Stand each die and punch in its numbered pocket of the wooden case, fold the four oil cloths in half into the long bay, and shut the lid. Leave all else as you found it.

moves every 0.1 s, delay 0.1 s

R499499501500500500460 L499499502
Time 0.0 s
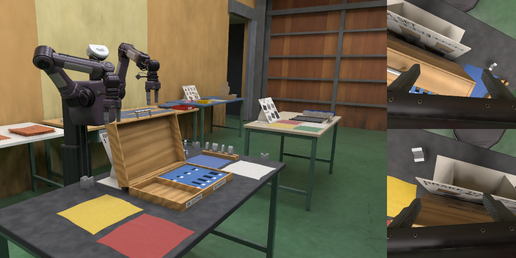C511 R395572632500600500524500597110e321489613 L439550690500600500525500597110e387471759

R496500499500500500460
R490501496500500500460
R480502489499500499461e480509499 L499500501
R470503481e466508507
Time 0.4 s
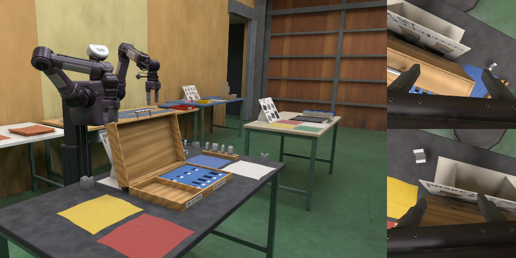C511 R392572630500600500524500597083e319491613 L439550690500600500525500597110e387471759

R464504477500499498500e460511511
R461504476e459514512
R461506476499500499500e462514516
R461509475498500499500e465511521
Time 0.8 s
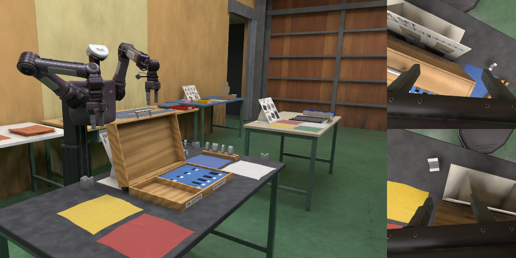C511 R377575619503600500524499597065e302496616 L439550689500600500525500597110e387471759

R464515476498500499500e468510521
R467523479499500498500e474512518
R475531484498499497500e479517510
R484539489498499496500
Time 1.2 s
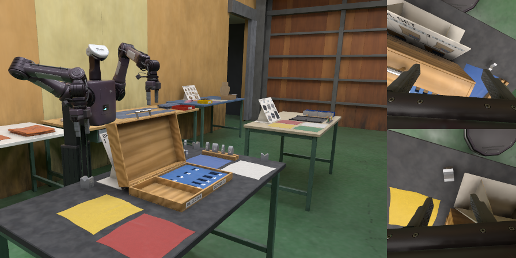C511 R362583608507600499524499597065e287502625 L439551690500600500525500597110e387472759

R493544495498500496500e492518496
R500545500498500496500e498517490
R505546502498500496500
R506546503498500496500
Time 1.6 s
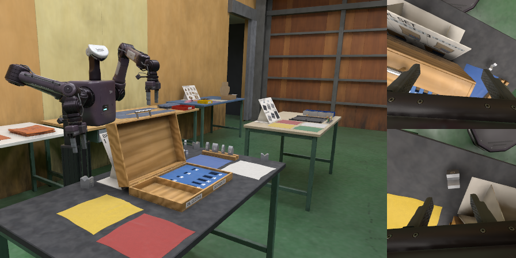C511 R361606606514599497523500597065e283511622 L439551689500600500525500597110e387472759

R505542502498500497500
R505537501499500498500
R504528501
R503517501
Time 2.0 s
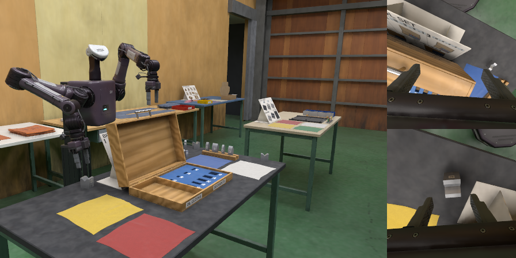C511 R363621606517599496523500597065e287514616 L439551690500600500525500597110e387472759

R501508501
R500502502
hold
R499499501
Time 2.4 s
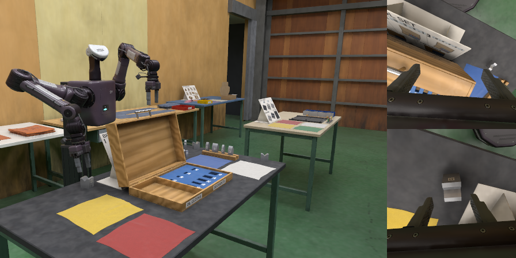C511 R364625606517598496523500597065e290516612 L439551690500600500525500597110e387472759

hold
R500502500
R501506501
R502514501
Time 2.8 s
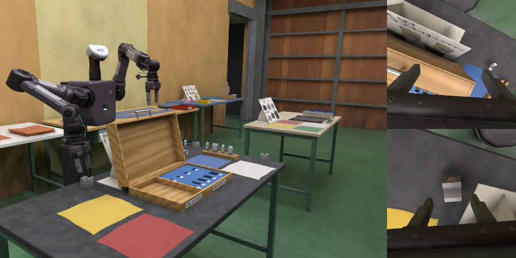C511 R364626606517598496523500597065e290516612 L439551690500600500525500597110e387472759

R503523500
R504526500
R504525500
R503519501
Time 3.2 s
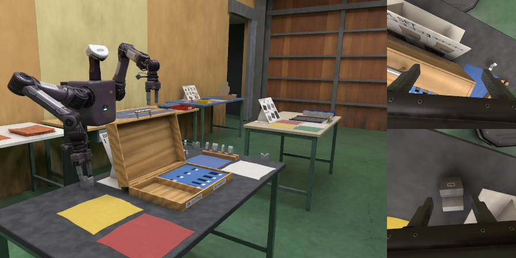C511 R366636605517598496523500597065e295520606 L439551689500600500525500597110e387472759

R502511501500500500500
R500505501
hold
hold
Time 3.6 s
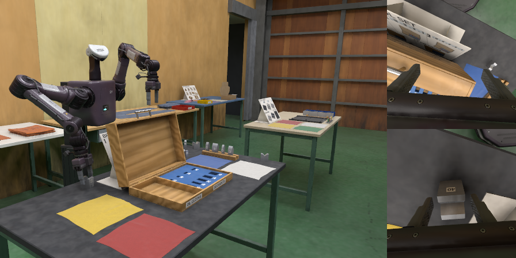C511 R367641605517599496523500597065e299523603 L439551690500600500525500597110e387472759

hold
R500499501
R500499501500500500460
R500499501500500500460
R499499501500500500460
R499499502500500500460
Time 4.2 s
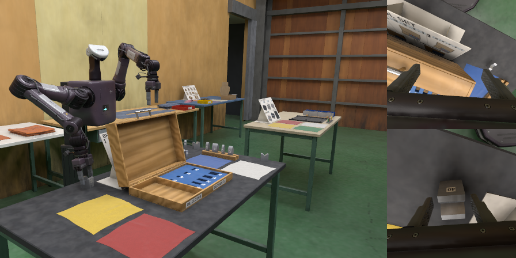C511 R367641605517599496523500597062e299523603 L439551690500600500525500597110e387472759

R499499502500500500460
R499499500499500500490
R499499500500500500490
R499499500500500500490
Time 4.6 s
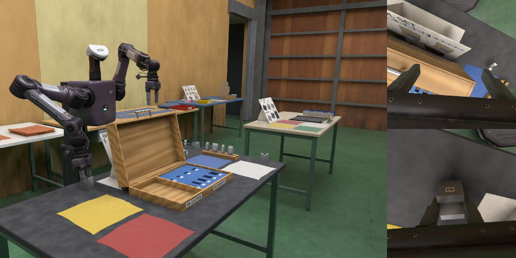C511 R367641606517599496523500597040e299523603 L439551690500600500525500597110e387472759

hold
hold
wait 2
R499494501
R498487501
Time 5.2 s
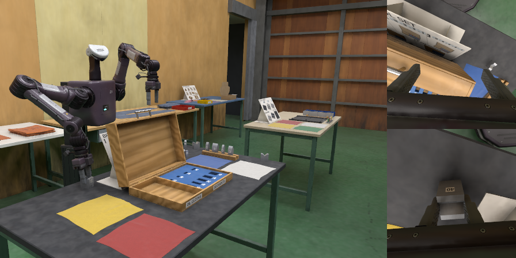C511 R367641606517599496523500597040e299523603 L439551690500600500525500597110e387472759

R497475500e485492512
R495466499
R492461495
R489462490
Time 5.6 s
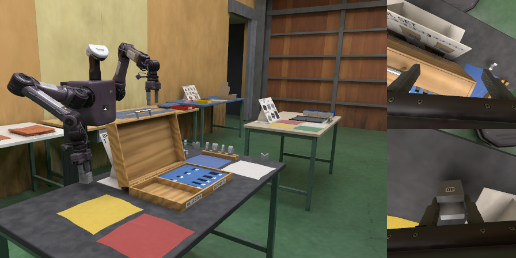C511 R366632604516599496523500597040e293520608 L439551689500600500525500597110e387472759

R487465485
R487468483
R488471484
R489475487
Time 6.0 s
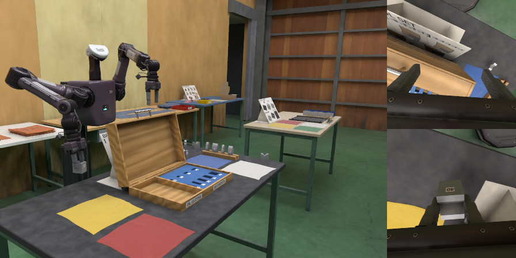C511 R361617598516599496522500597040e286513618 L439551689500600500525500597110e387472759

R492482491
R495488495
R497493498 L499499502
hold
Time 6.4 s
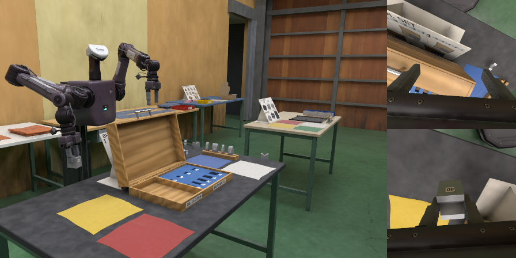C511 R357610593516599496522500597040e283510622 L439551689500600500525500597110e387472759

hold
hold
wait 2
R499497503
hold
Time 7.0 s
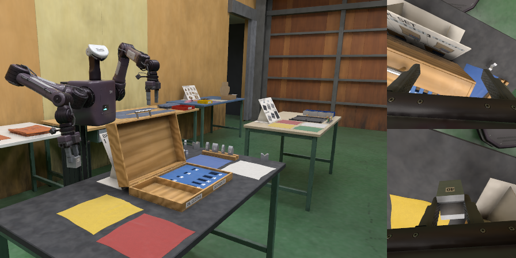C511 R357610593516599496522500597040e283510623 L439550689500600500525500597110e387472759

R498496502
hold
R499497502
hold
B498503496
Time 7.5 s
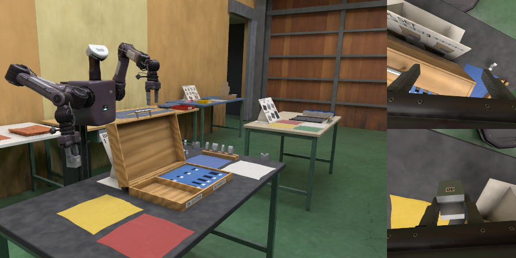C511 R357610593516599496522500597040e283510623 L439550689500600500525500597110e387472759

B491511483
B482522466
B474532451
B469539441
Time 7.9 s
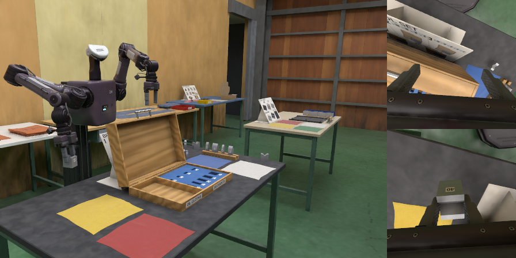C511 R349611597516599496527500596040e275510632 L436551688499600501530499596110e386471762

B467542436
B468542437
B472537444
B478529455
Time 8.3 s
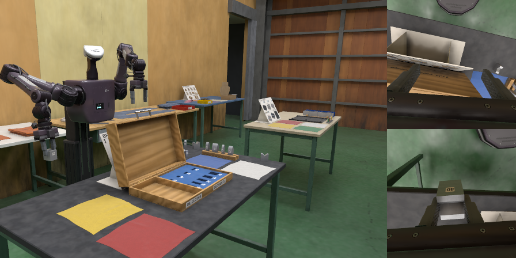C511 R314609620515598492545500589040e250510666 L416550694500600500547500588110e383471773

B486518471
B494507488
B500504499
B501509501
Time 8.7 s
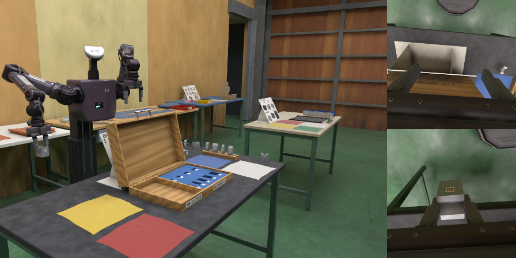C511 R300610632514599491553500585040e241510684 L409550696500600500555500583110e384472777

B500518500
B499527500
B499535500
B499541500
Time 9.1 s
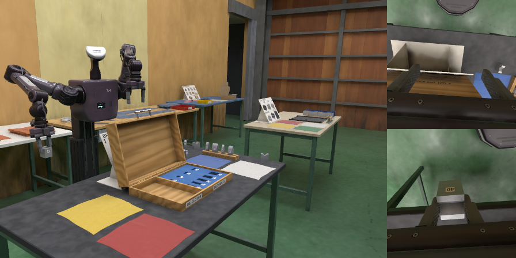C511 R306610638514599491553500585040e247510694 L415551702500600501555499583110e390471788

B499547500
B499552500
B499556500
B499560500
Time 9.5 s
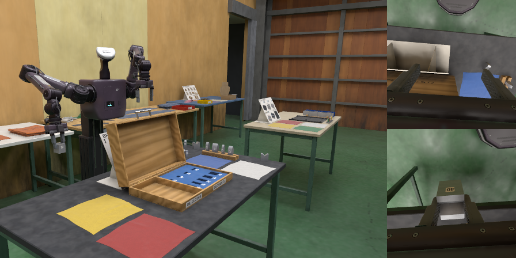C511 R318610657514599491553500585040e259510712 L426551720500600500555500583110e402472806

B499564500
B499567500
B498569500
B498569500
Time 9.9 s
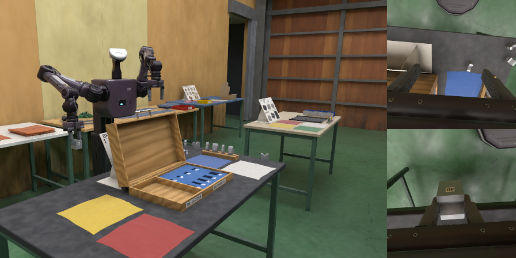C511 R331610678514599491553500585040e271510731 L440550742500600500555500583110e414471825

B499569500
B499569500
B499567500
B499565500
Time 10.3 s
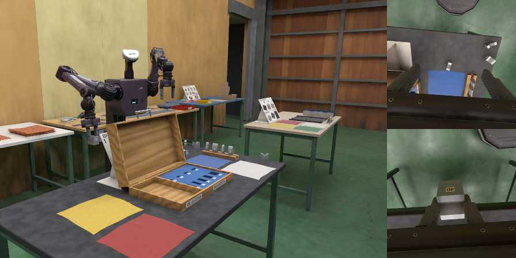C511 R348610704514599491553500585040e287510757 L457550768500600500555500583110e430472850

B499562500
B499558499
B499552500
B499547500
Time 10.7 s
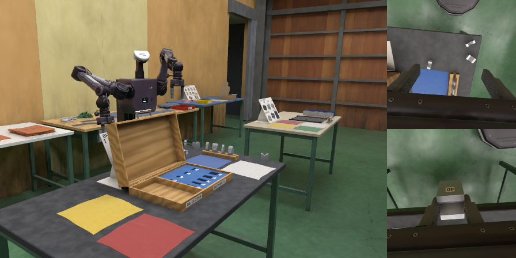C511 R364610730514599491553500585040e305510785 L473550794500600500555500583110e448472878

B499541500
B500535500
B500528500
B500520500
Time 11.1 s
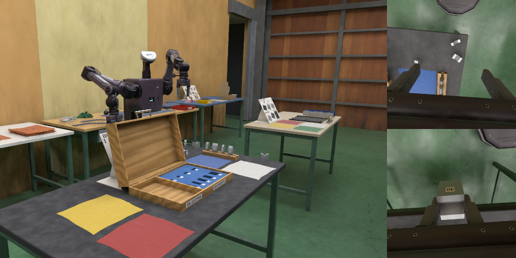C511 R374610745514599491553500585040e314510798 L482550808500600500555500583110e457472892

B499513500
hold
B500503497
B500506491
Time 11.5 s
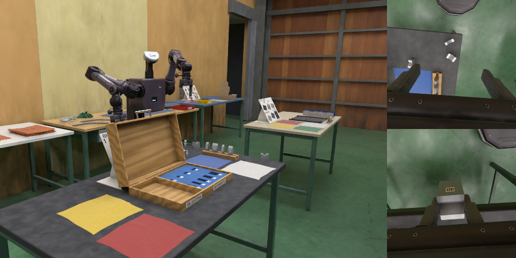C511 R376610749514599491553500585040e316510801 L485551813500600500555500583110e459472895

B500512484
B500518478
B500523471
B500528465
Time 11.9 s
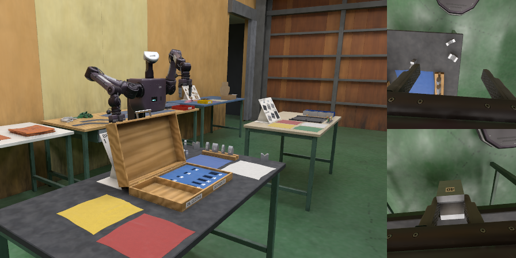C511 R373610753514599491557500582040e315510809 L484551812500600501559499581110e462471896

B500532459
B500536454
B500540448
B501545443
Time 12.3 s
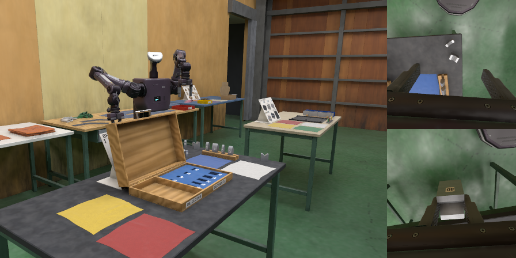C511 R365610769512599489567500574040e315510831 L483550813500600500568500573110e471472899

B501548438
B502551434
B502554430
B502557427
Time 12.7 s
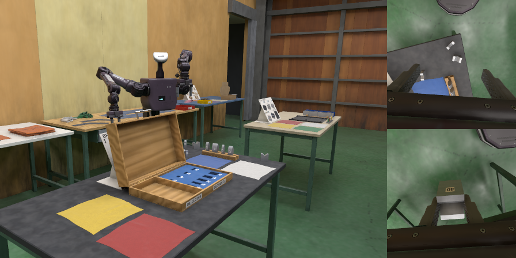C511 R358610794510599486580500560040e320510864 L482550815500600500581500559110e487472902

B502559424
B502561421
B502563420
B503564418
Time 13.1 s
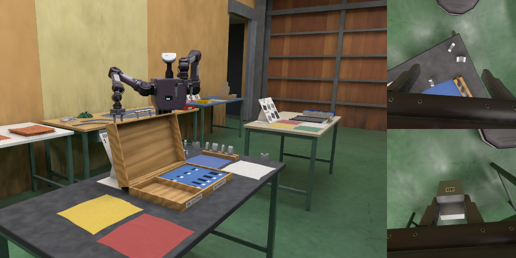C511 R355610826507599485592500540040e334510903 L481550817500600500592500538110e505472901

B503564417
B503564417
B503564418
B503564419
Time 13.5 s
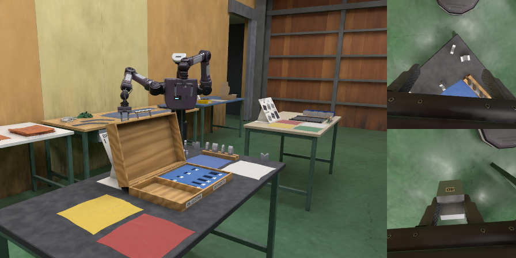C511 R361610860503599483599500516040e360510940 L480550820500600500599500513110e525472894

B502563420
B502561421
B503558424
B502556427
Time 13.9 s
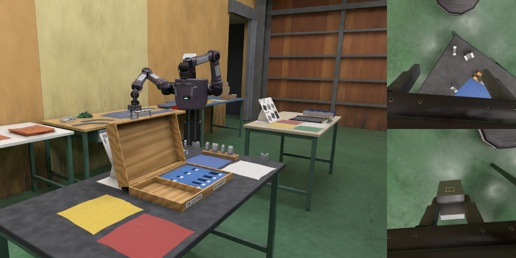C511 R377610895498599483599500488040e403510974 L481550824500600500599500486110e546472881

B502554431
B501551434
B501548438
B501544443
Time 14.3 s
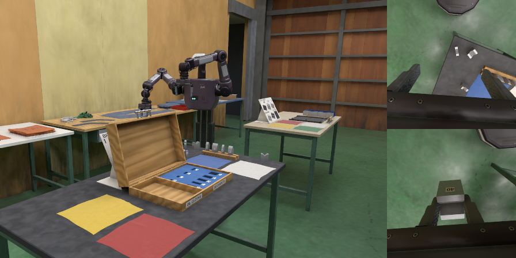C511 R395610917494599484594500467040e436510989 L481551826500600500594500465110e557472868

B501540448
B500536454
B500532460
B500527466
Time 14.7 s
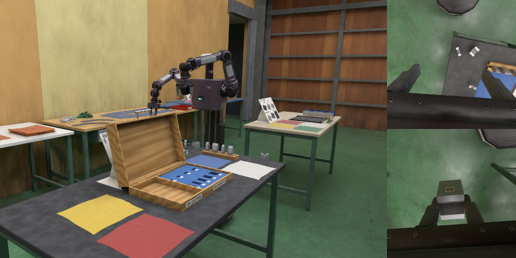C511 R409610930492599485589500454040e456510995 L482550827500600500588500452110e562472861

B500521472
B500517478
B500512484
B500507491
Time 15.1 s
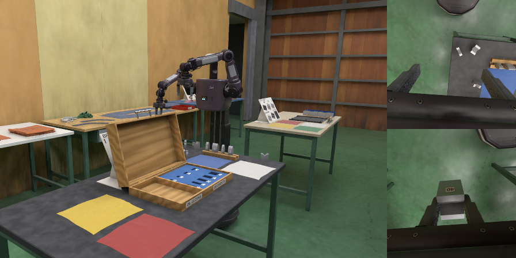C511 R419610937491599486584500446040e472510997 L483550828500600500583500445110e565472854

hold
hold
L502506498500498500460
L503515495500496500460
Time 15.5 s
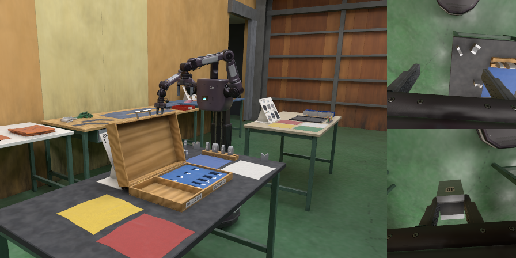C511 R421610938491599486584500445040e474510997 L483551828500600500582500443110e565472853

L505527490500492500460
L505537486500488501460
L504544485500487501460
L504546485500487500466
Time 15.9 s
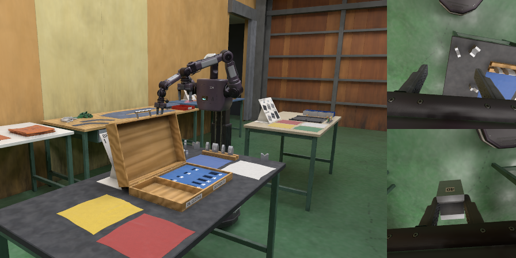C511 R421610938491599486584500445040e474510997 L483562824500600500588500453076e563474847

L504546485500486500500
L503545485500486501500
L504545485499486501500
L504546486499486500500e484524474
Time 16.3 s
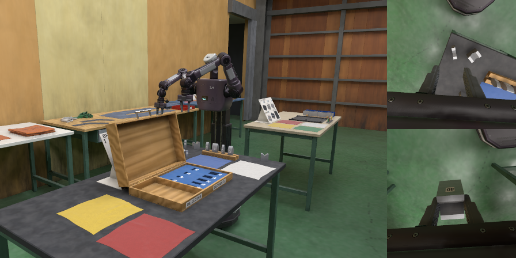C511 R421610938491599486584500445040e475510997 L484583817500600501596500473042e557480837

L504546487500486500500e486531467
L503546488500487501500e489536463
L503547491500492501500e488537470
L503547494e487536478
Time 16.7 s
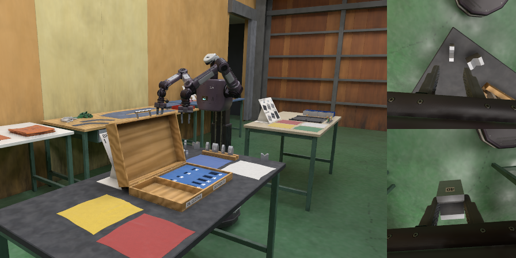C511 R421610938491599486584500445040e475510997 L485604811500600500600500494042e553493823

L503542497e488533483
L502536500499500500500e488528489
L501525501
L501515500
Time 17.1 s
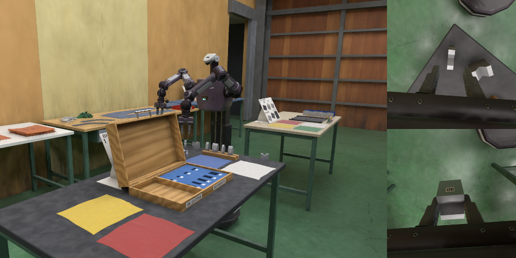C511 R421610938491599486584500445040e475510997 L486623810500600500600500496042e548507815

L502506500
hold
hold
hold
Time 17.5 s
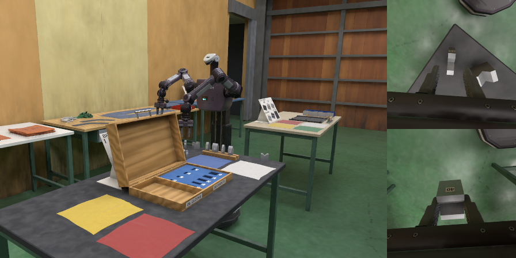C511 R421610938491599486584500445040e475510997 L486627810500600500600500496042e547510815

hold
hold
L502499500
L503498500
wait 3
L501503500
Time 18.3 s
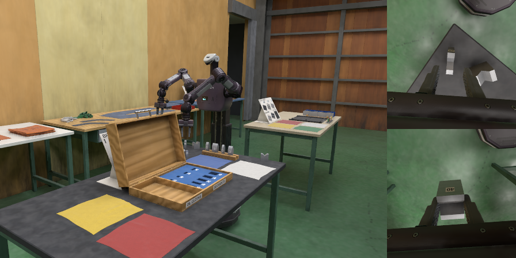C511 R421610938491599486584500445040e475510997 L486627810500600500600500496042e547509814

L501509500
L501516501e495516495
L501522501e496522492
L501523499500500501500
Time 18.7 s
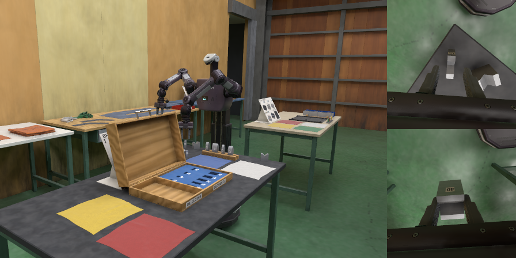C511 R421610938491599486584500445040e475510997 L486632810500600500600500496042e546513813

L501520500
L501514501
L501508501
L501503500
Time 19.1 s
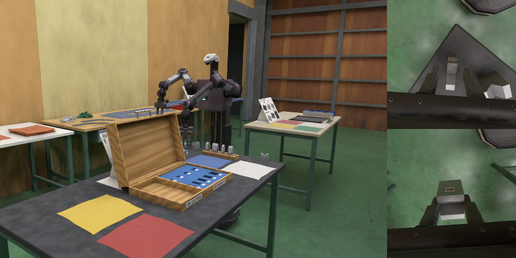C511 R421610938491599486584500445040e475510997 L486641810500600500600500496042e544520812

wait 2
L502499500500500500460
L502499500500500500460
L501499500500500500460
hold
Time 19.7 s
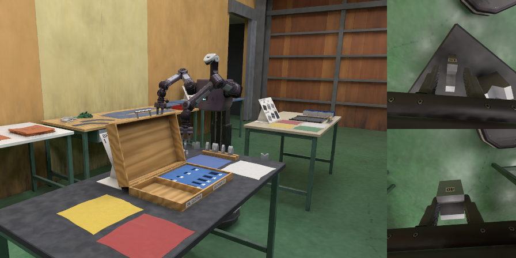C511 R421610938491599486584500445040e475510997 L486641810500600500600500496038e544521812

L502499500500500501469
hold
hold
hold
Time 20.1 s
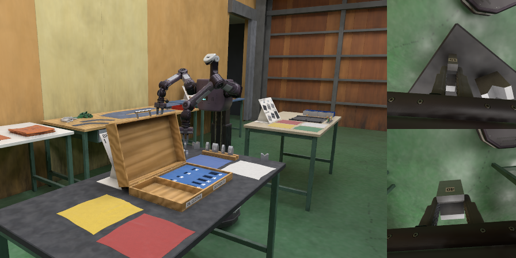C511 R421610938491599486584500445040e475510997 L486641810499600500600501496015e544521811

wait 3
L501493501
L502485501
L502473500
L504464500
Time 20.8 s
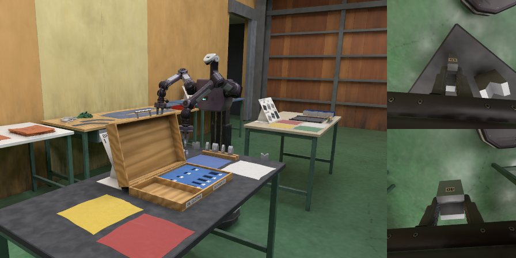C511 R421610938491599486584500445040e475510997 L486637810499600500600501496015e545519812

L510461500500502500500
L518464500500505500500
L525468500501509499500
L530471500501513499500
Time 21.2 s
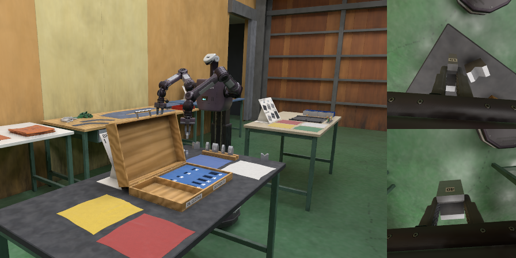C511 R421610938491599486584500445040e475510997 L491621810499600500600501491015e552507812

L533474500500514500500
L535475500500513500500
L536475500500513500500
L535475500500513500500
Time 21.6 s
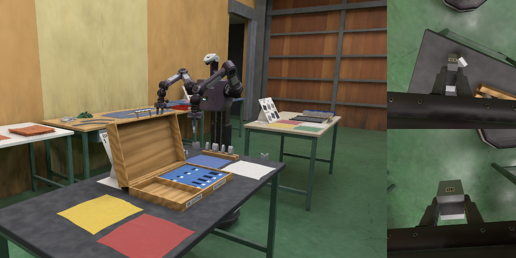C511 R421610938491599486584500445040e475510997 L505610810500600500596500470015e566496813

L533478500500512499500
L528481500500510499500e518477518
L519486501500507499500e507477523
L511491502499504500500e502485517
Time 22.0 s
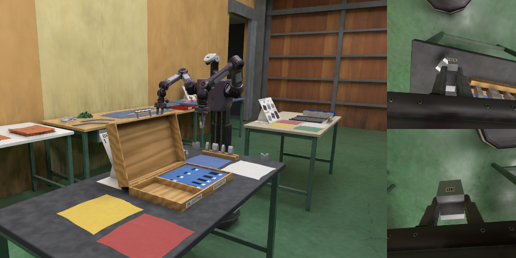C511 R421610938491599486584500445040e475510997 L518601810500600500589500455015e579487818

L506496502e500494508
L503498500500500500500e499498503
L502499499
hold
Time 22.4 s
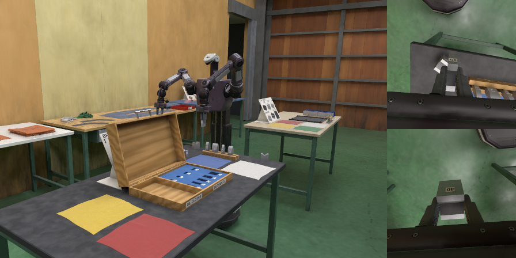C511 R421610938491599486584500445040e474510997 L519600811501600500588499453015e580482823

hold
hold
B500502499
B500506499
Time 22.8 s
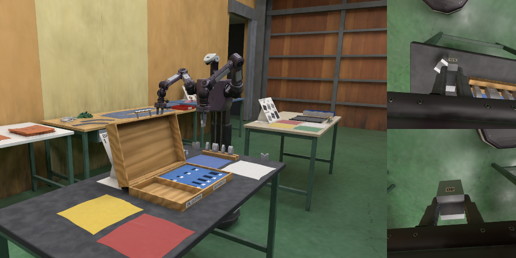C511 R421610938491599486584500445040e475510997 L519600811501600500588499453015e580483823

B500512500
B499519501
B499525501
B499531500
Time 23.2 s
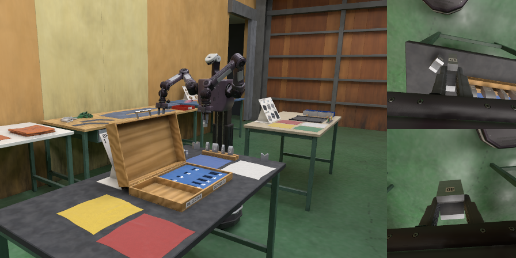C511 R426610935491599486584500445040e479510995 L524600808501600500588499453015e584483820

B499536500
B499542501
B499546501
B499551501
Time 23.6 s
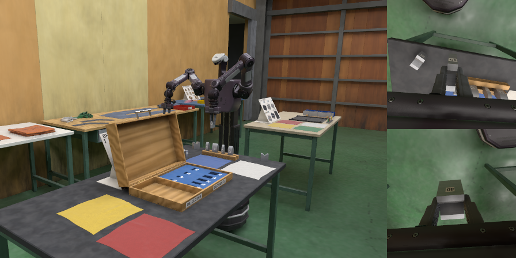C511 R440610925491599486584500445040e492510986 L539600798501600500588499453015e598483811

B499555501
B499559501
B498562500
B498565500
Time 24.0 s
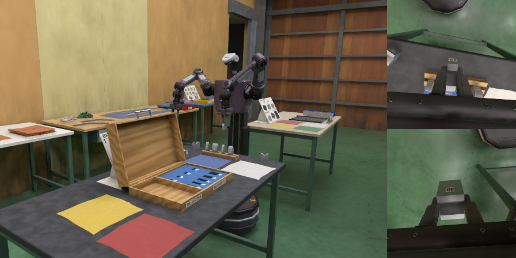C511 R461610911491599486584500446040e512510973 L560600784501600500588499453015e618483798

B498568501
B499570502
B498571501
B498571501
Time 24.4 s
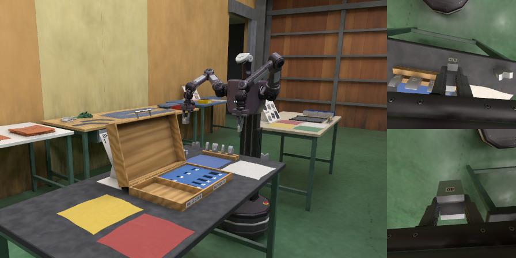C511 R487610894491599486584500446040e537510956 L586600768501600500588499453015e643483782

B498572501
B499571501
B498570501
B498569501
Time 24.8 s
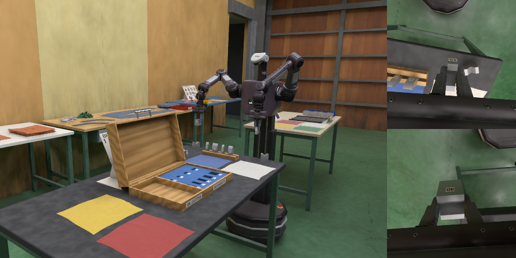C511 R514610876491599486584500446040e563510939 L613600750501600500589499454015e670483765

B498567501
B499564501
B499561501
B499558500
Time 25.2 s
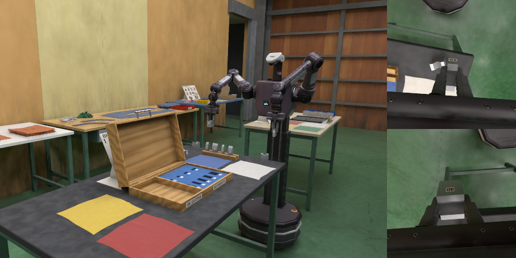C511 R538610860491599486584500446040e588510922 L638600734501600500589499454015e696483749

B498554500
B498549501
B499544501
B499539501
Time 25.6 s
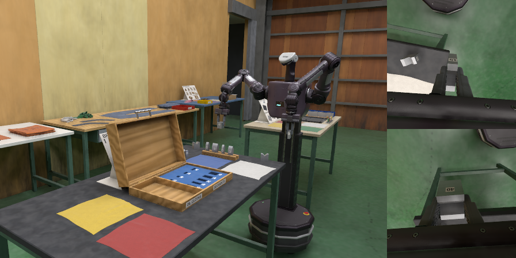C511 R558610847491599486584500446040e609510909 L658600722501600500589499454015e716483736

B499534500
B500529500
B500523500
B499516500
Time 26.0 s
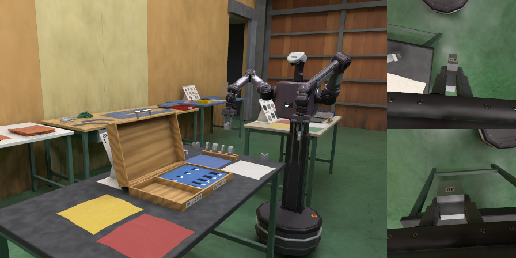C511 R570610839491599486584500446040e622510901 L670600714501600500589499454015e730483728

B499509500
B500504500
hold
hold
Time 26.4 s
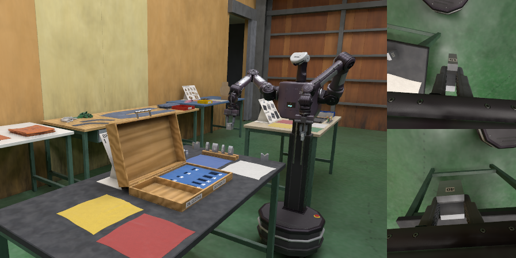C511 R573610838491599486584500446040e626510898 L674600712501600500589499454015e734483725

hold
hold
hold
hold
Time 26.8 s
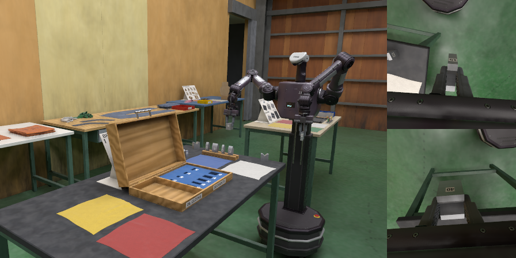C511 R573610838491599486584500446040e626510898 L673600712501600500589499454015e734483725

hold
hold
B500501498
B500504494
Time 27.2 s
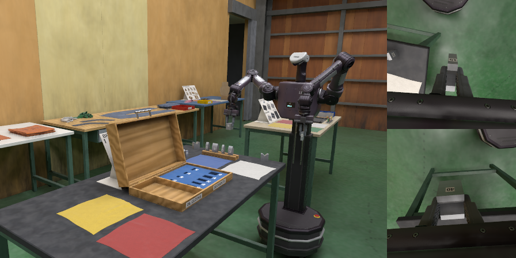C511 R573610838491599486584500446040e626510898 L673600712501600500589499454015e734483725

B501510488
B501515480
B502520473
B502525467
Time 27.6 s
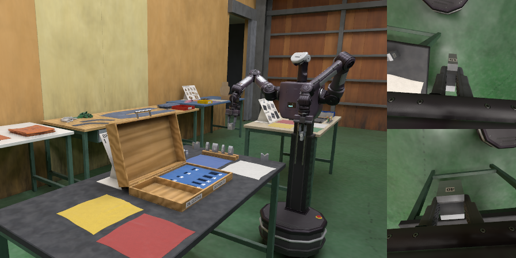C511 R578610841490599486582500443040e632510898 L672600711501600500587499450015e734483722

B502530462
B503534456
B504537450
B505541444
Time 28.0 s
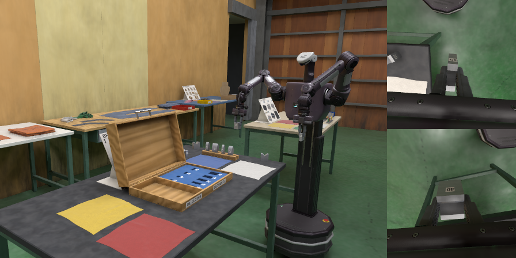C511 R595610849488599488573500431040e658510898 L669600706501600500578499438015e731483707

B505545440
B505549436
B506552432
B507554428
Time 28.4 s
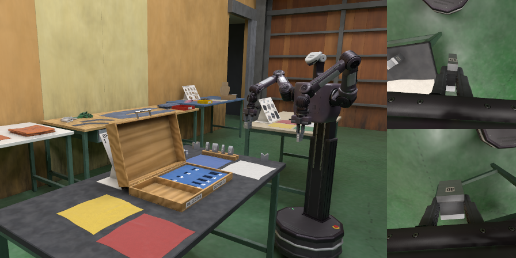C511 R616610854487599490560500420040e682510893 L665600701501600500567499425015e727483694

B507556424
B507558422
B508560420
B508561418
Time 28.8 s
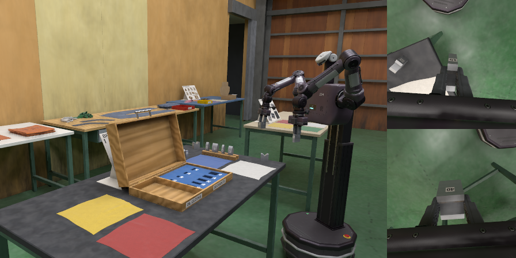C511 R646610857484599493539500408040e719510879 L657600696501600499547499412015e716483675

B508562417
B508563417
B508562418
B508561418
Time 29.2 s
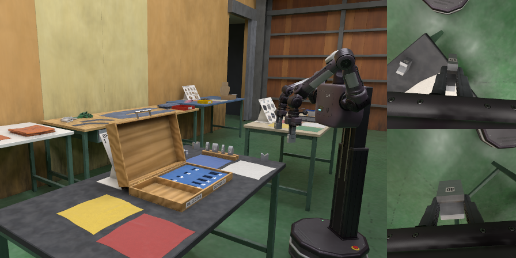C511 R682610849483599498512500401040e761510846 L647600692500600499520499402015e695483653

B508561419
B508559421
B508557423
B507555426
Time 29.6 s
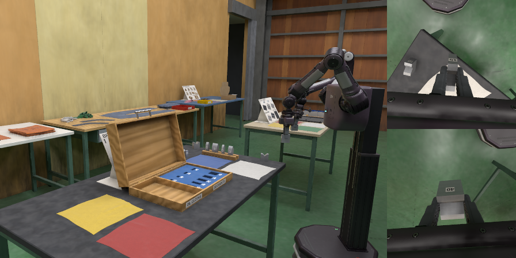C511 R709610835483599502487500401040e786510813 L637600692500600499496499400015e674483642

B506553429
B506551433
B505547438
B505543442
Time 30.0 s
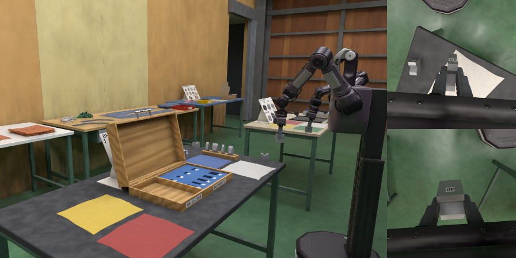C511 R728610820484599505469500405040e798510788 L630600693500600499477499403015e660483638

B504539447
B504536452
B503532458
B502527464
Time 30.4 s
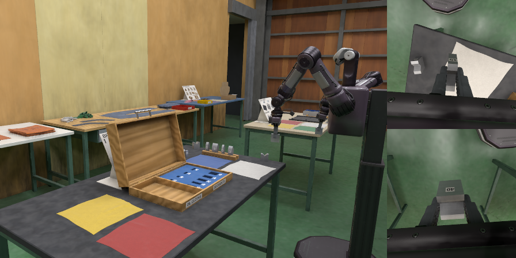C511 R741610805485599508454500411040e805510761 L624600695500600499462499408015e644483636

B501522471
B501517477
B501513484
B501508490
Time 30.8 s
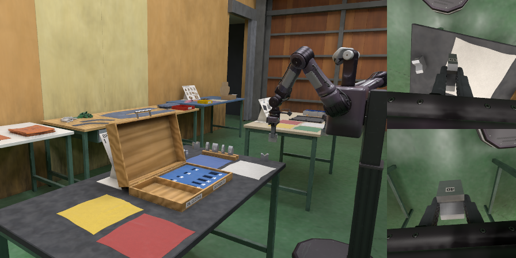C511 R747610796486599509447500415040e807510745 L622600696500600499454499411015e635483636

hold
B502504500
B506511502
B511520502
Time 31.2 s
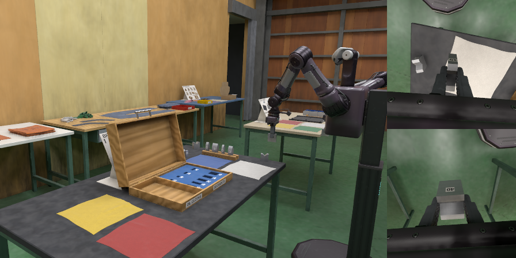C511 R747610795486599509446500416040e807510742 L621600696500600499453499412015e633483635

B515528503
B518535504
B521541505
B524546505
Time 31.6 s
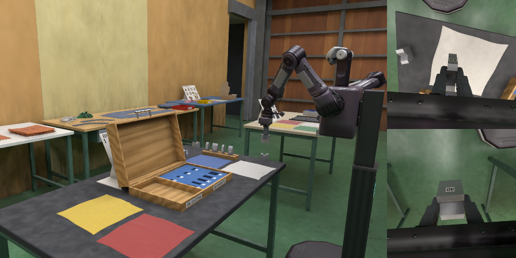C511 R729610786486599509447500415040e790510734 L604600686500600499455499411015e617483625

B527550505
B529554506
B530557506
B531560507
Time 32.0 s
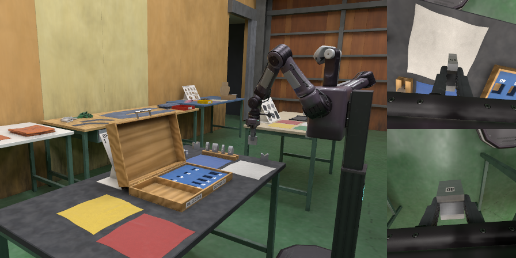C511 R707610776486599509448500414040e771510726 L583600673500600499456499410015e600483615

B532560507
B532560507
B531559506
B530557506
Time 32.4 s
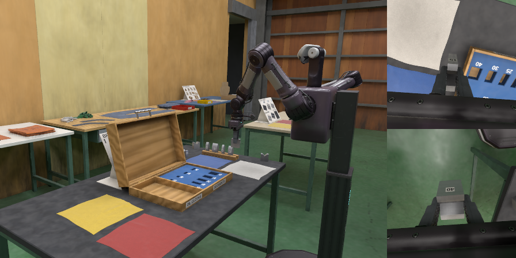C511 R677610761486599509450500413040e743510713 L556600656500600499458499409015e575483598

B529554506
B527550506
B524545505
B520540504
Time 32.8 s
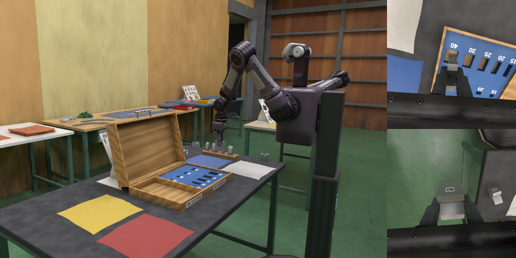C511 R652610748485599508451500413040e718510700 L533600640500600499459499409015e552482582

B517533504
B514526503
B510519502
B506512501
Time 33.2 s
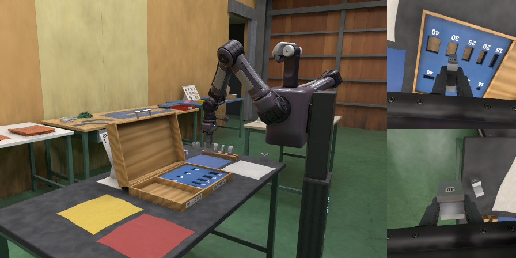C511 R637610739485599508452500412040e701510690 L518600630500600500460500408015e536482571

hold
hold
B500500500
R501495499 L501496499
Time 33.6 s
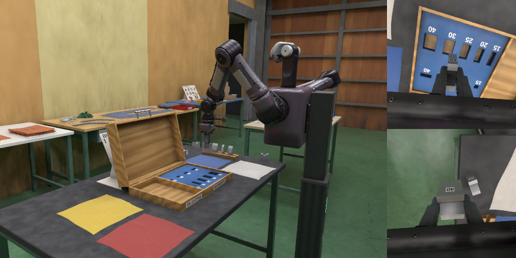C511 R636610738485599508453500412040e700510690 L518600629500600499460499408015e535482570

R499487497e499491502 L498490497e499492501
R498478497e499482502 L498482497e499482501
R500473498e500478501 L500476498e501478501
R501473498e500479499 L502474498e502478500
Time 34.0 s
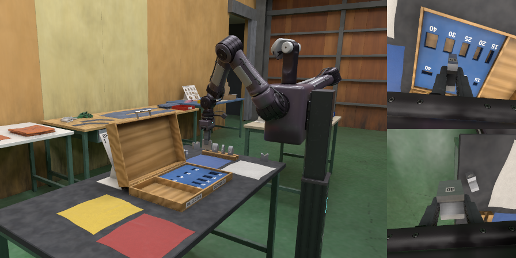C511 R635604738485599508453500412040e700506690 L517594629500600499461499408015e535478569

R502474498e500479500 L502475499e501479500
R501476498e499479501 L501477499e500479501
R500479499e499480503 L499481498e499481502
R499485499e499482505 L499486498e497483504
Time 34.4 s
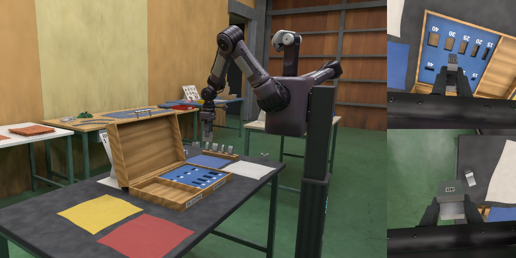C511 R636593738485599508453500412040e700495689 L518583629500600499460499408015e535467569

R500492498 L500494498
hold
hold
hold
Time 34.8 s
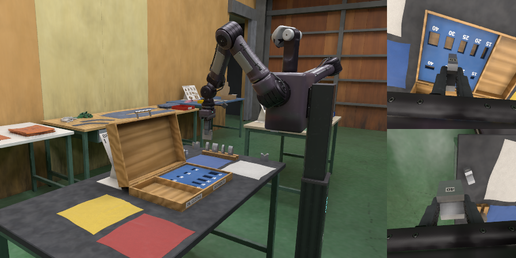C511 R636592738485599508453500412040e699492690 L517582629500600499460499408015e534465570

hold
R497497496500497500500 L499500497500497500500
R491499494500494500500 L498501495500494500500
R484501490500489500500 L496504492500490500500
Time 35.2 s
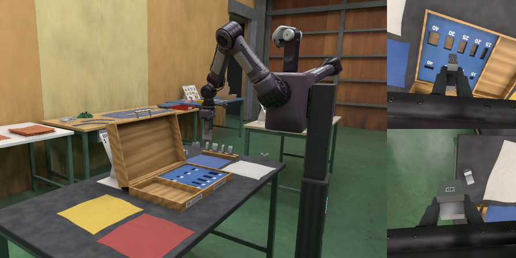C511 R635592738485599507455500411040e699492690 L517582629500600499463499407015e534465570

R478501487501484500500 L495506490501486500500e489509493
R474502485501482500500 L495507489501483500500e482515487
R473502484500482500500 L494507488500482500500e478521485
R473502484500482500500 L494507488500482500500e478523484
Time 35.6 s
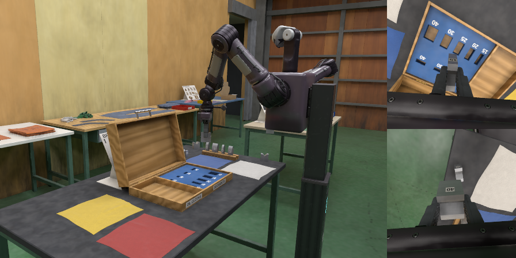C511 R623595731484599503481500402040e696495700 L515586625500600499488499401015e527471563

R474503485500481501500 L494507489500482500500e480524484
R474503485500481501500 L494507489500482500500e481525484
R474503485500481500500 L495507489500482500500e483526484
R474502485500481500500 L495507488500482500500e485526485
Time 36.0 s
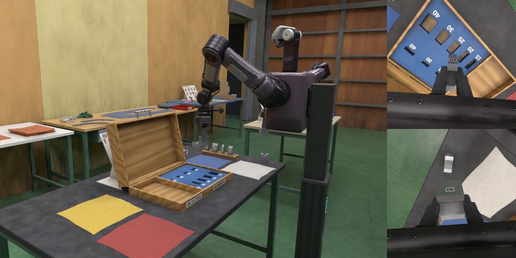C511 R613597726483599499507500400040e692498708 L512589621500600499513499401015e521479557

R474502484500481500500 L494508488500482500500e487527485
R474502484500481500500 L494507489500482500500e488526486
R474503485500482500500 L494507489500482500500e492521488
R474503485500482501500 L494507489500482500500e496513491
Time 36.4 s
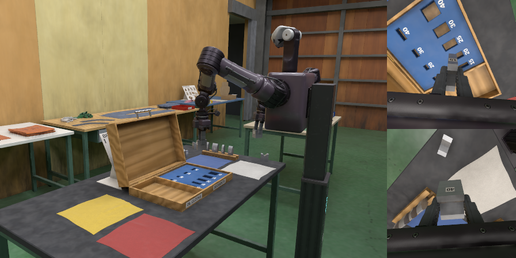C511 R601599719485599494535500407040e684507720 L509593616501600499540499408015e515491550

R475503484500481501500 L495507489500482500500e498508493
R476502483500481500500 L496507490501482500500e498510492
R476502483500481500500 L496507490501482500500e497515490
R476502482500481500500 L495507490500482500500e497515492
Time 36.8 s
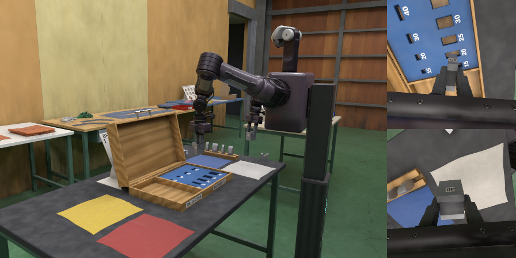C511 R590602712487599489561499421040e672521730 L507597612501600500564499423015e514496545

R476502481501481501500e464529513 L495506491500482500500
R477503481500482501500e463516511 L496506491500482500500
R478502481500482500500e461505511 L497506491500482500500
R478502480500481500500e460501510 L496506492500482500500
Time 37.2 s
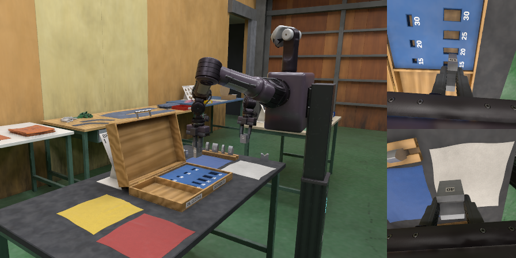C511 R578605703491599486583500444040e653533736 L505601608501600500585499447015e513502541

R477502478500481500500e457503507 L496505492500482500500
R477502477500481500500e459502505 L497505492500482501500
R478502476500481501500e458500502 L497506493500483501500
R479502476500482501500e458496500 L498506493500483500500
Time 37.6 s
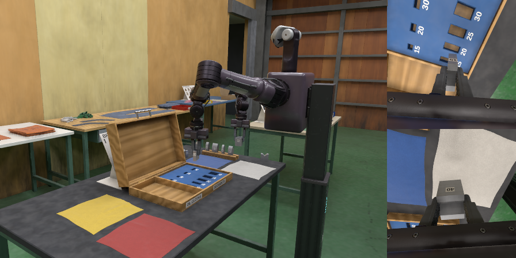C511 R569607694495599484595499468040e639534738 L503604606501600500595499469015e514504539

R479502476500482500500e456491498 L498505494500482500500
R479501475500481500500e457488496 L497505494500482500500
R480502475500481501500e457486493 L497505494500482500500
R480502474500482501500e457485490 L498505495500482500500
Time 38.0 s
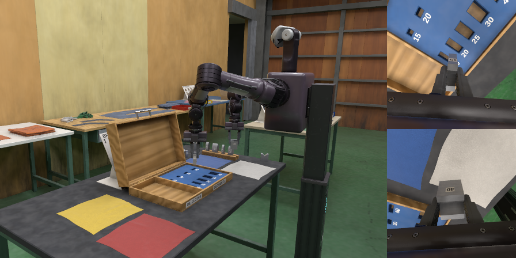C511 R560609683500599483600499496040e621531737 L501607603501600500600499496015e514506537

R481501474500482500500e458480487 L499504495500482501500
R481501475500481500500e458479484 L499504495500482501500
R481502475500481501500e460480480 L499504496501482500500
R481502475500481501500e462481478 L499504497500482500500
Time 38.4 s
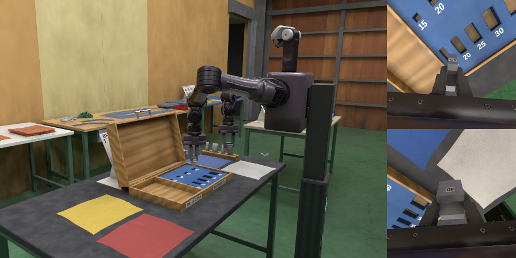C511 R551611672505599484597499525040e603523730 L500610601500600500597500524015e514509535

R482501476500482500500e465490477 L499504497500482500500
R483502477500482500500e467498474 L500504497500482500500
R484502478500481500500e470501474 L500504497500482501500
R485502480499481500500e474501475 L500504497500482501500
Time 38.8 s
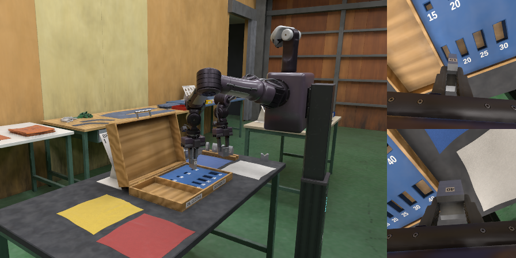C511 R542614661509599487586499552040e587518720 L499612600501600500586499550015e514511534

R486502481499482500500e476500474 L500504498500483500500
R487502483500482501500e478497474 L500503498500483500500
R488502484500482501500 L500503498500482500500
R487505483500484500500 L500506497500483500500
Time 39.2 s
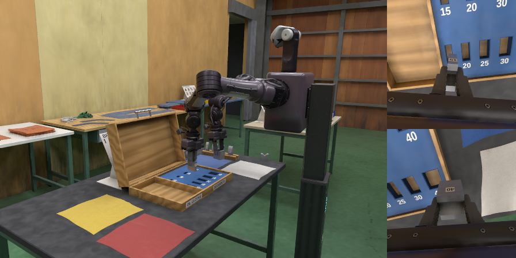C511 R536616652513599489567499574040e577518709 L498615599500600501570500572015e514513534

R486508480500488500500 L500510497500485500500
R487516483500494501500 L499519498500491501500e497515503
R490522488 L500527498e496519505
R496519494 L501522499
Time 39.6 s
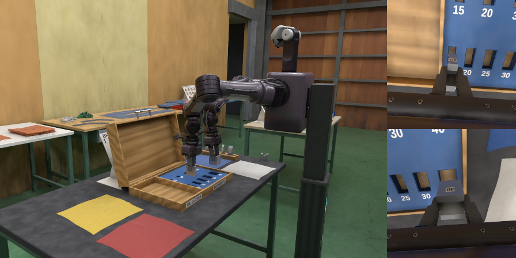C511 R530623644514599492556499583040e569520697 L497622597500600500555500583015e513517534

R500511499 L502512501500500500500
R503504501 L502504500
R503499501500500500500
hold
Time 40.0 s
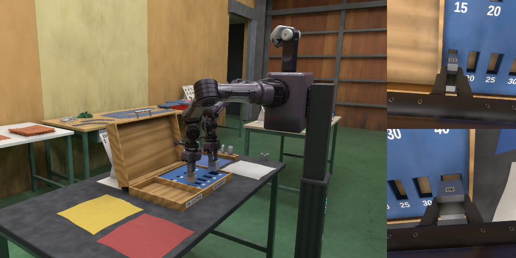C511 R529628644514599491556499583040e568525694 L497628597500600500555500583015e512520535

hold
hold
hold
R502497502 L502498502
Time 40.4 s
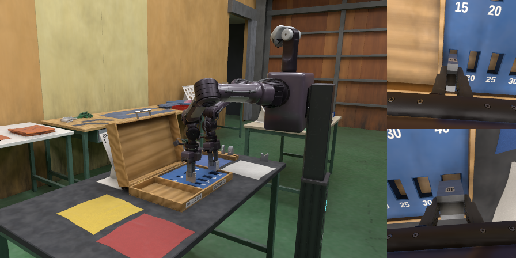C511 R529628643514599491556499583040e568525694 L497628597500600500555500583015e512520535

R503496503 L503498502
L503498502
hold
hold
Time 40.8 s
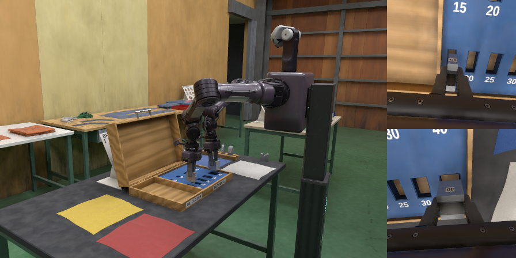C511 R529628644514599491556499583040e568525695 L498628598500600500555500583015e512521535

hold
R502499500 L502499499
R502500500 L502501500
R501502500 L501504500
R501505500 L501505500
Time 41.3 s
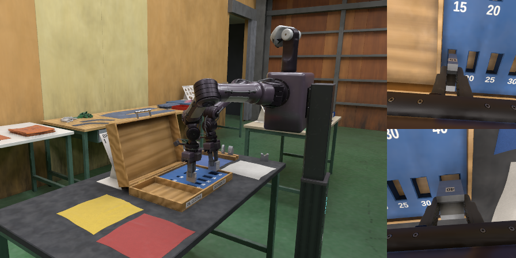C511 R529629644514599491556499583040e568525694 L498629598500600500555500583015e512521535

R501506500499499500500 L501506499
R501506500 L502507500
R501506501500500500500 L502508500
R502506501 L502507500
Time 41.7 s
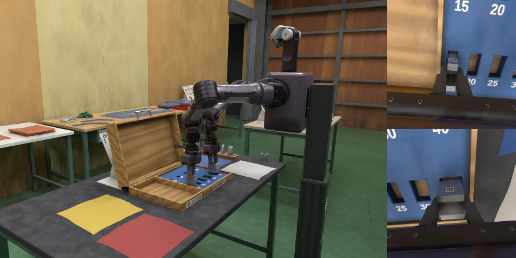C511 R529632644514599491555500584040e568527694 L497632597500600500555500583015e512522536

R502506500 L501507500
R502506500 L501507500
R501505500e499503496 L502506500e499510504
R501504500 L502505500e500511502
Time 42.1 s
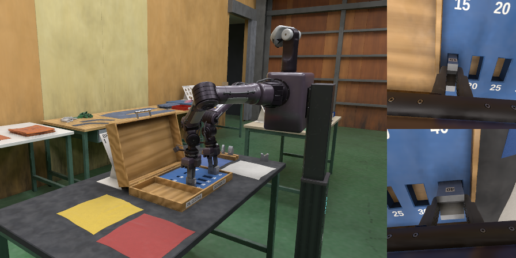C511 R529637644515599491555499583040e567530692 L497637597500600500555500583015e511525538

R502501500 L502503499
R502499500 L501501500500500500500
hold
hold
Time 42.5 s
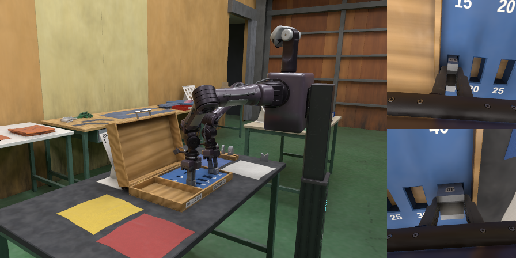C511 R529639644515599491555499583040e567530692 L497639597500600500556500583015e511527538

hold
R502499501500500500510 L502499500500500500510
R502499501500500500506 L502499500500500500507
hold
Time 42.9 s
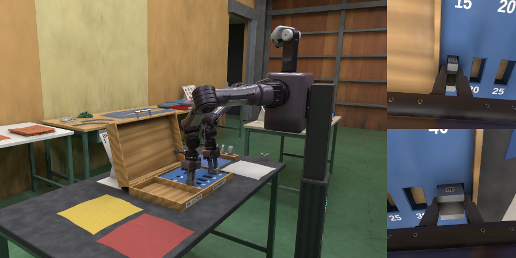C511 R529639644515599491555499583040e567531692 L497639597500600500555500583015e511527538

R501497500
hold
hold
hold
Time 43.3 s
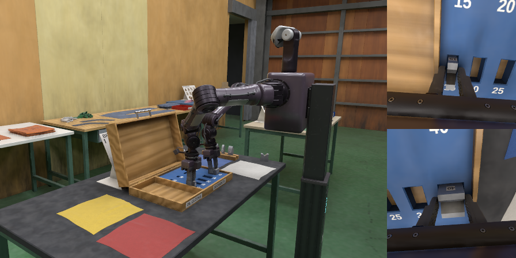C511 R529639644515599491555499583046e567531691 L498639597500600500555500583022e511527538

hold
hold
R502493500 L502496500
R502484500 L502492500
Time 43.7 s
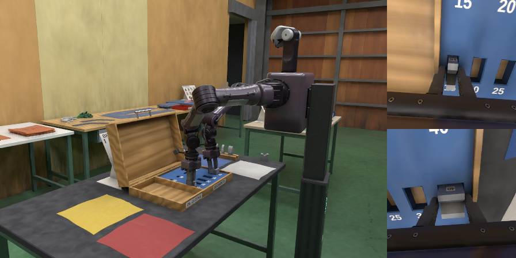C511 R529639644515599491555499583046e567531691 L497639597500600500556500583022e511527538

R502471501 L501487500
R504462503 L501484501
R511463511500499501500 L501482500
R519469520500498501500 L502481500
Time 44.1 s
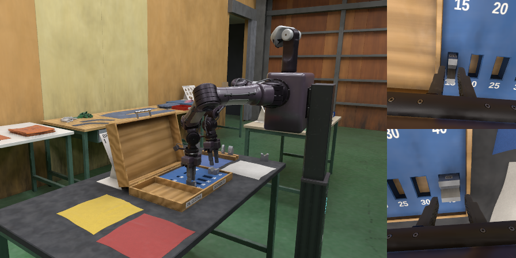C511 R530625645514599491555500584046e568524695 L497633597500600500556500583022e512525536

R526481529501497501500 L502481499
R530493535501496501500 L501481498
R531499536501496502500 L501482495
R531499536501496502500 L502483492
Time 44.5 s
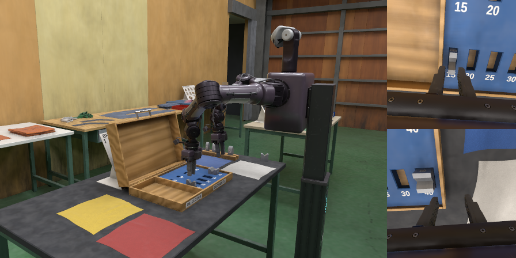C511 R541619659512599493551500586046e577517709 L497625597500600500556500583022e513522533

R531500535501496501500e528491525 L502485489
R531500535501496501500 L501487486
R531499535501496502500 L501490484
R532500535501496502500 L502492484
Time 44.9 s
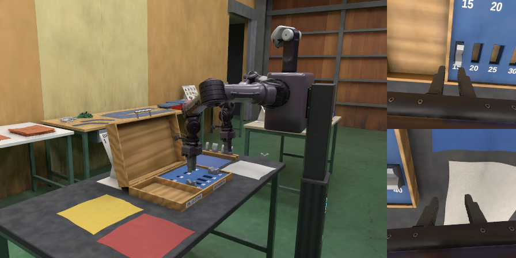C511 R553619675510599495545500589046e590514722 L498619591500600500556500583022e516521527

R533500535500496501500 L502493484
R533500535501496501500 L502493483
R534500533501496502500 L502493482
R535500531501496502500e548506514 L501493482
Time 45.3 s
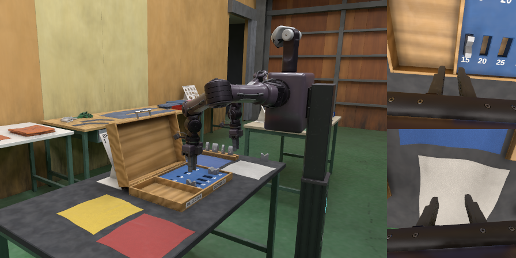C511 R567619690507600496540500592046e609512732 L498616584500600500556500583022e521521520

R536500530501496501500e550510511 L501493482
R537501529501496501500e554516507 L502493483
R538501528501496502500 L502494483
R539501526501495502500 L501494483
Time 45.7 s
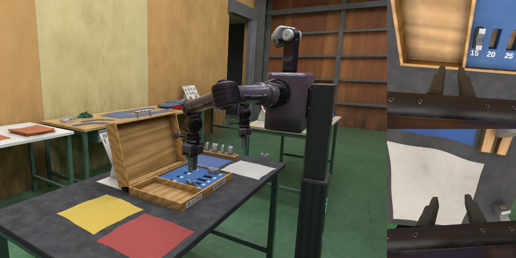C511 R582619704505600498534501594046e633516738 L499614576500600500556500583022e527521513

R539500524500495501500 L501493482
R540500523500496501500 L501493482
R541501522501496501500 L501494482
R541501522501495502500e554516475 L501494482
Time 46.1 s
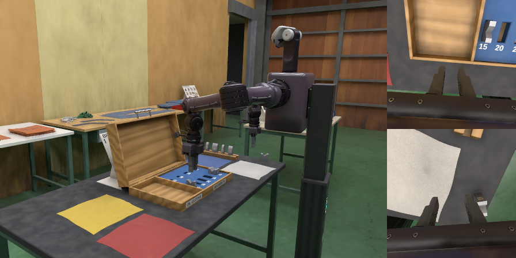C511 R599620715502600498527501596046e660523735 L499611568500600500556500583022e533523507

R541501522501495502500e550508471 L501493482
R541504522501496501500e542501471 L501493483
R532510517501496501500e525495480 L501495485
R521516512e512496489 L501496486
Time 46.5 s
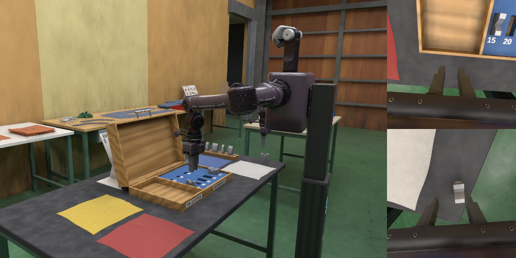C511 R616621726500600499521501598046e683527722 L500608561500600500555500583022e540524503

R511517507 L500497490
R503513502 L500497494
R501506499 L500498497
hold
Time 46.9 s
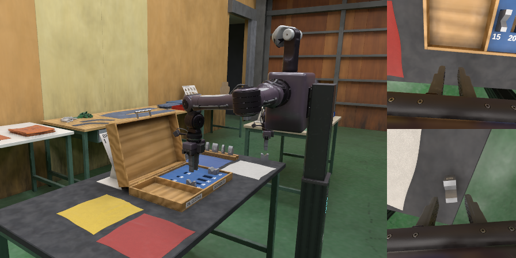C511 R620628728500600500519500598046e686526720 L500607557500600500556500583022e543525501

hold
hold
L501500499
hold
R499500499
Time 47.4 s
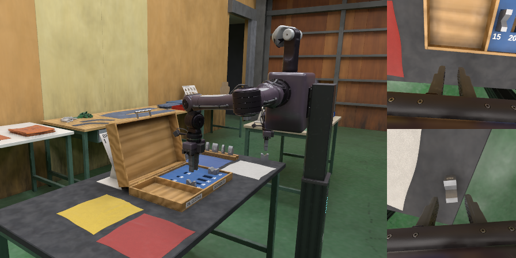C511 R620628728500600500519500598046e686526720 L500607557500600500556500583022e543525501

hold
R500500499
hold
hold
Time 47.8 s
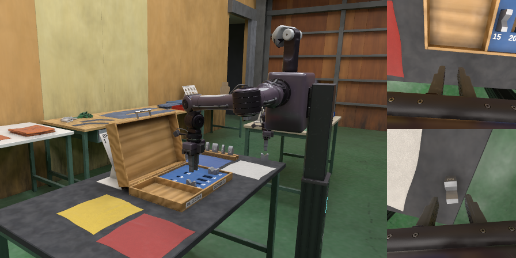C511 R620628728500600500519500598046e686526720 L500607557500600500556500583022e543525501

R501503499
R500508499
R500515500500499500500
R500521500
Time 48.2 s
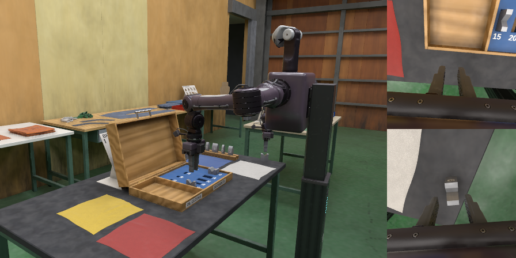C511 R619631728500600500519500598046e685525721 L500607557500600500556500583022e543525501

R500522500
R501519500
R501513499
R500507499
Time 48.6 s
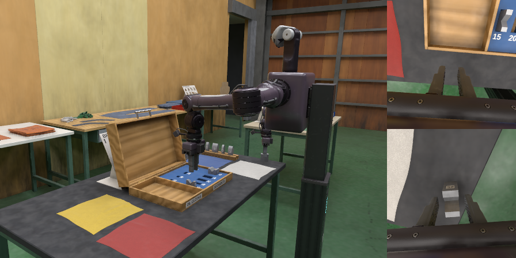C511 R619640728500600500518500598046e680526725 L500607557500600500556500583022e543525501

R500503500
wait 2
R501499499
R501499499500500500460
R501499500500500500460
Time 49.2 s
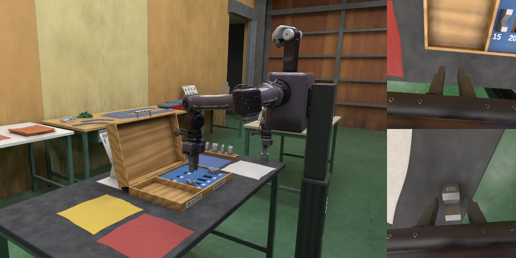C511 R619641728500600500519500598046e678526726 L500607557500600500556500583022e543525501

R501500500500500500460
hold
R500499499500500500468
R500499499
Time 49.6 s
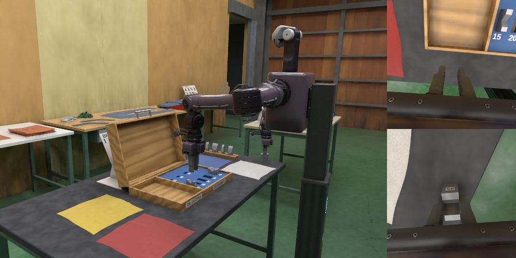C511 R619641728500600500519500598025e678526726 L500607557500600500556500583022e543525501

hold
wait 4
R500492499
R500484499
R501471499
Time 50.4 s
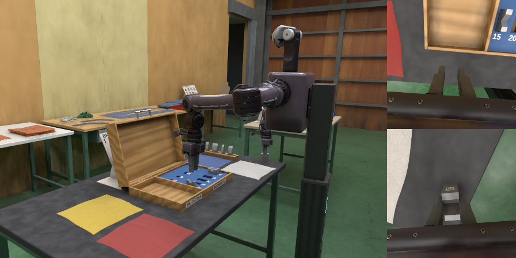C511 R619639728500600500518500598025e680525725 L500607557500600500556500583022e543525501

R500459498
R492456493500502500500
R482461487500504500500
R471475482500508500500
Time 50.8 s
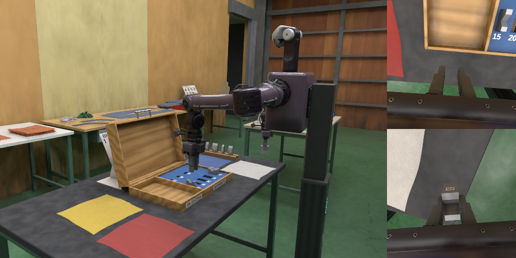C511 R618625727499600500520501598025e685525721 L500607557500600500556500583022e543525501

R462487478501511500500
R460494475500511499500
R460496474500511500500
R461498474500511500500
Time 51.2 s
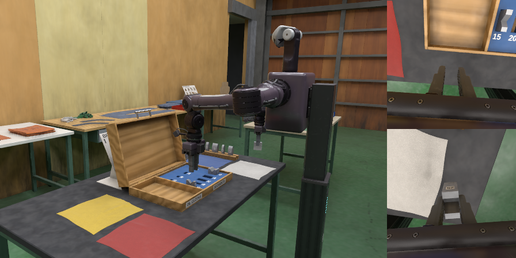C511 R600618716500600500535500594025e665525733 L499607557500600500556500583022e543525501

R462498474500511501500e444497518
R462497473500511501500
R462496473500511501500
R462497472500511500500
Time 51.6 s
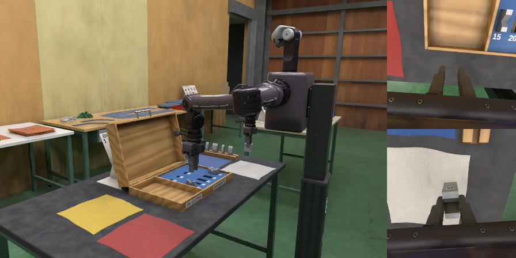C511 R585618705500600500549500587025e646524738 L500607557500600500556500583022e544525500

R463498472500512500500e441496499
R464498471500512500500e441493494
R464497470500512501500e444490489 Le498500501
R465497469500512501500e446490484
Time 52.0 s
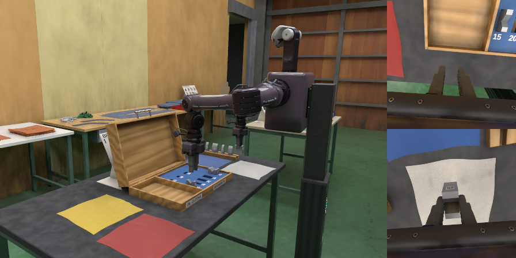C511 R569618692500600500563500578025e621523737 L499607557500600500556500583022e544525500

R466497470500511500500e450495481
R466498469500511500500e455501480
R466498469500511501500e458498477
R466498469500511501500e459494473
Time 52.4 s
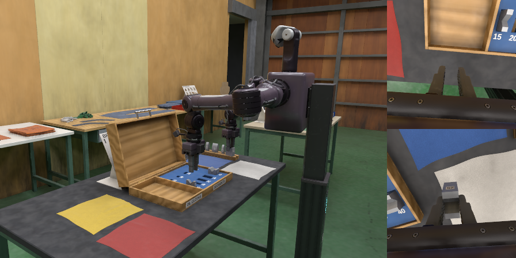C511 R553617678501600500576500565025e599521728 L499607557500600500556500583022e544525500

R466498469500511501500e462497471
R467498468500511500500e464496468
R468498469500511500500e467493466
R470497473500510501500e473498469
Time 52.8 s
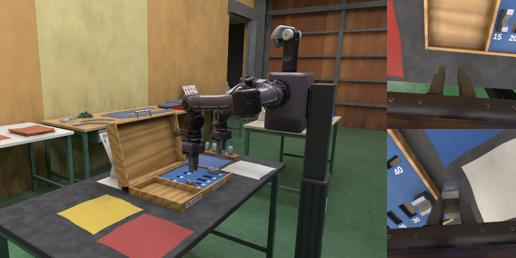C511 R538618663501600500586500551025e582520715 L499607557500600500556500583022e544526500

R474497477500509501500e479504473
R483498484500506501500e486504481
R491498490500503500500e491502487
R497497496499502500500e496500494
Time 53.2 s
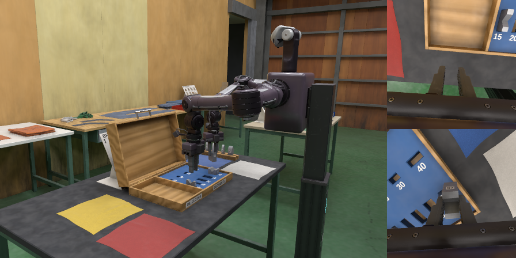C511 R526617652500600500592500540025e573520703 L499607557500600500555500583022e544526500

hold
R502498501500500501500
hold
hold
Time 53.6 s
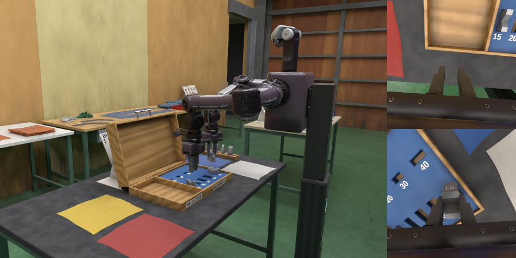C511 R525617651500600500592500538025e572520702 L499607557500600500556500583022e544525500

hold
hold
R502498501
hold
hold
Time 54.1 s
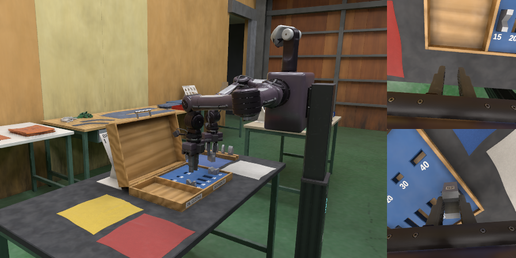C511 R525617651500600500592500538025e572520702 L499607557500600500556500583022e544525500

hold
B500499503
B502496512
B504492526
R502498501 B505487540
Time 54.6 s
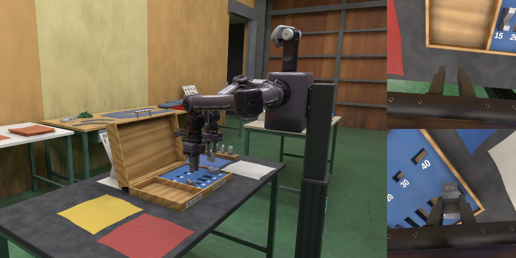C511 R524617650500600500591500540025e571520702 L501607555500600500553500585022e545525500

B507484551
B508481559
B509479566
B510477571
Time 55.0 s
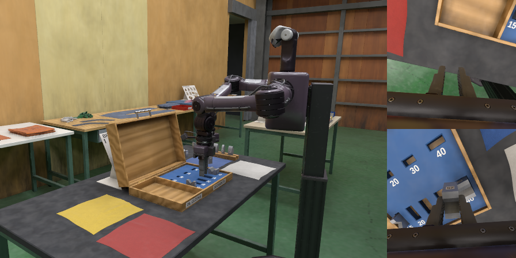C511 R519617640500600500582500557025e553520699 L513607542500600500536500593022e569525496

B511477573
B511477572
B510479569
B509480563
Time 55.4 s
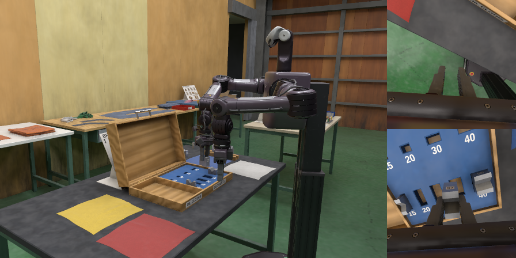C511 R514617628500600500569500572025e539520694 L529607531500600500517500598022e589525497

B507483555
R502497501 B506486544
B504490532
B503494519
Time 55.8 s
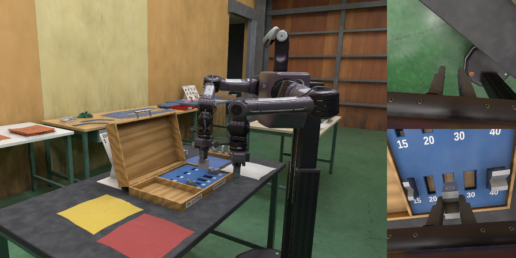C511 R513617619500600500557500582025e526520687 L542607525500600500502500600022e609525501

hold
hold
hold
hold
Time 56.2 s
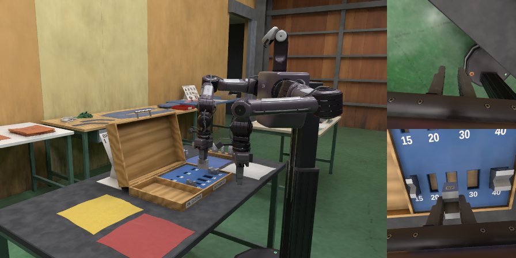C511 R513617617500600500555500583025e523520685 L544607524500600500500500600022e612525502

hold
hold
hold
hold
hold
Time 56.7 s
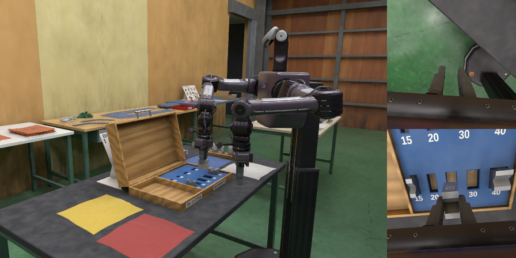C511 R513617617500600500555500583025e523520685 L544607524500600500500500600022e612525502

R501501501
R501505502
R500511503
R499515503
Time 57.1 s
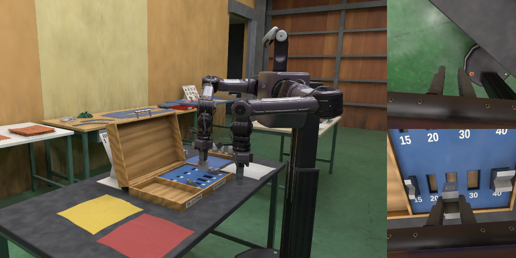C511 R513619618500600500555500583025e523521685 L544607524500600500500500600022e612525502

R499516503
R499514502
R500509502
R501505502
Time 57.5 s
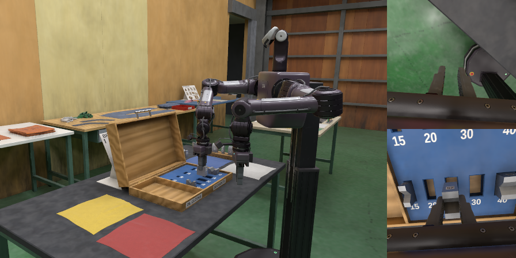C511 R511627618500600500555500583025e523525684 L544607524500600500500500600022e612525502

hold
hold
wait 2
R501499501
R501500501
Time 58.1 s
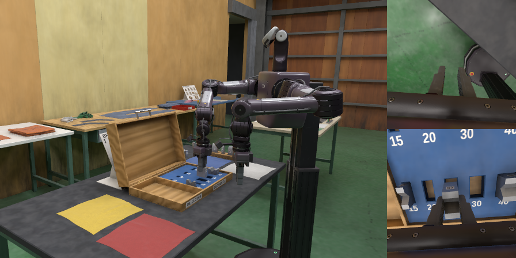C511 R512628618500600500555500583025e523526684 L544607524500600500500500600022e612525502

R501503501501500500500
R501505502
R501506502
R501506502500501500500
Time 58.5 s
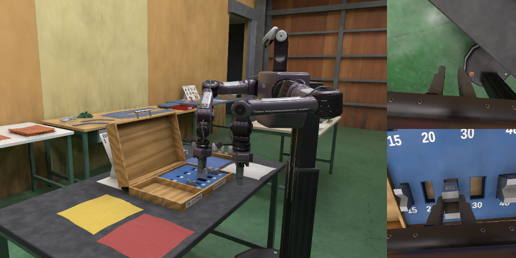C511 R511630618500600501555499583025e523527683 L544607524500600500500500600022e612525502

R501506501
R501506501
R501506501
R501506501
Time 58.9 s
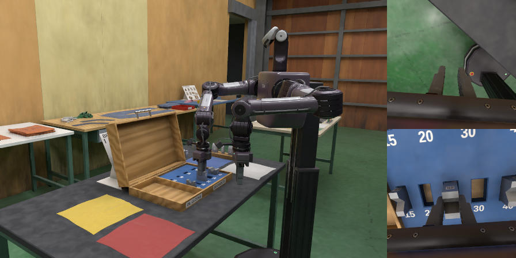C511 R511634619500600501556499583025e524529682 L544607524500600500500500600022e612525502

R501505501
R502504501
R501502501
R501501501
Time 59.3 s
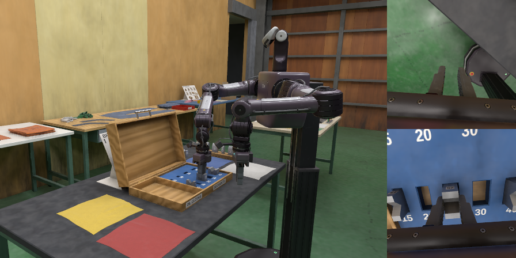C511 R512637619500600501556499583025e524532682 L544607524500600500500500600022e612525502

hold
hold
hold
R501499501500500500517
hold
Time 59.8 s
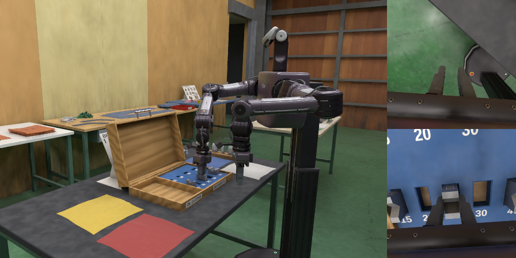C511 R511638619500600501556499583025e524532682 L544607524500600500500500600022e612525502

hold
hold
hold
hold
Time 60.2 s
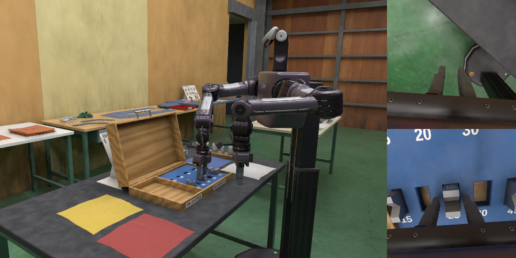C511 R511638618500600501556499583042e524532681 L544607524500600500500500600022e612525502

hold
hold
R501492501
R501483501
R501471502
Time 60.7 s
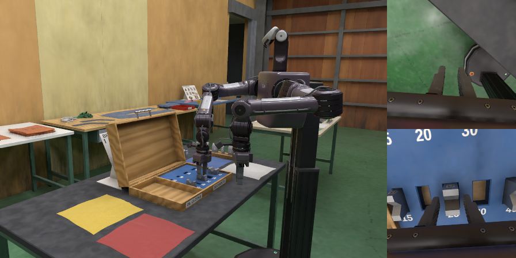C511 R511634618500600501556499583042e524530682 L544607524500600500500500600022e612525502

R502462505e498477508
R505461515e499474518
R508467526500501500500
R510480537500502500500
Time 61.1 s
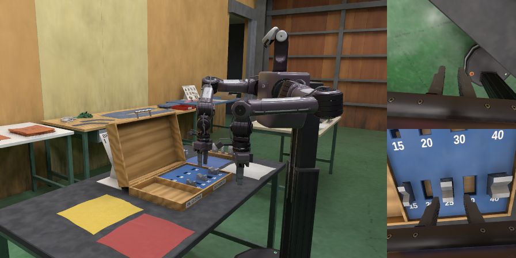C511 R513619625500600501557499582042e523520691 L544607524500600500500500600022e612526502

R512492544
R513499548500502499500
R513500547500502499500
R513500546500502500500
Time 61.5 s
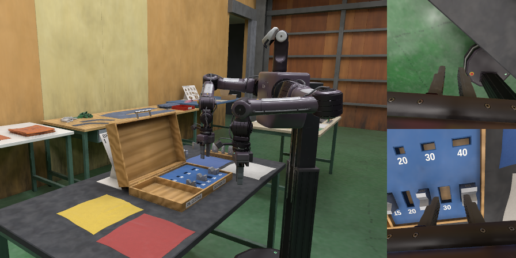C511 R517617642500600501559499581042e525518706 L544607524500600500500500600022e612526502

R514501547500502500500e518497542
R514501547500502500500e521494541
R512500547500502500500
R510500547500502500500
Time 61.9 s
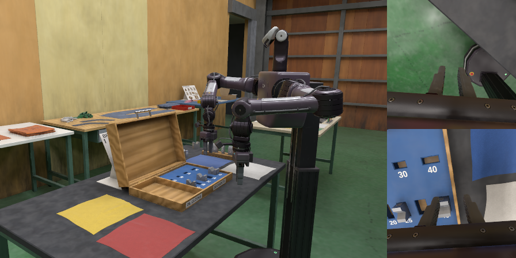C511 R522617662500600500561500579042e533517726 L544607524500600500500500600022e612525502

R508501547500502500500
R504501548500502500500
R500500548500502500500
R496500548500503500500
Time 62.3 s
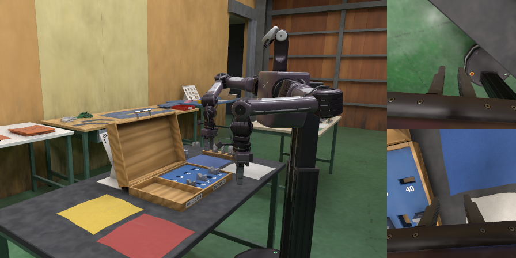C511 R523618683500600500564500577042e547517744 L544607524500600500500500600022e612525502

R491501547
R486501546500502500500e524501514
R483501544500503500500e516498508
R478500541e510499505
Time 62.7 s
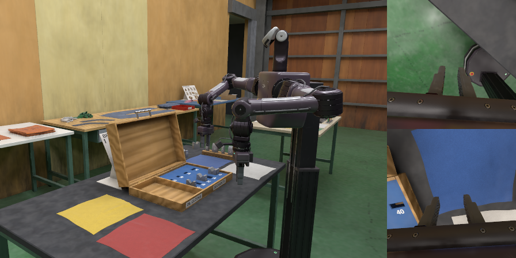C511 R518618704500600499566501575042e561519754 L544607524500600500500500600022e612525502

R475500540501502500500
R473500539501502500500
R471500537500502500500
R471501537500502500500
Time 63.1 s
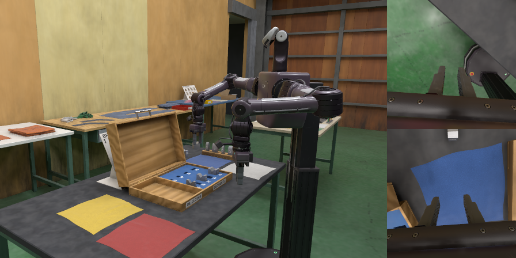C511 R505618721500600500569500573042e563518756 L544607524500600500500500600022e612525502

R472501537500502501500
R471501536500503501500
R473503535
R478511527501501500500
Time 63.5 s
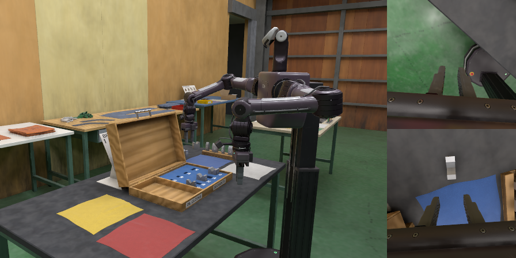C511 R492619737500600499571500570042e558519753 L544607525500600500500500600022e612525502

R485518519501501500500
R494517509
R500512503
R502506500
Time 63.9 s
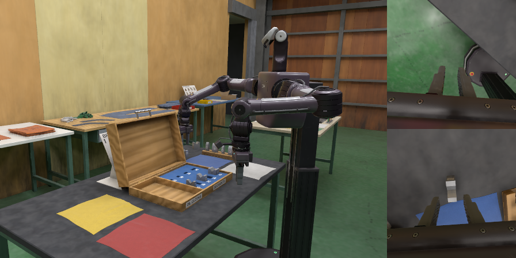C511 R486626744501600500572500569042e552521748 L544607525500600500500500600022e612526502

hold
hold
hold
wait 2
R501499499
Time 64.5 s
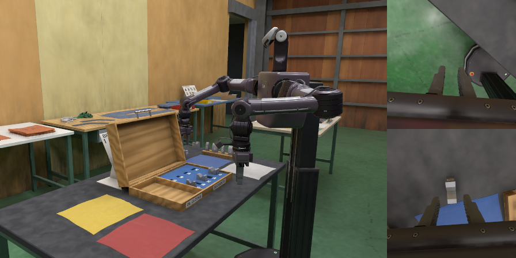C511 R486627744500600500572500569042e551522748 L544607525500600500500500600022e612526502

hold
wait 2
R502504500
R502509500
R501516500
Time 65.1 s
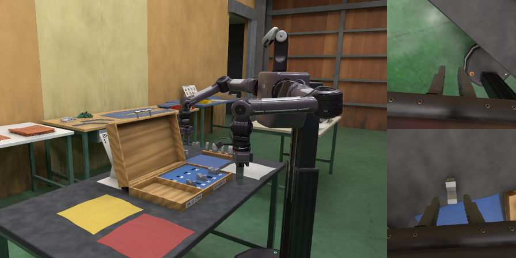C511 R486629744500600500572500569042e551523748 L544607524500600500500500600022e612526502

R500522500500500501500
R501523500
R501520500
R501514500
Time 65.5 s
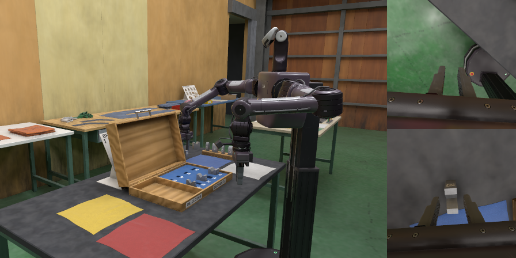C511 R486639744500600500572500569042e548528746 L544607525500600500500500600022e612526502

R501508500
R500503500
hold
hold
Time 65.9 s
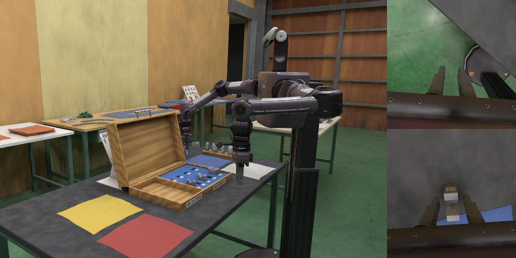C511 R486642744500600500572500569042e548529745 L544607525500600500500500600022e612526502

R501499500500500500460
R501499500500500500460
R502499500500500500460
hold
R501499500
R501499500500500500469
hold
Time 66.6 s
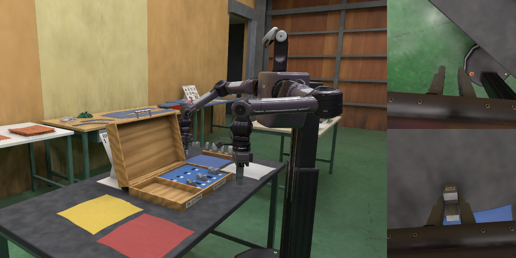C511 R486642744500600500572500569020e548529745 L544607525500600500500500600022e612526502

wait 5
R501496500
R501492500
R501484500
R501476499
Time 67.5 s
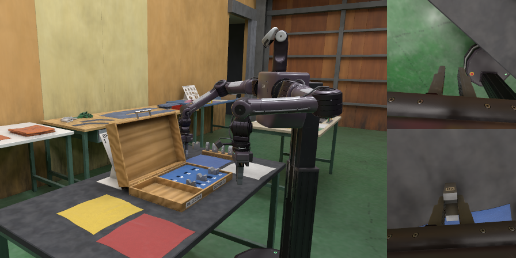C511 R486641744500600500572500569020e548529745 L544607525500600500500500600022e612526502

R501466498
R504461496
R511463488
R518469479500499500500
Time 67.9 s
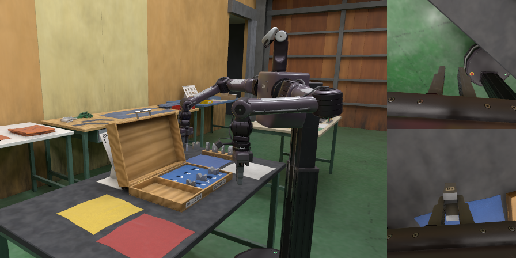C511 R486628743500600500572500569020e552523749 L544607525500600500500500600022e612526502

R524479471500498500500
R528490466500498500500
R529496463500498500500
R528497463499498500500
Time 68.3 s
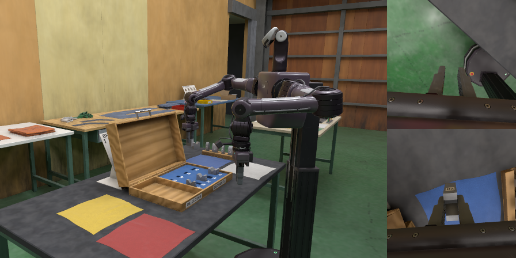C511 R498619729499600500570500571020e562520755 L544607525500600500500500600022e612526502

R529498463499498500500e505498502
R529497464500498500500
R528497464500498500500
R528498462500498500500
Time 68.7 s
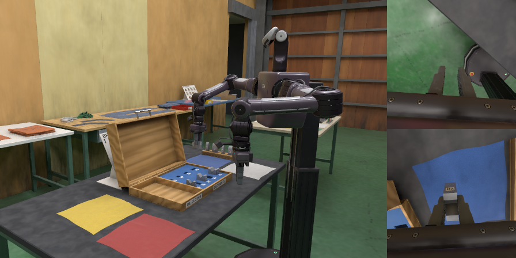C511 R509618716499600500568500573020e564520756 L544607525500600500500500600022e612525502

R526498461500497500500
R522497460
R518497458500498499500
R514498456500497499500e469497481
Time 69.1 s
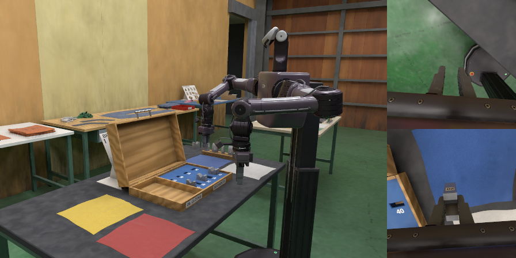C511 R521617696499600500566500575020e557520752 L544607525500600500500500600022e612525502

R509498455499497500500e466497475
R504498455e465497471
R499498455500499500500e463499465
R495498455500498500500e465501462
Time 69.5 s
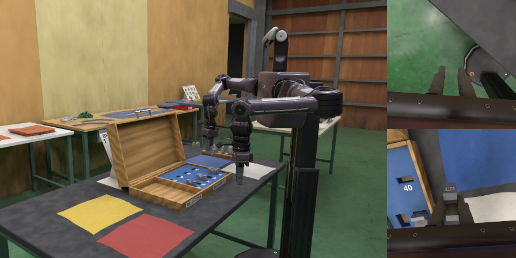C511 R525617679500600500563500578020e546519743 L544607524500600500500500600022e612525502

R491498456e469500461
R488498457499498500500e473501459
R486498458e477502460
R485498458500498501500e479501457
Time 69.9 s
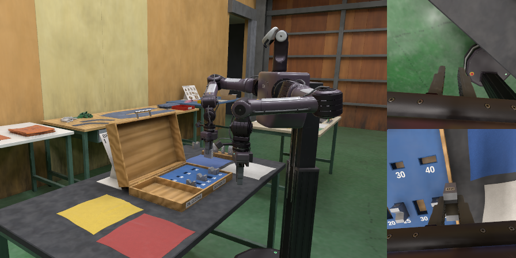C511 R521617658500600500561500579020e532520725 L544607524500600500500500600022e612525502

R485498458
R485498458
R485498458499499500500e489493455
R485497458499498500500e492490454
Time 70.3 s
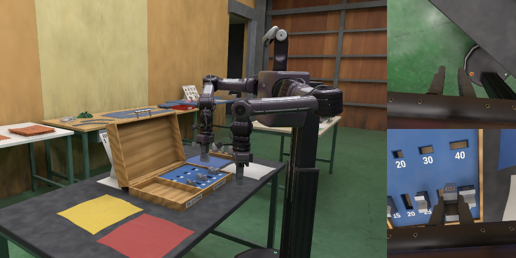C511 R515617639500600501559500580020e525521706 L544607524500600500500500600022e612525502

R485498459500498501500e495497455
R485499458500498501500e498503453
R485500458e501506453
R487505462499498500500e504509456
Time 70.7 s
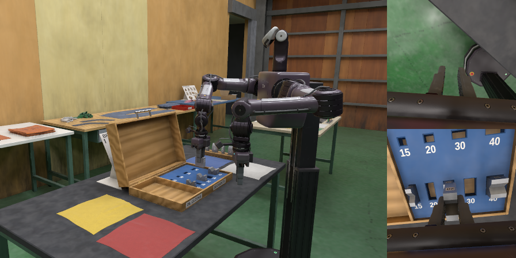C511 R508617620500600500557500582020e523519686 L544607524500600500500500600022e612525502

R491516475e504513467 Le497499500
R495524489
R499521498
R501512501
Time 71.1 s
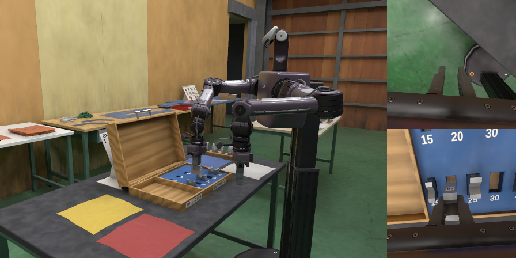C511 R504625607500600500556500583020e525524672 L544607524500600500500500600022e612525502

R502505502
hold
R501498501
hold
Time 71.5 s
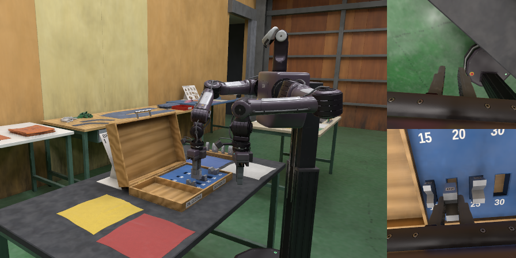C511 R504628607500600500556500583020e525527671 L544607524500600500500500600022e612525502

hold
hold
R501498502
R501498503
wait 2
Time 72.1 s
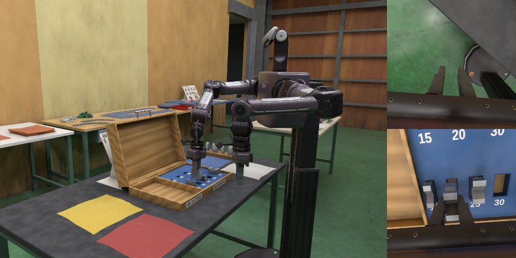C511 R504628607500600500556500583020e525527671 L544607524500600500500500600022e612525502

hold
R501499501
R502501501
R502504501
R502506501
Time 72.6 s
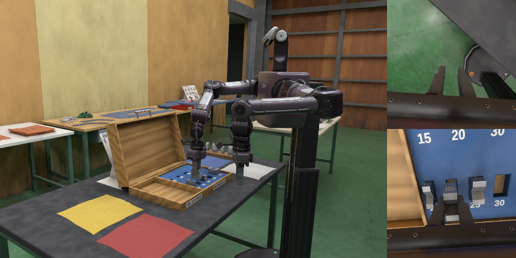C511 R504629607500600500556500583020e525527671 L544607524500600500500500600022e612525502

R502507501
R502507502
R501507502
R501508501
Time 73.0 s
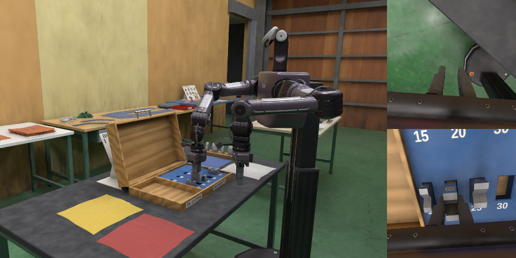C511 R504634607500600500556500583020e526530670 L544607524500600500500500600022e612525502

R502508501
R502507501
R501506501
R501505501
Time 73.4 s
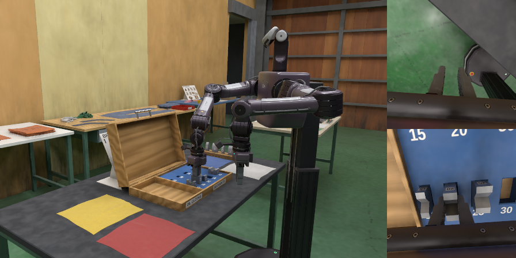C511 R504637607500600500556500583020e526532670 L544607524500600500500500600022e612525502

R501503501
R501501501
hold
hold
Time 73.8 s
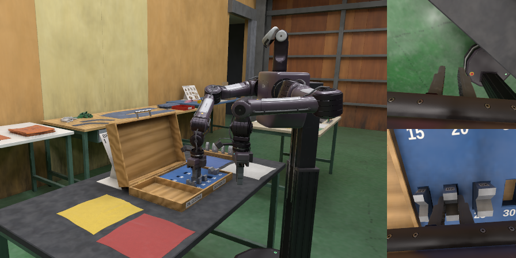C511 R504639607500600500556500583020e527533669 L544607524500600500500500600022e612525502

hold
R501499501500500500522
hold
hold
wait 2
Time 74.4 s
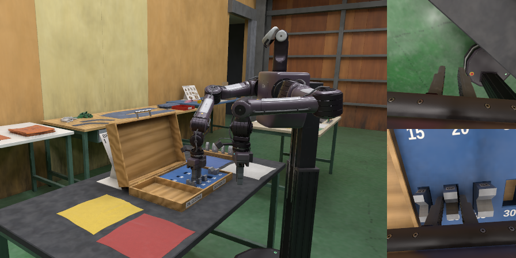C511 R504639607500600500556500583035e527533669 L544607524500600500500500600022e612525502

hold
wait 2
R501492502500500500504
R501483502
R501471502
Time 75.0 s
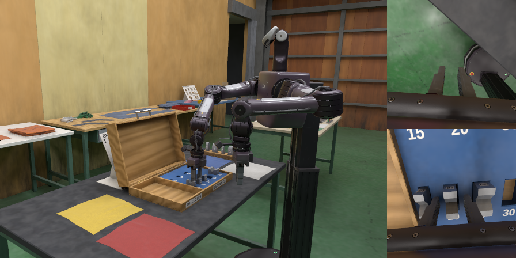C511 R504638607500600500556500583042e526533669 L544607524500600500500500600022e612525502

R503462503
R506459512e496474517
R510464524500498500500e496474527
R514477535500497500500
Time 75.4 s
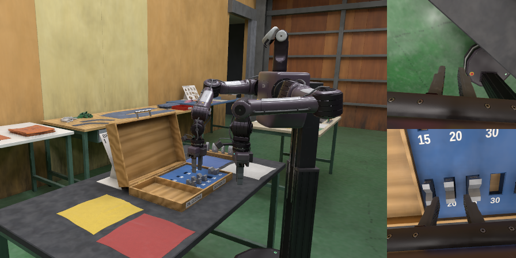C511 R505623609500600500556500583042e524523675 L544607524500600500500500600022e612525502

R517491543500496500500
R517498546501495499500
R517499546501496499500
R518499545500496500500
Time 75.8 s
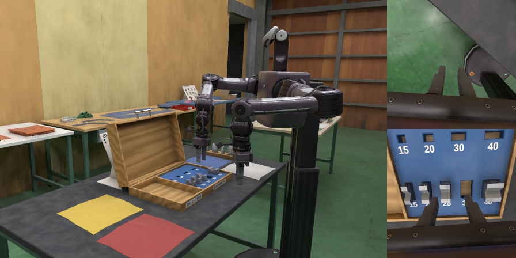C511 R511617627500600500550500586046e523518693 L544607524500600500500500600022e612525502

R518499545500496500500e510492542
R518499545500496500500
R518499546500495500500
R518499546500495499500
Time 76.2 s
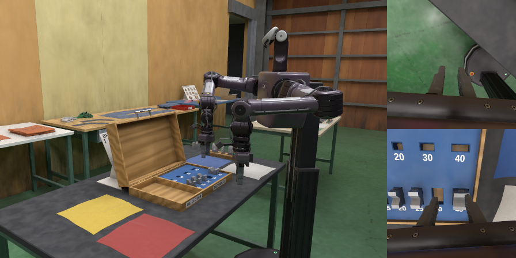C511 R518617647499600500545500589046e527515713 L544607524500600500500500600022e612526502

R517500546501496499500
R515500546501496500500
R512499547500496500500e529497537
R509500548500495500500e533498537
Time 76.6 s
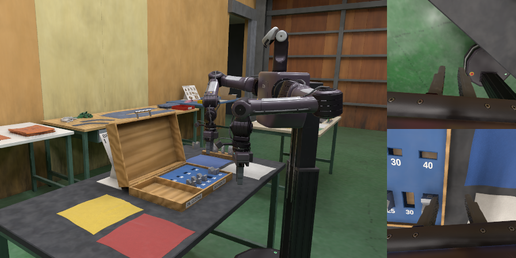C511 R524617667500600500539500592046e537514732 L544607524500600500500500600022e612526502

R505500548500495500500e535500534
R501500548500494500500e536504530
R497499548500493500500e538512528
R493500548501491500500
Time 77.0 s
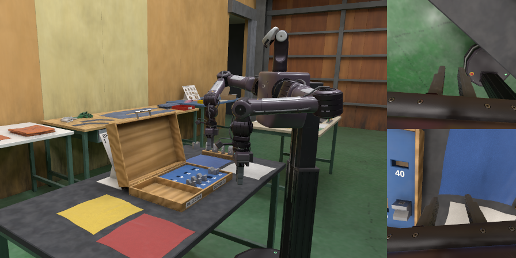C511 R525617688500600500531500595046e553514748 L544607524500600500500500600022e612525502

R490500548501490500500
R485500546500491500500
R482500544500491500500
R480500543500491500500
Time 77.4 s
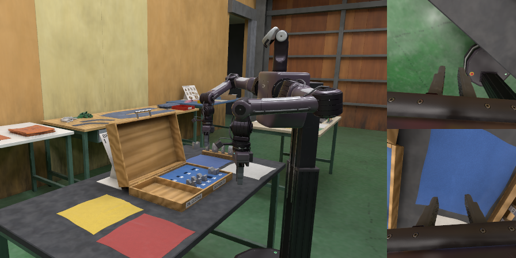C511 R520617709500600500518500598046e567518758 L544607524500600500500500600022e612525502

R479499542500491500500
R479499542501491500500
R480500543501490500500
R483500543500490500500
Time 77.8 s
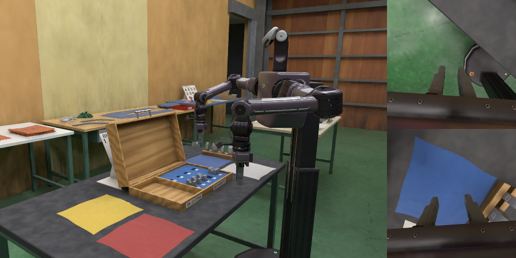C511 R509617730500600500502500600046e570519759 L544607525500600500500500600022e612525502

R485500544500490501500
R488501546500490501500
R492501547500490500500
R495500547501491500500
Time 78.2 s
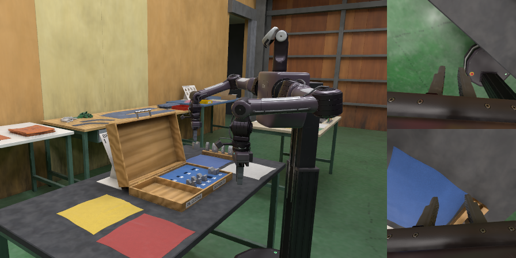C511 R502618750500600500487500599046e569520759 L544607525500600500500500600022e612525502

R498500547501491501500
R503501547500491501500
R507502547500491500500
R510501546501491500500
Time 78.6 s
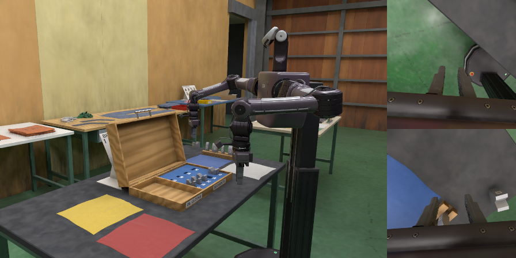C511 R500618769500600500475500597046e568520758 L544607525500600500500500600022e612525502

R511501545501492500500e492506497
R512502545500492500500e488510495
R512504544500491500500
R509509536501492501500
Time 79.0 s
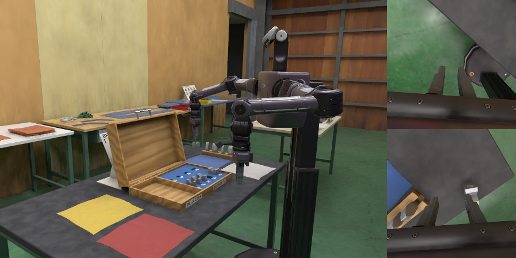C511 R504619790500600500463500593046e565523757 L544607525500600500500500600022e612525502

R507514526501495501500
R505515513
R502512503
hold
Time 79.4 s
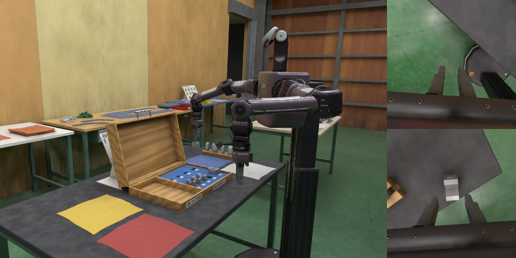C511 R507625802500600500455500589046e559528753 L544607525500600500500500600022e612525502

R502500499
R502499499500500500500
hold
hold
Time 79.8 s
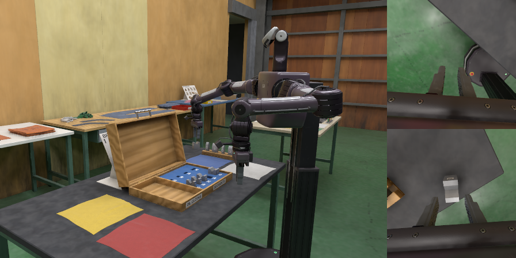C511 R507627802500600500455500589046e558529753 L544607525500600500500500600022e612525502

hold
hold
R501498498
R501498497
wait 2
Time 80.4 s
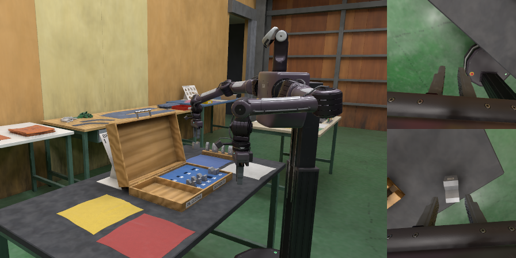C511 R506627801500600500455500589046e558529753 L544607525500600500500500600022e612525502

R501503499
R501509499
R501517499
R500522499
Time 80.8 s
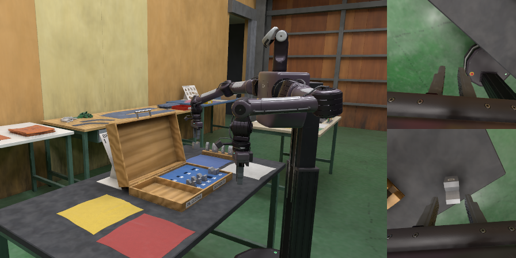C511 R506629801500600500455500589046e558530752 L544607525500600500500500600022e612525502

R500523500
R501521499500499500500
R501515499e491519489
R501508499e494514491
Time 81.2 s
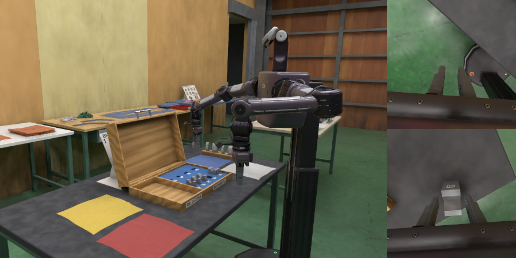C511 R506639801500600500455500589046e554538748 L544607525500600500500500600022e612525502

R501503499
hold
hold
hold
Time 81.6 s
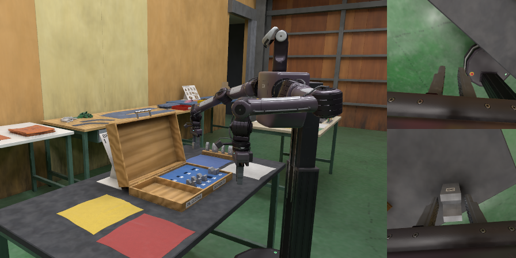C511 R506642801500600500454500589046e552542746 L544607525500600500500500600022e612525502

R502498499500500500460
R502498499500500500460
R501499499500500500460
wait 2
R502498499501500500468
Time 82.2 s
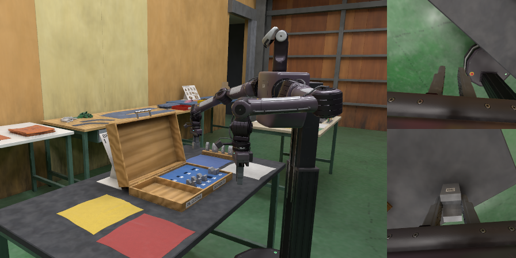C511 R506642801500600500454500589030e552542746 L544607525500600500500500600022e612525502

hold
hold
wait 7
R502495499
R502491499
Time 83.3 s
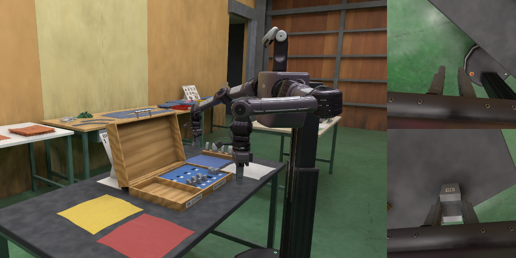C511 R506642801500600500454500589030e553541746 L544607525500600500500500600022e612525502

R501482499
R502474498
R501464496
R500460491499501500500
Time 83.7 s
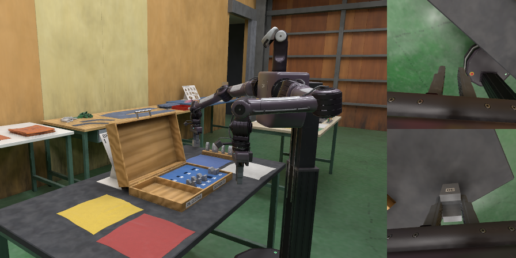C511 R506634802500600501454500589030e556533751 L544607525500600500500500600022e612525502

R497465479499504500500
R493473466500507500500
R490482458500508501500
R489490454500509501500
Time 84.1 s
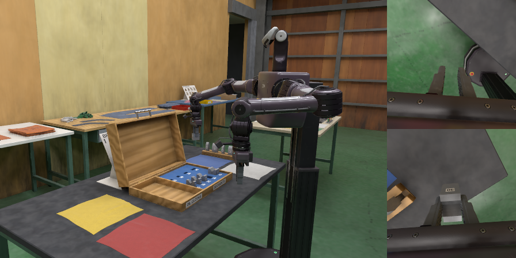C511 R504622793500600500460500592030e563525756 L544607525500600500500500600022e612525502

R489493453500509500500
R489494453500509500500
R492494453499509500500
R496494453499510500500
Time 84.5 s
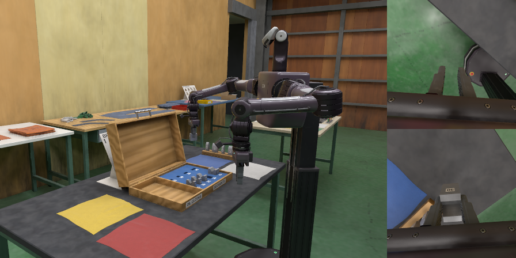C511 R500620773500600501473499596030e568524758 L544607525500600500500500600022e612525502

R500494453500510500500
R503495453500509500500
R507496453500509500500
R510496453499509500500e500498500
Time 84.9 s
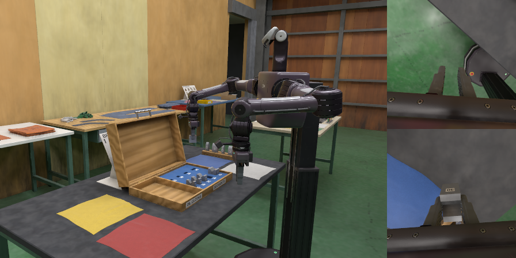C511 R499618752500600500487500599030e569524758 L544607525500600500500500600022e612525502

R513495454499509500500e500497500
R516496456500509500500e499499500
R520497457500509500500
R523497458500509500500
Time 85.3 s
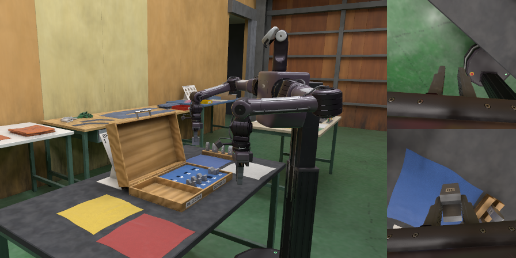C511 R505617732500600500501500600030e569524759 L544607525500600500500500600022e612525502

R524497459500509500500
R524497459500508500500
R522497458500508500500
R521497457499508500500
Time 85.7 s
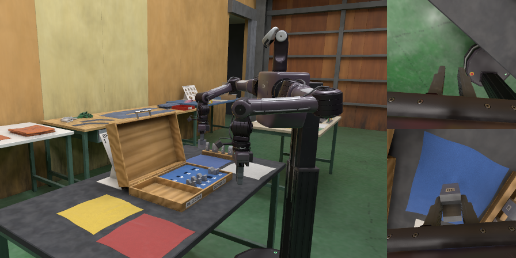C511 R517617712500600500516500599030e568525758 L544607525500600500500500600022e612525502

R518497457499509500500e478499490
R515497456500509500500e472497487
R512498455500508500500
R510498454500508500500e462497476
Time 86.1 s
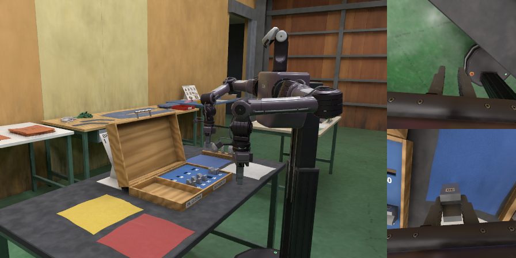C511 R524617695499600500527500596030e560524754 L544607525500600500500500600022e612525502

R506498453500508500500e458494470
R502497453500507500500e459489464 Le498499499
R498498454499507500500e462490461
R496498455499506500500e467495460
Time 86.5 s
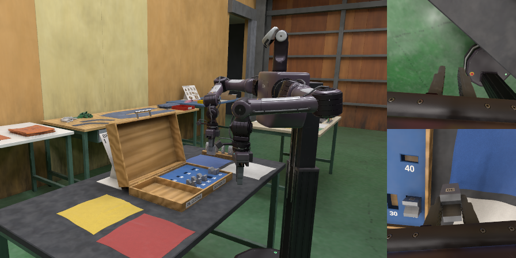C511 R527617674500600500538500593030e543522741 L544607524500600500500500600022e612525502

R493498455500506500500e469494456
R491497455500506500500e473494455
R490497455500506500500e477497454
R490498456500506500500e482502456 Le497496500
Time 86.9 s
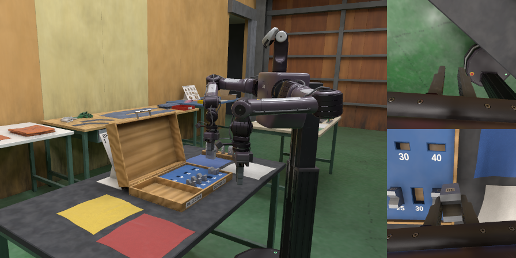C511 R524617654500600500546500589030e530520721 L544607524500600500500500600022e612526502

R490501456499507501500e486506456
R491506460499507500500e489508461
R494514472 Le497499500
R497524487
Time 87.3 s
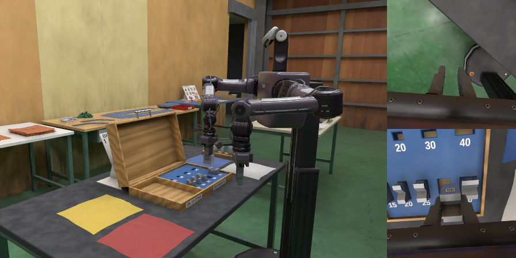C511 R520618634501600500555499583030e524522702 L544607524500600500500500600022e612525502

R500521498500500501500
R500512501
R501505502
hold
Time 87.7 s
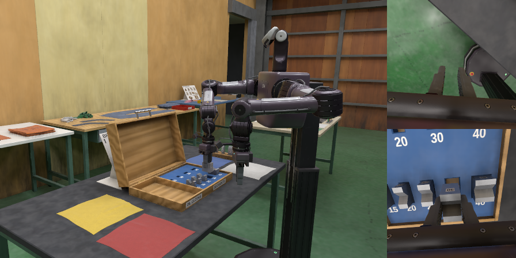C511 R519628630500600500556500583030e523527697 L544607524500600500500500600022e612525502

hold
hold
hold
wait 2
R501498503
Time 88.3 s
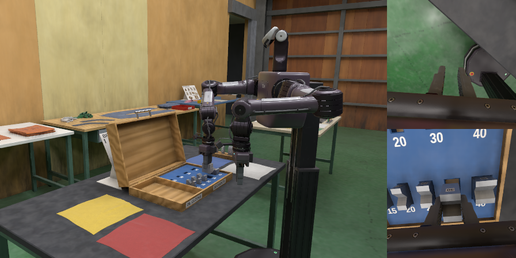C511 R519628630500600500556500583030e523528697 L544607524500600500500500600022e612525502

hold
hold
hold
R502499501
R502501501
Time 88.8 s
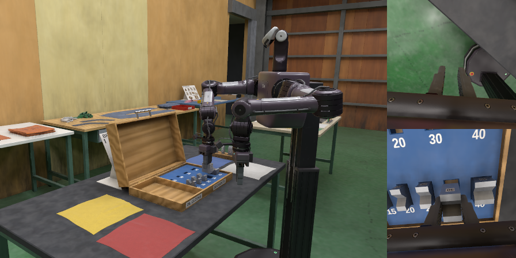C511 R519628631500600500556500583030e524528697 L544607524500600500500500600022e612525502

R502503501
R501505501
R502507501
R502508501
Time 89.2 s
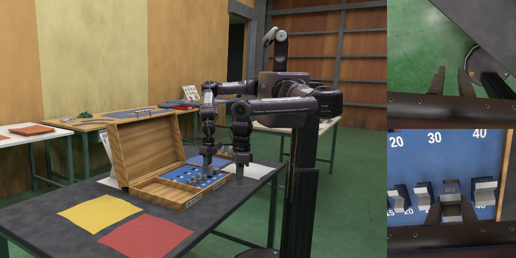C511 R519630631500600500556500583030e524529697 L544607524500600500500500600022e612525502

R502508501
R501507501
R501507501
R501507501
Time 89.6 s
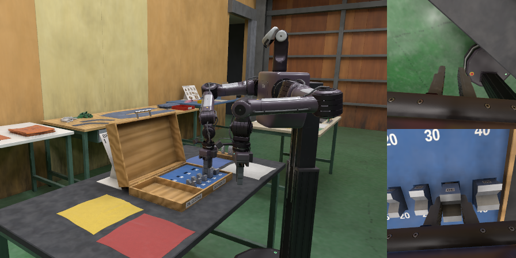C511 R519635631500600500556500583030e524532696 L544607524500600500500500600022e612525502

R501506501
R501505501
R501503501
R501501501
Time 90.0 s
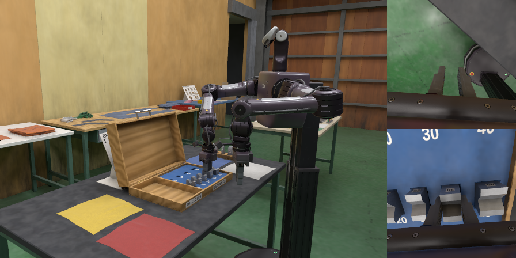C511 R519639631500600500556500583030e524534696 L544607524500600500500500600022e612525502

hold
hold
R502500501500500499516
hold
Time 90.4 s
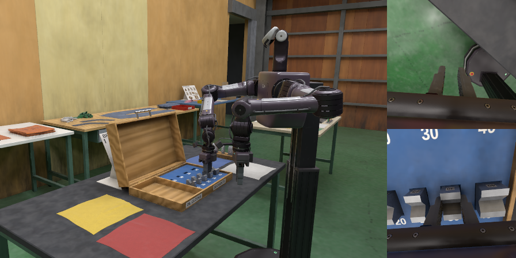C511 R519639631500600500556500583030e524534696 L544607524500600500500500600022e612525502

hold
hold
hold
hold
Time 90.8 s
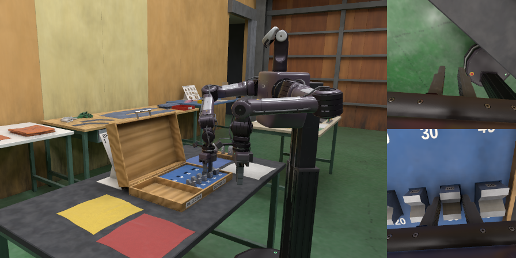C511 R520639631501600500556500583045e524534695 L544607524500600500500500600022e612525502

hold
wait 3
R500492501e499493499
R500483501e499489502
R501471501500500501500e499484506
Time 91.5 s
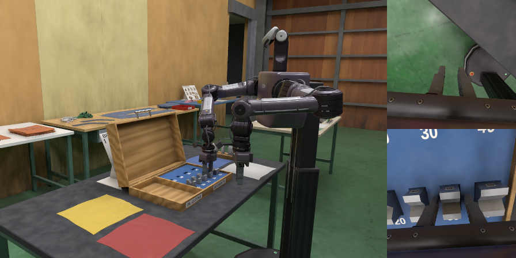C511 R519638631501600500556499583046e524533695 L544607524500600500500500600022e612525502

R502461504e499479507
R503459514e501476517
R505464526e505477528
R508478538500499500500
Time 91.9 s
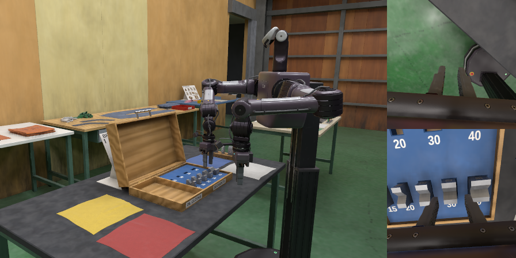C511 R520621635500600500556500583046e525522705 L544607524500600500500500600022e612525502

R509491546
R510498549
R511500549500500500500
R510500548
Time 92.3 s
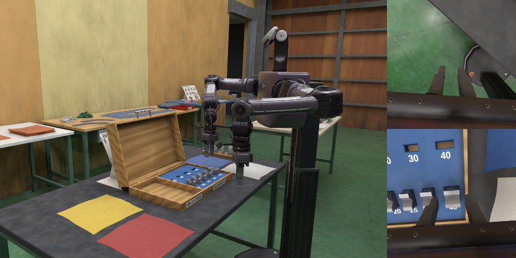C511 R523617652500600500555500583046e529520720 L544607524500600500500500600022e612525502

R510499548
R511499549e532497538
R512500549e536497537
R512500548e540500535
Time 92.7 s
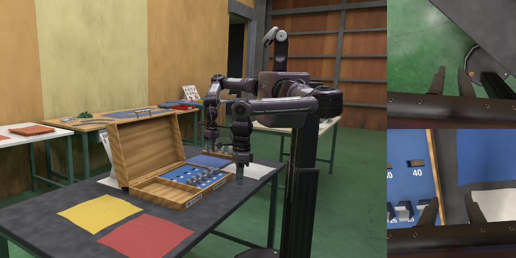C511 R527617676499600500555500583046e546519744 L544607524500600500500500600022e612526502

R513500548e545502534
R515500548500499500500
R516499547
R517499547
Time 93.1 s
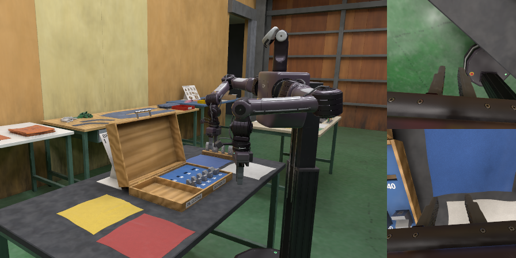C511 R531617694499600499555501584046e562520755 L544607524500600500500500600022e612525502

R518500546
R519500545
R520499545
R521499544
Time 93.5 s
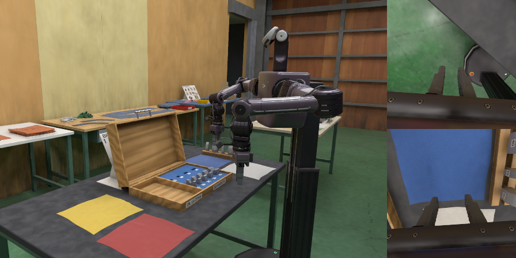C511 R539617717499600499554501584046e595526764 L544607525500600500500500600022e612525502

R522500544e547499498
R522500544e539490495
R522500543e533484494
R517505537e523484494 Le499499500
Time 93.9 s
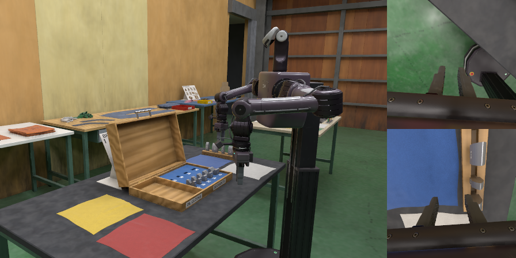C511 R548617737499600500554501584046e614523763 L544607525500600500500500600022e612525502

R514511529
R508512515
R503510504
R501506500
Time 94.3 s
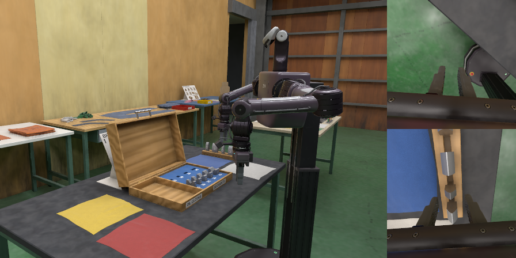C511 R552621748499600500554500584046e617520762 L544607525500600500500500600022e611525502

R501502499
hold
hold
hold
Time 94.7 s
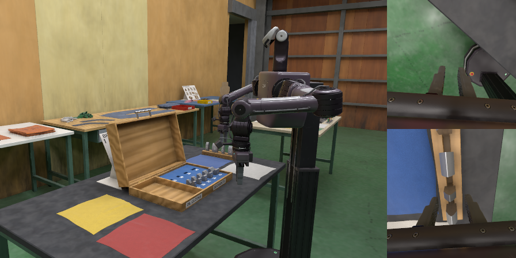C511 R552623748499600500554500584046e617520762 L544607525500600500500500600022e612525502

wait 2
R500500499
hold
R501499499
hold
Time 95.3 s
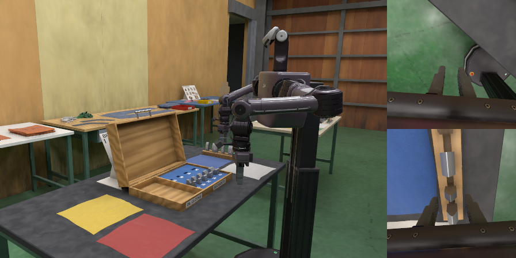C511 R552623747499600500554500584046e617520762 L544607525500600500500500600022e612525502

hold
R501504500
R501510500
R501517499500501500500
R501523498
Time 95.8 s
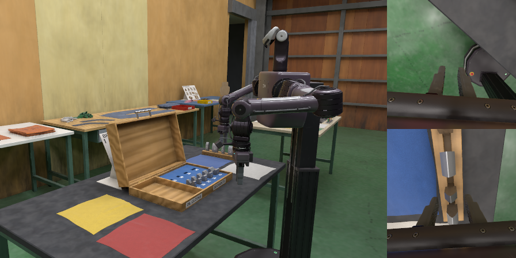C511 R552626747499600500555500584046e614521763 L544607525500600500500500600022e612525502

R501524499500501500500
R500522499
R501515499
R501508499
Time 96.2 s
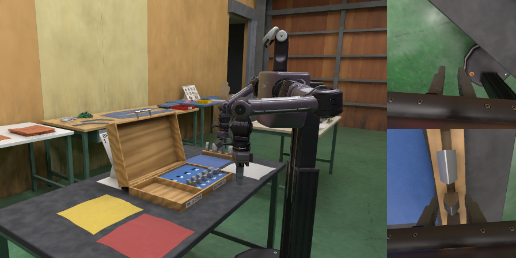C511 R552636747500600500556500583046e609521764 L544607525500600500500500600022e612525502

R501504499
hold
hold
hold
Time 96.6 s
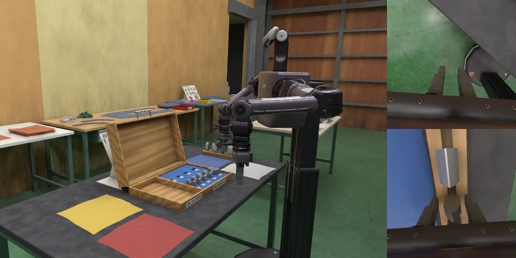C511 R552638746500600500556500583046e608521764 L544607525500600500500500600022e612525502

R501499500500500500460
R501499500500500500460
R501499500500500500460
R501499500500500500460
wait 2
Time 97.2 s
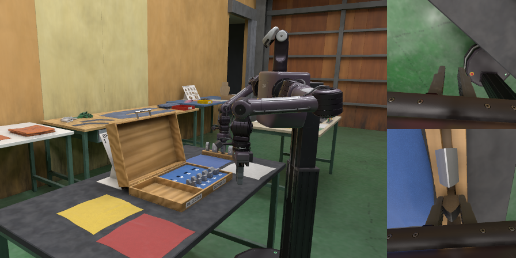C511 R552637746500600500556500583026e608521764 L544607525500600500500500600022e612525502

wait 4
R501496500
R501492500
R501485500
R501477499e512501498
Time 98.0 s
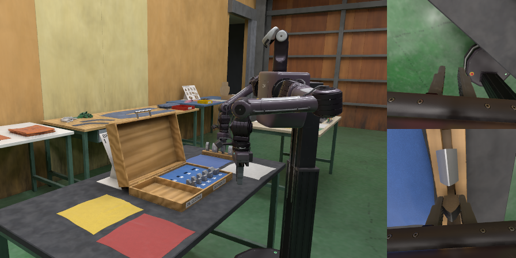C511 R552635746500600500556500583026e609521764 L544607525500600500500500600022e612525502

R500468498e517501496
R498464495
R492471482500495499500
R483481469500490500500
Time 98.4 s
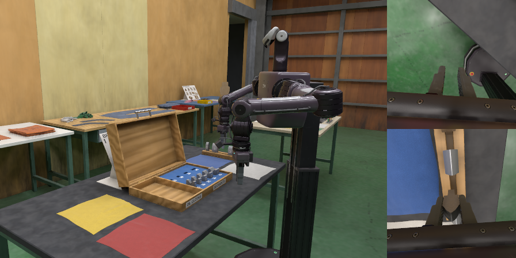C511 R551622745500600500555500584026e616521762 L544607525500600500500500600022e612525502

R478490462500489500500
R478496461500489500500
R479498463500488500500
R482499466499487500500
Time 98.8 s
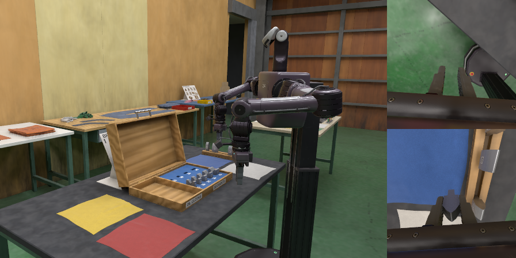C511 R542618728500600500540500592026e602523764 L544607525500600500500500600022e611525502

R485499470499484500500
R485498473500482500500
R484498474500482501500
R483499472500482501500
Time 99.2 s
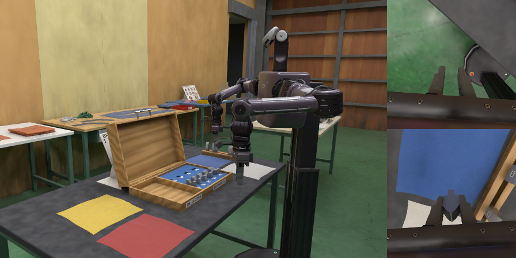C511 R535618714500600500516500599026e586525763 L544607525500600500500500600022e612525502

R483499470500481500500
R482499470500481500500e459502487
R482499470500482500500e460499485
R482498469500482500500e462502483
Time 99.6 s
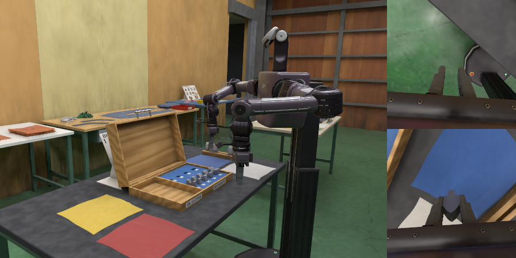C511 R527618701500600500487500599026e570527759 L544607524500600500500500600022e612525502

R482499469499481500500e463500480
R482499469499481500500e464496478
R481498469500482501500e464492475
R480498469500483501500e464488472
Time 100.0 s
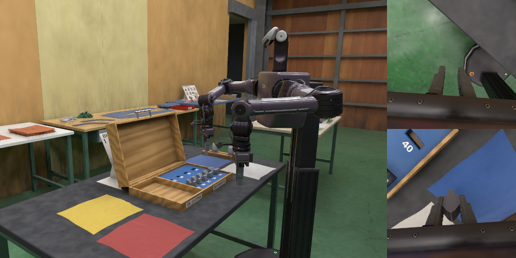C511 R519618687501600500459501591026e554526750 L544607524500600500500500600022e612525502

R477499467500487500500
R475499464500491500500
R475499462500492501500
R474498462499493501500e471494461
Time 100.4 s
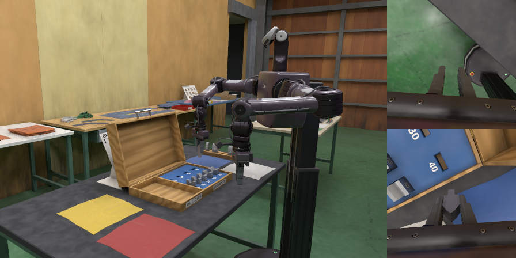C511 R508618671500600500443500582026e539524736 L544607524500600500500500600022e612525502

R474498463499493500500e474489457 Le497499500
R472498464500492501500e478494457
R473498464500493501500e482500457
R473497464500493500500e484500456
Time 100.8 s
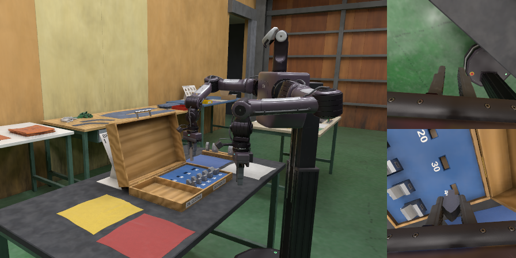C511 R496618654500600500434500575026e528521717 L544607524500600500500500600022e612526502

R473499464500492500500e486501454
R473499464499492501500
R473498464499493501500
R474498464500493500500
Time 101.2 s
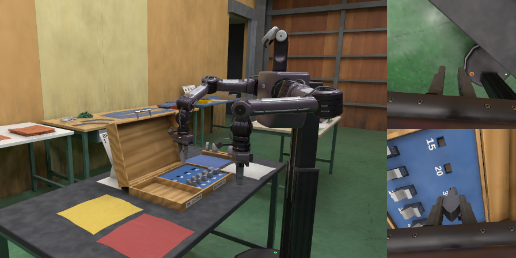C511 R484618637500600500425500567026e523521697 L544607524500600500500500600022e612525502

R474499464500493500500
R474501466500493501500
R479508473500494501500e517515435
R486514482500496501500e520521444
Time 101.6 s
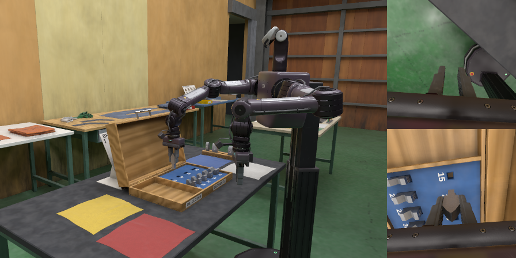C511 R473619620501600500419501558026e525525671 L544607524500600500500500600022e612525502

R492513491e516518466
R498509499499500502500e507513486
R501504504e502507497
Re501504497
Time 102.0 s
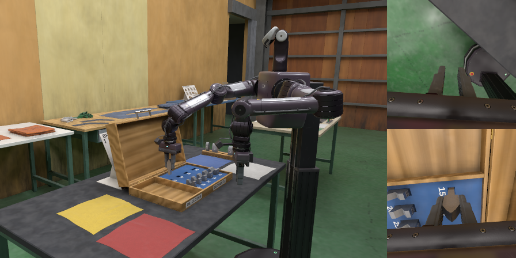C511 R470625616500600500417500556026e531531656 L544607524500600500500500600022e612525502

hold
hold
hold
hold
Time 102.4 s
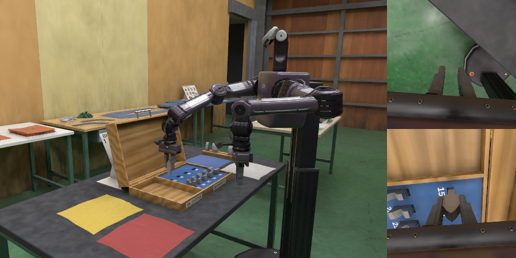C511 R470625616500600500417500556026e531532656 L544607524500600500500500600022e612525502

Re500500499
R503499503500500500500e499497499
Re500495500
R504499503
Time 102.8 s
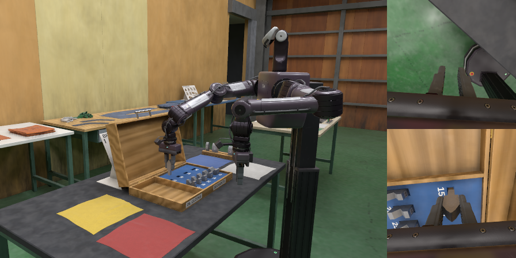C511 R470625616500600500417500556026e531530657 L544607524500600500500500600022e612525502

R504500503
R504502503
R505504503
R505506503
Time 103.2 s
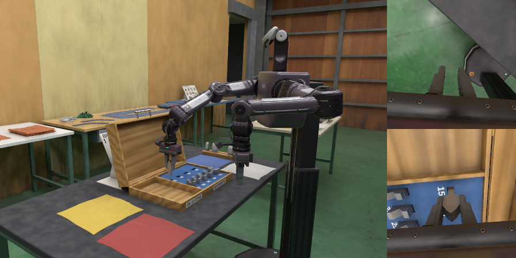C511 R471627617500600500417500556026e530530658 L544607524500600500500500600022e612525502

R505507504501500500500
R505506504
R504506502
R503507502
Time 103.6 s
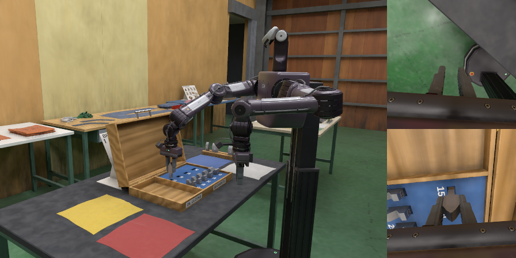C511 R471630617500600501417499556026e530531658 L544607524500600500500500600022e612525502

R503507502
R503507502
R503508502
R502506502
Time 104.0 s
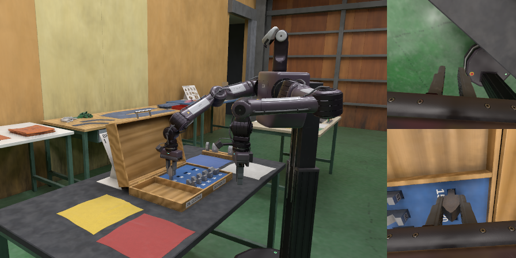C511 R472634617500600501417500556026e532535656 L544607524500600500500500600022e612525502

R503505502
R503504502e503505497
R503502503e501503498
R503500503e501502498
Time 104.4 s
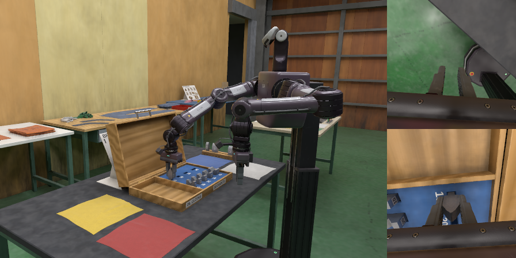C511 R472637617500600501417500556026e533537655 L544607524500600500500500600022e612525502

Re501502498
hold
hold
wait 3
R504498504
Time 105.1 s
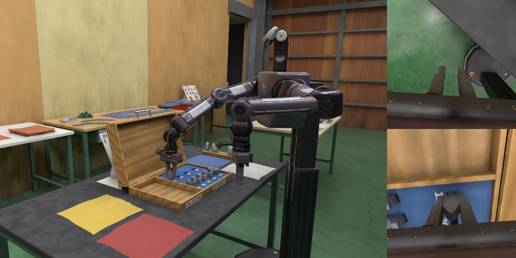C511 R471637617500600501417499556026e533537655 L544607524500600500500500600022e612525502

R505497505
R505497505500500499500
hold
hold
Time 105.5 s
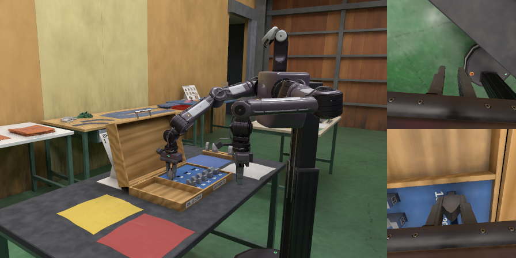C511 R472637617500600500417500555026e531536657 L544607524500600500500500600022e612525502

R504499504501500500518
hold
hold
hold
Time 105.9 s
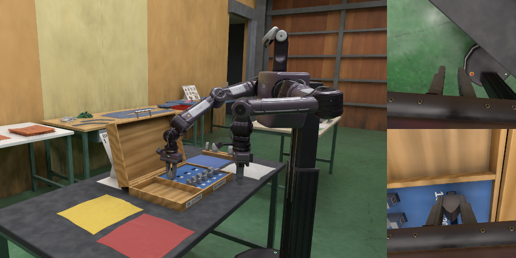C511 R472637617500600500417500555026e532536656 L544607524500600500500500600022e612525502

hold
R504498503
hold
hold
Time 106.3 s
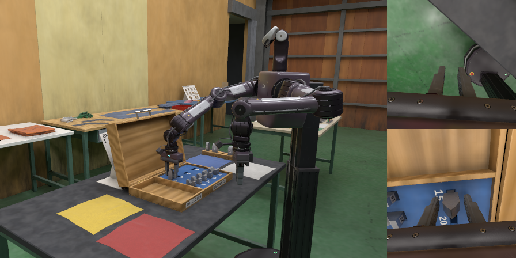C511 R472637618500600501417500556044e532536656 L544607524500600500500500600022e612525502

hold
hold
hold
hold
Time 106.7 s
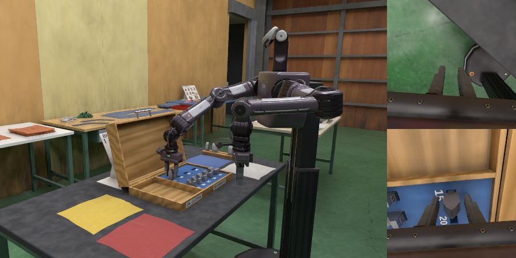C511 R472637618500600501417500556044e532536656 L544607524500600500500500600022e612525502

hold
hold
R503492502
R503483502
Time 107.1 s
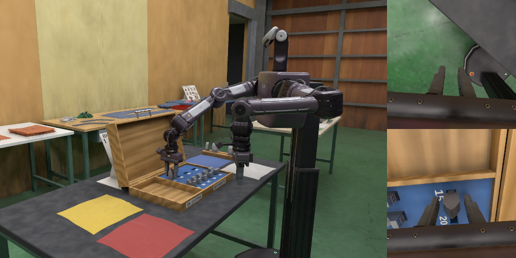C511 R472637618500600501417500555044e532536656 L544607524500600500500500600022e612525502

R502471502499500500500
R504463504499501500500e491475515
R512467516499503500500e487477534
R520475527500505500500e487480549 Le497499500
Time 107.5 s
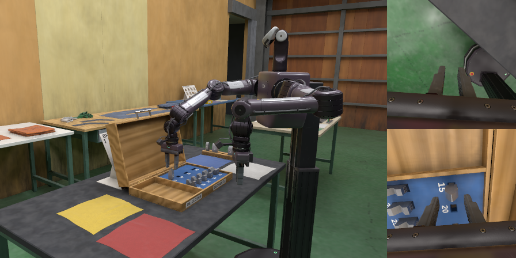C511 R473624619500600500417500556044e528527662 L544607524500600500500500600022e612525502

R525486535500507500500e491485554
R529496538500508499500e495491554
R529498538500508499500e500493549
R530500538500508499500
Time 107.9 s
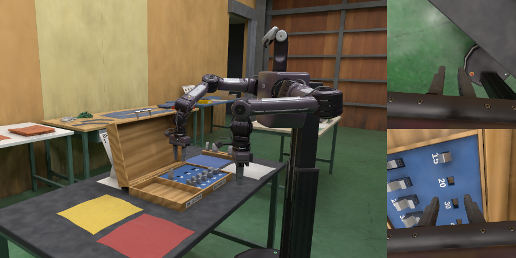C511 R484619636500600500425500566044e523518693 L544607525500600500500500600022e612525502

R530500538500508499500
R529500539500508500500
R529500540500508500500
R528500539500508499500
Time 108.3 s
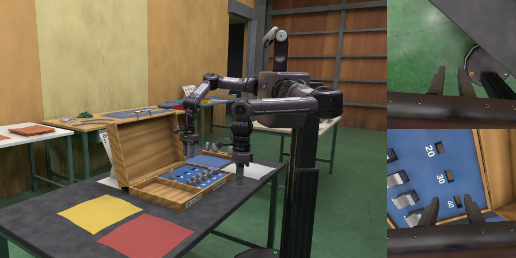C511 R496619654499600500434500575044e527517714 L544607524500600500500500600022e612526502

R527499540500508499500
R525500541500508500500
R523500542500508500500e523497536
R520500543500509500500
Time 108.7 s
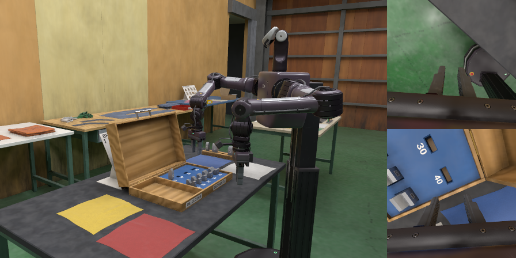C511 R506619669500600499443500582044e534517727 L544607524500600500500500600022e612526502

R517499541500512500500
R514500540500515499500
R511499539500517499500
R509499540500518500500
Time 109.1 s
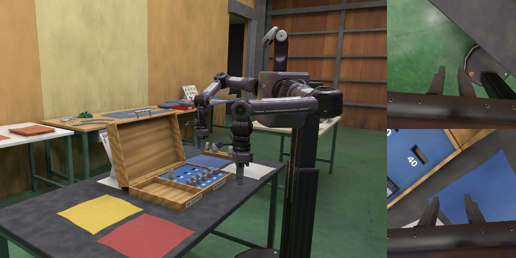C511 R512619687500600499460501592044e546517743 L544607524500600500500500600022e612525502

R507500541501518500500
R506500541501517500500
R504499541500517500500
R504499541500518500500
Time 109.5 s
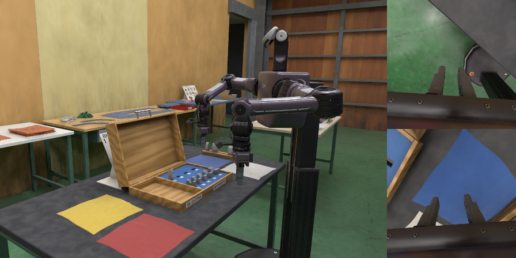C511 R514619705500600500486500599044e559519753 L544607524500600500500500600022e612525502

R504499541500518500500
R504499540500518500500
R504500538500517500500
R505500536500517500500
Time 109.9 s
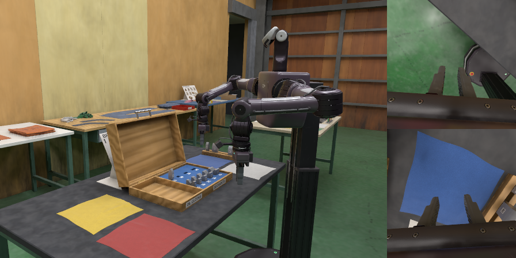C511 R514618723500600499514501599044e571521760 L544607525500600500500500600022e612525502

R506499535500517500500
R508499535501516500500
R511499539501513500500
R514499543500510500500
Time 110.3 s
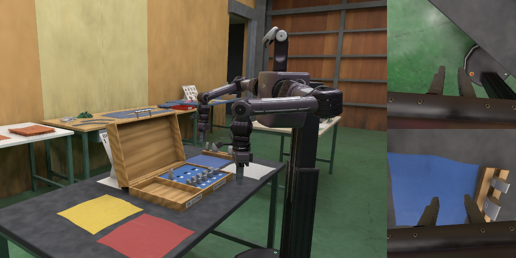C511 R517618742500600500540500592044e583524763 L544607525500600500500500600022e612525502

R518499543500509500500
R520500541500509500500
R519503536500509500500
R516506529500508500500
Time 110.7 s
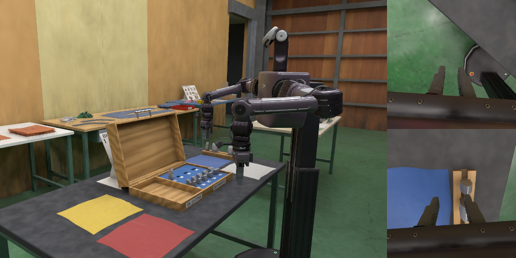C511 R524619758500600499551501586044e592525764 L544607525500600500500500600022e612525502

R509508516
R503509504
R501506500
R501501499501500500500
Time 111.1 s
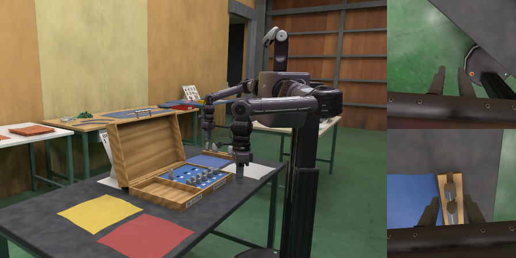C511 R527623764500600499556501583044e595526764 L544607525500600500500500600022e612525502

R501499499
hold
hold
hold
R500499499
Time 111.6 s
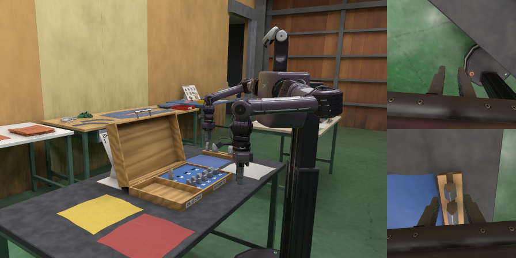C511 R527623764500600500556500583044e595526764 L544607525500600500500500600022e612525502

R499500497
R499500497
hold
hold
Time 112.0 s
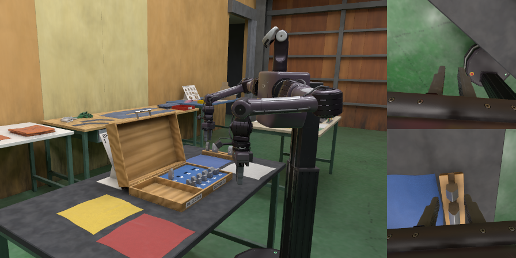C511 R526623764500600500556500583044e594526764 L544607525500600500500500600022e612525502

hold
R501504499
R501509499
R501517500
R502523501
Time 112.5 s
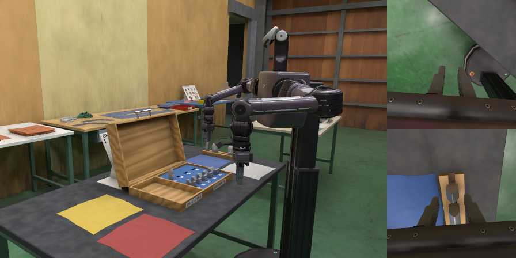C511 R526625763500600500556500583044e593526764 L544607525500600500500500600022e612525502

R501524501
R501521500
R501515499
R502509499
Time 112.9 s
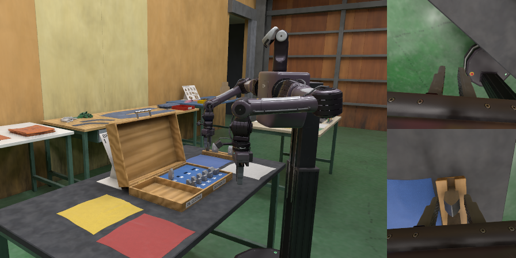C511 R526635764500600500556500583044e588526764 L544607525500600500500500600022e612525502

hold
R501500500
hold
hold
R501499500500500500460
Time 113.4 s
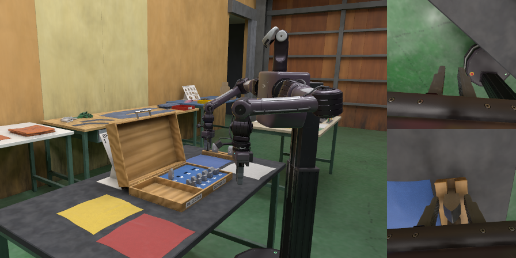C511 R526638764500600500556500583044e587526764 L544607525500600500500500600022e612525502

R501499500500500500460
R501499500500500500460
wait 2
R501499499500500500469
hold
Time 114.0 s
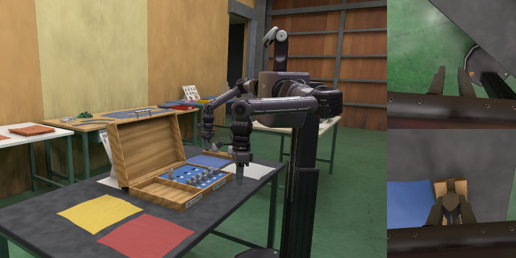C511 R526638764500600500556500583026e587526764 L544607525500600500500500600022e612525502

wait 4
R501499500
hold
hold
R501496500
R501491500
R500484499
R500477499
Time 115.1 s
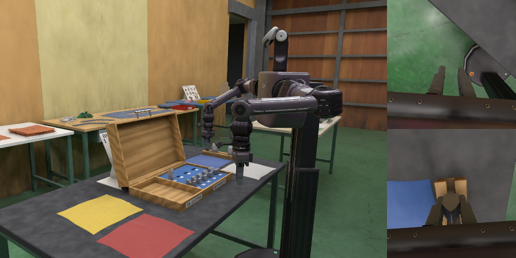C511 R526636764500600500556500583026e588526764 L544607525500600500500500600022e612525502

R501468498
R501463495500499500500
R498468482500495500500
R495478467500491500500
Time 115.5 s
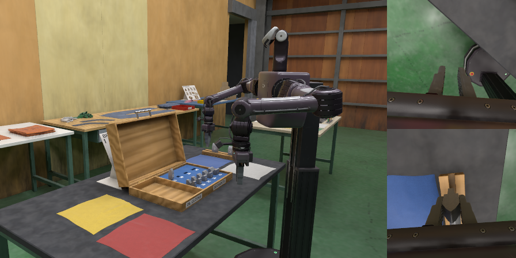C511 R526624763500600500555500583026e594525764 L544607525500600500500500600022e612525502

R492488458500489500500
R492496454500489500500
R493499453500489500500
R494499455500489500500
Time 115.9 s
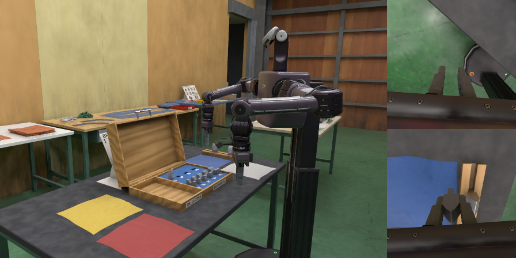C511 R523618746500600500542500591026e590525764 L544607525500600500500500600022e612525502

R496498460500487500500
R497498464500484500500
R497499465500482500500e476495495 Le498500500
R497499465500482500500
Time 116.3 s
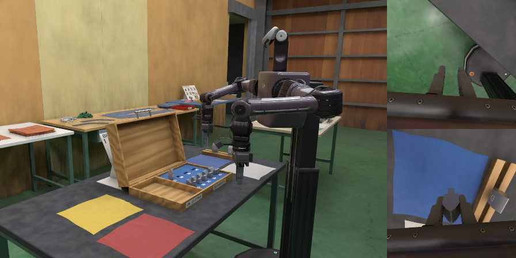C511 R521618728500600500522500598026e581524762 L544607525500600500500500600022e612525502

R497498464500482500500
R499499462500482500500
R498499461499481500500
R497499462499481500500
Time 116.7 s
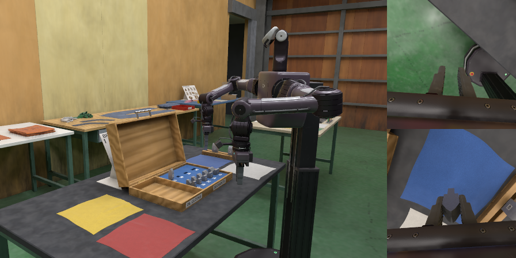C511 R520618709500600501490499600026e566522757 L544607524500600500500500600022e612526502

R496499462500482500500e465496481
R494498462500482500500e464493479
R491498463500482500500
R489499464500482500500
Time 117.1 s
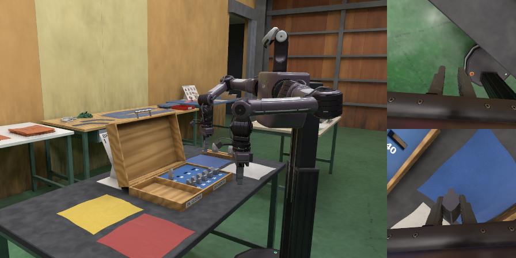C511 R518618692500600501463500593026e551520748 L544607524500600500500500600022e612526502

R487499463500485500500
R484498461499488501500
R481499460500489501500
R478499460500490500500
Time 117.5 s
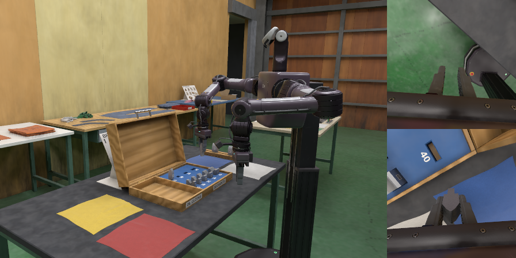C511 R513618677500600501445500583026e541520738 L544607524500600500500500600022e612526502

R475498462500491500500
R473498464500491500500e477498460
R473498465499491500500e481498459
R473498465499491501500e483500458 Le497498499
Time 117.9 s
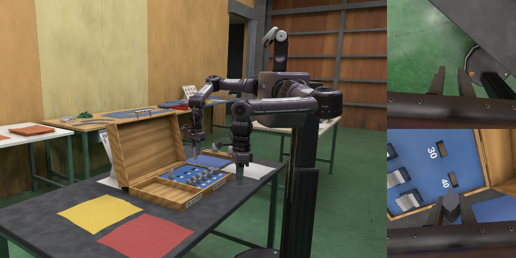C511 R502618659501600501433499574026e530520720 L544607524500600500500500600022e612526502

R473498465500492501500e486501456
R472498465500492501500e488501453 Le496496500
R472499465500491500500
R473500466500491500500
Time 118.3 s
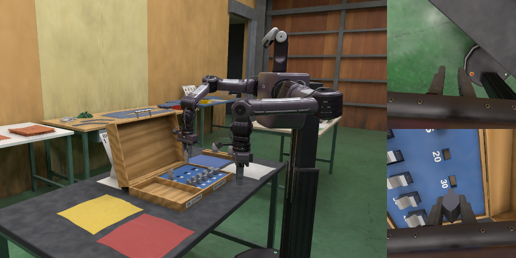C511 R490618643500600501424499565026e524521701 L544607524500600500500500600022e612526502

R480509474500493501500
R486515483499495501500
R493515493
R498511500
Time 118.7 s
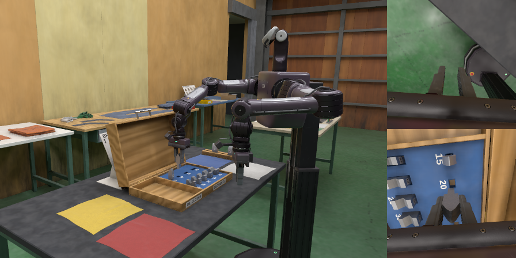C511 R480622630501600501417500556026e523524683 L544607524500600500500500600022e612525502

R501506502
hold
hold
hold
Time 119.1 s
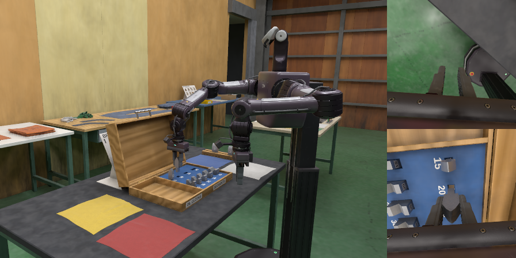C511 R479626629500600501417500555026e523526682 L544607524500600500500500600022e612525502

R502498501
R502499502
R502500502
R502503502
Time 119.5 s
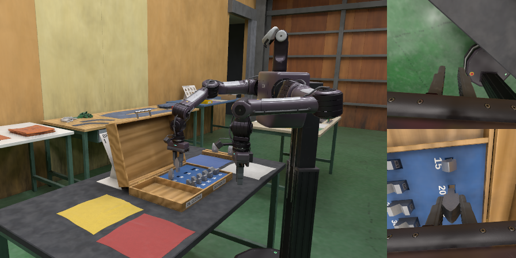C511 R480626629500600501417500556026e523526682 L544607524500600500500500600022e612525502

R502506502
R502507503
R502508503
R502508502
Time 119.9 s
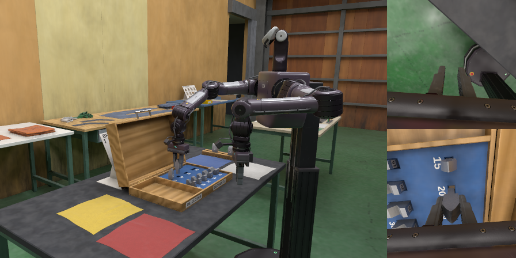C511 R480629630500600501417500555026e524529681 L544607524500600500500500600022e612525502

R502508501
R501508501
R501509501
R501508501
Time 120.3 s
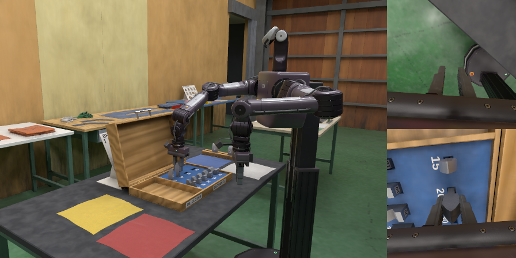C511 R480633630500600501417500556026e524531680 L544607524500600500500500600022e612525502

R502506502
R502505502
R501503501
hold
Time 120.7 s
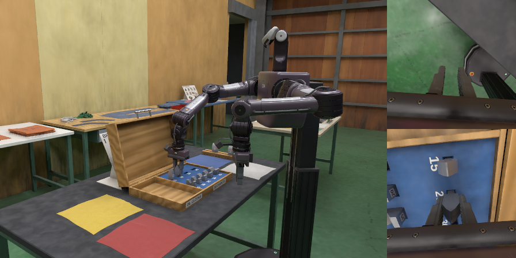C511 R480637630500600501417500556026e524533679 L544607524500600500500500600022e612525502

R502499501
hold
hold
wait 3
R502497503
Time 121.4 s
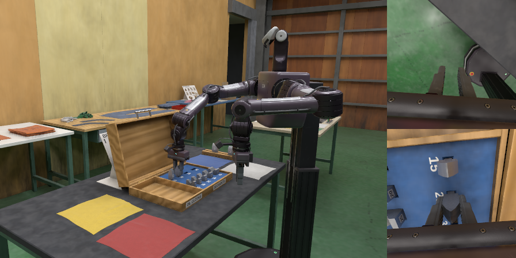C511 R480637630500600501417500556026e524533679 L544607524500600500500500600022e612525502

hold
hold
hold
R502500502500500500518
hold
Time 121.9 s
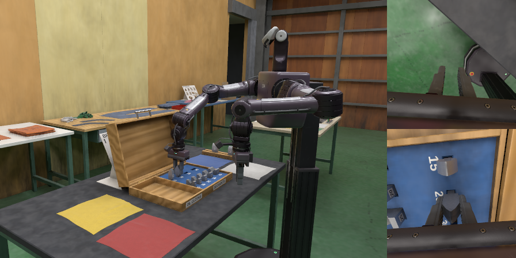C511 R480637630500600501417500556026e524533680 L544607524500600500500500600022e612525502

hold
hold
hold
hold
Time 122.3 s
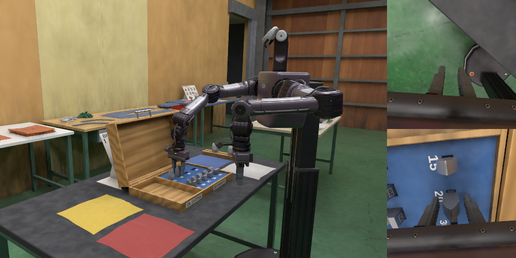C511 R480637631500600501417500556044e524533680 L544607524500600500500500600022e612525502

hold
hold
hold
hold
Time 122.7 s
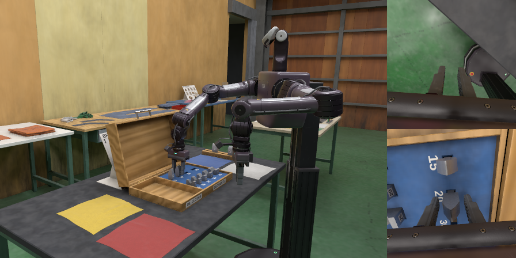C511 R480637631500600501417500556044e524533680 L544607524500600500500500600022e612525502

hold
hold
R501492501
R501483501
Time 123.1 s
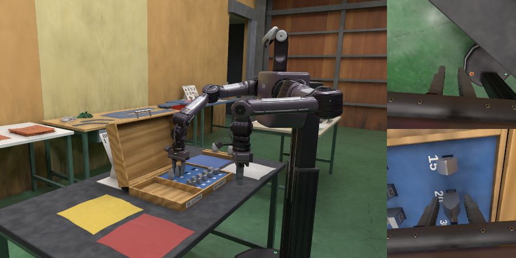C511 R480636630500600501417500556044e524532680 L544607524500600500500500600022e612525502

R501471501
R504463503500501500500
R512465513500503500500
R521474524500505500500
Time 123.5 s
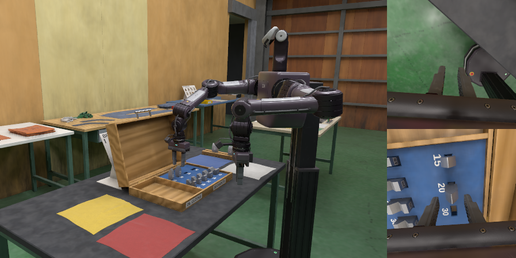C511 R481624631500600501417499556044e523526684 L544607524500600500500500600022e612525502

R527486533500507500500
R530495537500508500500
R531499537500509500500
R531500537500509500500
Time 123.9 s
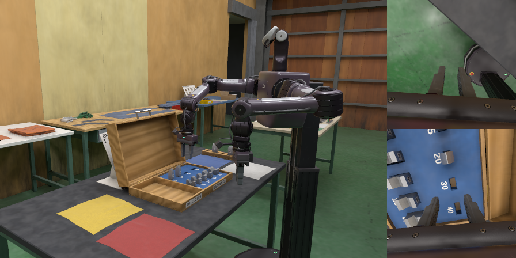C511 R492619646499600501424499565044e524521704 L544607524500600500500500600022e612525502

R531500537500508500500e515497540
R531499537500508499500
R531499537500508499500
R531500537500508500500
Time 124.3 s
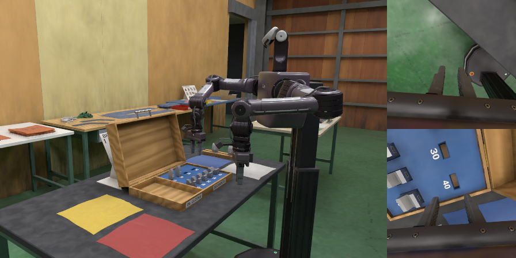C511 R505618662500600500433499575044e531520723 L544607524500600500500500600022e612526502

R532500537500509500500
R531499537500509500500
R527499533500512500500
R524499528500515500500
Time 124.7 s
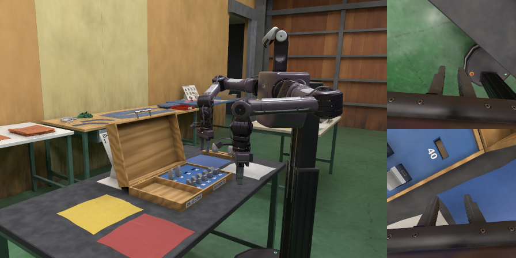C511 R518618679499600500445499583044e542521740 L544607524500600500500500600022e612526502

R522500526500517499500
R521500526500518499500
R522499526500518500500
R522499526500518500500
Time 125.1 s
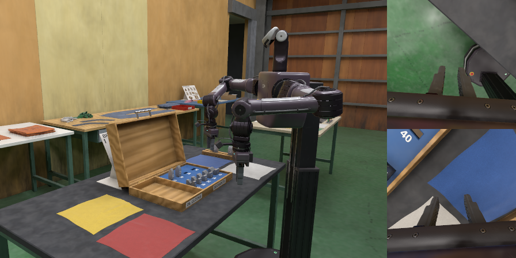C511 R527618690500600500469500595044e555522751 L544607524500600500500500600022e612526502

R522499526500518500500
R521499525500517500500
R520499524500517500500
R520499523500518500500
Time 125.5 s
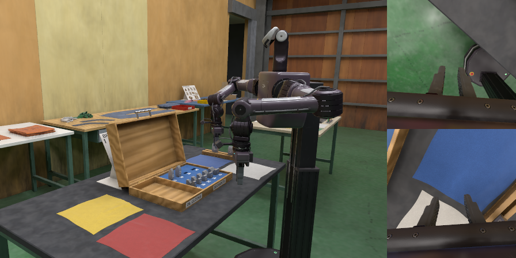C511 R537618703500600500499500600044e575524761 L544607524500600500500500600022e612526502

R520499522500518500500
R519499522500518500500
R519499522500517500500
R519499523500516500500
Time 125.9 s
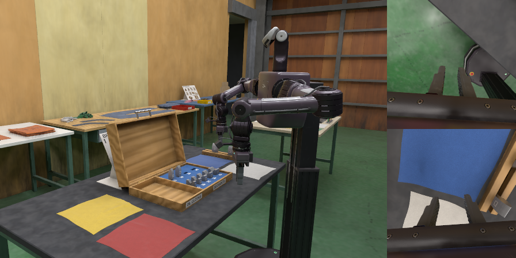C511 R544617712499600500523500597044e588525764 L544607524500600500500500600022e612526502

R524499527500514500500
R529499533500512500500
R531499536500511500500e553489490
R531500536500511500500e546481487
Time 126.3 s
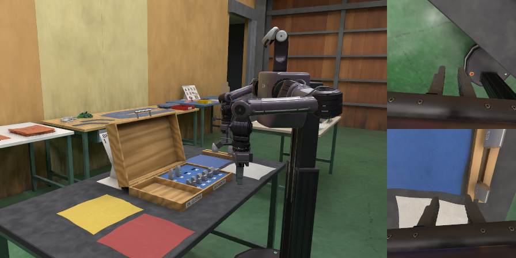C511 R556617727499600500545500589044e616524762 L544607525500600500500500600022e612525502

R527503531500511500500e536487487
R520506525500509500500
R511509514500505500500
R504510505
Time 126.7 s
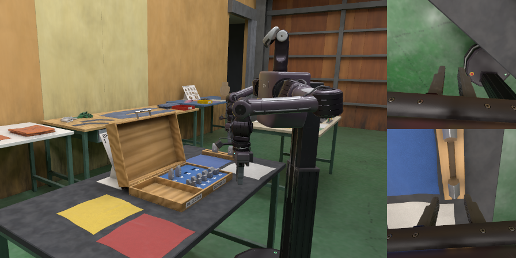C511 R564620738500600500556500583044e628519758 L544607525500600500500500600022e611525502

R501507500
hold
hold
hold
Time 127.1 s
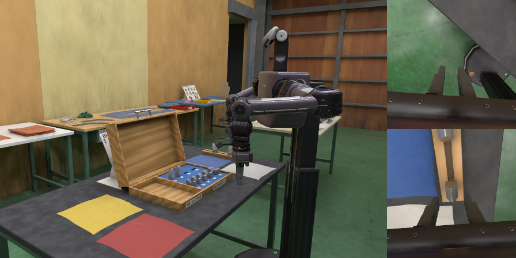C511 R564622738500600500556500583044e628519758 L544607525500600500500500600022e611525502

hold
hold
R500500500
R499500499
hold
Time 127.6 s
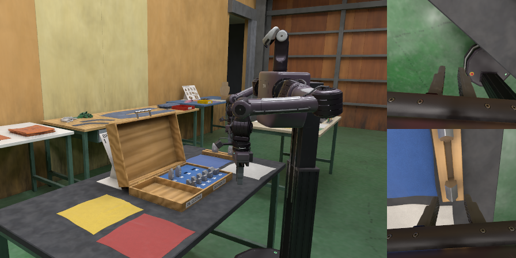C511 R564622738500600500556500583044e628519758 L544607525500600500500500600022e611525502

hold
hold
R501504500
R501510500
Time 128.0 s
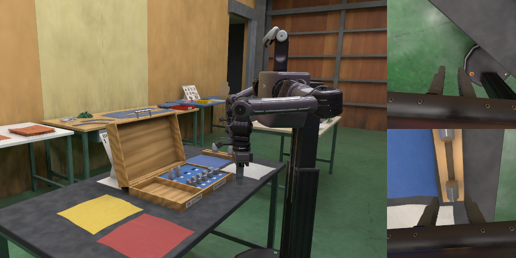C511 R564622738500600500556500583044e627520759 L544607525500600500500500600022e612525502

R501519501
R500525501
R500526501e486506506
R501523501
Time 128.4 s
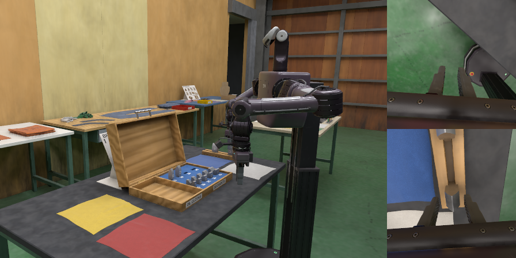C511 R564632738500600500556500583044e621521761 L544607525500600500500500600022e612525502

R501516501
R501510500500499500500
R501504500
hold
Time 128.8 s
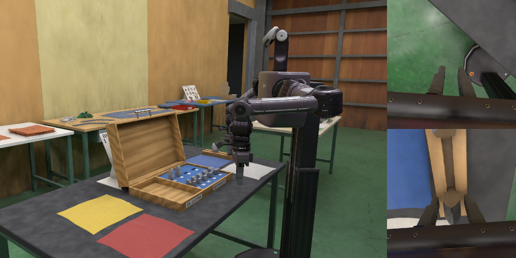C511 R564638738500600500555500583044e618522762 L544607525500600500500500600022e612525502

hold
hold
R500500500500500500460
R500500500500500500460
R501499500500500500460
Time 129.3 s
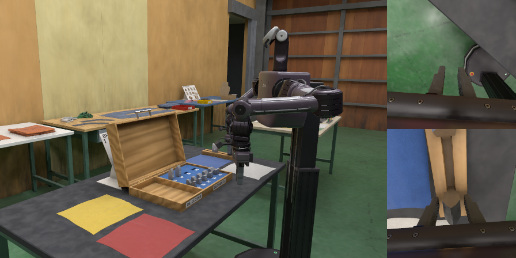C511 R564638739500600500555500583044e617522762 L544607525500600500500500600022e612525502

hold
R501500500500500501460
R501500500
hold
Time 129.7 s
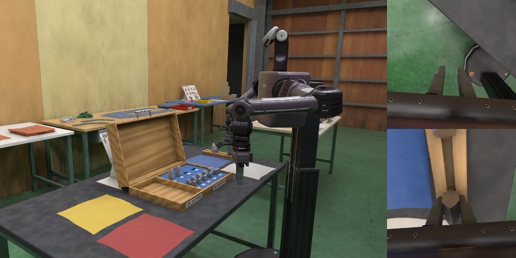C511 R564638739500600500555500583026e618521762 L544607525500600500500500600022e612525502

hold
hold
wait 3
R501497500
R501492500
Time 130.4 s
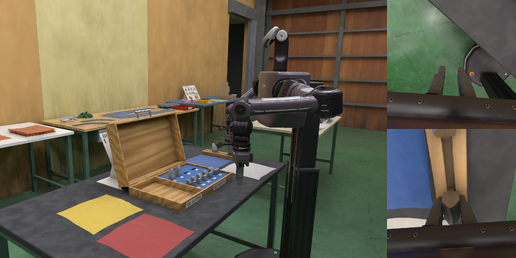C511 R564638739500600500555500583026e618521762 L544607525500600500500500600022e612525502

R501484500
R500476499
R500467498e516499494
R498463496e512500495
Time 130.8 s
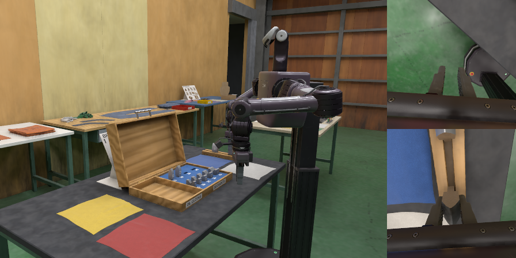C511 R564630738499600500555500583026e622520761 L544607525500600500500500600022e612525502

R489469486500495500500e495503502
R480479475500490499500e473505510
R472489468500488500500e456507515
R469497465500487500500e446508513
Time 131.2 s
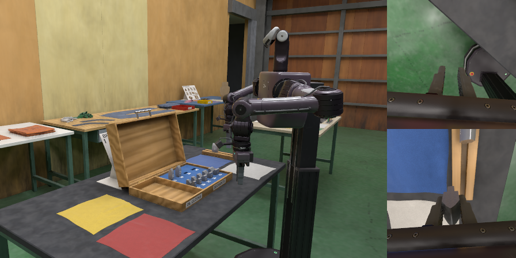C511 R558618730500600500547500588026e620521761 L544607525500600500500500600022e611525502

R471499465500487500500
R474498467500487500500
R478498471500486501500
R481499476500483501500
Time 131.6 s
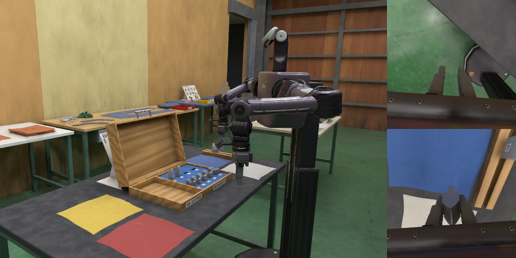C511 R545618715500600500528500596026e596524764 L544607525500600500500500600022e612526502

R482499478500481500500
R481498477500481500500
R480498476500482500500
R479498475500482500500
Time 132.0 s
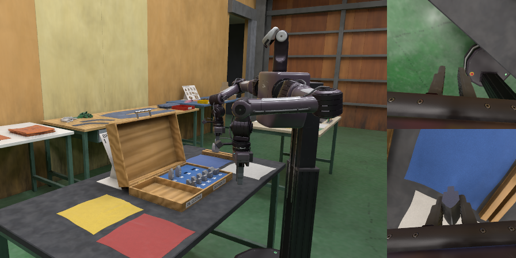C511 R537618704500600500500500600026e579526762 L544607525500600500500500600022e612526502

R479499474500482500500e460500485
R479498474499482501500e463498482
R479498474499481501500
R479498474500481500500
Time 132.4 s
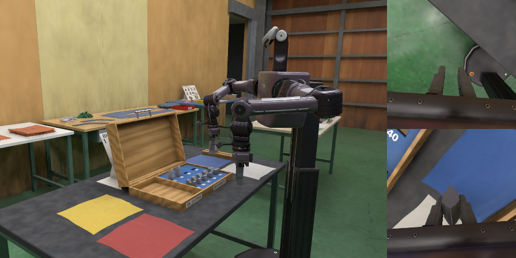C511 R527618692500600500472500596026e562526755 L544607524500600500500500600022e612525502

R478498473500482500500e464493476
R477498473500483500500e466491474
R475498470500485501500e466495469
R473498466500487501500e465490464 Le497499499
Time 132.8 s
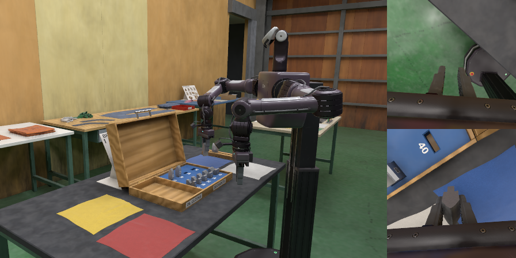C511 R517618680500600500447500585026e547525744 L544607524500600500500500600022e612526502

R471498465500487500500e467489461
R470498465500487500500e471495459
R471498465500488500500e475498460
R472498465500488501500
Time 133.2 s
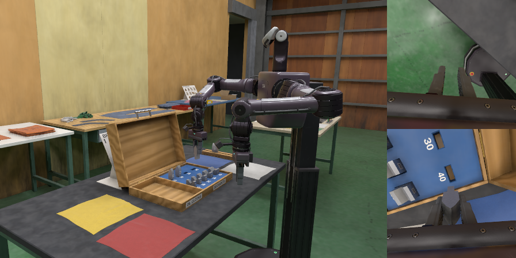C511 R503618661501600501430500571026e531521723 L544607524500600500500500600022e612526502

R472498465500488501500
R473500467499488500500
R478507474499491500500
R485515483500494501500
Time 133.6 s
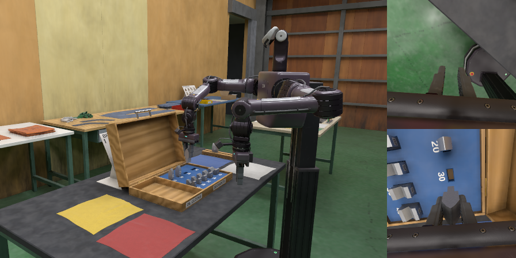C511 R492619648500600501419500559026e526522709 L544607524500600500500500600022e612525502

R494515493
R499511499
R502505502
R502500502500500500500
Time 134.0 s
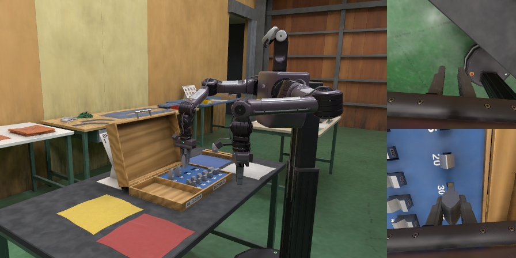C511 R489626644500600501417499556026e524525702 L544607524500600500500500600022e612525502

R501498501
hold
hold
hold
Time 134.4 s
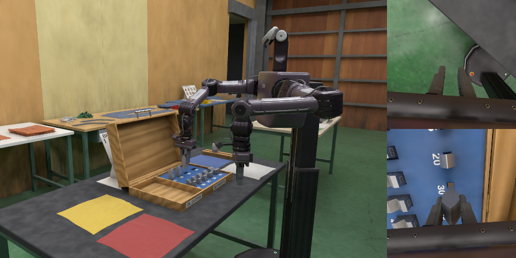C511 R489626644500600501417499556026e524525701 L544607524500600500500500600022e612525502

R502498502
R502498503
hold
hold
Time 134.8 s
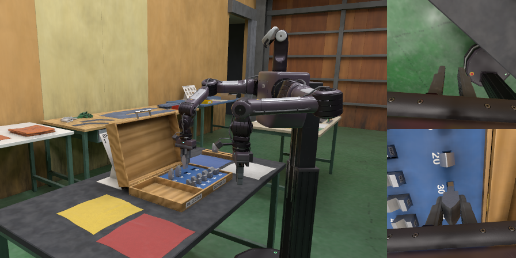C511 R489626645500600501417499556026e524525702 L544607524500600500500500600022e612525502

hold
R501499501
R502501501
R502504500
R502506500
R501507500499500500500
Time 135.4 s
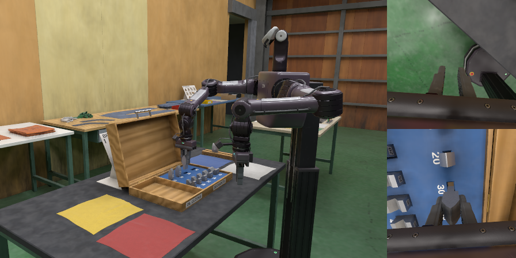C511 R489627644500600501417499556026e524526702 L544607524500600500500500600022e612525502

R502508500
R502509501
R501508501500499500500
R501507501
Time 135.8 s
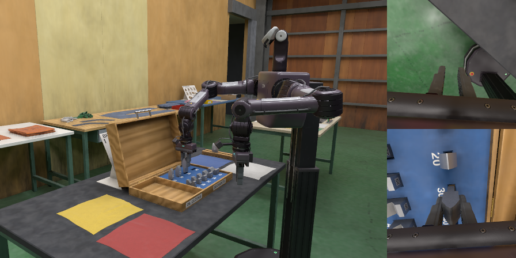C511 R490631644500600500417500556026e524529701 L544607524500600500500500600022e612525502

R501508501500500500500
R501507501
R501505501
R501503501
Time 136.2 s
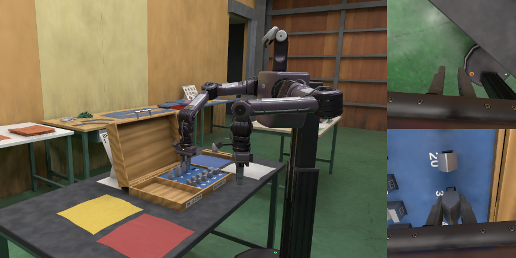C511 R489636644500600501417500555026e524531700 L544607524500600500500500600022e612525502

R502502501
hold
hold
R501498501
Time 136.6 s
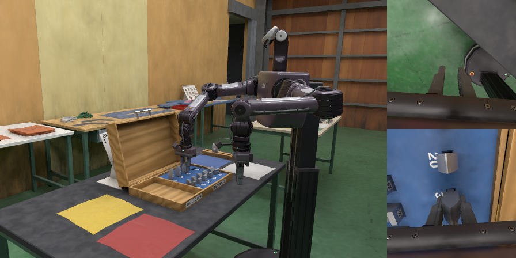C511 R490637644500600501417500555026e524532699 L544607524500600500500500600022e612525502

hold
R501499501500500500518
hold
hold
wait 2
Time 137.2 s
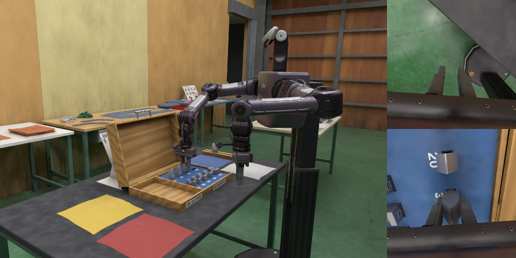C511 R490637644500600501417500555031e524532699 L544607524500600500500500600022e612525502

hold
hold
hold
hold
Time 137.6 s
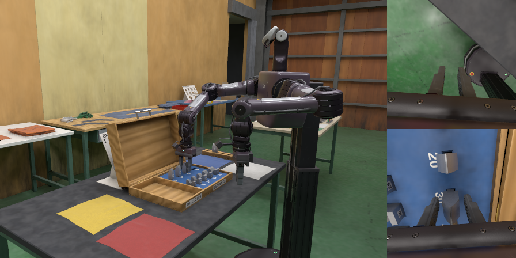C511 R490637644500600501417500555044e524532699 L544607524500600500500500600022e612525502

R501493501
R502483501
R502470502
R504462505500501500500
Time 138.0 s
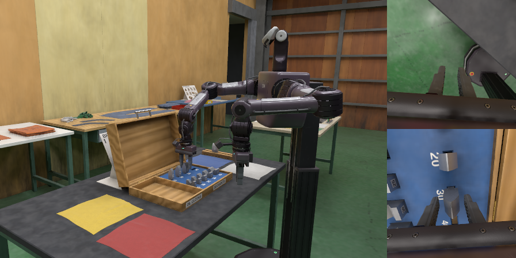C511 R490630644500600501417500555044e524528701 L544607524500600500500500600022e612525502

R513466515500504500500
R523476527500508500500
R529488535499511500500
R532496537499512500500e518497541
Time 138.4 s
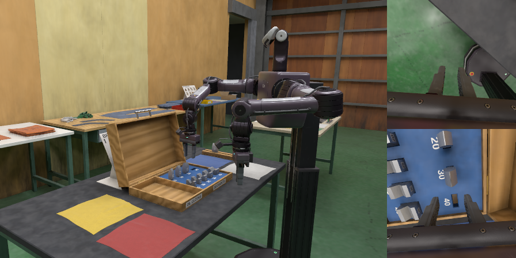C511 R496619652500600500422500562044e526523711 L544607524500600500500500600022e612525502

R532500538500512500500e519498539
R531499538500512500500e523499538
R530499539500512499500
R528500541500512499500
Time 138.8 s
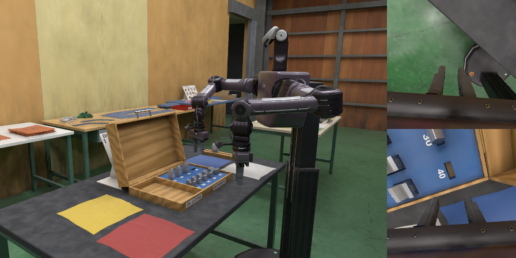C511 R509619669499600499435500576044e535522730 L544607524500600500500500600022e612525502

R523500539500513500500
R520499536500515500500
R517499533500517500500
R514499532500518499500
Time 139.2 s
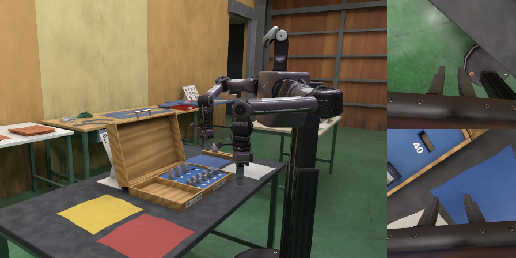C511 R519619688500600499456500590044e552523749 L544607524500600500500500600022e612525502

R513499532500518499500
R513499532500518500500
R512499533500519500500
R511499534500519500500
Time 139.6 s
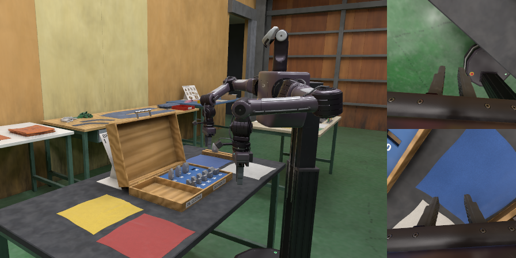C511 R523618700500600499479501598044e562523755 L544607524500600500500500600022e612525502

R510499534501518500500
R510499532501518500500
R510499530500518500500
R510500530500518500500
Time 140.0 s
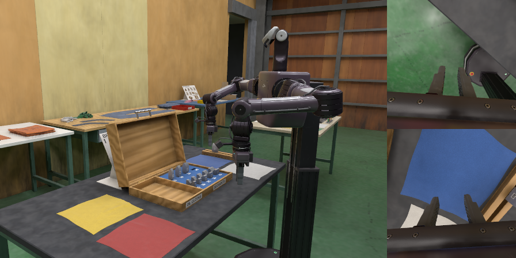C511 R528618717500600500511500599044e580524762 L544607524500600500500500600022e612525502

R510500529500518500500
R510499530500517500500
R512498536500515500500
R515498543500512500500e533504500
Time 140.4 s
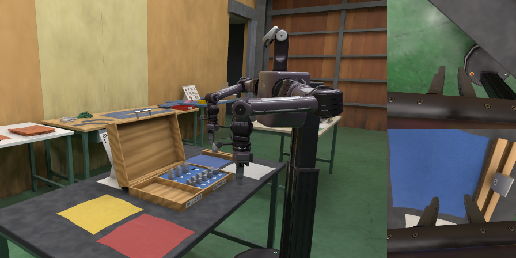C511 R531618729500600499534501594044e589524764 L544607524500600500500500600022e612525502

R517499545500511500500e533508498
R517500544500511500500e528506498
R515503539500511500500
R513506532501509500500
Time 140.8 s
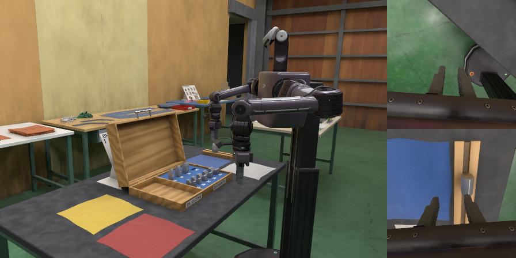C511 R537618749500600499550501586044e604527764 L544607525500600500500500600022e612525502

R507509518501505500500
R503510506
R501506500
hold
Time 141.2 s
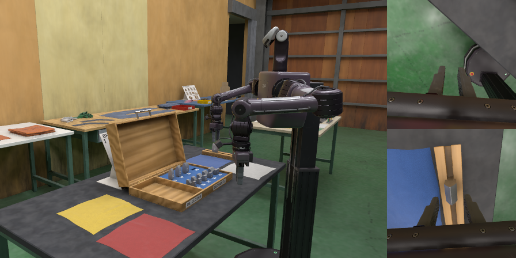C511 R539622755500600500556500583044e607526764 L544607525500600500500500600022e612525502

hold
hold
hold
hold
R500500499
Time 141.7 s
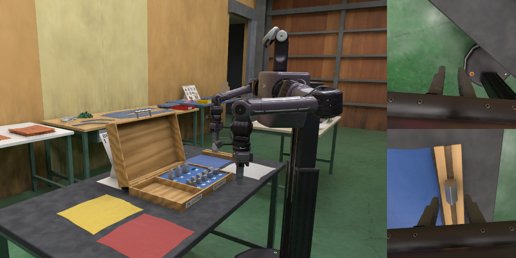C511 R539622755500600500556500583044e607526764 L544607525500600500500500600022e612525502

R500500498
hold
R501499499
hold
hold
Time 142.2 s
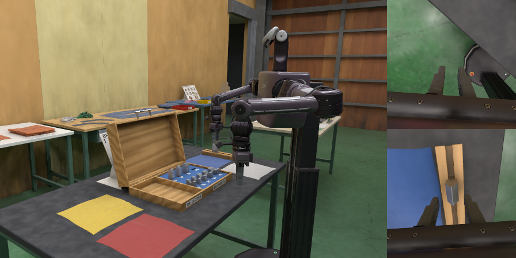C511 R539622755500600500556500583044e607526764 L544607525500600500500500600022e612525502

R501504500
R501510500
R501518500
R501524500
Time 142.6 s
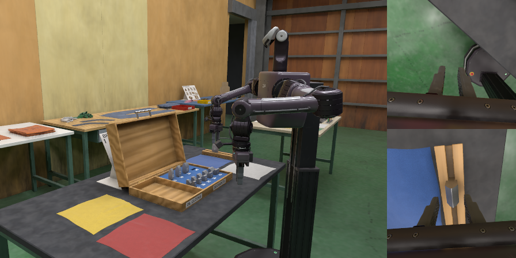C511 R539627755500600500556500583044e605526764 L544607525500600500500500600022e612525502

R501525501
R501522500
R501515500
R501509500
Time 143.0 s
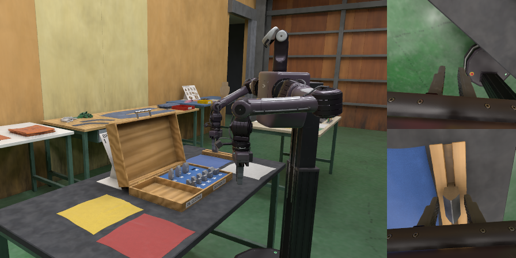C511 R539636755500600500556500583044e600526764 L544607525500600500500500600022e612525502

hold
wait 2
R501500500500500500460
R501500500500500500460
R501500500500500500460
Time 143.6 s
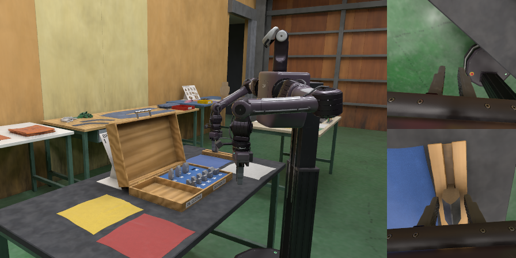C511 R539638755500600500556500583044e599526764 L544607525500600500500500600022e612525502

hold
R501499499500500500469
hold
hold
hold
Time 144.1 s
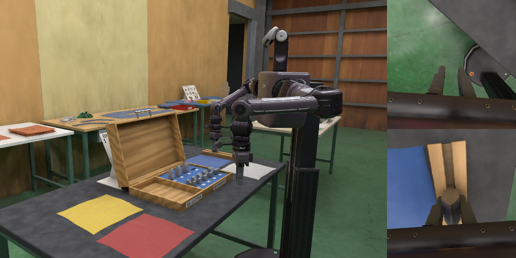C511 R539638755500600500556500583026e599526764 L544607525500600500500500600022e612525502

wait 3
R501496500
R501491500
R500483500
R501476499e512504498
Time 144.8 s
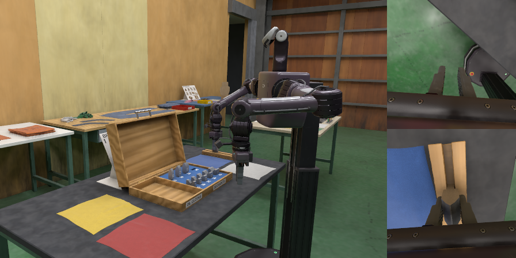C511 R539636755500600500556500583026e600525764 L544607525500600500500500600022e612525502

R501467498
R499462495500499500500
R495468482500495500500
R489477468500491500500
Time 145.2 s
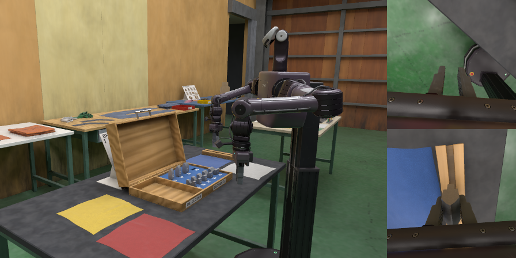C511 R539622754500600500555500584026e606527764 L544607525500600500500500600022e612525502

R485487460500488500500
R485495457500487500500
R487498456500488500500
R488498457500488500500
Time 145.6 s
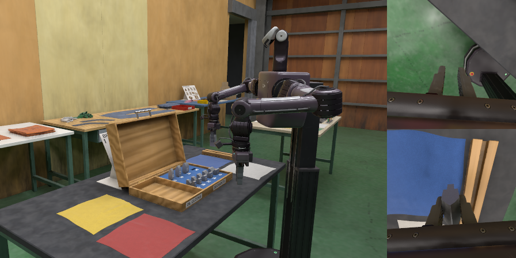C511 R532618733500600500537500593026e594525764 L544607525500600500500500600022e612525502

R491497464500486500500
R493498470500483500500
R494498473500482501500
R494498472500482501500
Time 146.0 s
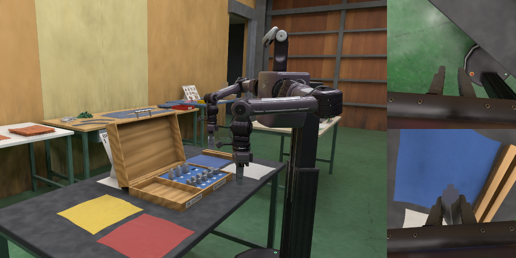C511 R528618719500600500513500599026e582524763 L544607525500600500500500600022e612525502

R493498470500482500500
R493498469500481500500e466497490
R493498469500481500500e467496489
R493497470499482500500e469496487
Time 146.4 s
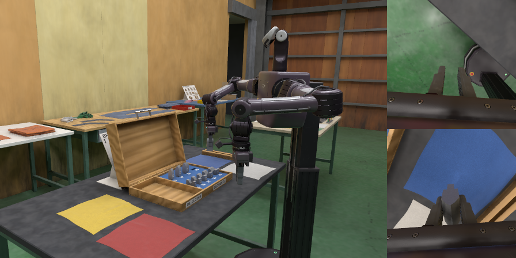C511 R526618707500600501487499599026e572524760 L544607525500600500500500600022e612525502

R493498471499482500500e470497486
R491498472500482500500e469497484
R491498473500482500500e469498481
R489497473500482500500e471498481
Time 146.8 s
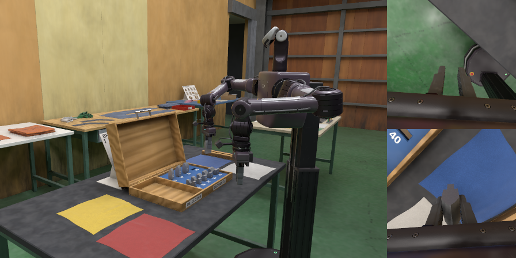C511 R522618694500600500460500592026e558522753 L544607524500600500500500600022e612525502

R485497468500482501500e468498476
R481498463500483501500e464499469
R477498462500484500500e464499464
R473498463500483500500e467496463
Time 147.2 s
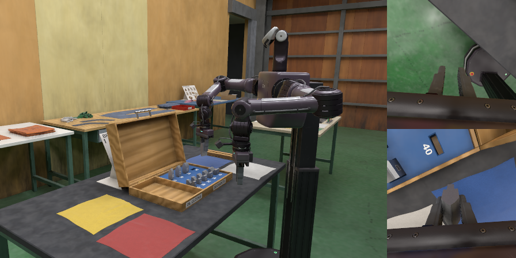C511 R515618678500600501437499578026e545522742 L544607524500600500500500600022e612526502

R472498466500482500500
R473500469499483500500
R480507477499488501500
R488514486500493501500
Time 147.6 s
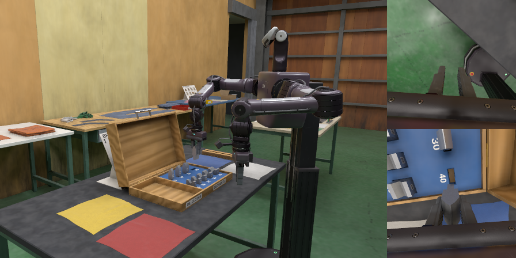C511 R503619663500600501419500559026e532521726 L544607524500600500500500600022e612526502

R495515495
R499510500
R502504502
hold
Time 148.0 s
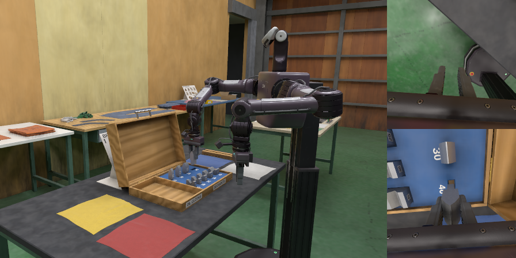C511 R501625660500600501417499556026e530524720 L544607524500600500500500600022e612526502

R501498501
hold
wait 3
R502498502
hold
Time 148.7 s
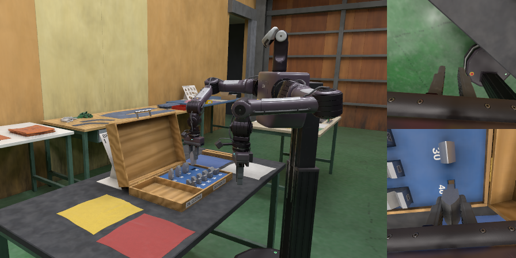C511 R501625660500600501417499556026e530524720 L544607524500600500500500600022e612526502

hold
hold
R501499501
R501501501
R501503501
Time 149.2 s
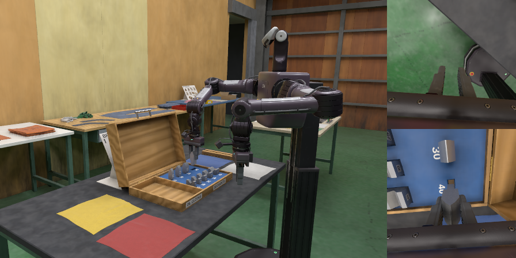C511 R501626661500600501417499556026e530524720 L544607524500600500500500600022e612526502

R501505501
R501506501500499500500
R501506501
R500506501499500500500
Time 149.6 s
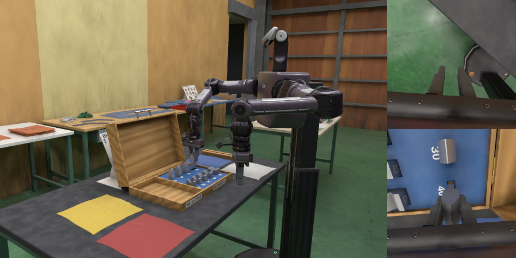C511 R501629661500600501417499555026e529526720 L544607524500600500500500600022e612526502

R501507501
R501507501
R501507501
R501506501
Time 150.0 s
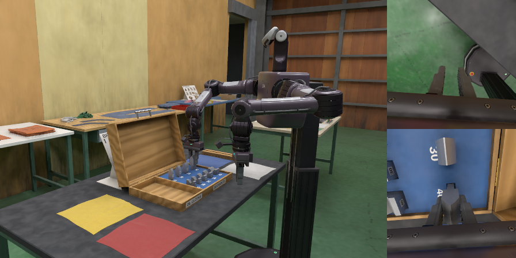C511 R500633661500600500417500556026e529528719 L544607524500600500500500600022e612526502

R501506501
R501505501
R502504501
R502503500
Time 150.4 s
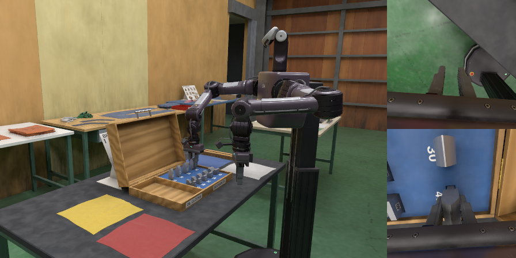C511 R500636661500600500417500556026e529530719 L544607524500600500500500600022e612526502

R501501500
hold
hold
R501499501500500500512
hold
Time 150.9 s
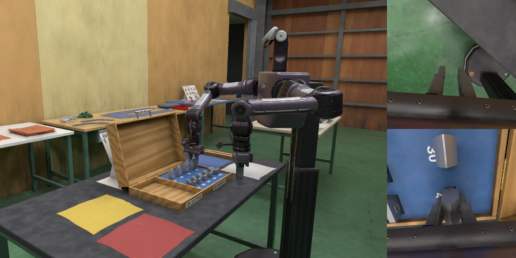C511 R501637661500600500417500556026e529531718 L544607524500600500500500600022e612526502

hold
hold
hold
hold
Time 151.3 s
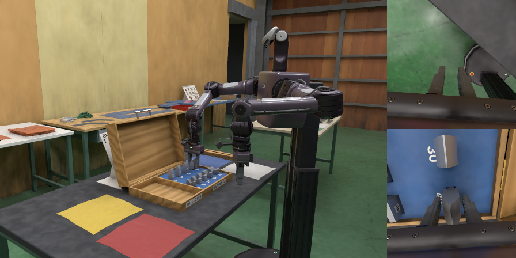C511 R501637661500600500417500555038e529531718 L544607524500600500500500600022e612526502

hold
R501493501
R501483501
R502470502
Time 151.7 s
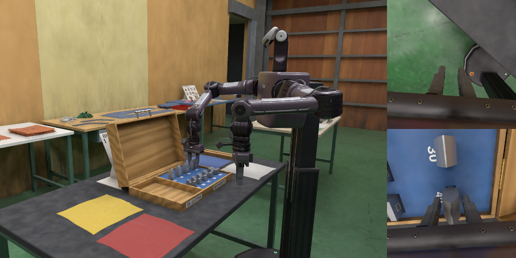C511 R500635661500600500417500556038e529530718 L544607524500600500500500600022e612526502

R504461502
R508462505500504500500
R513469509500509500500
R517479512500513500500e509489515
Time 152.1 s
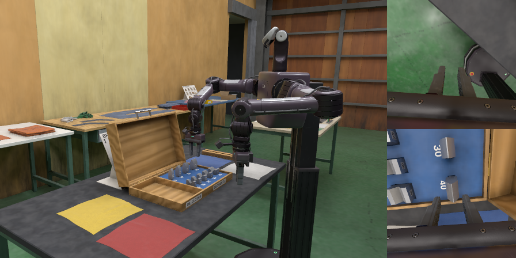C511 R503620662500600500419500559038e531523723 L544607524500600500500500600022e612526502

R519488514500516500500
R519493513500516500500e509494513
R518495511500513500500e508491511
R513496508500509500500e506493508
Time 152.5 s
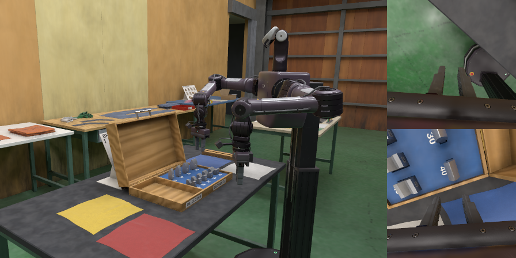C511 R510615668499600500435499576038e535519731 L544607524500600500500500600022e612525502

R508497505500506499500e503497504
R504499503
hold
hold
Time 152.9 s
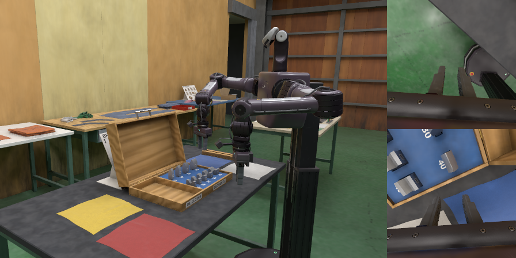C511 R513614669500600500441500581038e537517733 L544607524500600500500500600022e612526502

hold
B500500497
B500500487
B500500473
B500500459
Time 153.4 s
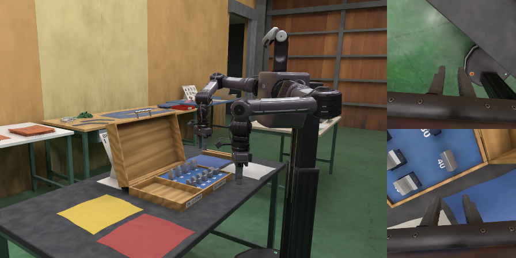C511 R514614671500600500442500581038e539517734 L542607525500600500501500600022e610526502

B500500448
B500500439
B500500433
B500500429
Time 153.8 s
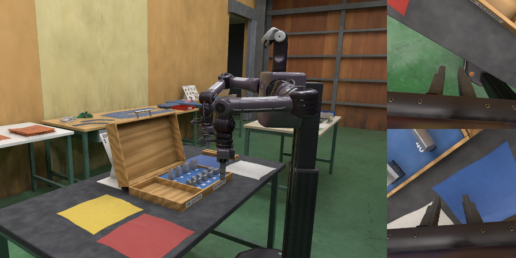C511 R520614687501600500455500589038e555517745 L526607539500600500516500599022e590526505

B500500427
B500500429
B500500434
B500500442
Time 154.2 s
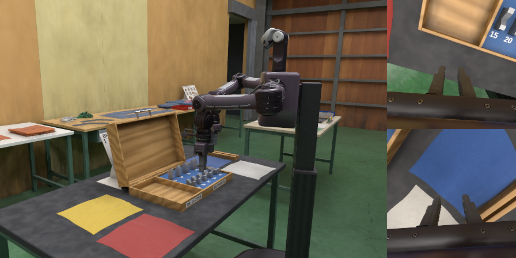C511 R534614707501600500476500597038e581517757 L508607562500600500538500593022e562526515

B500500451
B500500463
B500500476
B500500490
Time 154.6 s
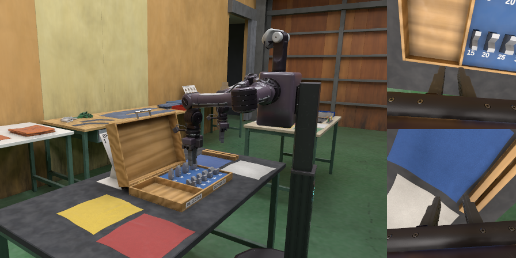C511 R546614720500600500491500600038e600517761 L498607580500600500552500586022e545526525

hold
hold
R499500500500501500500 L504500506500500500516 B500500499
R496501502500503500500 L508500515
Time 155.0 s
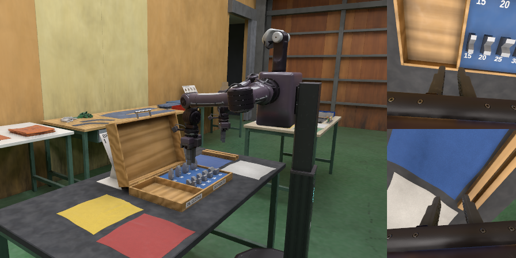C511 R548614721501600500493500600038e602517762 L497607582500600500553500585022e542526527

R491502503500505500500 L514500526
R486503504500507500500 L518501535
R484503504500508501500 L520502540
R484503504500508501500 L521502542500501500500
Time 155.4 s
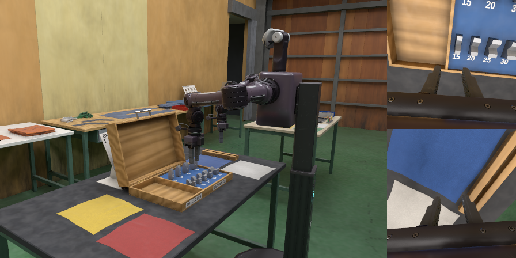C511 R544615722501600500500500600038e599518760 L501608593500600500553500585038e536523531

R483503504500508500500 L522502543
R483503503500509500500 L522502543
R483503503500509501500 L522502542
R484503504500508501500 L522502542
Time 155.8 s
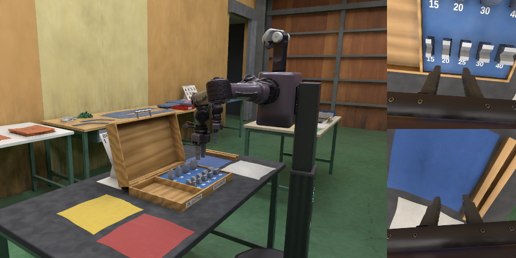C511 R535616723501600500513500599038e594520758 L510609612500600499554500584038e522520543

R484503504500508500500 L522502543501501500500
R484503503500508500500 L522502543e476490549
R484503503500508500500 L522502542e480486554
R484503504500508501500 L521502542e485492556
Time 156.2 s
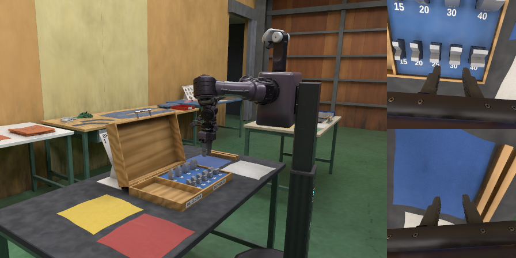C511 R527618725501600500525500597038e589521755 L518611631500600500555500584038e509517563

R485504503500509501500 L521503542
R486503503500509500500 L521503543
R487503502500508500500 L520504542501501500500
R487503502501508501500 L519505542
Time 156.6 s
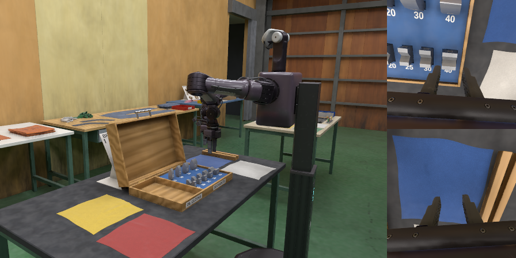C511 R520620726500600500538500592038e584523751 L527612650500600500555500584038e503516587

R488503502501508501500 L518506543
R488503502500508500500 L517507543e509506550
R489504502500508500500 L516508543
R489505501500507500500 L515508543
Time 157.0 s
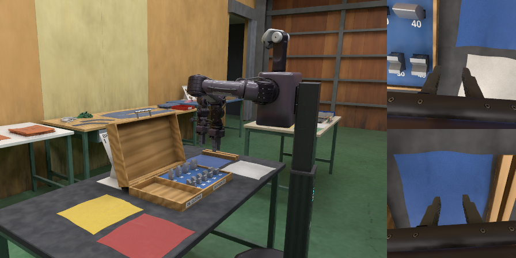C511 R514622727500600500549500587038e580525748 L534615670500600500555500583038e504518609

R486507502500505500500 L515509543
R483510503 L514511542
R484514503 L513515540
R487516502 L512520536
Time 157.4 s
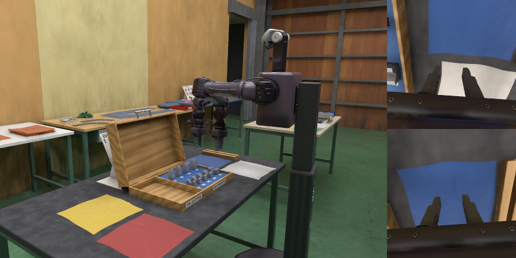C511 R507626728500600500556500583038e575528742 L539620690500600500555500583038e511523628

R491517501 L507526524
R493515501 L502529511
R495510499 L500523503
R498506498 L500514499
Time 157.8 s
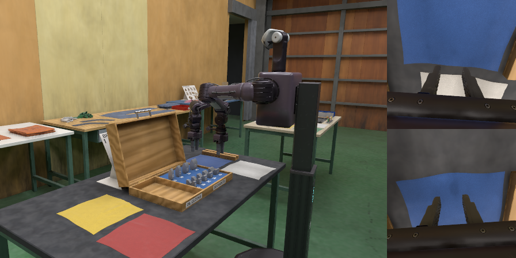C511 R502633730501600500556500583038e570533735 L542631702500600500555500583038e519530639

R500502499 L500506498500500501500
hold
hold
hold
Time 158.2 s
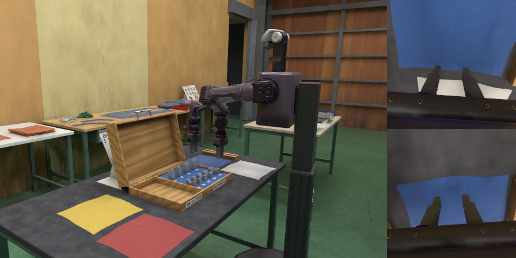C511 R501635730500600500556500583038e569534734 L542635702500600500555500583038e520533640

hold
hold
R502499498 L499500498
R502499497 L499500497
R501499497
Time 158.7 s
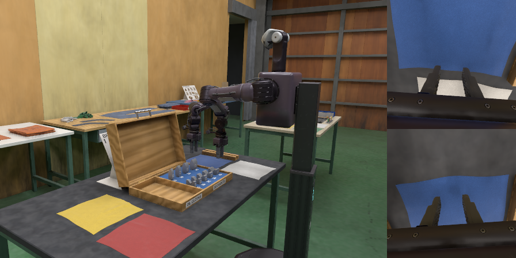C511 R501635729500600500556500583038e569534734 L542635702500600500555500583038e519533640

hold
L500499498
hold
hold
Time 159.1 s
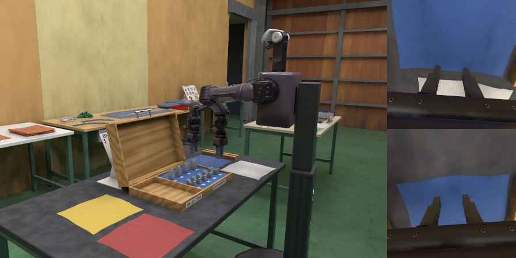C511 R501635729500600500556500583038e569534734 L542635701500600500555500583038e519532639

R501501499 L501502499
R501504499 L501505500
R501508500 L501508500
R501511500 L500511501
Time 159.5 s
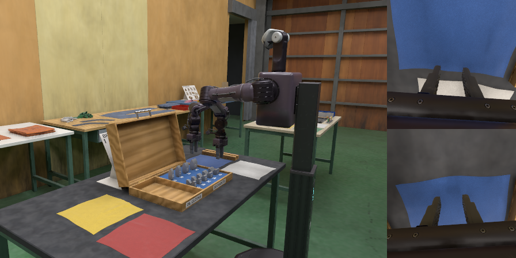C511 R501636729500600500556500583038e569535733 L542636701500600500555500583038e520533640

R501513500500500501500 L500514501
R501514501 L500514501
R501513501 L501512501
R500510499 L501511500501500499500
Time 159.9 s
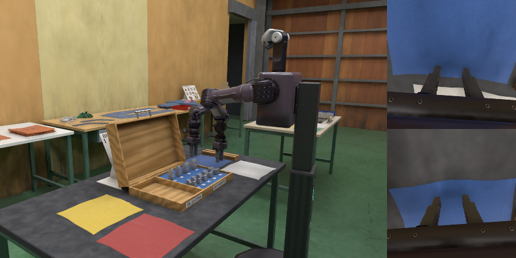C511 R501642730500600500556500583038e568539731 L541642702500600500555500583038e521537641

R501508498 L500509499
R501506499 L500507498
R502504499 L501505499
R502502499
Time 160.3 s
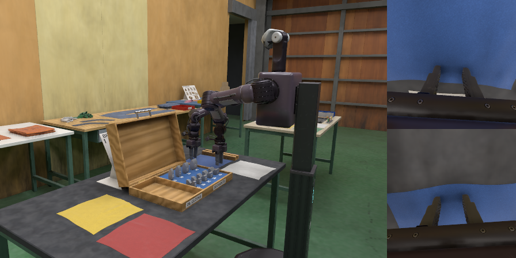C511 R501647730500600500555500583038e567542728 L542647703501600500556499583038e522539641

hold
L500501499
R502499499
hold
R502499499501500500497 L500501499500500500497
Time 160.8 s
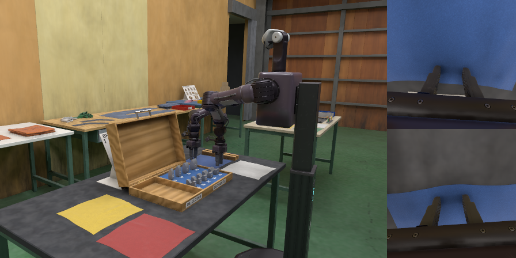C511 R501647730500600500555500583038e567542728 L542647703501600500555500583038e523540641

R502500499
hold
hold
hold
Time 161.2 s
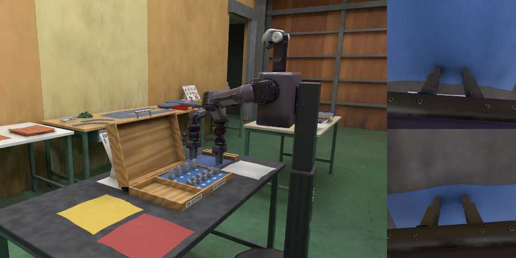C511 R501647730499600501555500583038e567542728 L542647703501600500556500583036e523540642

L501501499501500500497
hold
L501501500500500500497
R502500499500500500497
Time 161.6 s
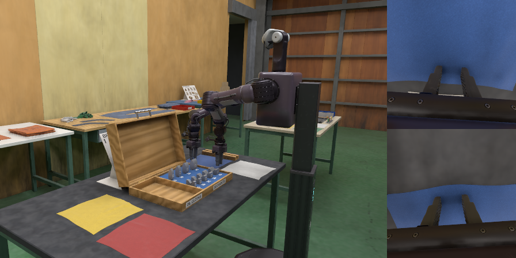C511 R501647730499600500555500583035e567542728 L541647702500600500555500583031e523540641

L501501499500500500497
R502500499500500500497
L501501499501500500497
R502500499500500500497
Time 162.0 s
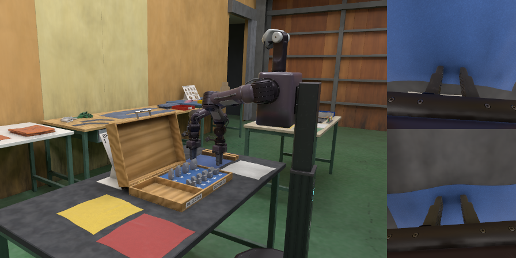C511 R501647730499600500555500583031e567542728 L542647703500600500556500583026e523540642

L500501499500500500497
R502500499500500500497
L501501499500500500497
R502500499500500500497
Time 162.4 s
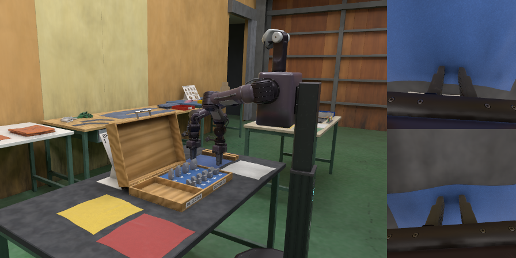C511 R501647730499600500555500583026e567542728 L542647703500600500556500583022e523540642

L500501499500500500497
R502500499500500500497
L500501499501500500497
R501500499500500500497
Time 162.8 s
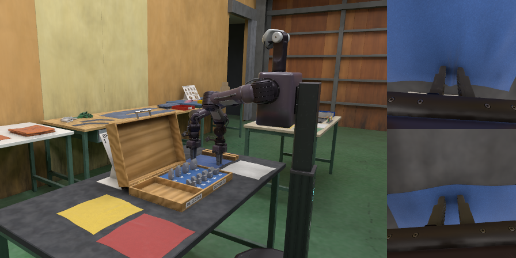C511 R501647730499600500555500583021e567542728 L542647703500600500556500583017e523540642

L500501498500500500497
R502500499500500500497
L501501499500500500497
R501500499500500500497
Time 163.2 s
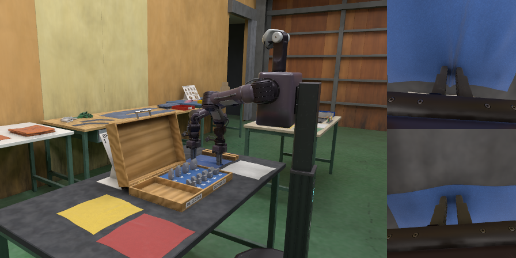C511 R501647730499600500555500583015e567542728 L542647703501600500556500583012e523540642

L501501499500500500497
R502500498500500500497
L501501498500500500497
R502500498500500500497
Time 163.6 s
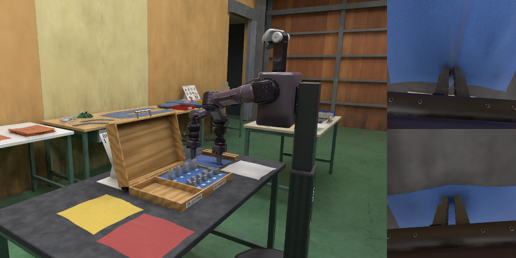C511 R501647730499600500556500583010e567543728 L542647703500600500556500583003e523540642

hold
R502500499500499500497
hold
hold
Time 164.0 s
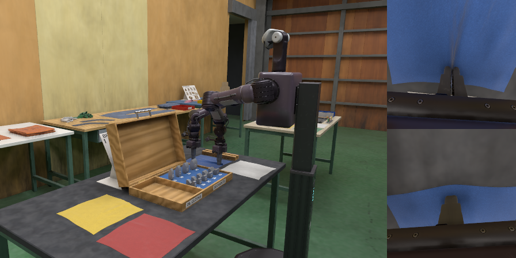C511 R501647730499600500555500584000e567542728 L542647703500600500556500583003e523540642

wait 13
R502496499500501500538
R502493499
hold
hold
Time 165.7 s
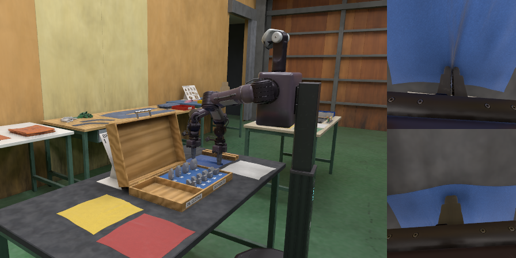C511 R501646731499600500556500583000e568542729 L542647703500600500556500583003e523540642

hold
hold
R501499498
hold
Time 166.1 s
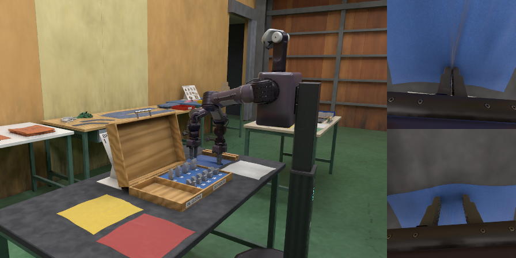C511 R501646730500600500556500583038e568541729 L542647703500600500556500583003e523540642

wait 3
R502500499
R502501499
R502503498
R502503498501499500500
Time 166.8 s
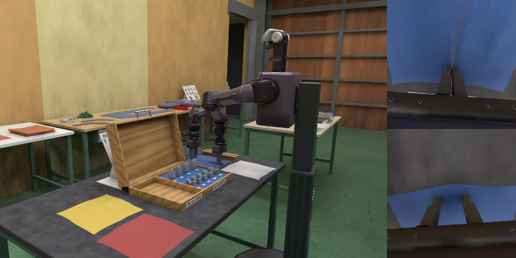C511 R501647730500600500556500583038e567542728 L542647703500600500556500583003e523540642

R502502499
R502501500500500500500
hold
hold
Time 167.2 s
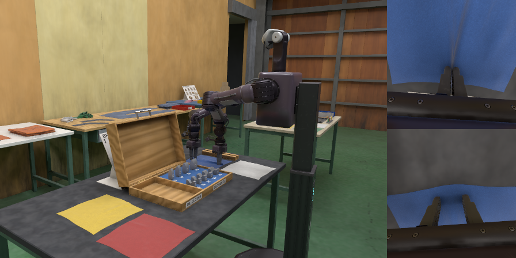C511 R501647730500600500555500584038e567542728 L542647703500600500556500583003e523540642

R502501499500500500497 L500501499500500500500
hold
hold
hold
R502501499500500500497
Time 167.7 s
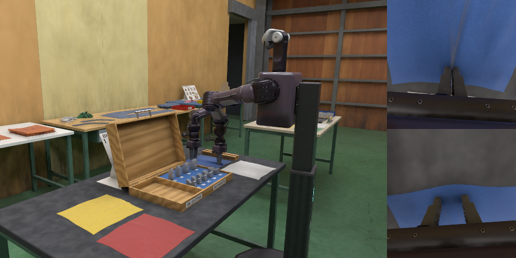C511 R501647730500600500555500583035e567543728 L542647703500600500556500583003e523540642

hold
R502501499500500500497
hold
R502501499500500500497
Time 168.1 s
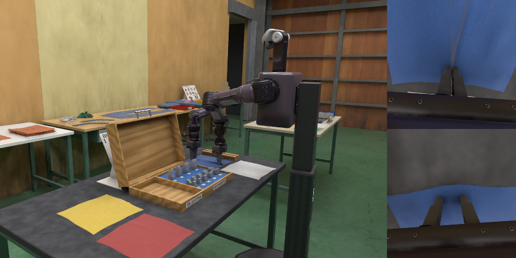C511 R501647730499600500555500583031e567543728 L542647703500600500556500583003e523540642

hold
R502501499500500500497
hold
R502501500500500500497
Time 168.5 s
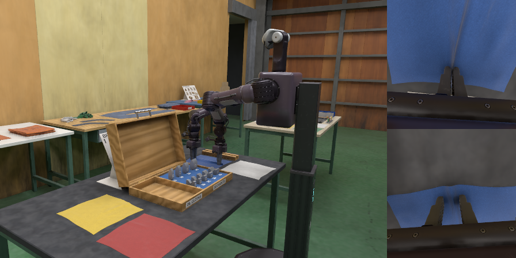C511 R501647730499600500555500584027e567543728 L542647703500600500556500583003e523540642

hold
R502501499500500500497
hold
R502501499500500500497
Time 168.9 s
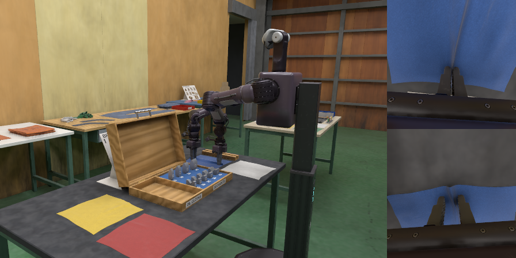C511 R501647730499600500555500584022e567543728 L542647703500600500556500583003e523540642

hold
R502501499500500500497
hold
R502501499500500499497
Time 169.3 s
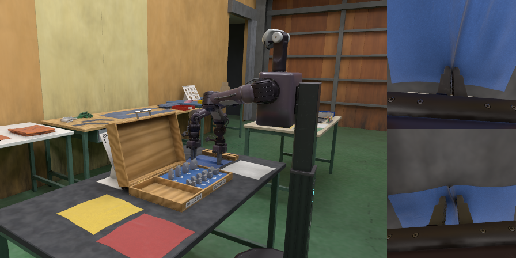C511 R501647730499600500555500584018e567543728 L542647703500600500556500583003e523540642

hold
R502501499500500500497
hold
R502501500501500500497
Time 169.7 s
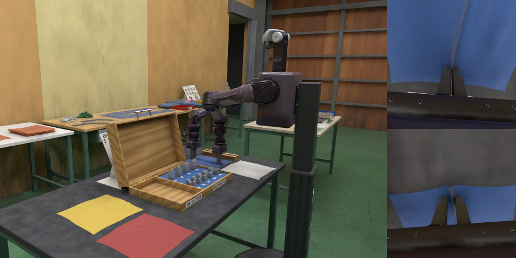C511 R501647730500600500555500584013e567543727 L542647703500600500556500583003e523540642

hold
R502501500500500500497
hold
R502501500500500500497
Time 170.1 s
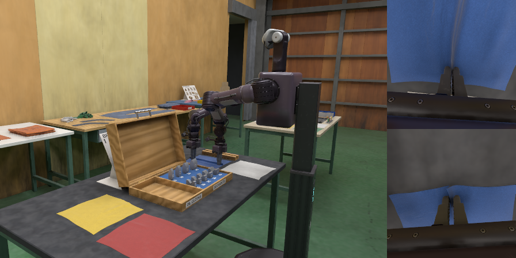C511 R501647730500600500555500584006e567543727 L542647703500600500556500583003e523540642

hold
R502501499
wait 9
R502499499 L500499498
R502496499 L500496498
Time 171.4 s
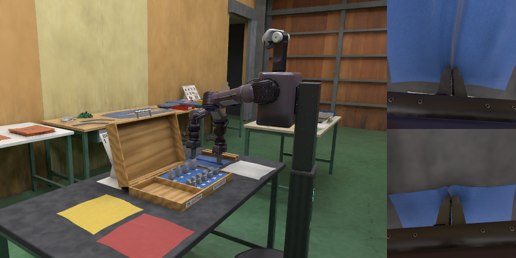C511 R501647730500600500555500584002e567543727 L542647703500600500556500583003e523540642

R502490499 L501490499
R502484499 L501484499
R502478498 L501479498
R502473498 L501475498
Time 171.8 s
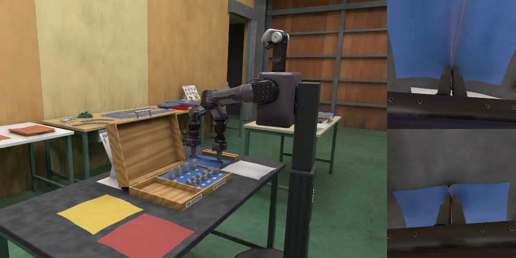C511 R501643730500600500555500584002e568540730 L542642703500600500556500583003e522538641

R502470499 L501471499
R502469499 L501469499
R502468499 L501469499
R501468499e499481502 L500469498e496478499
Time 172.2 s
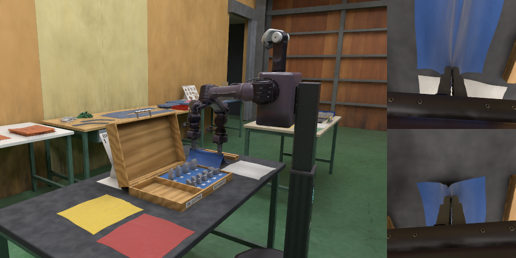C511 R501630730499600500555500584002e570533735 L542630703500600500556500583003e519531639

R501468498 L500468498e498473499
R502468498 L501468498e499474499
R502467498500501500500e498479498 L501468499e502473498
R501467499e498474496 L501469499e503470499
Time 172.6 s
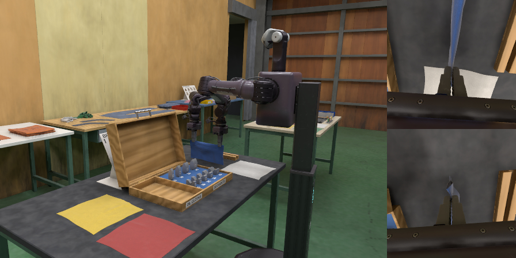C511 R501614730499600500555500583002e571521738 L542614703500600500556500583003e518517638

R501469499e498476495 L501469498e505470499
R501468499e499476494 L500468499e504474498
R502470498e499478493 L500471498e502481497
R501473498 L501474498e502484496
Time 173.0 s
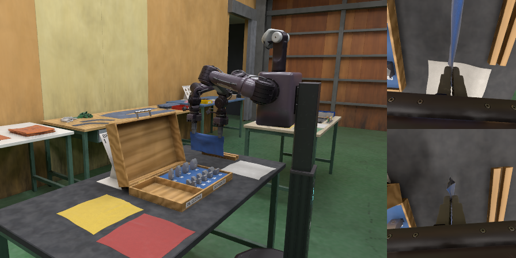C511 R501600730499600500555500583002e573509738 L542600703500600500556500583003e519505636

R501478499 L501478499e504484498
R501483499e497490493 L500483499e506483499
R501488499500500499500e496491492 L500488499e505488499
R501492498e496495493 L501493498
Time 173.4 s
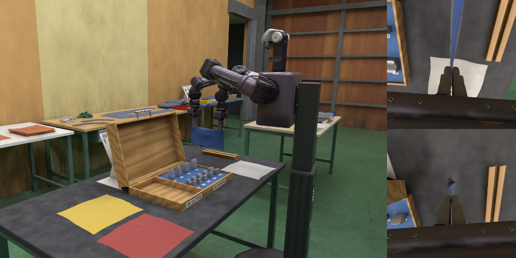C511 R501593730500600500555500583002e574505737 L542593703500600500556500583003e521499635

Re497498495 L500497498
R501499498
hold
R501499499
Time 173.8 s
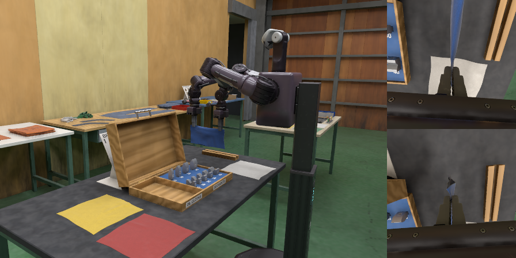C511 R501592730500600500555500583002e573503736 L542592703500600500556500583003e521498635

hold
hold
hold
L502500498
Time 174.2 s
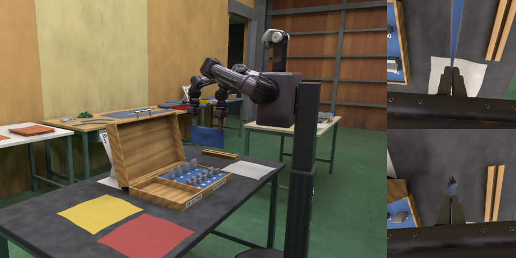C511 R501592730500600500555500583002e573502736 L542592703500600500556500583003e521498635

hold
hold
hold
hold
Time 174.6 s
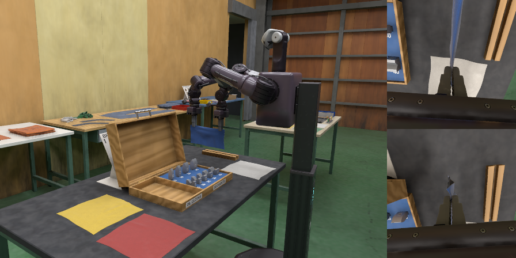C511 R501592730500600500555500583002e573502736 L542592702500600500556500583003e521498635

hold
hold
hold
hold
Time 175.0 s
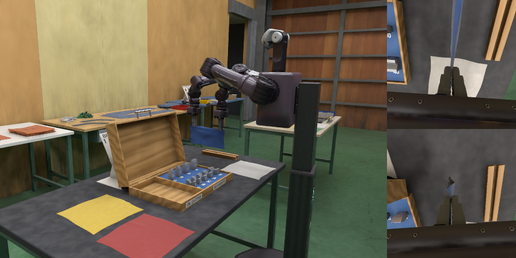C511 R501592730500600500555500583002e573503736 L542592702500600500556500583003e521498635

hold
B499501500
B493505500
B481512500
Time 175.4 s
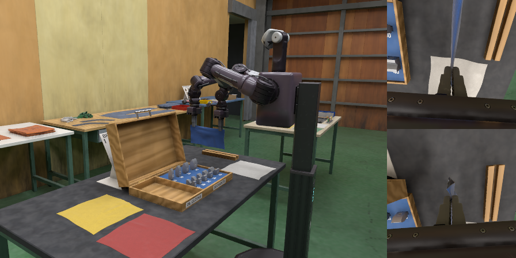C511 R501592730500600500555500583002e573502736 L542592702500600500556500583003e521498635

B468520500
B459527500
B454530501
B454530501
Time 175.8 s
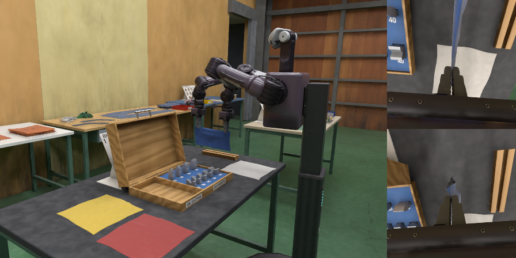C511 R510592714500600500555500583002e581502723 L551592687500600500556500583003e528497621

B460526500
B470520499
B482512500
B494505500
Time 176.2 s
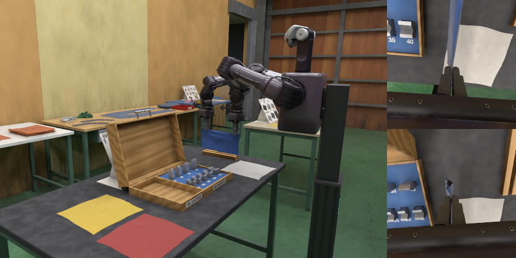C511 R519591696500600501555499583002e590503704 L560592668500600501556499583003e539498603

B501505500
B503512500
B503522500
B503531500
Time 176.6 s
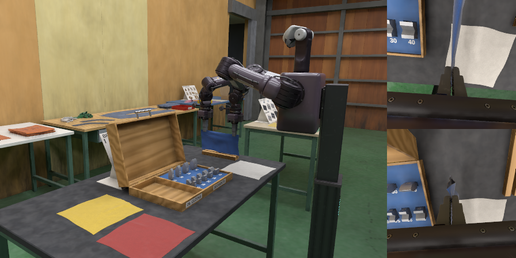C511 R516593694500600499556500583002e588503698 L557593667500600499556500583003e536498597

B503539501
B504546501
B505552500
B506556500
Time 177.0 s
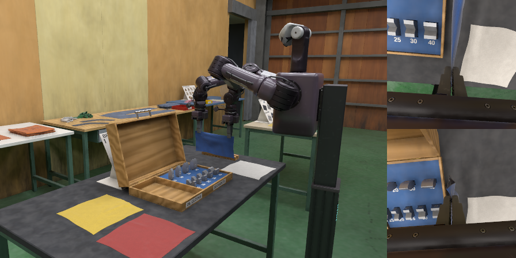C511 R507591678500600500555500583002e581502686 L548592650500600500555500583003e528498585

B507559500
L501499499 B507562500
B507564500
B507565500
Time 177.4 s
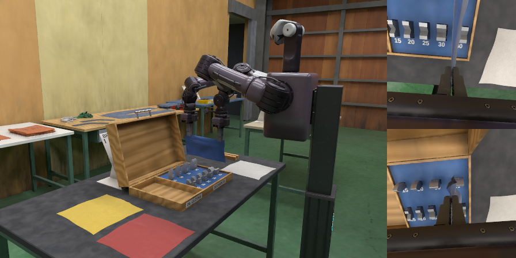C511 R492592656500600500555500583002e566503665 L533592629500600500555500583003e514498564

B507564500
B507563501
B507560501
B506556500
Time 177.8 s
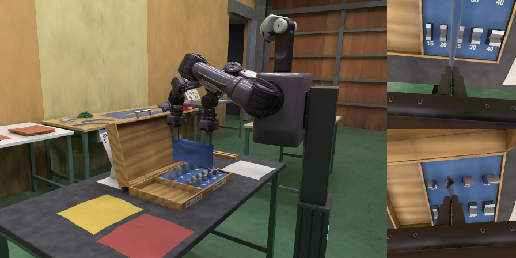C511 R475592632500600500555500583002e550502641 L516592604500600500555500583003e498498540

B505551500
B505546500
B505540500
B504532500
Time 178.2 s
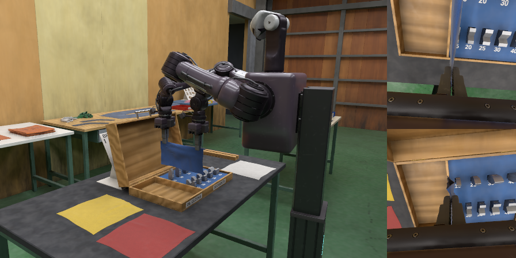C511 R462592612500600500555499583002e534502618 L503592584500600500555499583003e482498517

B502524500
B501516500
B501508500
hold
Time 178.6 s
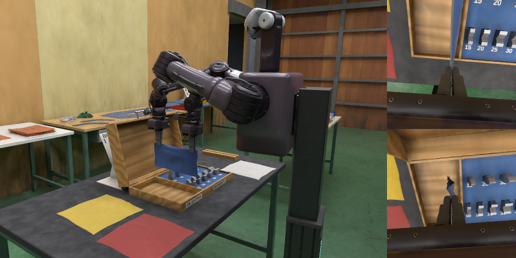C511 R457592605501600500555499583002e530502612 L498592578501600500555499583003e478498511

hold
hold
hold
hold
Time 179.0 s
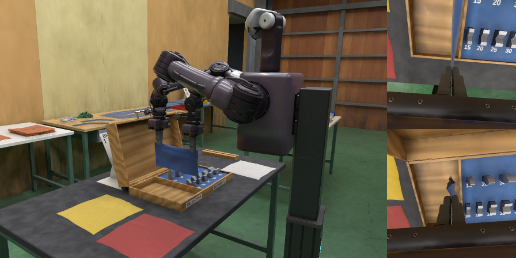C511 R458592606500600500555500583002e530502612 L499592579500600500555500583003e478498511

hold
hold
hold
hold
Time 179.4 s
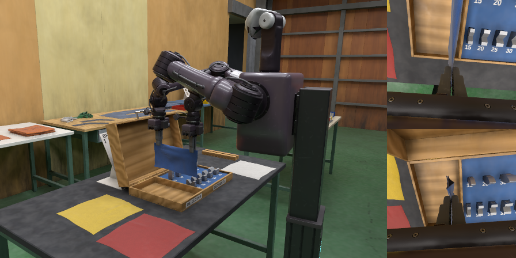C511 R457592606500600500555500583002e530503612 L498592578500600500555500583003e478498511

hold
hold
hold
hold
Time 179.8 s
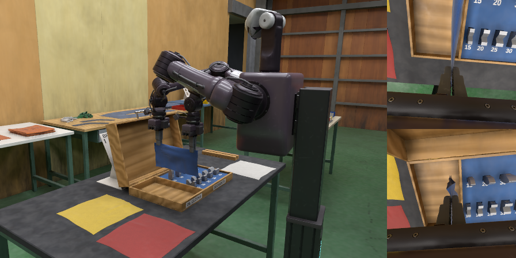C511 R457592606500600500555500583002e530503612 L498592578500600500555500583003e478498511

hold
hold
R501501499 L501501499
R501507499e497510497 L501507499e500509501
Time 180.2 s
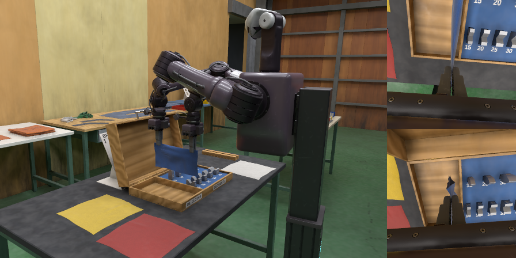C511 R457592606500600500555500583002e530503612 L498592578500600500555500583003e478498511

R501515498e497518497 L500515498e500517500
R501520498e497523497 L500520498e500521500
R501518499e497522497 L500518499e500521500
R501513499e497517497 L501514499e500517500
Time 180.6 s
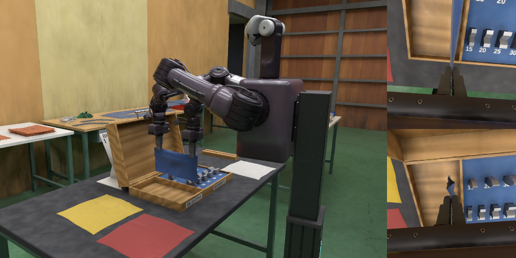C511 R457599606500600500555500583002e530509612 L498600578500600500555500583003e478504511

R501505499
L501500498
hold
hold
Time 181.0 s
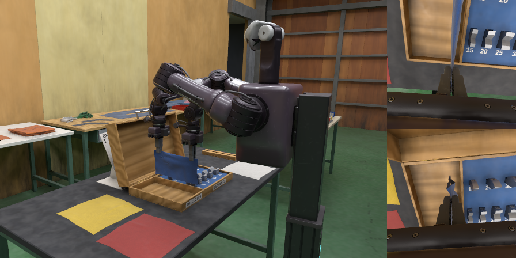C511 R457601606500600500555500583002e530512612 L498602578500600500555500583003e478508511

hold
hold
hold
hold
Le504494501
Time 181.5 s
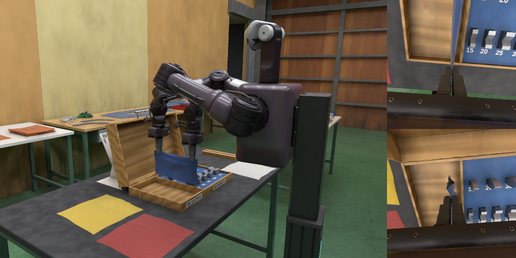C511 R457602606500600500555500583002e530512612 L498602578500600500555500583003e478508511

Le507488501
Le508488502
R502502500 L501502501
R502506502 L502505503
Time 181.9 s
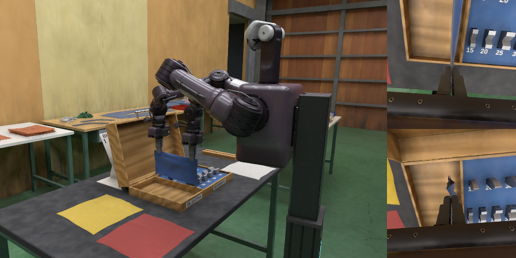C511 R457602606500600500555500583002e530513612 L498602578500600500555500583003e481503512

R503511505 L503510505
R503516506 L503514507
R503519505500500501500 L503518506
R502520502 L502520502
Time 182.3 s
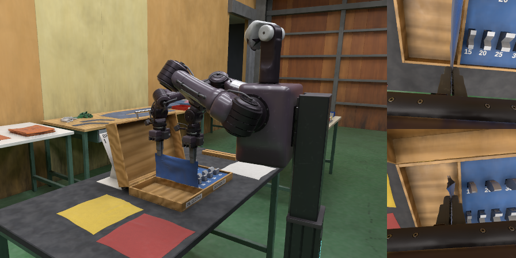C511 R458608608500600500555500583002e530516614 L499608581500600500555500583003e482507516

R500520498 L500520498
R498520494 L497520494
R495517490 L494518490
R493515487 L492515487
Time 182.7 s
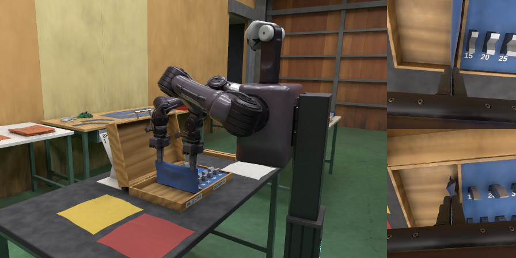C511 R458616608500600500555500583002e529520613 L499616581500600500555500583003e481512517

R492514486 L491514485
R492515485 L492514486
R491514486 L492515486
R492514486 L491515485
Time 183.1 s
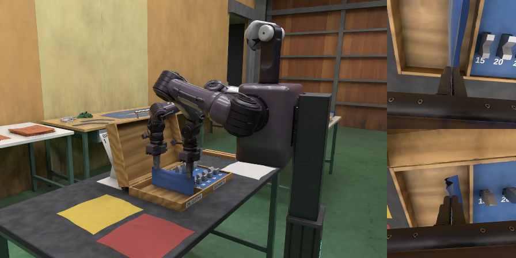C511 R454624602500600500555500583002e523527607 L495624575500600500555500583003e476516513

R492514486 L491514486
R492514486 L492514486
R492514486 L492514486
R492514486 L491515486
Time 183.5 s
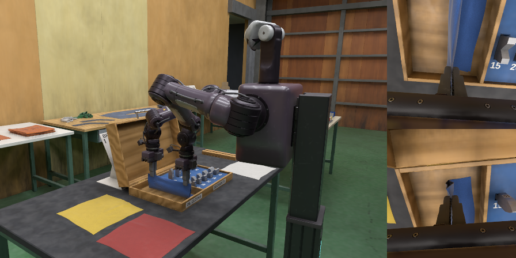C511 R450630597500600500555500583002e520531602 L491630570500600500555500583003e474518510

R492514486 L491514486
R493514486 L492514486
R493514487 L492514487
R493514488 L492514487
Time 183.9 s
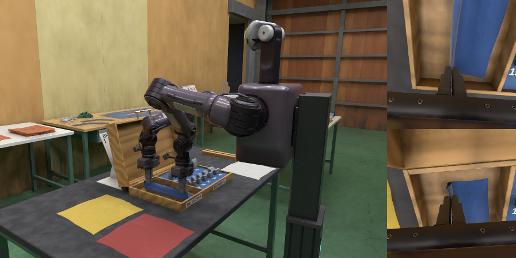C511 R446636591500600500555500583002e516537593 L487636564500600500555500583003e471521506

R495511489 L493512489
R497508491 L496509491
R499505494 L498506494e500500500
R501503496 L499503497e502498503
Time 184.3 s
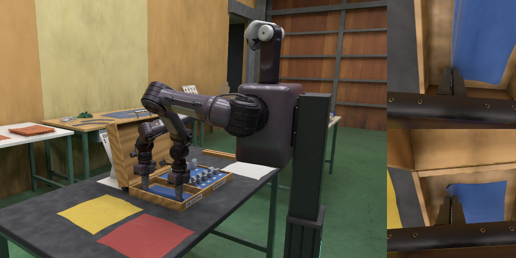C511 R443642586500600500555500583002e514544583 L484642559500600500555500583003e469524504

R502500499 L500501499e502499503
hold
hold
hold
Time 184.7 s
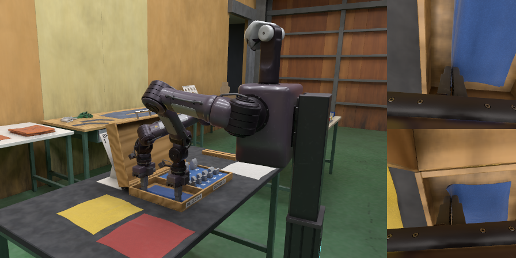C511 R442643585500600500555500583002e514546580 L483643558500600500555500583003e469523504

hold
R504499500
R505499501 L502499500
R506499502 L502499501
L502499501
hold
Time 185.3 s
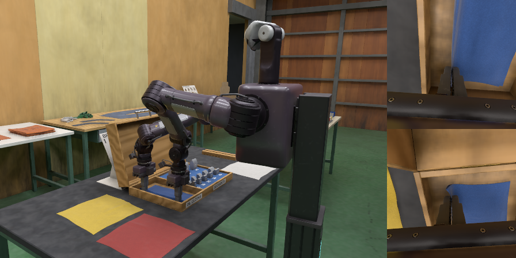C511 R442643586500600500555500583002e514546582 L484643558500600500555500583003e469523505

hold
R504498499500500500524 L501499499500500500523
hold
hold
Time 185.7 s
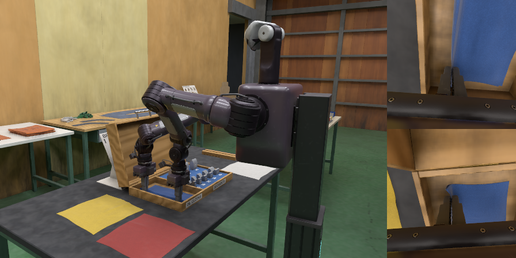C511 R443643586500600500555500583002e514545582 L484643558500600500555500583003e469523505

L501500500
hold
hold
hold
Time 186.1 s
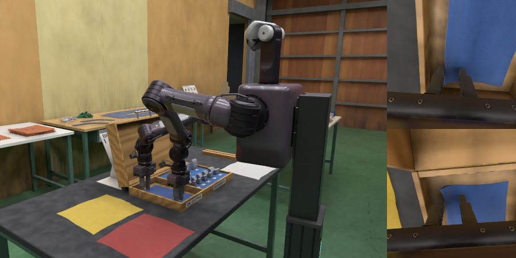C511 R443643586500600500555500583026e514545582 L484643559500600500555500583026e470523505

hold
R503497498 L500496498
R502493497 L499492497500500501500
R502485496500501500500 L499486497
R504479497 L501480498
R508473502 L504473502
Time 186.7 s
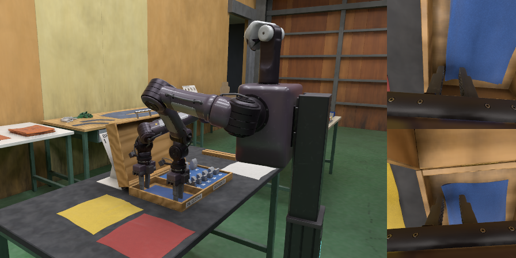C511 R442640585500600500556500583026e514543582 L483640558500600500555500583026e469521503

R513470506 L508470506
R519473513 L516474513
R524479519 L523479519
R526482522 L526483522
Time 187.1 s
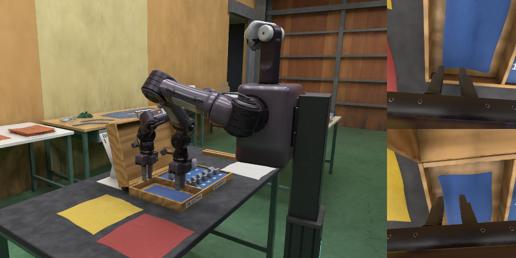C511 R446628587500600500556500583026e517532595 L486628561500600500555500583026e471514503

R527484523 L526485523
R527486522 L526486522e517496522
R526486521 L525486521
R523487519 L524487519
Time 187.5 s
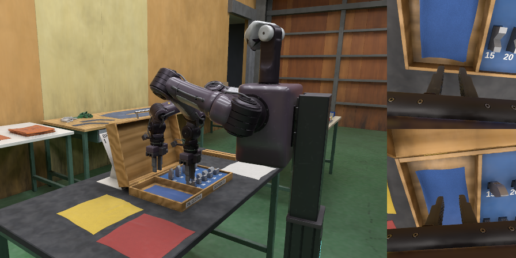C511 R457621598500600500556500583026e526525611 L497621571499600500555500583026e477512511

R519489516 L520489516
R513492511 L514492511
R509495506 L508495506
R504497502 L503498501
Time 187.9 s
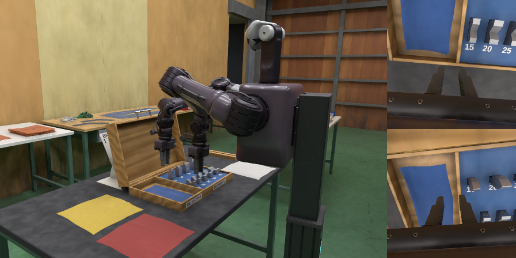C511 R466617606500600500556500583026e535521620 L506616580499600500555500583026e483511518

hold
hold
hold
hold
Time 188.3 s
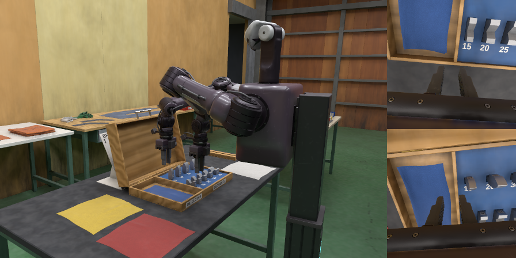C511 R466616607500600500556500583026e535521621 L507616580500600500555500583026e483511518

hold
hold
R499499498 L500499498
R498499498
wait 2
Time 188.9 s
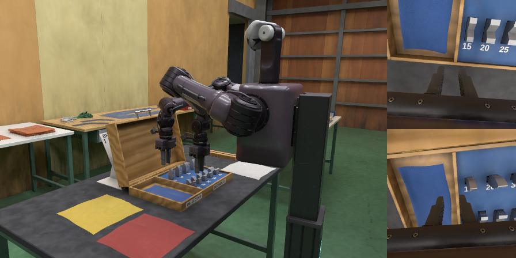C511 R465616607500600500556500583026e534521620 L507616580500600500555500583026e483511518

hold
B499498500
B498493499
B496487499
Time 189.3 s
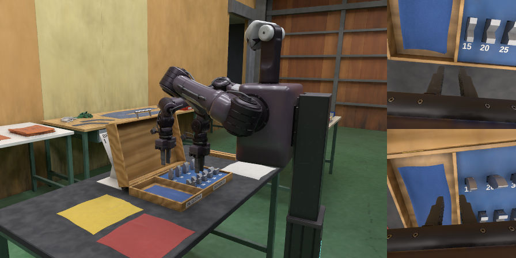C511 R465616607500600500556500583026e534521620 L507616580500600500555500583026e483511519

B494480498
B491473497
B489466497
B488461497
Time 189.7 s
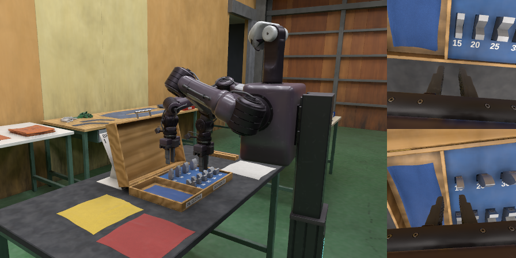C511 R472616613500600500556500583026e541521627 L513616586500600500556500583026e489511525

B486456496
R501500499 B484452495
B483448495
B483445495
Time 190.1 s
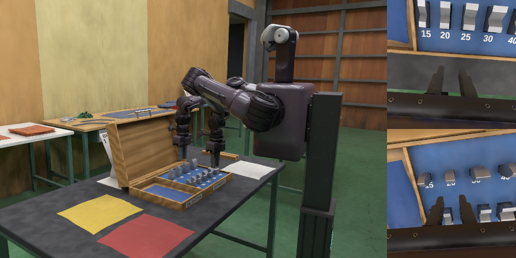C511 R488616629500600500557500582026e557521641 L528616601500600500557500582026e504511540

B482442495
B481440494
B480439494
B481440495
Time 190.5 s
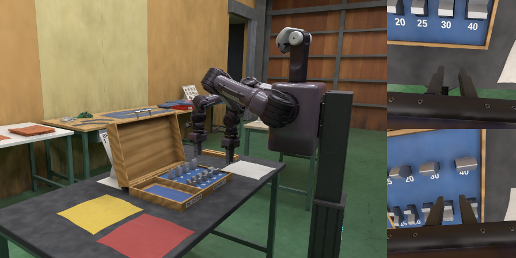C511 R509616649500600500559500581026e578521660 L549616621500600500558500581026e524511560

B481441495
B481442494
B482444495
B484447495
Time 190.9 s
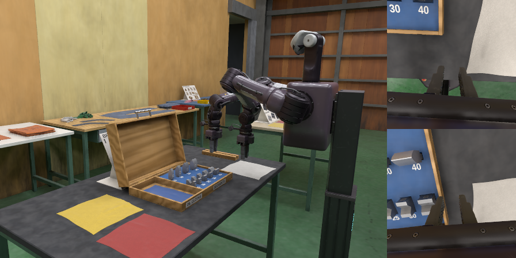C511 R532616669500600500560500580026e601521679 L571616641500600500560500580026e544511580

B485452495
B486456496
B487461497
B489466497
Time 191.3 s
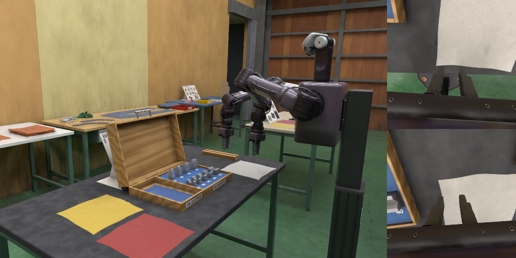C511 R550617687500600500561500579026e620521695 L590616657500600500561500580026e562511597

B491473497
B493479498
B496486499
B498492500
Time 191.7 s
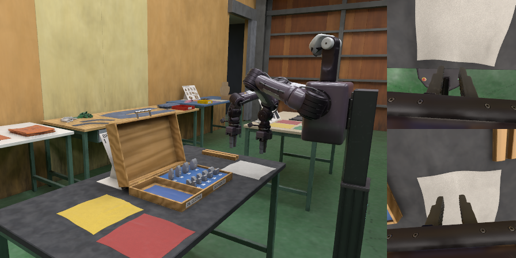C511 R562616696500600500562500579026e631521704 L601616666499600500561500579026e572511606

hold
hold
hold
hold
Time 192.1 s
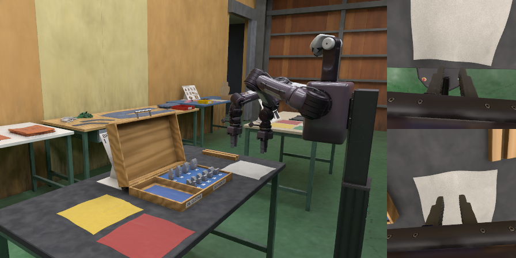C511 R563617697500600500562500579026e632521705 L602616667500600500561500579026e573511608

hold
hold
hold
hold
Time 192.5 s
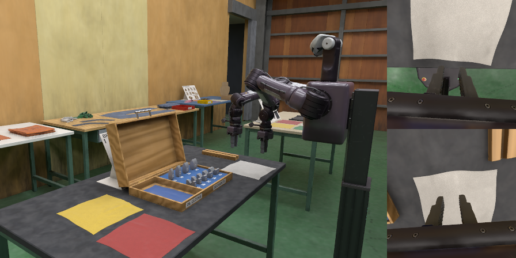C511 R563616697500600500562500579026e633521705 L602616668500600500561500579026e574511608

hold
R501504499500500500512 L501504499500500500512
R502510500 L501510500
R502519501 L501519500
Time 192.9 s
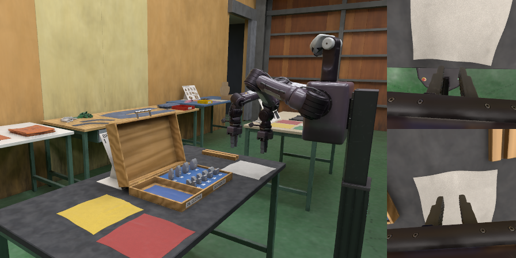C511 R563617697500600500562500579026e632521705 L602617667500600500561500579026e574511608

R502527502 L501527501
R501531502 L501531501
R502532502 L500531501501501500500e499530506
R502531501 L501530500e496533503
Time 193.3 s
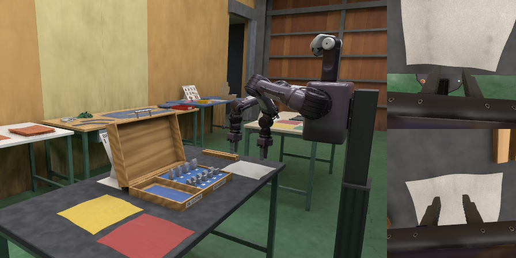C511 R563628698500600500562500579038e631528705 L602628668500600500561501579038e575519611

R501528500 L501529500e499533503
R501524499 L501525499500500500500e500527503
R502520499 L501521499
R501516499 L500516499e501519501
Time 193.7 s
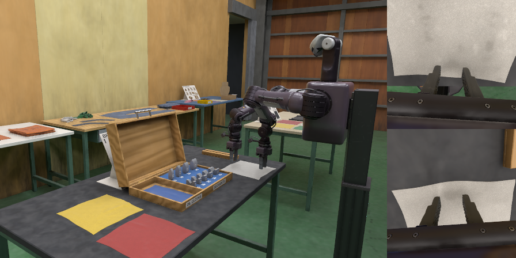C511 R564643699500600500562500578038e629536703 L602642669500600500562500579038e574534613

R501513499 L501512499e499519498
R500507499 L500508498e500510499
R500504498 L500505498e501504500
hold
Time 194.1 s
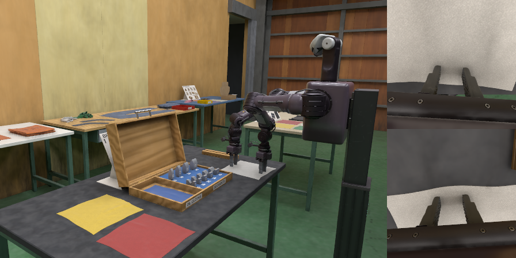C511 R564647699500600500562500579038e628539702 L603647669500600500562500578038e574538613

R501502499
hold
hold
R501502499500500500497 L500502499500500500497
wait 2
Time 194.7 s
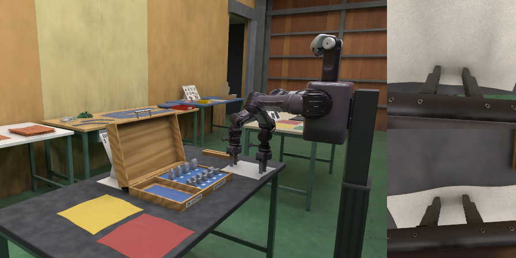C511 R564647699499600500562500579038e628539702 L603647669500600500562500578038e574538613

hold
R501502499500500500497 L500502498500500500497
hold
R501502499500500499497 L500502498500500500497
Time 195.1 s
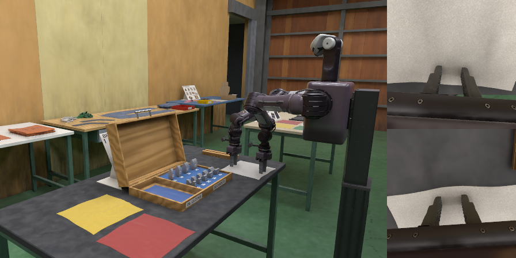C511 R564647699499600500562500579034e628539702 L603647669500600500562500578034e574538613

hold
R501502499500500500497 L499502499500500500497
hold
R502502499500500500497 L500502499500500500497
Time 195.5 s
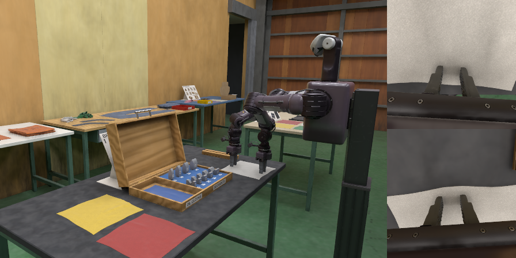C511 R563647699499600500562500579030e628539702 L603647669500600500562500578030e574538613

hold
R501502499500500499497 L500502499500500500497
hold
R501502499500500500497 L500502498501500500497
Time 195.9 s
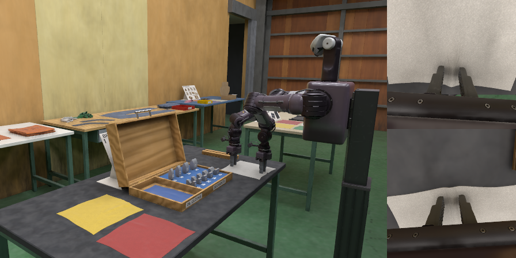C511 R563647699500600500562500579025e628539702 L603647669500600500562500578026e574539613

hold
R502502499500500500497 L500502499500500500497
hold
R502502499500501499497 L500502499500500500497
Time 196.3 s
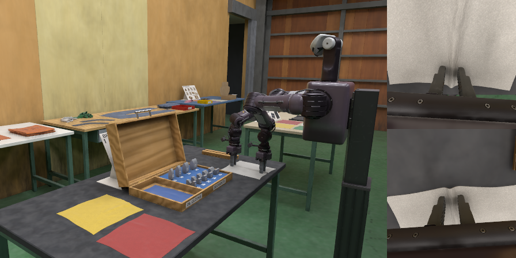C511 R563647699499600500562500579021e628539702 L602647669500600500562500578021e574538613

hold
R502502499500500500497 L500502499500500500497
hold
R502502500500500500497 L500502499500500500497
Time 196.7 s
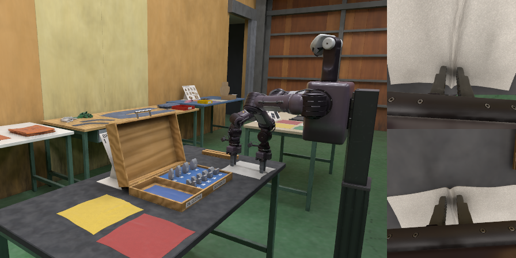C511 R563647699499600500562500579017e628539702 L603647669500600500562500578017e574538613

hold
R501502499500500499497 L500502498501500500497
hold
R501502499500500500497 L500502499500500500497
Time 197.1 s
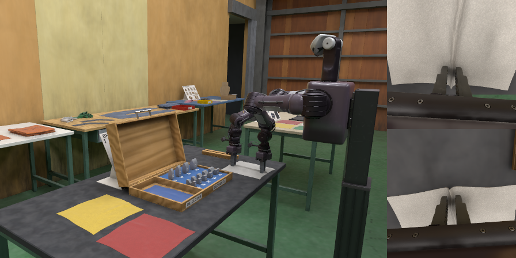C511 R564647699500600500562500579012e628539702 L602647669500600501562499578013e574538612

hold
R502502499500500500497 L501502499500500500497
hold
R501502499500500499497 L500502499500500500497
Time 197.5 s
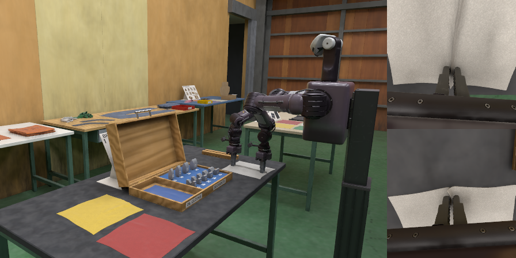C511 R563647699499600500562500579005e628539702 L602647669500600500562500578007e574538613

hold
hold
hold
hold
R501502499500500500508
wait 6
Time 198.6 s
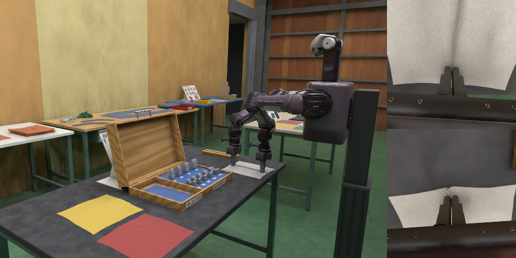C511 R564647699500600500562500579002e628539702 L603647669500600500562500578002e574539613

hold
hold
hold
R501499499500500500490 L500500498
R501496499 L500497498
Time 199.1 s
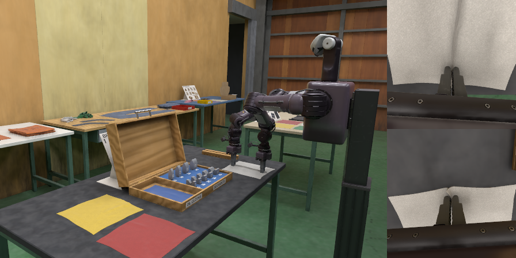C511 R564647699500600500562500579002e628539702 L603647669500600500562500578002e574539613

R501490499 L500490498
R501483498 L500483498
R502476497 L501477498
R502472498 L501473498
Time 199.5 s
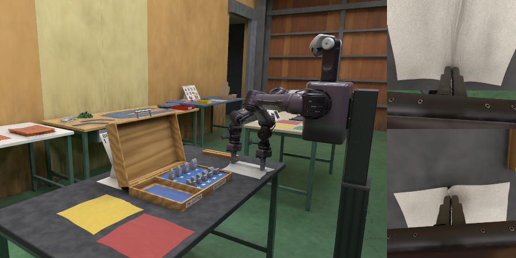C511 R564641699500600500562500579002e629535704 L602641669500600500562500578002e573534612

R501469499 L501469498
R501467499 L500467499
R501466499 L500467499
R501466498 L500466498
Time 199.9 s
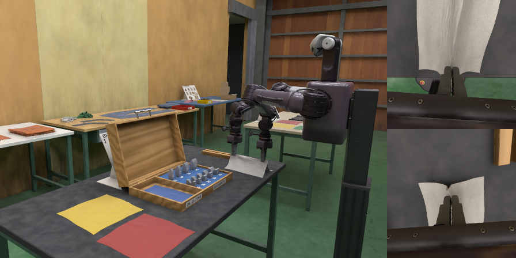C511 R564627700500600500562500579002e632527706 L602627669500600500562500578002e571527609

R499466496e500481497 L499466496
R497466494 L497467493
R493469489 L493470489e495477489
R489472484 L490473485500499500500e494472485
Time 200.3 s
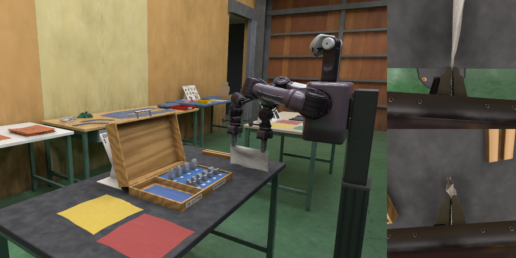C511 R562612697500600500562500579002e633519705 L601612667500600500562500578002e568517605

R487477480 L486477481e491476481
R484480477e483487479 L484480478e487484478
R482483476e481488476 L482483476
R481484476e480494476 L481485475e489485475
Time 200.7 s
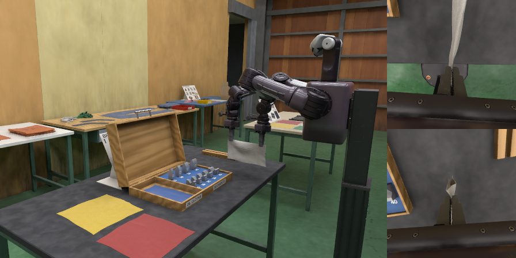C511 R556604689500600500562500579002e629515700 L595604659500600500561500579002e565510598

R482486475e481496475 L482486475e492481474
R482486475e481493471 L483486476e492485474
R483487476e483494471 L484487477
R485488479 L485488479
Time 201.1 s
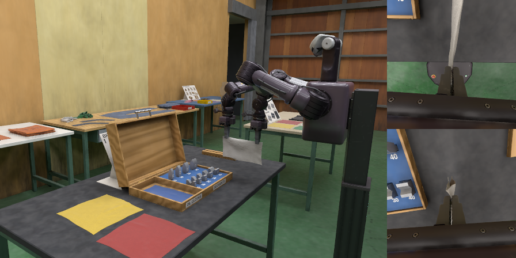C511 R548598678500600500562500579002e622511689 L587598648500600500561500579002e561503585

R488490483 L487490483
R491492487 L490492487
R495495492 L495495491
R498497496 L498497495500499501500
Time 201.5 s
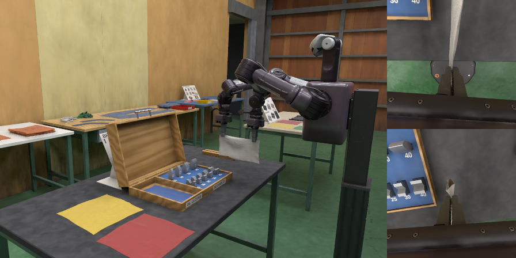C511 R542594671500600500562500579002e617510680 L582594641500600500561500579002e558500576

R501498498
L501499500
hold
hold
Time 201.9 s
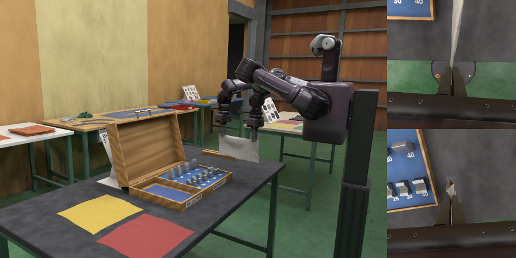C511 R542594671500600500562500579002e616510678 L581594640499600500561500579002e558500574

hold
hold
hold
R503500500
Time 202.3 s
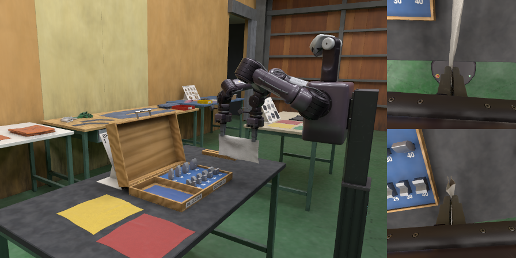C511 R542594670500600500562500579002e616510678 L581594640499600500561500579002e558500574

hold
hold
hold
hold
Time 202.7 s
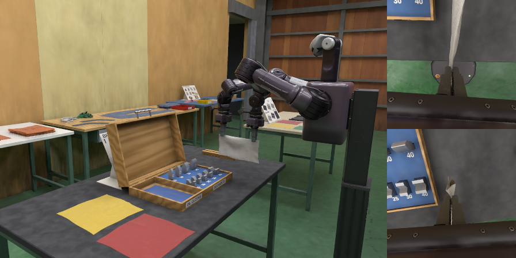C511 R542594671500600500562500579002e616509678 L581594640499600500561500579002e558500574

hold
hold
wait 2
B500501500
B502505500
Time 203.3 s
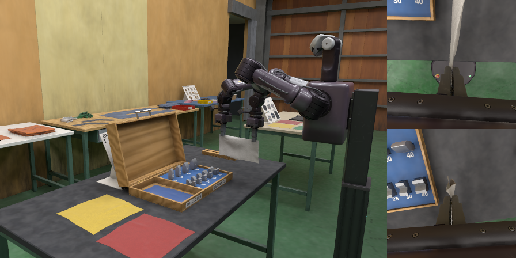C511 R542594671500600500562500579002e616510678 L581594640499600500561500579002e558500574

B505512501
B507520502
B510527503
B512534503
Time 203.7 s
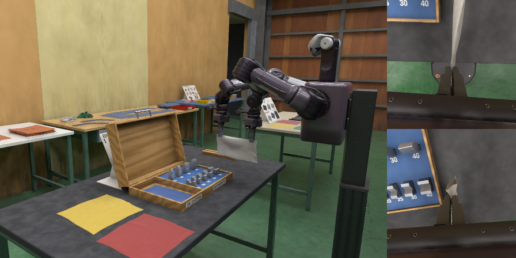C511 R537594667500600500561500579002e612510675 L576594637499600500561501580002e554500571

B514540503
R501499499 B516545504
B518549504
B519553504
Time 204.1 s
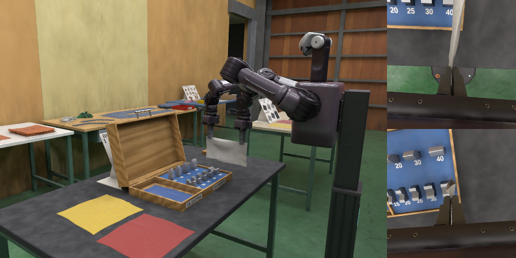C511 R518594651500600500560500580002e592510659 L558594621499600500559500580002e535500554

B521557505
B522560506
B522562506
B522563505
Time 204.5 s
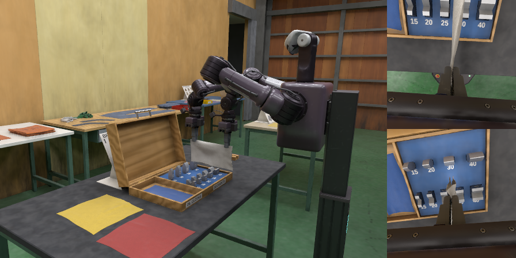C511 R498594634500600500559500581002e575510646 L538594605499600500558500581002e519500540

B522563505
B522562505
B522561505
B522558505
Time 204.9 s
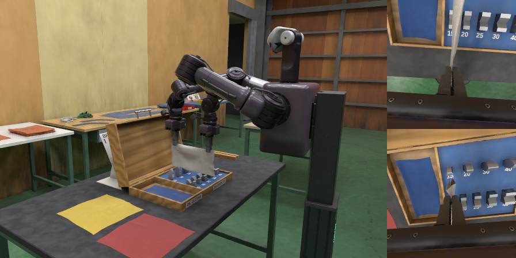C511 R474594612500600500558500582002e551509626 L514594583500600500557500582002e497500519

B520555505
B518551505
B517547504
B515541503
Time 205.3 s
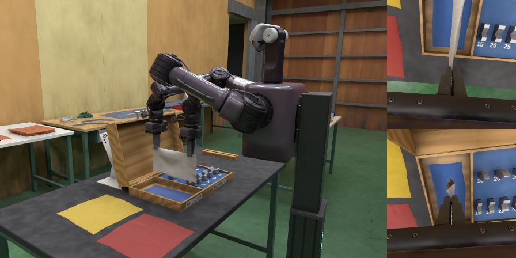C511 R453594593500600500557500582002e530509608 L494594565500600500556500583002e477500500

B513535503
B510529503
B508523502
B506516501
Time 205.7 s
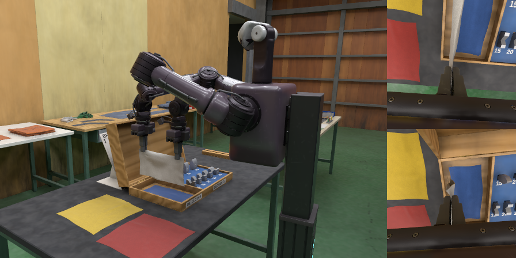C511 R441594582500600500556500583002e516509596 L482594554500600500555500583002e464500488

B503509501
hold
hold
hold
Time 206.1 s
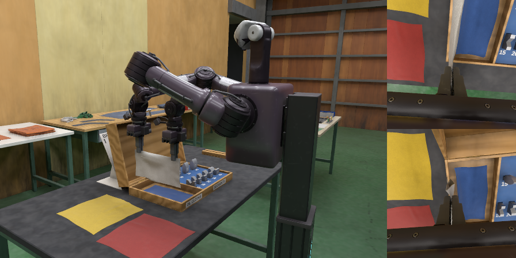C511 R438594579500600500556500583002e512509593 L479594552500600500555500584002e461500484

hold
hold
hold
hold
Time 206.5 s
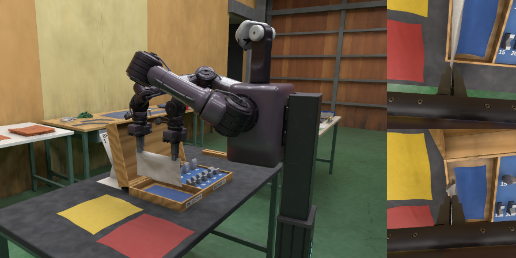C511 R439594579500600500556500583002e512510592 L480594552499600500555500584002e461500484

hold
hold
hold
hold
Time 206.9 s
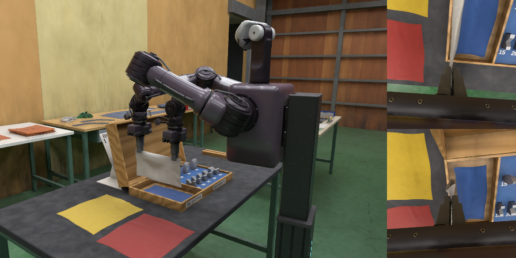C511 R439594579500600500556500583002e512510592 L480594552499600500555500584002e461500484

hold
hold
hold
hold
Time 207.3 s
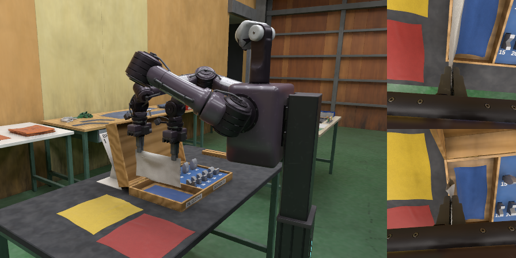C511 R439594579500600500556500583002e512510592 L480594552499600500555500584002e461500484

hold
hold
hold
R502502501 L501502501
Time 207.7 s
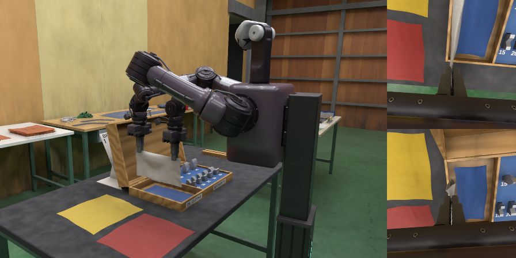C511 R439594579500600500556500583002e512510592 L480594552499600500555500584002e461500484

R503506502 L502506502
R504512504 L503512504
R504517505 L504517505
R504520505 L504520505
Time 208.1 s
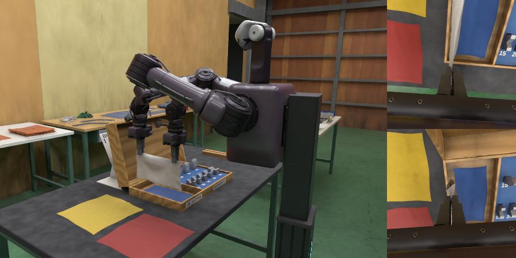C511 R439598580500600500556500583002e512511594 L480598553500600500555500584002e461502486

R503521504 L503521505500501500500
R503521502 L502521503
R503520502 L502521501500500500500
R504521502 L503521502
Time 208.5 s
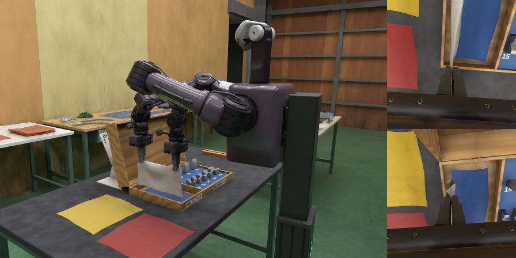C511 R440607582500600500556500583002e511516596 L481607555500600500556500583002e460507490

R505520504 L504520504
R507518508 L506518507
R509516511 L509516511
R511516512500499500500 L511515513
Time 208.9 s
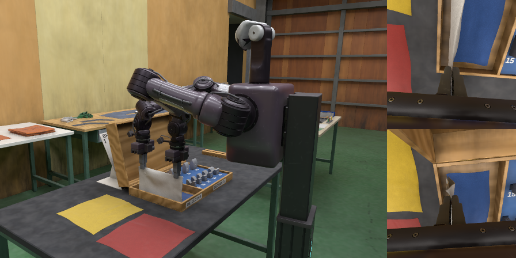C511 R441616585500600500556500583002e511520598 L482616558500600500555500583002e459512495

R511515513 L510515512
R511515512 L510515511e506508516
R510515511 L510515512
R510515512 L510515512
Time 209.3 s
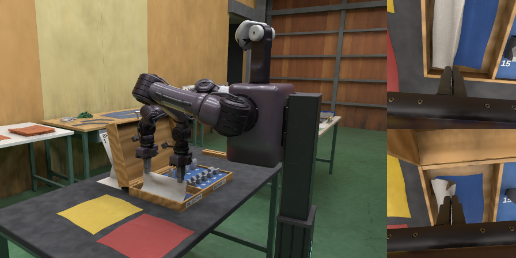C511 R445623591500600500555500583002e514523604 L486623563500600500556500583002e461517503

R510515512 L509515512
R510515512 L509515511
R510515512 L510515511
R510515512 L510516512
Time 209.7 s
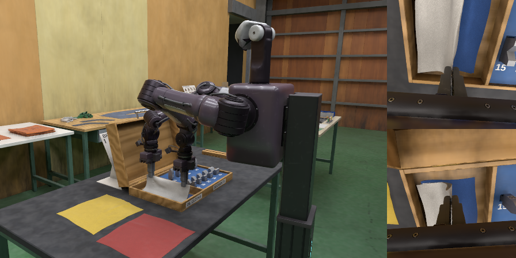C511 R449631597500600500555500583002e516527608 L490630569500600500555500583002e464522510

R510515511 L510515512
R510515511 L509515511
R509514510 L508514510
R508512509 L507512509
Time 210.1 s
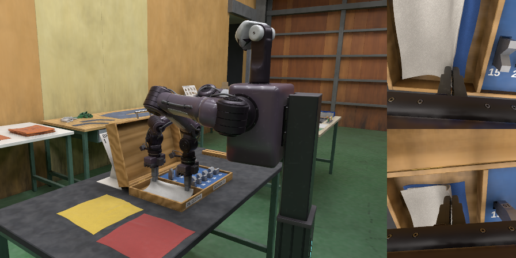C511 R453638602500600500555500583002e518530612 L494638575500600500556500583002e468528517

R506509507e502513504 L507509507
R504506504e501512502 L504506504
R503503502e499505499 L503504501
hold
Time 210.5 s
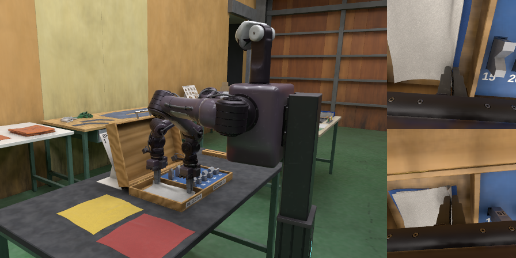C511 R455642605500600500555500583002e520534614 L496642578500600500555500583002e472532521

R501499498
hold
hold
hold
hold
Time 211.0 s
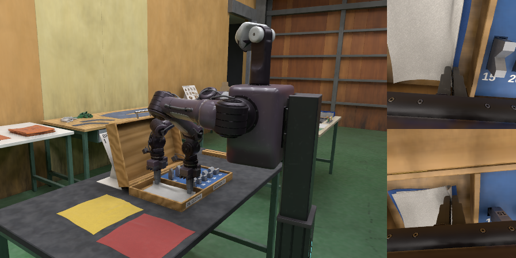C511 R455642605500600500555500583002e520534614 L496642578500600500555500583002e472532521

L500499499
R500499498
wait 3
R501498499500500500524 L501500499500500500523
hold
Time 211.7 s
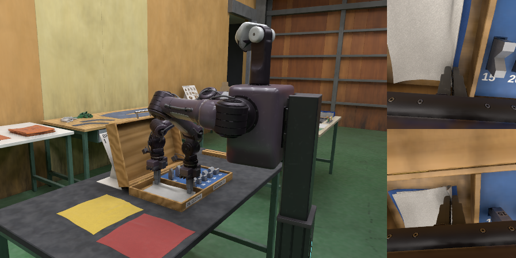C511 R455642605500600500555500583002e519534614 L496642578500600500555500583002e472532521

hold
hold
hold
hold
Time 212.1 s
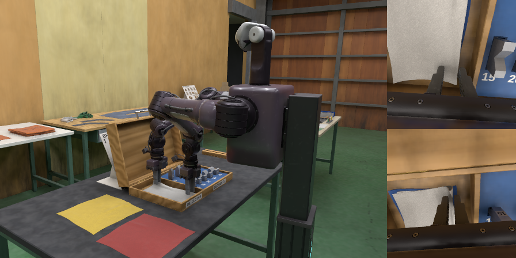C511 R455642605500600500555500583016e520534614 L496642578500600500556500583025e472532521

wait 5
L500499498
hold
hold
L500499499
hold
hold
R501497500 L501497500
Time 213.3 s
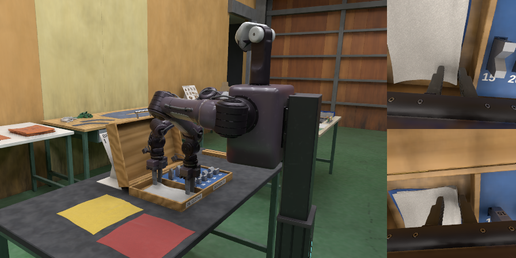C511 R455642605500600500555500583026e519534614 L496642578500600500555500583025e472532521

R502494501 L502493501
R503488500 L502487501
R504482499 L502481500
R503474497 L501474497
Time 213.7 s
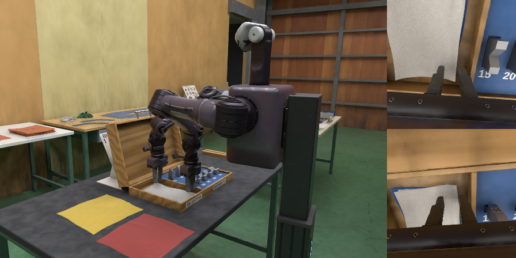C511 R456638606500600500555500583026e520532615 L496638579500600500555500583025e472531521

R502469494 L501470494500500499500
R502468489501500500500 L500469489
R501470485 L500470485
R500473484 L501473483
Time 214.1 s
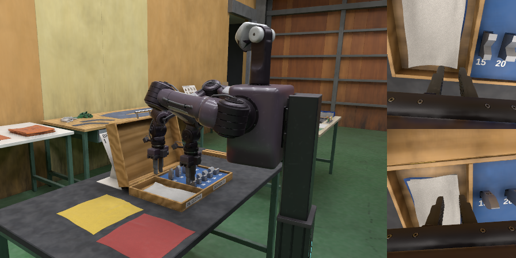C511 R456625603500600500555500583026e523525617 L497625576500600500555500583025e469524517

R500478485 L501478484
R501485489 L501485488
R501491493 L501491492500500500500
R501495497
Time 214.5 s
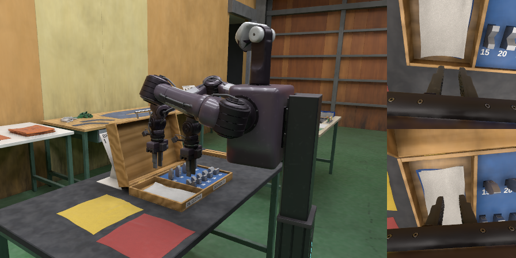C511 R456617597500600501555500583026e523519616 L497616570500600500555500583025e466517510

hold
hold
hold
hold
hold
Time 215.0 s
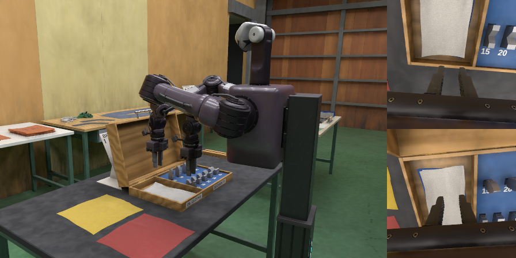C511 R456616597500600500555500583026e523519616 L497616570500600500555500583025e466517510

B499502500
B497509500
B495519500
R500498495 B492529500
B489539501
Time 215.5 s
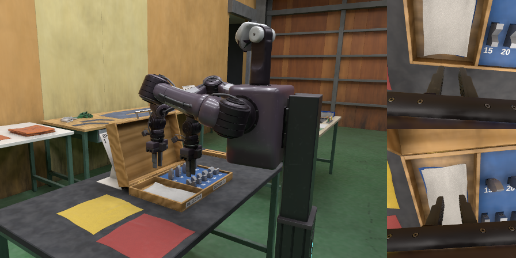C511 R455617593500600500555500583026e522519609 L496616566500600500556500583025e464517502

B487547501
B485553500
L501499499 B484557500
B483560500
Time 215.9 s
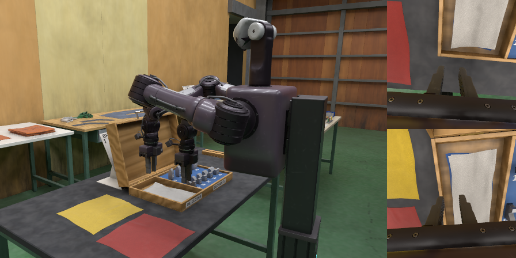C511 R451616572500600501555500584026e518519592 L492616546501600500555500583025e460517485

B482562501
B482563501
B482562501
B483559500
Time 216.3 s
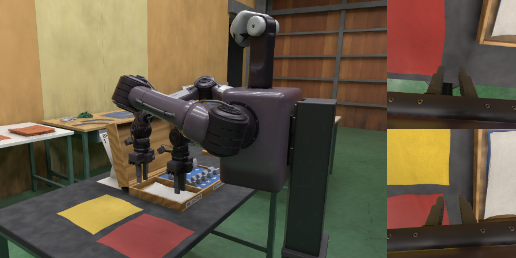C511 R445616545500600500555500584026e512519564 L486616518500600500555500583025e454517457

B485555500
B486549500
B488542501
B490533501
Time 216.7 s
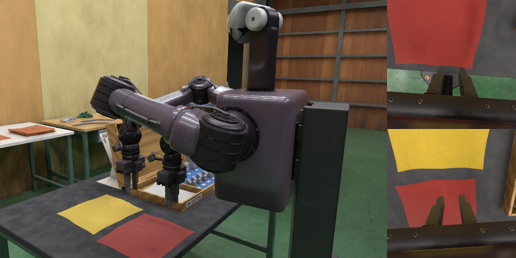C511 R439616519500600501555499584026e506519539 L480616492501600500555499583025e449517432

B493524500
B496515500
hold
hold
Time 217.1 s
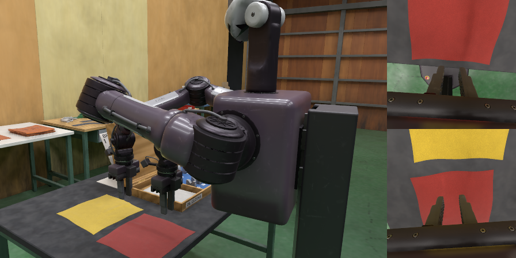C511 R437616507500600501555499584026e504519527 L478616480501600501555499584025e447517420

hold
hold
hold
hold
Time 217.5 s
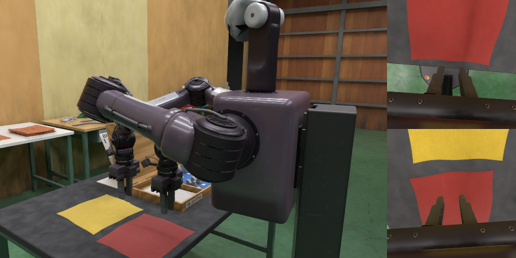C511 R437617508500600500555500584026e504519527 L478616481501600500555500583025e447517420

hold
hold
hold
R501504499500500500512 L501504499500500500513
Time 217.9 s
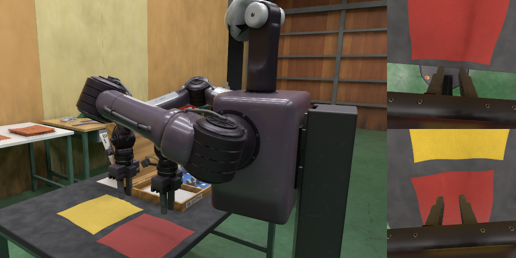C511 R437616507500600501555500584026e504519527 L478616481500600500555500584025e447517420

R501510499 L501510499
R501519500 L500519500
R500527500 L500527500
R500531500 L501532500
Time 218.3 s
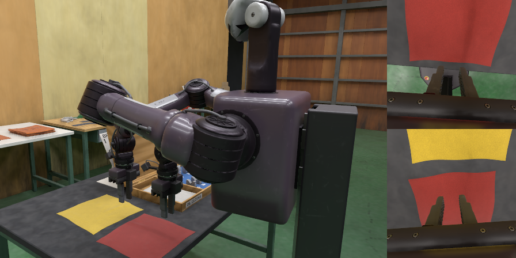C511 R437623508500600500555500584037e502524526 L478623481501600500555500584038e447522422

R500532501 L500532500
R501531500 L500530500
R501528499 L501528500
R501524499 L501525499
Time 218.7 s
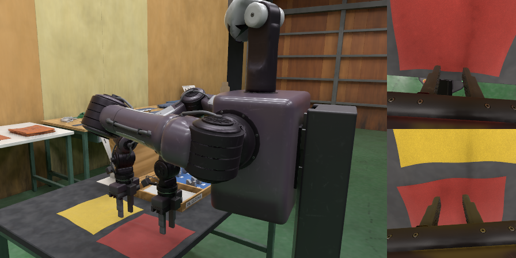C511 R437637508500600500555500584038e500532525 L478637481501600500555500584038e448531425

R501521499 L500521498500500501500
R501517499 L500517499
R500512499 L501513499
R500508499 L501508499
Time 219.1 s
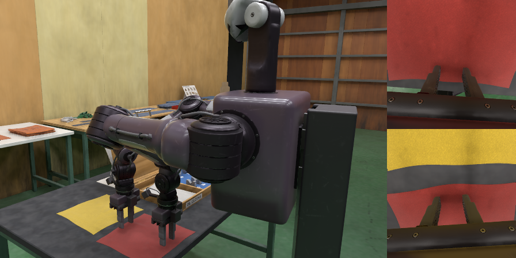C511 R437646508500600500555500584038e499537523 L478645481500600500555500583038e449535427

R501505499 L500504499
L500503499
hold
hold
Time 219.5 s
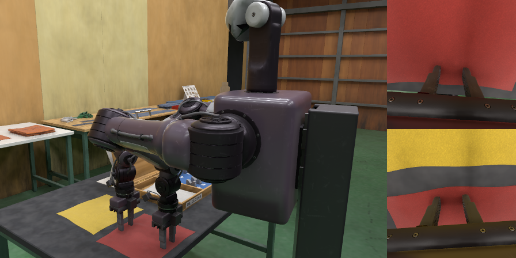C511 R436647508499600500555500584038e499538523 L478647481500600500555500583038e449537427

R502502499499500500497 L500503499500500500497
hold
R501502499500500499500
hold
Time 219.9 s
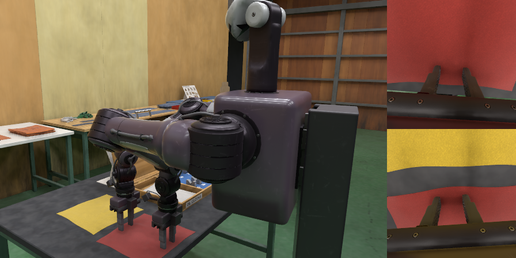C511 R436647508499600500555501584037e499538523 L478647481500600500555500583038e449537427

R501502498500500500497 L500503499500500500497
hold
R502502499500500500497 L500503498500500500497
hold
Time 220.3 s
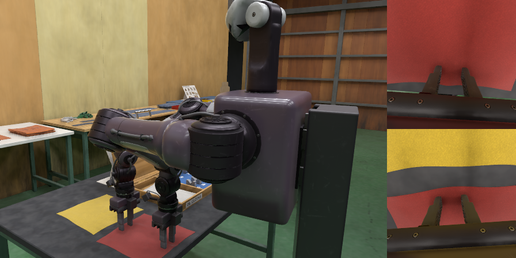C511 R436647508499600500555500584033e499538523 L478647482500600500555500583035e449537427

R502502499500500499497 L500503499500500500497
hold
R502502499500500500497 L500503498500500500497
hold
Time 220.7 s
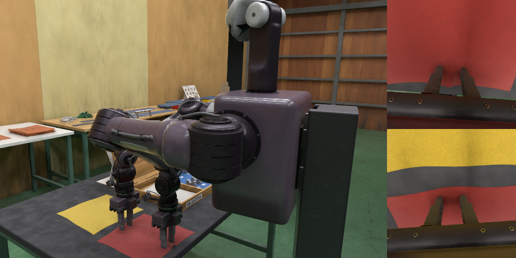C511 R436647508500600500555500584029e499538523 L478647482500600500555500583031e449537427

R502502500500500499497 L500503499500500500497
hold
R502502499500500500497 L500503499500500501497
hold
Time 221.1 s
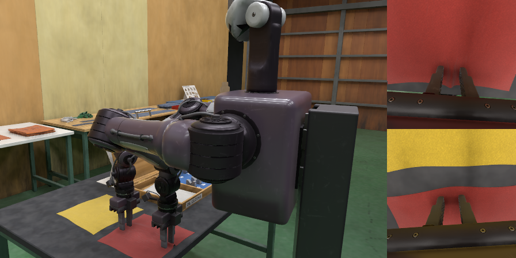C511 R436647508500600500555500583025e499538523 L478647482500600500555500583028e449537427

R502502500500500499497 L500503498500500500497
hold
R501502499500500500497 L499503498500500500497
hold
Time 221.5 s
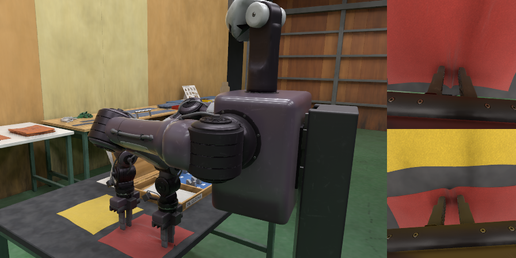C511 R436647508500600500555500583018e499538523 L478647482500600500555500583022e449537427

R502502499500500500497 L500503498500500500497
hold
R501502499500500499497 L500503499500500500497
hold
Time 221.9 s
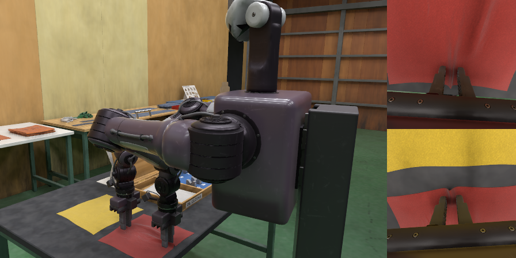C511 R436647508499600500555500583014e499538523 L478647482500600500555500583018e449537427

R502502499500500500497 L500503498500500500497
hold
R502502500500500500497 L500503499500500500497
hold
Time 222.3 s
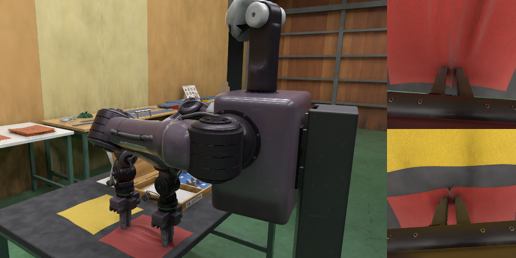C511 R436647508499600500555500583012e499538523 L478647482500600500555500583016e449537427

L501503499500500501497
hold
L500503498500500500497
hold
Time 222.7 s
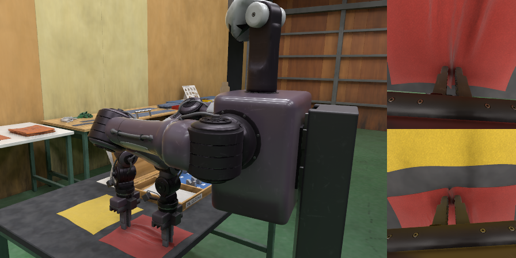C511 R436647508499600500555500583010e499538523 L478647482500600500555500583010e449537427

L500503498500500500497
hold
L500503498500500500497
Le501500502
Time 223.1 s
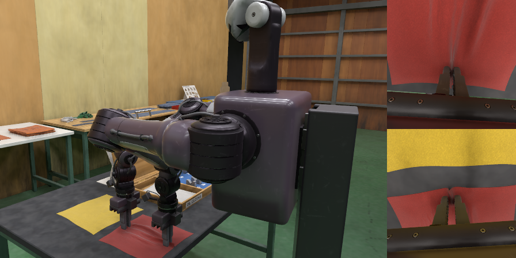C511 R436647508499600500555500583010e499538523 L478647482500600500555500583002e449537427

hold
hold
hold
L501503498500500500508
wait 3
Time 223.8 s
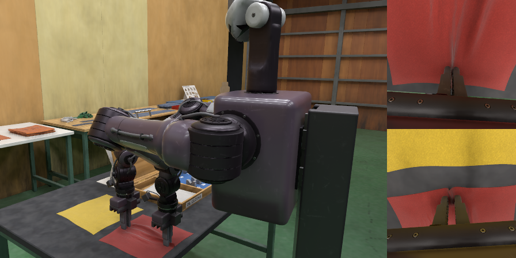C511 R436647508499600500555500583010e499538523 L478647482500600500555500583003e449536427

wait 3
R501502500500500499495 L500503498500500500490
R501502500500500499495
R501502500500500500495
hold
hold
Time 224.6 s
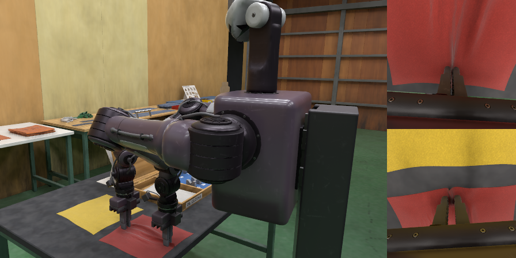C511 R436647508500600500555500583010e499538523 L478647482500600501555500583003e449536427

R501502499
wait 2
R501500499 L501500498
R501496499 L501497498
R501490499 L501490499
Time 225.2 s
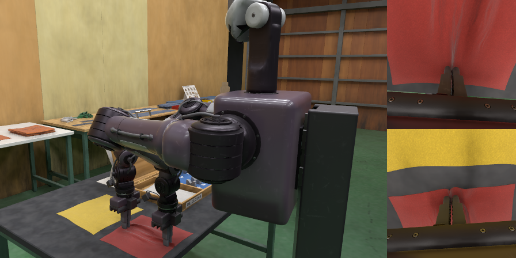C511 R437647508500600500555500583003e499538523 L478647482500600500555500583002e449536427

R501482499 L501482499
R501474499e501483502 L502476498
R501470499 L502471498
R501467499 L501467498
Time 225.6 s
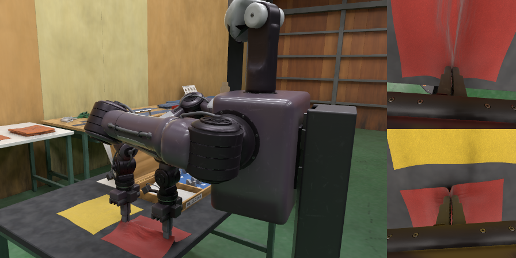C511 R437639508500600500555500583003e500533525 L478639482500600500555500583002e448532426

R500464499 L501465498499499500500
R500463500 L501464499
R501463499500499499500 L501464499
R501463501 L501464500e501480495
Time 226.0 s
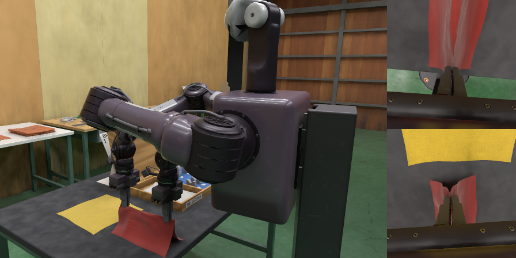C511 R437624508500600500555500584003e502525527 L478623482500600500554500584002e447523423

R501463503 L501465502e504478497
R501466507 L501469507
R501471510 L502473510e509482503
R501478511 L502479512e512482506
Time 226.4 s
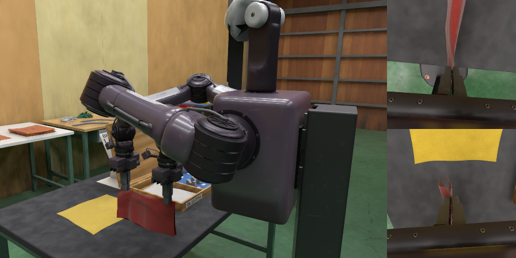C511 R437609511500600500554500584003e505516528 L478609484500600500555500584002e448514421

R501485511 L502485511e511487506
R501490509 L501491508e507494505
R501494505 L501495504
R500497501 L500497500
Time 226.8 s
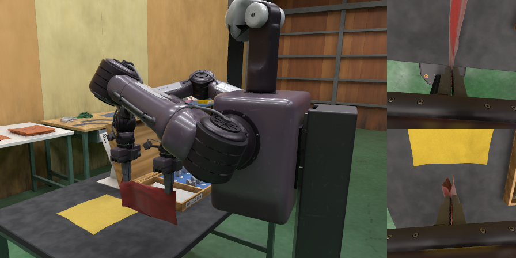C511 R437603516500600499554500584003e507513528 L478603489500600500555501584002e453508424

hold
hold
R501499499
hold
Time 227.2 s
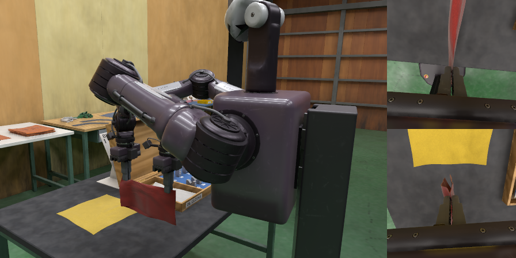C511 R437603516501600500554500584003e507512528 L478602489500600500555500584002e453507424

L501500499
hold
hold
hold
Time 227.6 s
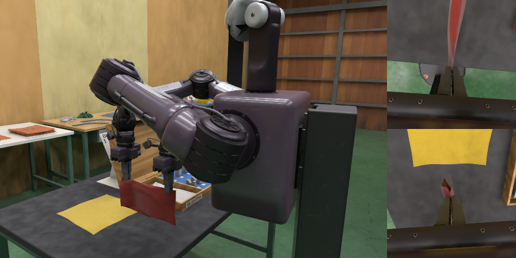C511 R437602516501600500554500584003e507512528 L478603489500600500555500584002e453507424

hold
hold
hold
hold
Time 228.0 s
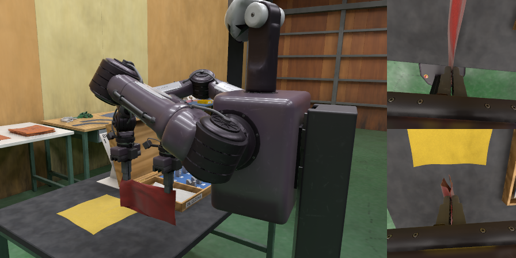C511 R437603516501600500554500584003e507512528 L478603489500600500555500584002e453508424

hold
hold
hold
B500498500
B502493500
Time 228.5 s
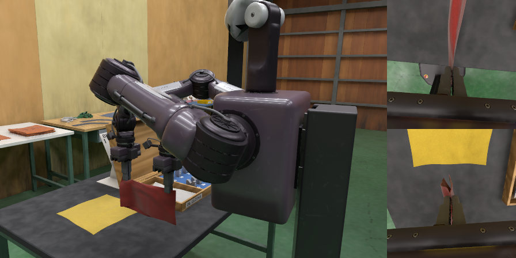C511 R437603516501600500554500584003e508512529 L478603489500600500555500584002e453508424

B504485500
B507476500
B509468500
R502500503500500501500 B511461500
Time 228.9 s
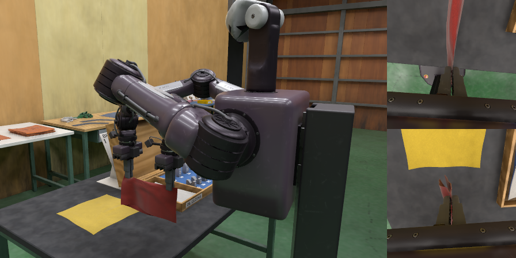C511 R438602523501600500554499584003e509512534 L479602496500600500554500584002e454508430

B512456500
R502499500 B513451500
B514447500
B515443500
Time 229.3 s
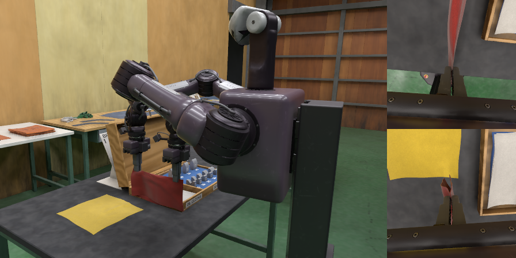C511 R443603544500600500554500584003e513512554 L484603518500600500555500584002e459508450

B516441500
B516441500
B516443500
B516444500
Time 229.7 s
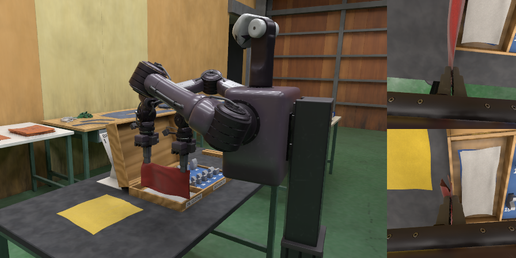C511 R449603571500600500554500584003e519512580 L490603544500600500555501584002e465508476

B515447500
B513451500
B511457500
B510463500
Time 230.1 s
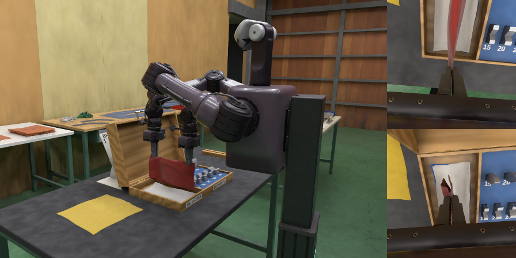C511 R454603594500600500554500584003e524512604 L495603568500600499555501584002e470507500

B508469500
B506477500
B504485501
hold
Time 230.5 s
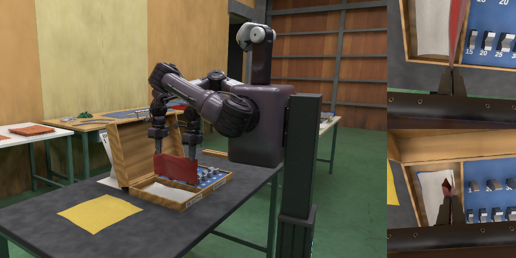C511 R457603607500600500554500584003e527512618 L498603580500600499555501584002e473507513

hold
hold
hold
hold
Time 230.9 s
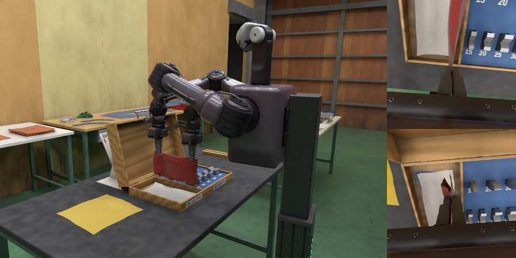C511 R457602606500600500554500584003e528512620 L498602580500600500554500584002e473507515

hold
hold
hold
hold
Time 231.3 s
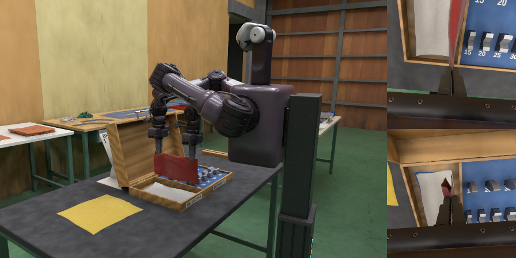C511 R457603607500600500554500584003e528512620 L498603581500600500554501584002e473508515

hold
hold
hold
hold
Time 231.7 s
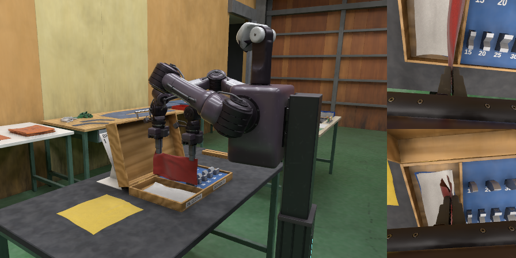C511 R457603607500600500554500584003e528512620 L498603580500600500554500584002e473508515

hold
hold
hold
hold
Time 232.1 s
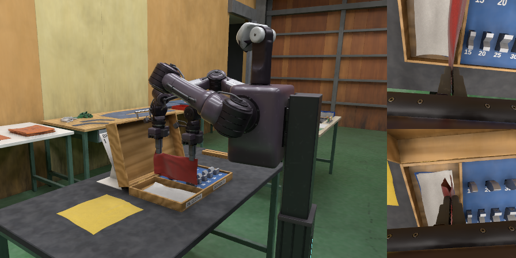C511 R457603607500600500554500584003e528512620 L498603581500600500554500584002e473508515

hold
hold
hold
hold
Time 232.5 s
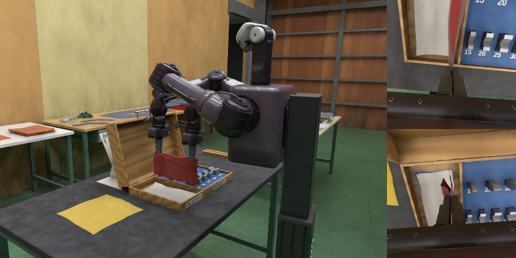C511 R457603607500600500554500584003e528512620 L498603581500600500554500584002e473508515

hold
hold
hold
hold
hold
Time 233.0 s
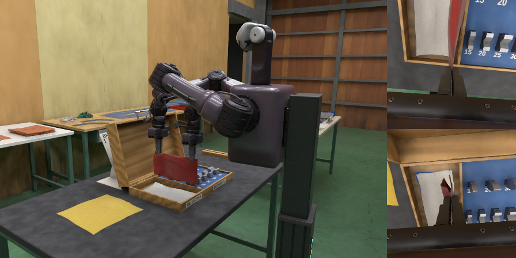C511 R457603607500600500554500584003e528512620 L498603581500600500554500584002e473508515

hold
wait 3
R502499501 L502499501
R503500503500501500500 L503500502500501500500
R504506504 L503506502
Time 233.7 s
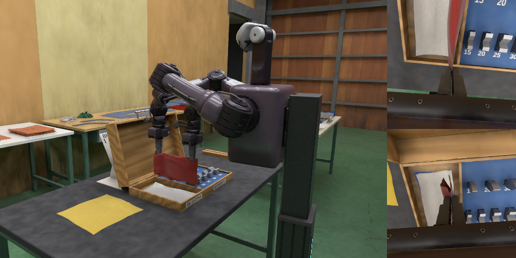C511 R457603608500600500554500584003e528512620 L498603581500600500555500584002e474508516

R503513503 L502513502
R501517501 L501517500
R499517498 L500518498
R498517495 L498517494
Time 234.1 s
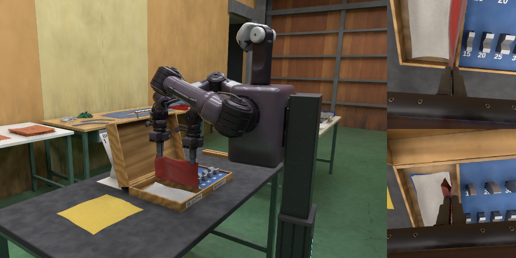C511 R458609609500600500555500584003e528515622 L499609582500600499555501583002e474511518

R496515492 L497515491
R494514489 L495514489
R493513488 L493513488
R493513488 L493513487
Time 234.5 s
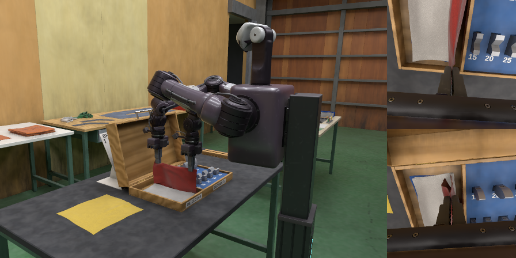C511 R456616606500600500555500584003e525519620 L497616579500600500555500583002e472514517

R493512488 L493513487
R493512488 L493512488
R492512488 L493512488
R493513488 L493513487
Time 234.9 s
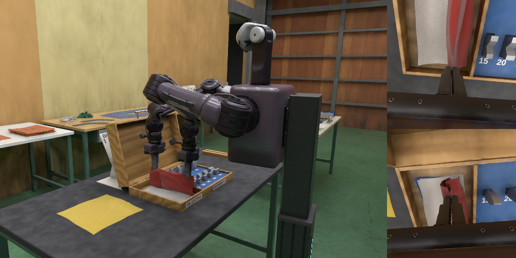C511 R452622601500600500555500584003e521523616 L493622574500600500555500583002e469517514

R493512488 L493513487
R493512487 L493512487
R492512488 L493512488
R493512488 L493512488
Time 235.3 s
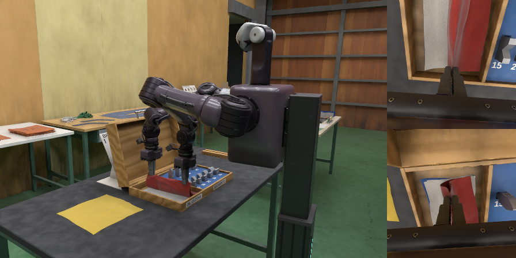C511 R449628596500600500555500584003e517528611 L490628569500600500555500583002e466520510

R493511488 L493512487
R493512488 L493512487
R493512488 L492512487e495503493
R493511488 L493511488
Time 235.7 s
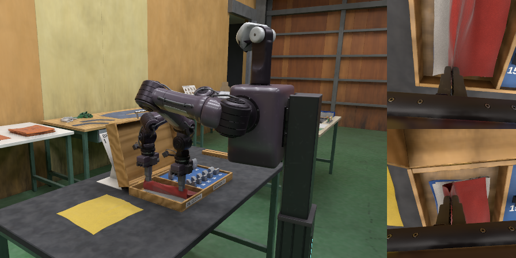C511 R446633590501600500555500584003e513532605 L487633563500600500555500583002e463522507

R493510488 L493511488
R494509490 L495510490
R496507493 L496508492
R499505496 L498505495
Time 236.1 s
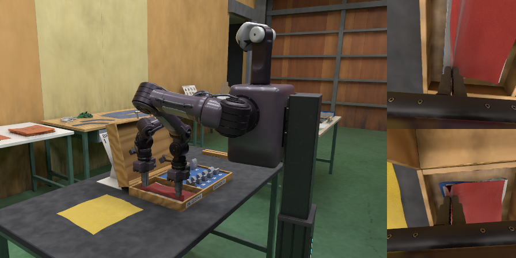C511 R442638586500600500555500584003e510537598 L483638559500600500555500583002e461524504

R500503497 L500503497
hold
hold
hold
R501499500500501501523 L501499499500500500524
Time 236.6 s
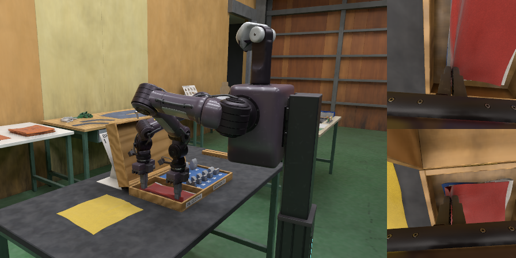C511 R442639585500600500555500584003e509538596 L483640558500600500555500583002e461525503

hold
hold
hold
hold
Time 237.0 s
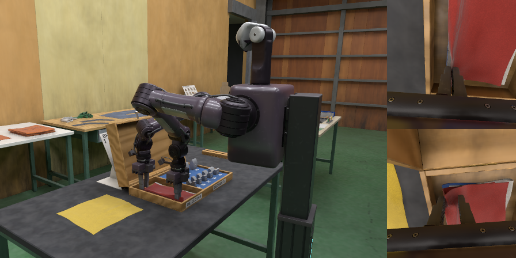C511 R441639585500600500556501583026e510538597 L483640558500600500555500583009e461525503

hold
hold
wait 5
R503499500 L502499501
hold
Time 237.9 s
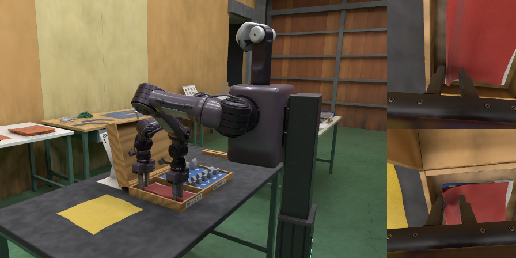C511 R442639585500600500556500583026e510538597 L483639558500600500555500583026e461525503

hold
R502499500 L501500499
hold
L500499499
R502497499 L500497499
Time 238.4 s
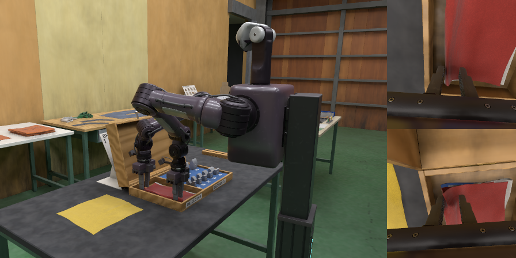C511 R442639585500600500556500583026e510538597 L483640558500600500555500583026e461525503

R501493498501499499500 L500493498501501500500
R502487498 L500487498
R503481498 L500481499
R505475500 L501475500
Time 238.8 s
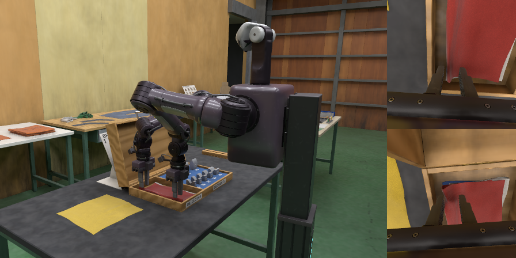C511 R442636584500600501555499584026e509536597 L482636558500600501556500583026e460523502

R507471502500501500500 L503471501
R511471507500504500500 L505471502499504500500
R515472511500508500500 L505473502499508500500e505481499
R517475515500510500500 L506475503500510500500
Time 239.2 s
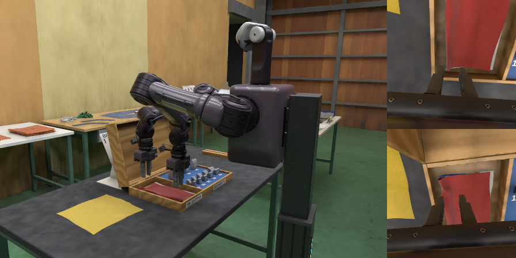C511 R446622587500600501560499580026e514527605 L484622558500600500561500579026e461514499

R518477517500510500500e514485519 L507477504500510500500
R516479516500509500500 L507480503500509500500
R514482513500508500500 L506483502500508500500
R510488509500505500500 L504488502500506500500
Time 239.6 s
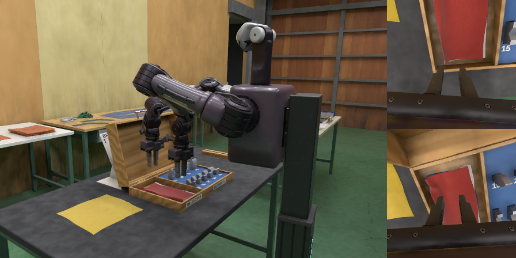C511 R451614594500600501570500572026e519522613 L486614560500600500570500571026e463509499

R506493505500503500500 L502492501500503500500
R503497501
hold
R501499499 L501500499
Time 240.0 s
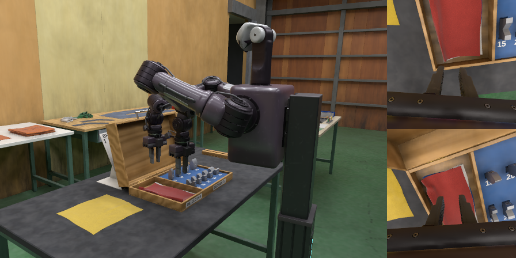C511 R453611596500600501573500569026e522520616 L487611561500600500573500568026e464507499

hold
B500501500
B501507502
B503519505
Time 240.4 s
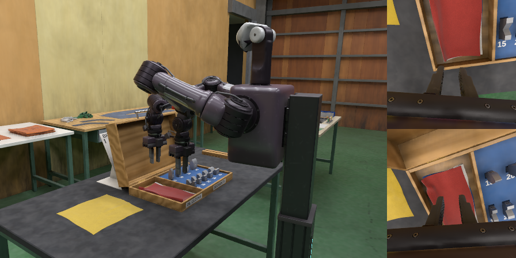C511 R453611596500600500573500569026e522520616 L487611560500600500573500568026e464507499

B505532509
B507543513
B508552515
B509557516
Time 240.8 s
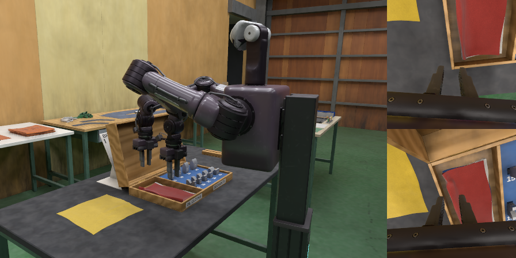C511 R441611580500600500570500571026e511520604 L476611545500600500571500571026e457507485

B509557516
B509554516
B508548514
B506540512
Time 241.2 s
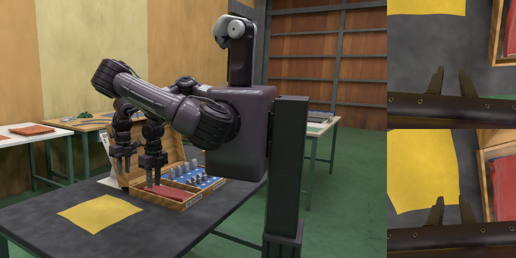C511 R423611553500600501567499574026e492520581 L459611520500600500567500574026e443507460

B504528508
B502516505
B503504502
B509497502
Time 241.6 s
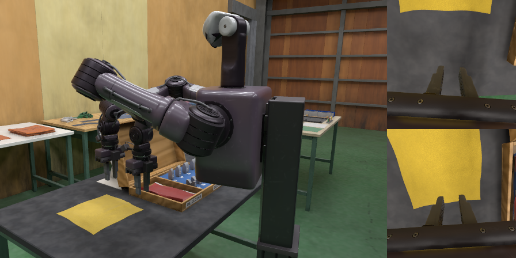C511 R416611540500600501565499576026e482520568 L453611508500600501566499575026e437507445

B518494503
B527494505
R497502498500500499500 L495501498500500499500 B534493508
B539492509
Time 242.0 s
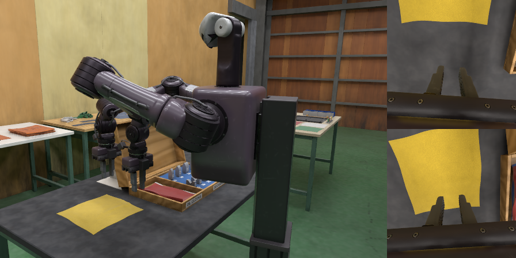C511 R408611545500600500564500577026e475520571 L446611514500600500565500576026e431507449

B540492509
B538492508
B533493507
B526494505
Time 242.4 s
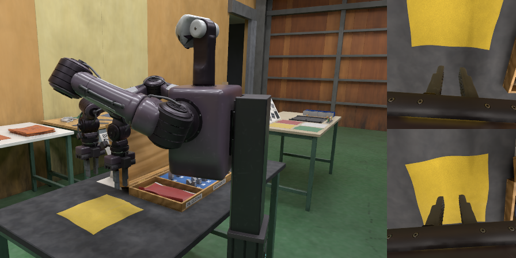C511 R391612551500600500562499578026e458520579 L429611521501600500563499578026e417507455

B518496504
B508498502
hold
hold
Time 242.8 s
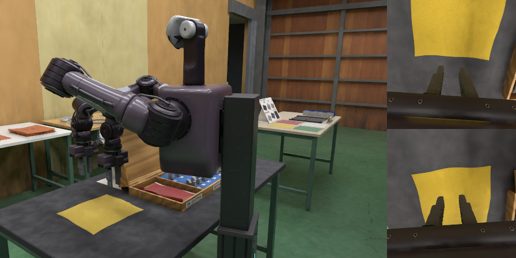C511 R384612554500600500561499579026e450520584 L423611523501600500562500578026e410507458

L502499499
hold
hold
hold
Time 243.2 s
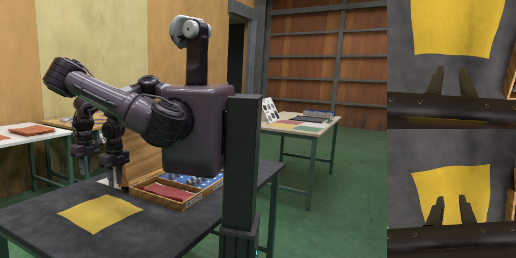C511 R385611553500600501561500579026e450520583 L424611523500600500562500578026e410507458

hold
hold
hold
R501504500500500500512 L501504500500500500512
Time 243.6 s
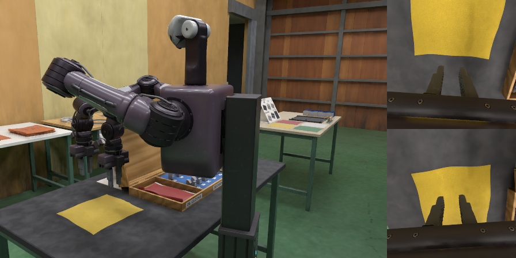C511 R385611553500600501561500579026e450520583 L424611523500600500562500578026e410507458

R500510500 L500510500
R499518501 L499518501
R498525501 L499525502
R498529501 L500529502500499500500
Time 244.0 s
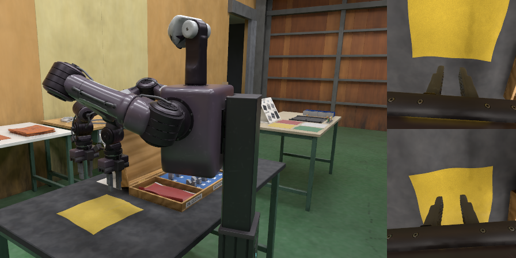C511 R384617554500600500561499579036e449522583 L423617524501600500562500578027e410509460

R499530502 L499530502
R499530502500499501500 L499530502
R499530501 L499529502
R499529501 L500528501500499501500
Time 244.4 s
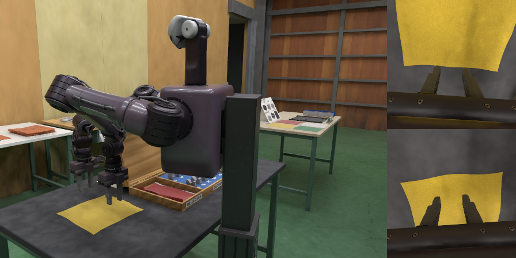C511 R383631555500600500561500579038e447530581 L422631525501600500561500579038e408518464

R499527500 L500527500
R500523500 L500524500e501514508
R501519500 L501519500
R501515500 L501515499
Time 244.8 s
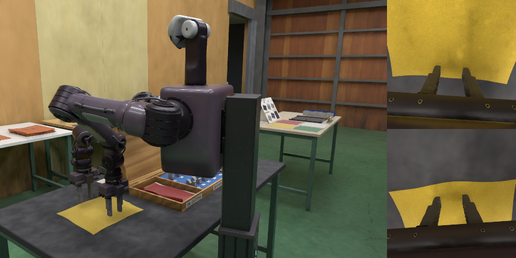C511 R382643555500600500561500580038e445538578 L422643525500600499561500580038e408526469

R501512499 L501512499
R502508499 L501508499
R501504500 L500504500
hold
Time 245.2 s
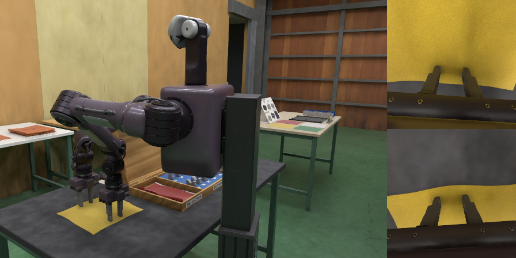C511 R382647555500600500561500579038e445541576 L422647525500600500561500579038e409530470

hold
R501502500500500500497 L500502500500500500497
hold
hold
hold
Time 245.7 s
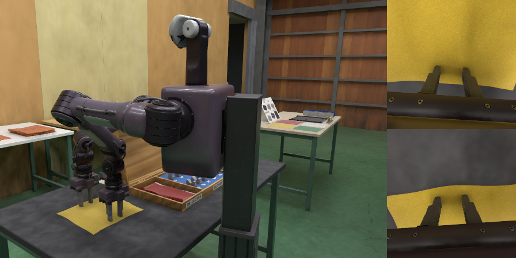C511 R382647555499600500561500579035e445542576 L422647525500600500561500579036e409530470

R502502500500500500497 L500502499500500500497
hold
R501502500500500499497 L500502499500500501497
hold
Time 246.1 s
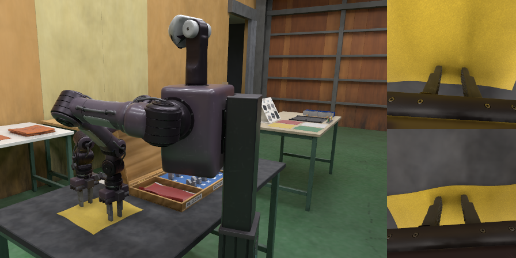C511 R382647555499600500561500579031e445542576 L422647525500600500561500579032e409530470

R502502499500500500497 L500502499500500500497
hold
R502502500500500500497 L500502498500500500497
hold
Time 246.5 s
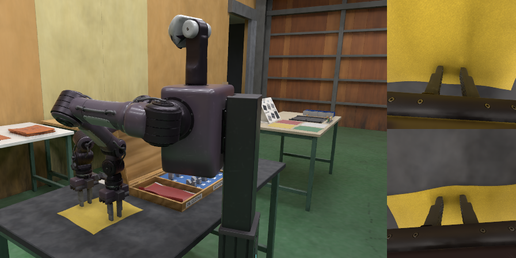C511 R382647555499600500561500579026e445542576 L422647526500600500561500579027e409530470

R502502500500500500497 L500502499500500500497
hold
R502502500500500499497 L501502499500500500497
hold
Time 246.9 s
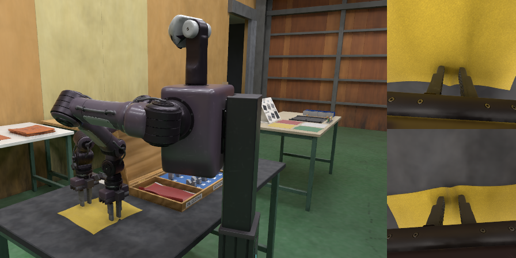C511 R382647555499600500561500579022e445542576 L422647525500600500561500579023e409530470

R501502499500500500497 L501502499500500500497
hold
R502502500500500500497 L501502499500500500497
hold
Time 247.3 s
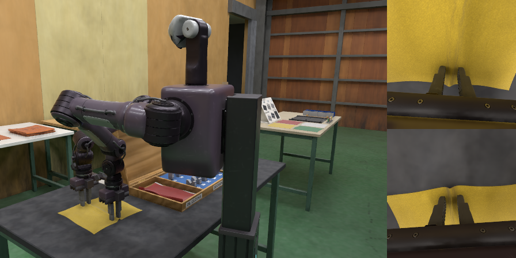C511 R382647555499600500561500579017e445542576 L422647525500600500561500579019e409530470

R502502500500500500497 L500502499500500500497
hold
R502502500500500500497 L501502499500500500497
hold
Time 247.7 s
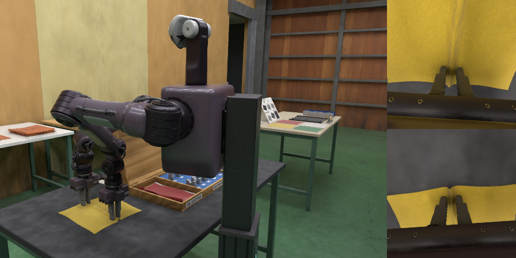C511 R382647555499600500561500579013e445542576 L422647526500600500561500579015e409530470

R502502499500500499497 L501502499500500500497
hold
R502502499500500500497 L501502499500499500497
hold
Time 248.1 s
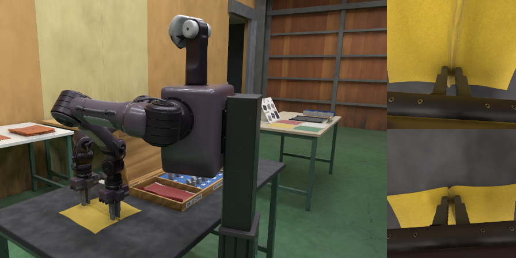C511 R382647555500600500561500579006e445542576 L422647526500600500561500579011e409530470

R502502500500500500497 L501502498500500500497
hold
L501502499500500500497
hold
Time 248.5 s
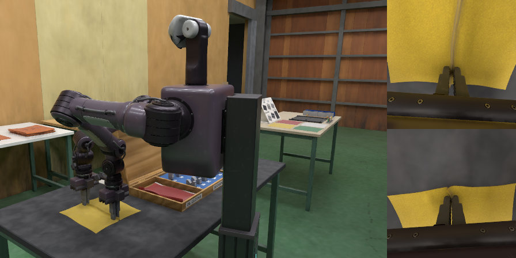C511 R382647555499600500561500579002e445542576 L422647525500600500561500579002e409530470

hold
R502502499500500500508
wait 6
R502499500500500499490 L501500499
R502496500 L501496499
R501490499 L501490499
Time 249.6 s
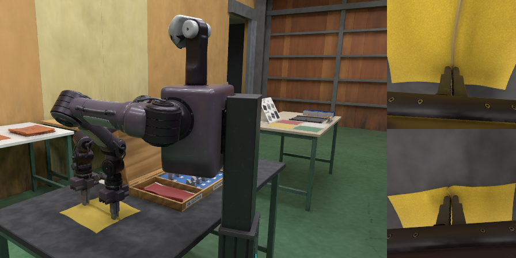C511 R382647555500600500561500579002e445542576 L422647525500600500561500579002e409530470

R502483499 L501484499
R502477499 L501478498
R502473499 L501473498
R501469500 L501469499
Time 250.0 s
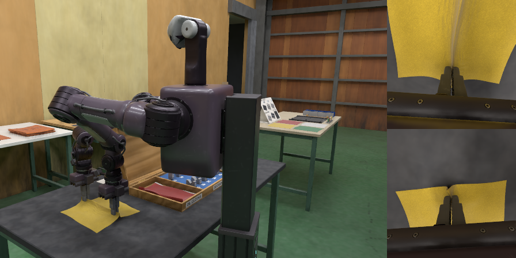C511 R382640555500600500561500579002e446536579 L422639525500600500561500579002e408524467

R501467499e501481501 L501468499
R501466499e501480501 L501467500e503478494
R501466500e502483501 L501467499
R501467498e501484498 L500467498
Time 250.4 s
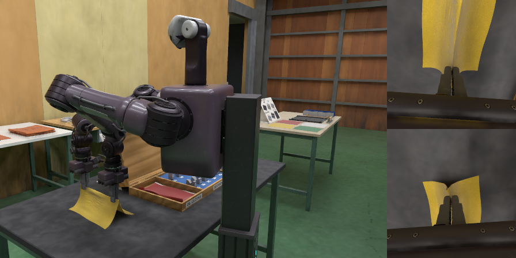C511 R382627555500600500561500579002e447529581 L422627525500600500561500580002e409516464

R499468495e499483493 L500467497
R496468490499497499500e497485489 L499469495500498500500
R494471486500495499500e496483483 L497472493500495500500
R490475481500493500500e493483475 L496475491500493500500
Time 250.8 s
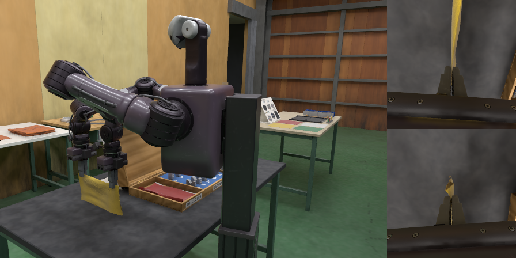C511 R381613553501600500559500580002e448521580 L421613524500600500560500580002e410508459

R488478478500491500500 L496479489500491500500
R488482477500491500500 L496482489500491500500
R490486479500492500500 L496486489500492500500
R492488483500493501500 L497489492500494500500
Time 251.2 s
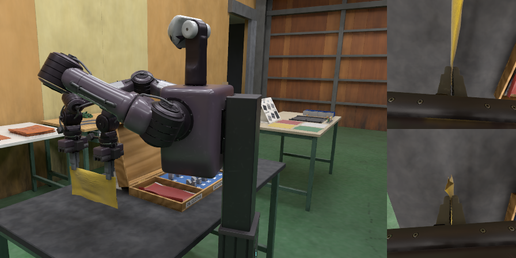C511 R376603544501600500549500587002e445515569 L419603520500600500549500587002e411503452

R494491487500495501500 L498491494500495500500
R497494491500497500500 L499494496
R499496495500498500500 L500496498499498500500
R500498498 L501498499
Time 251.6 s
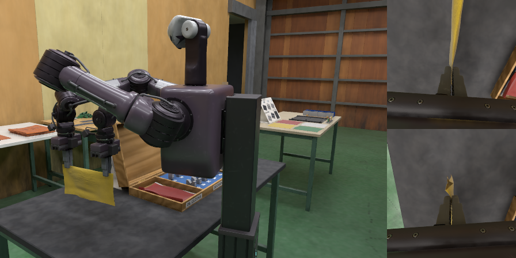C511 R373599538501600500542500591002e443514561 L418599517500600501543499590002e411502448

hold
hold
hold
hold
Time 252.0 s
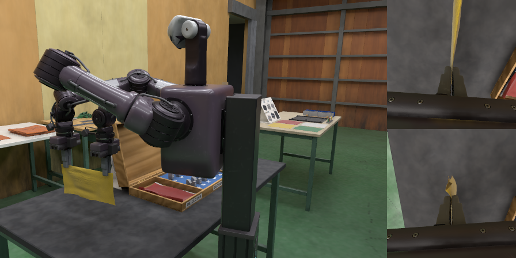C511 R372599537501600500541500591002e443514560 L418599517500600500542500591002e411502448

hold
hold
hold
hold
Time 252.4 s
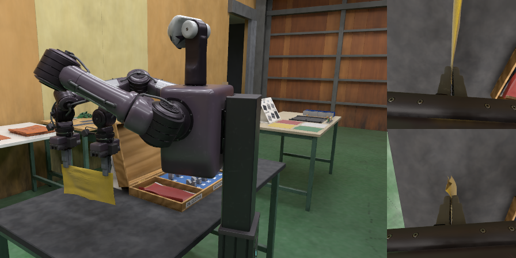C511 R373599537501600500541500591002e443514560 L418599517500600500542500591002e411502448

hold
B497500498
B486501493
B471503485
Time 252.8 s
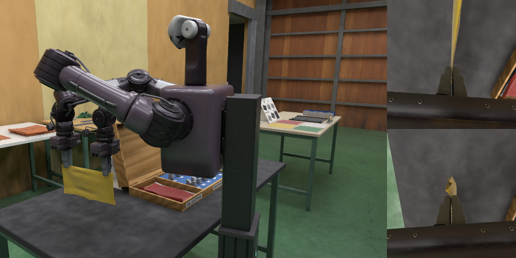C511 R373599538501600500542500591002e444514560 L418599517500600500542500591002e411502448

B457505478
B449506475
B447506475
B454506477
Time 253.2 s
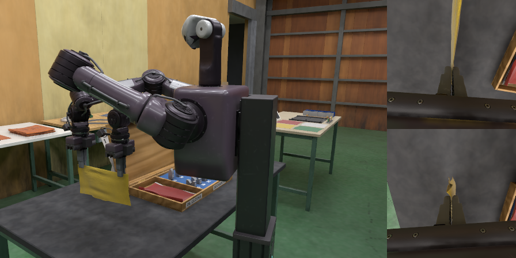C511 R391598538500600500547500588002e464513558 L436599515500600500547500588002e424501447

B465504482
B481502489
B495498496
B500489499
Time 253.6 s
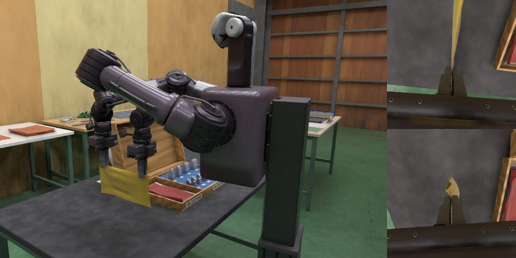C511 R410598537500600500552500586002e481515552 L453598512500600500552500585002e437502445

B498475498
B495462495
B492452493
L508497503500500501500 B491446493
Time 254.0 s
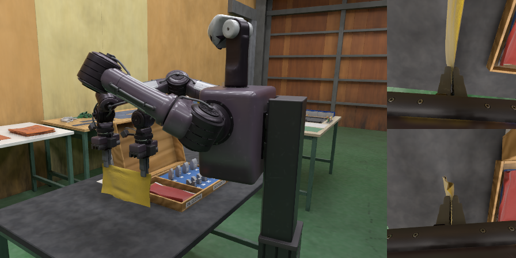C511 R413599547501600500552499585002e487514562 L455599520501600500552499585002e441502455

B491445493
B492447493
B493453494
B495462495
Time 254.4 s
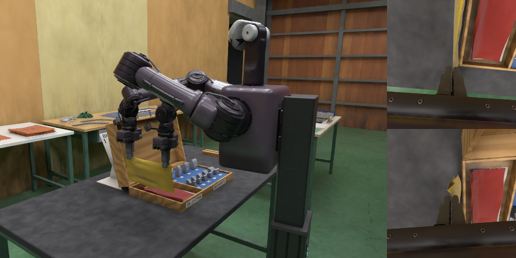C511 R431598571500600499554501584002e503514582 L473598544500600500554500584002e455502476

B496473496
R501499496 B498487498
hold
L498500495
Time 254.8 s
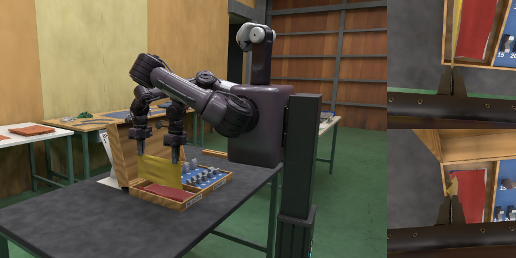C511 R439599583500600499555501583002e512514593 L481599556500600500555500583002e462502488

hold
hold
hold
hold
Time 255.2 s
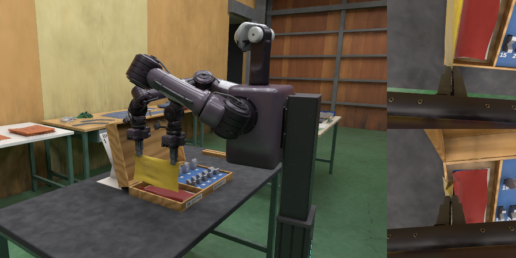C511 R437599581501600500555500583002e511514593 L479599553500600500555499583002e462502487

hold
hold
hold
hold
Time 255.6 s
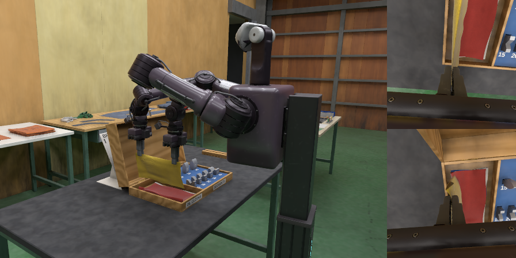C511 R438599582500600500555500583002e511514593 L480599555500600500555500583002e462502487

R502499500
hold
hold
hold
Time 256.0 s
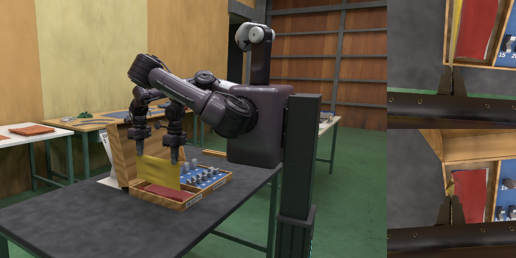C511 R438599582501600500555500583002e511514593 L479599554500600500555500583002e462502487

hold
hold
hold
hold
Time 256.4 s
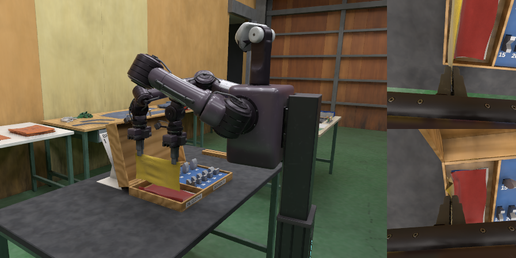C511 R438599582501600500555500583002e511514593 L479599554500600500555500583002e462502487

hold
hold
hold
hold
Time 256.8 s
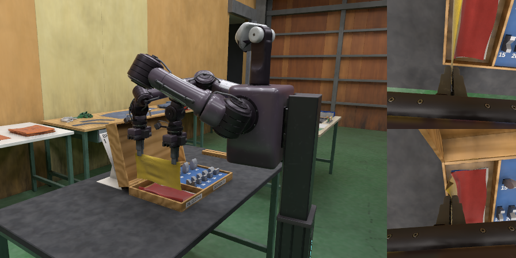C511 R438599582500600500555500583002e511514593 L480599554500600500555500583002e462502487

hold
hold
hold
hold
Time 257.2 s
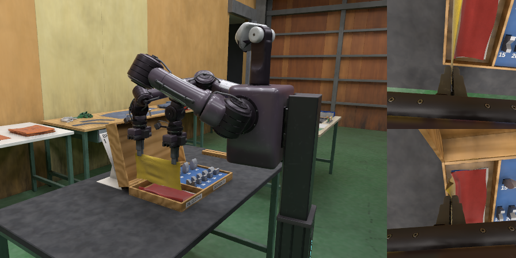C511 R438599582501600500555500583002e511514593 L480599554500600500555500583002e462502487

hold
hold
hold
hold
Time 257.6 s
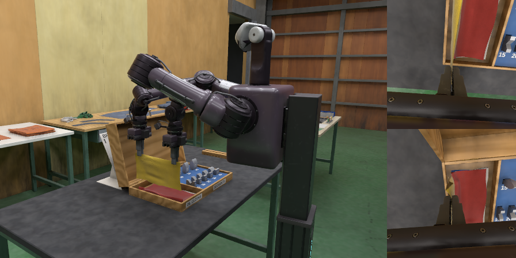C511 R438599582501600500555500583002e511514593 L480599554500600500555500583002e462502487

hold
hold
hold
hold
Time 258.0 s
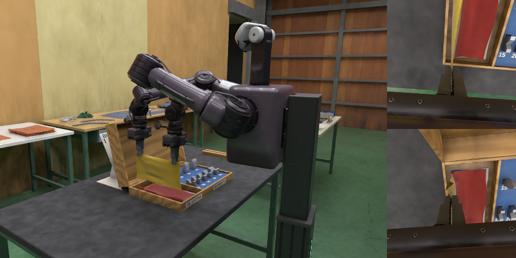C511 R438599582501600500555500583002e511514593 L480599554500600500555500583002e462502487

hold
hold
hold
hold
hold
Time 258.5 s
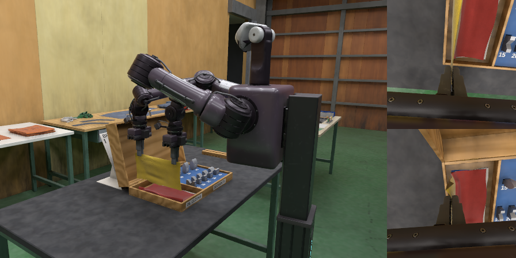C511 R438599582501600500555500583002e511514593 L480599554500600500555500583002e462502487

hold
R503502500 L502502500
R504506500 L504505501
R505511500500500501500 L505511501
R506516501 L505516502
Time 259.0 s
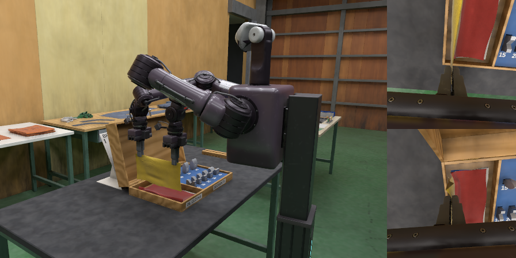C511 R439601582500600500555500583002e512515595 L480600555500600500555500583002e461503489

R506519502 L504519502
R505519503 L504519503
R506518506 L505518505
R508516509 L507516508
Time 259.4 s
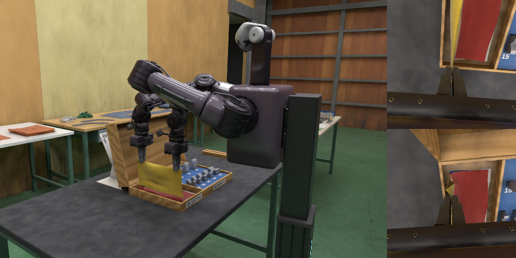C511 R440608583500600500555501583002e512518597 L481608556500600500555500583002e460507492

R510515510 L510515511
R510514512 L510514512
R510515512 L509514512
R509515511 L509514511
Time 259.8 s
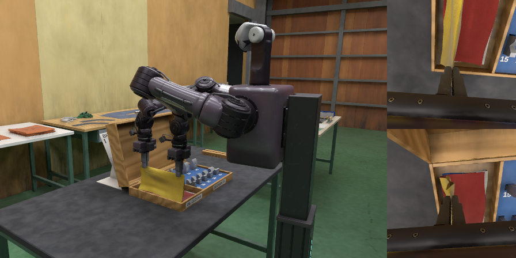C511 R443615587500600500555501583002e513521602 L485615560500600500555500583002e461511499

R510514510 L509515511
R510514511 L509515510
R510514511 L509514511
R509514511 L509514511
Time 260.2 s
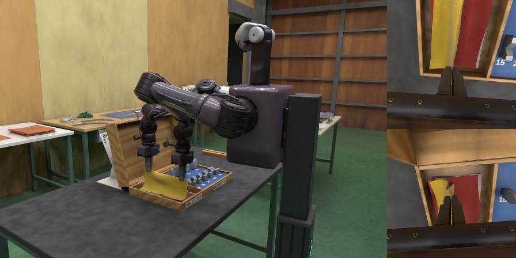C511 R447622593500600500555501583002e516524607 L488622566500600500555500583002e463516506

R509514512 L510514511e509510517
R510514511 L510514511e510509517
R510514511 L509514511
R509514511 L509514511
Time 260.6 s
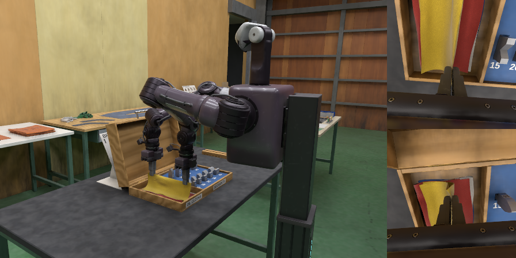C511 R450629598500600499555501583002e518527612 L492629571500600500555500583002e466521513

R509513511 L509513511
R509513510 L509513510
R508511508 L507511508
R506508506 L506509506
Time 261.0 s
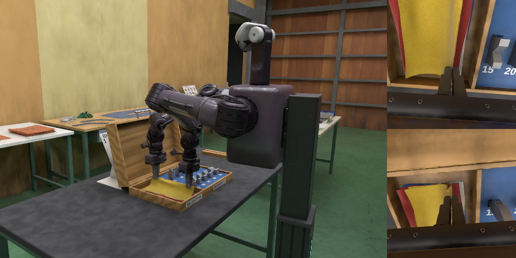C511 R454636604500600499555501583002e520531616 L496636577500600500555500583002e471527520

R504505504 L504505503
R503503502 L502503501
L501501500
hold
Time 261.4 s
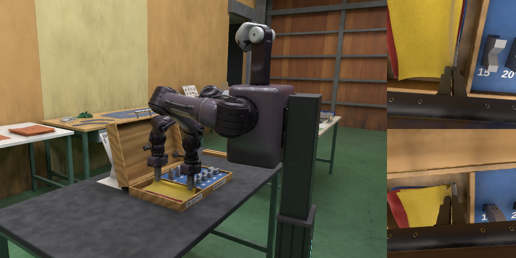C511 R456638606500600499555501583002e521531616 L497638579500600500555500583002e472528521

hold
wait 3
R500499498 L500499498
hold
R500499498
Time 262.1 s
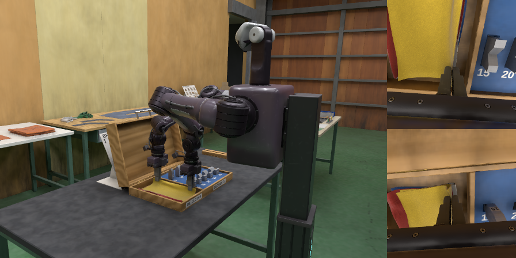C511 R455638606500600499555501583002e521531616 L497638579500600500555500583002e472528521

hold
hold
R501499499501500500524 L500500498500500500523
hold
hold
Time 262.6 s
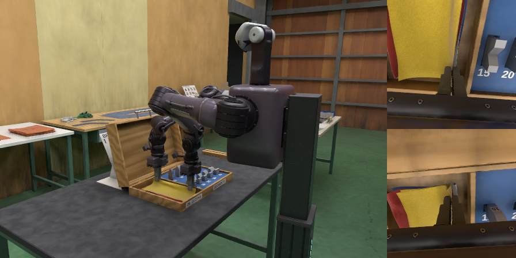C511 R455638606500600500555500583002e521532616 L497638579500600500555500583002e472528521

L501499499
hold
hold
hold
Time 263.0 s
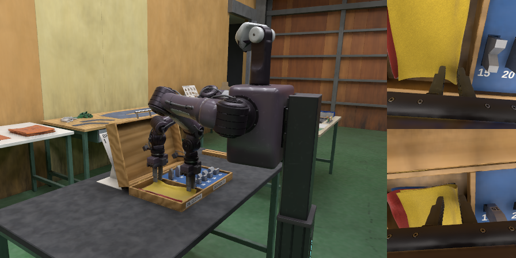C511 R455638606500600500555500583026e521531616 L497638579500600500555500583025e472528521

hold
R502496500 L501496500
R503492501 L502492501
R503485500 L502485501
R503478498 L502478499
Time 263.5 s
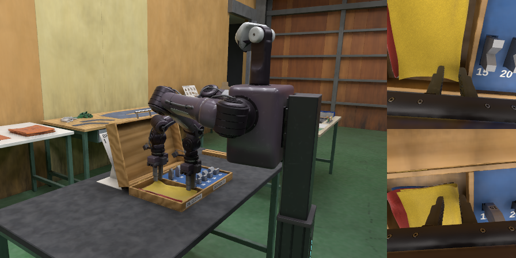C511 R456636607500600500555500583026e522529617 L497636580500600500555500583025e472527521

R503470496 L498472494
R502468495e502482499 L495470488
R501474494e500486497 L489475478
R501483494e499492497 L484482470
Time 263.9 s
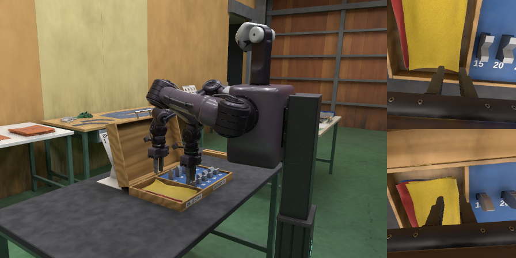C511 R457624606499600500555500583026e524522618 L496624576500600500555500583025e468519514

R500487494e499494497 L482486466
R500488494 L482487465
R501488495 L482487465
R501487495 L483488465e488487466
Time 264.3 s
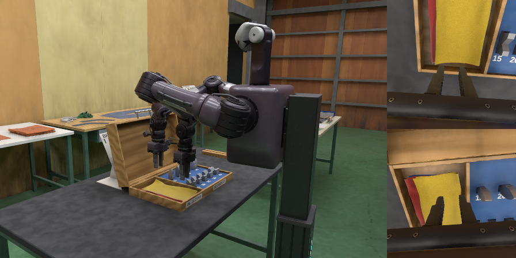C511 R456619604500600500555500583026e524519618 L489619564500600500555500583025e462515503

R501487494 L483488465
R501487494 L482488466
R500488494 L482488465
R500488494 L482488465
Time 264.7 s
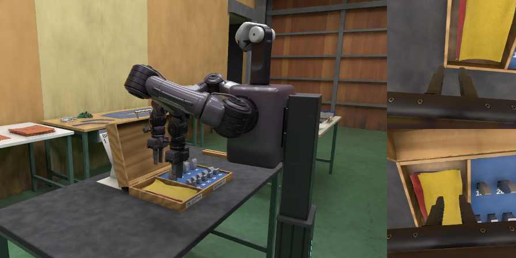C511 R456613602500600500555500583026e525516618 L481613548500600500555500583025e458509486

R501487494 L482488466
R501487495 L482488466e501492461
R501488495 L483487466
R501488495 L483487466
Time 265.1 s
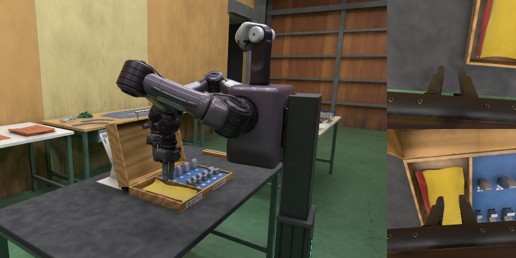C511 R456608599500600500555500583026e525514617 L473608533500600500555500583025e457506468

R501488495 L484489469
R501490496 L487491474
R501493498 L491493482
R501496499499501500500 L495496490
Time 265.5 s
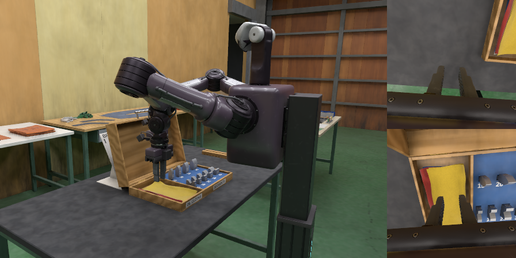C511 R456603597500600500555500583026e525511616 L466603518500600501555499583025e461506449

L498498496
R502499501500500500500
hold
hold
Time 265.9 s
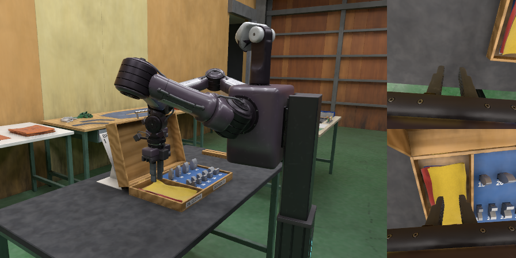C511 R456602597500600500556500583026e526511616 L465603516500600500555500583025e461506447

L502499500
hold
R502500501 L502499501
R502500502 L502499502
hold
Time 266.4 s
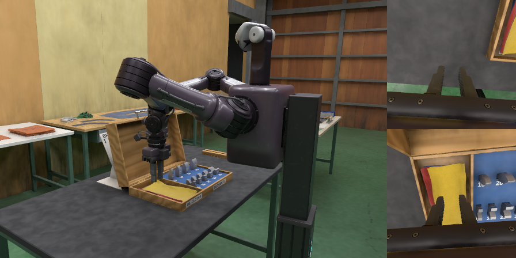C511 R456602597500600500556500583026e526511616 L465602516500600500555500583025e461506447

hold
hold
B499501500
B493507500
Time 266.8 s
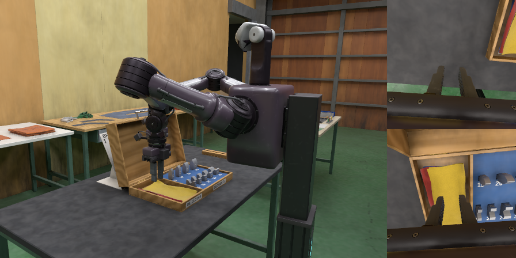C511 R456602597500600500556500583026e526511616 L465602517500600500555500583025e461506448

B483517500
B473528500
B466534501
L502499493 B464536501
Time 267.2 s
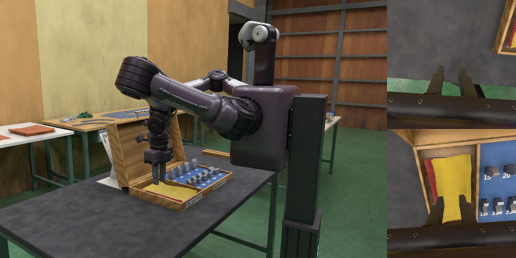C511 R460603587500600499556501583026e529511608 L469602506500600500555500583025e464506438

B469532501
B478523500
B489511500
hold
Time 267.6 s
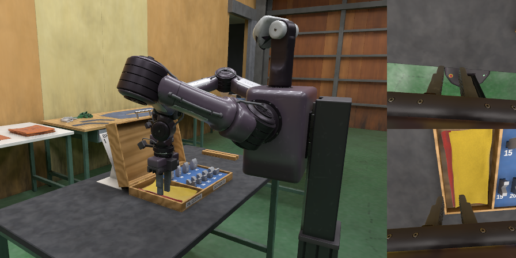C511 R465602567500600501555500583026e534511588 L474602486500600501555499584025e470506420

hold
hold
hold
hold
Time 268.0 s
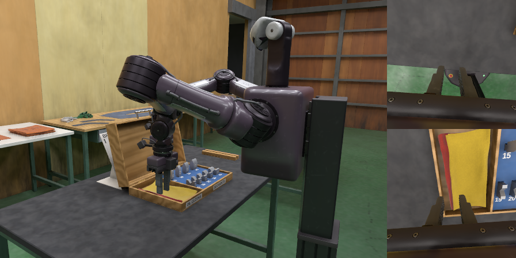C511 R464603570500600499556500583026e534511588 L473603490500600500555500583025e470506420

hold
hold
hold
hold
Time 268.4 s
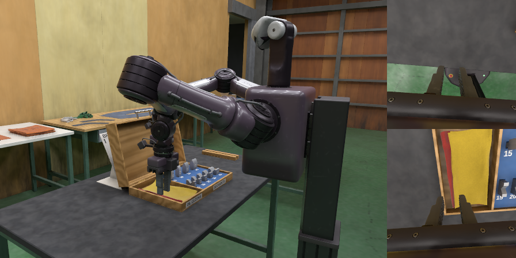C511 R464602568500600500555500583026e534511588 L474602488500600500555500583025e470506419

hold
R502496499 L502496499
R502489499e498492498 L502489499e500491501
R502481500e498484498 L501481500e499483502
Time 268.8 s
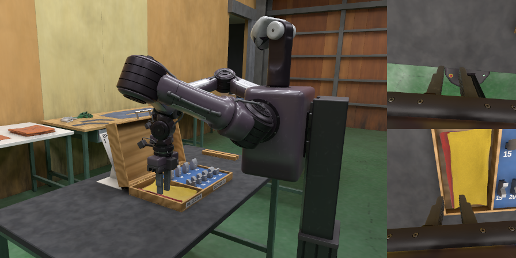C511 R464602569500600500555500583026e534511588 L474601488500600500555500583025e470506419

R501475500e498479498 L501476500e499479502
R501476500e498479498 L502476500e500478501
R501478500e498481498 L502478500e500479502
R502481500e497483498 L501480500e499481502
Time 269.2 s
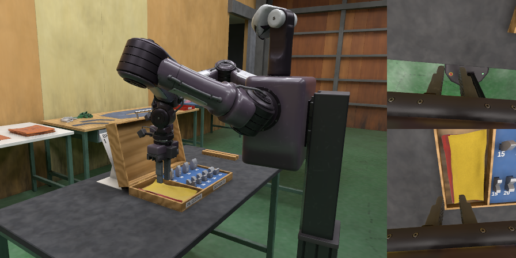C511 R464591569500600500555500583026e534502588 L474591488500600500555500583025e470497419

R502480500e498482498 L501480500e499481502
R502481500e497482498 L501481500e499482502
R502486500e496485499 L502487500e497484504
L502494500e497491504
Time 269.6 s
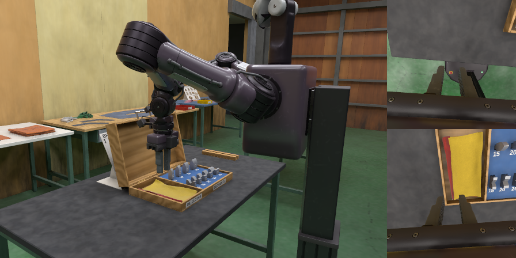C511 R464583569500600500555500583026e534493588 L474583488500600500555500583025e470488419

hold
hold
hold
hold
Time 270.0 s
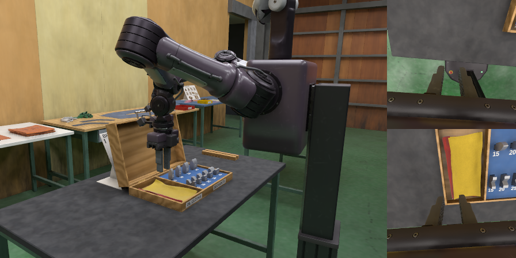C511 R464583569500600500555500583026e534491588 L474583488500600500555500583025e470486419

R501496503500502502500
R500493507500505503500
R499489514500509506500
R498486520499512508500
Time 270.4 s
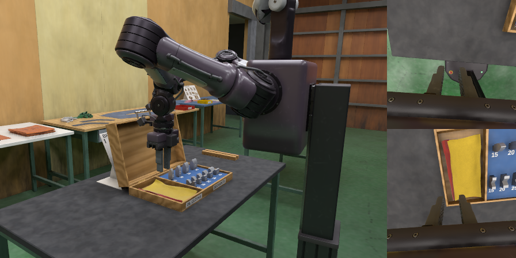C511 R464581571497600500560502580026e535491589 L474582488500600500555500583025e470486419

R498484524499514510500
R498483525499515510500
R498482525499515510500
R497482524500515510500
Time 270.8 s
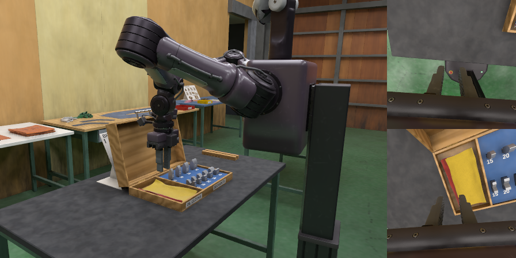C511 R462574582482598500575513565026e544490597 L474582488500600500555500583025e470486419

R497481524500515510500
R497482524499515510500
R497482525499515510500
R497482525500515510500
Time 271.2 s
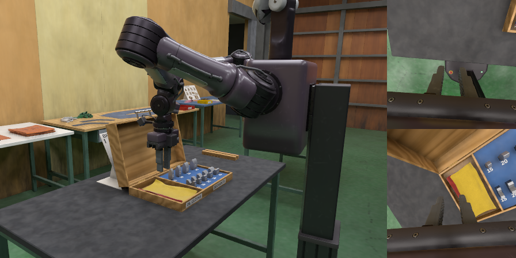C511 R460566593468595505585526546026e553490603 L474582488500600500555500583025e470486419

R497482525500515510500
R498482525499515510500
R498482524499515510500
R498482524500515510500
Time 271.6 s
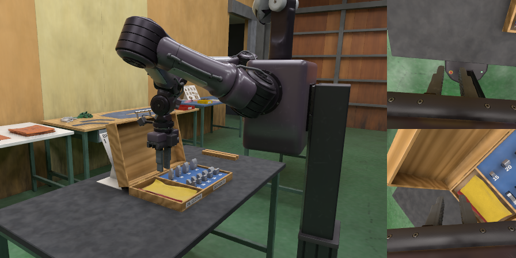C511 R458558604456589512588540525026e561491607 L474582488500600500555500583025e470486419

R498481525500515510500e508498502
R497481525500515510500
R497483524500515510500
R497485523499515510500
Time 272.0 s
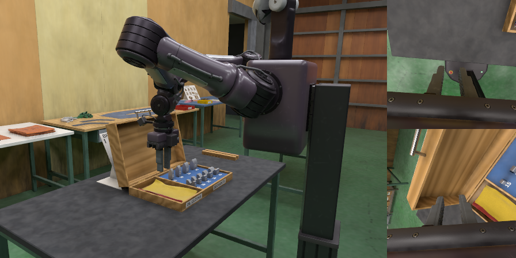C511 R455549617446581524583555502026e567491609 L474582488500600500555500583025e470486419

R497486523499515510500
R496488523500515510500
R494489523500514510500
R492491524499513510500
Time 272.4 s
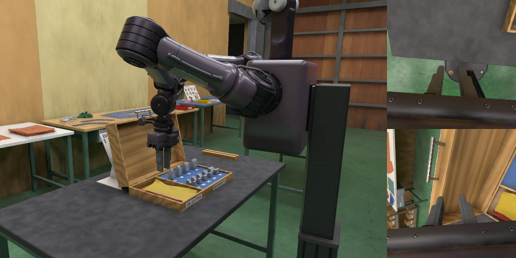C511 R453544627441572536572567483026e568492610 L474582488500600500555500583025e470486419

R485498529497511509500
R478506533496509509500
R476510530496508509500e479510496
R478512524497506508500e479509495
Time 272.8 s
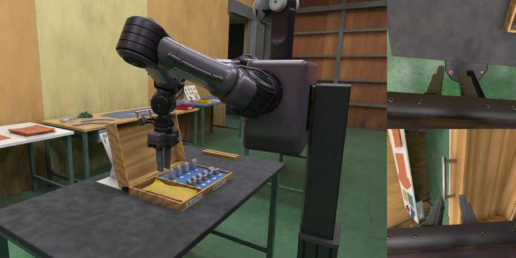C511 R445546639438567541561574470026e564495610 L474582488500600500555500583025e470486419

R485509515498504505500
R492505508499502503500
R497501502500501502500
hold
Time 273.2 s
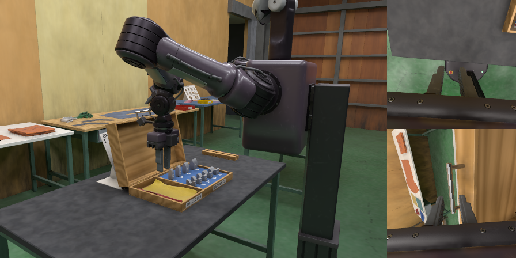C511 R438550646436565542554576464026e558498608 L474582488500600500555500583025e470486419

hold
hold
hold
hold
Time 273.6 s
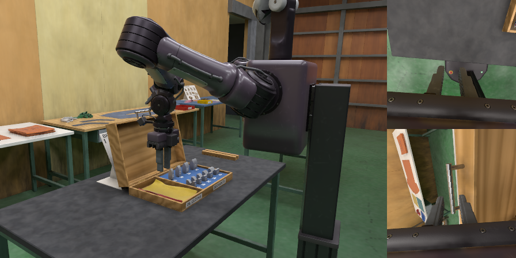C511 R438550646436564542553577464026e558499608 L474582488500600500555500583025e470486419

R501498498
R500498497
hold
hold
hold
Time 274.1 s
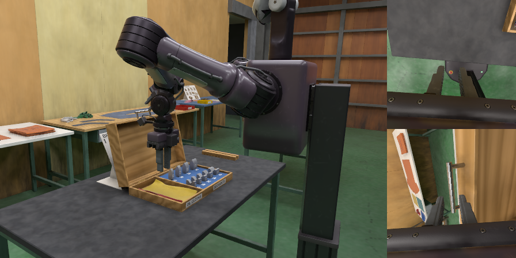C511 R438549645436564542553577464026e558498608 L474582488500600500555500583025e470486419

R500501500
R497504502
R493507505
R490510507
R488513508
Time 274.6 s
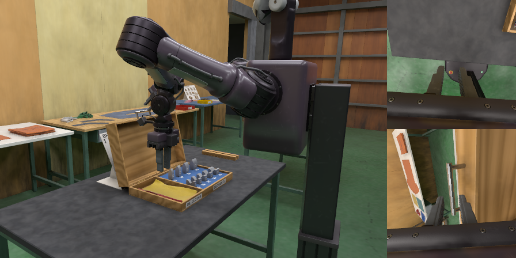C511 R435552647436564542553577464026e554500606 L474582488500600500555500583025e470486419

R488512509
R490511508
R491509506
R494506504
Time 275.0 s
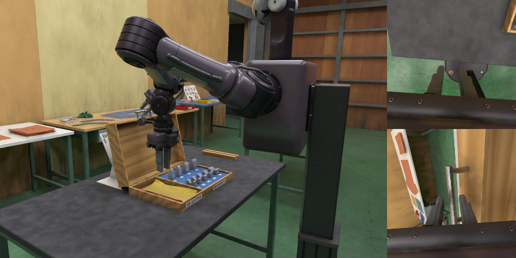C511 R429558651436564542554577464026e546504603 L474582488500600500555500583025e470486419

R498503502
R500500500
hold
hold
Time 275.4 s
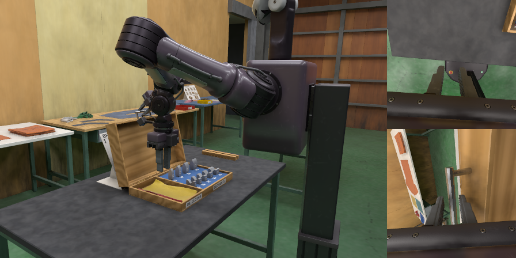C511 R428559653436564542554577464026e545505602 L474582488500600500555500583025e470486419

hold
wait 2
R503499499
hold
hold
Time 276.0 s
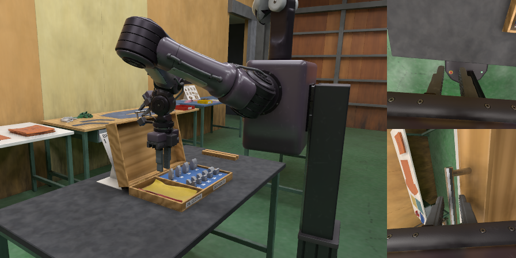C511 R428559653436564542554577464026e545505602 L474582488500600500555500583025e470486419

hold
R501499499500500500493
hold
hold
R502499498
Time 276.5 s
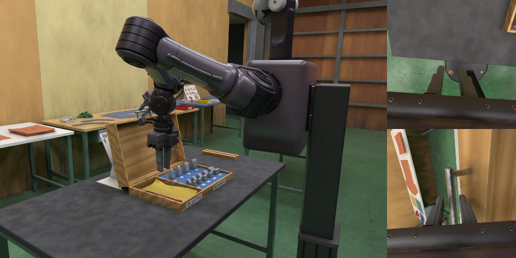C511 R428559653436564542554577464026e545505602 L474582488500600500555500583025e470486419

hold
R502499499500500500493
R502499499
R501498499501500500495
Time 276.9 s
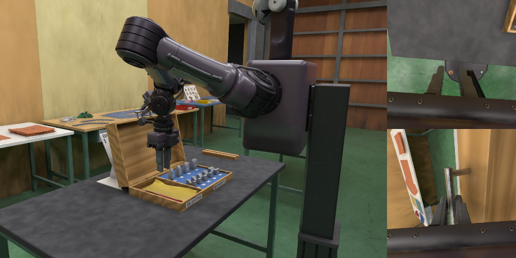C511 R428560653436565542554576464012e545505602 L474582488500600500555500583025e470486419

hold
R501498499500500501496
hold
hold
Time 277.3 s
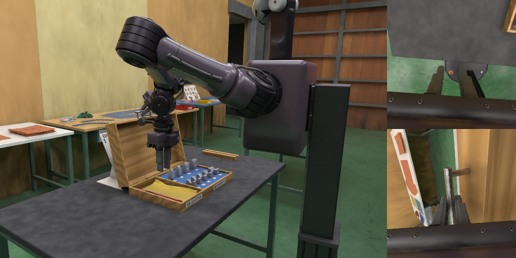C511 R428560653436564542553577464011e545505602 L474582488500600500555500583025e470486419

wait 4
R503497497500500500500
R506496495
R512493491
R518491487500500499500
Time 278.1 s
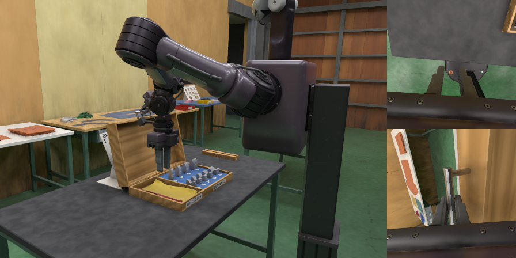C511 R428559652436564543553577464011e547505603 L474582488500600500555500583025e470486419

R521490485499500499500
R523491484499500498500
R523492483e517492506
R523493483499500499500e517491505
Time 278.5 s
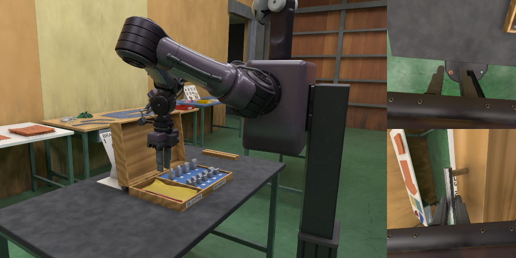C511 R436556647437565542554576464012e555502608 L474582488500600500555500583025e470486419

R523493483e516494505
R523494483499500499500e516498505
R523495483499500499500
R523496483499500499500
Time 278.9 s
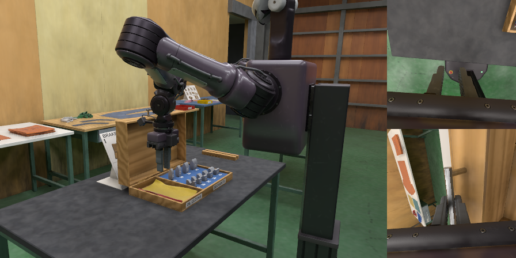C511 R446554640438567542555575463012e565499611 L474582488500600500555500583025e470486419

R523497483499499499500
R523498484499499499500
R523499484499500498500
R523500484
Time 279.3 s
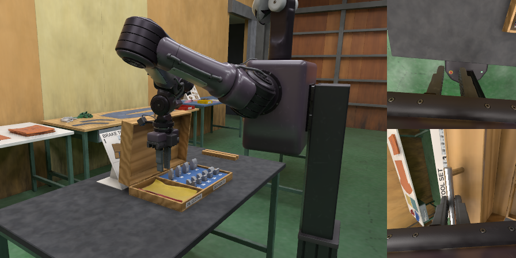C511 R456554634439568540557573462011e574499613 L474582488500600500555500583025e470486419

R524502483500500499500
R524503483499500498500
R523504484e511498500
R522505484
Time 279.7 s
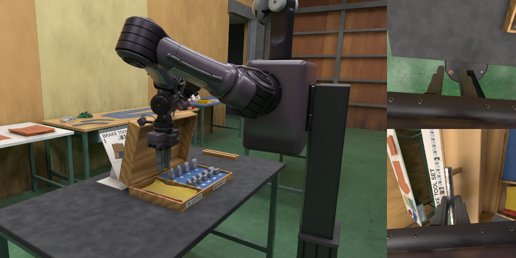C511 R466555627440569540558572461012e581501615 L474582488500600500555500583025e470486419

R522506484499500498500
R522507485
R522508485499500498500
R522510485
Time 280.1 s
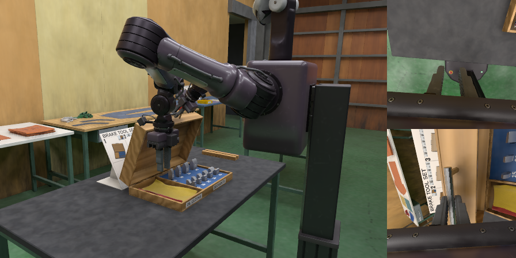C511 R477558620441571539559571461012e590502615 L474582488500600500555500583025e470486419

R521511485
R520511486499500498500
R518511488
R515510490
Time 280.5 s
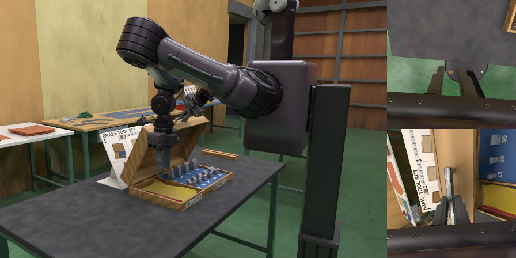C511 R486562614443572539560569460012e595505615 L474582488500600500555500583025e470486419

R511507492
R507504496499500499500
R503502498
hold
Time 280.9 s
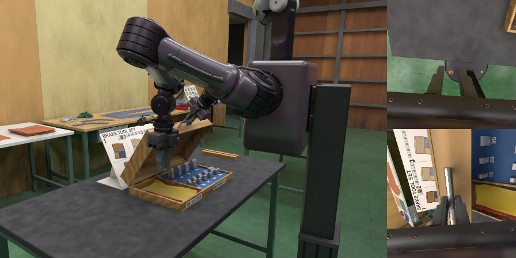C511 R490565611443573538561568459011e597506615 L474582488500600500555500583025e470486419

hold
hold
R502501499
R505503497
R509507494
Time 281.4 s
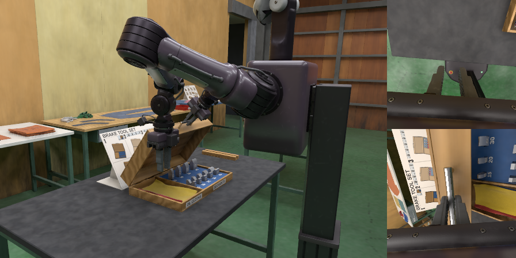C511 R490565611443573538561568459011e597506615 L474582488500600500555500583025e470486419

R513510491500500499500
R516513489499500499500
R517514488499500499500
R517515488e508503499
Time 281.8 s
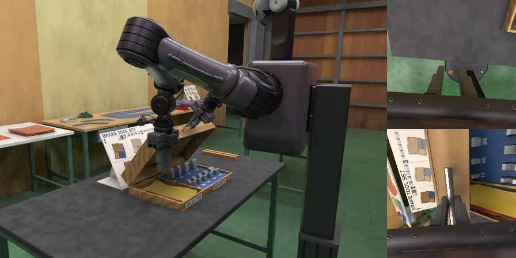C511 R496569608444574537561567459011e601508615 L474582488500600500555500583025e470486419

R517516488499500499500
R517517488
R517517488499500498500
R516518489
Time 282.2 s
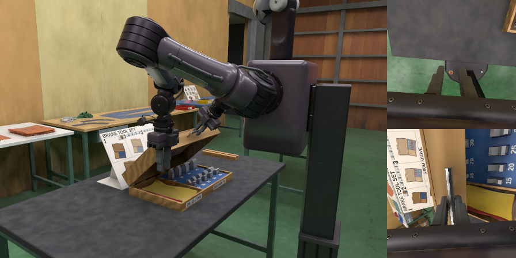C511 R503576603445575537562566458012e605510614 L474582488500600500555500583025e470486419

R515518489
R515519490499500499500
R514519490
R514519490499500499500
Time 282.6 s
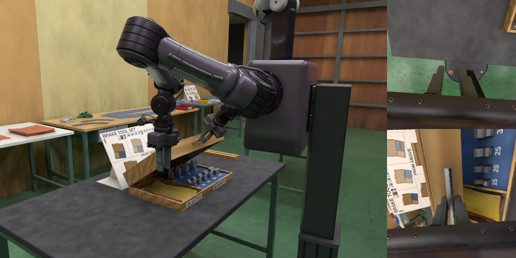C511 R510585598446576536563565458012e610513613 L474582488500600500555500583025e470486419

R513520491499500499500
R513520491499500499500
R512521491499500499500
R511521492
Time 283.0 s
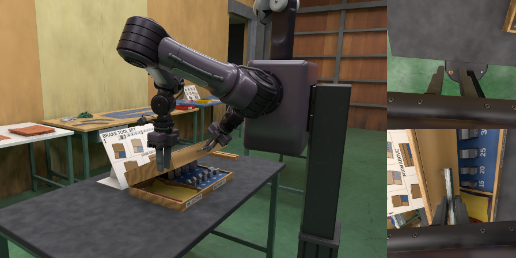C511 R515594594447578535564563457012e614516612 L474582488500600500555500583025e470486419

R510521492499500499500
R510522492
R509522493500500499500
R508522493499500499500
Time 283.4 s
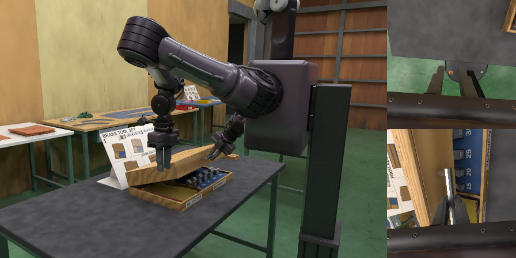C511 R520604591449579534565562456011e616518611 L474582488500600500555500583025e470486419

R508522494e496506500
R508523494499499499500e494507501
R507524494e491508503
R506523495500500499500e488511503
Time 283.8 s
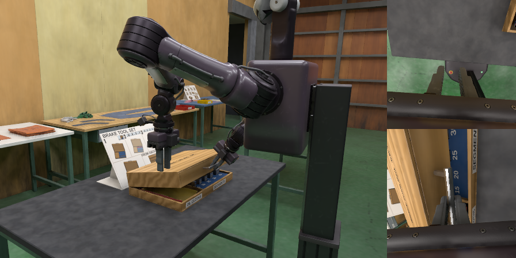C511 R524615589450580533566560456012e614520612 L474582488500600500555500583025e470486419

R505521495500500498500
R504518496
R504517496
R503515497500499499500
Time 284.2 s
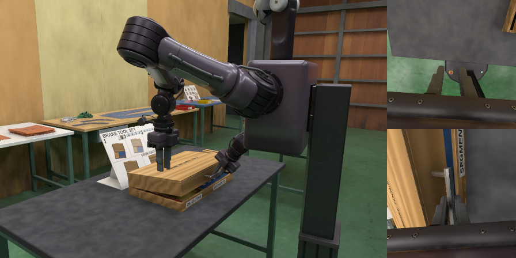C511 R526625588451581533567559455012e609525613 L474582488500600500555500583025e470486419

R503512497e496508500
R502509497500500499500
R502507498
R501503498
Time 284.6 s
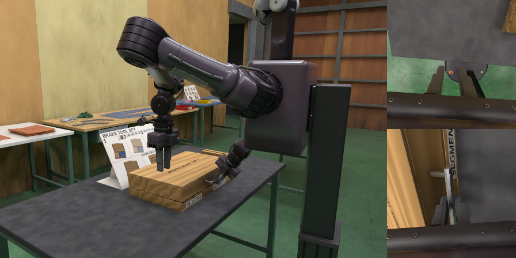C511 R527631587452581533568558455012e606528613 L474582488500600500555500583025e470486419

R501502498
hold
hold
hold
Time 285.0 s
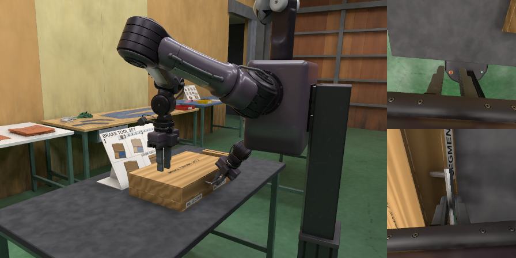C511 R527632587452581533568558455012e605529613 L474582488500600500555500583025e470486419

R501501498499499499515 L500500499
hold
R501501498500500500500
hold
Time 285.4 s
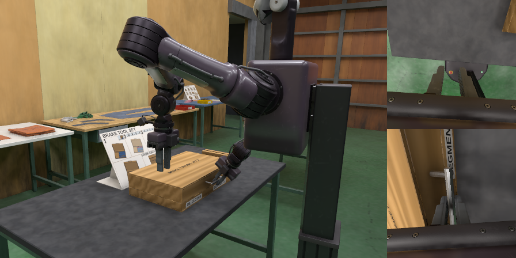C511 R527632587452582532568558455012e606528613 L474582488500600500555500583025e470486419

hold
hold
R502500499
hold
hold
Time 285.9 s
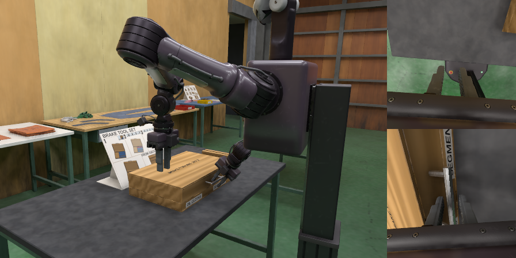C511 R527633587452582532568558455027e605529613 L474582488500600500555500583025e470486419

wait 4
R500499499
hold
hold
hold
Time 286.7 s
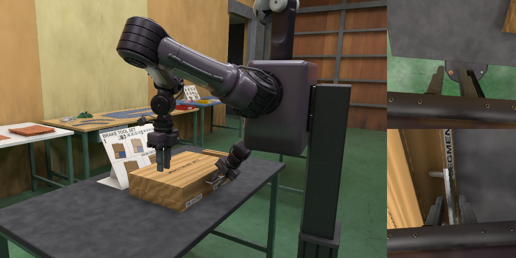C511 R527633587452582532568558455027e605529613 L474582488500600500555500583025e470486419

R503496498
R506491496
R510484493
R513478492
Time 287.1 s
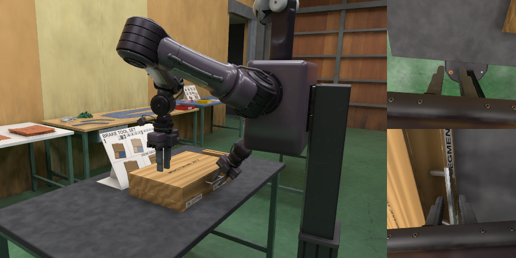C511 R528630586452582532568558455027e607528613 L474582488500600500555500583025e470486419

R516471493499500498500
R517469496497500496500
R515473500495500494500
R513479503495500492500
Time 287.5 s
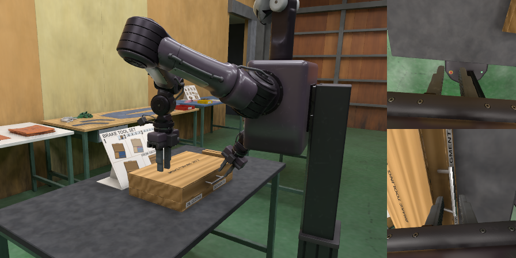C511 R535618584455585529570553453027e619520610 L474582488500600500555500583025e470486419

R512481506495500491500
R513479508493500490500
R517473510491500488500
R519470511491501487500
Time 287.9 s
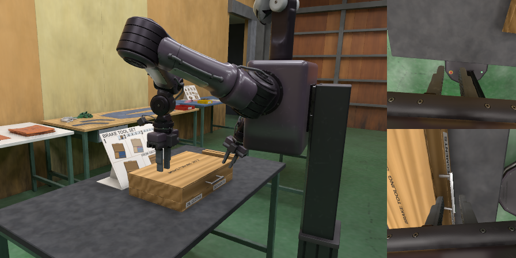C511 R540608587467592521577539449027e625516607 L474582488500600500555500583025e470486419

R518471510492501487500
R514477507494500490500
R509485504496500493500
R504492502498501496500
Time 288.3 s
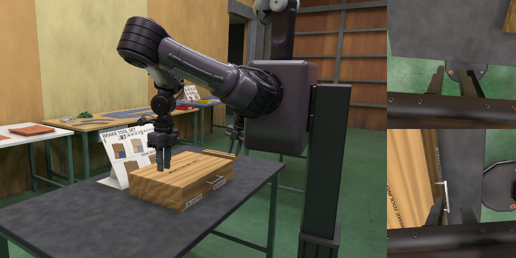C511 R546597591483598511582520446027e627515606 L474582488500600500555500583025e470486419

R501496500
hold
hold
R501500498
R501500498500500500540 L501499499500500500540
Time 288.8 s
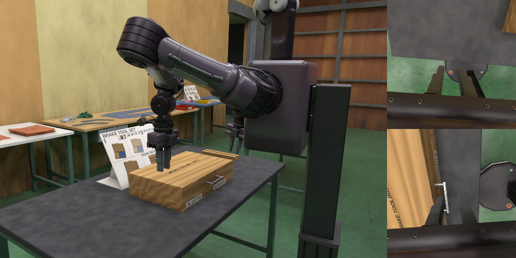C511 R547596592485598510582518445027e626515606 L474582488500600500555500583025e470486419

R501499499500500500540 L501499499500500500540
R500499499500500500540 L500500499500500500540
R500499499500500500540 L500500498500500500540
R501499499500500500540 L501500498500500500540
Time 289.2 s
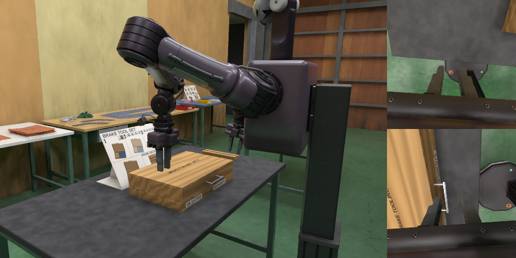C511 R547596592486598510582518445042e626515606 L474582488500600500555500583032e470486419

R501499499500500500540 L501499499500500500540
R500500499500500500539 L501499499501500500540
R500500499 L500500499501500500540
L500500499500500500539
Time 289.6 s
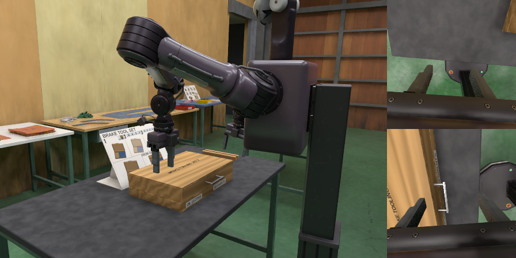C511 R547596592486598510582517445100e626515606 L474582488500600500555500583071e470486419

hold
R501499499
hold
hold
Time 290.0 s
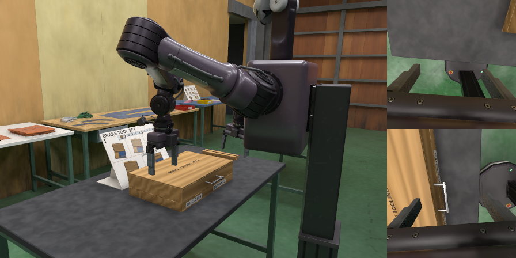C511 R547596592486599510582517445110e626515606 L474582488500600500555500583110e470486419

hold
hold
hold
L500500497
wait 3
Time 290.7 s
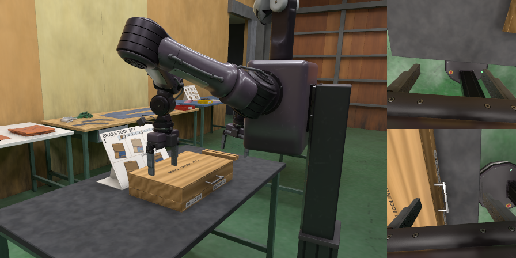C511 R547596592486598510582517445110e626515606 L474582488500600500555500583110e470486419

hold
hold
hold
L500500498
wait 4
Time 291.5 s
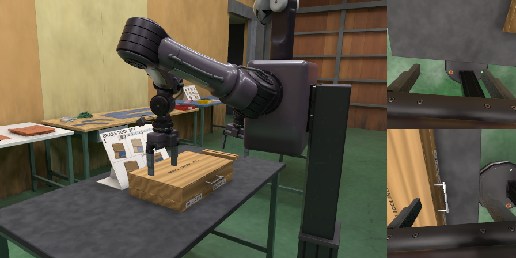C511 R547596592486598510582517445110e626515606 L474583488500600500555500583110e470487418

L501499499
hold
hold
hold
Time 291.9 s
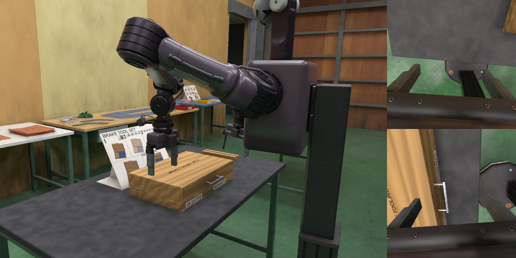C511 R547596592486598510582517445110e626515606 L474582488500600500555500583110e470486418

hold
hold
hold
hold
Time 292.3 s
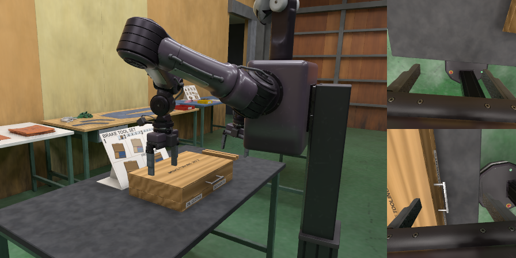C511 R547596592486598510582517445110e626515606 L474582488500600500555500583110e470486418

done
